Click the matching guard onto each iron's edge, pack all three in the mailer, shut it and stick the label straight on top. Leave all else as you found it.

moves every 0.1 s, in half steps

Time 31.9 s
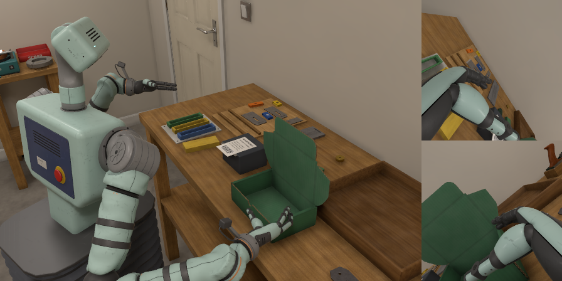C530 R528670456510504599599497490081t513490603i518589604m503590605e428682411 L452637592581488443443461427080t513510603i518411604m503411605e356690589

R498496500 L498496500
Lm500501500
Li498500500m500516499
Li496500500m500537488
Li496500500m501548468
Li497500500m502537463
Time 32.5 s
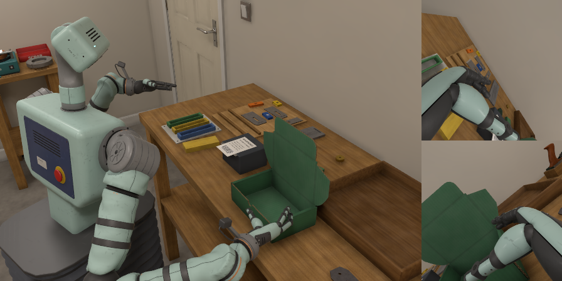C530 R528670456510504599599497490081t513490603i518589604m503590605e428682411 L452637592581488443443461427069t513510603i515411604m504446594e356690589

Lm501517472
hold
Lm500502494
Lm500500496
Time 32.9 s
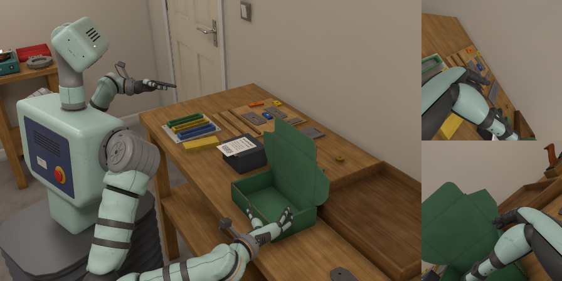C530 R528670456510504599599497490081t513490603i518589604m503590605e428682411 L452637592581488443443461427060t513510603i513411604m505463566e356690589

Rm500499500
Ri498500500m500484499
Ri496500500m500463488
Ri496500500m501452468
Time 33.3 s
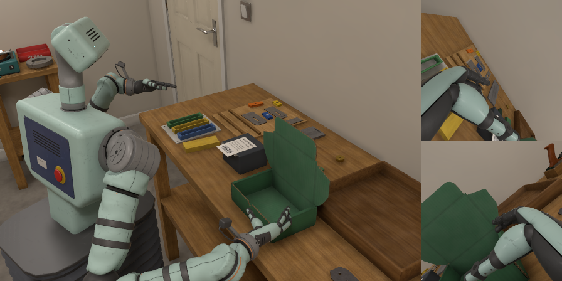C530 R528670456510504599599497490079t513490603i516589604m503573604e428682411 L452637592581488443443461427061t513511603i513411604m505463563e356690589

Ri497500500m502463463
Rm502483472
hold
Rm500498494
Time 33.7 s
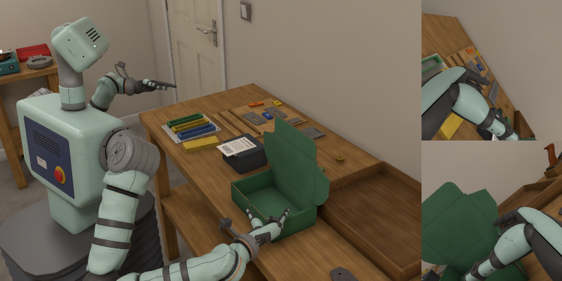C530 R528670456510504599599497490061t513489603i513589604m505537567e428682411 L452637592581488443443461427061t513511603i513411604m505463563e356690589

Rm500500495
R490494523496492499500 L507496507508498503500
R479488559488480500500m500500498 L521494520518494511500
R471484582484472499500 L529494530525492517500
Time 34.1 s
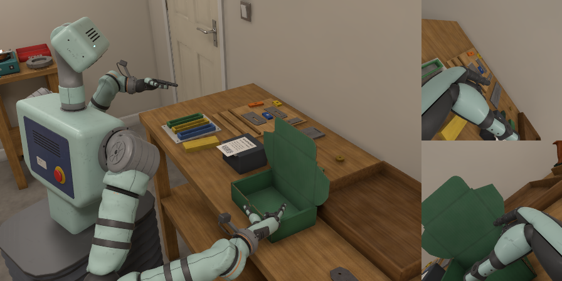C530 R526670462503508600600496497061t513489603i513589604m505537562e430681409 L455637594583494444446464424061t513511603i513411604m505463563e358687592

R470482590482468499500 L533494532527490519500
R470482590482468499500 L533494530525490519500
R468484588482470499500 L533494530525490519500
R468484588482470497500 L531496530527490519500
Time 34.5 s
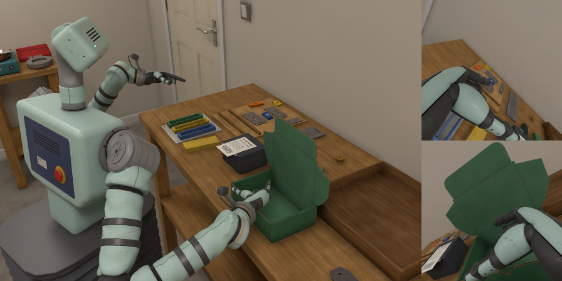C530 R520667480483520597598497518061t513489603i513589604m505536562e441675401 L462637601585514450455471415061t513511603i513411604m505463563e364678602

R468486590483468495500e588482485 L531498530525492521500e536464527
R468486592483468495500e598486495 L533502530522492522500
R468486592483470495500 L533504530524490523500
R468488592485470493500 L533504530524490523500
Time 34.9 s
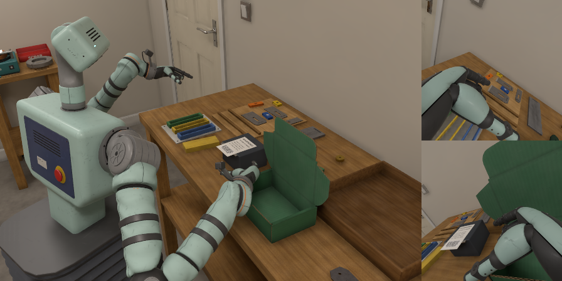C530 R511665502460535585590498543061t513489603i513589604m505536562e462671399 L470639609584539462466483408061t513511603i513411604m505463563e372670607

R468488592485470491500 L531506530522490522500
R468490592486470489500 L531508530521490522500
R468490592486468489500e623480560 L533508530520490524500
R468490592486468489500e621480576 L534510528520492524500
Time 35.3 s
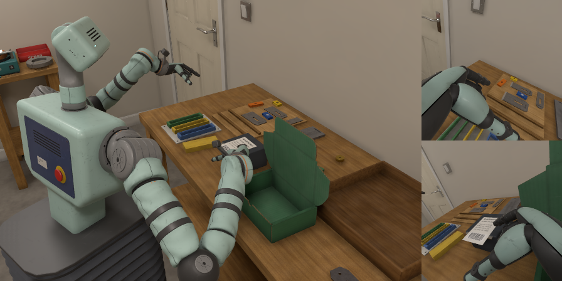C530 R503664521445547569578498563061t513489603i513589604m505536562e488667409 L478642616577559476475493403061t513511603i513411604m505463563e380662610

R467492594486470487500e612478589 L534512528520492524500
R465492593486470487500e602480601 L523508520515494519500
R465492593488470486500e588486613 L506502509
R465494593488470486500e572492620 L498498502502498500500
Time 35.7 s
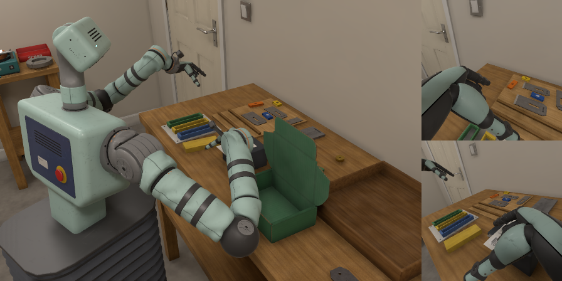C530 R496664541436558550561499579061t513489603i513589604m505536562e510663430 L483645621569571485479500402061t513511603i513411604m505463563e387657611

R463494593489470484500e557496628
R463494593491470484500 L496496497500500500500
R463496595491468484500
R471496570494476489500
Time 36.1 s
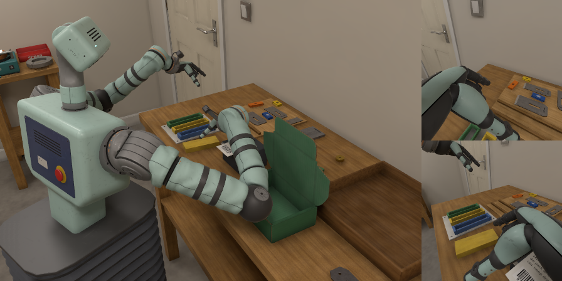C530 R489665561434569530541500591061t513489603i513589604m505536562e519661458 L483645621569571486480500402061t513511603i513411604m505463563e387657611

R484496532
R495496505500498498500
hold
R498496498
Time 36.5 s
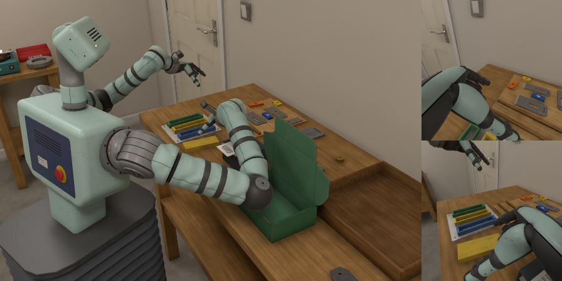C530 R487665565434570526536500593061t513489603i513589604m505536562e520661463 L483645621569571486480500402061t513511603i513411604m505463563e387657611

R498496500
hold
L496496499
hold
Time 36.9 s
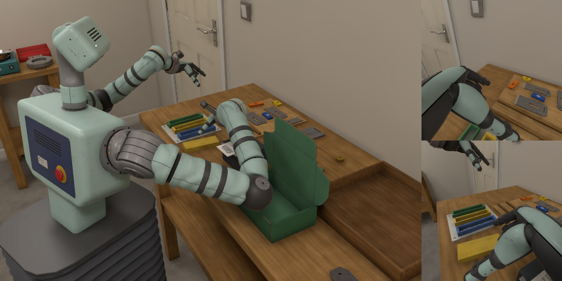C530 R487665565434570526537500593061t513489603i513589604m505536562e520661463 L483645621569571486480500402061t513511603i513411604m505463563e387657611

hold
L496496499
hold
L498496500 B500501499
B502505493
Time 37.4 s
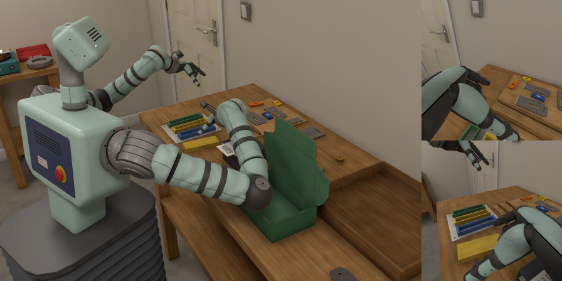C530 R487665564434570526537500593061t513489603i513589604m505536562e520661463 L483644621569571486479500402061t513511603i513411604m505463563e387657611

B507512483
B511521471
B515529459
B520535450
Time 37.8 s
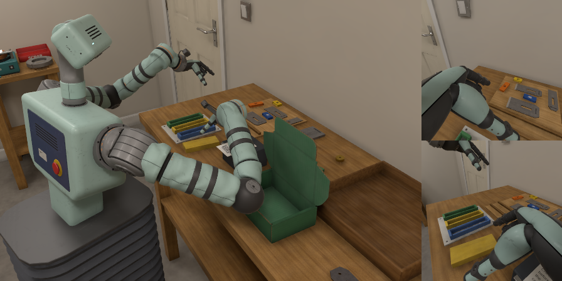C530 R490665565436570532544500590061t513489603i513589604m505536562e514661462 L491644622568571480472500404061t513511603i513411604m505463563e393657620

B524541442
B526546434
B529549428
B531551425
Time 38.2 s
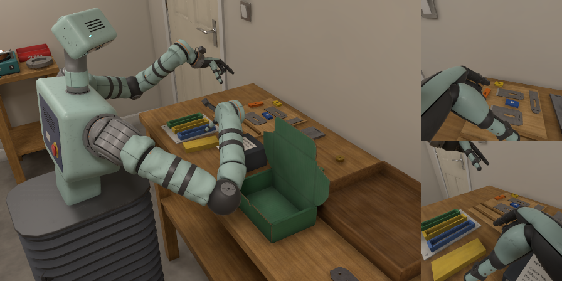C530 R497665567445570545563500577061t513489603i513589604m505536562e500661461 L510644623562571465451500413061t513511603i513411604m505463563e413657640

B531553423
B531553423
B530551425
B529549429
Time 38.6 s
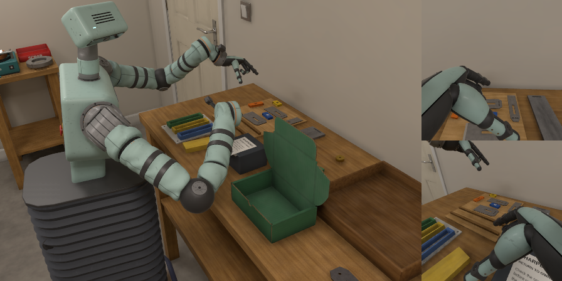C530 R505665568457571556579500561061t513489603i513589604m505536562e483661463 L531645619552571452432500427061t513511603i513411604m505463563e440657657

B526545435
B523540442
B519534451
B515527461
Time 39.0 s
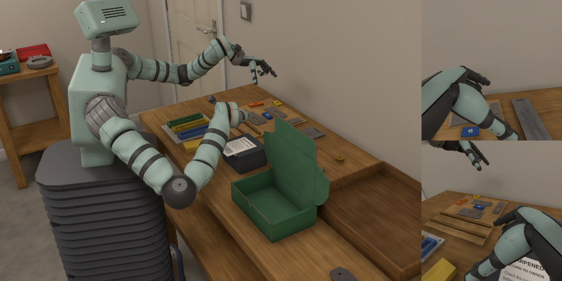C530 R510665567466571562588500548061t513489603i513589604m505536562e470661468 L544645614544571444422500438061t513511603i513411604m505463563e463657667

B511520472
B506512483
hold
hold
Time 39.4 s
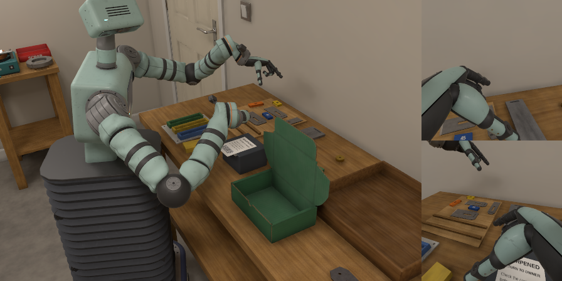C530 R512665567470571564590500543061t513489603i513589604m505536562e466661469 L548645611541571442418500443061t513511603i513411604m505463563e471657669

hold
hold
hold
hold
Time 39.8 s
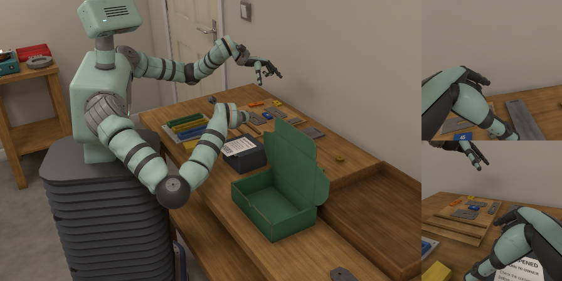C530 R512665566470570564590500543061t513489603i513589604m505536562e466661470 L548645610541571442418500442061t513511603i513411604m505463563e470657668

hold
hold
hold
hold
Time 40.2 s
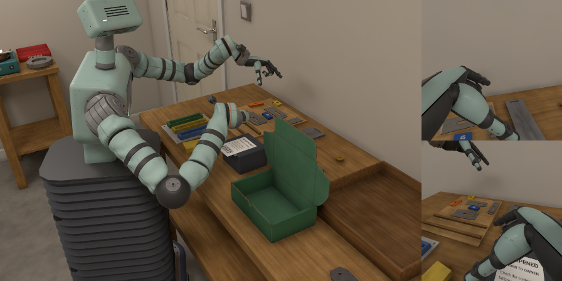C530 R512665566470570564590500543061t513489603i513589604m505536562e466661470 L548644610541571442418500442061t513511603i513411604m505463563e470657669

L499504506510512504500t500496501i500503501
L500510512519522507500t500491501i500509501
L502510514523526508500t500492502i500508502m500500499
L500510512523528510500t500479503i500520503m501500498
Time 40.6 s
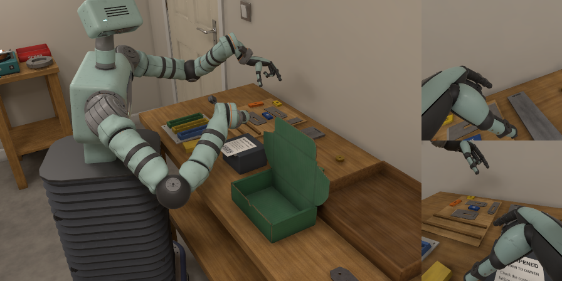C530 R512665566470570564590500543061t513489603i513589604m505536562e466661470 L548647613528580447410502456049t513503605i513419606m505463563e471654671

L500512512523528510500t500497500i500503500m501500500
L500512512521526508500t500500499i500501499
L500512510521526508500
L500512510523528508500t500498500i500502500
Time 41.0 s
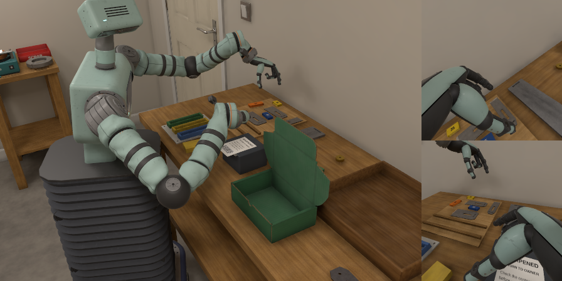C530 R512665566470570564590500543061t513489603i513589604m505536562e466661470 L548651615514589456404502474043t513499605i513423606m506463563e471650672

L500512512523528506500t501477499i501522499m500500497
L498514512524526502500t500496500i500504500m499500500
L498516510524526500500t499505499i499494499
L498516510524526500500
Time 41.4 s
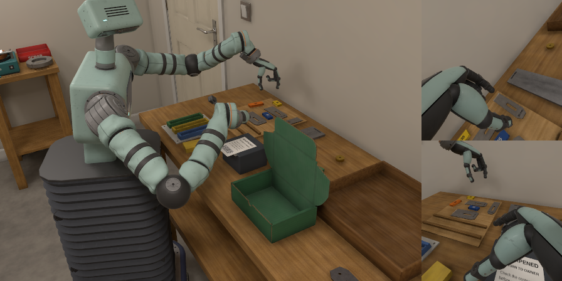C530 R512665566470570564590500543061t513489603i513589604m505536562e466661470 L548655618503596473400502497036t513494605i513428606m505463562e472648672

L498516510524526500500t500508499
L498514510525526498500i500497500
L498516510523528498500
L498518510523528498500
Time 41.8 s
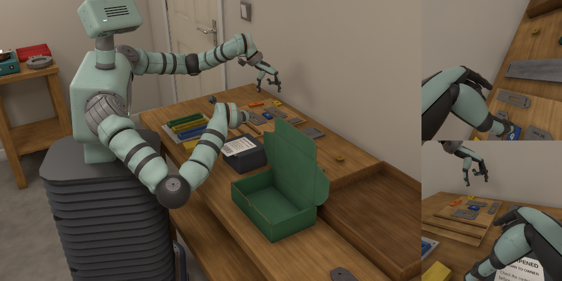C530 R512665566470570564590500543061t513489603i513589604m505536562e466661470 L548660621500600491402501518043t513499604i513422605m505463563e473647671

L496518510523526496500
L496518510524526492500
L496518510524526490500
L496520510522526490500
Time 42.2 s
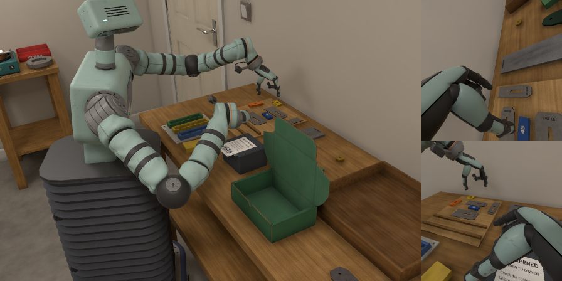C530 R512665566470570564590500543061t513489603i513589604m505536562e466661470 L548664623504600507406501535043t513499604i513422606m505463563e472649672

L496520511520526489500
L494520511520528489500
L494520511521528487500
L496522511521526487500
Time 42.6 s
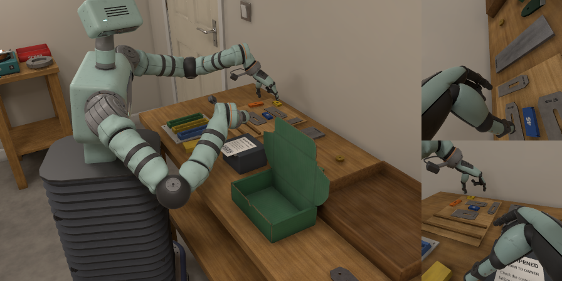C530 R512665566470570564590500543061t513489603i513589604m505536562e466661470 L548670626517596522418502557043t513499604i513422606m505463563e469652674

L496522511521526487500
L494522511519526487500
L494524511517526483500
L494524511516526480500
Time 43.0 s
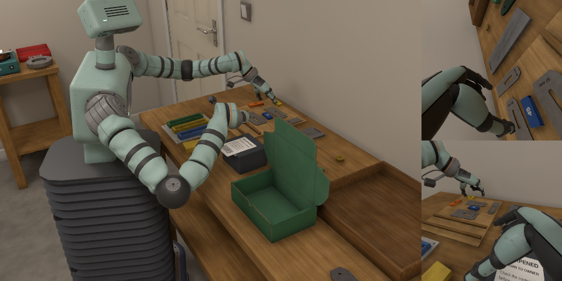C530 R512665566470570564590500543061t513489603i513589604m505536562e466661470 L548675629534589531431501572043t513499604i513422606m505463563e465656678

L496524513516528480500
L496524513513528482500
L494526513513526482500
L494526513514526480500
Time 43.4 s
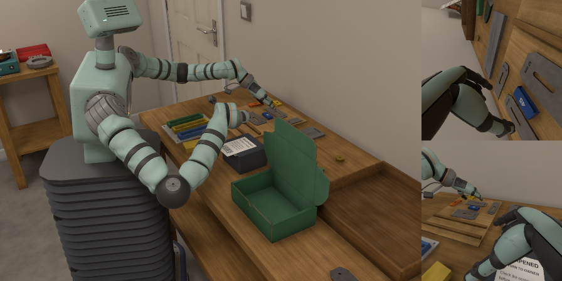C530 R512665566470570564590500543061t513489603i513589604m505536562e466661470 L548681631552579531447501585043t513499604i513423606m505463563e459660682

L496526513514526480500
L496522513513526482500
L497512508508516487500
hold
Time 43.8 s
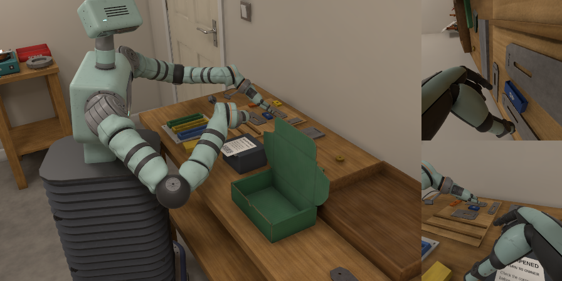C530 R512665566470570564590500543061t513489603i513589604m505536562e466661470 L548685634565571528460500592043t513499604i513423606m505463563e454663686

L498498500
hold
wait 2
L496496499
hold
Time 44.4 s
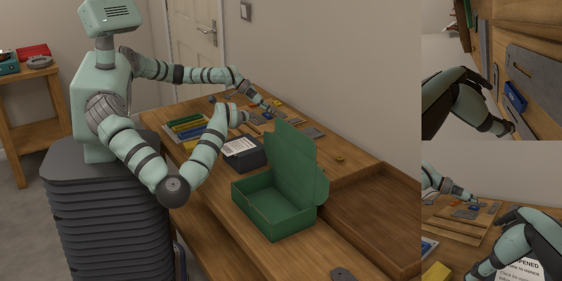C530 R512665566470570564590500543061t513489603i513589604m505536562e466661470 L547685633565571528460500592043t513499604i513423606m505463563e453663686

hold
hold
L498516498
L501534496500502500500
L500534498
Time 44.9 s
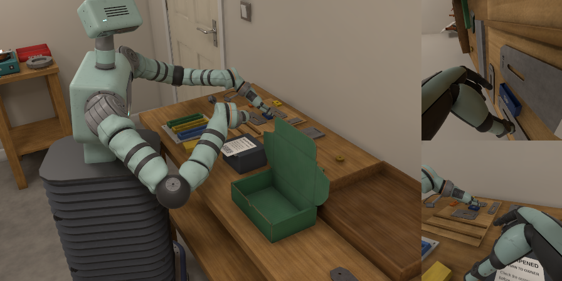C530 R512665566470570564590500543061t513489603i513589604m505536562e466661470 L548689633565571528461500592043t513499604i513423606m505463563e453665685

L498524500
L496512499
hold
hold
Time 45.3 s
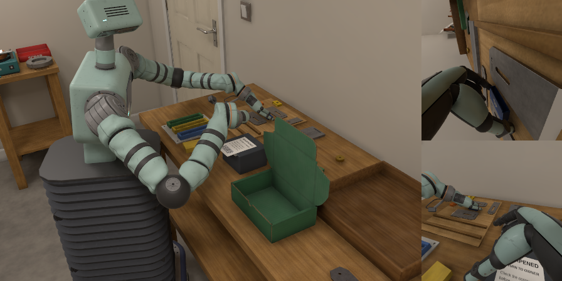C530 R512665566470570564590500543061t513489603i513589604m505536562e466661470 L548693633565571528461500592043t512499604i512423605m505463563e452667684

hold
Lt501493500i501505500
Lt501487500i501510500
Lt501487500i501511500
Lt501488500i501512500
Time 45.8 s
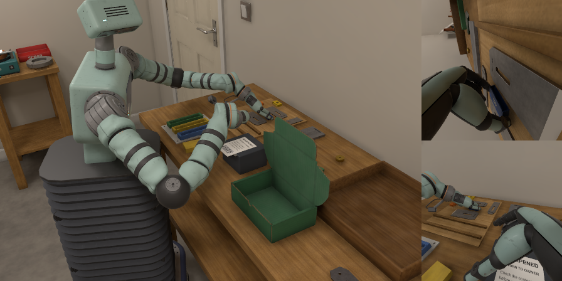C530 R512665566470570564590500543061t513489603i513589604m505536562e466661470 L548693633565571528461500592032t512490604i512428605m505463563e452667684

Lt501498500i501505500
Lt501492500i501511500m501500499
Lt502480497i502522497m501500497
Lt503471493i503530493
L500486502m500500497e503500496
L500464502t503469492i504531492m500500497
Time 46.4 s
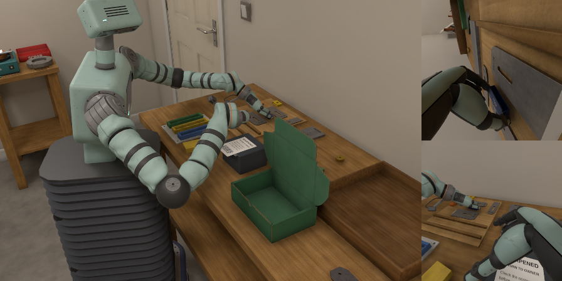C530 R512665566470570564590500543061t513489603i513589604m505536562e466661470 L548691633565571528461500592029t513489604i512431605m506463559e452667684

L488456520500496500500
L470468554500492500500m500500497
L464492567500492500500
L470518556500492500500
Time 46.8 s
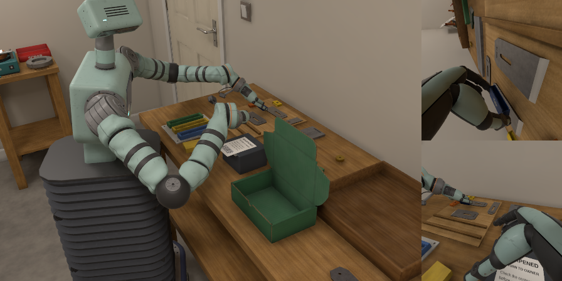C530 R512665566470570564590500543061t513489603i513589604m505536562e466661470 L542687644564571531456500590029t512489605i512431605m506463556e447663691

L482530533m500500498
L494530513
L498522502
Lm500499498
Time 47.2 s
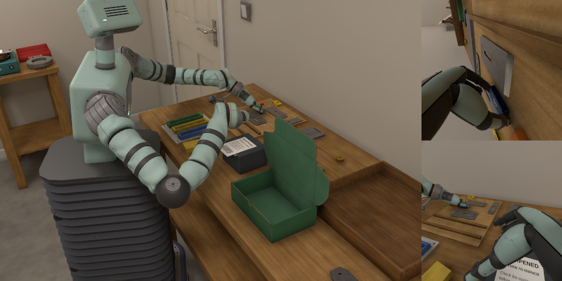C530 R512665566470570564590500543061t513489603i513589604m505536562e466661470 L541693647563571532455500589029t512489605i512431605m506463554e443665693

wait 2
Lt502476495i503524496
Lt501492499i501508499
Lt500501500i500499500m500500501
Lt500501500
Lt500501500i500498500
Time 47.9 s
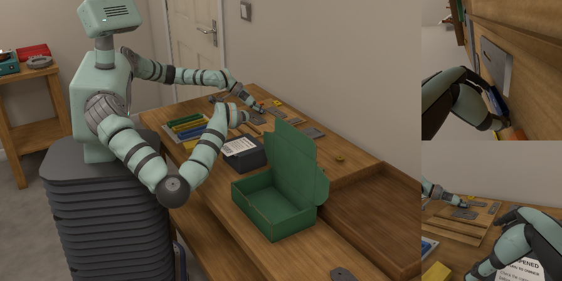C530 R512665566470570564590500543061t513489603i513589604m505536562e466661470 L541693647563571532455500589033t511491605i511429605m506462554e442666693

Lt500502500i500498500
Lt501506500i501494500m500501501
Lt501511500i501489500m500501504
Lt502510500i502487500m500500505
Lt502508499i502489499m500500505
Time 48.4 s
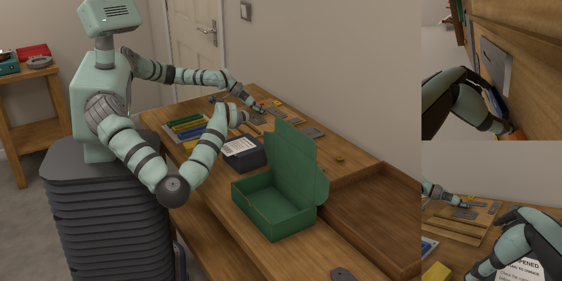C530 R512665566470570564590500543061t513489603i513589604m505536562e466661470 L541693647563571532455500589043t511498605i511423605m506463556e442666693

L498494500t502502500i502499500m500501505
L498470500t501487501i501514502m500501503
L498440500t502469498i502533499m500500499
L498422498t503455492i503545492m500500497
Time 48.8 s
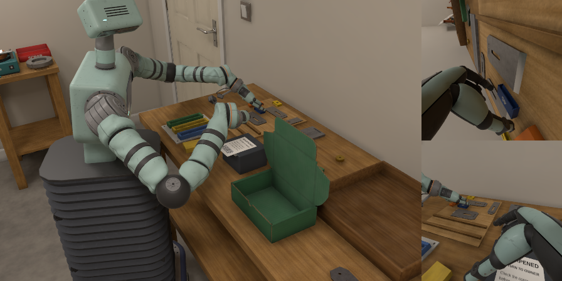C530 R512665566470570564590500543061t513489603i513589604m505536562e466661470 L541687647563571532455500589031t513491605i513431607m506464561e444662694

L498422500t499508499i499491498m500500501
L498450500t499508501i499491501
L498480500t498520502i498480502
Lt500512500i500489500
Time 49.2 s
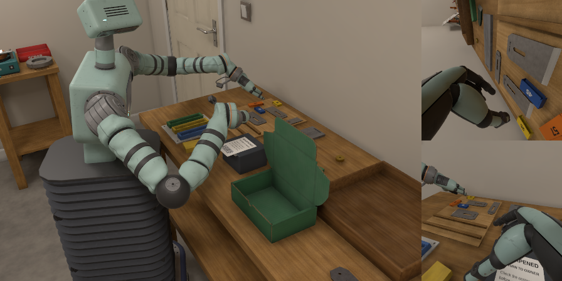C530 R512665566470570564590500543061t513489603i513589604m505536562e466661470 L541677647563571532455499589024t513486605i513435606m506464562e446657695

Lt500513500i500487500
hold
hold
hold
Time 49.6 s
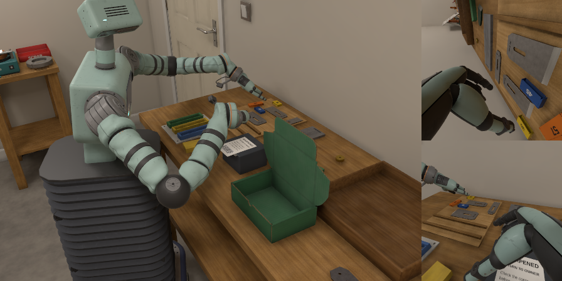C530 R512665566470570564590500543061t513489603i513589604m505536562e466661470 L541677647563571532455499589042t513498605i513423606m506464562e446657696

L500498500496496501500
L502500498487488506500
L505502497476480510500e510504492
L509504495465470514500e514498492
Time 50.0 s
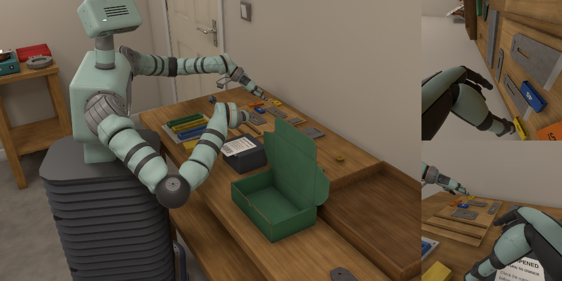C530 R512665566470570564590500543061t513489603i513589604m505536562e466661470 L541677646557576530448506585043t513499605i513422606m506464562e447657695

L513506496454458520500e518496491
L515506495443450522500e521496487
L520506491437442523500e521494485
L524502492433438525500e523492484
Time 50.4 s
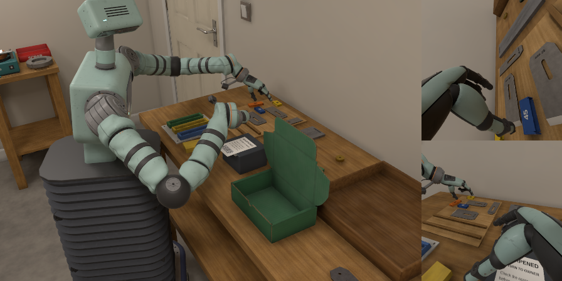C530 R512665566470570564590500543061t513489603i513589604m505536562e466661470 L545680644535593512419524553043t513499605i513422606m506464562e450656693

L528498493431434524500e525492484
L530498493431432522500e525492484
L531496495433434521500e523492486
L529490497438440518500e521492485
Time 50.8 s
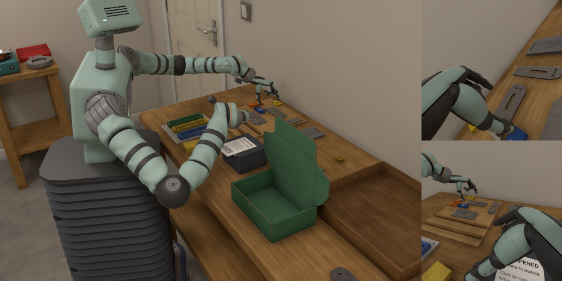C530 R512665566470570564590500543061t513489603i513589604m505536562e466661470 L551680642521594475402521494043t513499605i513422606m506464562e455654690

L527490499445446515500e519494485
L522490502454452510500e514494488
L518492503466464506500e512496490
L512494502477476504500e510498492
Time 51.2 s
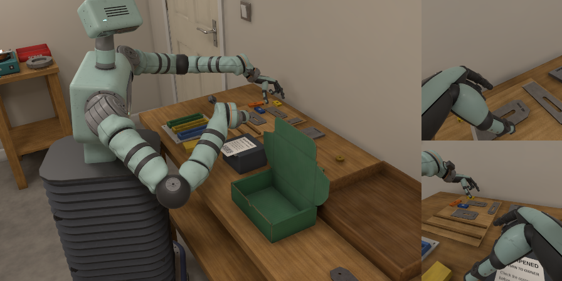C530 R512665566470570564590500543061t513489603i513589604m505536562e466661470 L556679641526584453409505459043t513499605i513422606m506464562e458652688

L504496501487488502500e507498495
hold
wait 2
L498496500t500501500i500499500
Lt500504500i500495500
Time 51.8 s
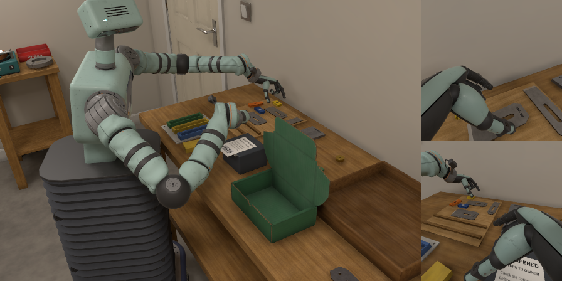C530 R512665566470570564590500543061t513489603i513589604m505536562e466661470 L558679642529581448413500451043t513499605i513422606m506464562e459652687

Lt500508499i500491499
Lt500510499i500491498
Li500494498
Lt500505499
hold
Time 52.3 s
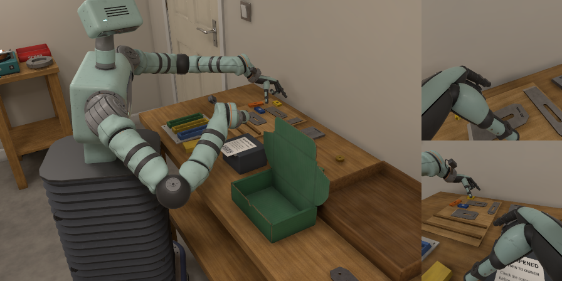C530 R512665566470570564590500543061t513489603i513589604m505536562e466661470 L558679641529581448413500451058t513510603i513414605m506464562e459652687

hold
L498518500t500498500i500502500
L498538500t500493501i500507497
L496546499t500490499i500511491
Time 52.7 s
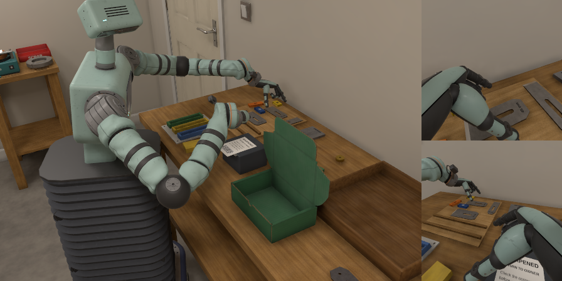C530 R512665566470570564590500543061t513489603i513589604m505536562e466661470 L558684641529581448413500452051t513506604i513421606m506464562e458654687

L496546501t500487493i500509489
L498542500t500487487i500507488
L498538500t500485494i500505501
L498530500t500501498i500501498
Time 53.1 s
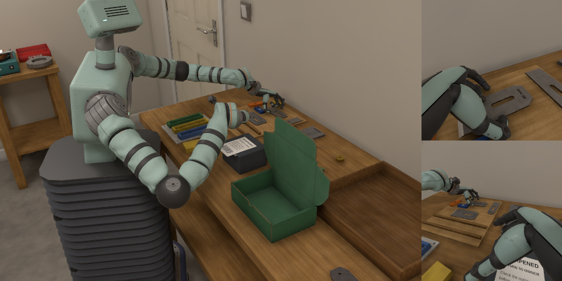C530 R512665566470570564590500543061t513489603i513589604m505536562e466661470 L558694641529581448412500452030t513489596i513430596m506464562e457659685

L496522499t500500497i500501497
L496514499t500497500i501506498
Lt499484498i502517496m500500498
Lt500476493i504525490m500500497
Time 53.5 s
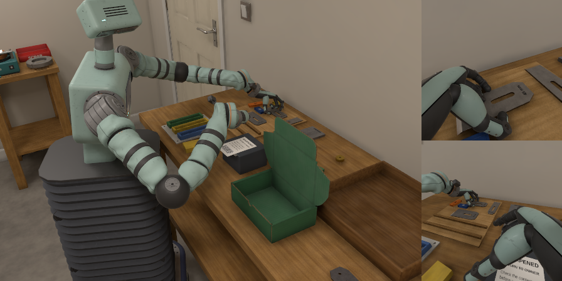C530 R512665566470570564590500543061t513489603i513589604m505536562e466661470 L557695641529581448412500452024t516487594i514437593m506463561e457660685

Lt499481494i502517492
Lt498485493i501513493m500500497
Lt497489495i500509496m500500497
L500502500t498487495
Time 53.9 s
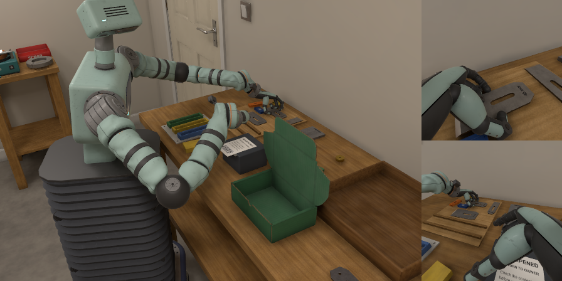C530 R512665566470570564590500543061t513489603i513589604m505536562e466661470 L558695641528581448412500452025t516488592i514437591m506463557e457660684

L500486502m500500497
L500468502i501510497
L498450500t499490497i501510497m500500498
L494446497500502500500t499495499i500507498m500500498
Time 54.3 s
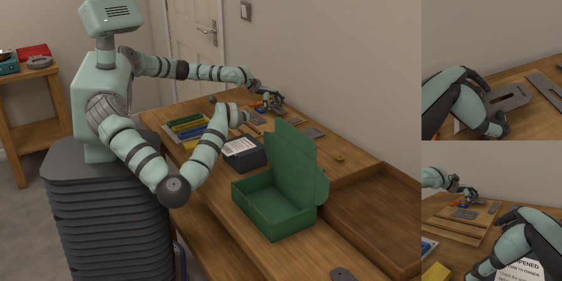C530 R512665566470570564590500543061t513489603i513589604m505536562e466661470 L558690641529581448413500451025t514486591i513435592m506463555e457658686

L488452490498514500500t500497498i501505498
L481462480498526500500t500495498i501507498m500499498
L478476476496532499500t500493498i501508497
L478486476496534499500t500492498i501509497
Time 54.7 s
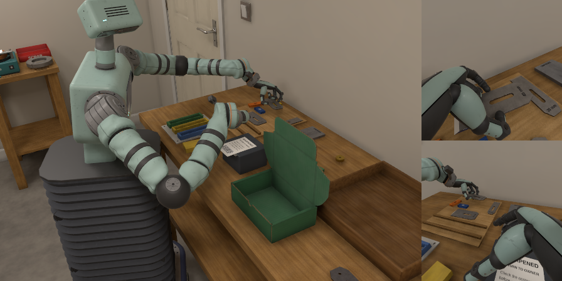C530 R512665566470570564590500543061t513489603i513589604m505536562e466661470 L555683638520580443406500466025t514487591i513435592m506463553e457654688

L476490473496536499500t501491498i502510497
L476492473496536499500t501489498i502512496
L476492473496536499500
L476494473496536499500t501487497i502514495
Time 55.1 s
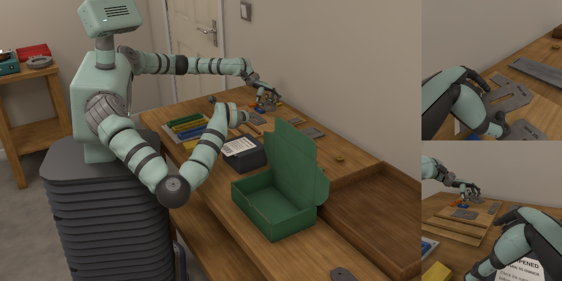C530 R512665566470570564590500543061t513489603i513589604m505536562e466661470 L549682631502578438400500496025t514487591i514436592m506462552e457653689

L476494473496536499500t501486496
L477496472496536501500
L477496472496536501500
L477496472496536501500
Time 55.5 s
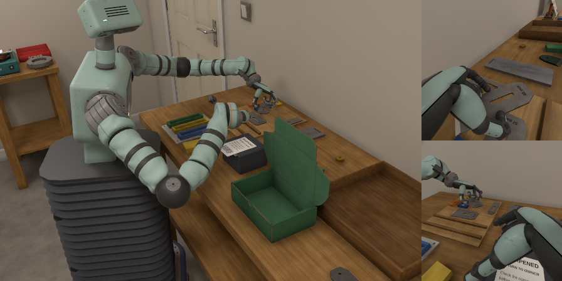C530 R512665566470570564590500543061t513489603i513589604m505536562e466661470 L544682625485576437403499523025t515487592i514436592m506462552e459655686

L475496471496536501500
L475498471496538501500
L477500472496536501500
L477500472496536501500
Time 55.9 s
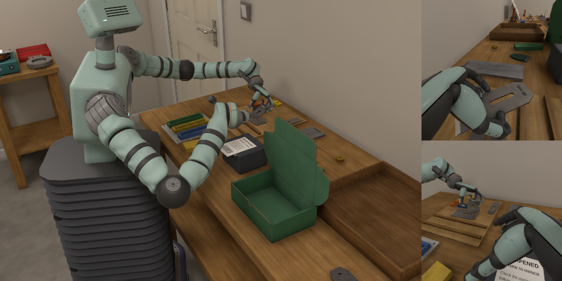C530 R512665566470570564590500543061t513489603i513589604m505536562e466661470 L538682618467574441413500549025t515487592i514436592m506462552e463657680

L477500472496536501500
L477502472498536502500
L477502470497534504500
L477502470497534504500
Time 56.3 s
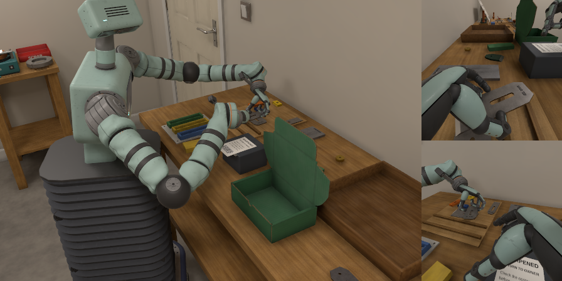C530 R512665566470570564590500543061t513489603i513589604m505536562e466661470 L533683612451571450429500571025t515487592i514436592m506462552e468657673

L475504471500536502500
L475506471500536502500
L477510472497534504500
L480514474497530504500
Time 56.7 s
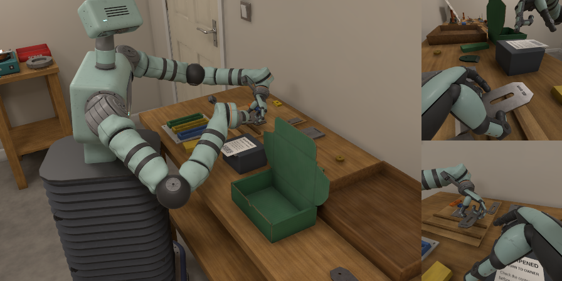C530 R512665566470570564590500543061t513489603i513589604m505536562e466661470 L528685607439570463448500585025t515487592i514436592m506462552e474655663

L487520483500518502500
L493524495
L496524501
L495520503
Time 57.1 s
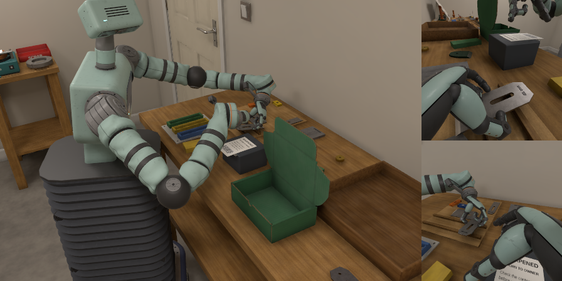C530 R512665566470570564590500543061t513489603i513589604m505536562e466661470 L527692605436569467455500589025t515487592i514436592m506462552e475656657

L496510501
hold
hold
Rt500505501i500495501 Lt500493498i500507498
Rt500511501i500490501 Lt500500499i500501500
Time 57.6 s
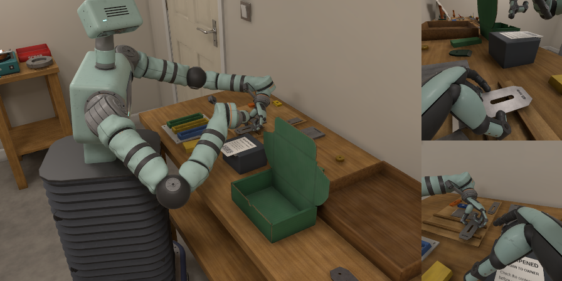C530 R512665566470570564590500543059t513490603i513588604m505536562e466661470 L527692605436569467455500589025t515487592i514436592m506462552e475657657

Rt500512501i500488501 Lt500501500i500499500
Rt500513500i500487500 Lt499502500i500498500
Rt500512500i500487500 Lt499503500i499497500
Rt500512500i500487500 L496498499t499503500i499496500
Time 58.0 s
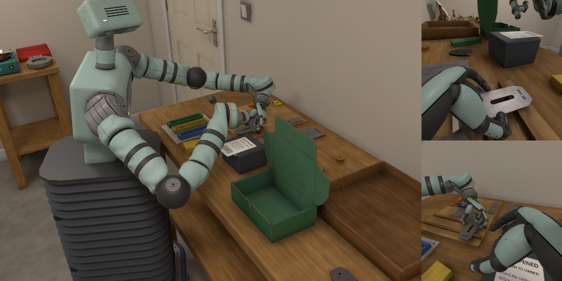C530 R512665566470570564590500543036t513505604i513572605m505536562e466661470 L527693605436569467455500589028t514489592i514434591m506462552e475657657

Rt500513500i500488500 Lt499506503i499493503m500501504
Rt500511500i500488500 Lt499504503
Rt500509500i500488500 Lt499503502m500501509
Rt500509500i500489500 Li500499501
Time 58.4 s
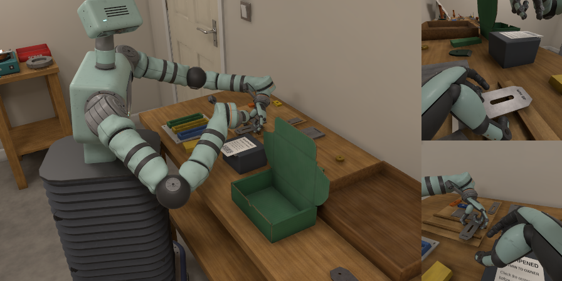C530 R512665566470570564590500543016t513519605i513557605m505536562e466661470 L527693605436569467455500589036t513494594i513427594m506464557e475657657

Rt500510500i500494500 Lm500500507
Rt500510500i500495500 Lm499499507
Rt500504499i500494499 Lm499498506
Rt501516493i503480492m500500498
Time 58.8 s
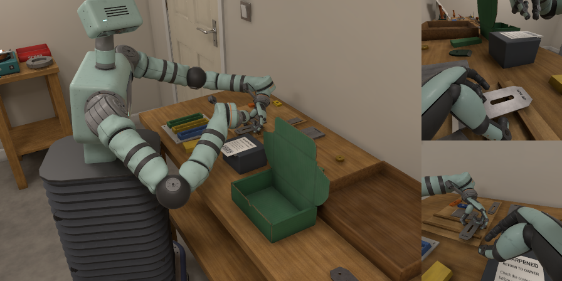C530 R512665566470570564590500543002t513529605i513549605m505536562e466661470 L527693605436569467455500589036t513494594i513427595m505464565e475657657

Rt500502500i500498500m500501500 Lm500498503
Rt501513496i501490496m500500499
Rt501504499i498499499m500500497
Rt500496501i498504501m500500501
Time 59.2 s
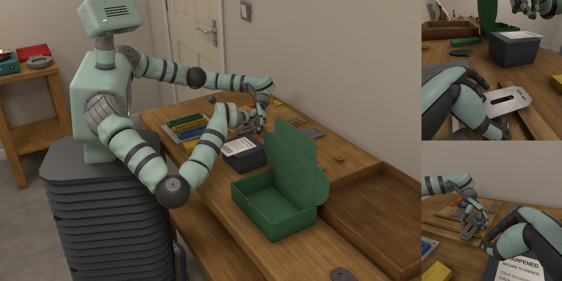C530 R512665566470570564590500543000t513535603i515542604m505537561e466661470 L527692605436570467455500589036t513494594i513427595m505463566e475657657

R496502513497504495500t500496502i498505502 L498484502m500499501
R490510535490508486500 L499456504500502498500
R485516550485512479500 L501446516504500489500m500501496
R484518554482514476500 L506460534510500477500
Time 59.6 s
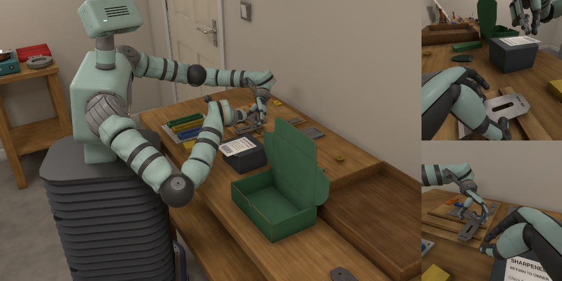C530 R511668572480577561592494538000t512530605i513548606m505537562e469663474 L528686606439572469455500589037t513494594i513427595m505462566e475655661

R484522556482514476500 L508476544515500472500m500501496
R484528556484514477500 L510484546515500470500
R486534554483514479500 L512486547515500470500e489484537
R486536554481514478500 L512488545515500470500
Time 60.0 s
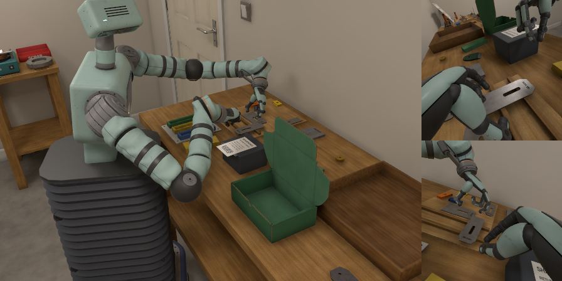C530 R509675584499586551594483530000t512531605i513548606m505537562e474669486 L531683617456587478455500589036t513494594i513427595m505463562e472652670

R486540554481514478500 L510490544516500468500
R484544554481512478500 L510492544514502468500
R487536540485510483500 L510492544513502470500
R493516519 L510496544515500470500
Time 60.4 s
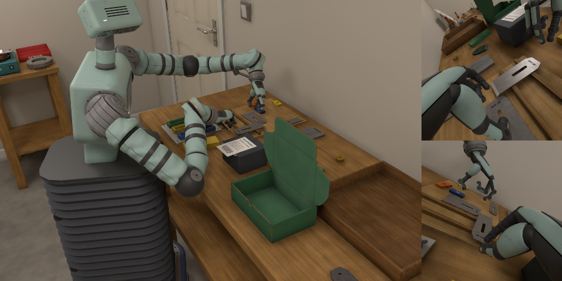C530 R507684595517590539593472524000t512531605i513548606m505537562e474677502 L534682627478597489455500590036t513494594i513427595m505463562e468651677

L511496543515500470500
L511500543515500470500
L511502543516500468500
L511504543516500468500
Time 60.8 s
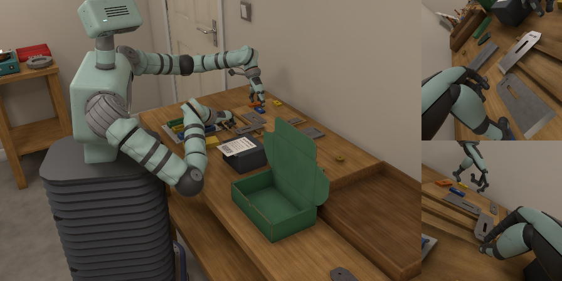C530 R507685595518591538593472524000t512531605i513548606m505537562e474678503 L538683637501600500455500590036t513494594i513427595m505463562e462652684

L510504544515500470500
L510506544515500470500
L508504534512500476500
hold
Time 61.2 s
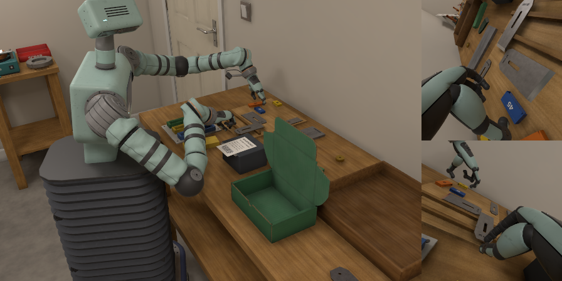C530 R506685595517591538593472524000t512531605i513548606m505537562e474678503 L541684647522597511455500590036t513494594i513427595m505463562e456655688

hold
hold
hold
hold
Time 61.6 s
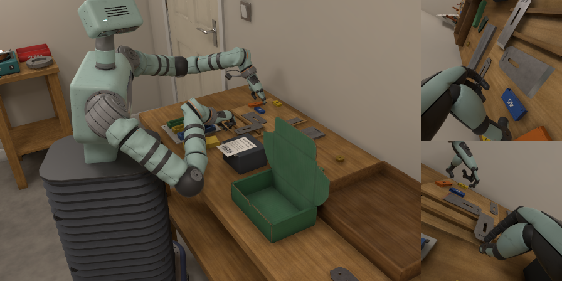C530 R507685595517591538593472524000t512531605i513548606m505537562e474678503 L541684647523597512455500589036t513494594i513427595m505463562e456655688

R496494497
L499498496
R496496497
L498496498
hold
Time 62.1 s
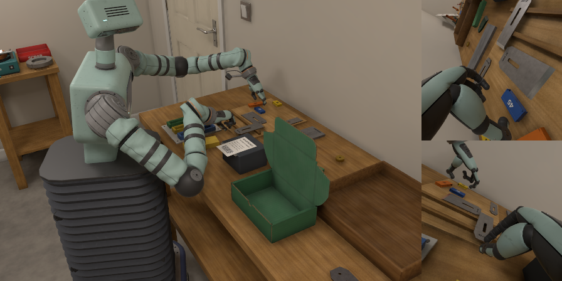C530 R506684595517591538593472524000t512531605i513548606m505537562e474678503 L542684647523597512455500589036t513494594i513427595m505463562e456655688

hold
Lt500501502i500498503
Lt501505507i500493508
Lt500511509i500487509
Lt502514507i500488506
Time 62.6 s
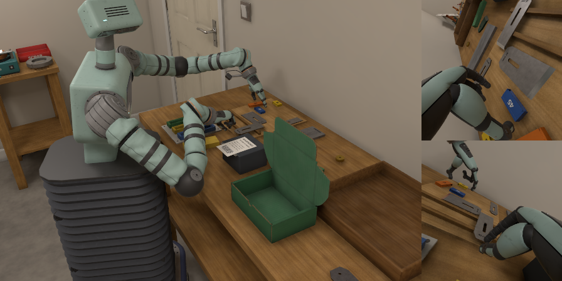C530 R506684595517591538593472524000t512531605i513548606m505537562e474678503 L542684647523597512455500589050t513502602i512416604m505463562e456655688

Lt500511503i501494502
Lt499506500i501497500
hold
hold
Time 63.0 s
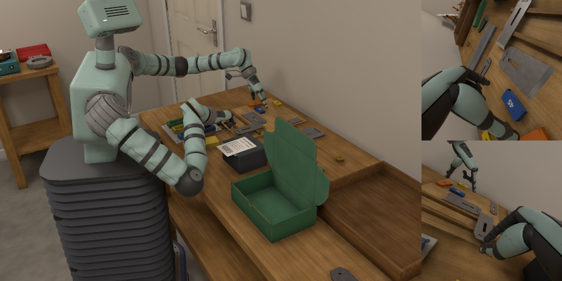C530 R506684595517591538593472524000t512531605i513548606m505537562e474678503 L542684647523597512455500589060t513510603i513411604m505463562e456655688

hold
L498510500t500493501i500503501
L498522500t500490501i500508501
L496524497t500491501i500511501
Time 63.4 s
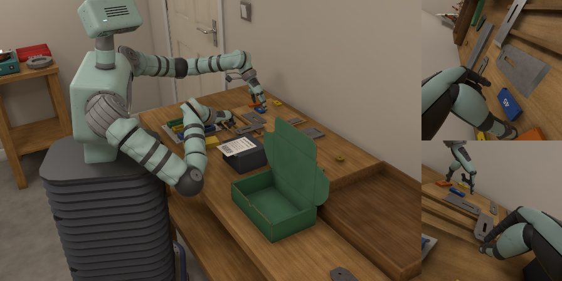C530 R506684595517591538593472524000t512531605i513548606m505537562e474678503 L542688647523597512455500589050t513503604i513416605m505463562e456657688

L496522497t500494500i500507500
L498518498t500496501i500504501
L498514498t500499500i500501500
L498506500500498498500
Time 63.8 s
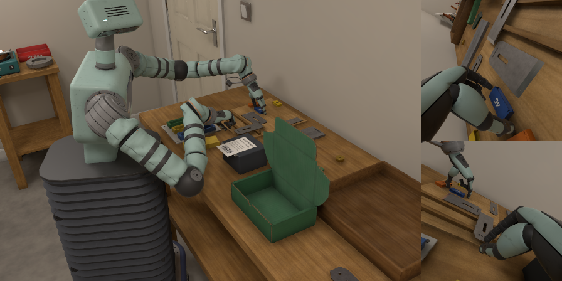C530 R506684595517591538593472524000t512531605i513548606m505537562e474678503 L542692647523597512455500589043t513499605i513422605m505463562e455659687

hold
L496496499500500500500
hold
L498496498
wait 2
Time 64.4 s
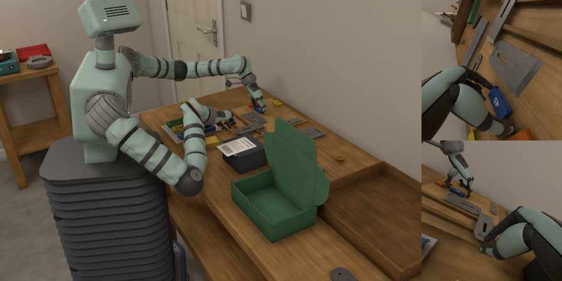C530 R506684595517591538593472524000t512531605i513548606m505537562e474678503 L541692647523597512455500589044t513499604i513422605m505463562e455659687

Lt500494500i500507500
Lt500489500i500513500
Lt500488500i500513500
Lt500490500i500513500
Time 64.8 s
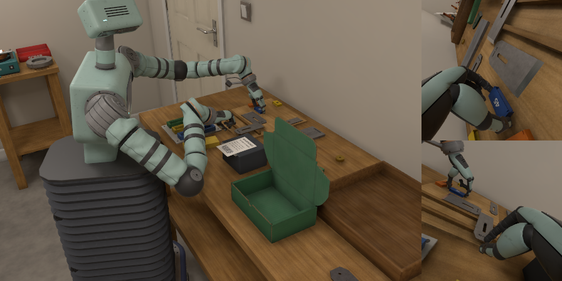C530 R506684595517591538593472524000t512531605i513548606m505537562e474678503 L541692647523597512455500589032t513492604i513431605m505463562e455659687

Lt500497500i500505500
Lt501485499i501516498m500500498
Lt502474495i503526494m500500497
Lt502470494i503529492
R502504500 L498484498t502469493i503531491m500500497
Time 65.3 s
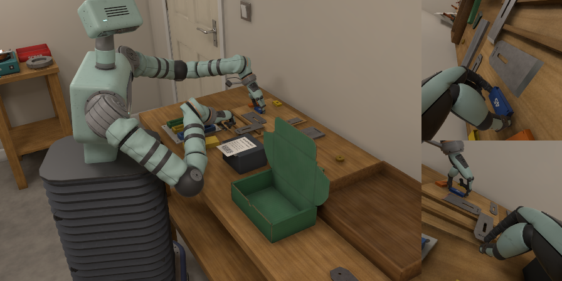C530 R506684595517591538593472524000t512531605i513548606m505537562e474678503 L541692647523597511455500589030t513491605i513433605m505463560e455659687

R506516503 L499462494
R509526506 L501454472t502469492m500500497
R511528506 L508460434i505531491
R508520503 L512474409
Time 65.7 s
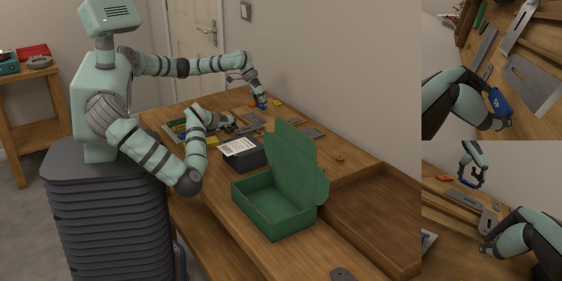C530 R508690597517591538593472524000t512531605i513548606m505537562e473679503 L542685640523597512455500589030t513491605i511433605m505463557e459656685

R504508501 L514488399m501500498
R500500498 L512502399
L510516406
L504526430t501469493m500500498
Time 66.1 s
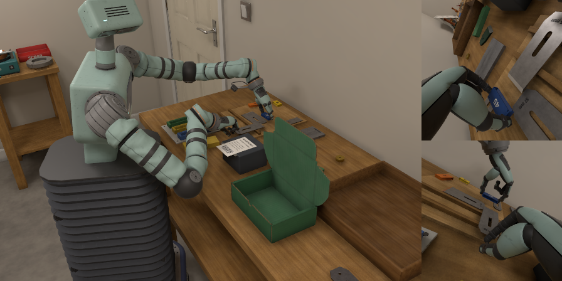C530 R509691597517591538593472524000t512531605i513548606m505537562e472679503 L546686617523597512455500589030t513491604i511433605m506463555e467657674

L494528462
L490522488
hold
hold
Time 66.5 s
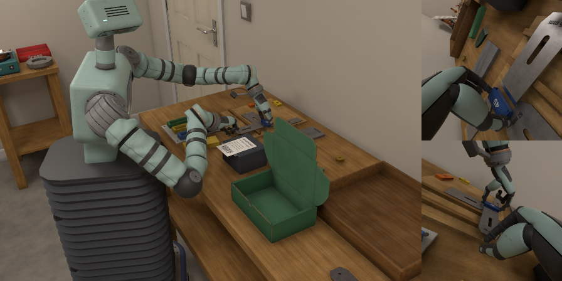C530 R509691597517591538593472524000t512531605i513548606m505537562e472679503 L545691614523597512455500589030t512491604i511433605m506463553e468659671

L498498500500502500500
L498498500
hold
L494496499
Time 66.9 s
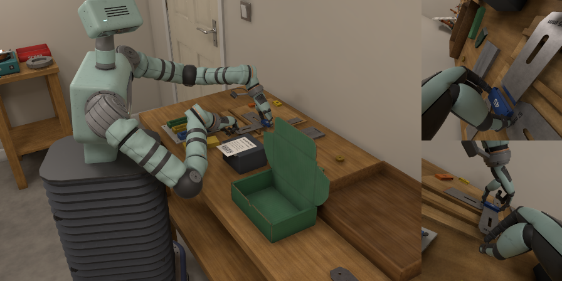C530 R509691597517591538593472524000t512531605i513548606m505537562e472679503 L545691614523597511456500590030t512491604i511433605m506463553e468660671

R498498498 L489498496499502504500
L483498493497504504500
L481496491t500469493m500499499
L481496491
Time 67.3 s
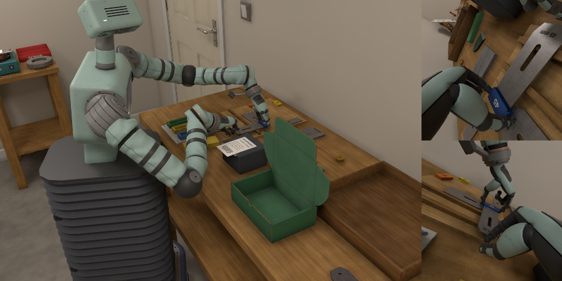C530 R509691596517591538593472524000t512531605i513548606m505537562e472679502 L542691613522597510457500590030t511491604i511433605m506462553e467660672

L479496490
L477496490500500502500
L478496488
L481498491
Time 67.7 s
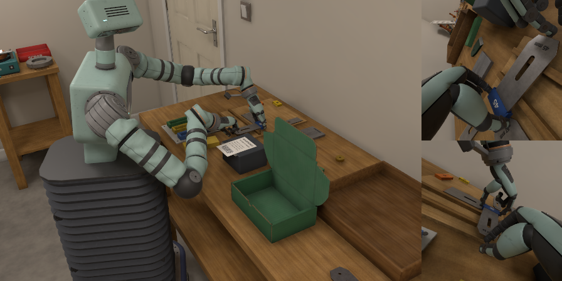C530 R509691596517591538593472524000t512531605i513547606m505537562e472679502 L538691610521597510457500590031t510491604i511433605m506462553e466661673

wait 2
Ri500502500
Ri499503500
L492496497
Ri499504501 L483496493
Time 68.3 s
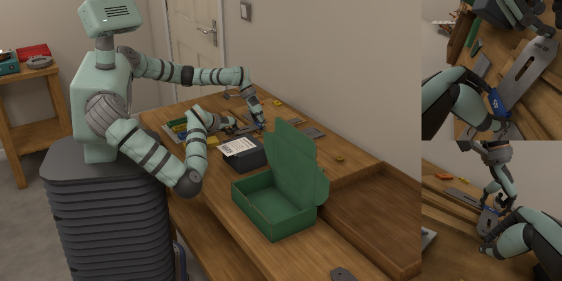C530 R509691596517591538593472524000t513530605i514546605m505537562e472679502 L537691610521597510457500590030t510491604i511433605m506462553e465661674

L476496488
Ri499508502 L472496485t505469493
Ri498511503
Ri498514504 L498498498t509469493
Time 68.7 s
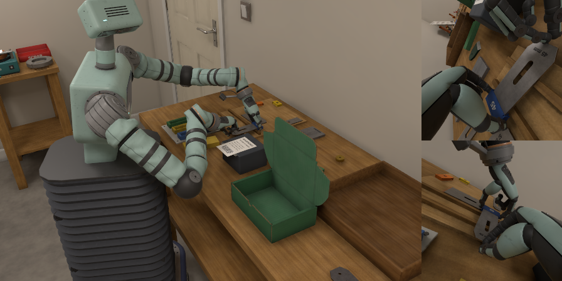C530 R509691596517591539593472524000t512530605i515540602m505537562e472679502 L534691609521597510457500590030t505490604i511433605m506462553e464661675

R494498497i497515505 L510498504
R483494491i497517505 L515498507
R479480490i497515503 L515498505
R485458493i499508501
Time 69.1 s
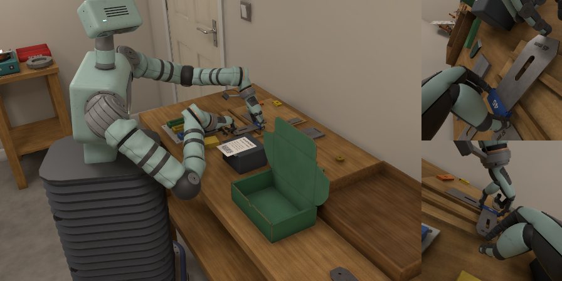C530 R506689595518591538593472524003t513530605i512555607m505537562e471680502 L537691610521597510457500590031t511491604i511433605m506462553e465661674

R490456496i501496499
R494476499i501491499
hold
Ri501495499
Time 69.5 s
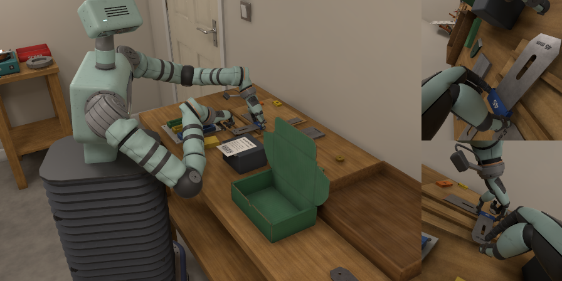C530 R505684595517591538593472524000t513530605i513550606m505537562e472679503 L537691610521597510457500590031t512491604i511433605m506462553e465661674

hold
hold
hold
L498496502
hold
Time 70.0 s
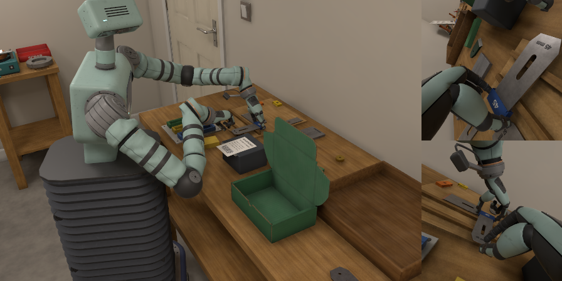C530 R505684595517591538593472524000t513530605i514548606m505537562e472679503 L537691610521597510457500590031t512491604i511433605m506462553e465661674

hold
hold
R497514504 L498498500t504461488i507538486
R497530508e494504497 Lt504459487i507539485
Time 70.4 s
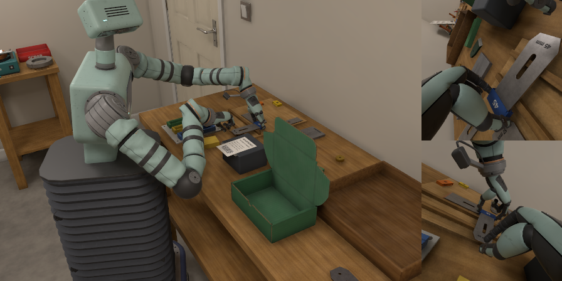C530 R505687595517591538593472524000t513530605i514548606m505537562e472680503 L537691610521597510457500590030t512491604i511433605m506462553e465661674

R499532506
R506524503
R508512503 L494496497502502500500
R506500503 L490496496
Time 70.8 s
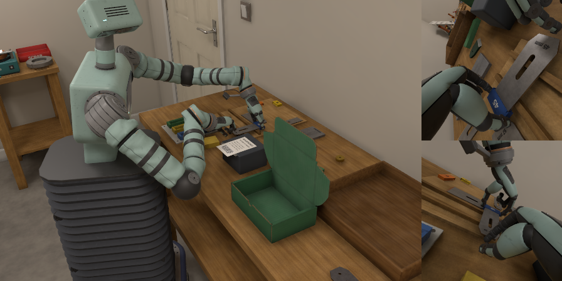C530 R507691596517591538593472524000t513530605i514548606m505537562e471680502 L537691610521597510458499591030t511490604i512433605m506462553e465661674

R508496503 L487498494502502500500
R509496506 L485498493
R511496506 L483496491
R513498504i499505502 L481498491
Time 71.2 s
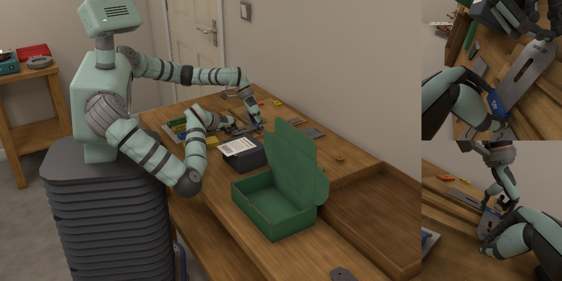C530 R509691598517591539593472524000t513530605i515539602m505537562e472679504 L534690609521597511458499591030t507490604i511433605m506462553e465661674

R511498504i498510503 L481498491
R511500504i497514504 L481500491
Ri496517505 L483500491
Ri496521506
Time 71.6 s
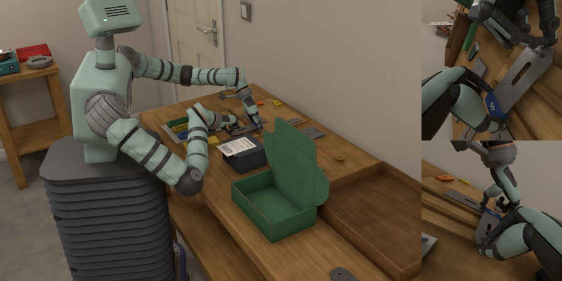C530 R510691598517591539593472524000t512528605i516536601m505537562e473679504 L533691609521597511458499591030t504490604i511433605m506462553e464661675

R496500497i495524507 L497498495
R489504494i496521505 L508498501
R482504489t500503499i497515503 L513498504
R480504486i498508501 L515500505
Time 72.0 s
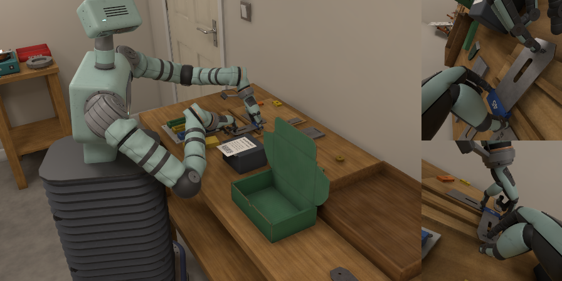C530 R508690597518590539593472524005t513530605i512559607m505537562e472680503 L534690609520597511458499591030t509491604i512433605m506462553e465660674

R478500488t500501500i499500500e494502489 L513500504t505459487
R475492490i500494499 L510498504
R481472493i501490499
R487454496i501490499
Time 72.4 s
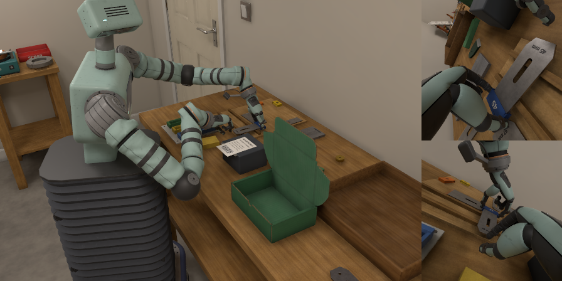C530 R504687595518591539593472524003t513531605i512556607m505537562e471680502 L537691610520597511459499591030t508490604i513433605m506462553e466660674

R492464497i501491499
Ri501493499
Ri501496499
R498498500
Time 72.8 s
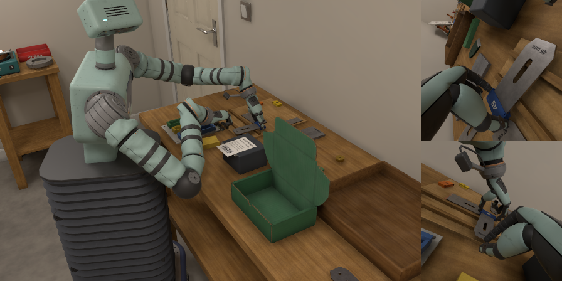C530 R503684595517591538593472524000t513531605i513548606m505537562e472680503 L537691610520597511458499591030t507490604i513433605m506462553e466660674

Lt504468493i504531491
Lt501489499i501511499
Lt500501500i499500500
Lt501501500i499499500
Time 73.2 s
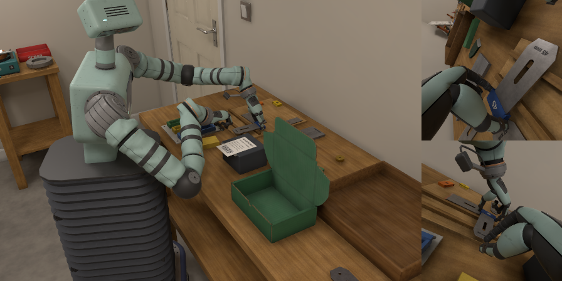C530 R503684595517591538593472524000t513531605i514548606m505537562e472680503 L537691610520597511458499591032t507492604i514432605m506462553e466660674

Lt501501500i499498500
Lt501501500i500498500
Lt501505500i499495500m500500501
Lt504509500i500490500m500501505
Lt504506500i500493500
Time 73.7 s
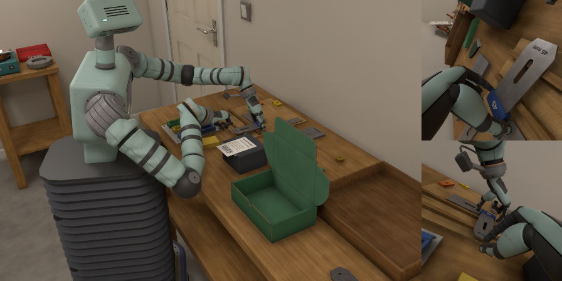C530 R503684595517591538593472524000t513531605i514548606m505537562e472680503 L537691610520597511459499591043t509499604i513424606m506463555e466660674

Lt504502500i500497500m500500505
L498492500t502498500i500501500m500500505
L500468500500498502500
L504446501497494504500t501498500i500501500m500501503
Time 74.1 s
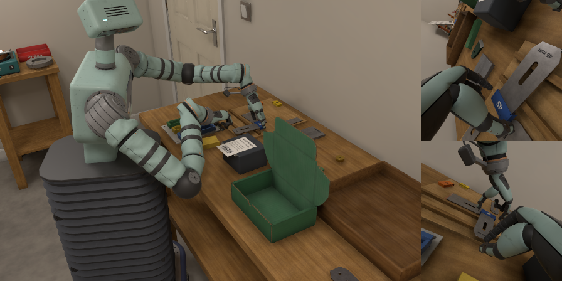C530 R503684595517591538593472524000t513531605i514548606m505537562e472680503 L537688610520597511458499591043t512499604i513423606m506463560e466658674

L516456503495486507500m500500502
L525476506492476513500e517488483
L529486509489472516500
L531490508489472514500
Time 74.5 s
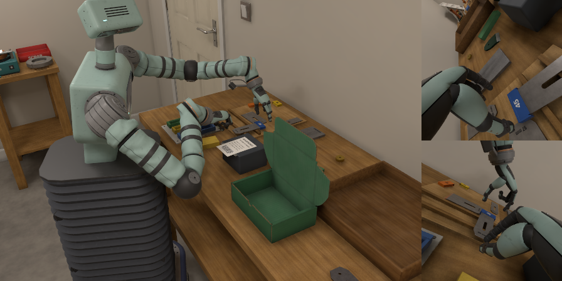C530 R503684595517591538593472524000t513531605i514548606m505537562e472680503 L543682612508600506442500582042t513498604i513424606m506463562e470654672

L531492509489472514500
L529492509487472514500
L529494509488472512500
L531496509488472512500
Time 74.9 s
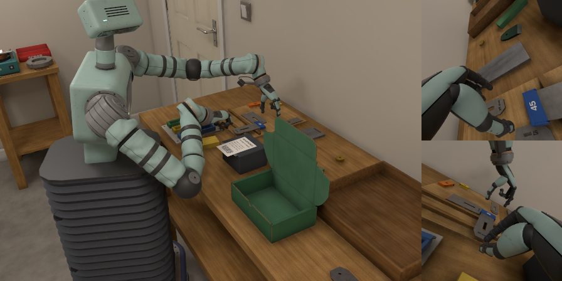C530 R503684595517591538593472524000t513531605i514548606m505537562e472680503 L550681614497600497426499568042t513498604i513424606m506463562e473652668

L531498509486472512500
L529498507484472509500
L529500509484472509500
L529502511484472509500
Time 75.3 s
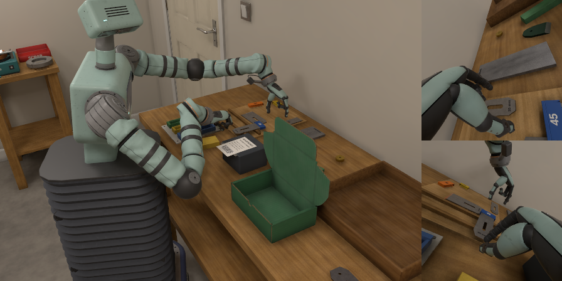C530 R503684595517591538593472524000t513531605i514548606m505537562e472680503 L556682615490598484414500551042t513498604i513424606m506463562e475651665

L527504509484472507500
L527504509485472505500
L527506509483472505500
L527506509481472505500
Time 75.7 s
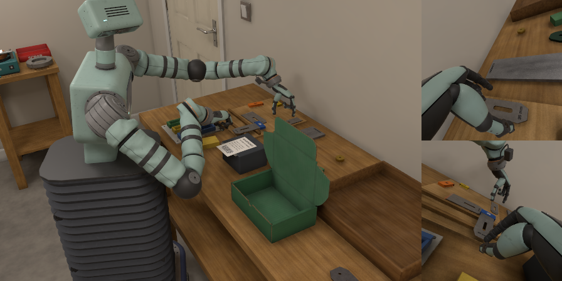C530 R503684595517591538593472524000t513531605i514548606m505537562e472680503 L563684617490594469405500531042t513498604i513424606m506463562e476651662

L527508511483472505500
L525508510483474503500
L513502504489484502500
L502498500498494500500
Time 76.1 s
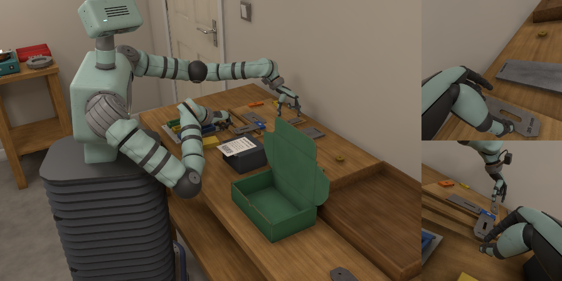C530 R503684595517591538593472524000t513531605i514548606m505537562e472680503 L568685618492590458401499517042t513498604i513424606m506463562e477651659

hold
hold
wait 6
Lt500503501i500496500
L496496499t500508500i500492499
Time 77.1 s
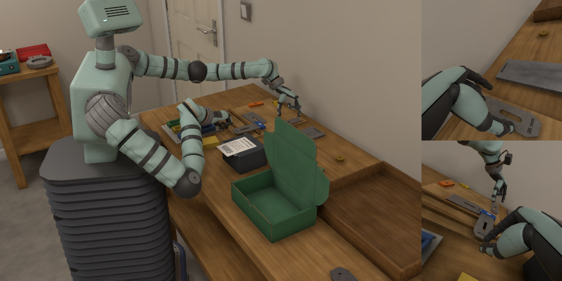C530 R503684595517591538593472524000t513531605i514548606m505537562e472680503 L568685618493591459401500517043t513498604i513423606m506463562e477651659

Lt500511499i500489498
Lt500510498i500491498
hold
hold
hold
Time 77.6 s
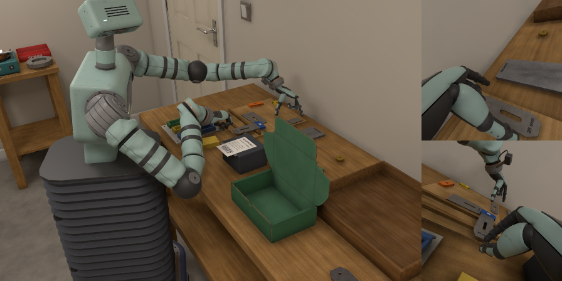C530 R503684595517591538593472524000t513531605i514548606m505537562e472680503 L568685618493591459401500517060t513510603i513411604m506463562e477651660

hold
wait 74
L496514499t500496502i500503502
L496532499
L496532499t500497501
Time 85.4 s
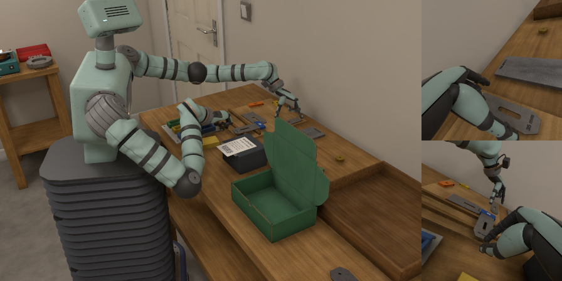C530 R503684595517591538593472524000t513531605i514548606m505537562e472680503 L568689619493591459401500517058t513508604i513413604m506463562e476653659

L496524499500498500500
L496512499500486500500
L494500501500472500500
L491496503500466500500
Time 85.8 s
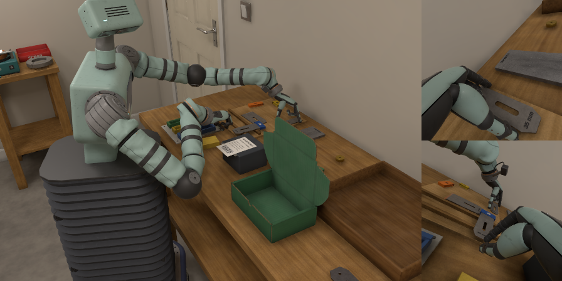C530 R503684595517591538593472524000t513531605i514548606m505537562e472680503 L568693618497591458400500506055t513507604i513416605m506463562e475656661

L491498506500466500500
L493496507500468500500
L493496507500466500500
L491498506500466500500i499498499
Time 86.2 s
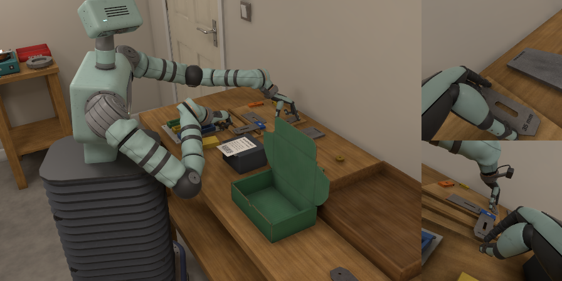C530 R503684595517591538593472524000t513531605i514548606m505537562e472680503 L567693620508591459402500481055t512507604i513416605m506463562e472658664

L491498505500466500500
L491496505500466500500i499497499
L491496505500466500500
L493498507500466500500
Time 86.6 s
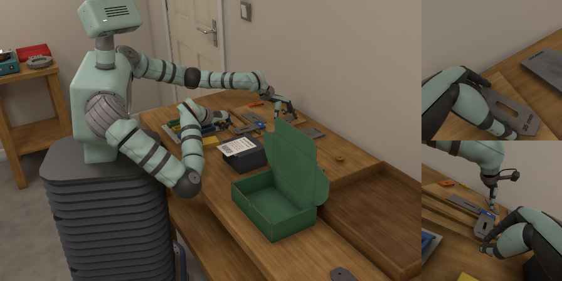C530 R503684595517591538593472524000t513531605i514548606m505537562e472680503 L565693621518591462410500456056t512507604i513414605m506463562e471660664

L493496507500464500500
L493496507500464500500
L491496505500466500500
L491498505500466500500i500501500e506502479
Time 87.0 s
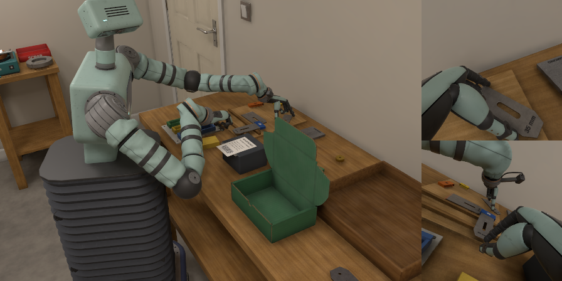C530 R503684595517591538593472524000t513531605i514548606m505537562e472680503 L565692623528591468425500434057t512507604i513413604m506463562e471663661

L493498505500466500500
L493496505502466500500
L493492505502468500500
L495470503500480500500i500501500
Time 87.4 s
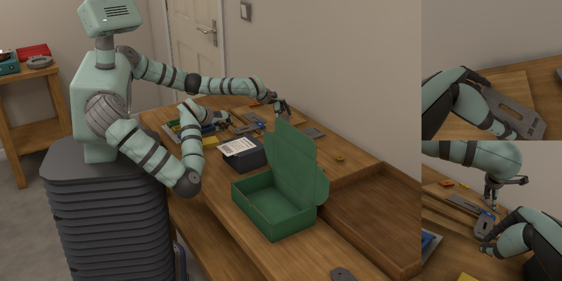C530 R503684595517591538593472524000t513531605i514548606m505537562e472680503 L564692625535591476444500417056t512507604i513414604m506463562e472663656

L496450499
L496462499
L498484500
hold
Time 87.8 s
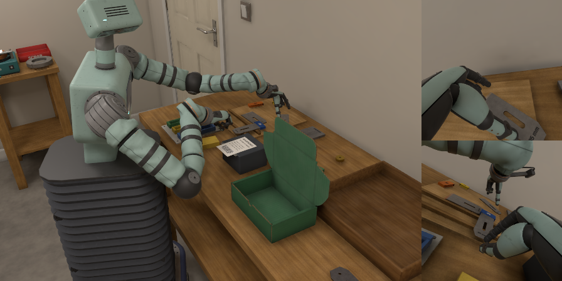C530 R503684595517591538593472524000t513531605i514548606m505537562e472680503 L564686625535591477446500416055t512507604i513415605m506463562e473662655

hold
hold
hold
L496496499498514498500t501494499i500506498
L496498499497528495500t500490495i500514488
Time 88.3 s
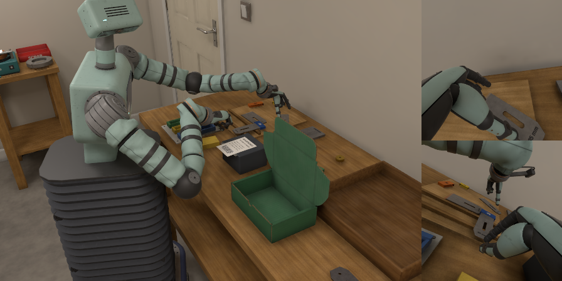C530 R503684595517591539593472524000t513531605i514548606m505537562e472680503 L564686625535590475442500418053t513506604i513417605m506463562e473662656

L498498500497532495500t500487489i500514487
L498498500497534495500t500488487i500510489e491492537
L498498498495534495500t500493491i500503495
L498498498494532497500t500496495
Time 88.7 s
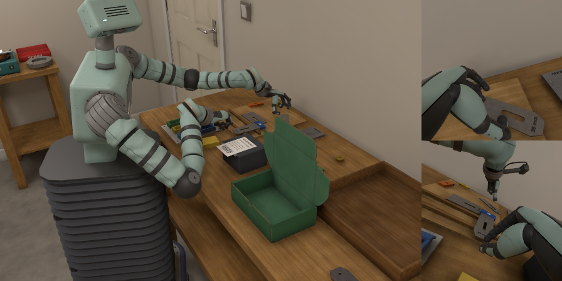C530 R503684595517591538593472524000t513531605i514548606m505537562e472680503 L564686624530588464424500435031t513491592i513432592m506463562e470661664

L498500498494532497500t499499499i500502499
L500500498494534497500t500495500i501506499m500500498
L500500500494534497500t500498499i500501500m499500500
L498500498494534497500t501500500i500498501
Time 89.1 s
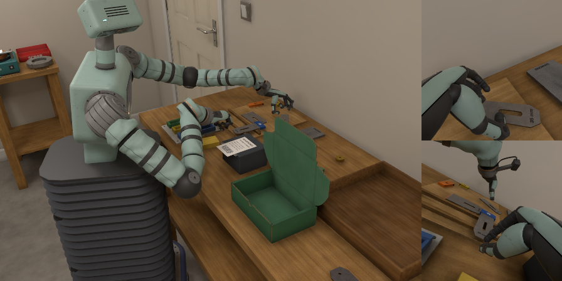C530 R503684595517591538593472524000t513531605i514548606m505537562e472680503 L564687623522586455410500456025t513487591i513436590m505463561e468661669

L498500498494532499500t500502499m500500501
L498498498494532499500
L500500498494534499500
L500500498494534499500
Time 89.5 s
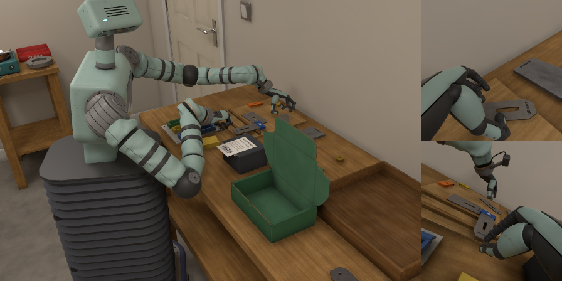C530 R503684595517591538593472524000t513531605i514548606m505537562e472680503 L564687623510584447402499480029t513489590i513432592m505463562e468659671

L501500496494532499500
L501500496494532499500
L499500496494534499500
L499502496496532499500
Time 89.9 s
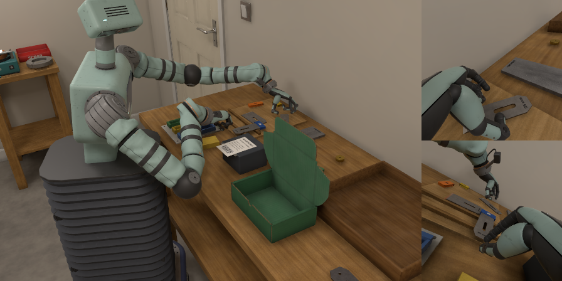C530 R503684595517591538593472524000t513531605i514548606m505537562e472680503 L564688622496581442400499505029t513489590i513432592m505463562e470658667

L499500496498518498500
L496496497500506498500
L496496499
L496496499500500500500
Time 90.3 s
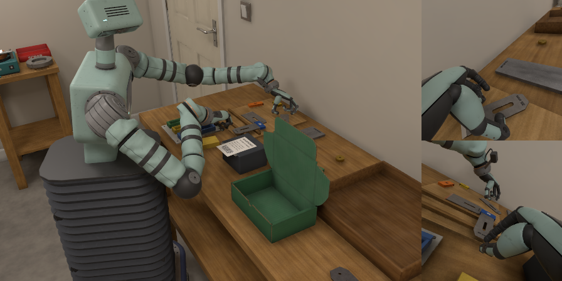C530 R503684595517591538593472524000t513531605i514548606m505537562e472680503 L564688622492581442401500514029t513489590i513432592m505463562e472657665

L496500499
L498518500
L498534500
L498532500
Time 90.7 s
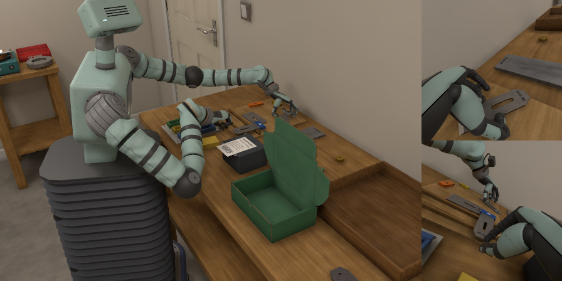C530 R503684595517591538593472524000t513531605i514548606m505537562e472680503 L564693622492581442401500514029t513489590i513432592m505463562e472659664

L496524499
L496512499
hold
Li499501500
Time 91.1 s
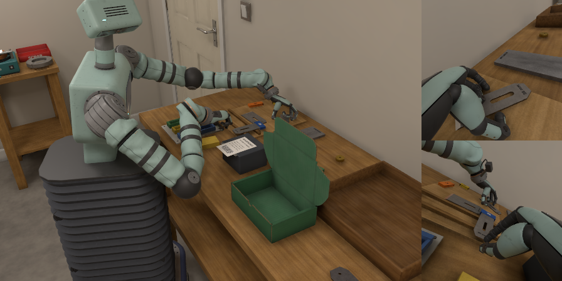C530 R503684595518591538593472524000t513531605i514548606m505537562e472680503 L564695622492581442401500514028t513488590i514432591m505463562e472660662

hold
Lt500498500i500503500
Lt500495500i500505500
hold
hold
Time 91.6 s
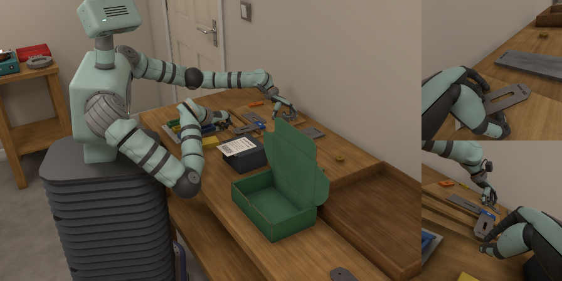C530 R503684595517591538593472524000t513531605i514548606m505537562e472680503 L564696622492581442401500514026t514487590i514433591m505463562e472660662

Li500505500
hold
L496504499t499502500
Li500505501
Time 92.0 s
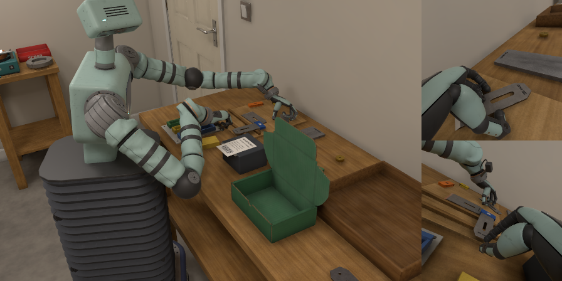C530 R503684595518591538593472524000t513531605i514548606m505537562e472680503 L564696622492581442401500514024t515486590i514436591m505463562e472660662

hold
hold
Li500505500
hold
Li500505500
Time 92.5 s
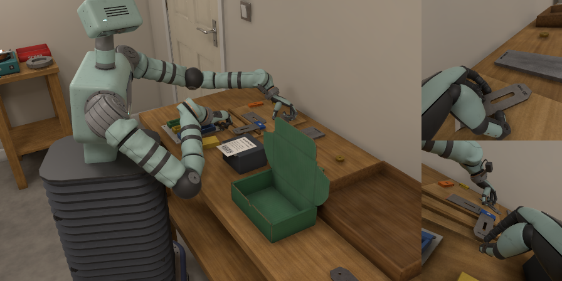C530 R503684595517591538593472524000t513531605i514548606m505537562e472680503 L564696622492581442401501513023t515487590i514439591m505463562e472660662

Li500505500
Lt499497500i500503499
Lm500500498
L496500499t499496500i500503500
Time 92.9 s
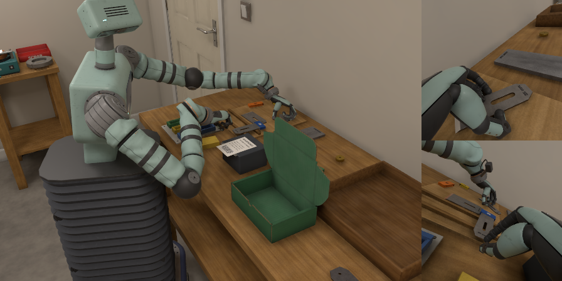C530 R503684595518591538593472524000t513531605i514548606m505537562e472680503 L564696622492581442401500514020t515485590i514442590m505463561e472660662

L498484500i500503500m500500497
L498464500t499496499i501505499
L496450499t499495499i501507498m500500498
L490446500500502500500t500495498m500500498
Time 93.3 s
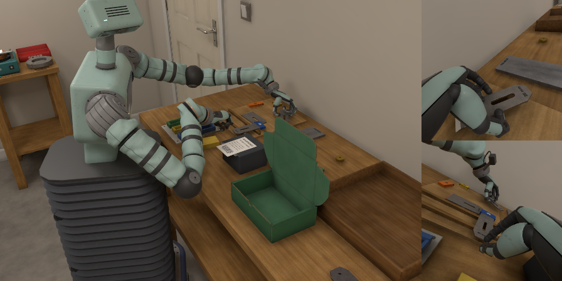C530 R504684595517591538593472524000t513531605i514548606m505537562e472680503 L564689622492581442401500514019t514484591i514441592m505463559e472658665

L470450509500514500500t500494498i501508497m500500497
L448458517500526500500i501509497
L435472523500532500500t500493497i502510496m500500498
L428482526498536500500
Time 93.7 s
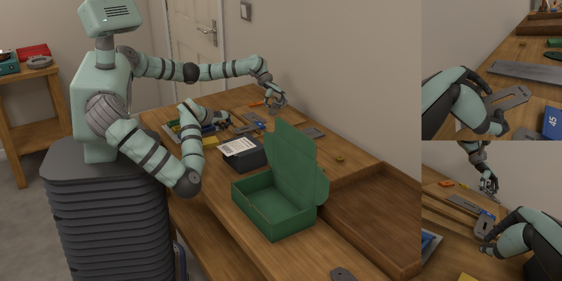C530 R503684595517591538593472524000t513531605i514548606m505537562e472680503 L552682626482581445405500532019t514483591i514441592m505463556e468657672

L426486526498538502500t500492497i502511496m500500499
L427490524500538502500t501491497i502512495
L425492523500540500500m500500499
L425494523500540500500t501490496i502513494
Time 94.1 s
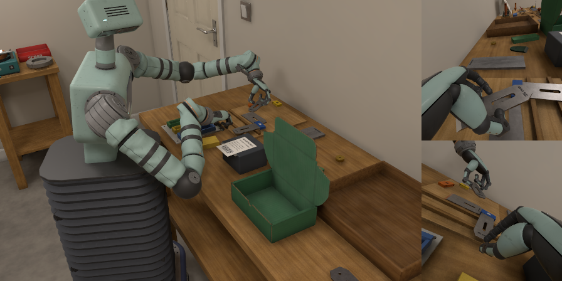C530 R503684595517591538593472524000t513531605i514548606m505537562e472680503 L536680631467581452418501557019t515484592i514441592m505463555e462659680

L427498524500538502500
L427500524500538502500t500488496i502514494m500500499
L427502524500540502500
L425504523500538502500
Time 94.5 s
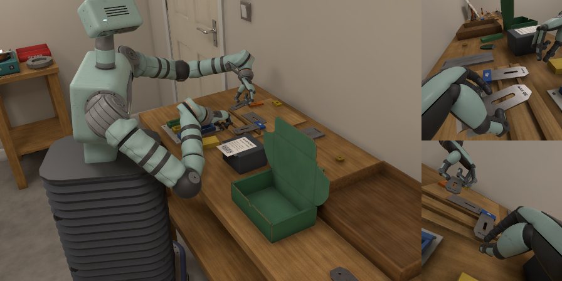C530 R503684595517591538593472524000t513531605i514548606m505537562e472680503 L522681636456581462435500576019t515484592i514442592m505463554e457659685

L427508522500538502500
L433514521500536502500t500487495i503514493m500499499
L457520513500522502500
L481526505500510502500
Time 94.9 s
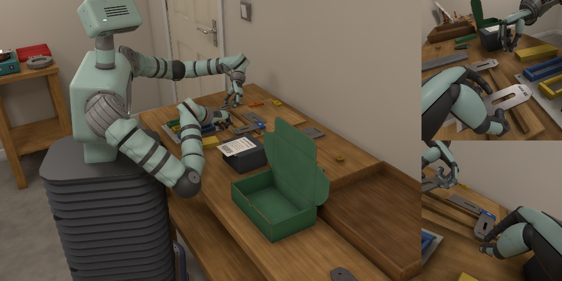C530 R503684595517591538593472524000t513531605i514548606m505537562e472680503 L509685641448581473453500588019t515484592i515442592m505462553e452660689

L496526501
L498526500
L498524498
L498520498
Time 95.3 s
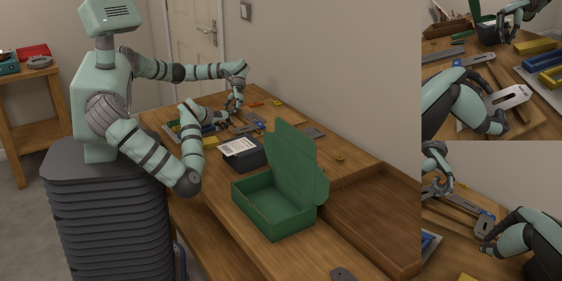C530 R503684595517591538593472524000t513531605i514548606m505537562e472680503 L508692641447581473455500589019t515484592i515442592m505462553e452662688

L498510498
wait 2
Lt500493498i501508497
Lt500499500i500501500
Lt500501500i500499500
Lt500502500i500498500
Lt500503500i500497500
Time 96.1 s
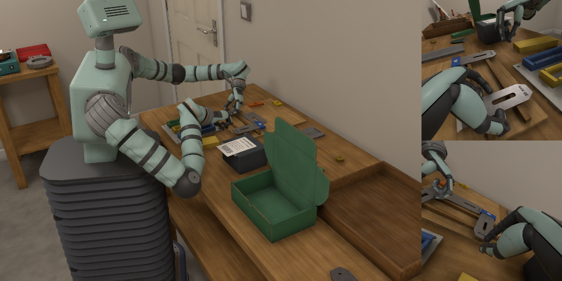C530 R503684595517591538593472524000t513531605i514548606m505537562e472680503 L509693641447581474455500589020t515484592i515441592m505462553e452663687

Lt499504500i499496500
L498498500t497506500i499492500m500501503
Lt497503499i498493499m500500505
Lm500500505
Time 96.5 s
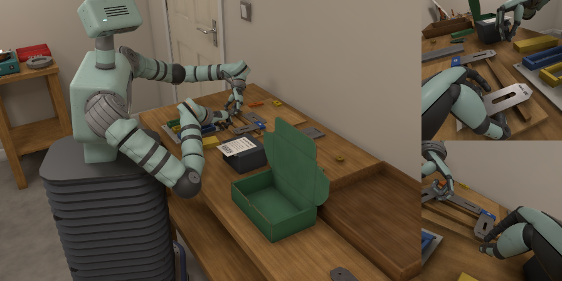C530 R503684595517591538593472524000t513531605i514548606m505537562e472680503 L509693642447581473455500589029t513490592i514434592m505463555e452663687

Lm500500505
L498480498500498498500t501499499m500501504
L501454496m500501504
L507446495503490496500
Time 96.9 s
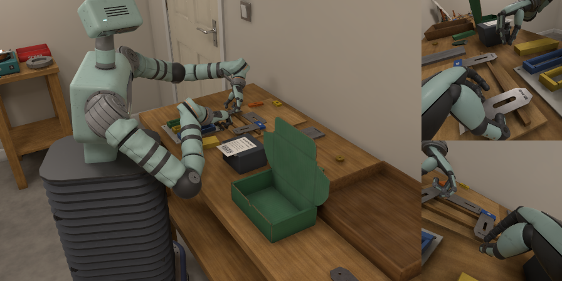C530 R503684595517591538593472524000t513531605i514548606m505537562e472680503 L509689641448581473454500589029t513489591i513432591m505463561e452661689

L516462493505478493500
L522480490506470489500
L524486488508468489500
L522488488508468489500
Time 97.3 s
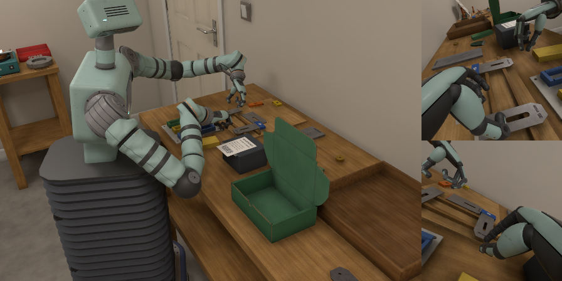C530 R503684595517591538593472524000t513531605i514548606m505537562e472680503 L513684640458585469440500580028t514489590i513432591m505463562e450660691

L522490488508468489500
L523492486510468490500
L523494486512468490500
L524496488512470492500
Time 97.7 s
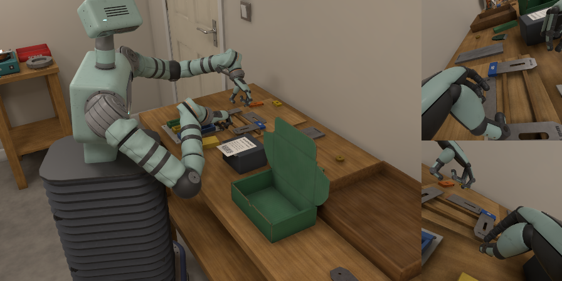C530 R503684595517591538593472524000t513531605i514548606m505537562e472680503 L519683637472590467422499563028t514489590i513432591m505463562e448661692

L524496488510470492500
L523498486512468492500
L523500486513468494500
L525500486513468494500
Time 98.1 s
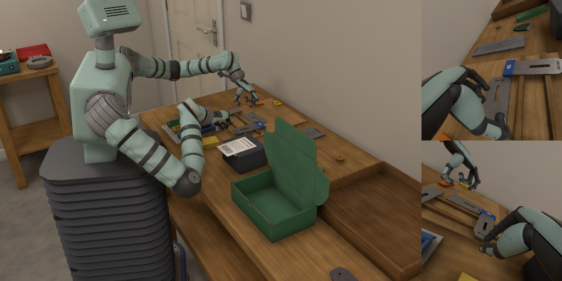C530 R503684595517591538593472524000t513531605i514548606m505537562e472680503 L526683635486594470408499540028t514489590i513432591m505463562e449660691

L525502486511468494500
L523504486513470494500
L523506486513470496500
L519504487511476498500
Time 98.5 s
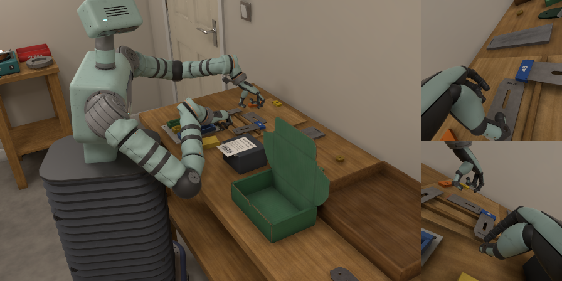C530 R503684595517591538593472524000t513531605i514548606m505537562e472680503 L532685632495597477401499517028t513489590i513432591m505463562e453660688

L507500493507488497500
hold
hold
L498496500
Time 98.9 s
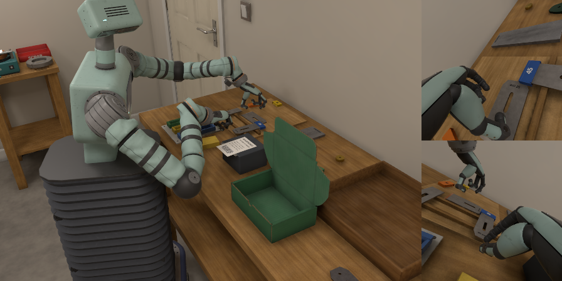C530 R503684595517591538593472524000t513531605i514548606m505537562e472680503 L534685632498598480401500512028t514489590i513432591m505463562e454660687

L498502498t500506504i499495505
L498512498t499510509i499489511
L498518500t500513513i500485513
L498518500t499513510i500491509
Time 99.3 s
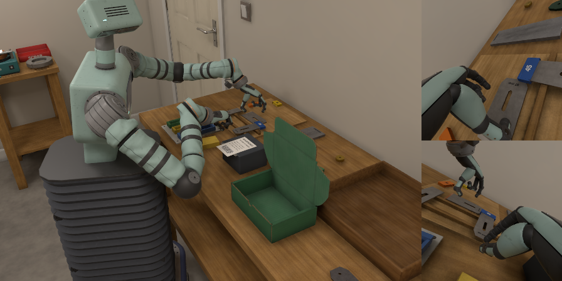C530 R503684595517591538593472524000t513531605i514548606m505537562e472680503 L534688632498598480401500512043t513498599i512420602m505463562e453662687

L496516497t501509505i501498503
L498512498t500505501i501499500
L498510498
L498510500
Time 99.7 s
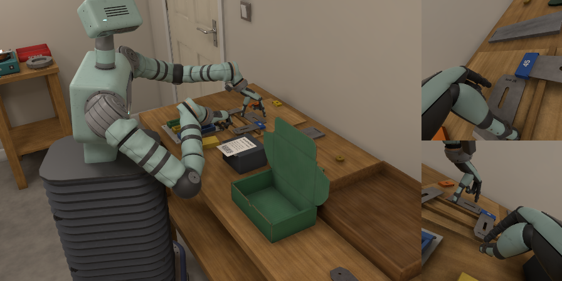C530 R503684595517591538593472524000t513531605i514548606m505537562e472680503 L534691631498598480401500512055t514507604i513415605m505463562e453663686

L496510499500508500500t499500500i500499500
L498510500500522500500t498500500
L500510502500532498500
L503504505499536496500
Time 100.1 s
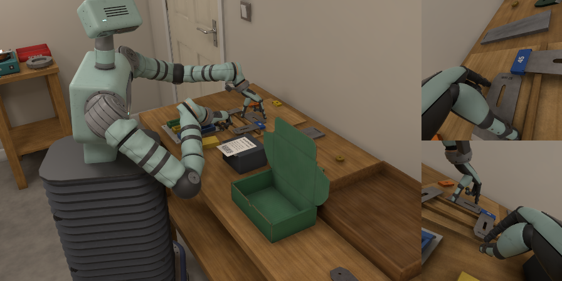C530 R503684595517591538593472524000t513531605i514548606m505537562e472680503 L534693632493598480404499526056t513507604i513414605m505463562e453663686

L506496509498536498500
L506496509500536500500
L507496507500536500500
L507496507500536498500t497498500
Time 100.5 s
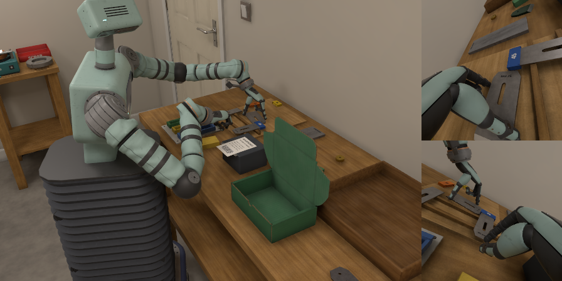C530 R503684595518591538593472524000t513531605i514548606m505537562e472680503 L535693633489598482412499548057t514508604i513414605m505463562e456661685

L506496509500536498500i500501500
L506498509500536500500
L505482505500528500500
L502458502500514500500t497499500
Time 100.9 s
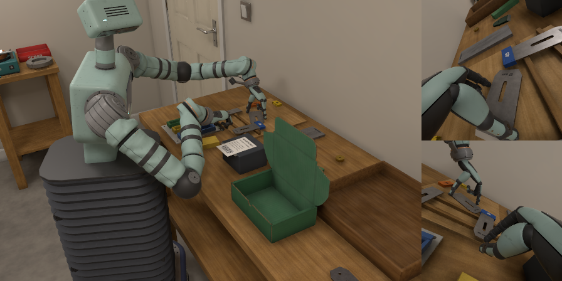C530 R503684595517591538593472524000t513531605i514548606m505537562e472680503 L537691636485598485430500571055t512507604i513415605m505463562e460659682

L498454500t499499500
L496472499t501500500i500499500
hold
hold
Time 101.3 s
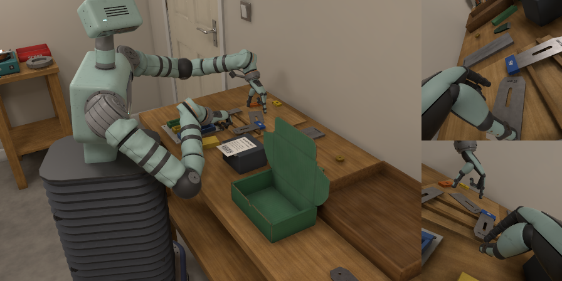C530 R503684595517591538593472524000t513531605i514548606m505537562e472680503 L537685636485598485431500572055t512506604i513414605m505463562e461656683

hold
hold
L498498498498484502500t500497500i500503500
L497498495495470505500t500493497i500508496
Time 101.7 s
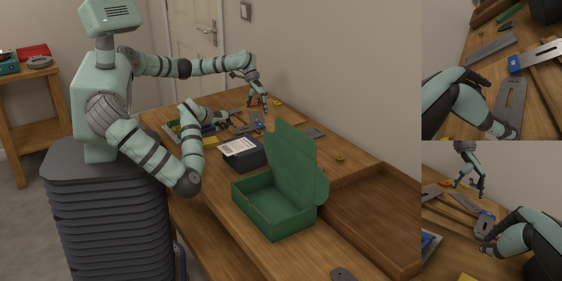C530 R503684595517591538593472524000t513531605i514548606m505537562e472680503 L537686636485597483425500566052t513505604i513416605m505463562e460656683

L495498495493466507500t500493496i500510492
L496498497491464505500t500494494i500505494e484514509
L496498497491464505500t500496494i500502495
L496498497491464505500t500496499i500503500
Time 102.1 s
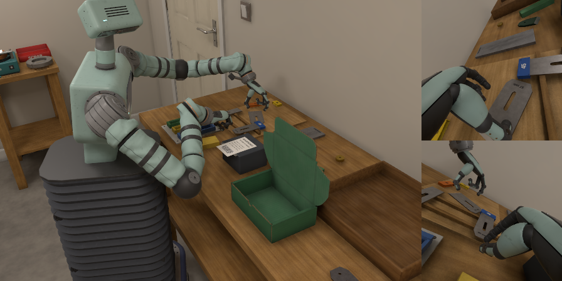C530 R503684595517591538593472524000t513531605i514548606m505537562e472680503 L537686635487595473410500544040t513497598i513425598m505463562e457658686

L494500497491464503500t501489499i501511498m500500498
L494500497491464503500t500500499i500500499m499500500
L495502495489464502500m500500501
L497502495489464502500m500500501
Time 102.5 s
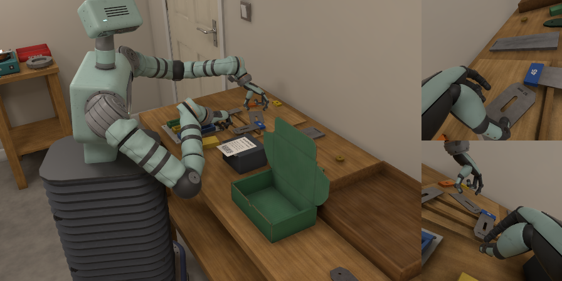C530 R503684595517591538593472524000t513531605i514548606m505537562e472680503 L537687634493593464402500521035t513494597i513428597m505463562e453660689

L494502497491464503500
L494500497492468501500
L496500497494480499500
hold
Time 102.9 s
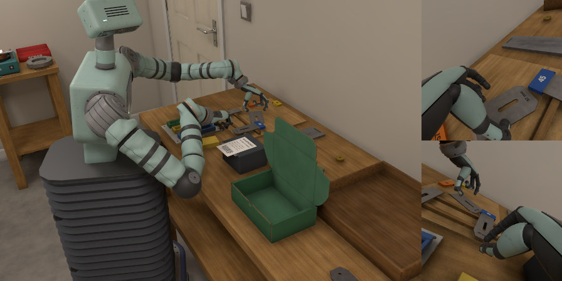C530 R503684595517591538593472524000t513531605i514548606m505537562e472680503 L536687634501591458400500498039t513496597i513425597m505463562e450662690

hold
L498496498
hold
L496506497
L496526497
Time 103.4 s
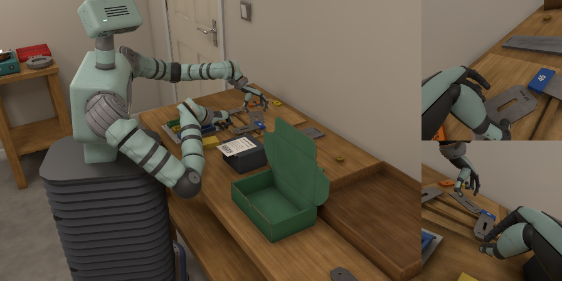C530 R503684595517591538593472524000t513531605i514548606m505537562e472680503 L536689633501591458400500498039t513496597i513425597m505463562e450662690

L498536500500498500500
L498530500
L496518497
L496508497
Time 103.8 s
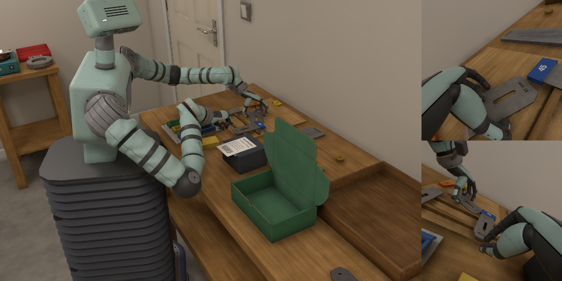C530 R503684595518591538593472524000t513531605i514548606m505537562e472680503 L536694634501590457400500497039t513496596i513425597m505463562e448665689

hold
hold
Lt499498497i500504497
Lt499492495i500509495
L498506498t500488495i501513495
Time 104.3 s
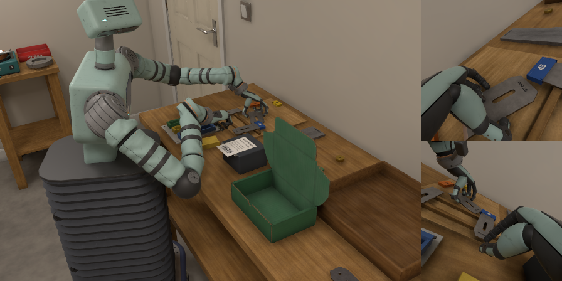C530 R503684595517591538593472524000t513531605i514548606m505537562e472680503 L536695634501591458400500498035t514494594i513428594m505463562e449665689

Lt500489497i500500501
Lt499498499i500502500
Lt499496499i500506500m500500498
L500500500t499495499m500500497
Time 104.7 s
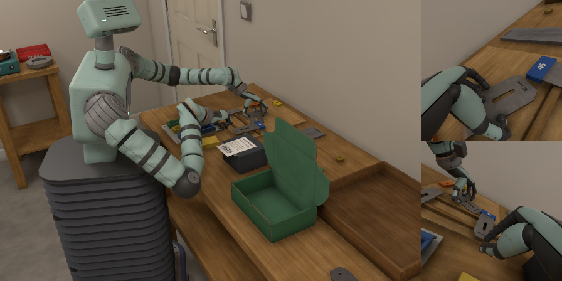C530 R503684595518591538593472524000t513531605i514548606m505537562e472680503 L536695633502591458400500497032t514491592i513428593m505463562e448666689

L501492508t499494499i500507499
L500482514t499493499i500507499m500500497
L498466512t500492499i501508499m500500497
L497454504
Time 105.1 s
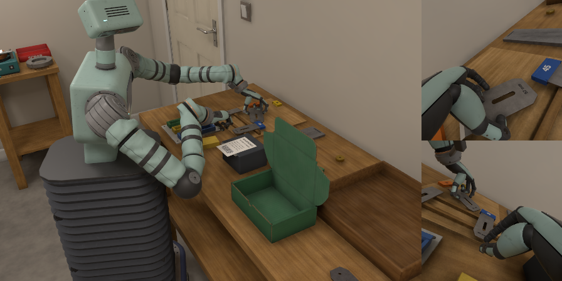C530 R504684595517591538593472524000t513531605i514548606m505537562e472680503 L536692636501591458400500497032t513491592i513429593m505463558e448664690

L496448499t501491499i501510498m500500498
L496446497500504500500
L491452492498514500500t501489498i501511497m500500498
L486460485496524501500e509490497
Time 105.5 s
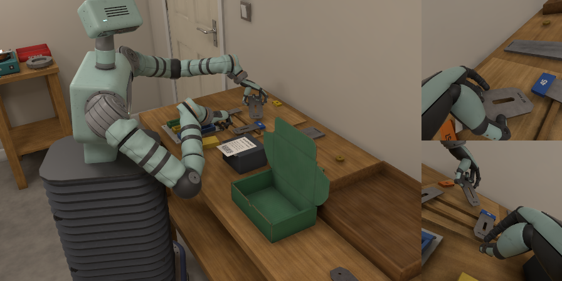C530 R503684595517591538593472524000t513531605i514548606m505537562e472680503 L535682635499590457400500502032t513491592i513429593m505463556e450658692

L481474482494532501500t501488498i502513497m500499498
L479486480494536501500
L479492482494538501500t501487497i502514496m500499498
L478492484493538503500
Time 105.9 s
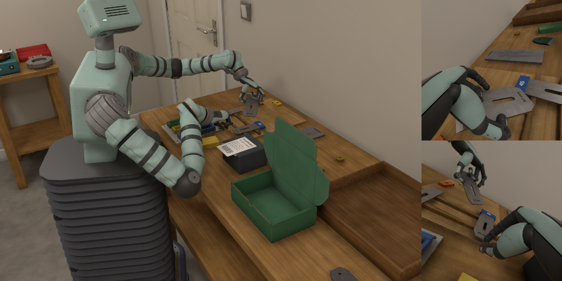C530 R503684595517591538593472524000t513531605i514548606m505537562e472680503 L531679632487588455404500528032t514491592i513429593m505462554e451658691

L478494486493538503500
L480496486495536503500
L480498488495536503500
L478500488495536503500
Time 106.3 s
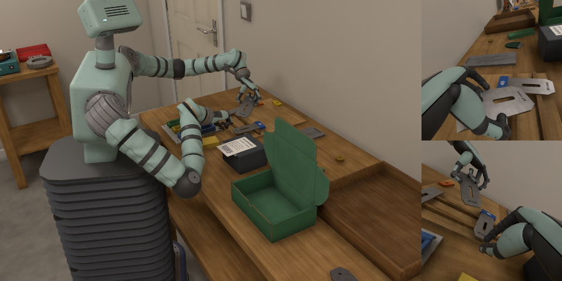C530 R503684595517591538593472524000t513531605i514548606m505537562e472680503 L527678629474586457414500551032t514490592i513429593m505462553e454658689

L478500488495538503500
L480502486495538505500
L480504486495536505500
L478504486495536505500
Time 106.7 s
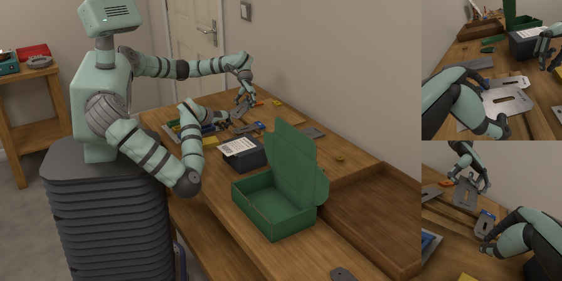C530 R503684595517591538593472524000t513531605i514548606m505537562e472680503 L522679627460584463432500573032t514490592i513429593m505462553e458658685

L478508488497536506500
L480510488497534504500
L487518492500524502500t499487497i502515496
L495526495500510502500
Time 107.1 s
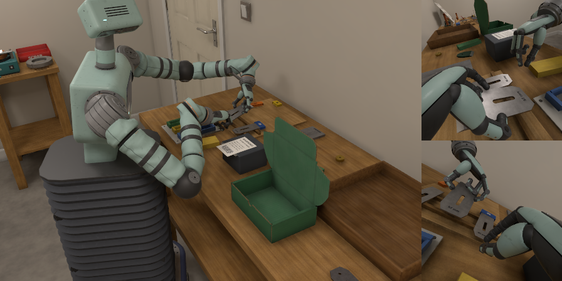C530 R503684595517591538593472524000t513531605i514548606m505537562e472680503 L518682625449581472453501588032t514490592i513429593m505462553e462658680

L498528498
L498526500
L498524500
L498520500
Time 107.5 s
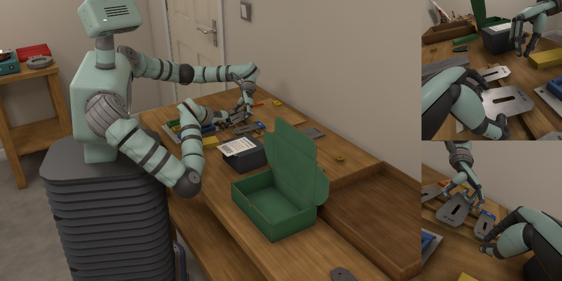C530 R503684595517591538593472524000t513531605i514548606m505537562e472680503 L518690625447581473455500589032t513490592i514429593m505462553e462661678

L498512500
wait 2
Lt500490498i501512498
Lt500497500i500504500
Lt500501500i500499501
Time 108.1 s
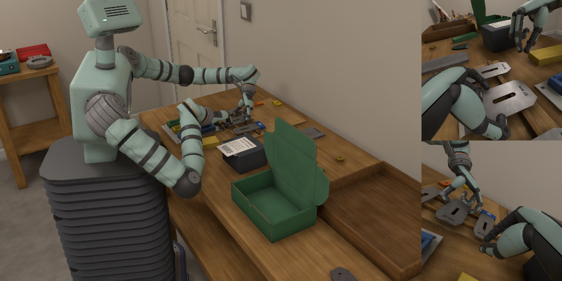C530 R503684595517591538593472524000t513531605i514548606m505537562e472680503 L518692625447581473455500589033t513491593i514429594m505462553e462662678

Lt500501500i500498502
Lt499502500i500497503
Lt500503501i500497503
Lt500507505i500495507m500500501
Lt500509509i500496508m500501504
Li500496504m500502506
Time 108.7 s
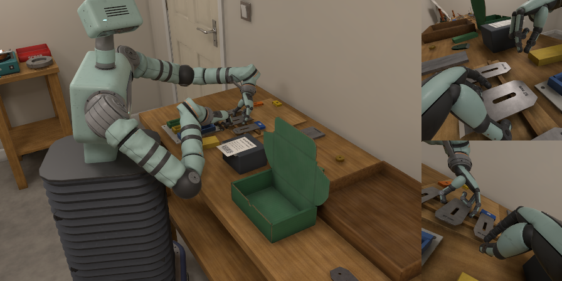C530 R503684595517591538593472524000t513531605i514548606m505537562e472680503 L518692625447581473455500589044t513499599i513421603m505463555e462662678

Lt499503504i499500500m500501506
R496496501500498500500 L498492498m500500505
R491492519496486501500 L504466503503500496500t500499500
R483486538489474502500 L512444510503500492500m500500502
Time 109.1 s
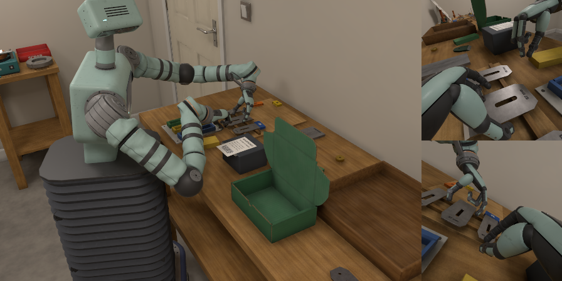C530 R503684597515591538592473528000t513531605i514548606m505537562e473679504 L518689625448581474455500589045t512500601i513422602m505463561e462660678

R480484545487468504500e538462527 L532450528509502481500
R481486548487468504500e538460527 L549470543515502472500m500500501
R482488546487468504500 L556482549516500466500
R480490545489466502500 L558486549516500464500
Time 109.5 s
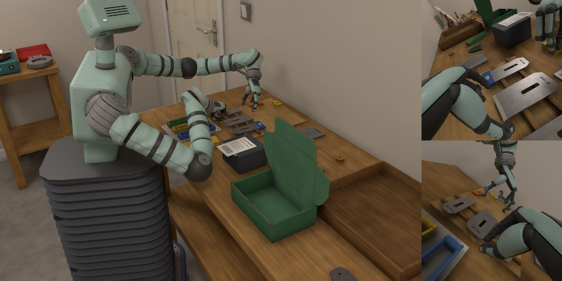C530 R498682608504595530581480555000t513531605i514548606m505537562e480671511 L530682635467593483455500589044t513500601i512422602m505463562e466654679

R478490547489466502500 L558490549518502465500
R478494545488468500500 L559492547518502465500
R480498545488468500500 L559496547516500464500
R480500545488466498500 L558500549516500464500
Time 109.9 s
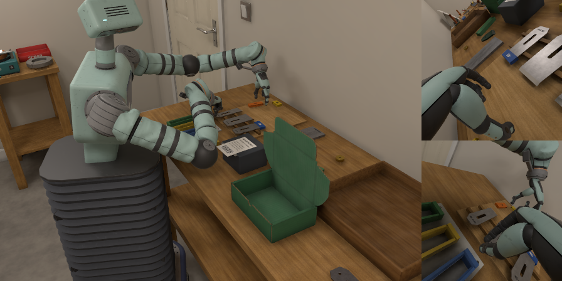C530 R493682618497598520565486575000t513531605i514548606m505537562e485665520 L544682647492600495456501590044t513500601i512422602m505463562e468650677

R480500547488466498500 L558502551518500465500
R480502545488468498500 L558504549518500465500
R478504545489468496500 L558508549518502465500
R479506541489470496500 L555510544516502466500
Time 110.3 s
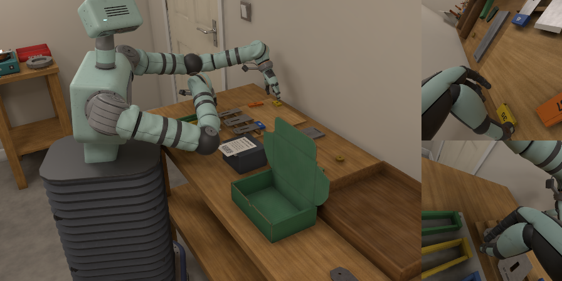C530 R489683628496599510544493590000t513531605i514548606m505537562e487659530 L559684658517598508457500590044t513500601i512422602m505463562e471648674

R486504524494482497500 L532506528512500478500
L509500508
hold
R499496496500500500500
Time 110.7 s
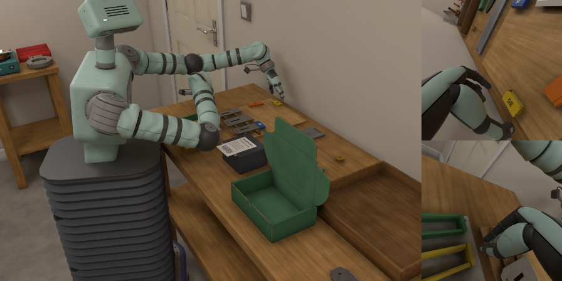C530 R488684630496600508539494592000t513531605i514548606m505537562e487658533 L562684661523597511457500590044t513500601i512422602m505463562e472648673

R498496498
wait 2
Lt500501500i500498501
Lt500505502i500495502
Lt500508502i500492502
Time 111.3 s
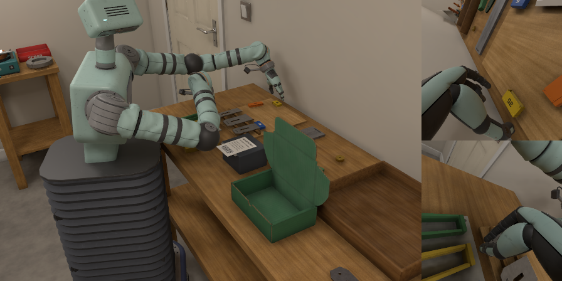C530 R488684630496600508539494592000t513531605i514548606m505537562e487658534 L562684661523597511457500590047t513501602i512419603m505463562e472648673

Lt501509502i501492501
Lt500505501
Lt500503500
hold
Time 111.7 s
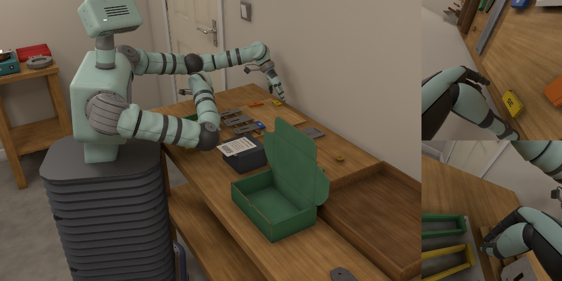C530 R488684630496600508539494592000t513531605i514548606m505537562e487658534 L562684661523597511457500590060t513510604i513411604m505463562e472648673

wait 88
Lt500499500i500502501
L496504497t500494501i500511501
L497514495t500489501i500516501
L497518495500498500500t500486501
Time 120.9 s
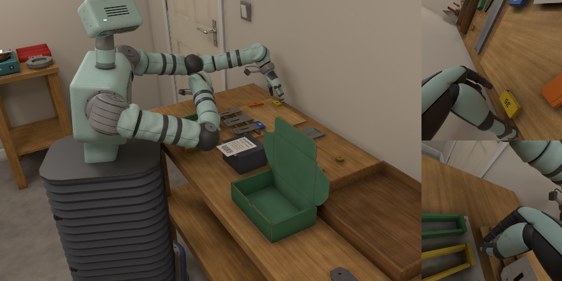C530 R488684630496600508539494592000t513531605i514548606m505537562e487658534 L562687661523597511457500590046t513502605i513424605m505463562e472649672

L496518497t500490501i500505501
L496514497t499500500i499502500
L496510497t499497500
L496510497t500492500i500509500m500500499
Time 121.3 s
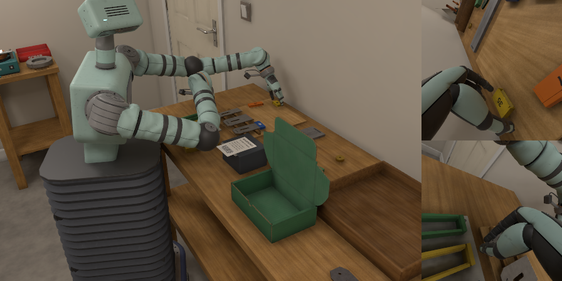C530 R488684630496600508539494592000t513531605i514548606m505537562e487658534 L562691661523597511456500590039t513497605i513427605m505463562e471650672

L496508497t501480498i501519498m500500497
L496502497t500500499i500499500m500500501
L496498497t500505500m500500501
Lt500507500i500489500
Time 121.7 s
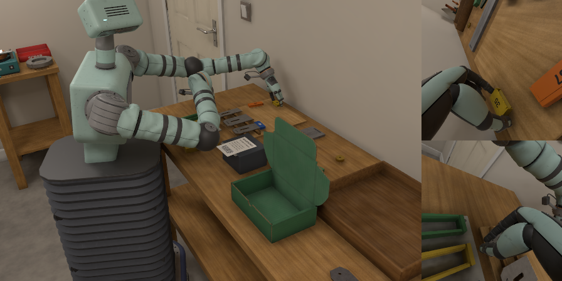C530 R488684630496600508539494592000t513531605i514548606m505537562e487658534 L562692661523597511456500590032t513492605i513431605m505463562e471651671

Li500492500
Lt500501500i500494500
hold
L497496495
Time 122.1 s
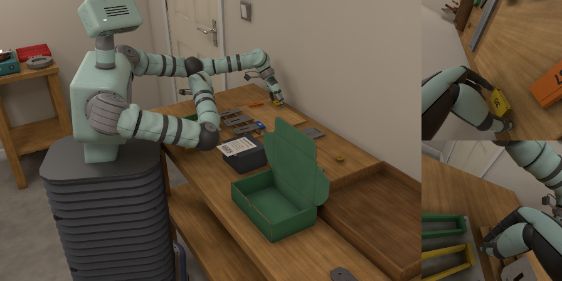C530 R488684630496600508539494592000t513531605i514548606m505537562e487658534 L562692661523597511456500590038t513495605i512424605m505463562e471651671

Lt500493500i500506500
Lt501482498i501518499m500500498
Lt502472495i502528496m500500497
L496496497i503525496
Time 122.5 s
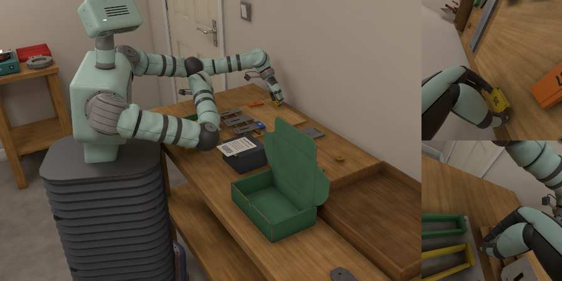C530 R488684630496600508539494592000t513531605i514548606m505537562e487658534 L562692660523597511456500590022t513483604i513434605m505463560e472651671

Lt501484497i502517497m500500497
Lt501483497i502518497m500500497
Lt502474492i503527492
R502504500 L492484497t502472491i503528492m500500497
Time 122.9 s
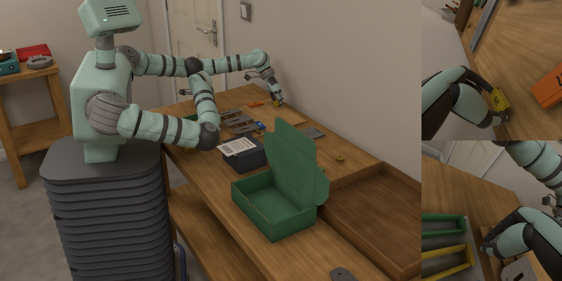C530 R488684630496600508539494592000t513531605i514548606m505537562e487658534 L562692660523597511456500590021t513483604i514435605m505463557e471651671

R508518503 L489460496t502470490i503530490
R511526504 L467450492m500500498
R511528504 L430458482t503471490m500500498
R508522503 L401476474498498500500
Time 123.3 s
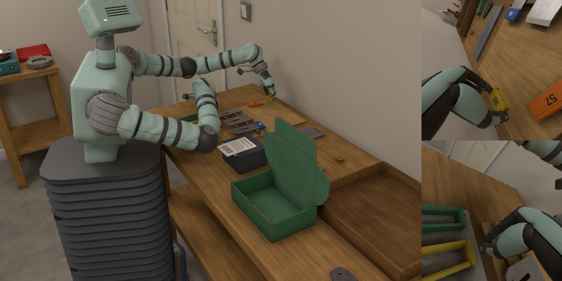C530 R491689632496600508539494592000t513531605i514548606m505537562e485660534 L554684659523597512456499590021t512483604i512435605m505463555e465654680

L391490473498498500500
L393504471i504530491m500499499
L398518470500498502500
L421526476
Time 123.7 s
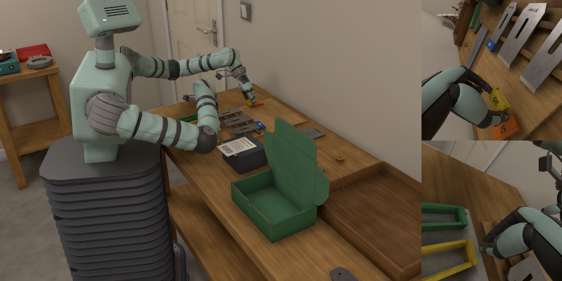C530 R491691632496600508539494592000t513531605i514548606m505537562e485661534 L530686652524596513454500589021t513483604i512435605m505462553e447660693

R500498498 L454530486
L481526493
hold
hold
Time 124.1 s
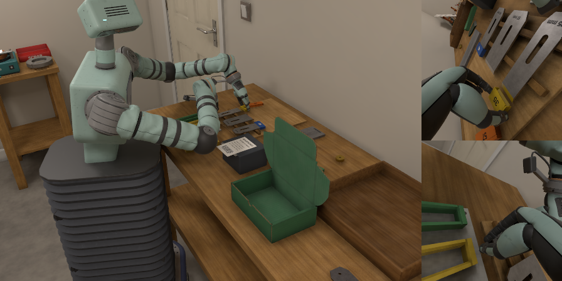C530 R492691632496600508539494592000t513531605i514548606m505537562e485661534 L526691651523597512454500589021t513483604i512435605m505462553e442663694

hold
L490496496500502502500
L485498495498504502500
R498498500 L481498493
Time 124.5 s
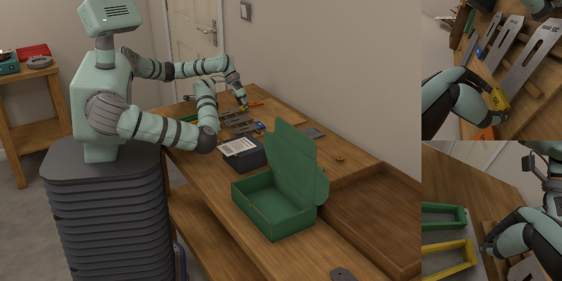C530 R491691632496600508539494592000t513531605i514548606m505537562e485661534 L524691650523597511456500590021t513483604i512435605m505462553e441663695

L481496491
L479496490
L480496488
L478496488500500502500
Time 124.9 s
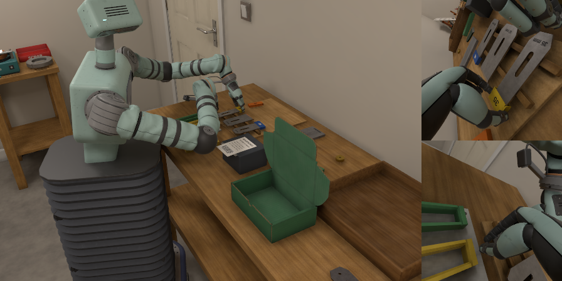C530 R491691632496600508539494592000t513531605i514548606m505537562e485661534 L520691648522597511456500590021t513483604i512435605m505462553e438663696

L480496488
L487496492
hold
hold
Ri499504501
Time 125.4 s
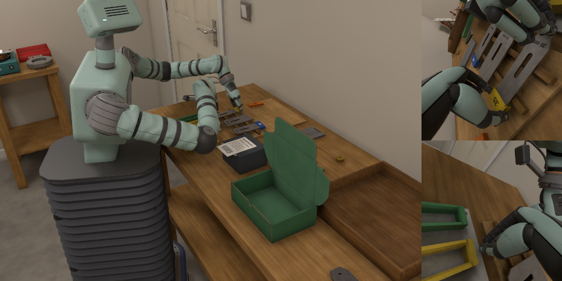C530 R491691632496600508539494592000t513531605i514545605m505537562e485661534 L518691647522597511455500590021t512483604i512435605m505462553e437663697

R498496498i498505501 Lt504467487i506534487
R495496493 L496496497t504463485i506538485
R492494490i498506501 L494496497502498500500t504462484i507539484
R499494496 L489496494
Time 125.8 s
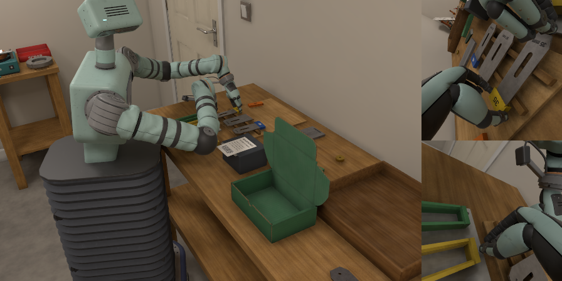C530 R490691631496600508539494592000t513531605i513547605m505537562e485661534 L518691647522597511455500589021t512483604i513435605m505462553e437663697

R508496501 L485498491t505462483
R511496504i499505501 L484498489
R513496504i498509502 L482496489e494508499
R515496505i497513504 L482496489
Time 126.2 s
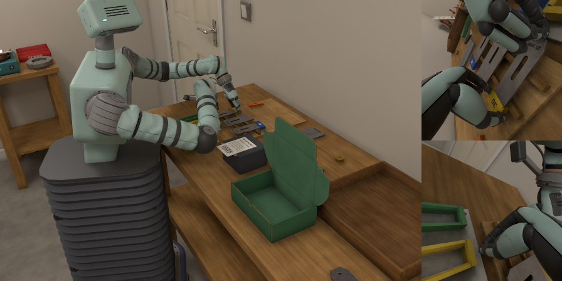C530 R492690633496600508539494592000t512530605i515539602m505537562e485661534 L515690646522597512454500589021t508482604i511435605m505462553e436663698

R516496503i496517505 L482496489
R508502501i497516504 L483500491
Rt499502499 L487500492
R493504495i497512503 L496500497
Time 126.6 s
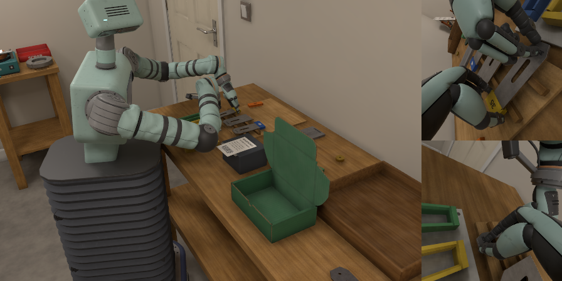C530 R494690633496600508539494592000t513530605i514547605m505537562e485660535 L515690645522597512454500589021t506482604i511435605m505462553e435663698

R485504491 L508500503
R477504490i498510502 L513500506
R476506488t500499500i499506500 L515502507t507462484
R478506488i499500499 L515502507
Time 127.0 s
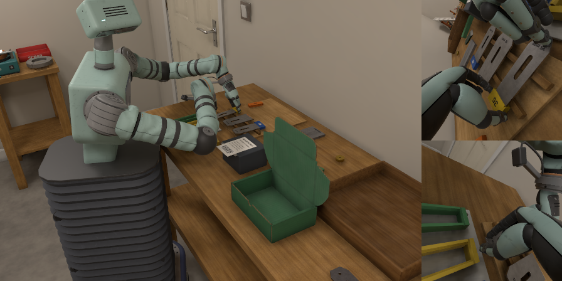C530 R489689631497600509539493592005t513531604i512560607m505537562e485661533 L517690647521597511455500589021t511482604i513435605m505462553e437663697

R480500488i500495499 L513500506
R483478491i501492499
R485456493i501491499
R489462494i501493499
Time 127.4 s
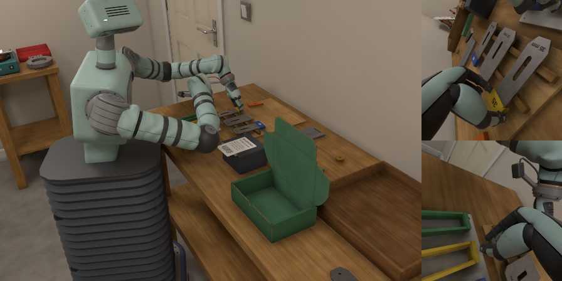C530 R487684629496600508539494592000t512531604i513551606m505537562e486659532 L518691648521597511455500589021t509482604i513435605m505462553e438663697

Ri501495499
hold
R498498498
hold
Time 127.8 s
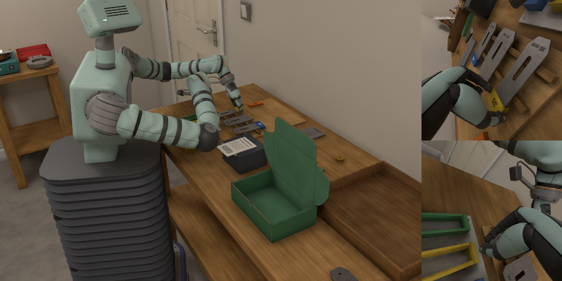C530 R487684629496600508539494592000t512531604i514548605m505537562e487658533 L518691648521597511455499589021t509482604i513435605m505462553e438663697

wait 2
Lt502480494i502521495
Lt500501500i500501500
Li500499500
Lt500501500i500498500
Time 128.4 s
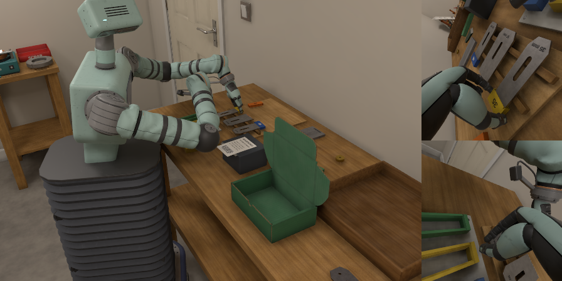C530 R487684629496600508539494592000t512531604i514548605m505537562e487658533 L518691647521597511455499589025t509485604i513433605m505462553e438663697

Lt500501500i500498500
Lt500501500i500498500
Lt502510500i500492500m500501503
Lt503509500m500501506
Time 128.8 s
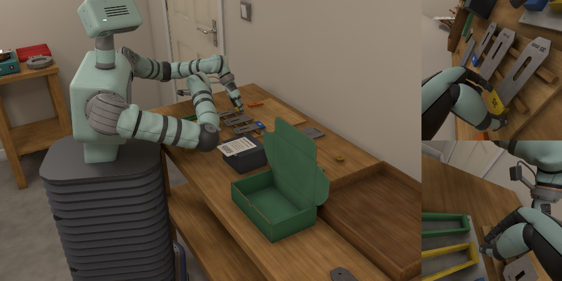C530 R487684629496600508539494592000t512531604i514548605m505537562e487658533 L518691647521597511455499589031t509490604i513428606m505463554e438663697

Lt503506500i499496500m500502506
Li499501500m500500505
R509492481 L500482498500498500500t502500500i500503500m500500504
R529484452 L500454500500494498500i500503500
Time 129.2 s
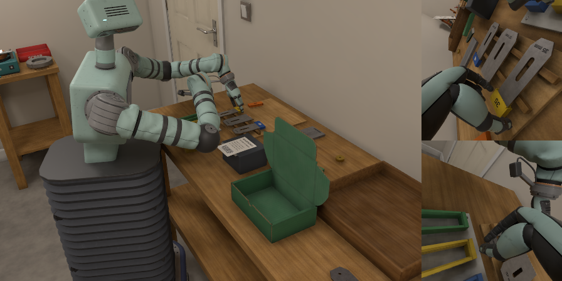C530 R488683627496600508539494592000t512531604i514548605m505537562e487658531 L519688648521597512454499589035t512493604i513427605m505464561e438662697

R543488430 L504446501503486496500t501499500
R546502423 L511466504503476496500
R537508441 L515484507503468494500
R517504473 L515490509505464495500
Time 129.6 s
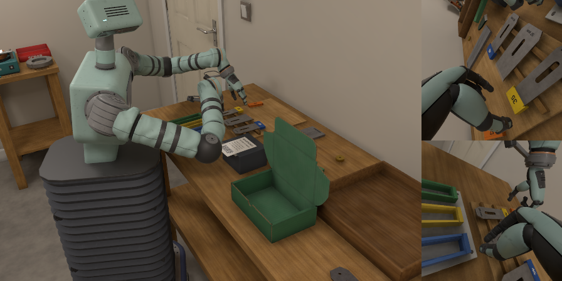C530 R497684613496600508539494592000t512531604i514548605m505537562e488658517 L521682649521596518437499578034t513493604i513428605m505464562e439658698

L514492511505464495500e510506492
L516494511505466493500
L517494509505466493500
L517494507507464495500
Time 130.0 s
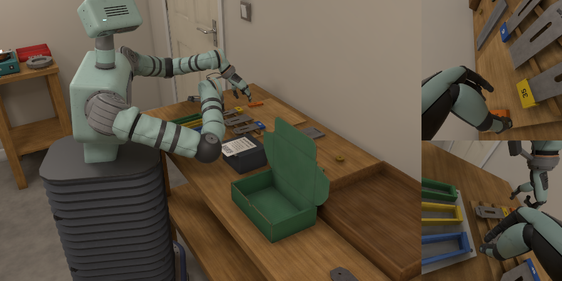C530 R497683613496600508539494592000t512531604i514548605m505537562e488658516 L525681653519594527419500558034t513493604i513428605m505464562e442659697

R498498498 L515494507507464497500
L517496509507466495500
L517498509507466495500
L517498509507464497500
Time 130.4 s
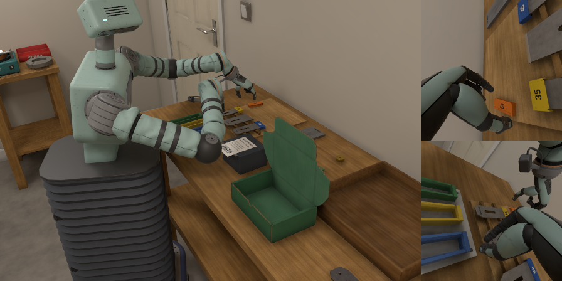C530 R497684613496600508539494592000t512531604i514548605m505537562e488658517 L529681655513592536406500535034t513493604i513428605m505464562e447659694

L517498509509464497500
L517498507509466497500
L517502507508466499500
L517504509508466499500
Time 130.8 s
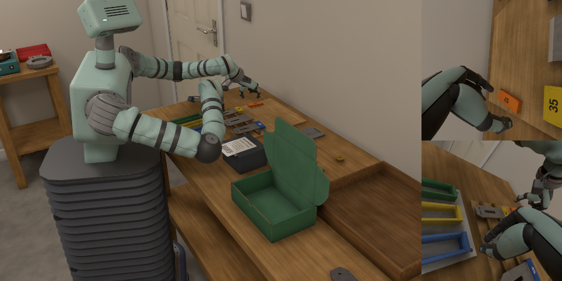C530 R497684613496600508539494592000t512531604i514548605m505537562e488658517 L533682658503590543400499508034t513493604i513428605m505464562e453660688

L517502509509466497500
L517504509506466499500
L517504509508464499500
L517504509508464499500
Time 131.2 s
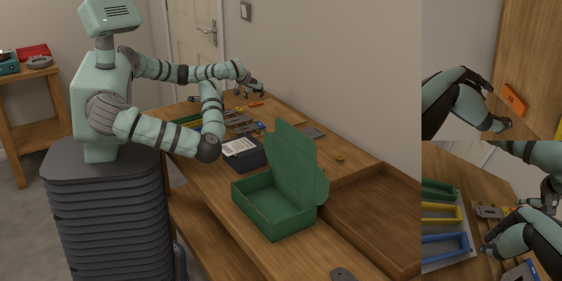C530 R497684613496600508539494592000t512531604i514548605m505537562e488658517 L537684660491588547402500481034t513493604i513428605m505464562e460662680

L513504506506474501500
L504500503504488501500
hold
L496496497
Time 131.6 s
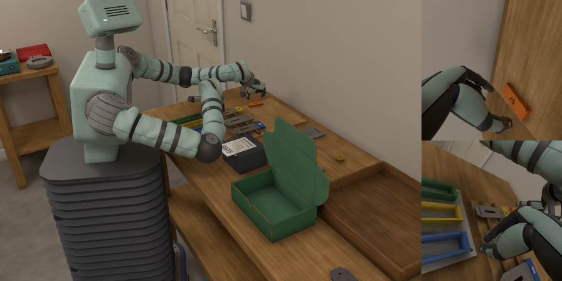C530 R497684613496600508539494592000t512531604i514548605m505537562e488658517 L538684661486586548404500473034t513493604i513428605m505464562e463663676

hold
L498504498t500506500i500494500
L498516500500498500500t500512500i500489500
L498522500i500489500
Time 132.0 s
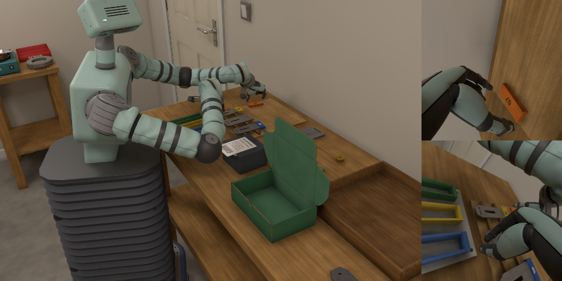C530 R497684613496600508539494592000t512531604i514548605m505537562e488658517 L538687661485586548404500472045t513500605i512421606m505464562e462663676

L498522500t500508500
L496520497
L496516497
L498510498
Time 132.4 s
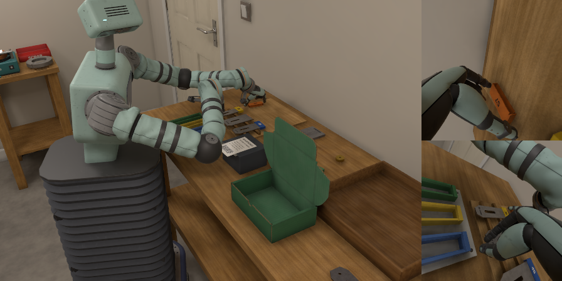C530 R497684613496600508539494592000t512531604i514548605m505537562e488658517 L538692661486586548404500472052t513505604i512416605m505464562e461665676

L498504500500498500500
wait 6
L498496500
hold
hold
Lt500497500i500502500
Lt500491500i500507500
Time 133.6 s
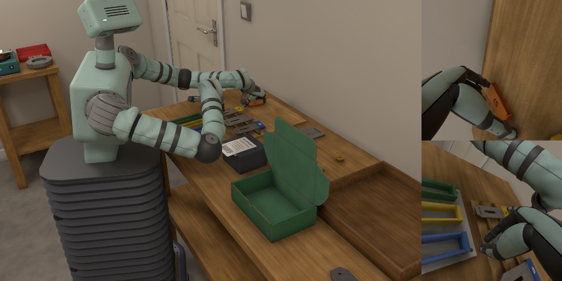C530 R497684613496600508539494592000t512531604i514548605m505537562e488658517 L538693662485586548404500471052t513505604i512417606m505464562e461665675

Lt500488500i500511500
Lt500489500i500510500
L498496498i500506500
Lt501490500i501509500m500500499
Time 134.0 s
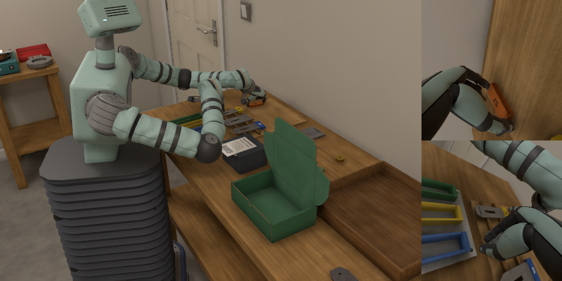C530 R497684613496600508539494592000t512531604i514548605m505537562e488658517 L538692662485586548404500471040t513497604i512424605m505464562e461665675

Lt501479499i502520500m500500498
Lt502469496i503530497m500500497
R498500498 L498492498
R504510501 L496472497500504500500t502469495i503532495m500500497
R510522504 L497452495500508500500i502531495
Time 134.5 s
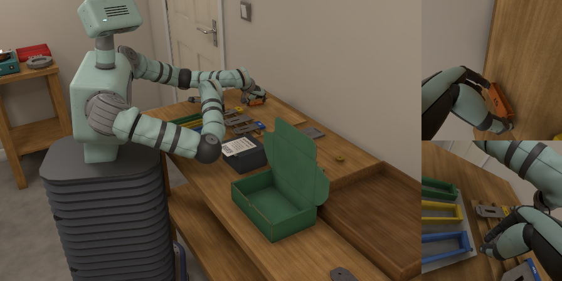C530 R498685613496600508539494592000t512531604i514548605m505537562e488659517 L538690661486586548404500472038t513495605i514425606m505464559e461664676

R511528506 L495460485500518500500m500500497
R511526506 L494478477500530500500
R506516503 L494486475500534500500
L495488473500536500500m500500498e492484525
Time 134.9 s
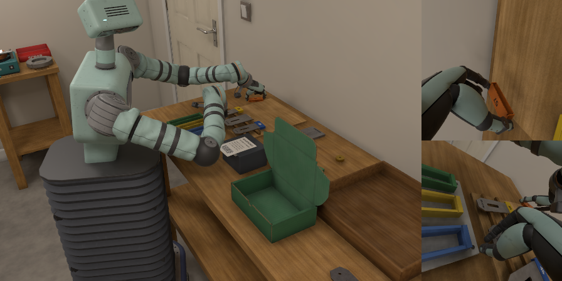C530 R500691615496600508539494592000t512531604i514548605m505537562e487661518 L538685657495587550400500491038t512495605i513425606m505464556e460662679

L494490475500536500500
L494492475500536500500
L494492475498536500500t503469494m500499498
L492494474498536500500
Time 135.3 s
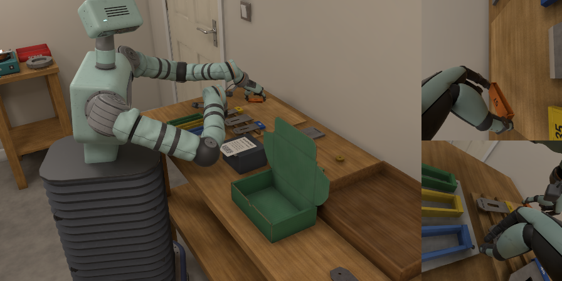C530 R500691615496600508539494592000t512531604i514548605m505537562e487662518 L538684653508586550401500515038t512495605i513425606m505464554e458660684

L492496474500536500500
L494496475500536500500
L494496475500536500500
L494498475500536500500
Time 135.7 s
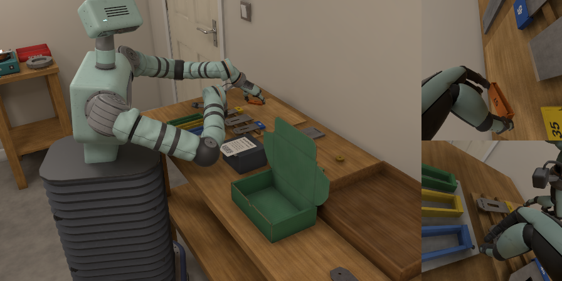C530 R500691615496600508539494592000t512531604i514548605m505537562e487662518 L537683647523586545411500545038t513495605i513425606m505463553e455658688

L494500475498536500500
L494500475498536500500
L494500475500536500500
L496502477500536500500
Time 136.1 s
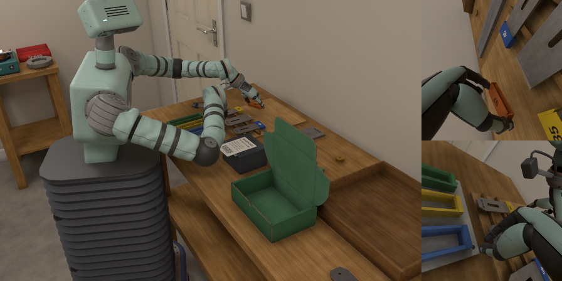C530 R500691615496600508539494592000t512531604i514548605m505537562e487662518 L537684642533586538424500565038t513495605i513425606m505463553e453658690

L496504477500536500500
L494504475500536500500
L494506475500536500500
L494510477500532500500
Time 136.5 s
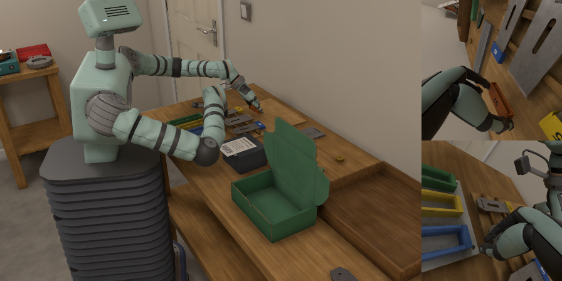C530 R500691615496600508539494592000t512531604i514548605m505537562e487662518 L536686636543586527448500585038t513495605i513425606m505463553e452657691

L491520482500520500500
L488526488500508502500
L491516494
hold
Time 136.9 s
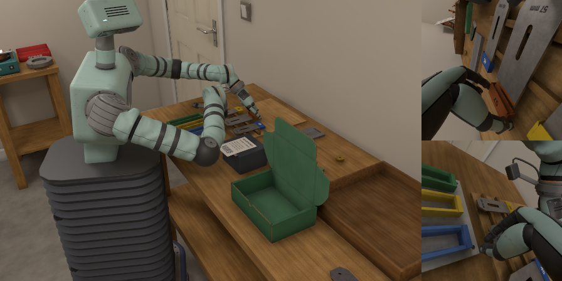C530 R500691615496600508539494592000t512531604i514548605m505537562e487662518 L535691633544587522456500590038t513495605i513425606m505463553e451659691

L498498498
hold
hold
hold
L490496496501500496500
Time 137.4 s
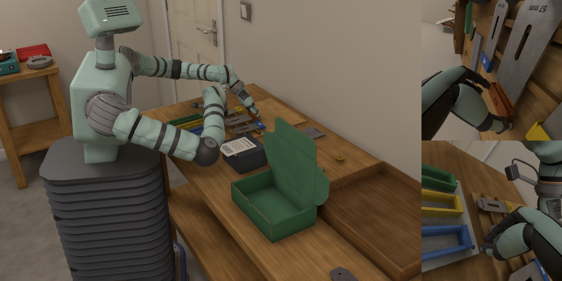C530 R500691615496600508539494592000t512531604i514548605m505537562e487662518 L535691633545587522455500590038t513495605i513425606m505463553e451659691

R498498498 L483496493
L481494493
L481496491
L481496491
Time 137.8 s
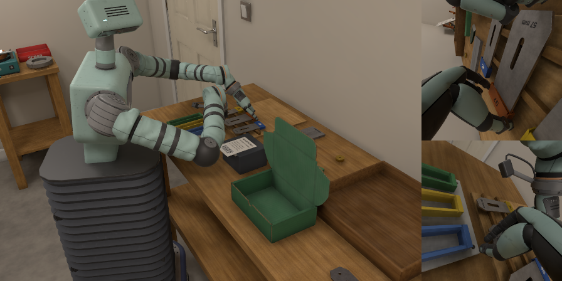C530 R500691615496600508539494592000t512531604i514548605m505537562e487662518 L531691632546586523455500590038t513495605i513425606m505463553e449660692

L480496488
L478496488
L478496488
L487496494
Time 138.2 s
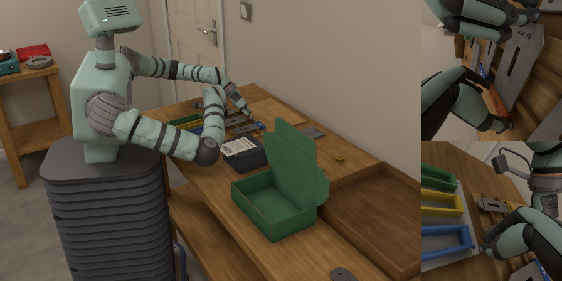C530 R500691615496600508539494592000t512531604i514546605m505537562e487662518 L528691630546586523455500590038t513495605i513425606m505463553e448660693

Lt504469495i502531495
Ri499504501 L496496497
hold
R499496496i498505501 Lt503464492i504535493
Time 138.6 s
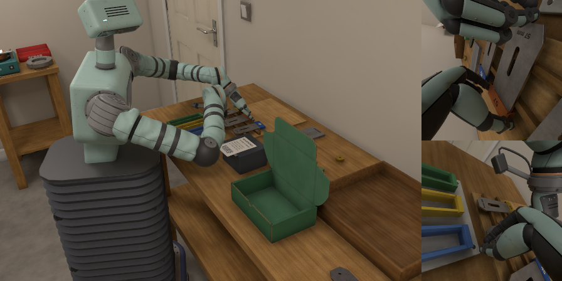C530 R500691615496600508539494592000t513531604i514544604m505537562e487662518 L527691630546586523455500589038t514495605i512425606m505463553e448660693

R491496492i498506502 L493498495t503460490i505540491
R488496490i498506502 L491498494498498500500t503459489i505540490
R497494493i499506502 L487498494t502459489i504541490
R506496499 L483498491
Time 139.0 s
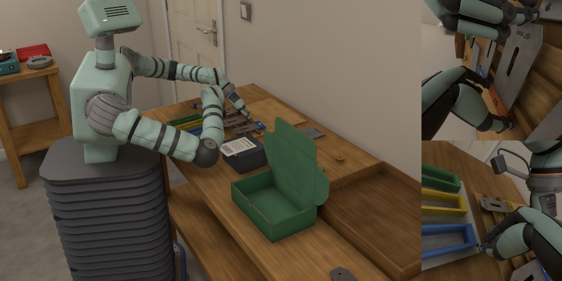C530 R499691614496600508539494592000t513531604i514545605m505537562e486662517 L526691629546586523454501589038t513494605i513425606m505463553e447661693

R513496504 L482498489
R515496505i498508502 L482496489
R516494503i497512503 L480496488
R514494502i496516504 L480496486
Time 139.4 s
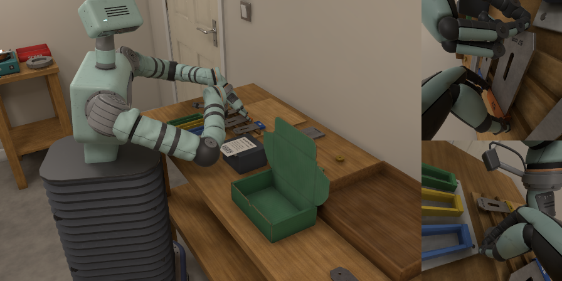C530 R501691615495600508539495592000t512528605i515536602m505537562e487662518 L524691628546586523454501589038t508494604i510425605m505463553e446661693

R512494502i496520505 L482496487500502502500
Ri495524506 Lt508459490
R505494497i495527506 L495496495
R497496493i494529506 L506496501
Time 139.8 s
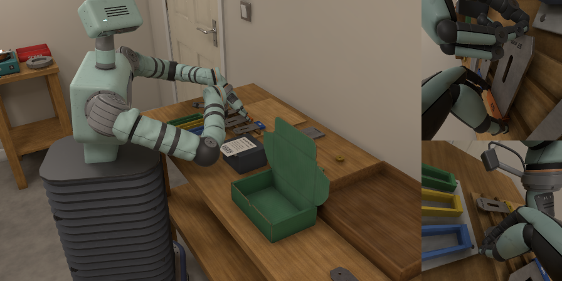C530 R501691615496600508539495592000t512528605i515538602m505537562e487661518 L524691628545586523454501589038t505494604i510425605m505463553e446661693

R490496490i494529505 L510494504
R482496489i495525503 L510496504
R480496488t500501500 L510498504
R480490488i497509500 L506496501
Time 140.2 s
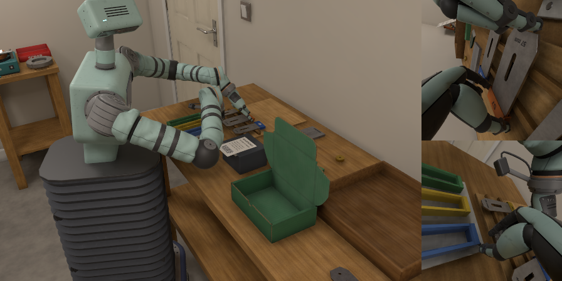C530 R497690612496600508539494592009t513531604i511566607m505537562e486662516 L526691629545586522455501589038t509495604i513425606m505463553e447660693

R483470491i500497500 L504498501
R487452492i502484499
R493464495i502482498
R496486497i502486498
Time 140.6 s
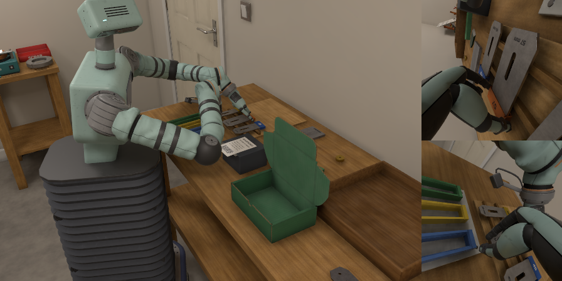C530 R495684611496600508539494592001t513531605i513552606m505537562e488658515 L527691629545586522455501589038t509495604i513425606m505463553e447660693

hold
hold
Lt503468494i502532495
Lt501489500i501511500
Lt500501500i500499500
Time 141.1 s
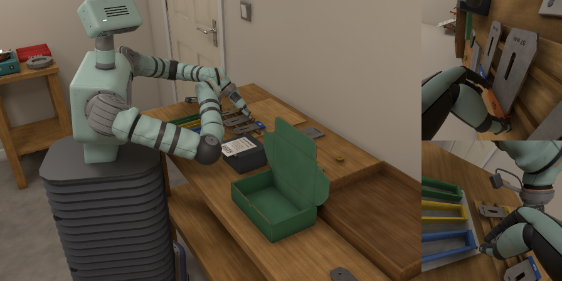C530 R495684611496600508539494592000t513531605i513548605m505537562e488658515 L527691629545586522455501589038t509495604i513425606m505463553e447660693

Lt500501500i500499500
Lt500501500i500498500
Lt500501500
Lt500505499i500495500m500500501
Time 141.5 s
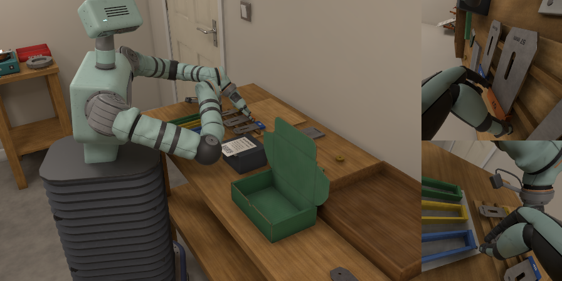C530 R495684611496600508539494592000t513531605i513548605m505537562e488658515 L527691630545586522455501589043t510498604i513422606m505463553e447660693

Lt502510499i500491499m500501505
Lt502507500i500493499m500502506
Lt502503501i500498500m500501506
L498490498i500502501m500500505
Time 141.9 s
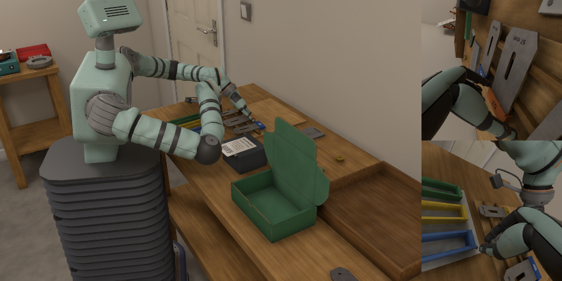C530 R495684611496600508539494592000t513531605i513548605m505537562e488658515 L527691630545586522455501589054t512506604i513414605m505464559e447660693

L496466497t501498500i500503500
L496446497i500503500
L498460498
L498484500m500500501
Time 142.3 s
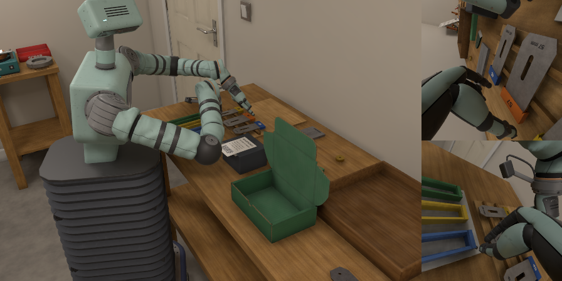C530 R495684611496600508539494592000t513531605i513548605m505537562e488658515 L527683629545586522455501589050t513504604i513418605m505464562e449656694

hold
hold
R498496498 L498494498
R498484498e500478498 L498482498500500498500e502480498
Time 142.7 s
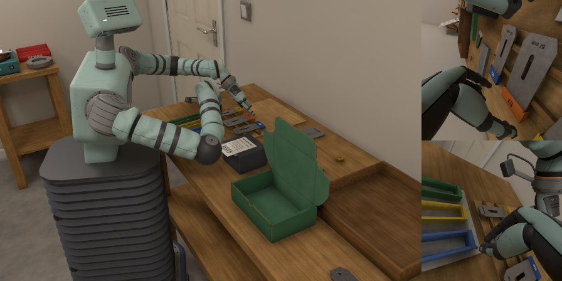C530 R495683611496600508539494592000t513531605i513548605m505537562e488658515 L527683630545586522455501589050t513504604i513418605m505464562e449656694

R496466497e499446496 L498464498e500450500
R496452499500500498500e497424493 L496450497e498432500
R496446499e497420495 L494448497e498430498
R496452497e495426495 L496452497e499438496
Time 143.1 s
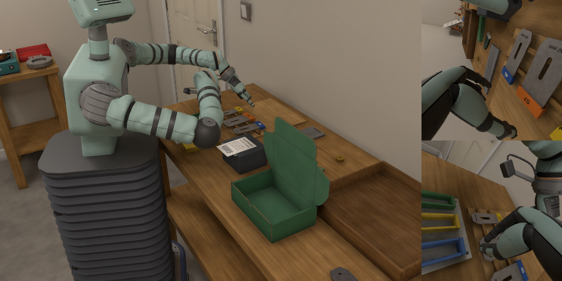C530 R495673612497600508539494592000t513531605i513548605m505537562e488643514 L527672629546586523455501589050t513504604i513418605m505464562e449642694

R500462498e492438497 L500464498e497446493
R500480498500500502500e492454497 L500482498e497460493
R500494498e496478497 Le501480496
Re500496498 L498500498
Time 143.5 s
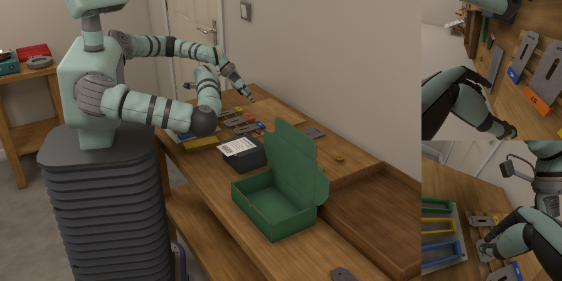C530 R495670611496600508539495592000t513531605i513548605m505537562e487633513 L527670629546586523455501589050t513504604i513418605m505464562e448633694

hold
hold
hold
B497500504
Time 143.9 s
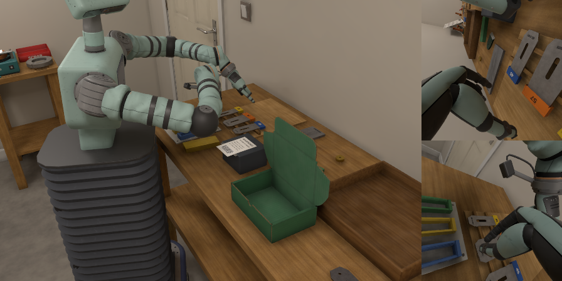C530 R495670612496600508539494592000t513531605i513548605m505537562e487633513 L527670630546586523455501589050t513504604i513418605m505464562e448634694

B489499517
B478498535
L490492498500500500500 B469498549
L486490500 B467498552
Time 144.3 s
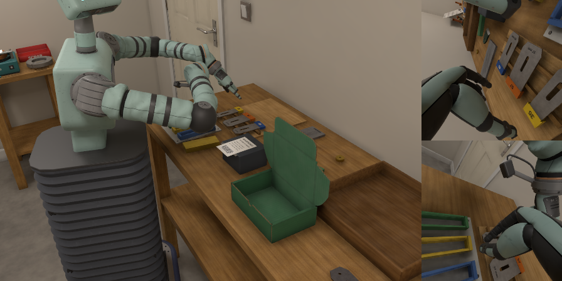C530 R480670621495600507528494596000t513531605i513548605m505537562e484633520 L510670642542586528445501583050t513504604i513418605m505464562e428633697

B471498545
B480498530
B493500515
R515504497 B504502516
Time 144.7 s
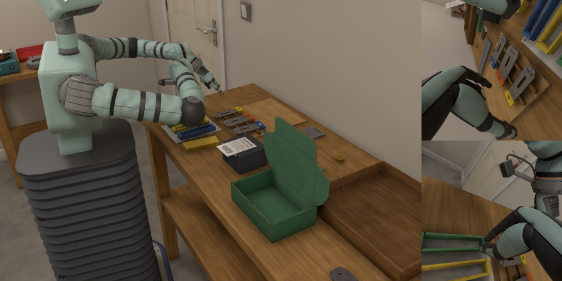C530 R468669626495600507521494598000t513531605i513548605m505537562e480633528 L496669650541586531438501579050t513504604i513418605m505464562e408634698

B510506530
B513509545
B514510552
B512509548
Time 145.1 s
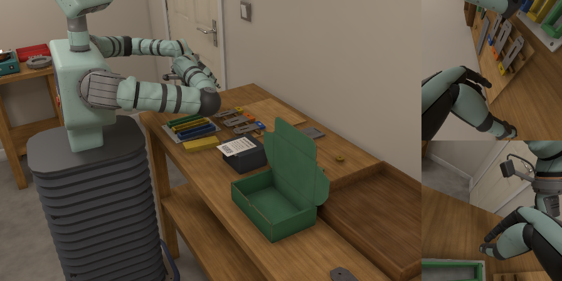C530 R466670644494600506507495600000t513531605i513548605m505537562e489633545 L490670672535586536428501569050t513504604i513418605m505464562e396633705

B508506534
B504503515
hold
L502494490
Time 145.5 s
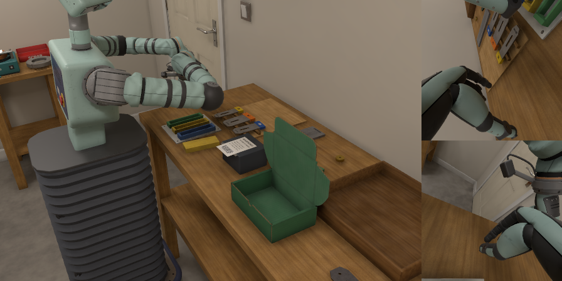C530 R463670649494600506503494600000t513531605i513548605m505537562e492633554 L486670678534586538425501566050t513504604i513418605m505464562e389633708

hold
hold
hold
hold
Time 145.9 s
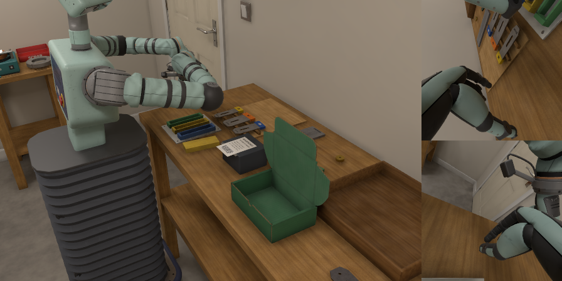C530 R463670649494600506503495600000t513531605i513548605m505537562e492633554 L486670678534586537425501566050t513504604i513418605m505464562e389633708

hold
hold
hold
R534502482498490498500
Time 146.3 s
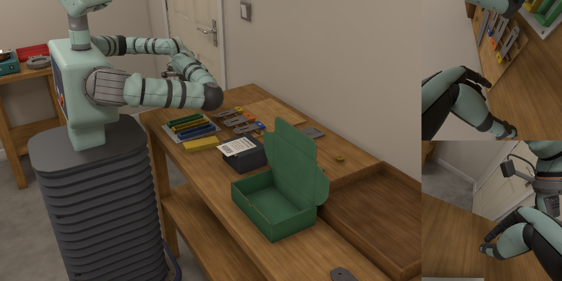C530 R464670649494600505502495600000t513531605i513548605m505537562e492633554 L486669677534586538425501566050t513504604i513418605m505464562e389633708

R569506465498480498500
R583508458498476498500
R583510456498476498500
R583512458498476498500
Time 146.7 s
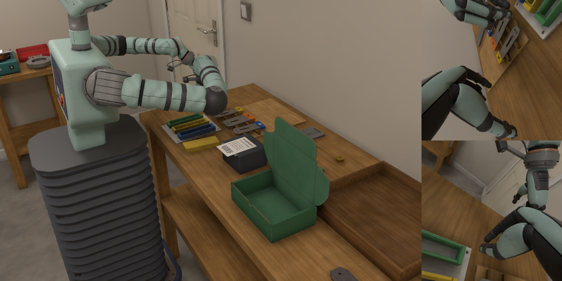C530 R480672641495600503486496599000t513531605i513548605m505537562e495632544 L487670677534586538425501566050t513504604i513418605m505464562e389633708

R580516459499476496500
R580520461499476496500
R578522459497476495500
R578524461497476495500
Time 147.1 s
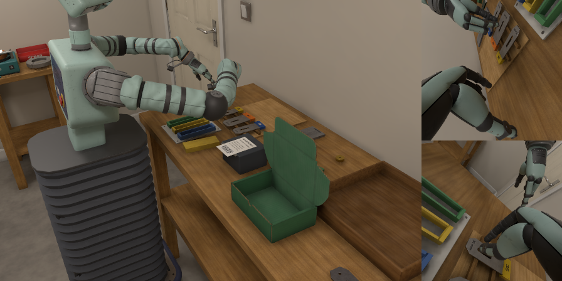C530 R501678631497600501467498594000t513531605i513548605m505537562e495634539 L486669677534586538425501566050t513504604i513418605m505464562e389633708

R578528461499478496500
R576530461499478496500
R569530463499478496500
R541516477
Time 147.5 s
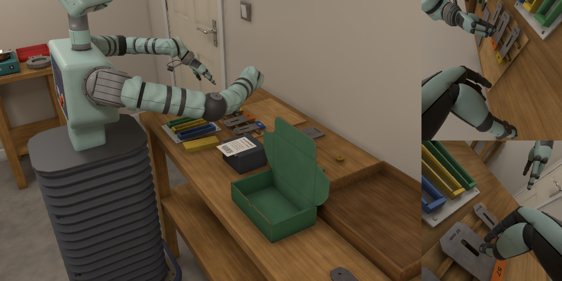C530 R515684624498600500453499588000t513531605i513548605m505537562e494636542 L487669677534586538425501566050t513504604i513418605m505464562e389633708

R514502492
hold
R496496499500498498500
hold
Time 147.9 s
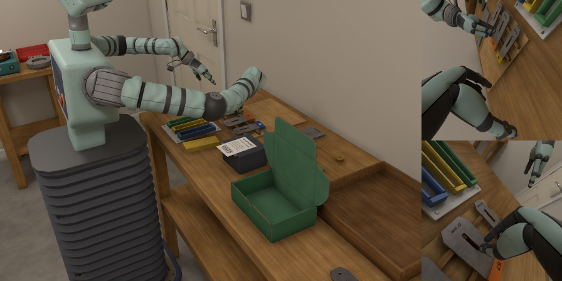C530 R517685624499600500451500587000t513531605i513548605m505537562e494636543 L486669677534586538425501566050t513504604i513418605m505464562e389633708

hold
hold
Rt500495501i500506501m500500503
Rt500483503i500519503m499503518
Rt500469501i502532501m498521536
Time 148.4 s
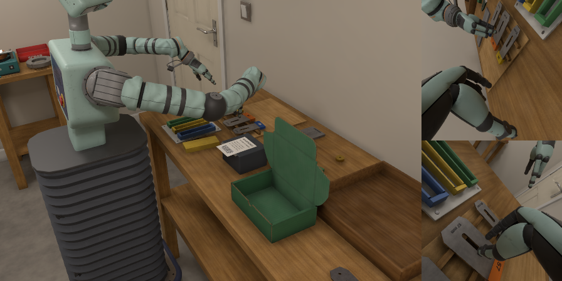C530 R517685624499600500451500587014t512522607i513560608m505537573e494636543 L487669677534586538425501566050t513504604i513418605m505464562e389633708

Rt500465498i503534498m498541538
Rt500473496i504523496m499549525
Ri503512497m500530509
Rm500519500
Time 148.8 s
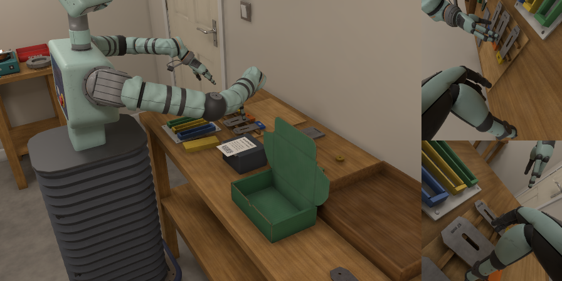C530 R517685624499600500451500587079t512492604i517587605m503582606e494636543 L487669677534586538425501566050t513504604i513418605m505464562e389633708

Rm500508499
hold
hold
R498510498t500507501i500497501m500497500
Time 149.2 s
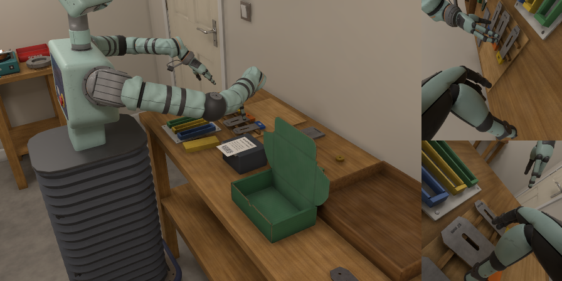C530 R517685624499600500451500587081t512490603i517589604m503590605e494636543 L487669677534586538425501566050t513504604i513418605m505464562e389633708

R500522498t500509501i500495501m500494500
R500524498
R498522498i500495500m500494500
R498520498t500504500i500498500m500498500
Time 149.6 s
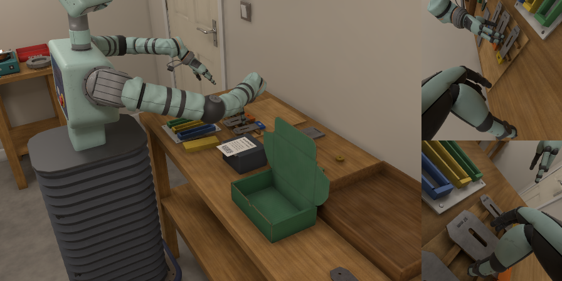C530 R518691624499600500451500587071t513499604i517582605m503583605e492639544 L487669677534586538425501566050t513504604i513418605m505464562e389633708

R498514500t500512501i500492501m500495500
R498506500t500499500i500498500m500498500
hold
Rt500494499
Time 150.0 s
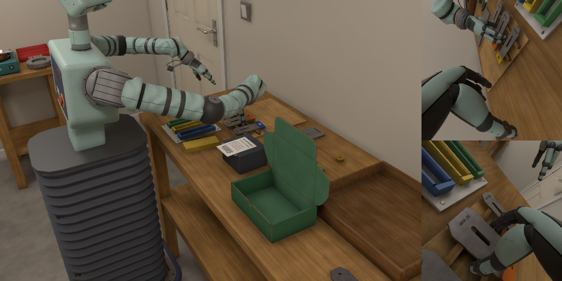C530 R517692624499600500451500587067t512500605i517579606m503580605e492640545 L486669677534586538425501566050t513504604i513418605m505464562e389633708

hold
Rt500499500
R498494498
R498490498m500500501
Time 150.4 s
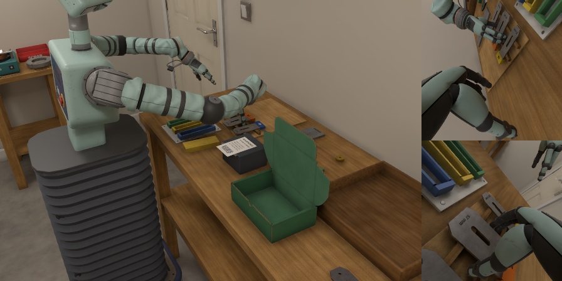C530 R518692624499600500451500587069t512498604i517580605m503580605e492640545 L487669677534586538425501566050t513504604i513418605m505464562e389633708

R498490498
hold
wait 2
Rt500506500i500495500m500495499
Rt500511500i500490500m500490499
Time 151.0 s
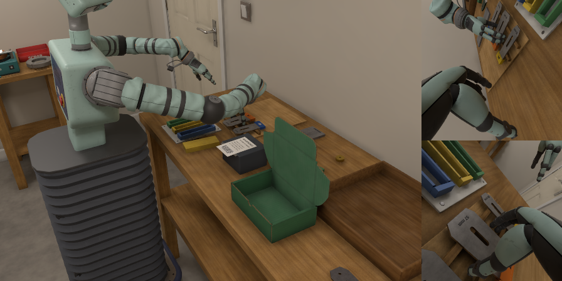C530 R518691624499600500451500587067t513499604i517579605m503580606e492640544 L487669677534586538425501566050t513504604i513418605m505464562e389633708

Rt500504500i500498500m500500499
Rt500509500i500495500m500498500
Rt501513500i500493500m500498500
Rt501516499i500490500m500494500
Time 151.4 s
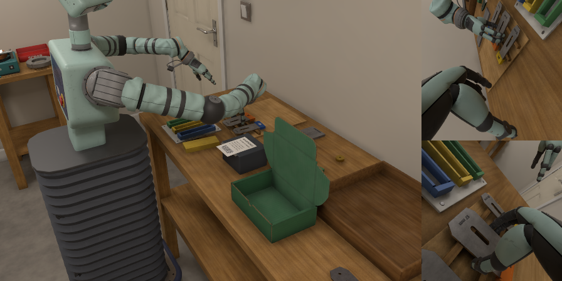C530 R518691624499600500451500587054t513507605i517573605m503575605e492640544 L487669677534586538425501566050t513504604i513418605m505464562e389633708

Rt501515499i500489500m500494500
Ri500488499
R496484497
R497460495
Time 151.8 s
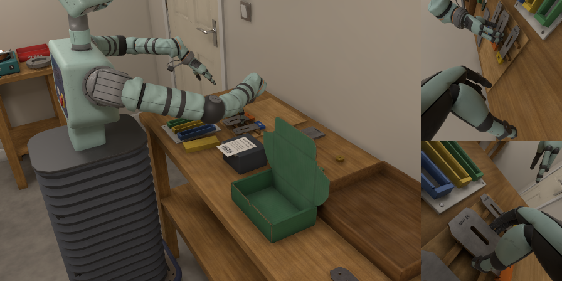C530 R517689624499600500451500587052t513508605i518572605m503573605e492639544 L487670678534586538425501566050t513504604i513418605m505464562e389633708

R496448475500508500500
R494454442500524500500
R490464421500534500500
R489470413500536500500
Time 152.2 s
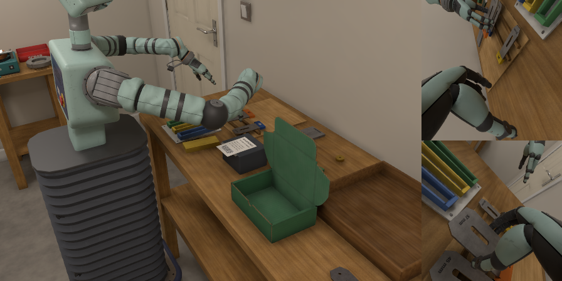C530 R516681611500600500468500595052t513508605i518572605m503573605e494636528 L487669677534586538425501566050t513504604i513418605m505464562e389633708

R489474411500536502500
R489478413500536502500
R491478413500538502500
R491478413500538500500
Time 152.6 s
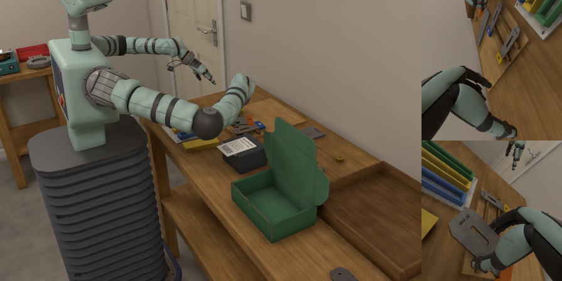C530 R515677592500600500496500600052t513508605i518572605m503573605e490630505 L487669677534586538425501566050t513504604i513418605m505464562e389633708

R489478413500538500500
R487478412500536502500
R489480413500536502500
R489482415500538502500
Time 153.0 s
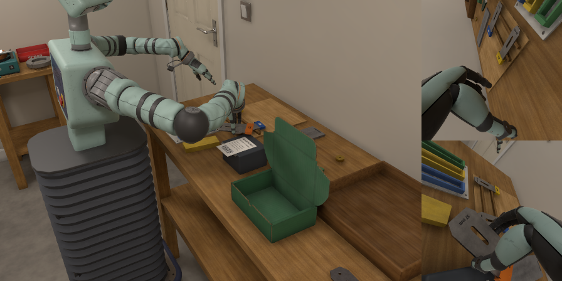C530 R513673575500600500521500598052t513508605i518572605m503573605e481621485 L487669677534586538425501566050t513504604i513418605m505464562e389633708

R489482415500538500500
R489484415500536500500
R489484415498536500500
R489486415498536502500
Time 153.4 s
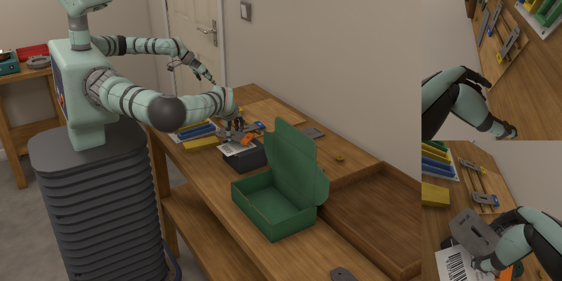C530 R511670556500600501548499588052t513508605i518572605m503573605e469605473 L487669677534586538425501566050t513504604i513418605m505464562e389633708

R489486415500536502500
R491484415500538500500
R497486414498538500500
R505490412498536500500
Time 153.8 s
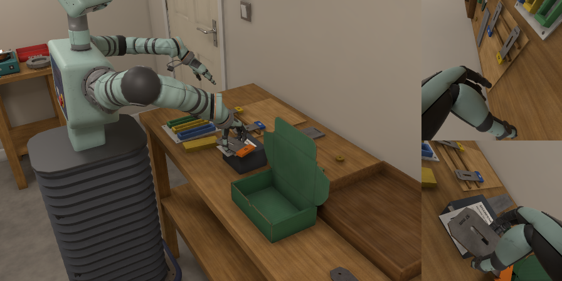C530 R510668535500600501573500568052t513508605i518572605m503573605e456586470 L487669677534586538425501566050t513504604i513418605m505464562e389633708

R520492408500536500500
R535496407500536500500
R547500405498538500500
R552502403498536502500e499506496
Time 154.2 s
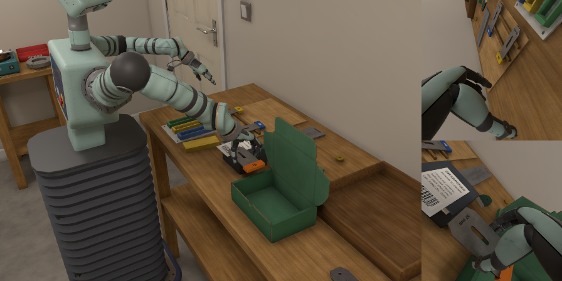C530 R517668517500600501587500548052t513508605i518572605m503573605e451578472 L487669677534586538425501566050t513504604i513418605m505464562e389633708

R553500404498536500500
R553500406498536500500
R555500406500536500500
R555500404500536500500
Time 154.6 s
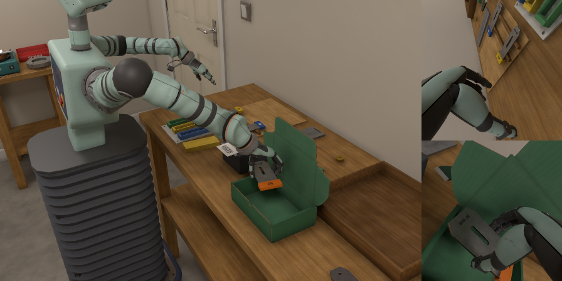C530 R530669496500600501597500523052t513508605i518572605m503573605e452580471 L487669677534586538425501566050t513504604i513418605m505464562e389633708

R541498426498526500500
R518496467498512500500
hold
R496494501
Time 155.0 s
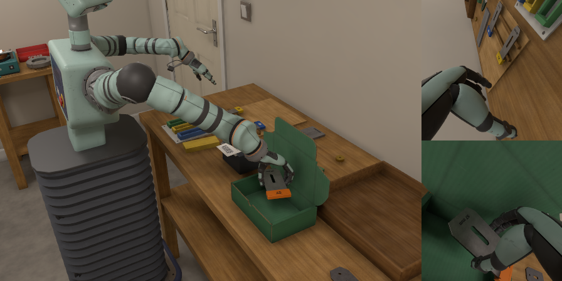C530 R536669486500600501599500511052t513508605i518572605m503573605e454583470 L487669677534586538425500566050t513504604i513418605m505464562e389633708

hold
hold
hold
hold
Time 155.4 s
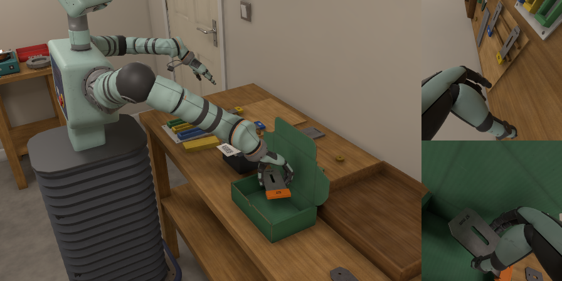C530 R535669486500600501599500511052t513508605i518572605m503573605e454583470 L487669677534586538425500566050t513504604i513418605m505464562e389633708

R497496504
hold
R497494504
hold
hold
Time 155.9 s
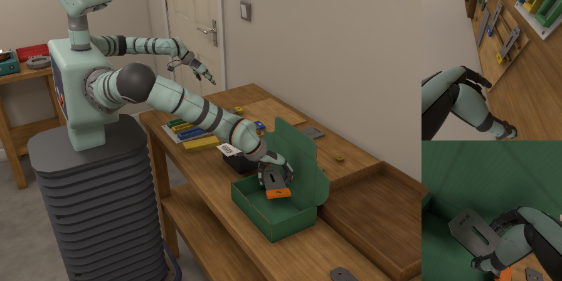C530 R536669487500600501599500511052t513508605i518572605m503573605e454583470 L487669677534586538425501566050t513504604i513418605m505464562e389633708

R496524499
R496552499
R498562500
R498562500
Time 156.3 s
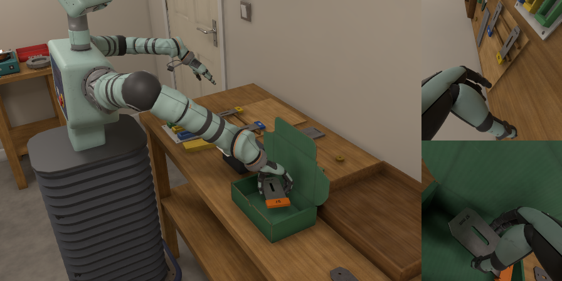C530 R535679487499600501599501511052t513508605i518572605m503573605e457590469 L487669677534586538425501566050t513504604i513418605m505464562e389633708

R498558502
R496554501
R496540501
R496524501
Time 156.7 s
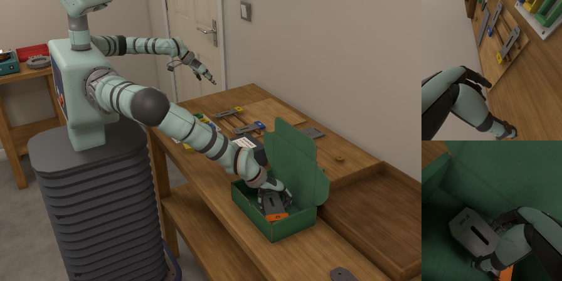C530 R535692487499600501599501511052t513508605i518572605m503573605e460599468 L487669677534586538425500566050t513504604i513418605m505464562e389633708

R498510502
hold
hold
R496498501
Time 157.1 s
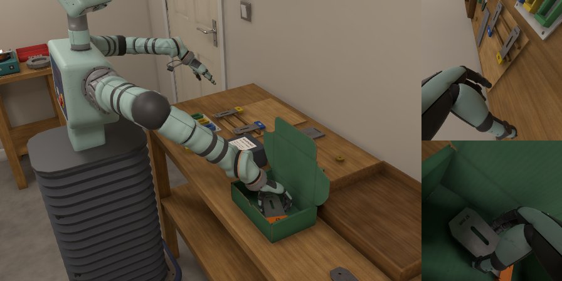C530 R536693487500600501599500511052t513508605i518572605m503573605e460600468 L487669677534586538425501566050t513504604i513418605m505464562e389633708

hold
hold
Rt500512499i499492500m501497500
Rt500504500i500497500m500499500
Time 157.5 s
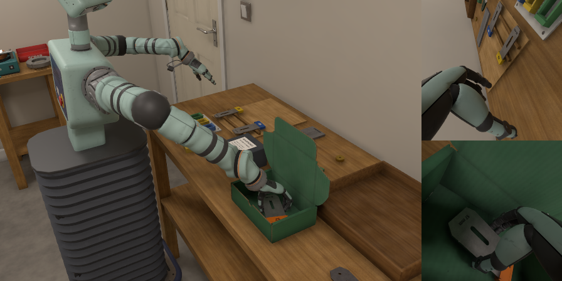C530 R535693487500600501599500511053t513507605i518572605m504573605e460600468 L487669677534586538425501566050t513504604i513418605m505464562e389633708

Rt500499500i500501500m500501500
Rt500499500i500501500m500501500
Rt500498500i500502500m500502500
Rt500498500i500503500m500503500
Rt500495500i500505500m500506500
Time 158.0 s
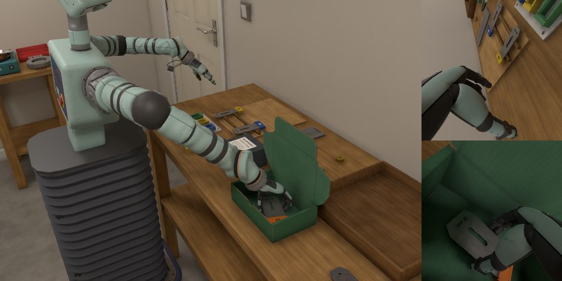C530 R535693487500600501599500511057t513505605i518575605m504574605e460600468 L487669677534586538425501566050t513504604i513418605m505464562e389633708

Rm500506500
R498498502m500506501
Rm500505501
R498492502
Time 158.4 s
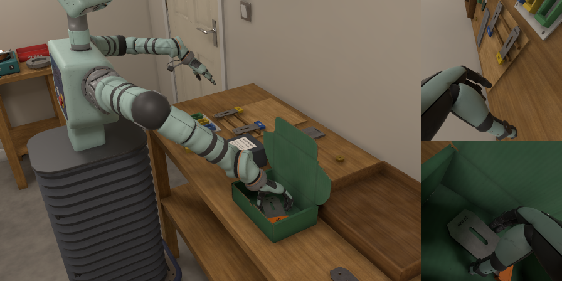C530 R535693487500600501599500511065t513501605i518579605m504579605e460600468 L487669677534586538425501566050t513504604i513418605m505464562e389633708

R498462500
R498428502m500499500
R492412509m500497500
R486414522500496500500
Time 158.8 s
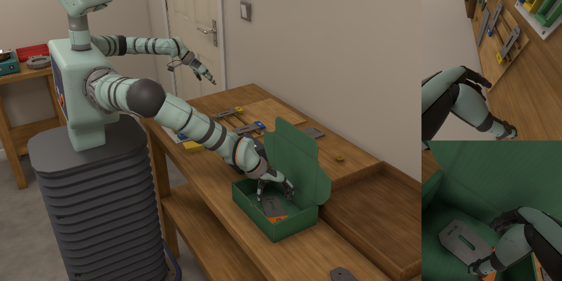C530 R535681487500600501599500511067t513501605i518579605m504581606e457591469 L487669677534586538425500566050t513504604i513418605m505464562e389633708

R471440550500488500500
R456470578500482500500
R451484593498480500500
R451488595500478500500
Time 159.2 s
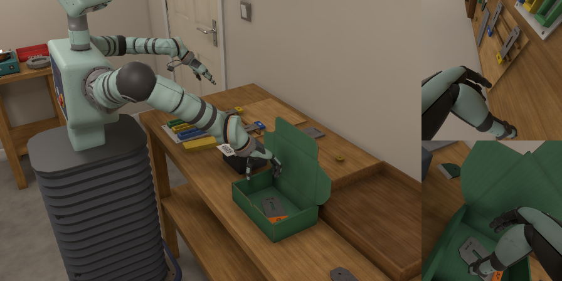C530 R529673499500600500598500521066t513501605i518579605m504579606e454583471 L487669677534586538425501566050t513504604i513418605m505464562e389633708

R447490596500478500500
R447492596500478500500
R447496596500478500500
R449498595502478500500
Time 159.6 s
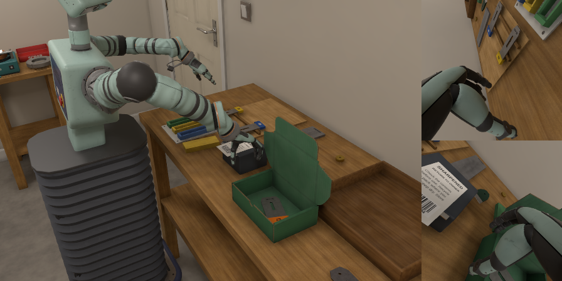C530 R518671520500600499593500536066t513501605i518579605m504579606e454584470 L487669677534586538425501566050t513504604i513418605m505464562e389633708

R451500595502476500500
R452500597500474500500
R461502597500472500500
R470504598500470500500
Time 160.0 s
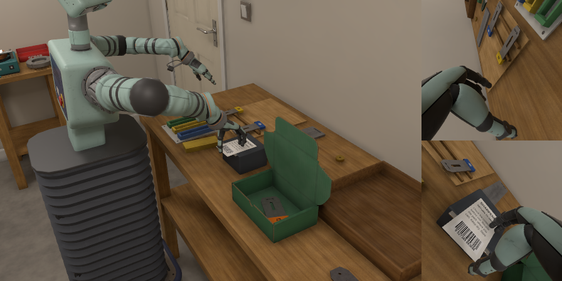C530 R508672541501600498585500553066t513501605i518579605m504579606e461595470 L487669677534586538425501566050t513504604i513418605m505464562e389633708

R481506596500466498500e559582525
R490508592500464498500
R497508585500464500500
R500506581500464500500
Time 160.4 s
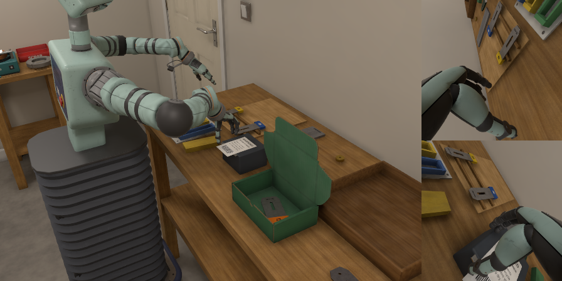C530 R505674564502600498566500575066t513501605i518579605m504579606e474612477 L487669677534586538425500566050t513504604i513418605m505464562e389634708

R502508582500464498500
R502508582500466498500
R500506579500466498500
R502506580500464498500
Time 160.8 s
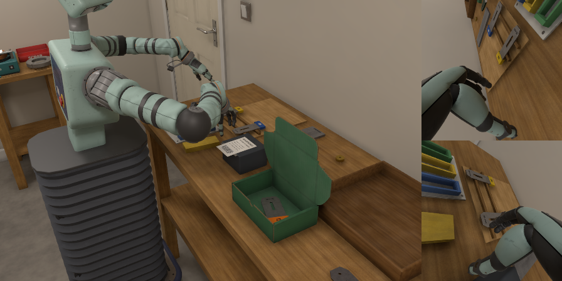C530 R505677580503600498547500588066t513501605i518579605m504579606e484623489 L487669677534586538425500566050t513504604i513418605m505464562e389634708

R502508582500464498500
R502508582502466498500
R502506582502466498500
R500506579500464498500
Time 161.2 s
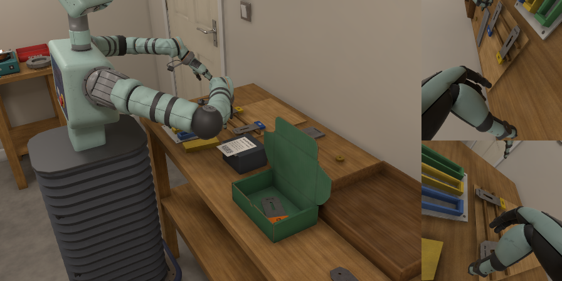C530 R506679598504600499521500598066t513501605i518579605m504579606e491629505 L487669677534586538425501566050t513504604i513418605m505464562e389634708

R500508579500464498500
R502508580500466498500
R502506580502466498500
R502506580502464498500
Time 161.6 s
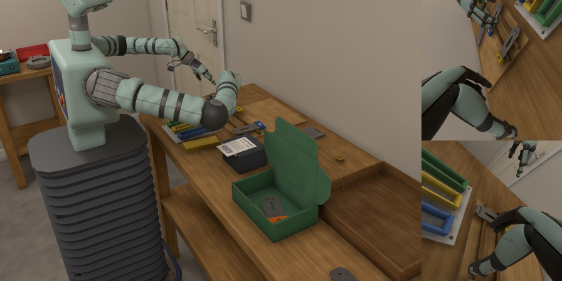C530 R507682618504600500491500600066t513501605i518579605m504579606e495633524 L487669677534586538425501566050t513504604i513418605m505464562e389633708

R503508578501464496500
R502508580501464496500
R502506580502466498500
R501506573502468498500
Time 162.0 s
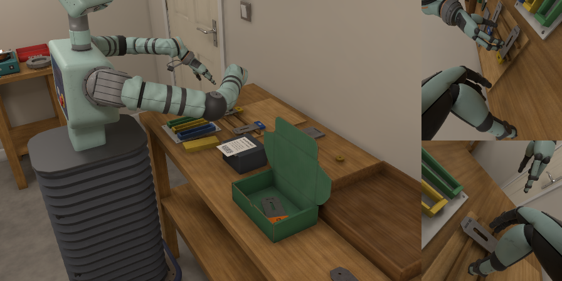C530 R508684634505600502467500594066t513501605i518579605m504579606e493636545 L487669677534586538425501566050t513504604i513418605m505464562e389633708

R498502544501480496500
hold
R500496498
hold
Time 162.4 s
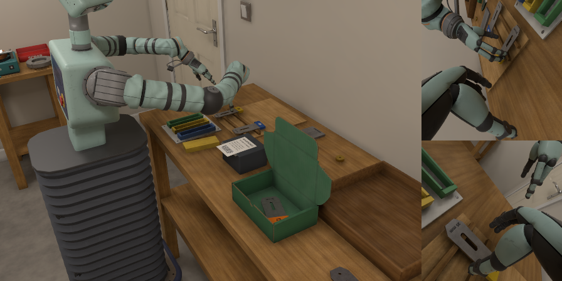C530 R508685642506600503456500590066t513501605i518579605m504579606e491636554 L486669678534586538425501566050t513504604i513418605m505464562e389633708

hold
hold
hold
R497496495
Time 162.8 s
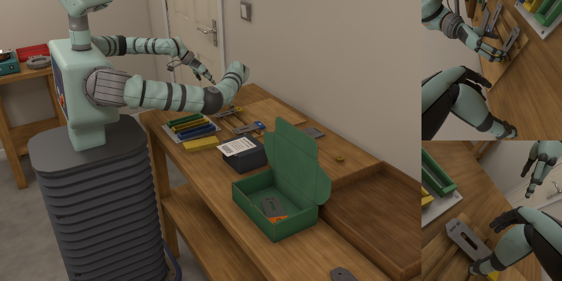C530 R508685642506600503456500590066t513501605i518579605m504579606e491636554 L487670678534586538425501566050t513504604i513418605m505464562e389633708

R497496493
hold
hold
hold
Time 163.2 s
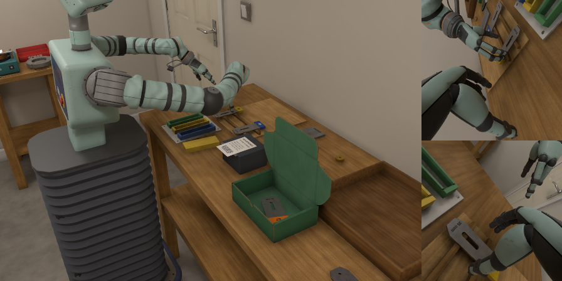C530 R508685642506600503456500590066t513501605i518579605m504579606e491636553 L486669677534586538425501566050t513504604i513418605m505464562e389633708

R498512498t500504500i500495500m500495500
R498524498t500509500m500490500
R498526498i500495500m500494500
R498524498500498500500t500503499i500495500m500495499
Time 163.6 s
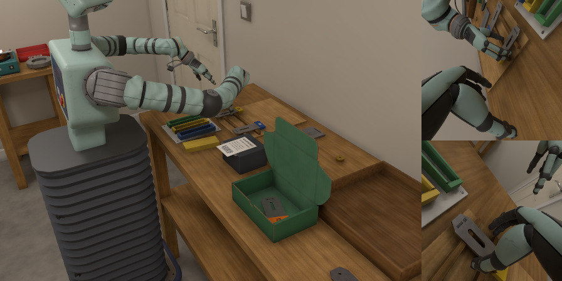C530 R508689642506600503456500590053t513507605i518574605m504572606e490639554 L486669678534586538425501566050t513504604i513418605m505464562e389633708

R498520498t500502499i500495500m500497499
R498516498t500508499i500493500m500495499
Rt500501500i500498500m500499500
hold
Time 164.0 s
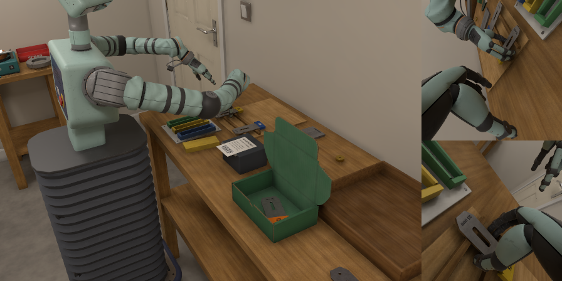C530 R508692642506600503455500589044t513512604i517570605m504568605e489640555 L486669677534586538425501566050t513504604i513418605m505464562e389633708

R501504496
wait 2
R501498496t500497500
R501492496
R501490496i501499500
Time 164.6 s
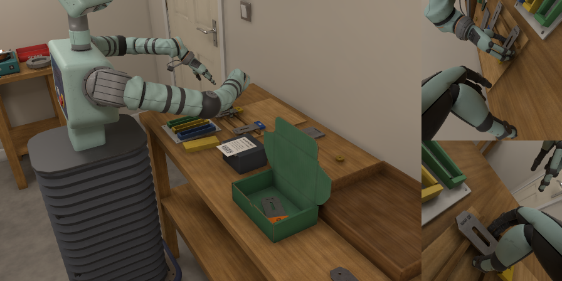C530 R508692642506600503455500589048t513509604i518569605m504569605e489640555 L487670678534586538425501566050t513504604i513418605m505464562e389634708

Rt500500501i500499500
Rt500501500
R496496497t500501500
Rt500502500i500497500m500497500
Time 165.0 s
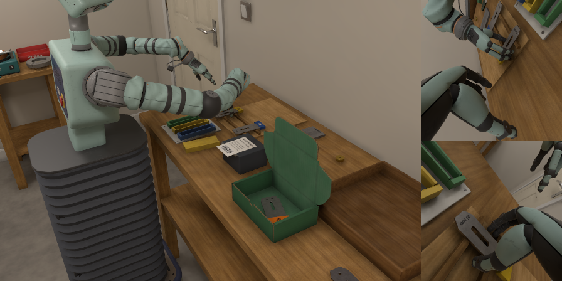C530 R508691642506600503455500589047t513510604i518569605m504569605e490640554 L486669677534586538425501566050t513504604i513418605m505464562e389633708

Rt500507500i500492500m500492500
Rt500501500i500498500m500498500
Rt500506500i500497500m500499500
Rt500501500i500498500m500498500
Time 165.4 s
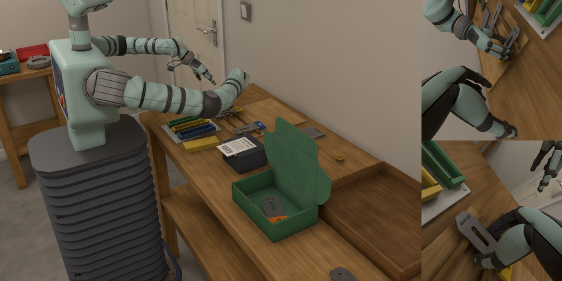C530 R508692642506600503455500589039t513513605i518564605m504565605e490640554 L487669678534586538425501566050t513504604i513418605m505464562e389633708

Rt500504500i500495500m500495500
Rt500504500i500495500
Rt500505500m500496500
Rt500503500m500499500
Rt500509498i500494498m500498499
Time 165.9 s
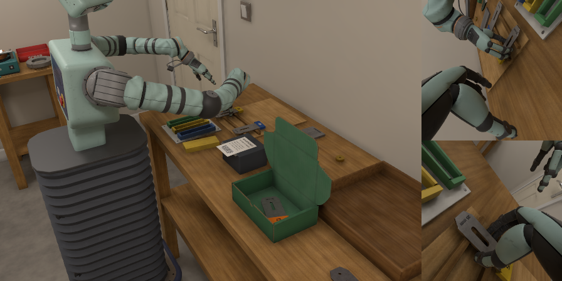C530 R508691642506600503455500589033t513516605i518561606m504561605e490640554 L486669678534586538425501566050t513504604i513418605m505464562e389633708

Rt501515497i500491498m500497499
Rm500496499
R498492498t501515497i499490498m500494499
R499472496i499489498
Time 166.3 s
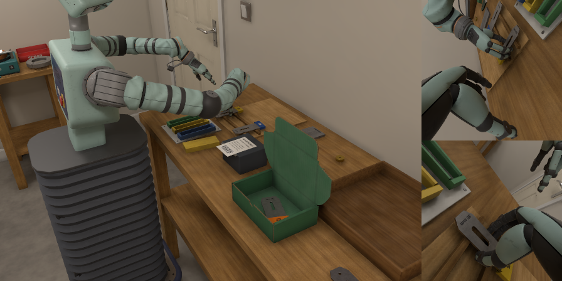C530 R508691642506600503455500589028t513519604i518558605m504560605e490640554 L487669678534586538425501566050t513504604i513418605m505464562e389633708

R498452487500504500500t501514497i499490498
R497452457500512500500t500506499m500497500
R498462420500522500500t499491502i501508502m500503501
R500470398502528500500
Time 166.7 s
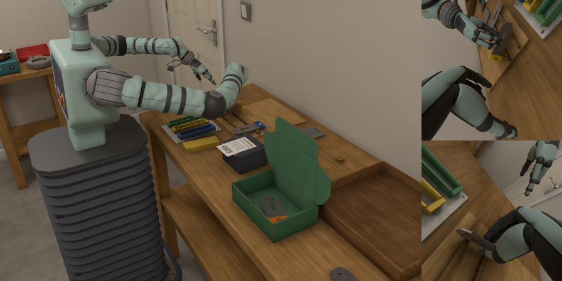C530 R508682633507600502464501593010t513530602i517550604m504555604e494636542 L486670678534586537425501566050t513504604i513418605m505464562e389633708

R499480413502524502500
R498490455t500495501
Ri500501500
hold
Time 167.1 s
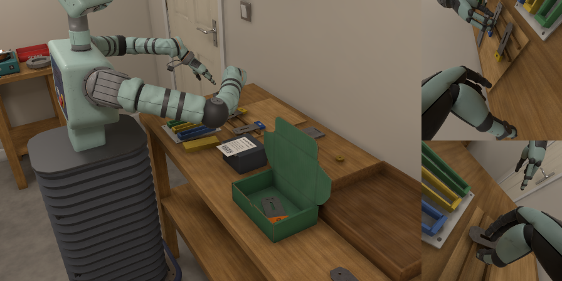C530 R508680622506600502474499596025t513520604i518558605m504558605e495635529 L487669677534586538425501566050t513504604i513418605m505464562e389634708

hold
hold
hold
R504506521500486502500t500497500i500504500m500504500
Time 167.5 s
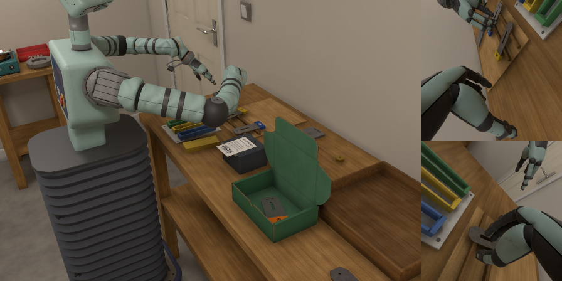C530 R508680622506600502474500596026t513520605i518558605m504558605e495634529 L487669677534586538425501566050t513504604i513418605m505464562e389633708

R512518545498474502500t500491500i500509500m500509500
R517522556498470502500t500488500i500512500m500512500
R513524553500470502500
R506528534500480502500
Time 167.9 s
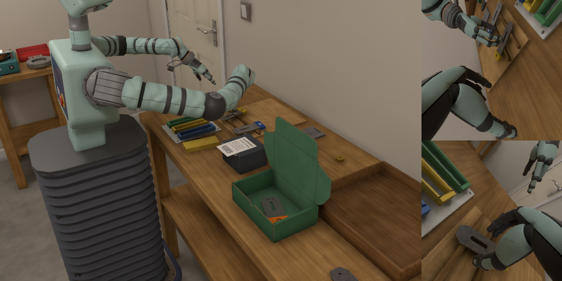C530 R511684632503600502456500590044t513511605i518568605m504568605e493637547 L487670677534586538425501566050t513504604i513418605m505464562e389634708

R500532510500492500500
R498530498
R499524496
R498512498
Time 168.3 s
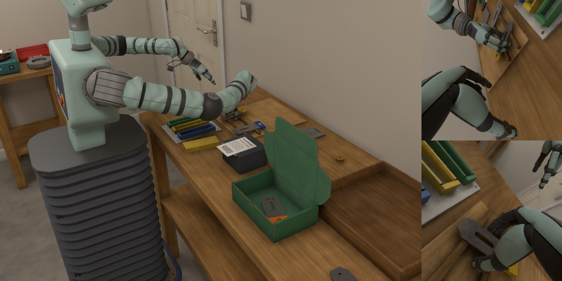C530 R511692634503600502450500587050t513508605i518571605m504571605e490640551 L486669677534586538425501566050t513504604i513418605m505464562e389633708

hold
hold
R500494498i500501500
R500486498
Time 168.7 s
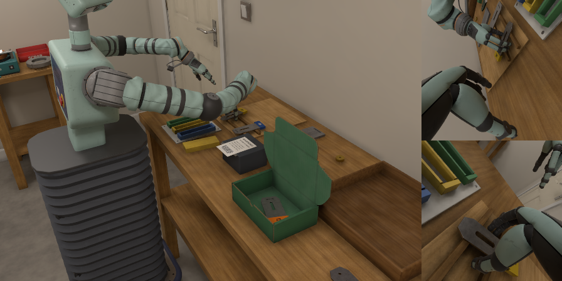C530 R512692635503600502450500587051t512507604i518571605m504571605e490640551 L487670677534586538425501566050t513504604i513418605m505464562e389634708

R498486498
hold
hold
R498496498
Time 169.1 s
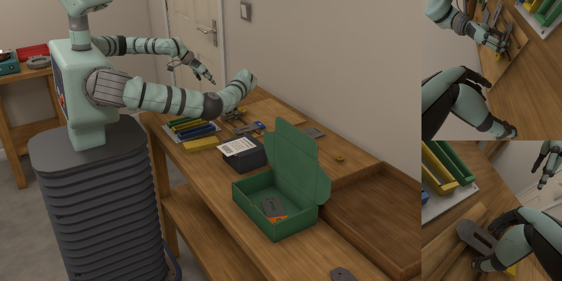C530 R511691635503600502451500587051t513508604i518571605m504571605e491640551 L486669677534586538425501566050t513504604i513418605m505464562e389633708

Rt500503500i500497500m500497500
R500496500497502506500t500509500i500491500m500492500
R500496500494502509500t500501500i500497500m500497500
R498498498497502506500t500506500i500497500m500499500
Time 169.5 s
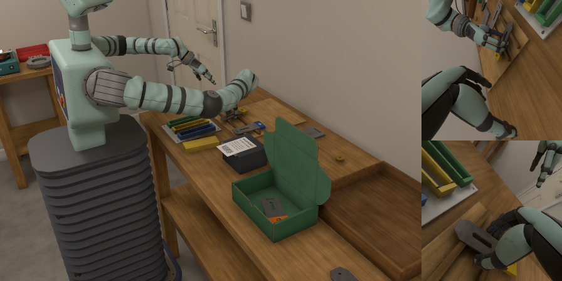C530 R512691635499600500451500587041t513513605i518565605m504566605e490639553 L487669677534586538425501566050t513504604i513418605m505464562e389633708

Rt500501500i500498500m500498500
Rt500504500i500495500m500495500
R496496497t500504500i500495500
R493496495t500505500i500495500m499500500
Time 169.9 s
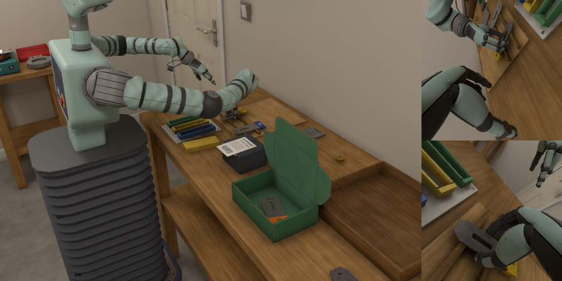C530 R511691635499600499452500588035t513515605i518561605m504563605e491639553 L486669677534586538425501566050t513504604i513418605m505464562e389633708

R489496492t500501500i500499500m500499500
R485498491t500504499i500498499m500498499
R485498491t501508498i500495499m500496499
Rt501511498i499494499m500496499
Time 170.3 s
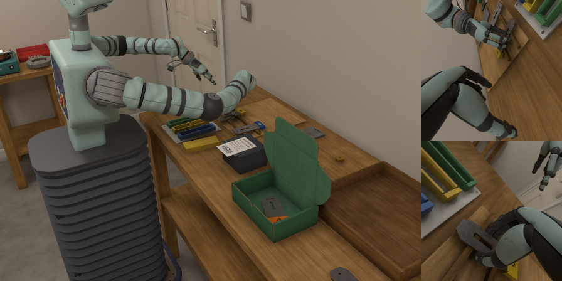C530 R509691633499600499452500588033t512517604i518561605m503563605e491640550 L487669678534586538425501566050t513504604i513418605m505464562e389633708

R494496497t501509498
Rt501510498i500492498m500495499
hold
R498496498t500508499i500495499m500497500
Rt500503500i500499500m500499500
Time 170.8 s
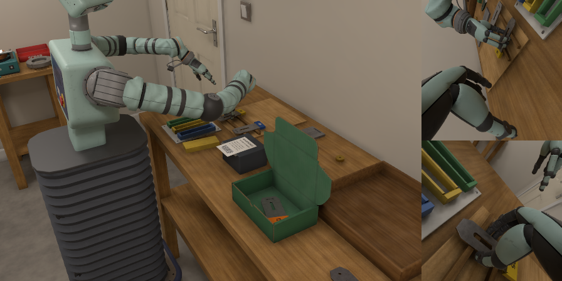C530 R509691633499600499452500588031t513517604i518560605m503562605e491640549 L487669678534586538425501566050t513504604i513418605m505464562e389633708

Rt500499500i500501500m500501500
Ri500502500m500502500
Rt500499500i500503500m500503500
Rt500498500i500503500m500503500
Rt500496500i500505500m500503500
Rt500497500
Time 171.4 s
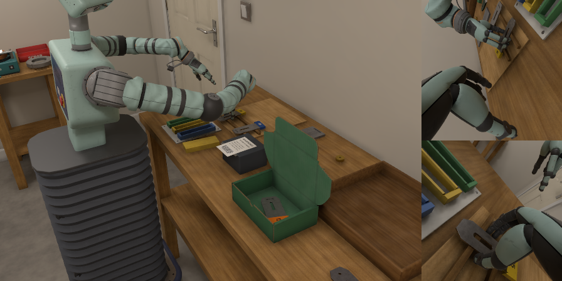C530 R509691633499600499452500588040t513513604i517564605m503566605e491640549 L487669677534586538425501566050t513504604i513418605m505464562e389633708

Ri500504501
hold
Ri500502500
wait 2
R504496501500494500500
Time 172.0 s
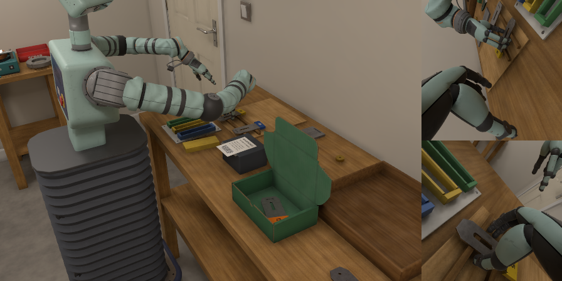C530 R509691633499600499451500587043t513512604i517567605m503567605e491640549 L487669677534586538425501566050t513504604i513418605m505464562e389633708

R508496501500488498500
R508498503502488498500m500501500
R506498503502492498500
R502496498500496498500t500499500
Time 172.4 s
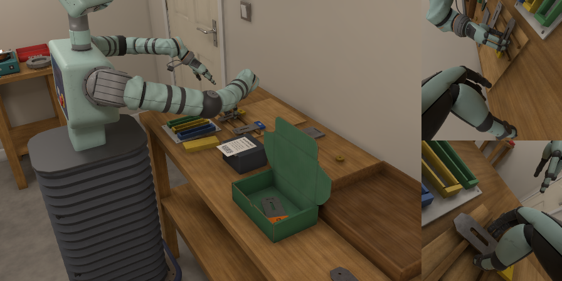C530 R511691634500600500445500584043t513512604i517568605m503567605e490639553 L487669678534586538425501566050t513504604i513418605m505464562e389633708

hold
R498496498
hold
Rt500503500i501497500m500497500
R498498498t500505500i501495500m500495500
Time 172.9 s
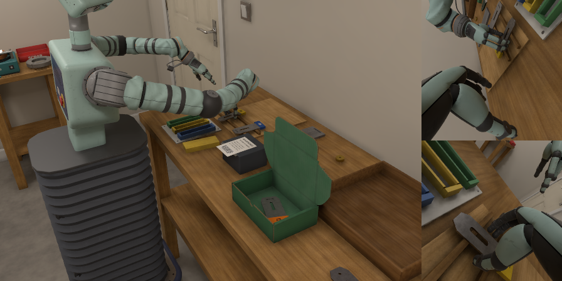C530 R511691634500600500445500583042t513512604i518566605m503566605e490639554 L486669678534586538425501566050t513504604i513418605m505464562e389633708

R500500498
Rt500505500i500495500m500495500
Rt500504500i500495500m500495500
Rt500504500
Ri500499500m500499500
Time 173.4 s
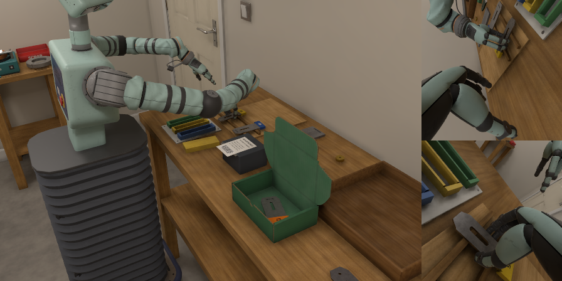C530 R511691634500600500445500583032t513516605i518561605m503561606e490639554 L486669678534586538425501566050t513504604i513418605m505464562e389633708

Rt501509498i499496499m501498499
R496494497t501515496i499493498m501496498
R496484497i500492498
R498474498t501515497i500490498m500493498
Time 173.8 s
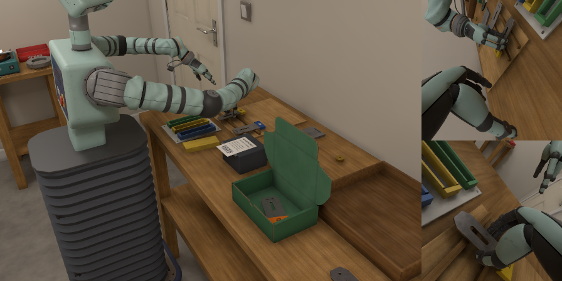C530 R511689634500600500445500583031t513518604i518561605m504561605e490639554 L487669678534586538425501566050t513504604i513418605m505464562e389633708

R498466498
R498462498
R498474498
hold
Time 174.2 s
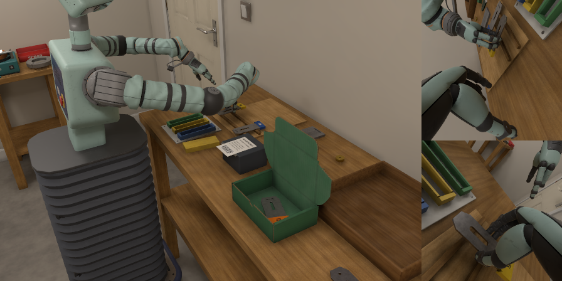C530 R511684634500600500445500583030t513518604i518560605m503560605e492636553 L486669677534586538425501566050t513504604i513418605m505464562e389633708

hold
hold
R498482463500512500500
R497470426500526500500
R494472408500534500500e517488379
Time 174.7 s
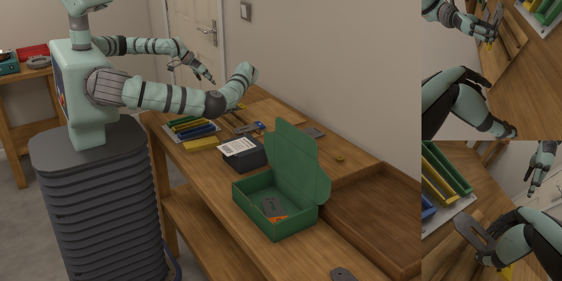C530 R511681627500600500453500588030t513518604i518560605m503560605e494636542 L487670678534586537425501566050t513504604i513418605m505464562e389633708

R494476406500536500500
R496478406500536502500
R496478408500536502500
R496480410500536502500
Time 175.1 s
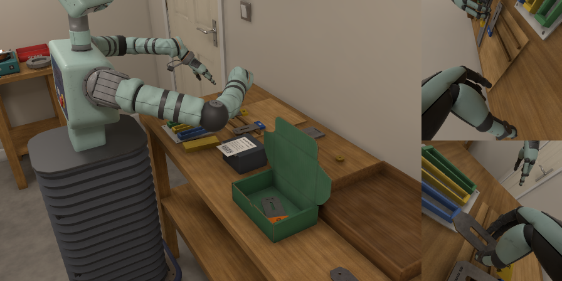C530 R510677607501600500478500598030t513518604i518560605m503560605e494632516 L487669677534586538425501566050t513504604i513418605m505464562e389634708

R496480408500536502500
R496480408500536502500
R494480408500536500500
R494482408500536500500
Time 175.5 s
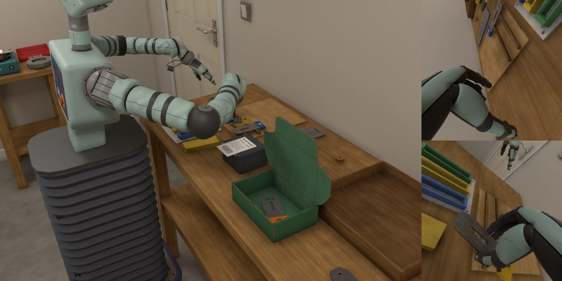C530 R510674590500600501502499600030t513518604i518560605m503560605e487624495 L487669677534586538425501566050t513504604i513418605m505464562e389634708

R496484408500536502500
R496486410498536502500
R495486412498536502500
R495486412500534500500
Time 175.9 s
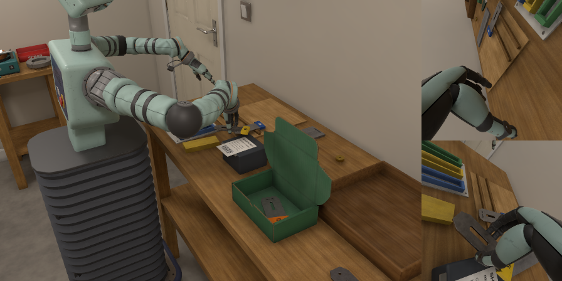C530 R509670568500600500533500594030t513518604i518560605m503560605e476612479 L487669677534586538425501566050t513504604i513418605m505464562e389634708

R495488412500534500500
R495488412500536500500
R495486412498536500500
R495486412498536502500
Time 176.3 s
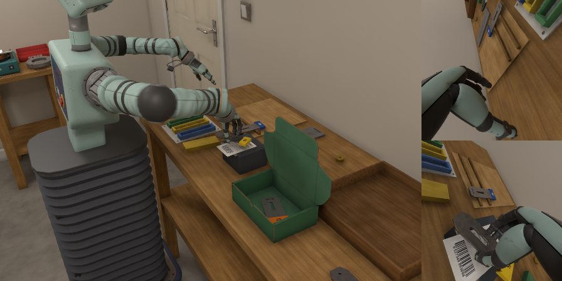C530 R509668548501600500557499582030t513518604i518560605m503560605e462595471 L487669677534586538425501566050t513504604i513418605m505464562e389634708

R500488411500536502500
R510492410500536500500
R522494408498536500500
R534498409498534500500
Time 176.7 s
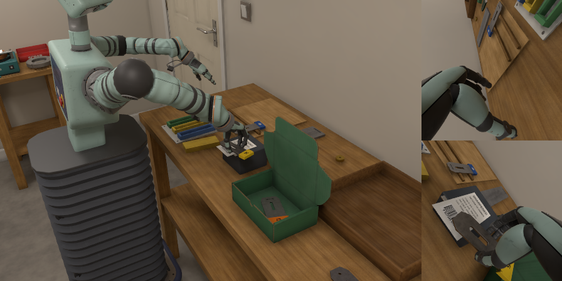C530 R512667528500600500577500563030t513518604i518560605m503560605e452580471 L487669677534586538425501566050t513504604i513418605m505464562e389634708

R545500408500534500500
R550502409500536500500
R553502408498536500500
R555500408498536500500
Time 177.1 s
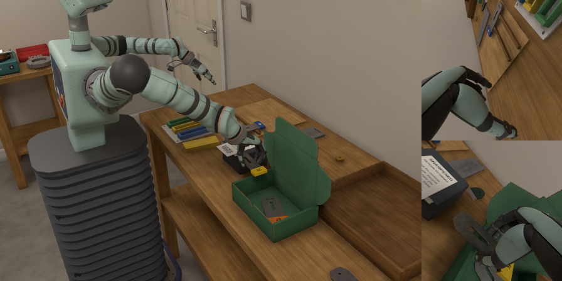C530 R523668508500600501591500541030t513518604i518560605m503560605e451579471 L487669677534586538425501566050t513504604i513418605m505464562e389634708

R555500408498536500500
R552500410498536500500
R549498415498534500500
R529498448498520500500
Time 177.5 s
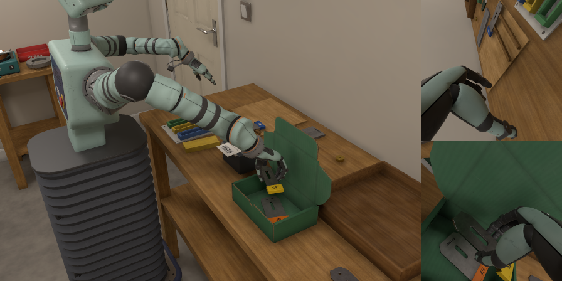C530 R533669491500600500598500518030t513518604i518560605m503560605e453583470 L487669677534586538425501566050t513504604i513418605m505464562e389634708

R509496483
hold
hold
hold
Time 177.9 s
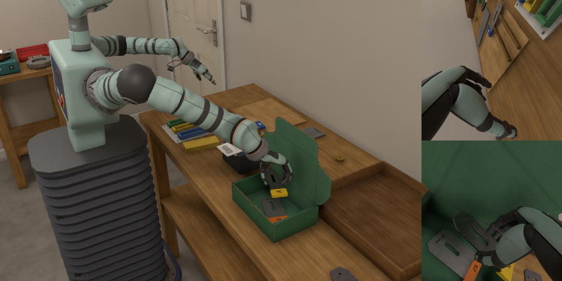C530 R536669486500600500599500512030t513518604i518560605m503560605e454584470 L487669677534586538425501566050t513504604i513418605m505464562e389634708

hold
hold
R497496504t500515496m500495499
hold
hold
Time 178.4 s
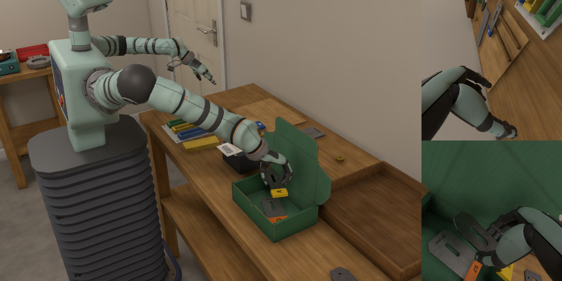C530 R536669487500600500599500513030t513518604i518560605m503561605e454584470 L487669677534586538425500566050t513504604i513418605m505464562e389634708

hold
R496522499
R496550499
R498560500
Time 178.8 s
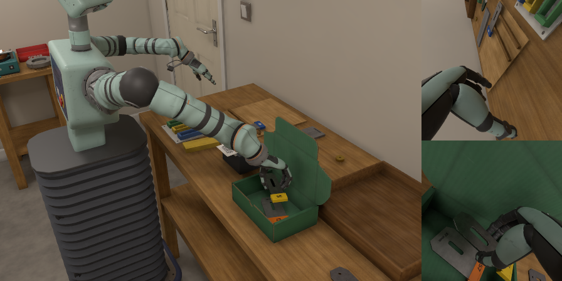C530 R536675487500600500599500513030t512518604i518560605m503561606e456587470 L487669677534586538425501566050t513504604i513418605m505464562e389634708

R500560500
R498556502
R496548501
R496538501
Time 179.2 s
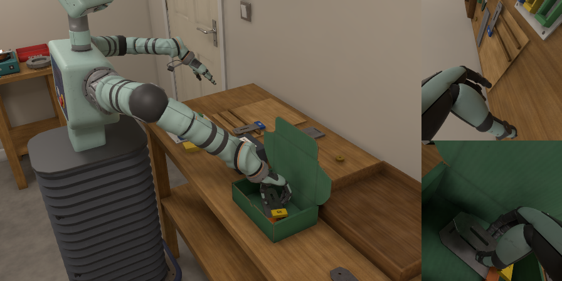C530 R536688487500600500599500513030t512518604i518560605m503561606e459596468 L487669677534586538425500566050t513504604i513418605m505464562e389634708

R496524501
R498508502
R498500502
hold
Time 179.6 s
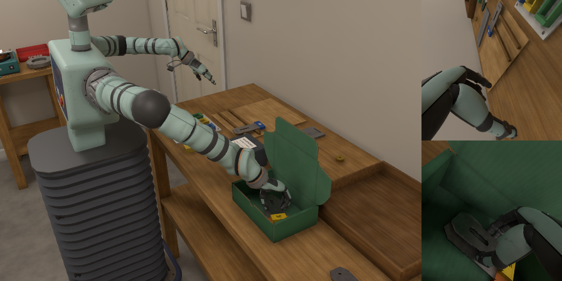C530 R536692487500600500599500513030t512518604i518560605m503561605e460599468 L487669677534586538425501566050t513504604i513418605m505464562e389634708

Rt502515497i500491498
Rt502511498i500493499m500496499
Rt500504500i500498500m500499500
Rt499500500i500501500m500501500
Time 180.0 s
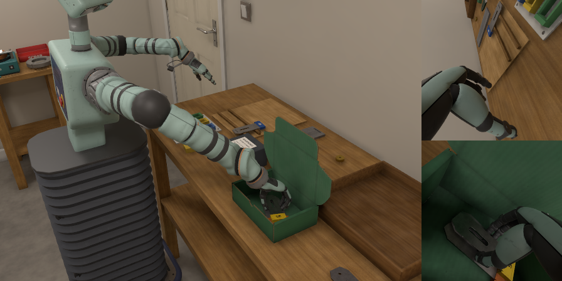C530 R536692487500600499599500513032t513516604i518561605m503561605e460600468 L487669677534586538425501566050t513504604i513418605m505464562e389634708

Rt499499500i500501500m500502500
Rt500499499i500502499m500503500
Rt500498500i500503500m500503501
Rt500495500i500506500m500507500
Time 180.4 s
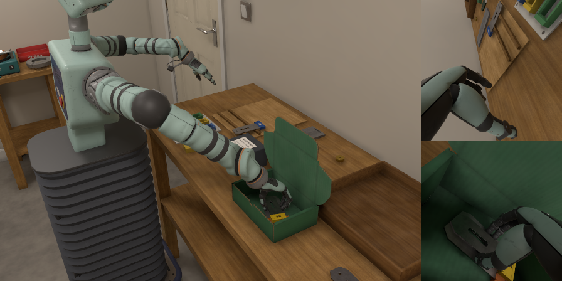C530 R536692487500600499599500513035t512515604i518563605m503562605e460600468 L487669677534586538425501566050t513504604i513418605m505464562e389634708

Rt500494500i500506500m500509500
Rt501496500m500510500
hold
R498490502m500502500
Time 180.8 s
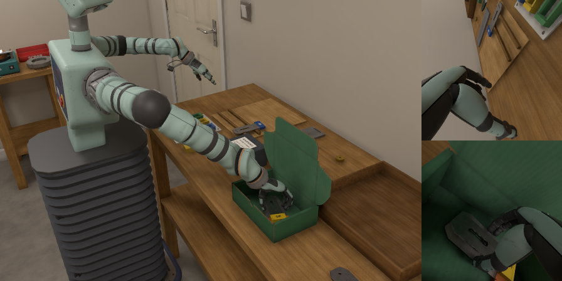C530 R536692487500600500599500513048t513510604i518568605m503572605e460600468 L487669677534586538425501566050t513504604i513418605m505464562e389634708

R498458502m500498500
R495424503m500497500
R488412512500496500500
R479416529502490500500
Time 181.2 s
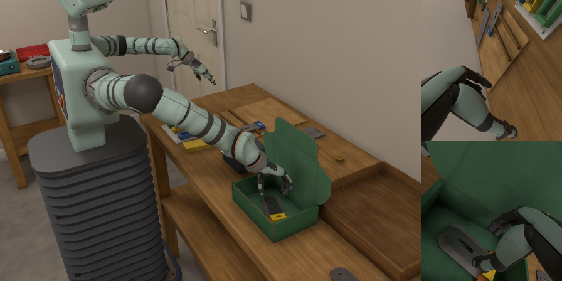C530 R535677489500600499599500515047t513510604i518569605m503570605e457590469 L487669677534586538425501566050t513504604i513418605m505464562e389634708

R466436555502480500500
R452460579500470500500e477470502
R443474592500464500500e482478501
R441478595500462500500
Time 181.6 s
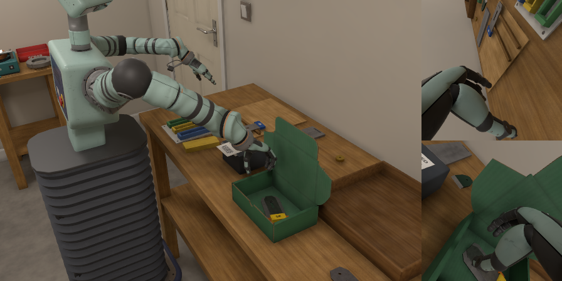C530 R526669503500600499594500533047t513510604i518569605m503570605e452581471 L487669677534586538425501566050t513504604i513418605m505464562e389634708

R441486595502462500500
R442492597502462500500
R448496598502464500500
R456500598502464500500
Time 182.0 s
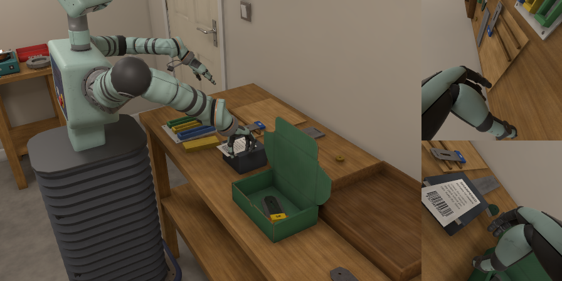C530 R514667526501600500580500560047t513510604i518569605m503570605e451580471 L487669677534586538425501566050t513504604i513418605m505464562e389634708

R467502596500462500500
R477504594500462500500
R486506593502462502500
R490508594502462500500
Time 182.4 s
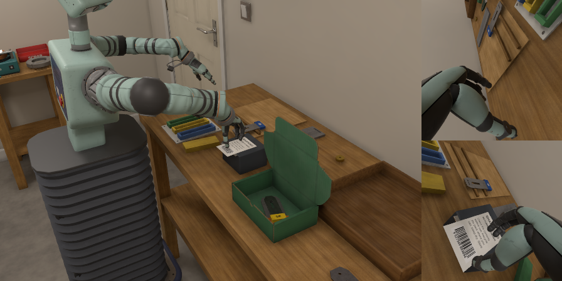C530 R509669546500600499559501581047t513510604i518569605m503570605e460592470 L487669677534586538425501566050t513504604i513418605m505464562e389634708

R496508593502464500500
R498508591500464500500
R500508591500464498500
R500510591502464498500e563568558
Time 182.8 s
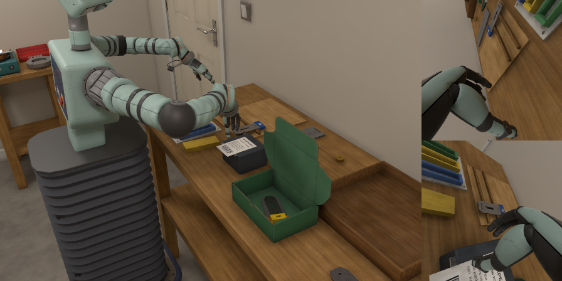C530 R509672567500600500535500594047t513510604i518569605m503570605e474611477 L487669677534586538425500566050t513504604i513418605m505464562e389633708

R500510591502464500500e560560565
R502510590500464500500
R510512583500464498500
R518516572500464498500
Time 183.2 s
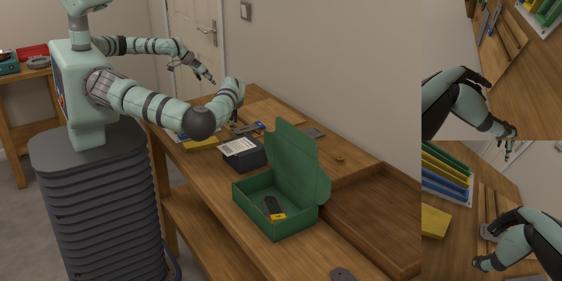C530 R511675586500600500507500600047t513510604i518569605m503570605e486624492 L487669677534586538425501566050t513504604i513418605m505464562e389633708

R528520562502464500500
R535520553502464500500
R538520549500464498500
R538522549500464498500
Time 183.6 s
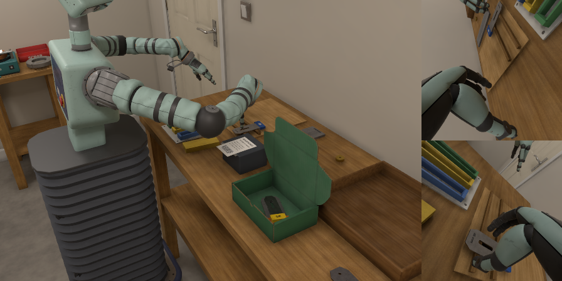C530 R519681598499600500479500598047t513510604i518569605m503570605e492632510 L487669677534586538425501566050t513504604i513418605m505464562e389633708

R538522549500464498500
R537520545500466498500
R521510528500480498500
hold
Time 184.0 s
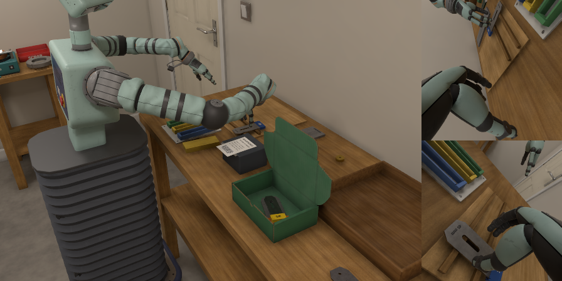C530 R525684606499600500460500592047t513510604i518569605m503570605e494635527 L487670678534586538425501566050t513504604i513418605m505464562e389633708

hold
R499496496500500498500
R499498496
hold
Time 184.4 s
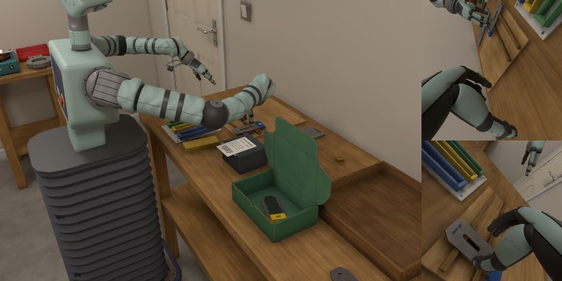C530 R526684606500600500460500592047t513510604i518569605m503570605e494635527 L486669677534586538425501566050t513504604i513418605m505464562e389633708

R498500500t500497500i500503500m500502500
R498512500t500495500i500506500m500505500
R498526498
R498526498
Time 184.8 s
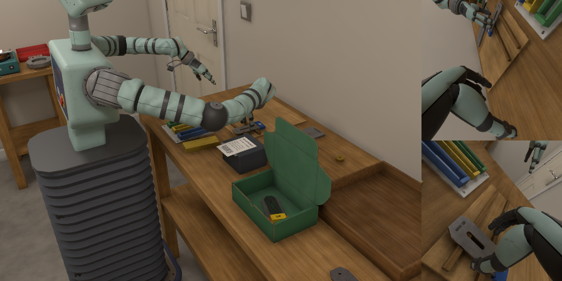C530 R526689606500600500460500592056t513506604i518574605m503574605e494637528 L487669677534586538425501566050t513504604i513418605m505464562e389633708

R498520498500502500500
hold
R498500500
hold
hold
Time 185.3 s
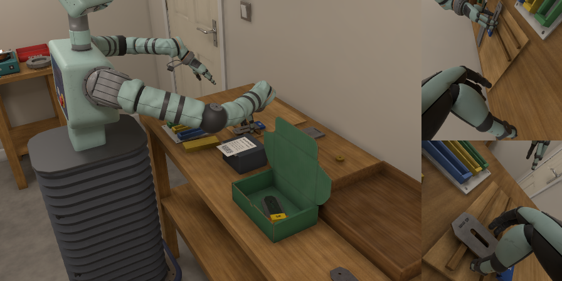C530 R526691606500600500461500592057t513505604i518574605m503574605e493639528 L487669677534586538425501566050t513504604i513418605m505464562e389633708

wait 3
R499496496
hold
hold
R498498500
hold
Rt500506500i500493500m500494500
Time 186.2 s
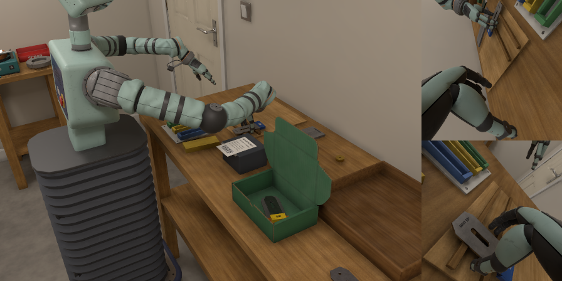C530 R526691605500600500461500592057t513505604i518574605m503574605e493639528 L487669677534586538425501566050t513504604i513418605m505464562e389633708

R498498500m500489500
Rt500506500
Rt500505500i500495500m500495500
Rt500499500i500495500m500501500
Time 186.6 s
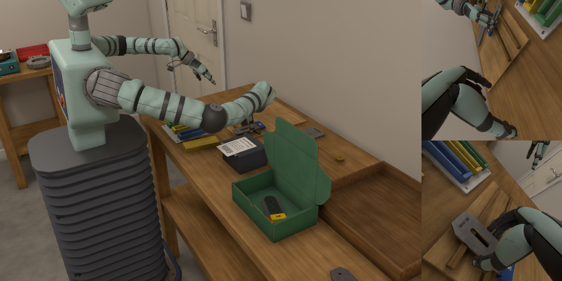C530 R526691606500600500461500592044t513510604i518567605m503565605e493639528 L487669677534586538425501566050t513504604i513418605m505464562e389633708

Rt500505500i499497500m500499500
Rt500511499i499495500m500496499
Rt501516498i499493499m500494499
R498492498i500492499
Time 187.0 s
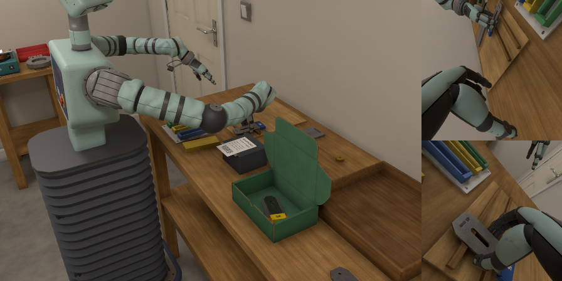C530 R526691606500600500461500592041t513512604i517565605m503565605e493639528 L487669677534586538425501566050t513504604i513418605m505464562e389633708

R498480498t501515498i500490499m501493499
R498468500
R498462500
R498466498t501516497
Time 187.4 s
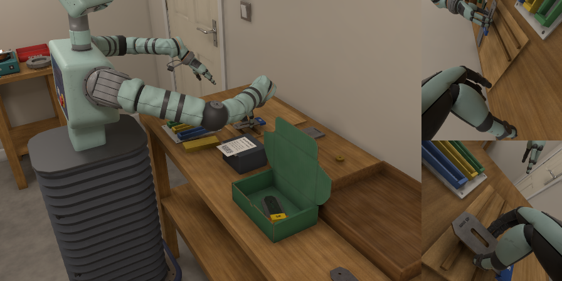C530 R526685605500600500461500592040t513512604i518565605m504565606e494636527 L487669677534586538425501566050t513504604i513418605m505464562e389633708

hold
hold
hold
R488480474500514500500
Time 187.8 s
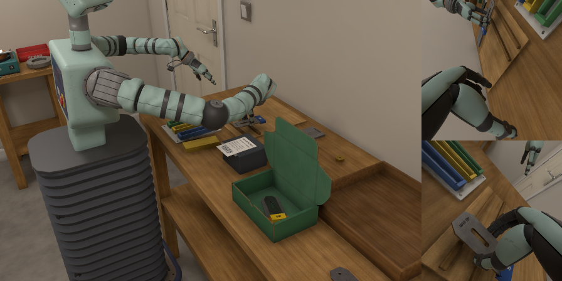C530 R526684605500600500462500593040t513512604i518565605m504565606e494636527 L487670677534586538425501566050t513504604i513418605m505464562e389633708

R479466448500528500500
R473464432500534500500
R472470428500536500500
R472474430500536500500
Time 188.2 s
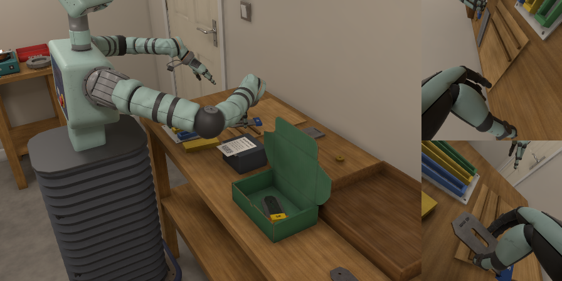C530 R521677591500600500487500599040t513512604i518565605m504565606e491631507 L486669677534586538425501566050t513504604i513418605m505464562e389633708

R473474434500536500500
R473474434500536500500
R473476432500536502500
R471478432500536502500
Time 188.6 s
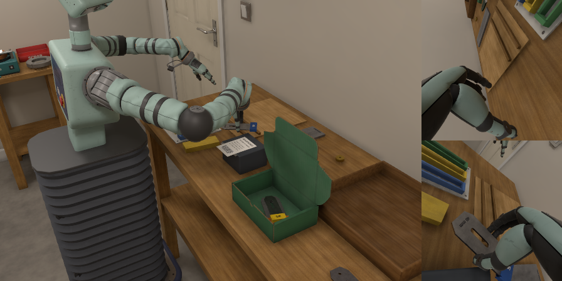C530 R516673578501600500512500599040t513512604i518565605m504565606e484622489 L487669677534586538425501566050t513504604i513418605m505464562e389634708

R471480432500534502500
R471482432500534500500
R473482434500536500500
R473482434500536502500
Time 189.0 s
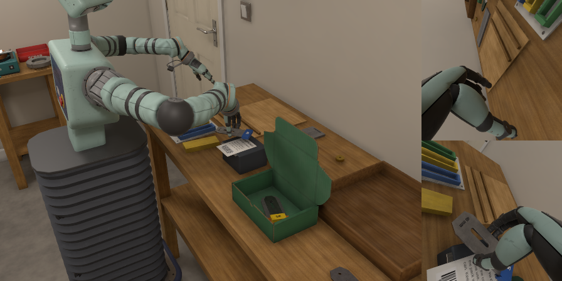C530 R510669561500600500541500591040t513512604i518565605m504565606e473609476 L487669677534586538425501566050t513504604i513418605m505464562e389634708

R475484435500536502500
R480486427500536500500
R490486419500534500500
R508490410498532500500
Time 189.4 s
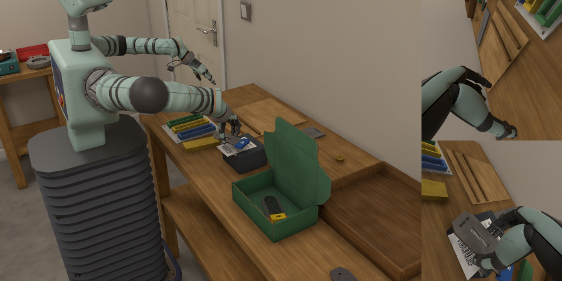C530 R507667547500600501562499579040t513512604i518565605m504565606e460591470 L487669677534586538425501566050t513504604i513418605m505464562e389634708

R523496403498528502500
R535500403500524502500
R545502404500520500500
R548502403498518500500
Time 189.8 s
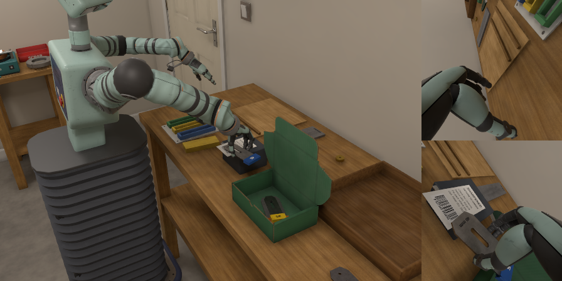C530 R516668523500600501576500565040t513512604i518565605m504565606e452581471 L487669677534586538425501566050t513504604i513418605m505464562e389634708

R548500403498518500500
R547500405498518500500
R547500405498520500500
R545500404498520500500
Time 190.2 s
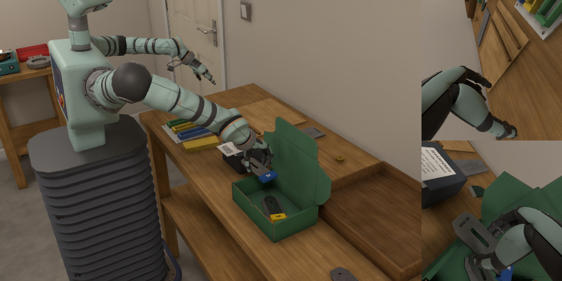C530 R526668505499600500584500554040t513512604i518565605m504565606e451583469 L487669677534586538425501566050t513504604i513418605m505464562e389634708

R542500412500518498500
R525498448
R507496483498502500500
hold
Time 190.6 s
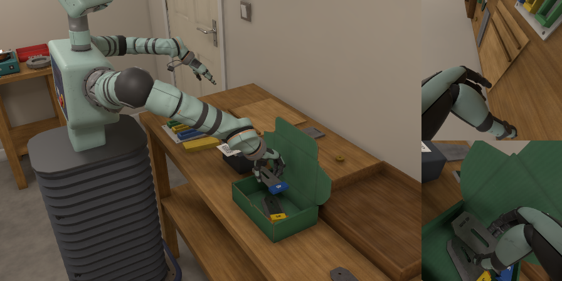C530 R532669492500600500588500547040t513512604i518565605m504565606e452585469 L487669677534586538425500566050t513504604i513418605m505464562e389634708

hold
hold
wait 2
R496496501
hold
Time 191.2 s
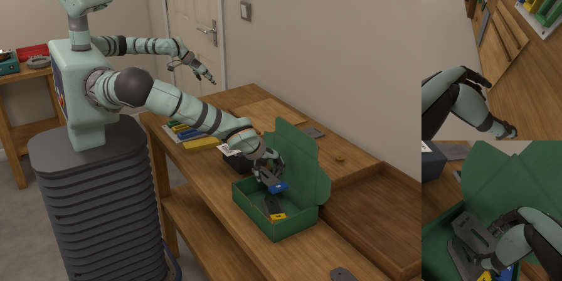C530 R532669492500600500588500547040t513512604i518565605m504565606e452585469 L487669677534586538425500566050t513504604i513418605m505464562e389634708

hold
R498520502500502500500
R500546502
R500556502
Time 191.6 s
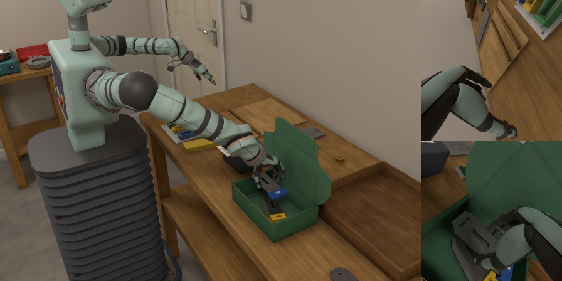C530 R532674493500600500588500547040t513512604i518565605m504565606e455588469 L487669677534586538425501566050t513504604i513418605m505464562e389634708

R498556502
R496552501t501515498i500490498m499493498
R496544499
R496532499
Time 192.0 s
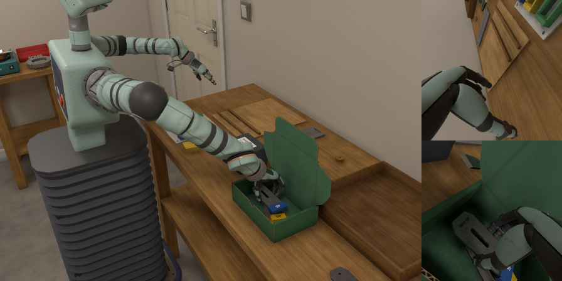C530 R532688493499600500589500547040t513512604i518564605m503564605e459595469 L487669677534586538425500566050t513504604i513418605m505464562e389634708

R496522499
R498508500
hold
hold
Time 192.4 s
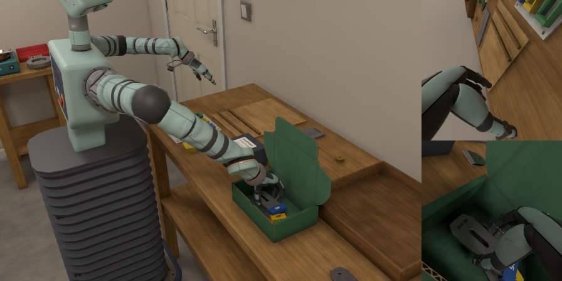C530 R532690493500600500589500547040t513512604i518564605m503564605e460597469 L487669677534586538425501566050t513504604i513418605m505464562e389634708

R496496499t500512498i500493499m500496499
Rt500504500i500498500m500499500
Rt500499500i500501500m500501500
Rt500499500i500501500m500501500
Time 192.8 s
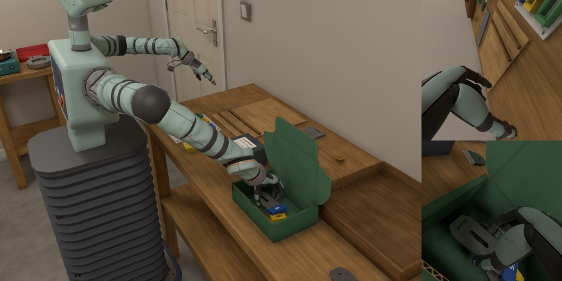C530 R532690493500600500589500546043t513510605i518565605m503565605e460597469 L487669677534586538425501566050t513504604i513418605m505464562e389634708

Rt500498500i500502500m500502500
R498496502t500498500i500503500m500502500
Rt500495500i500507500m500506500
Rt500496500
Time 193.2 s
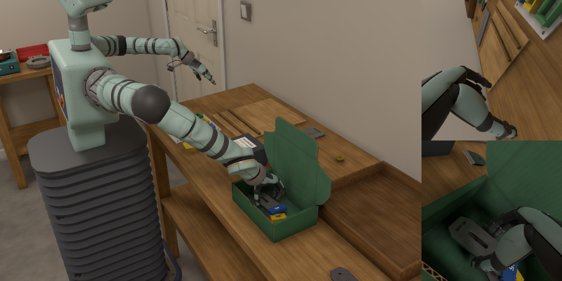C530 R532690493500600500589500547050t513507605i518570605m502569605e460597469 L487669677534586538425501566050t513504604i513418605m505464562e389634708

Rt500498500m501505500
hold
R498490500 L498496500498498500500
R498460500 L503486494489490506500
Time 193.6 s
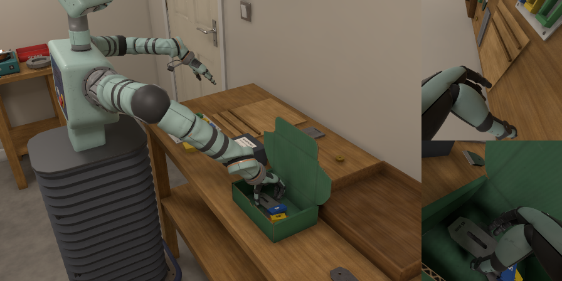C530 R532690493500600500589500546054t513506605i518572605m503573605e460597469 L487669677534586537425501566050t513504604i513418605m505464562e390634708

R495428503 L506474491480480511500
R487420514502500500500 L508470489477476514500
R478428533506498503500 L508470489475476514500
R465450559510496504500 L508470489475476514500
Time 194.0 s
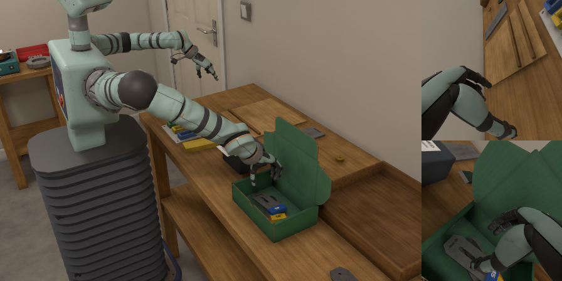C530 R529673498499600502588500547054t513506605i518572605m503573605e454587469 L489664674518595525414503550050t513504604i513418605m505464562e395630707

R452474579513494506500 L508470489475476514500
R446486588515492509500 L508472489476474512500
R446492588515494509500 L508472487476474512500
R448496590515494509500 L506470487474476510500
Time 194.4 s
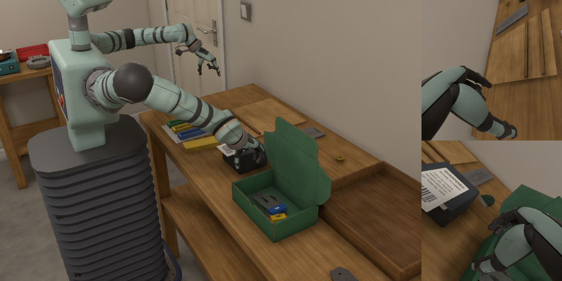C530 R518671517493599512586500551054t513506605i518572605m503573605e452583470 L491658671505600508405502532050t513504604i513418605m505464562e400626706

R450494591515492509500 L506472489474476508500
R453482591516492511500 L506474491473476505500
R462468591516492511500 L506474491471476503500
R475454587518492511500 L506474491473476503500
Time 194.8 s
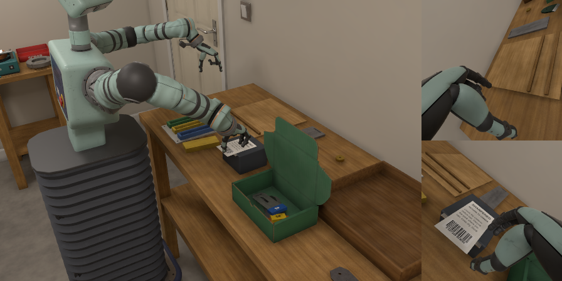C530 R509667537484596522583500556054t513506605i518572605m503573605e454583470 L492653668501599488401503514050t513504604i513418605m505464562e402624706

R483440582520490514500 L506476491473476503500
R488434579520490514500 L506476489471476501500
R490432578518490513500 L504476489471476501500
R490430578518490513500 L504476489472476499500
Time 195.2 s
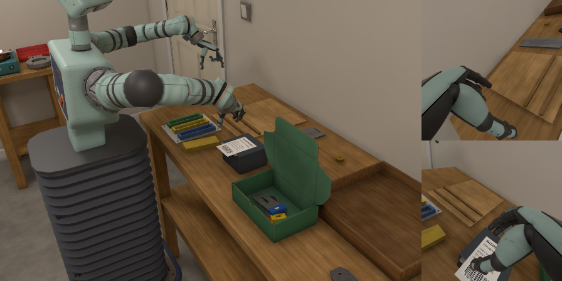C530 R506653554472590533578501562054t513506605i518572605m503573605e457587470 L494648664504594467400502495050t513504604i513418605m505464562e402623706

R488430577518492513500 L504478489472474499500
R488432577518492513500 L504478489472474497500
R490432578518492513500e549538521 L502478488473476493500
R490432578518490515500e552532527 L502480488473476491500
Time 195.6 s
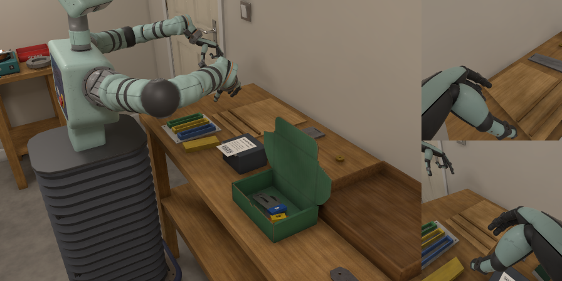C530 R504638571461582542574501567054t513506605i518572605m503573605e466595473 L496643661515585450403502475050t513504604i513418605m505464562e401624706

R490432578518490515500e555532534 L502480488473476489500
R490432578518492515500 L504480489473476489500
R489436571516492513500 L502480488473476489500
R490462545511496508500 L500482486473476489500
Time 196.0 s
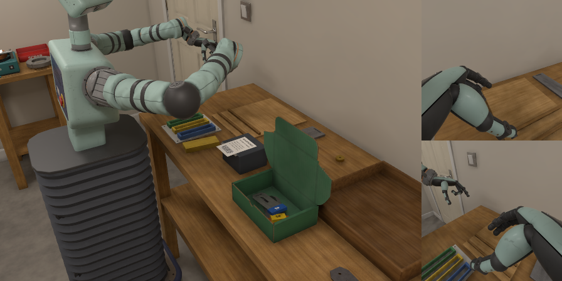C530 R502624587449572548569501572054t513506605i518572605m503573605e477601482 L498639658532572438410503457050t513504604i513418605m505464562e398627707

L502480486473476489500
R496496499502500500500 L503480484476476488500
L501482482476476486500
L503484484477476482500
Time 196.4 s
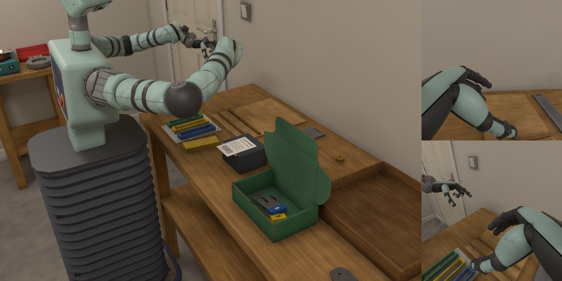C530 R502624588449571549569500572054t513506605i518572605m503573605e478602483 L499635655547558434418502443050t513504604i513418605m505464562e397634706

L503484484479476480500
L503486484481474480500
L503486484479474480500
L503484482479476478500
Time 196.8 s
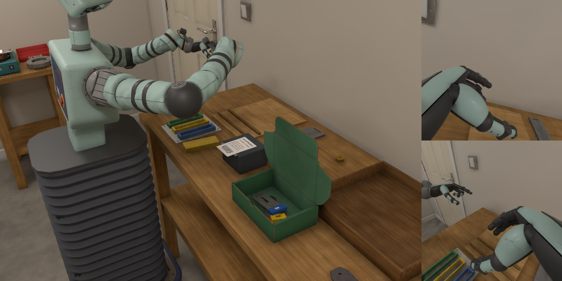C530 R502624588449571549569500572054t513506605i518572605m503573605e478602483 L501632652569537438432503426050t513504604i513418605m505464562e398646700

L503484482481476478500
L503484484481474480500
L503486484481476480500
L502490490488486488500
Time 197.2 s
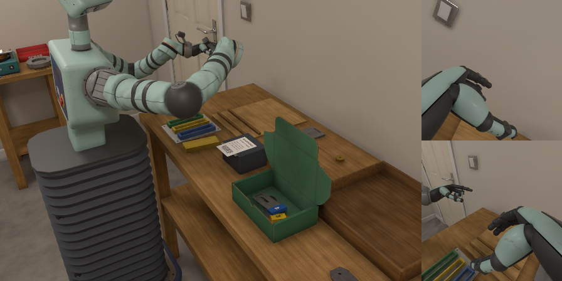C530 R502624588449571549569500572054t513506605i518572605m503573605e478602483 L503628649583518447446500416050t513504604i513418605m505464562e402660688

hold
hold
L496498501
hold
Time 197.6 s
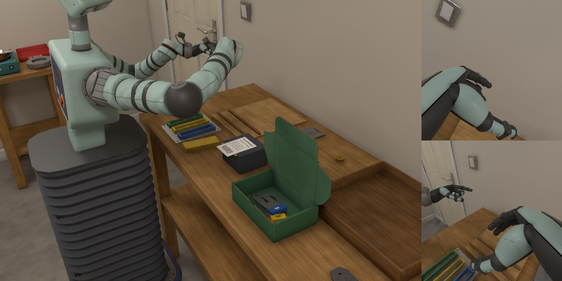C530 R502624588449571549569500572054t513506605i518572605m503573605e478602483 L503628649583518448447500415050t513504604i513418605m505464562e402661686

hold
hold
L496498501
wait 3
B500499500
B498494500
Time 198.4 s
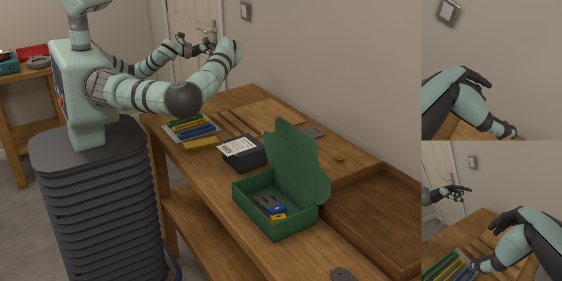C530 R502624588449571549569500572054t513506605i518572605m503573605e478602482 L503628649583518448447500415050t513504604i513418605m505464562e402661686

B496487500
B495480501
B493473501
B491467500
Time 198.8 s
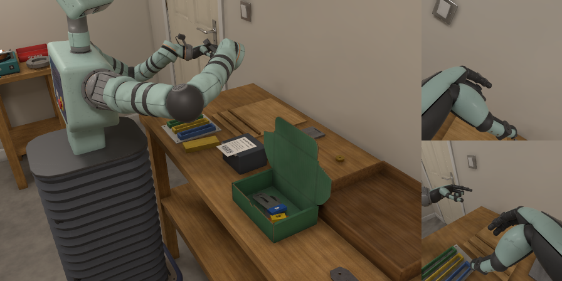C530 R503624581449571548569500572054t513506605i518572605m503573605e480602474 L504628641584517448447500415050t513504604i513418605m505464562e404661678

B490461500
B488456501
B487451501
B486446501
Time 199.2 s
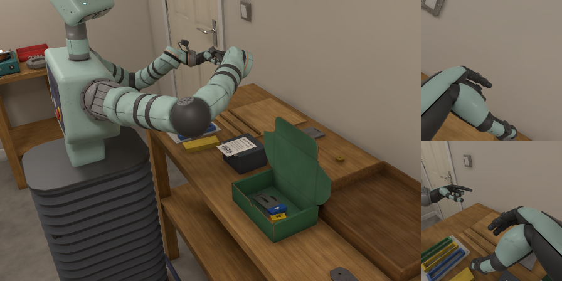C530 R507624561449571548569500573054t513506605i518572605m503573605e484602455 L508628622584518448447500415050t513504604i513418605m505464562e408661659

B485442501
B483438501
B482435501
L499496496 B482433502
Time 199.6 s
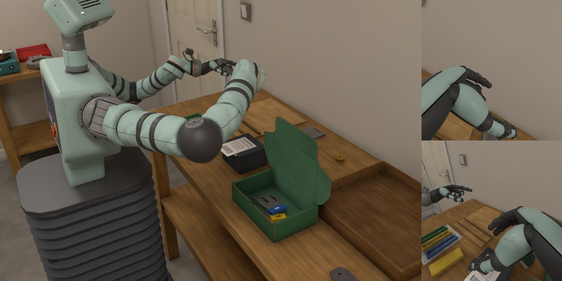C530 R513624534448571548569500573054t513506605i518572605m503573605e490602428 L514628595584518448447500415050t513504604i513418605m505464562e413661632

B482432502
B482431501
B482431501
B482431501
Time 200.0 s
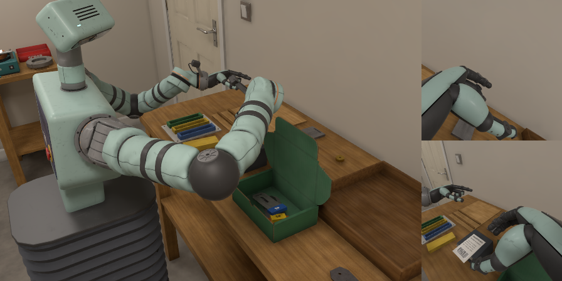C530 R519624508448571548568500573054t513506605i518572605m503573605e498602398 L519628568584518449448500415050t513504604i513418605m505464562e419661601

B482433501
B482434501
R495496503 B483437501
B484440501
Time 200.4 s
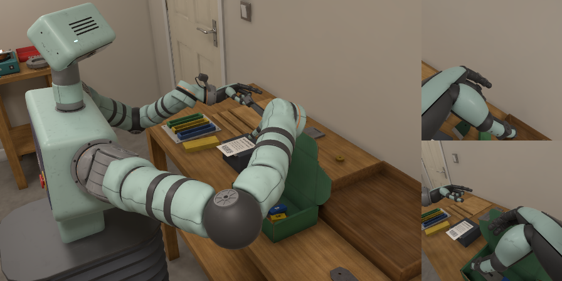C530 R525624478448571548568500573054t513506605i518572605m503573605e504602369 L526628538584518449448500415050t513504604i513418605m505464562e425661572

B485444501
B486448501
B488453501
B489459501
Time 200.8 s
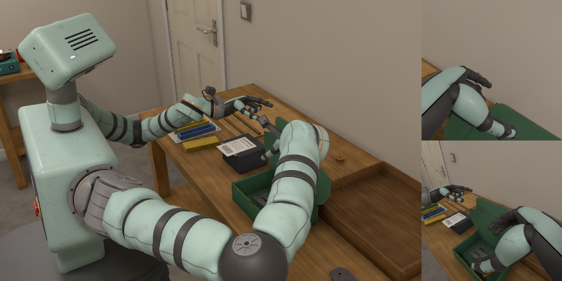C530 R531624454448571548568500573054t513506605i518572605m503573605e510602346 L531628514584518449448500414050t513504604i513418605m505464562e430661549

B491465501
B492471501
B494477500
B496483500
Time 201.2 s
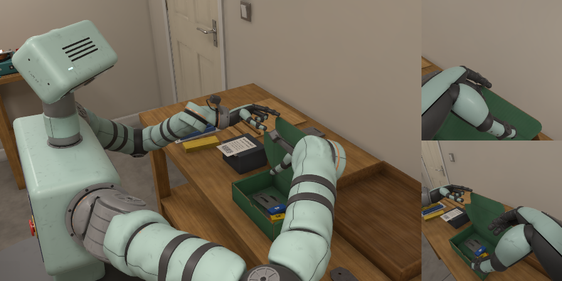C530 R534624438448571548568500574054t513506605i518572605m503573605e513602333 L534628499584518449449500414050t513504604i513418605m505464562e433661535

B497490500
hold
hold
hold
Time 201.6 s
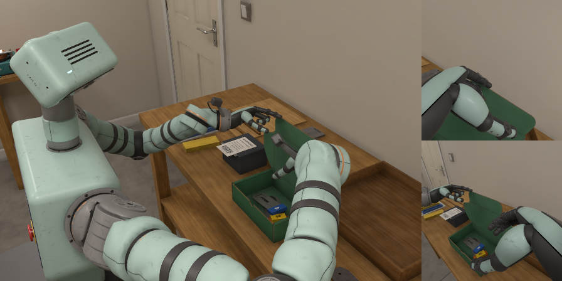C530 R535624436448571548568500574054t513506605i518572605m503573605e514602330 L535628497584518449449500414050t513504604i513418605m505464562e433661533

hold
hold
hold
hold
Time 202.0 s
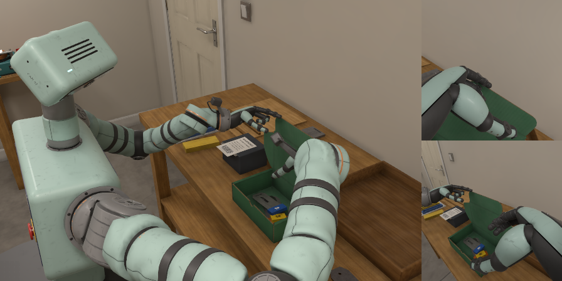C530 R535624436448571548568500574054t513506605i518572605m503573605e514602330 L535628497584518449449500414050t513504604i513418605m505464562e433661533

hold
hold
R513512506505514505500 Lt500494500i500505500
R531528509513526508500 Lt500489500i500510500
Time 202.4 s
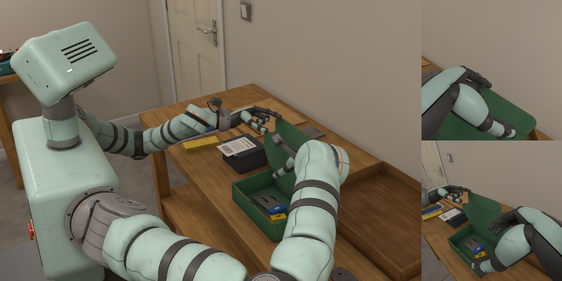C530 R536625437449569551571500571054t513506605i518572605m503573605e513602330 L535628497584518449449500414049t513503604i513419605m505464562e433661533

R537534511515530509500 Lt500487500i500513500
R534534512514532511500 Lt500487500i500512500
R534534512514532511500 Lt500488500i500512500
R536536513515532509500 Lt500489500i500512500
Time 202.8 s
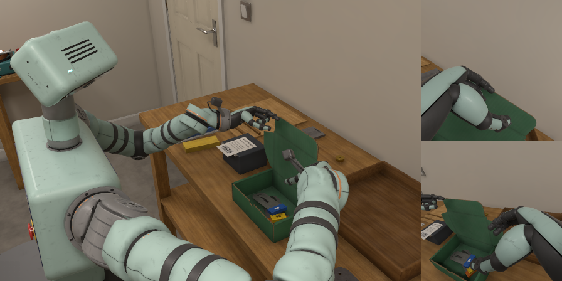C530 R545633440457558569585500553054t513506605i518572605m503573605e514606330 L535628497584518449449500414026t513488604i513434605m505464562e433661533

R536542513515534507500 Lt500491500i500512500
R534546514515532505500 Lt500492500i500512500
R532548516515530505500 Lt500491500i500511500
R533548518517532505500 Lt500490500i500505500
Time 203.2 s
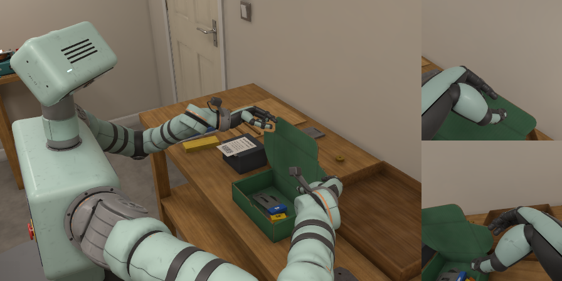C530 R553643444472548583595500532054t513506605i518572605m503573605e516613332 L535628497584518449449500414009t513478604i513448606m505464562e433661533

R529544519518534503500 Lt500497500
R521540520518534501500 Lt501490497i502513496m500500499
R501532527518534501500 Lt500499500i500502500m500499500
R482522535518534501500 Lt501494498i501506498
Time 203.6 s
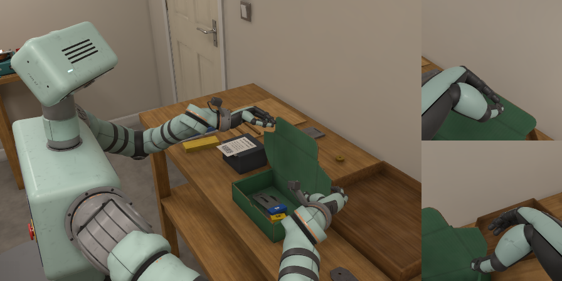C530 R558652449492535593600500509054t513506605i518572605m503573605e513643337 L535628497584518449449500414000t513469603i514457604m505464562e433661533

R464512542518536499500 Lt502482493i503515492m500500498
R453506547519536497500 Lt500500501i500497501m500500501
R449502550519534497500 Lt500502501i500499501m500500498
R448502552517532497500e424596606 Lm500500498
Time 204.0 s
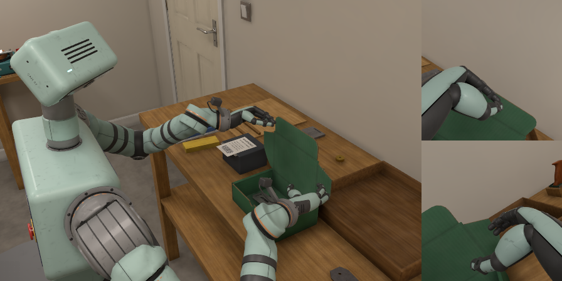C530 R550654459516522596599500483054t513506605i518572605m503573605e499672355 L535628497584518449449500414000t513467604i514455604m505463562e433661533

R448504554517532495500e418576607 Lt500502501i499497501m500500501
R450504552517530495500e409562604
R466498533511518496500e435536568 Lm500500502
hold
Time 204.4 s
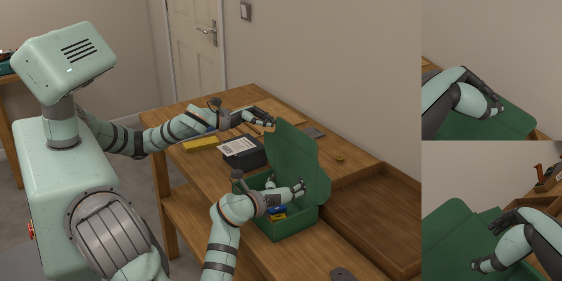C530 R541655469535511593593500464054t513506605i518572605m503573605e482685375 L534628497584518449449500414000t513469605i513453605m505463562e433661533

hold
hold
hold
hold
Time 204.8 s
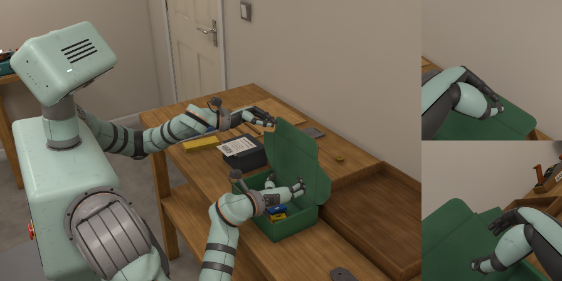C530 R541655469535511593593500464054t513506605i518572605m503573605e481685375 L535628497584518449449500414000t513469605i513453605m505463562e433661533

R498496498
hold
R500498498
hold
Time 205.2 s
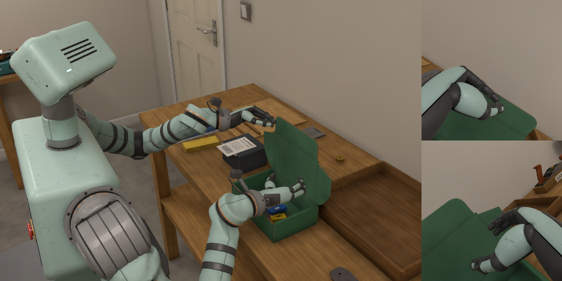C530 R541655469535511593593500464054t513506605i518572605m503573605e481685375 L535628497584518449449500414000t513469605i513453605m505463562e433661533

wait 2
Rt500498500i499503500m500495499
Rt500493500i498508500m500482492
Rt500488500i496513500m501470476
Rt500486499i496513499m501470466
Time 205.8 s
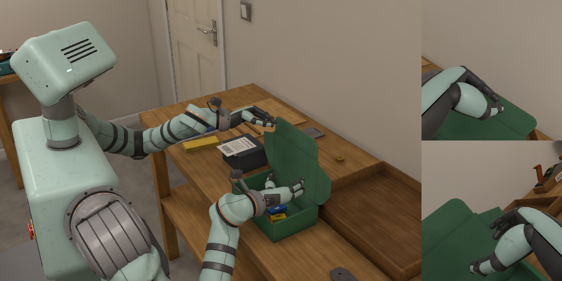C530 R541655469535511593593500464055t513500605i516580606m503555597e482685375 L535628497584518449449500414000t513469605i513453605m505463562e433661533

Rt500490498i497509498m503482467
hold
Rm500498491
Rm500499496
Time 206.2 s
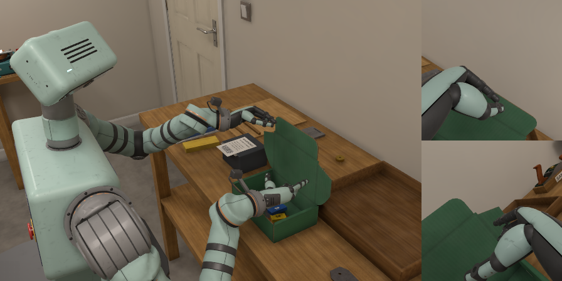C530 R541655469535511593593500464060t513490603i513589604m505537564e482685375 L535628497584518449449500414000t513469605i513453605m505463562e433661533

Rt500499500
Rm500500499
hold
R498496500t500508502i500497501 L500496498
R502496511t500514501i499492501 L511496498
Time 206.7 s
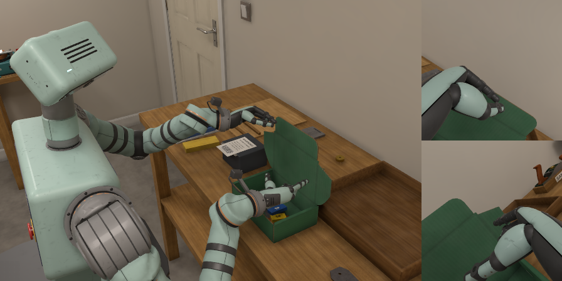C530 R541655469535511593593500464060t513490603i513589604m505536562e482685375 L535628497584518449449500414000t513469605i513453605m505463562e434661533

R508498522t500516501i499489501 L523496498
R509498528500502500500t500512500i500488501 L526496501
R509498528t500511500i500487500 L526496501500498500500
R507496528t500513500i500488500 L527494499
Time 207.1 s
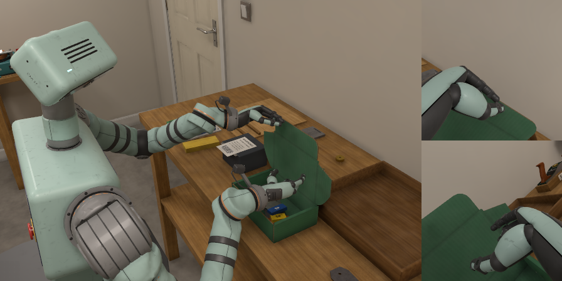C530 R544655475536511593593500464036t513507605i513574606m505536563e483685381 L541628497585518450449500414000t513469605i513453605m505463562e438660531

R508496526t500513500i500489500 L527494499
R510496524t500511500i500488500 L525494498
R510496524t500508500i500488500e514492523 L525494498e519488495
R508496524500502500500t500509500i500488500e514492523 L525496498e519488495
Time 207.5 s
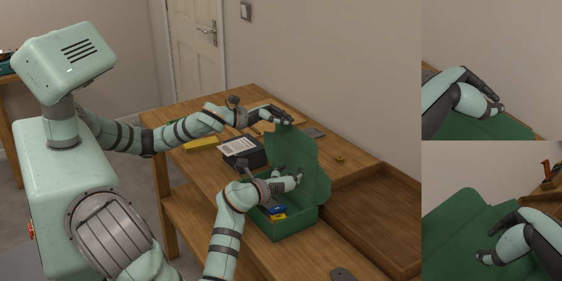C530 R546655480536511593593500463017t513519605i513562606m505536562e485683387 L546628497585518450449500414000t513469605i513453605m505463562e442658529

R508498524t500510500i501488500 L524498500500498500500e517490495
R509498520t500504499i501495499 L518500499e513492494
R508496514t501518493i503481492m500500498 L512502500
R506496511t500503500i500497500m500501500 L506506499
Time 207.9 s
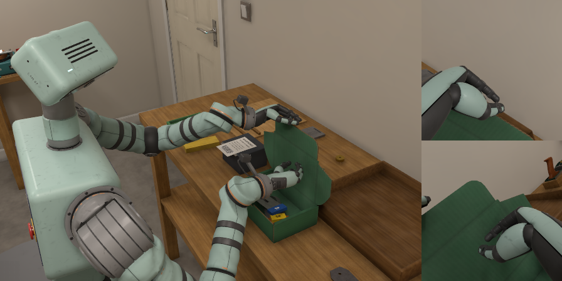C530 R548655485537511592593500463000t513530603i514547604m505537562e487682391 L552628497585518451450500413000t513469605i513453605m505463562e445656528

R506498509t501511496i502489496m500500499 L502508498
R506496509t501513495i502488495m500500497 L502510500
R507496507t500496501i499505501m500500501 L500508500
R503498505t500498501i499502501m500500501 L489508494
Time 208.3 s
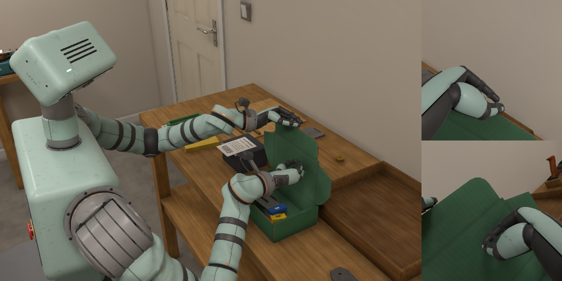C530 R550655487537511592593500463000t513535603i514543603m505537560e488681393 L552630497585518451450500414000t513469605i513453605m505464562e445657528

Rt500496502i499505502m500500502 L476510488
R500498500t500503499i500497499 L472514485498500500500
Rt502515494i503487494m500500498 L472520485m500500501
Rt503523489i504480489m500500497 L474526487m500500502e478522496
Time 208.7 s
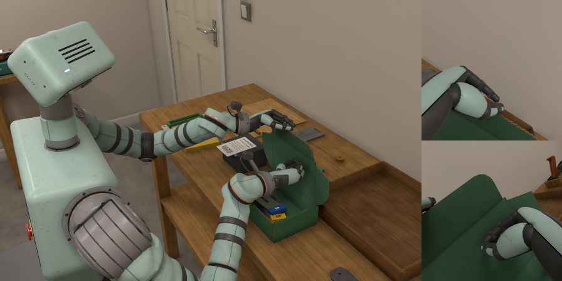C530 R550655487537511592593500463000t513534603i516542603m505537562e488681393 L546631494585518451450501414000t513470605i513453605m505464561e442660527

Rt502517493i501487493 L478532488e476522498
Rt501506498i497496498m500500497 L483534491m499499503
Rt502494502i497507502m500500503 L483534491m499499503
Rt502492502i498508503 L483532491
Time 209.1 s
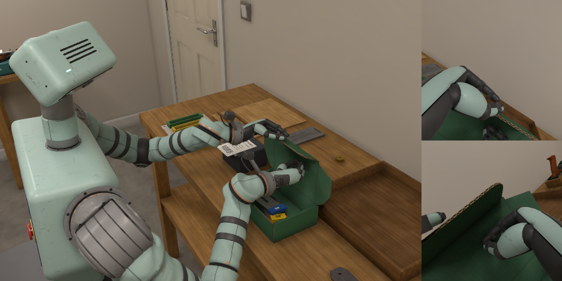C530 R550655488537511592593500463000t511536603i515544604m505537559e488681393 L542638492585518451450500413000t513470605i513453605m505464562e437665526

R493496493 L485528491m500499503
R478502464i500503501 L491518494
R465506431t501499500e472522438 L496510497m500499502
R473504412i499499500e477518421 L497514495
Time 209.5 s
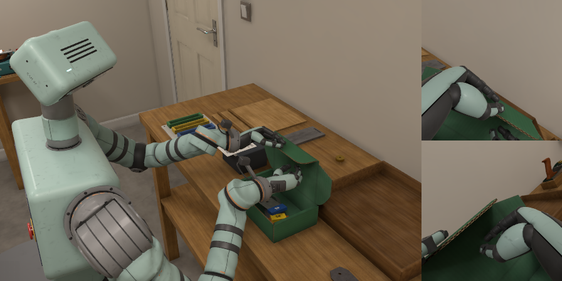C530 R546656480537511592593500463001t512530604i514549606m505537562e485683386 L540642491585517451450500413000t513470605i513453605m505464563e434668525

R492498407e488510417 L493524495m500499501
R512492407e500500417 L496532497m500499500
R523490417t500501501e508492422 L502534500
R517492448e506492452 L506532503
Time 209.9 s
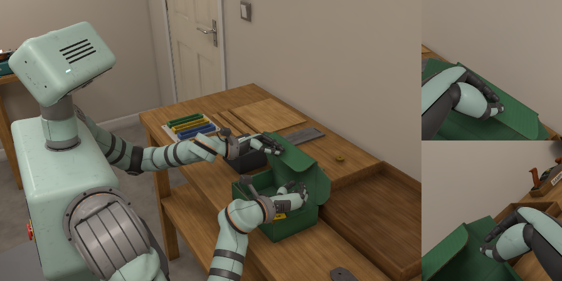C530 R548655460537511592593500463000t513530604i513548606m505537562e484684368 L540648491585518451450501413000t513470605i513453605m505463564e431670524

Re503496484 L504526503
L480512498m501500499
L452496494e468510507
L439486489e464512508
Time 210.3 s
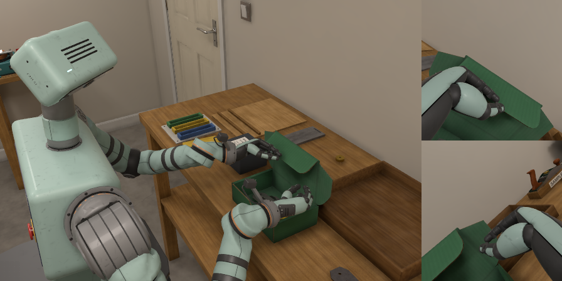C530 R549655458537511592593500463000t513531605i513548606m505537562e484683366 L536650490585518451450500413000t513470605i513453605m505463563e427672524

L441484488e467512504
L463488491
hold
hold
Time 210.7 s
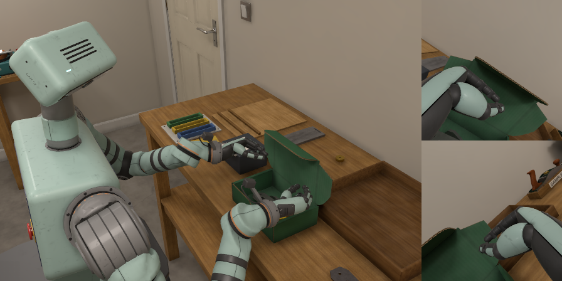C530 R548655458537511592593500463000t513531605i513548606m505537562e484683366 L528649489585517451450500413000t513470605i513453605m506463563e422674524

Lm500501500
hold
R498496498t500498500i500501500 L497498504502500500500t500502500i500497500
R507494497491494492500t500492500i500507500 L494500525512500502500t500508500i499491500
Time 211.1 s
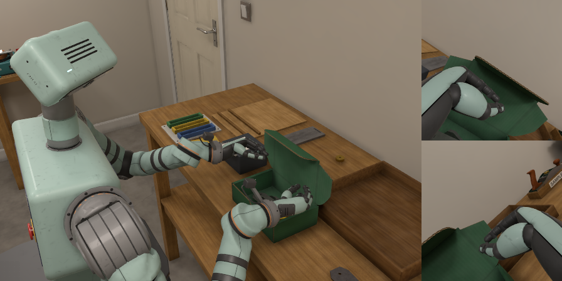C530 R549655458537511592593500463000t513531605i513548606m505537562e484683366 L528649489585517451450500414000t513470605i513453605m506464563e422674525

R515494497480488486500t500489500i500511500 L492502547524502502500t500511500i500489500
R517494497475484483500 L492504557530502503500e477458561
R516494499475484483500 L494506560530502505500i500495500
R516494499476484484500 L492506559530502505500
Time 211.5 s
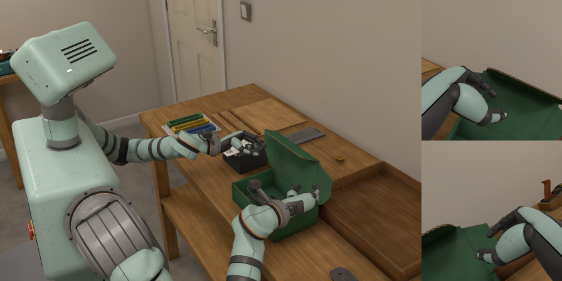C530 R552655458530521593595486472014t513521605i513558606m505537562e494676359 L527650499584528454449514415014t513479605i513442605m506464563e418666536

R517494497476484484500e553448463 L490504559530502503500
R515492497475484483500 L490502557530502503500
R517492497475484483500 L492504557528502505500
R517494497475484483500 L495504560526502505500e480454535
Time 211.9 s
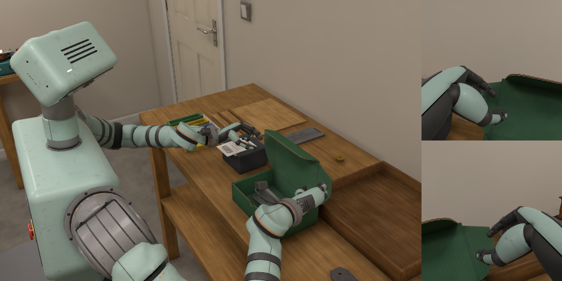C530 R556654458522536590594468490016t513520605i513559606m505537562e505665352 L525653514582542461446532422015t513481605i513441605m506464563e412657545

R519492497476484484500 L499504563526500505500e482454531
R532494493478486486500 L505502564520500502500e490460525
R546494490482490489500 L511500565514502500500e497468518
R561494490489494494500 L522500559508500501500e508476512
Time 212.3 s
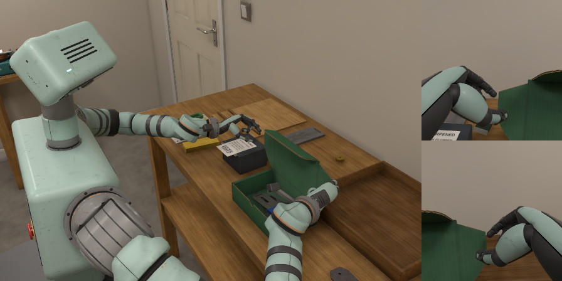C530 R563654456518549585590457505016t513520605i513559606m505537562e513653348 L526654529581549467445543428015t513481605i513441605m506464563e408648551

R567494498 L532498548
R559498512 L539496533
R542498528 L540496515500500500500
R512496526 L525496494
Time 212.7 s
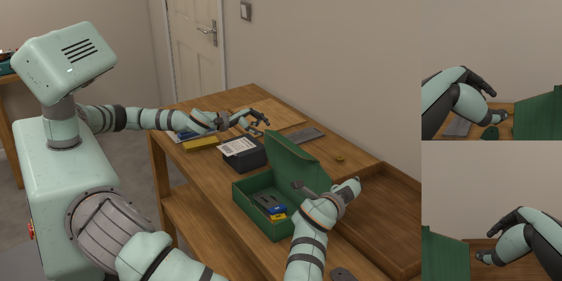C530 R576654459517550585590457507016t513520605i513559606m505537562e518648353 L535654536580550468444543429015t513481605i513441605m506464563e415645551

R483496517 L504496478
R467496504 L485496471
R463496493 L475496471
R460498495t502498500e492508490 L475498467
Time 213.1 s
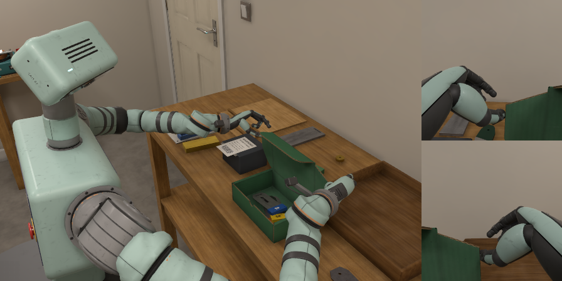C530 R572654461518550585590457507014t510522604i513559606m505537562e517650353 L533654532580550468445543429013t509478604i513441605m506464563e414647550

R463498502 L482500466
R475498506t505496500 L490498476t506505501
Lt509508502
R495500505t507495501 Lt510509502
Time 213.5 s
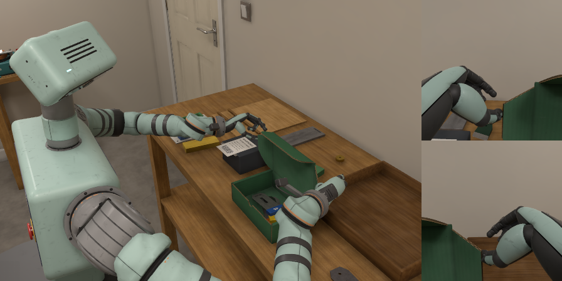C530 R567654460517550585590457507014t510522604i513559606m505537562e516651352 L530654528580550468445543429010t507475603i513441605m506464563e413649550

Rt506496501 L501498492t510509502
Rt505496501 Lt508508501
hold
hold
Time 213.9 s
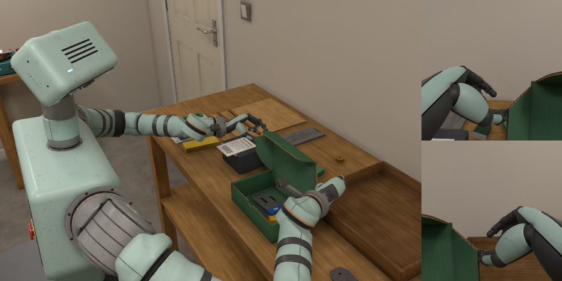C530 R567654460517550585590457507018t514518605i513559606m505537562e516651352 L531654527580550468444543429018t516483605i513441605m506464563e413649549

Rt502499500 Lt502502500
Lt501501500
R489496504t501500500 L497498493t500499500
R480498509 L495498481t499499500e507502497
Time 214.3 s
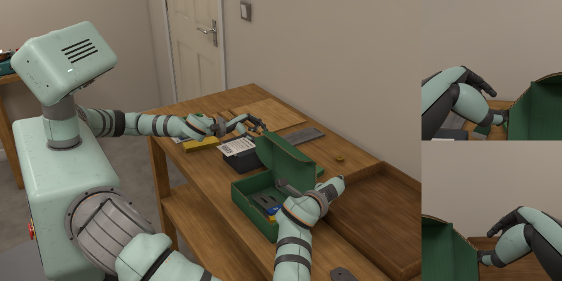C530 R566654461517550585590457507018t514518604i513559606m505537562e516651352 L531654527580550468445543429018t516484605i513441605m506464563e413650549

R473498514 L495498473t499499500
R473498518 L499498469t499499500
R476498522t501500500 L504500468
R479500525 L508498469
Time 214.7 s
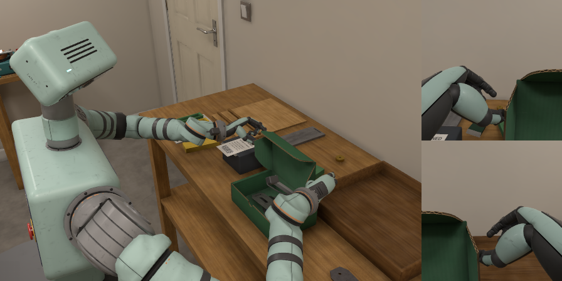C530 R562654464517550585590457507017t513519604i513559606m505537562e515654355 L531655521580550468445543429015t513480604i513441605m506464563e415651548

R484498522 L506498475t501501501
R490498512
Rt502498501
L501498496t502504500
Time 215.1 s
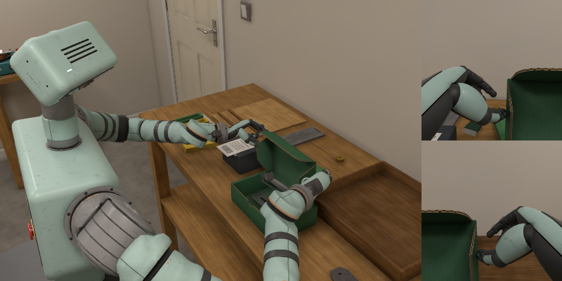C530 R560654467517550585590457507015t512521604i513559606m505537562e515656357 L532655519580550468445543429013t512478605i513441605m506464563e417653546

Rt502497501
Lt502505500
Rt502496501
R498500502504494503500 L500498498496506499500
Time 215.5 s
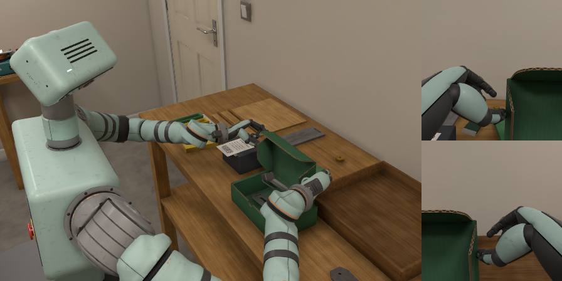C530 R560654467517550585590457507015t513521604i513559606m505537562e515656357 L532655518580550468445543429014t513479604i513441605m506464563e417653546

R499502504506484509500t502496501 L502500498488516500500t501505501
R501502506509476516500t502496501 L506502499482526501500
R501502506513472521500 L508502499479528502500
R499502506509470516500 L506502499481530503500
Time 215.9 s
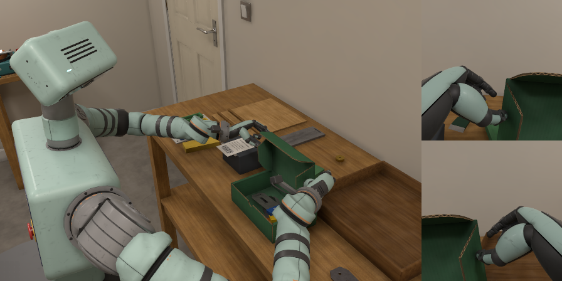C530 R560655468498545589592466519016t513520605i513559606m505537562e518650354 L533655518573546449433535434016t513481605i513441605m506464563e416648549

R497500506503468509500 L505500497491532503500
R497498508496468501500t502497500 L505496495499532504500
R496496510492468497500 L503496492505532505500t502502500
R495496507491468494500 L503496492510534504500
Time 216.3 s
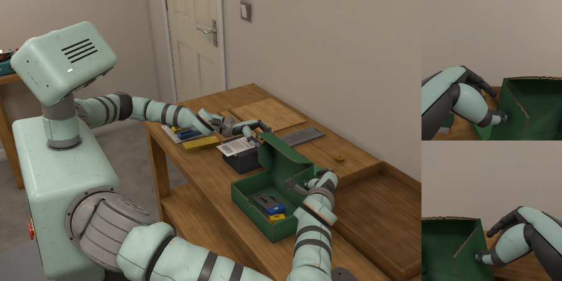C530 R559656470476546585586469541018t513518605i513559606m505537562e525634355 L534656516557546432418531452017t512483605i513441605m506464563e420634554

R495496505489468494500 L501496492510534504500t502501500
R489500502492468490500t501500500 L496498489512532502500t502500500
R476506498495470483500 L485504483517530495500t502499500
R465512492500476480500t500501499 L476512477518524489500
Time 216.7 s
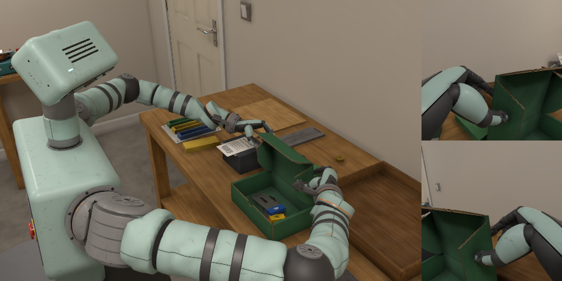C530 R556657470461553575570465562019t514517605i513559606m505537562e529620359 L533657514540553425409535476018t513483605i513441605m506464563e426622555

R464516487505488481500t500502499 L470518476515512484500t501498500
R464522486509496481500i499499499 L467522478511504482500
R466526486510498479500t500502500 L469526480510502479500t500498500
R472530487512500480500t500499500i500497499 L473530483510500479500
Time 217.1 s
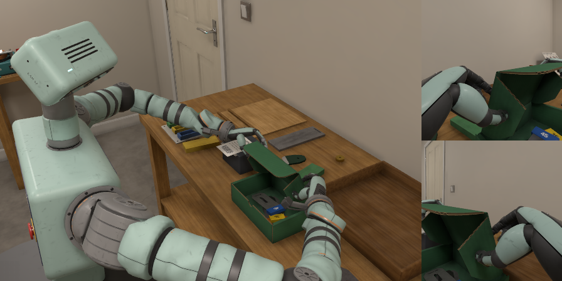C530 R549662467465555575560452564018t513518604i513560605m505537562e526630354 L527662510542555428413548486017t513482605i513440606m506464563e420631555

R475534490512502480500t500502500i500495499m500500499 L476534486510500477500t500498500
R479538490512500478500m500500498 L480538488510500475500i500502499
R483540491512500476500t500502500m500500497 L483540491512500476500
R489534494511502482500 L489534492509498481500i500503500
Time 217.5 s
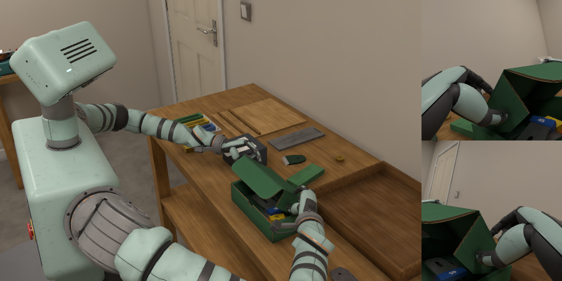C530 R545670465474554580550437559017t513518604i512559605m505537561e520644351 L523670508551554433423563492017t513481605i513440605m506464563e414646551

R494518499506502491500 L497518495504498490500i500501500
Lt500496499i500502500m500500499
L500500500m500500498
hold
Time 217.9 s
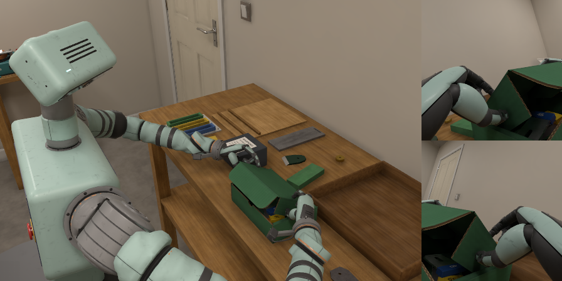C530 R545672465477553582548433557017t513518604i513558605m505537559e518648351 L522672507554553434426567493016t513481604i513440605m506464562e413650549

R498498500498496500500i500498500 L500496500504502501500t500497500i500501500
R500496498490488496500t500501500i500500501m500500501 L500494502510512504500t500499500e516470513
R501494496485484493500t501500500i500502500m500500502 L497494504515518509500t500501500i500499500m500500501
R501494496483482491500i500502500m500500503 L497494506517520509500t501502500m500500502
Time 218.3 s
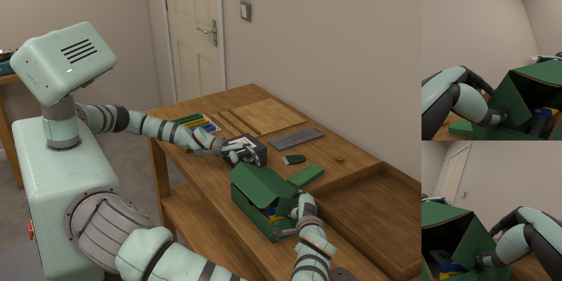C530 R545672464473557578543435563018t512518604i512559605m505537560e522641352 L522672508549557434424565500016t512480604i513440605m506464561e415644552

R501494496485484491500i500502500m500500502 L491488515513516508500t501502500
Rt501500500 L480478531t501502500
L470472533495496503500t500501500
L465468512484486507500
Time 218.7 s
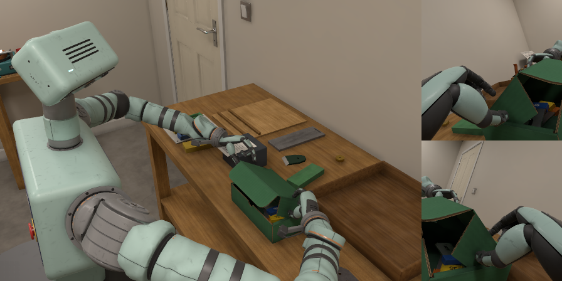C530 R545672463469564570535439571019t513518604i512562606m505537562e524635354 L518669513541563434421561509018t513483604i513439605m506464563e414635555

L469466491478478510500
L473466481474476510500
Ri501498500 L473468479474476510500
L471468479474478510500
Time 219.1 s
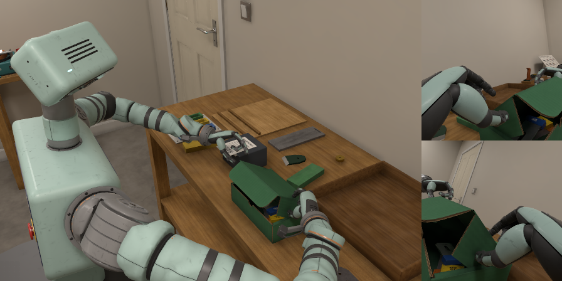C530 R545672463469564570535439571020t513518604i512563606m505537562e525635354 L512662510548554431417554484019t513483604i513439605m506464563e404637556

L471470479474478510500
L474470475474478510500
Ri500497499 L487474459476480510500
L513486435482486509500
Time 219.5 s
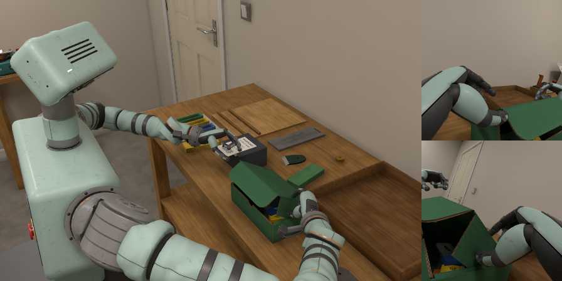C530 R545672463469564570535439571019t513518604i513562606m505537562e525635354 L508656504555545430418542462019t513483604i513439605m506464563e397645553

L537496415488492508500
L549502407494498509500e583548466
Re498506502 L551504407496500510500e590538461
L548504411497500508500e585538454
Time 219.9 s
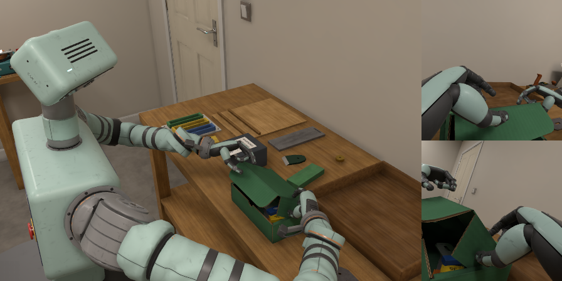C530 R545672464469564570535439571019t513518604i513562605m505537562e524635354 L518656485555544429416533456019t513483604i513439605m506464563e413657545

Ri500497500 L542506424e571534452
L532510445
L524514470503500496500
L514520490506500491500
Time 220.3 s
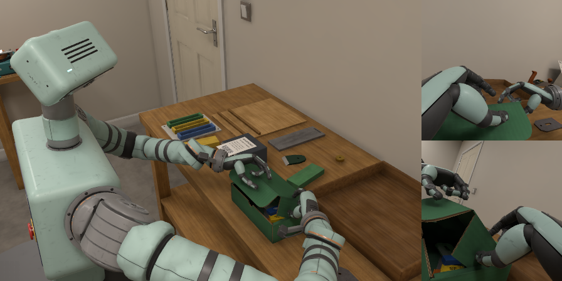C530 R545672463469564570535439571019t513518604i513562605m505537562e524635354 L526659473554544429416533456019t513483604i513439605m506464563e424663536

L506518501506500491500
Ri501496500
L498502502500500498500
Lt499499500m499499500
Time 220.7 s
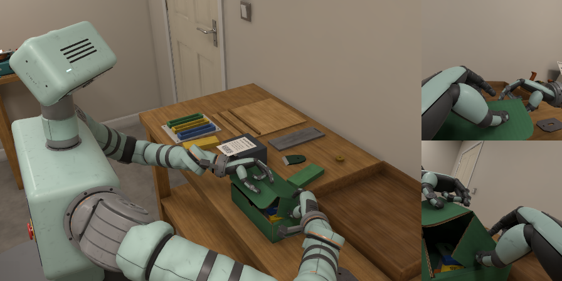C530 R545672463469564570535439571019t513518604i513561606m505537562e524635354 L527662473556544430418537457019t513483604i513439605m506464562e423666534

hold
R498496500i500497499
R498496498t500498500i500499499
R512494478
R528492456500502502500i500501500 Lm500500501
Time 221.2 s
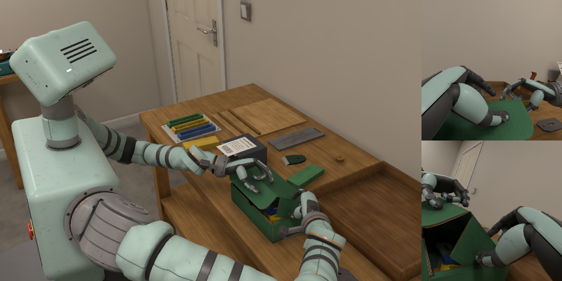C530 R546671461469564570535439571019t513517604i513560605m505537562e524635353 L527662473556544430418537457019t513483605i513439605m505463562e423666534

R540496470500508512500i499502500 Lt498498500
R545502500502516523500i499503500
R547504520503520527500 Lm500500501
R546504528503520527500
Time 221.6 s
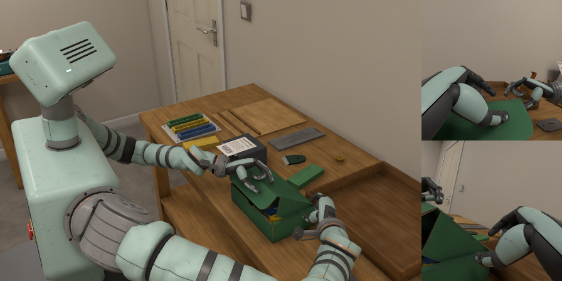C530 R556672459468559574550444566021t513516604i512562605m505537562e524635354 L527662473556544430418537457019t513483605i513439605m505464562e423666534

R546504528501522527500
R546504526501522527500
R544506526503522527500 Lm500499501
R541506530503522527500 Lt498498499
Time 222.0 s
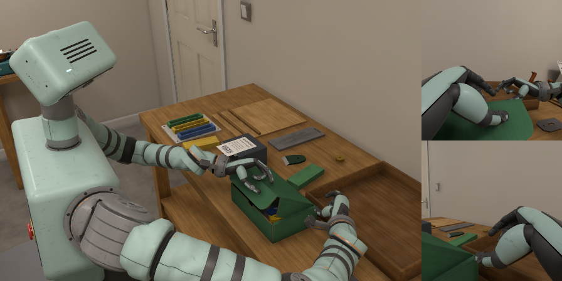C530 R565673465468551579568454557021t513516604i512563605m505537562e526638362 L527662473556544430418537457019t513483605i513439605m505464562e423666534

R532510540502520523500
R518516550501516518500
R497518554500510512500
R478520555 L500498502500500498500
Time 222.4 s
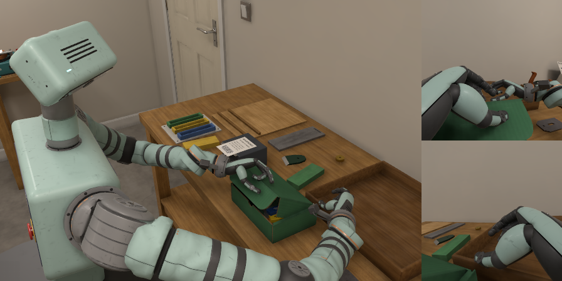C530 R571676474470545584581465547021t513516604i512563605m505537562e526641372 L527662473556544430418537457018t513482604i513439605m505463562e423666534

R472520542 L498502502506500487500
R477518524 L498508500512500476500
R484512509 L500514500515500472500m500500501
R489508504t499495501 L507518505513500472500
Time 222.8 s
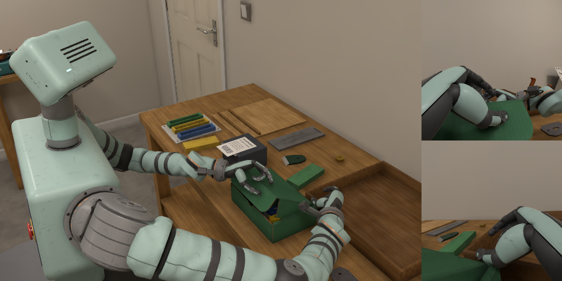C530 R567680481471545584582466547015t514522604i512563605m505537562e525645376 L527663473562540433424552461019t513483604i513439605m505463561e420671529

Rt498492501 L513520508510500475500
Rt498489501 L516520511510500479500m500500503
Rt498488501 L515518509509500481500
Rt497487500 L513520508509498483500t497495500
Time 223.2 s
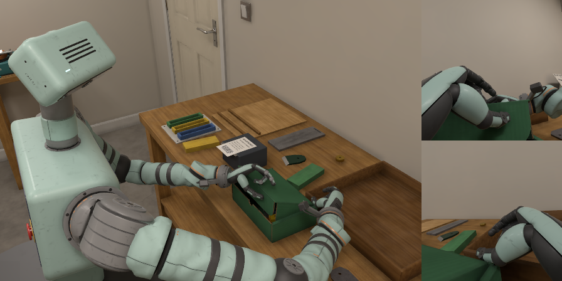C530 R567680481470545584582467547015t513523604i512563605m505537562e525645376 L529666474568536436433566466022t514486604i513439605m506464561e417677522

Rt498485500 L510524504506498489500t497494500
Rt499484500 L506524499501500494500t497493500
Rt499482500 L505522497495500503500t497492500
Rt500481500 L501520494492500513500t496491499
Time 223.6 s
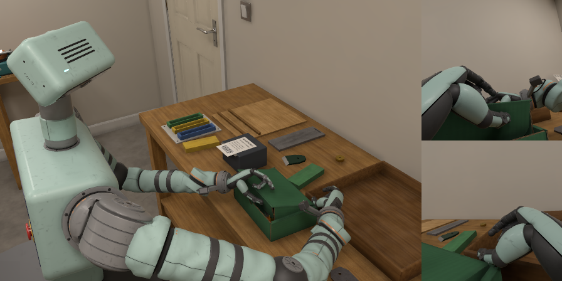C530 R567680482470545584582467547015t512522604i512563605m505537562e525644377 L529671474570535437435568466021t513486605i513439605m506465559e415680517

Rt500480500 L497514491489502518500
Rt499479500 L494510489488502522500t497491499m499499506
Rt498479500 L490508488488500522500t499491499m499499506
Rt497480499 L486506487488500522500m499499505
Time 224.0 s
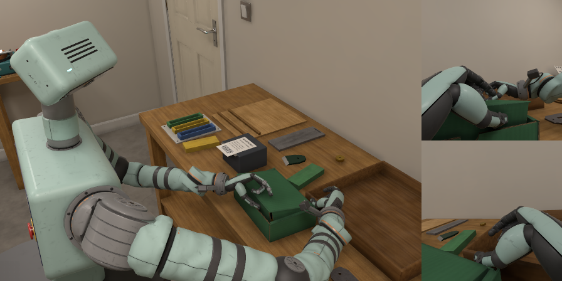C530 R567681482470546584582467548025t513513605i512563605m505537562e525645377 L527674473564540434425554461020t510484605i513439605m505464563e415677523

L490504488486502524500t502491499e515476531
Rt500492499 L493504493485502526500t502491498m500499502e518472534
Rt501496500 L495506495485500530500t503491498e521470532
Rt502498500 L495506495482500531500
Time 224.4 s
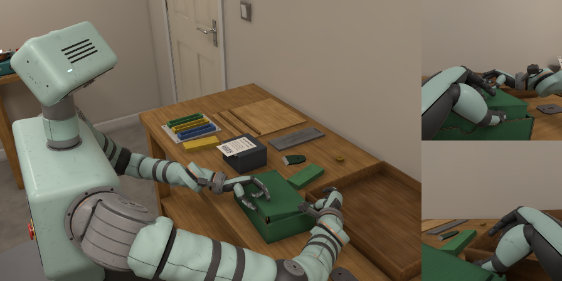C530 R567681482470545584582466547033t510505604i512563605m505537562e525646376 L525675471555544429417534457017t511480604i513439605m505462566e418672529

Rt502501500 L494506497482500531500t503494499m500501500
Rt503503500 L496506499484500532500t503496499m500501499
Rt503505500 L496508499485500530500t502498500
Rt503506500 L498512500488500524500t502500500m500501498
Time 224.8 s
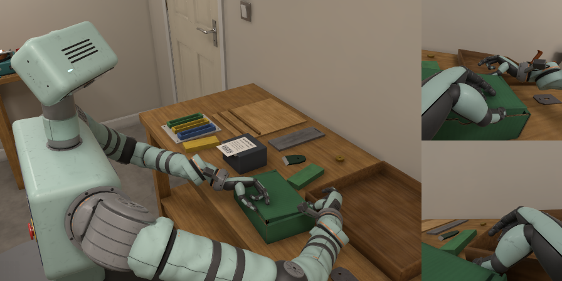C530 R567681482470545584582466547030t512508604i512563605m505537562e524646376 L524677471544546423412508454013t513476603i513438605m505463565e422665535

Rt502506500 L498514500493500515500t500503501i499501500
Rt500506500 L498512500497500508500t499505501m500500498
L498508498t499505501m500500498
hold
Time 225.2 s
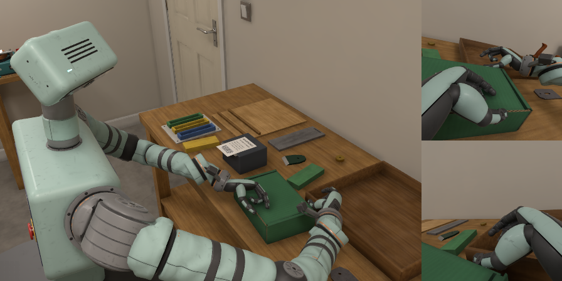C530 R566681482471545584582466547024t514514604i512563605m505537562e524646376 L524680471541546422411500454016t513479604i514438606m505463564e424664535

hold
R510474492t499501500 L492480509t500495500i499505500e503480519
R517448483 L488456520i499511500
R514434468 L486440534502500502500t500495500i500506500
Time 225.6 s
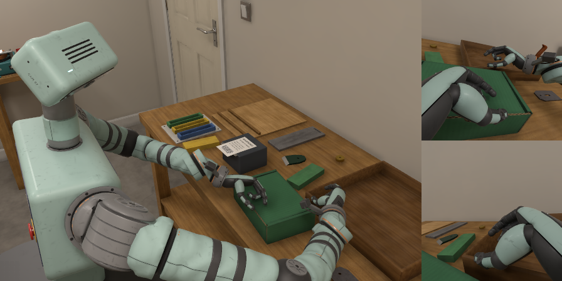C530 R568678481471545584582466546022t513515604i512563605m505537562e526642374 L523677472541547422411500454015t513480605i513440606m505463562e423661539

R505430458499502496500 L485438548506500503500t500496500i500506500
R478436474494508487500 L485440562508498503500t500496500
R449446499489516480500 L487444575511496504500t500497499i501507498
R436456515486518475500 L487448583513496506500t501487496i502515495m500500498
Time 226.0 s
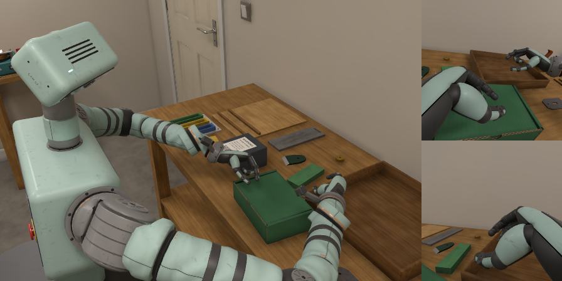C530 R567664475478550584582462544022t513515604i512563605m505537562e526639363 L520665484541551425412500452006t513474605i513447606m505463562e420646550

R433462523486518473500e480544498 L489450587511496506500t500499500i499500500m501500500e476402543
R433470525486520473500e481546513 L491454588511496506500i499495501m500500501
R435474523486522473500 L489456587513496508500t499505502m500500501
R435482523486522473500 L489460587513496508500
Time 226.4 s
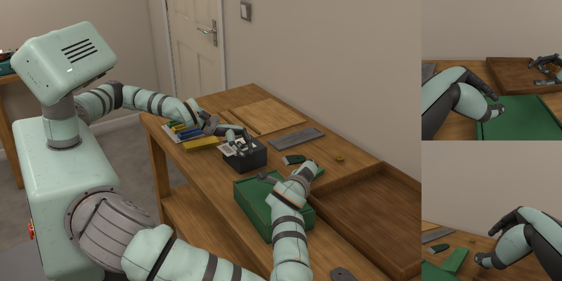C530 R551657480504561579578449535022t513515604i512563605m505537562e522649364 L518654506540561432414500449003t513472604i513449605m505463563e414625558

R435486523486520473500 L488462589513496506500
R435490523486520473500 L488466589513496506500
R435496523486520473500e475542559 L489470583513496508500
R435504523484520473500e470542564 L493482552
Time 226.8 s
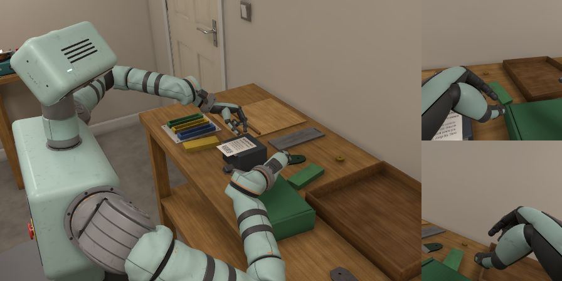C530 R538656485529566570572437530022t512515604i512563605m505537562e517659375 L515647526538569439415500447005t513473605i513448605m505463563e407611559

R435508523484520473500e464542569
R435512523486522473500e458542568 L500496498502500500500
R435516523486522473500e452538567 L499496496
R435524523486520475500e448534564
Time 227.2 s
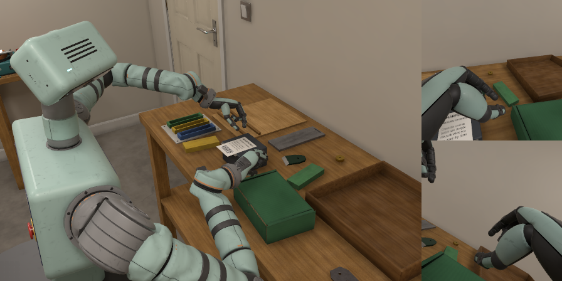C530 R526658490550565558563427527022t512515604i512563605m505537562e507668390 L515647528538571440416500446005t513473605i513448605m505463563e407610559

R435528523486520475500e447530560
R435530523486520473500e445526559
R439528522488518476500e446520553
R461516511493512484500
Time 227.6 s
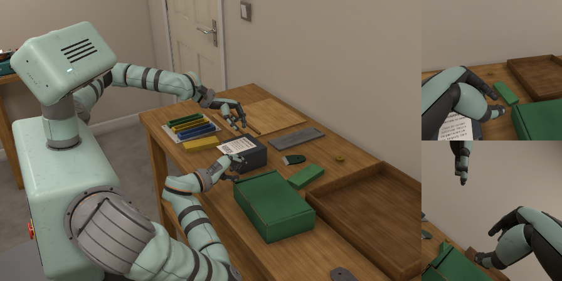C530 R513665495570558542552419526022t512515604i512563605m505537562e495674403 L515647528538571440416500446005t513473605i513448605m505463563e407610559

R488504500497504495500
hold
hold
hold
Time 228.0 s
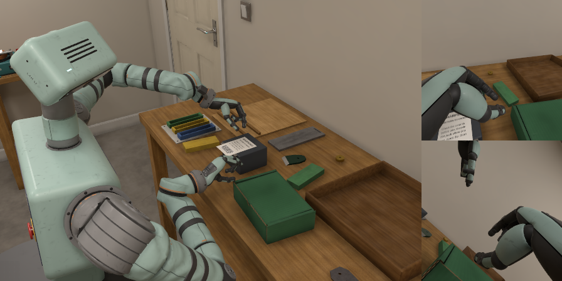C530 R510666496573556539550417526022t513515604i512563605m505537562e493674404 L515647528538571440416500446005t513473605i513448605m505463563e407610559

hold
hold
R498496498 L501498496
hold
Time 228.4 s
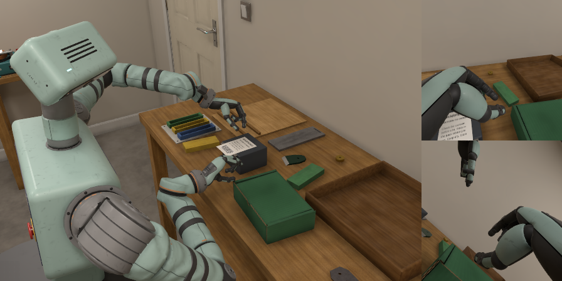C530 R510666496573556539550417526022t513515604i512563605m505537562e493674404 L515647528538571440416500446005t513473605i513448605m505463563e407610559

hold
L499496496
hold
B502503505
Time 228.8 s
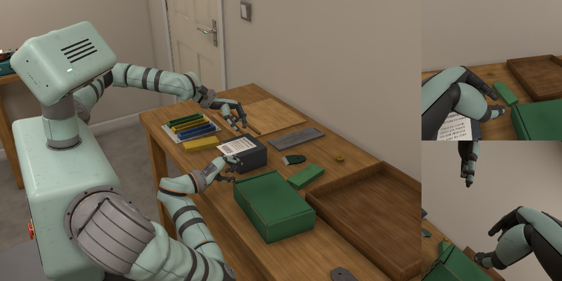C530 R510666496573556539550417526022t513515604i512563605m505537562e493674404 L515647528538571440416500446005t513473605i513448605m505463563e407610559

B507511519
B513521536
B517529550
B519533557
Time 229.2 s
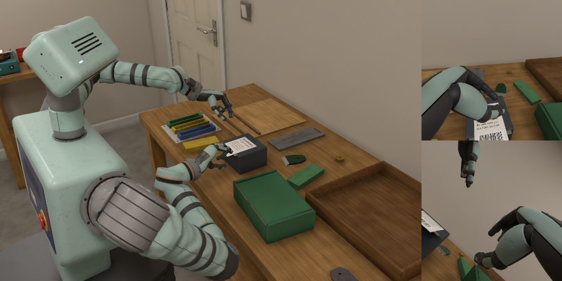C530 R502666518568556547546417532022t513515604i512563605m505537562e495674421 L503647550545571445423500437005t513473605i513448605m505463563e394610567

B519532555
B516527546
B510517530
hold
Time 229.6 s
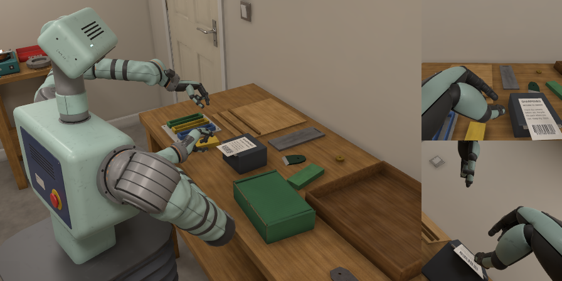C530 R489666540562556555542417538022t513515604i512563605m505537562e495675445 L486647573551570450431500428005t513473605i513448605m505463563e375610576

hold
hold
hold
hold
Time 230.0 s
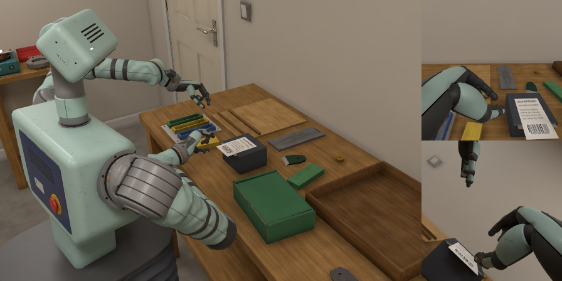C530 R490666538562556555542417537022t513515604i512563605m505537562e496674445 L488647570551571451431500428005t513473605i513448605m505463563e375610576

hold
hold
hold
hold
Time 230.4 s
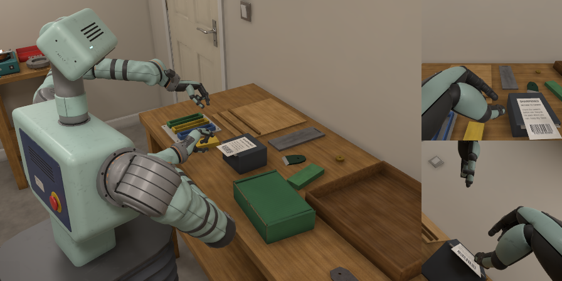C530 R490666539562556555542417537022t513515604i512563605m505537562e495674445 L487647571551570451431500428005t513473605i513448605m505463563e375610576

hold
hold
Rt500496501i501506502m499500506
Rt500488502i502515502m499503521
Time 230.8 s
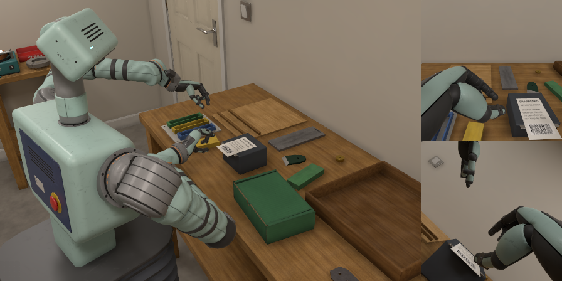C530 R490666539562556555542417537025t512514605i513566606m505536565e495674445 L487647571551571451431500428005t513473605i513448605m505463563e375610576

Rt500479500i504521500m498524538
Rt500478498i505519498m498544536
Ri504513497m499546522
Rm501533506
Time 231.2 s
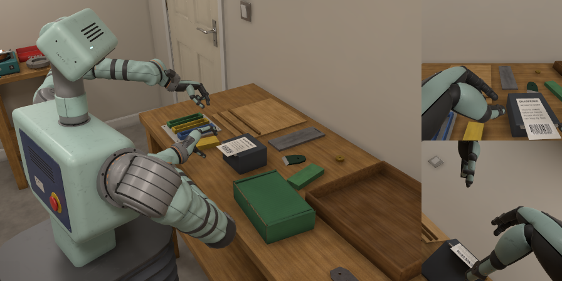C530 R490666538562556555542417537079t512491604i518588605m503578606e495674445 L488647571551571451431500428005t513473605i513448605m505463563e375610576

Rm501517500
hold
Ri500503499m500503500
hold
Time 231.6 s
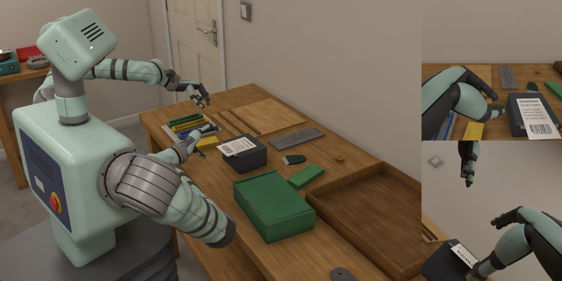C530 R490666538562556555542417537081t512490603i518587605m504589605e495674445 L487647571551571451431500428005t513473605i513448605m505463563e375610576

hold
R510510502498500502500t500508501i500496500m500496500
R519522507495500505500t500513501i500490501m500490500
R523526508495500507500t500515501i500488500m500488500
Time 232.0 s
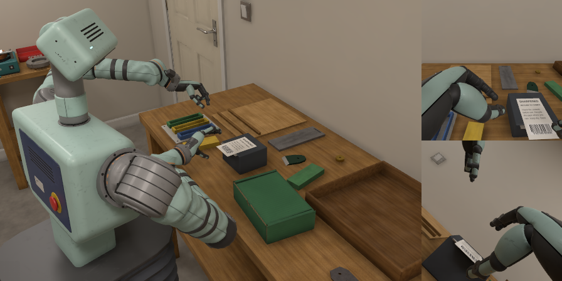C530 R493670540561559553544419539071t512499605i518580607m504583605e496674445 L487647571551571451431500428005t513473605i513448605m505463563e375610576

R523526508495500507500t500512500m500488500
R523526508495500505500t500512500i500493499m500488500
R521522508497500506500t500507500i500490500m500488500
R521518508497500506500t500507500i500489500m500489500
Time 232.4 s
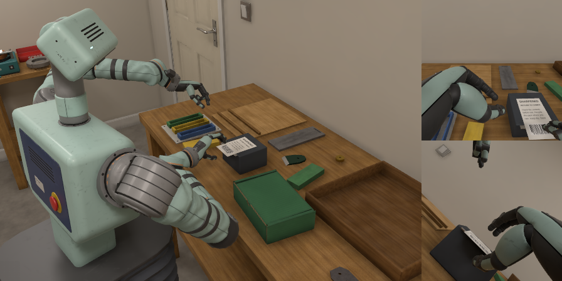C530 R498676542558563551548423542046t512511605i518569605m504569605e497674445 L488647571551571451431500428005t513473605i513448605m505463563e375610576

R521514508t500505500i500495500m500495500
R519506507t501500500m499500500e515488507
R515498507t501510498i500494499m500497499
R510496502t500501500i500498500m500498500
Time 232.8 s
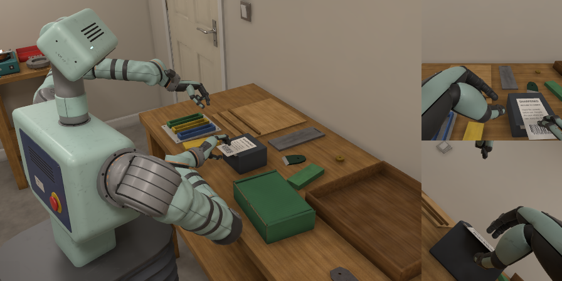C530 R501677544558564551548423542035t513517604i518563605m503564605e499672446 L488647571551571451431500428005t513473605i513448605m505463563e375610576

Rt500508499i500494500m500496500
Rt500497501i500501501m500500501
Ri500501500
Rt500500501i500498500m500497500
Rt500505500i500494500m500494500
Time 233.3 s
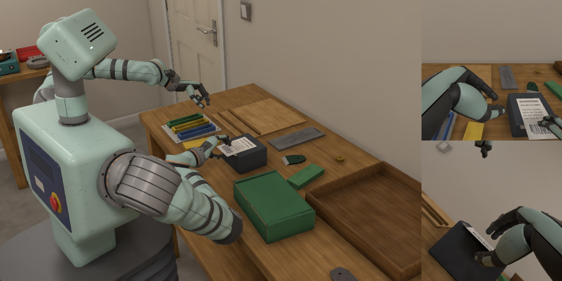C530 R502677544558564551548423542034t513516605i518562605m504563606e500672445 L487647571551571451431500428005t513473605i513448605m505463563e375610576

Ri500495500
Rt500506500i500495500m500495500
Rt500505500i500494500m500494500
Rt500504500m500494500
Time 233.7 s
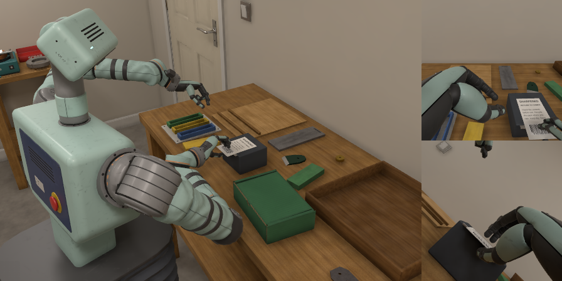C530 R502677544558564551548423542018t513524605i518554606m504555606e500672445 L488647571551571451431500428005t513473605i513448605m505463563e375610576

Rt500504500i500494500m500494500
Rt499505500i500494500m500494500
Rt499505500i500494500m500494500
Rt500505500i500494500m500494500
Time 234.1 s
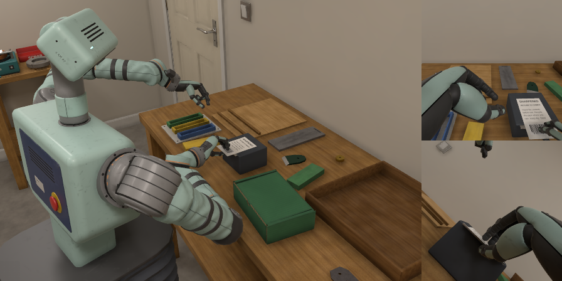C530 R502677544558564551548423542006t512529605i518548606m504547606e500672445 L488647571551571451431500428005t513473605i513448605m505463563e375610576

Rt500506500i500494500m500494500
Rt500506500i500495500
R500498498i500498499m500499499
Rt501507497i500495498m500496497
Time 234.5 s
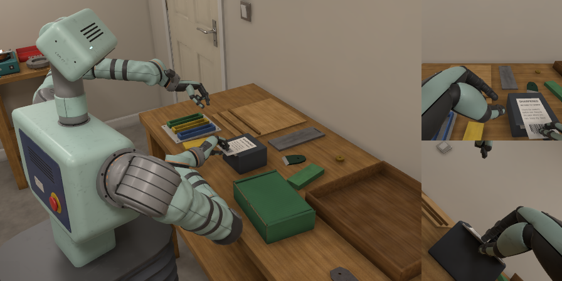C530 R501677544558564551548423542003t512530606i518545606m503546607e500672445 L487647571551571451431500428005t513473605i513448605m505463563e375610576

R500496500t501510496i499493497m500495497
R498480498i499492497
R495462495t501510497i499492497m500495498
R489442492i499491497
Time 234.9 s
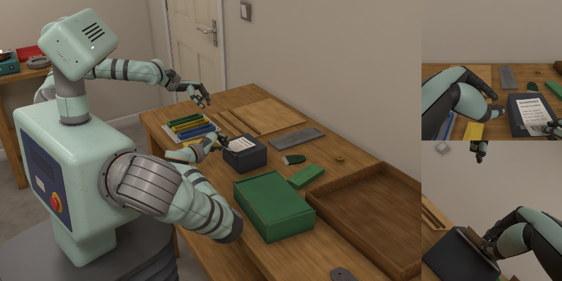C530 R501674544558564551548423542000t513534604i518543605m503543605e500672446 L488647571551571451431500428005t513473605i513448605m505463563e375610576

R484428487500498500500t501509497m501497498e504490511
R487422479500494500500e515488505
R497424469500488500500e528488491
R516446456500478500500e556484459
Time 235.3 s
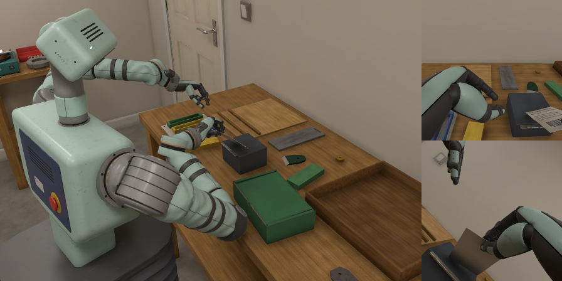C530 R499658540555565553546424545000t512534604i517542605m504543605e503670446 L487647571551570451431500428005t513473605i513448605m505463563e375610576

R530472446500468500500e582474427
R537486441500464500500e591460410
R537488441502464498500e590446402
R536490443502464500500e581434398
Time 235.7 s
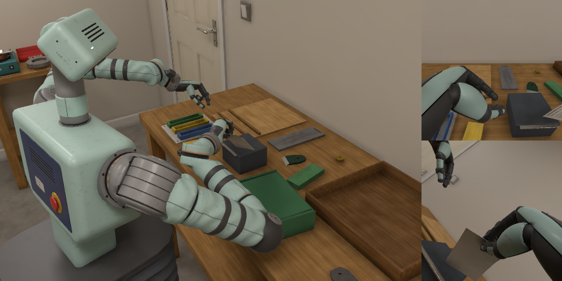C530 R507653528537564567531423556000t512534604i517542605m504543605e522662428 L488647571551571451431500428005t513473605i513448605m505463563e375610576

R536492445500464500500e569424394
R536492445500464500500e555418394
R538494444500464500500e539418395 L503498492
R538496444500464500500 L522508465500508500500
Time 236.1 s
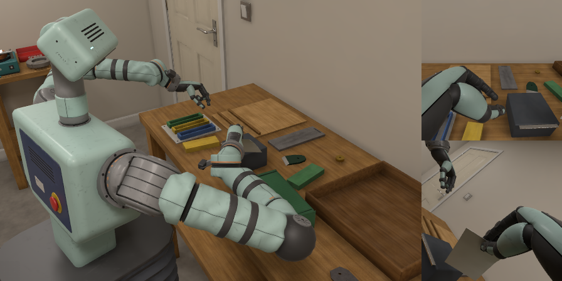C530 R513652518520564574517423562000t512534604i517542605m504543605e534645405 L488647570551571451431500428005t513473605i513448605m505463563e375611576

R538498444500464500500 L541518438498514498500
R540500446500462500500 L552522424496516497500
R540500448500462502500 L552522422496516499500
R536502445500464502500 L550522424498516500500
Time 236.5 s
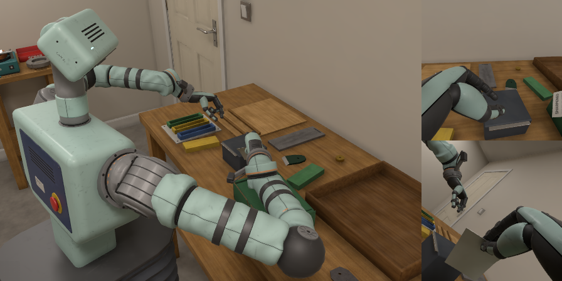C530 R522652505496564576497423564000t512534604i517542605m504543605e533635386 L500653553545569443422499438005t513473605i513448605m505463563e387618577

R534504445500464500500 L550522424498516498500
R534504447500462500500 L550522424496516497500
R535506449500462500500 L550522425496518497500
R535506449500464500500 L550520425498518498500
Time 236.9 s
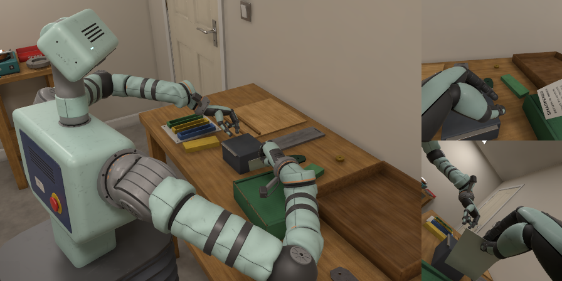C530 R530654493476565572479424561000t512534604i517542605m504543605e528639378 L511658537537567436414499449005t513473605i513448605m505463563e402625575

R533506449500464500500 L550520425498516498500
R533506449500462502500 L550522425496516497500e570522472
R530506455500466502500 L550522425496516497500e571518468
R517502473500478500500 L550522425498516498500
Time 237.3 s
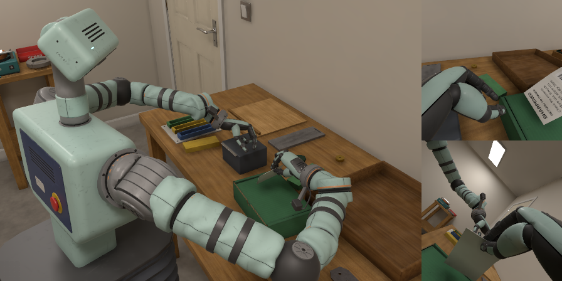C530 R537656482459565564465424555000t512534604i517542605m504543605e530638380 L523664520530565430408499460005t513473605i513448605m505463563e417630569

Ri500493497m499497500 L545520431498514498500
R496496501500498500500 L526510458498508498500
L504500487
hold
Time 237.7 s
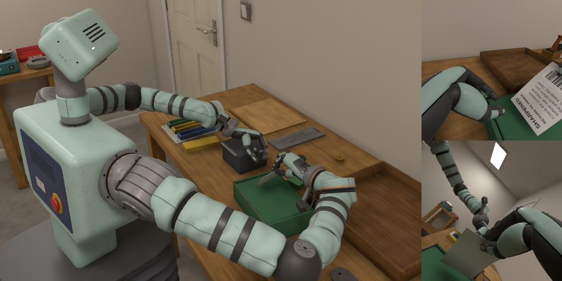C530 R537656482457564563464424554000t512534604i518542605m503543606e530637381 L528666512526564428406500465005t513473605i513448605m505463563e426633564

hold
hold
R498498500
R496498501
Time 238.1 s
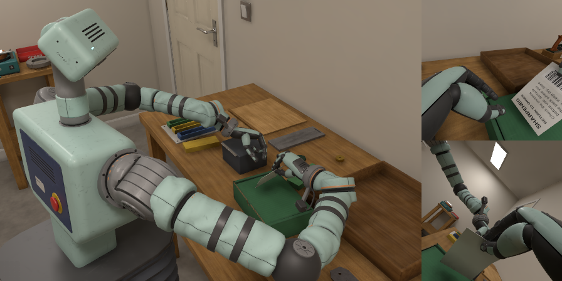C530 R537656482457564563464424554000t512534604i518542605m503543606e530637381 L528666513527564428406500465005t513473605i513448605m505463563e426633564

L496496501
R496498501 L495496503
hold
hold
hold
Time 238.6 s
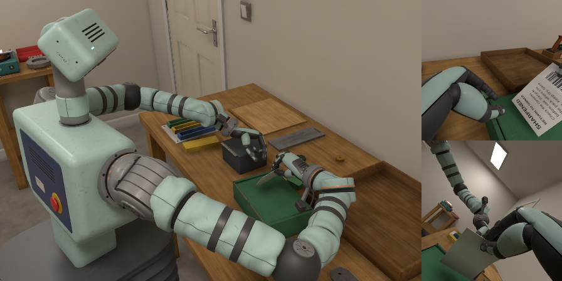C530 R537656482457564563464424554000t512534604i518542605m503543606e530638381 L528666513527564428406500465005t513473605i513448605m505463563e426633564

R498516498 L502502488
R499536494m501497497 L504506478
R502538486 L505508474
R503530480 L506508475
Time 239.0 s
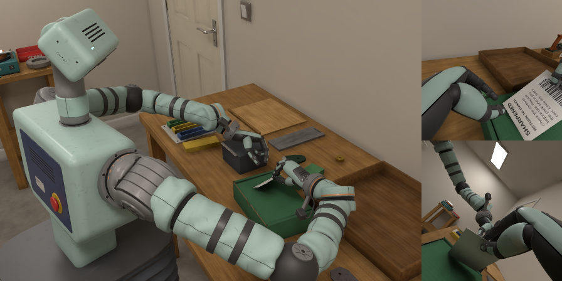C530 R537662481457564564464423554000t512534604i518542605m503543605e529640381 L529667510527564428406500465005t513473605i513448605m505463563e428634562

R504528478 L506508475
R503528480 L506508475
R503530484 L505508474
R502532486 L505508474
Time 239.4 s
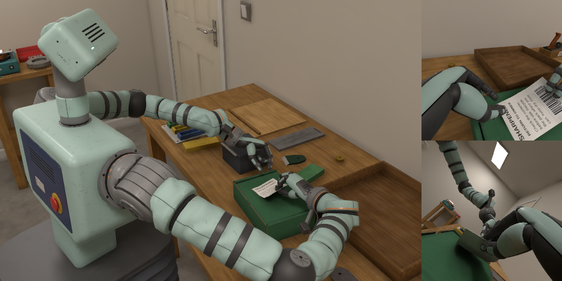C530 R539670476457564564464423553000t512534604i518542605m504544605e528643380 L531670504527564428406500465005t513473605i513448605m505463563e431637559

R502534488 L506508475
R500532490 L506508479
R499518496 L502504486
hold
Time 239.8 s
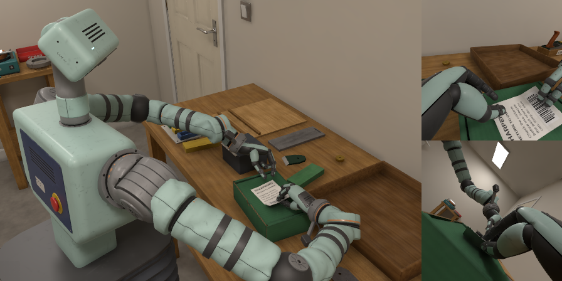C530 R540676474457564564464423553000t512534604i518542605m504544605e527645381 L533672499527564428406500465005t513473605i513448605m505463563e433640555

L496496499
hold
hold
hold
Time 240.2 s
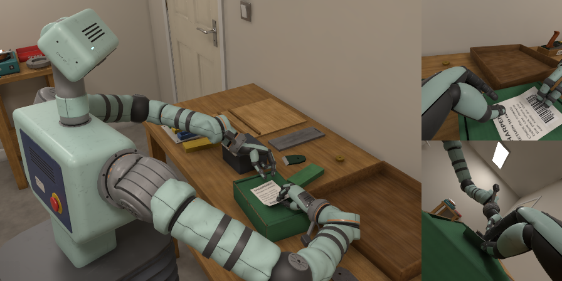C530 R539676474457564564464423554000t512534604i518542605m504544605e527645381 L533672499527564428406500465005t513473605i513448605m505463563e433640555

R496494499500502500500
R496492499500506500500
R494492497500508500500
R494494497500510500500
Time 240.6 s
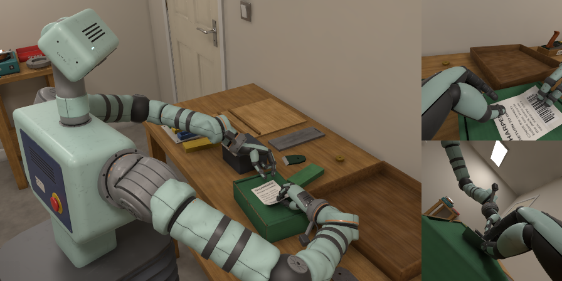C530 R539676474459564565466423555000t512534604i518542605m504544605e526645379 L533672499527564428406500465005t513473605i513448605m505463563e433640555

R494496497500510500500
R494496499500508500500
R496498499500506500500t502509496m500497499
hold
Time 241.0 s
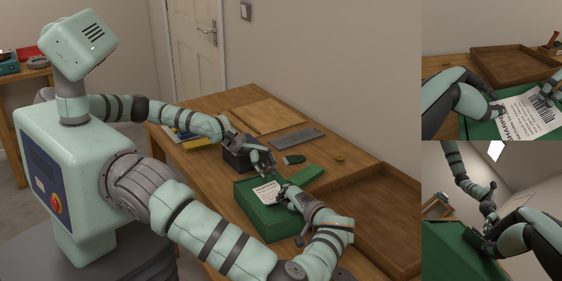C530 R539676474464564567470423557000t512534604i518542605m504544605e524645376 L533672499527564428406500465005t513473605i513448605m505463563e433640555

hold
R496496501
hold
L499506492
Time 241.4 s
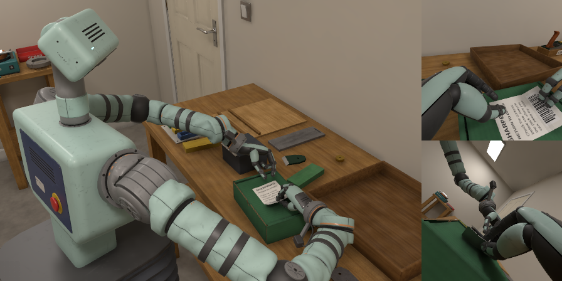C530 R539676474464564567470423557000t513533604i518542605m503543605e524645376 L533672499527564428406500465005t513473605i513448605m505463563e433640555

L503516484
L503520482
L503520482
L500518490
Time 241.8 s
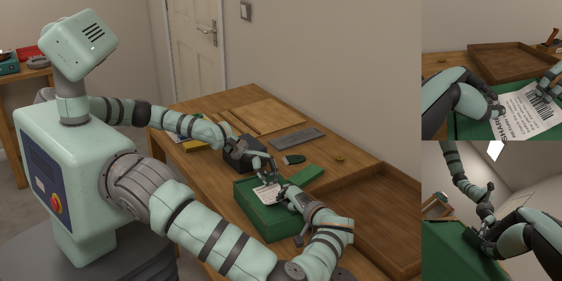C530 R539676474464564567470423557000t513533604i518542605m503543605e524645376 L534676496526564428406500465005t513473605i513448605m505463563e435644552

L496516497
L496514499
Rm500499500
L496500499i499500501
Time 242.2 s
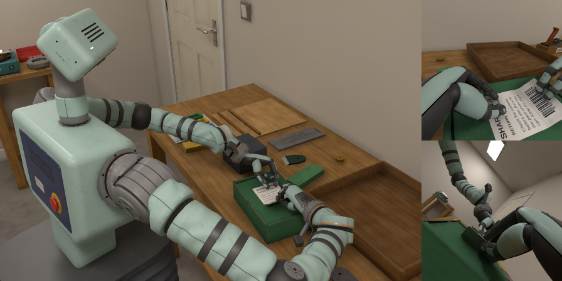C530 R539676474464564567470423557000t512533604i518542605m503543605e524645376 L535679495527564428406500465004t514473605i514448605m505463563e434645551

L492488497t498500500
L473486491
L456492486
L465504490
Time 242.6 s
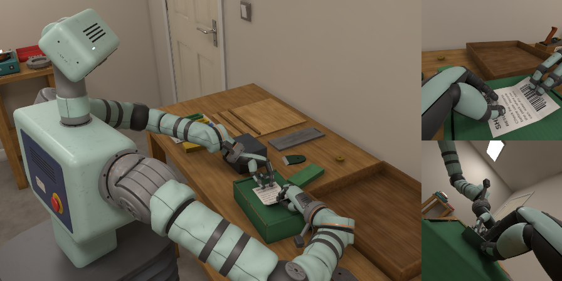C530 R539676474464564567470423557000t513533604i518542605m503543605e524645376 L531677494527564428406500465005t512473605i513448606m505463562e431647553

L485512495
L496514497
L498512498
L496498497
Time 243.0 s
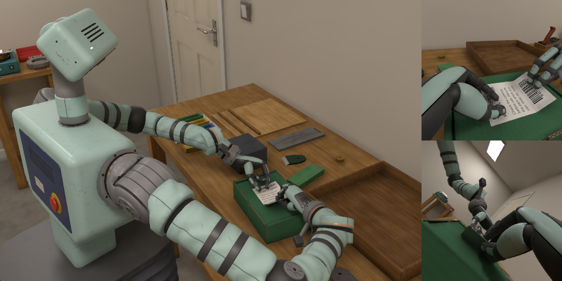C530 R539676474464564567470423557000t513533604i518542605m503543605e524645376 L529679493527564428406500465004t513473605i514449606m505463562e430649553

L499486492i499499500
L511486463e525494482
L519492440e537504462
L514504456
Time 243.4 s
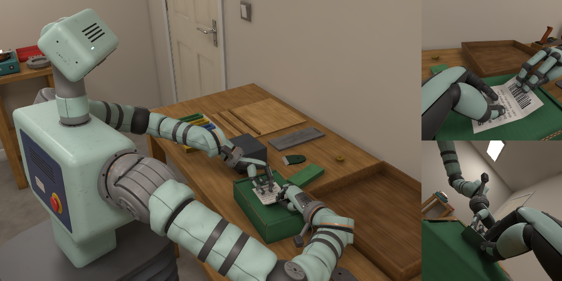C530 R539676474464564567470423557000t513533604i518542605m503543605e524645376 L531677486526564428406500465004t512473605i513449606m505463562e434649549

L503514484
L496512499
L496510501
L498498502
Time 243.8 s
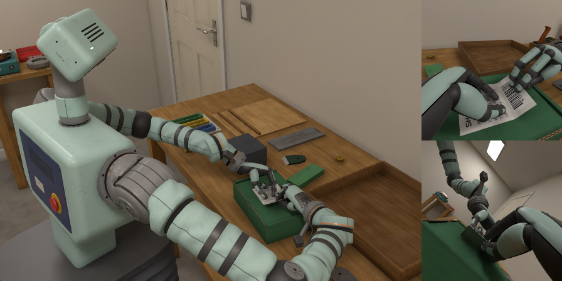C530 R539676474464564567470423557000t513533604i518542605m503543605e524645376 L532679484527564428406500465004t513473605i514449606m505463562e435650547

L502486502
L523484510
L538492517
L526506513
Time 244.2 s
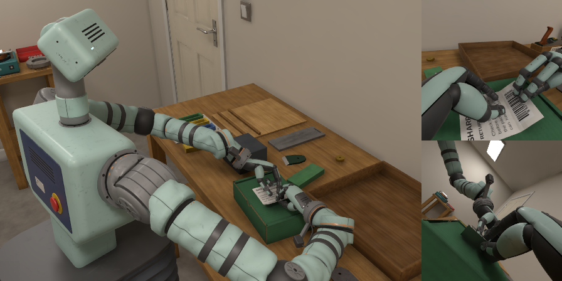C530 R539676474464564567470423557000t513533604i518542605m503543605e524645376 L535677485527564428406500465004t512473605i513449606m505463562e438647546

L508514503
Rt500509497i499492496 L498512502
L496514501
L496510499
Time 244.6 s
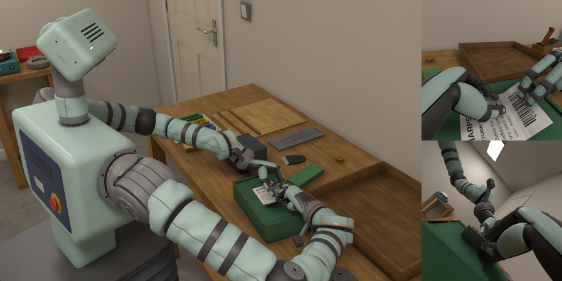C530 R539676474464564567470423557000t513533604i519542605m503543605e524645376 L538679487527564428406500465004t514473605i514449605m505463562e439647545

L496504499
Li499498500
hold
Li498498500
hold
Rt501507498i498494498
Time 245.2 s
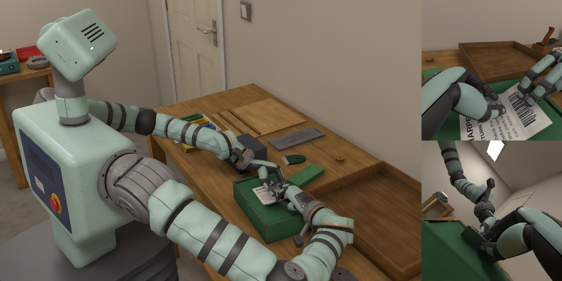C530 R539676474464564567470423557000t513533604i519542605m503543605e524645376 L538678486527564428406500465004t513473605i513449605m505463562e439647545

Rt500502500i499498500 Lt498501500
Rt500499500i500501500m500501500
Rt500498500m500502500 Li498498501
Ri501502499m500503500
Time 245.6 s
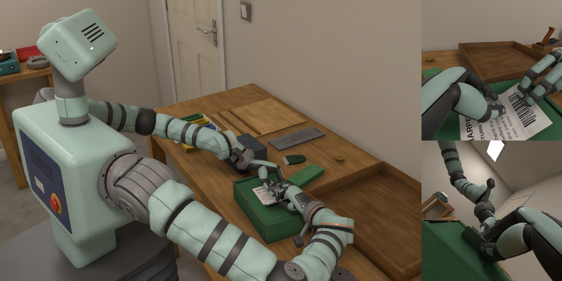C530 R539676474464564567470423557000t513532604i518543605m503544605e524645376 L538678486527564428406500465004t513473605i513449605m505463562e439647545

Rt500497500i501503500m500503500
Rt500494500i501508500m500507500
Rt500492500i500508500m500507500 Li499497500
Rt500492500i499506500m500506500
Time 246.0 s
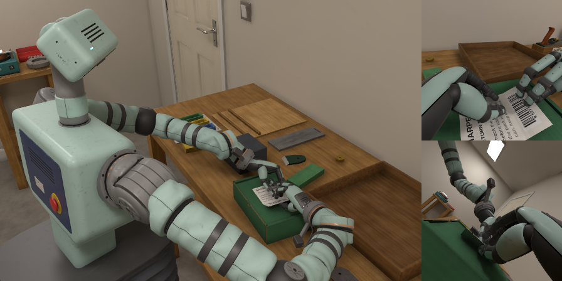C530 R539676474464564567470423557010t513527604i519549605m503550605e524645376 L538678486527564428406500465004t513473605i513449605m505463562e439647545

Rt500494500
R500496498t499496500 Lt498501499
R501490492e496502497 Li498497501
R505486485
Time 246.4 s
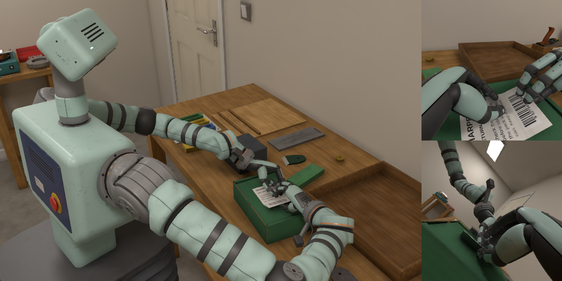C530 R539675473464564568470423557019t512521604i518552605m503553605e524645376 L538678486527564428406500465004t512473604i513449605m505463562e439647545

R509486469 Lt499500500i499499500
R516488456 Lt501494499i501506498m500500499
R520478443t501501500 Lt502488497i502511496m500500497
R522466433t501502500 L496502501t501485495i502513495
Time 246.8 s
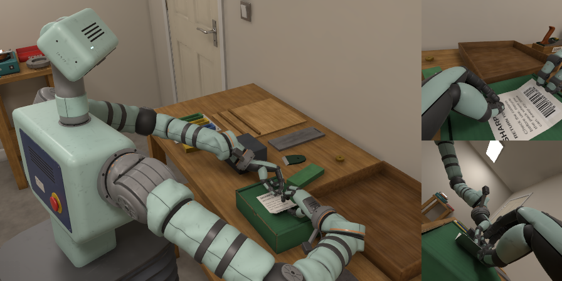C530 R542673465464564568470423557020t512520605i518552605m503553605e523642371 L538679486527564428406500465000t515469603i514455603m505463561e439647545

R522460431t501503500 L496490501i501508497m500500497
R519462438t501504500 L499482494t499495498i500503499m500500497
R511474463t500504500 L508486467t498508503i498491503m500500502
R502488488t500503500 L518496442m500500502
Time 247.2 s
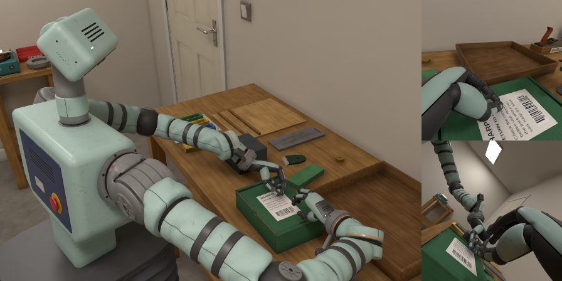C530 R547666453464564568470423557015t513525604i518552605m503553605e521634365 L540677482526564428406500465000t513468603i514453604m505463560e441646543

L514506454t499507502i499493502
L503512482m500500502
L496512499
L496510501
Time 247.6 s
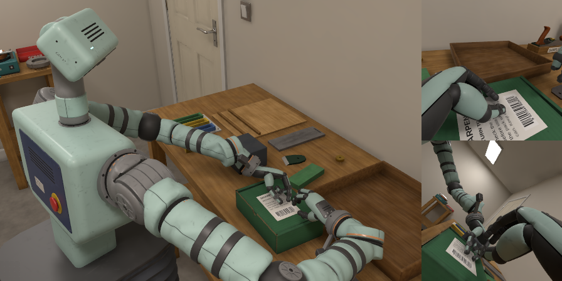C530 R547666453464564567470423557014t513526604i518552605m503553605e521634365 L541679478527564428406500465003t514472604i514449605m505463562e443648538

L496498501t499501500i499498500
L492486499
L475486492i498499500
L456492486i499500500e479516515
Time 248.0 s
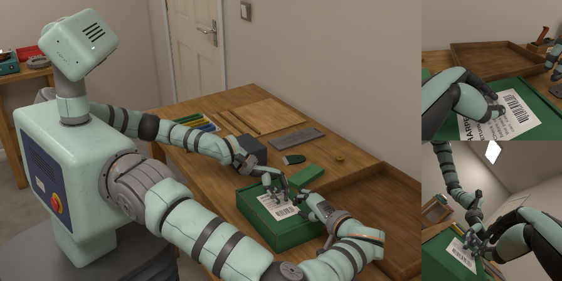C530 R547666453464564567470423557014t513526604i518552605m503553605e521634365 L540677477527564428406500465005t513473604i513448605m505463562e442649539

L463504489e484516509
L485514495
L496514499
L498510500
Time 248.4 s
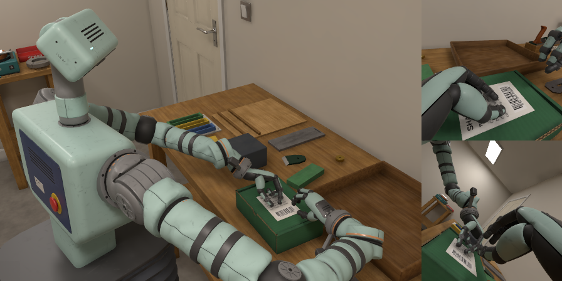C530 R547666453464564567470423557014t513526604i518552605m503553605e521634365 L535679475527564428406500465005t513473604i513449605m505463562e440652540

L498498500
L498486500
L498484500
hold
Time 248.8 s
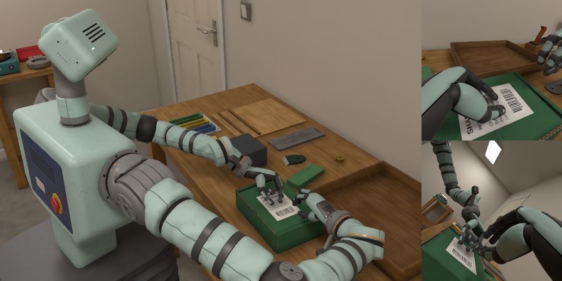C530 R547666453464564567470423557014t513526604i518552605m503553605e521634365 L535677475527564428406500465005t513473604i513448605m505463562e440651541

hold
hold
hold
hold
L507492471500494500500
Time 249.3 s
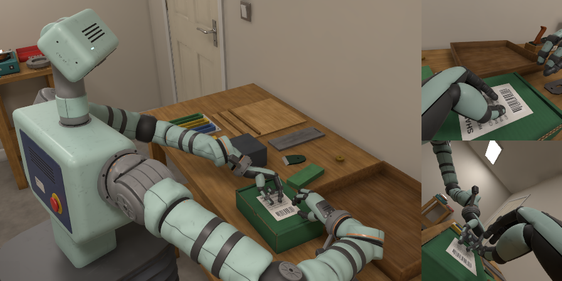C530 R547666453464564567470423557014t513526604i518552605m503553605e521634365 L535677475527564428406500465005t513473604i513448605m505463562e440651541

L514488446500486500500
L513492451
L507500471500496498500
L502510488
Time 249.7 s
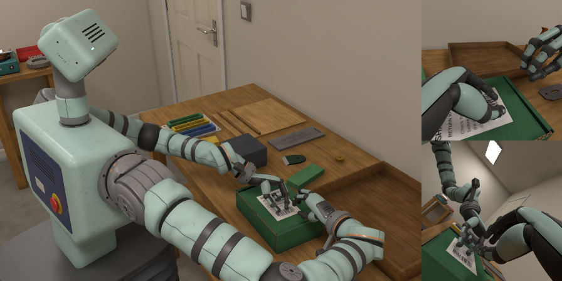C530 R547666452464564568470423557014t513526604i518552605m503553605e521634365 L538676466531565430409500459005t513473604i513448605m505463562e443654531

L498516498
L498514502
L498510502
L496510501
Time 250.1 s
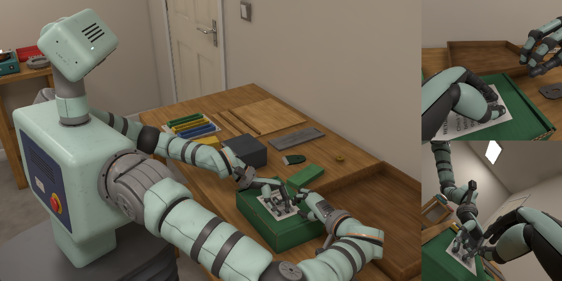C530 R547666453464564567470423557014t513526604i518552605m503553605e521634365 L539679466532564430409500459004t513473604i513449605m505463562e443656530

hold
L498496500
L502482502
L520480512e520470502
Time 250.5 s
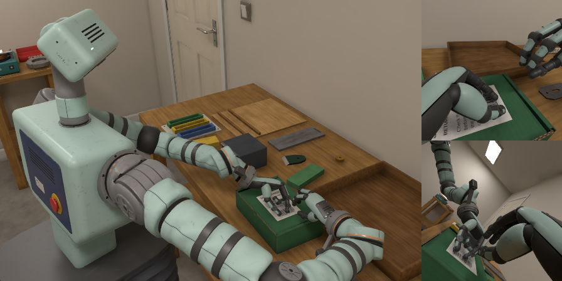C530 R547666453464564567470423557014t513526604i518552605m503553605e522634365 L539678466532564430409500459005t513473604i513448605m505463562e443655530

L535488518
L524502512
L507514505
L498514500
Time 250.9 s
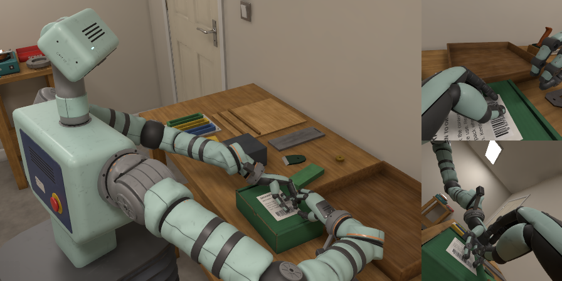C530 R547666453464564567470423557014t513526604i518552605m503553605e521634365 L545678468531564430409500459005t513473604i513448605m505463562e446651529

L496510499
L496512499
L498510500
L498496500
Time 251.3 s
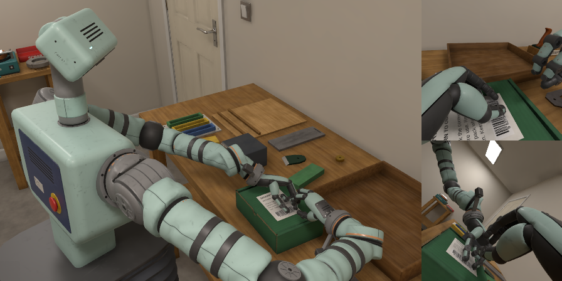C530 R546666453464564567470423557014t513526604i518552605m503553605e521634365 L545679468532564430409501459005t513473604i514448605m505463562e446651529

L498482500
L498482500
L494488501
hold
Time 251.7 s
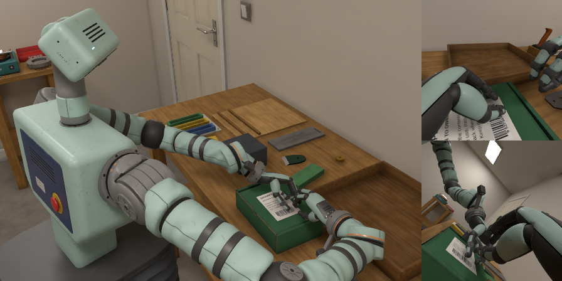C530 R547666453464564567470423557014t513526604i518552605m503553605e521634365 L545677469531564430409500459005t513473604i513448605m505463562e446650530

hold
hold
hold
L484498534
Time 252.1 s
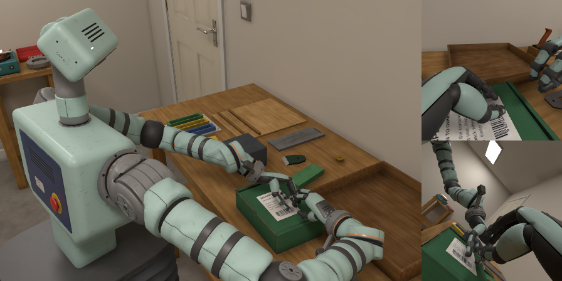C530 R547666453464564567470423557014t513526604i518552605m503553605e521634365 L545676468531564430409500459005t513473604i513448605m505463562e446650530

L469498563
L473506550
L489514518
L498514502
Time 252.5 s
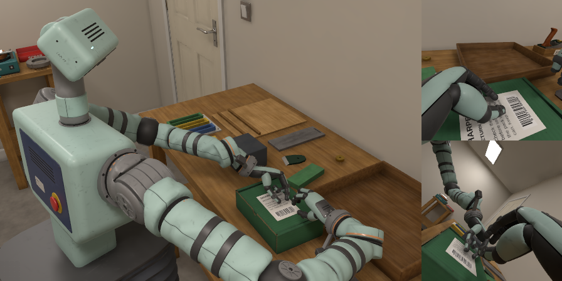C530 R547666453464564567470423557014t513526604i518552605m503553605e521634365 L540678478532564430409500459005t513473604i513448605m505463562e441652537

L498512498e504498499
L498512498
L498510498
L498496498
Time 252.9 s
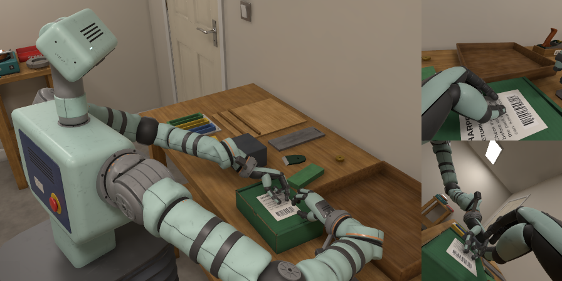C530 R547666453464564567470423557014t513526604i518552605m503553605e521634365 L540679478532564430409501459004t513473604i513449605m505463562e441651537

L495484495i499499501
L476482488
L456488482
L464502487
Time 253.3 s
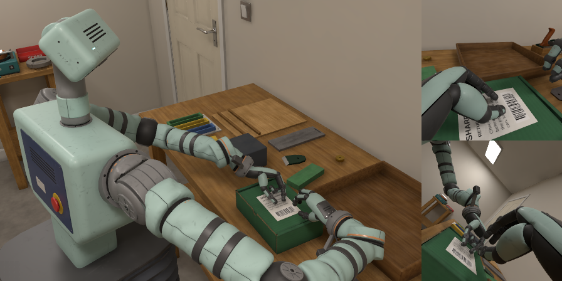C530 R547666453464564567470423557014t513526604i518552605m503553605e521634365 L536677475532564430409500459005t513473604i513448606m505463562e439654539

L485514495
L496516499i500501499
L498512500
L498512500
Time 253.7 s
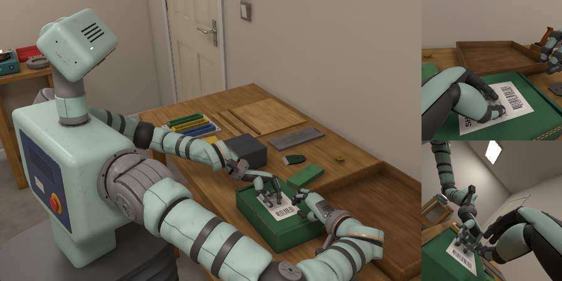C530 R547666453464564567470423557014t513526604i518552605m503553605e521634365 L534679475532564430409501459005t513473604i513448605m505463562e438656538

L498508500
L498494498
L495482505
L482480535
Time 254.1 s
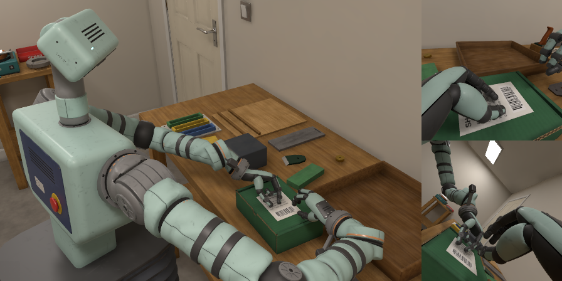C530 R547666453464564567470423557014t513526604i518552605m503553605e522634365 L534678475532564430409500459005t513473604i513448605m505463562e438655539

L469488562e471484552
L476502546
L489514516
L496516499
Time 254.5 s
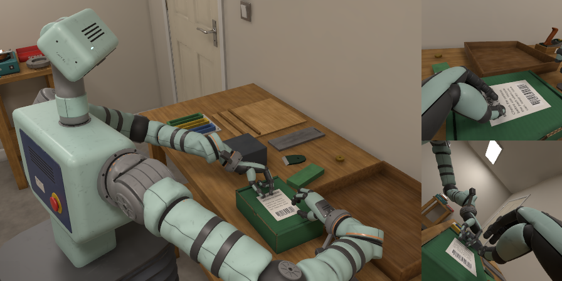C530 R547666453464564567470423557014t513526604i518552605m503553605e521634365 L530678484532564430409500459005t513473604i513449605m505463562e433654546

L498510498
L498510498
L498508498
L498494498i499499501
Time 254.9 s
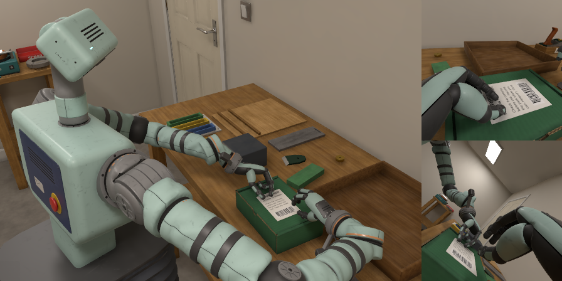C530 R547666453464564567470423557014t513526604i518552605m503553605e521634365 L530679484532564430409501459004t514473604i514449605m505463562e432654546

L502482500
L523480508
L538488517
L524504512
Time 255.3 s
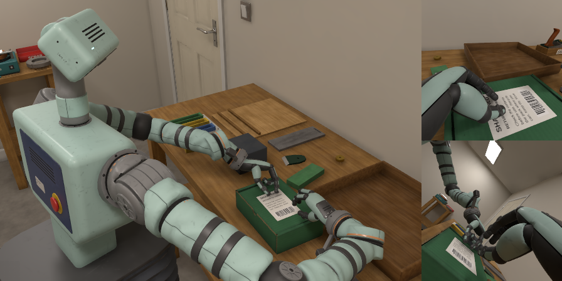C530 R547666453464564567470423557014t513526604i518552605m503553605e521634365 L534677485531564430409500459005t513473604i513448606m505463562e436651545

L505514505
L498514502
L496510501
L496512499
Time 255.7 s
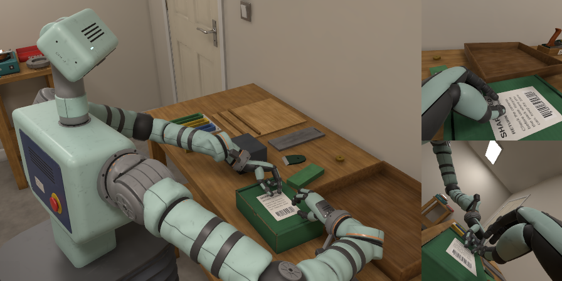C530 R547666453464564567470423557014t513526604i518552605m503553605e521634365 L536678487532564430409501459005t513473604i513448606m505463562e436651545

hold
L498498500
L498484500
L498482500i499500499
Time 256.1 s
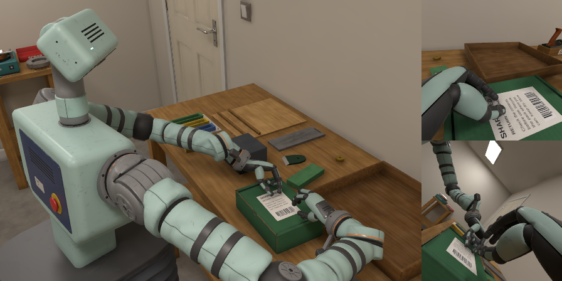C530 R547666453464564567470423557014t513526604i518552605m503553605e522634365 L537678487532564430409500459005t513473604i513448606m505463562e436651545

hold
hold
hold
R499480494t500497500i499504500m500503500 L492460513t500504500i500496500e503474519
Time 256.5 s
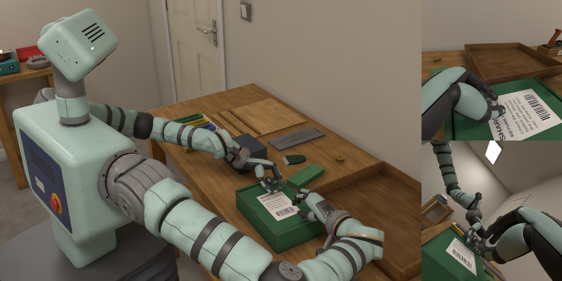C530 R547666453464564567470423557014t513526604i518552605m503553605e521634365 L536676487532564430409500459004t513473604i513449605m505463562e437650545

R502462486t500491500i499510500m500509500 L485428526t500510500i500490500e497454538
R502454478t500486500i500515500m500514500 L470424543t500515500i500485500
R499452473t500483500i500517500m500517500 L457430559t500517500i500482500
R495452469t500481500i500518500m500518500 L449436572t500518500i500482500
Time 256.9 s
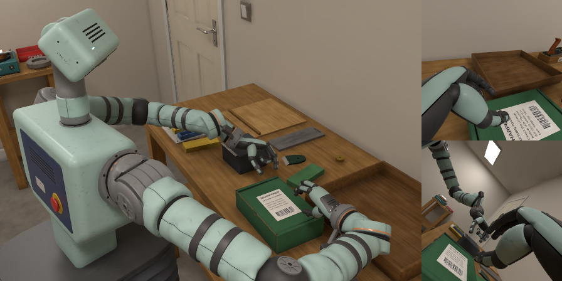C530 R548657448464564567470424557040t513514605i518566605m503566605e521627361 L531662496532564430409500459025t513486604i513435605m505463562e432641556

R496454465t500481500i500518500m500518500 L446442576t500519500i500482500
R497456461t500485500i500512501m500515500 L446444578t500516500i500486500
R494458462i500508500m500509500 L449448572i500491500
R494472477i500503500 L468466545
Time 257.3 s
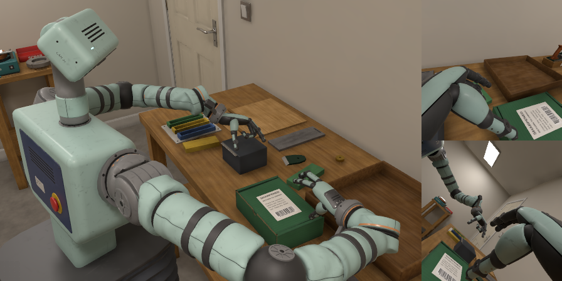C530 R548648440464564567470424557078t512494605i518584606m503585605e518616357 L520650512532564430409500459055t513506604i513415605m505463562e419631568

L487488516
hold
hold
hold
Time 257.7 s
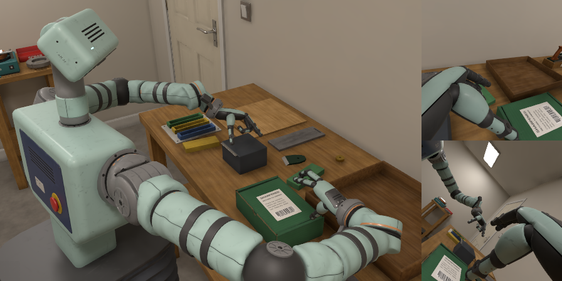C530 R548647439464564567470423557080t512493604i518586605m503585605e517615357 L519649514531564430409500459056t513507604i513414605m505463562e417630569

hold
L494496501
R494494499 L494496501
hold
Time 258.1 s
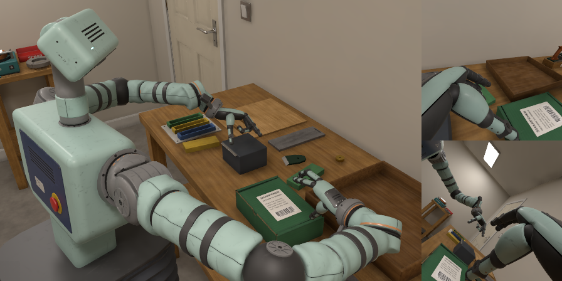C530 R547647439464564567470423557080t512493604i518585605m503585605e517615356 L518649514531564430409500459056t513507604i513414605m505463562e417630569

hold
hold
hold
hold
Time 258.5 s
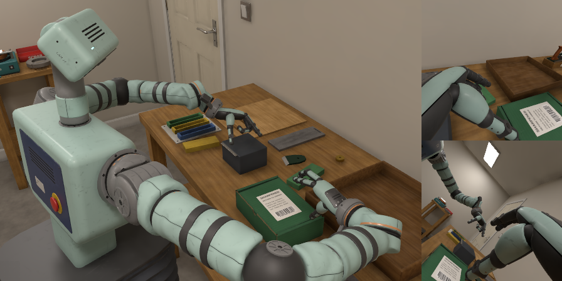C530 R547647439464564567470423557080t512493604i518585605m503585605e517615356 L518649514531564430409500459056t513507604i513414605m505463562e417630569

hold
hold
hold
hold
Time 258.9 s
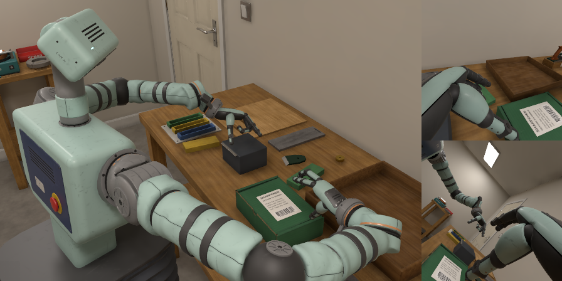C530 R547647439464564567470423557080t512493604i518585605m503585605e517615356 L518649514531564430409500459056t513507604i513414605m505463562e417630569

done
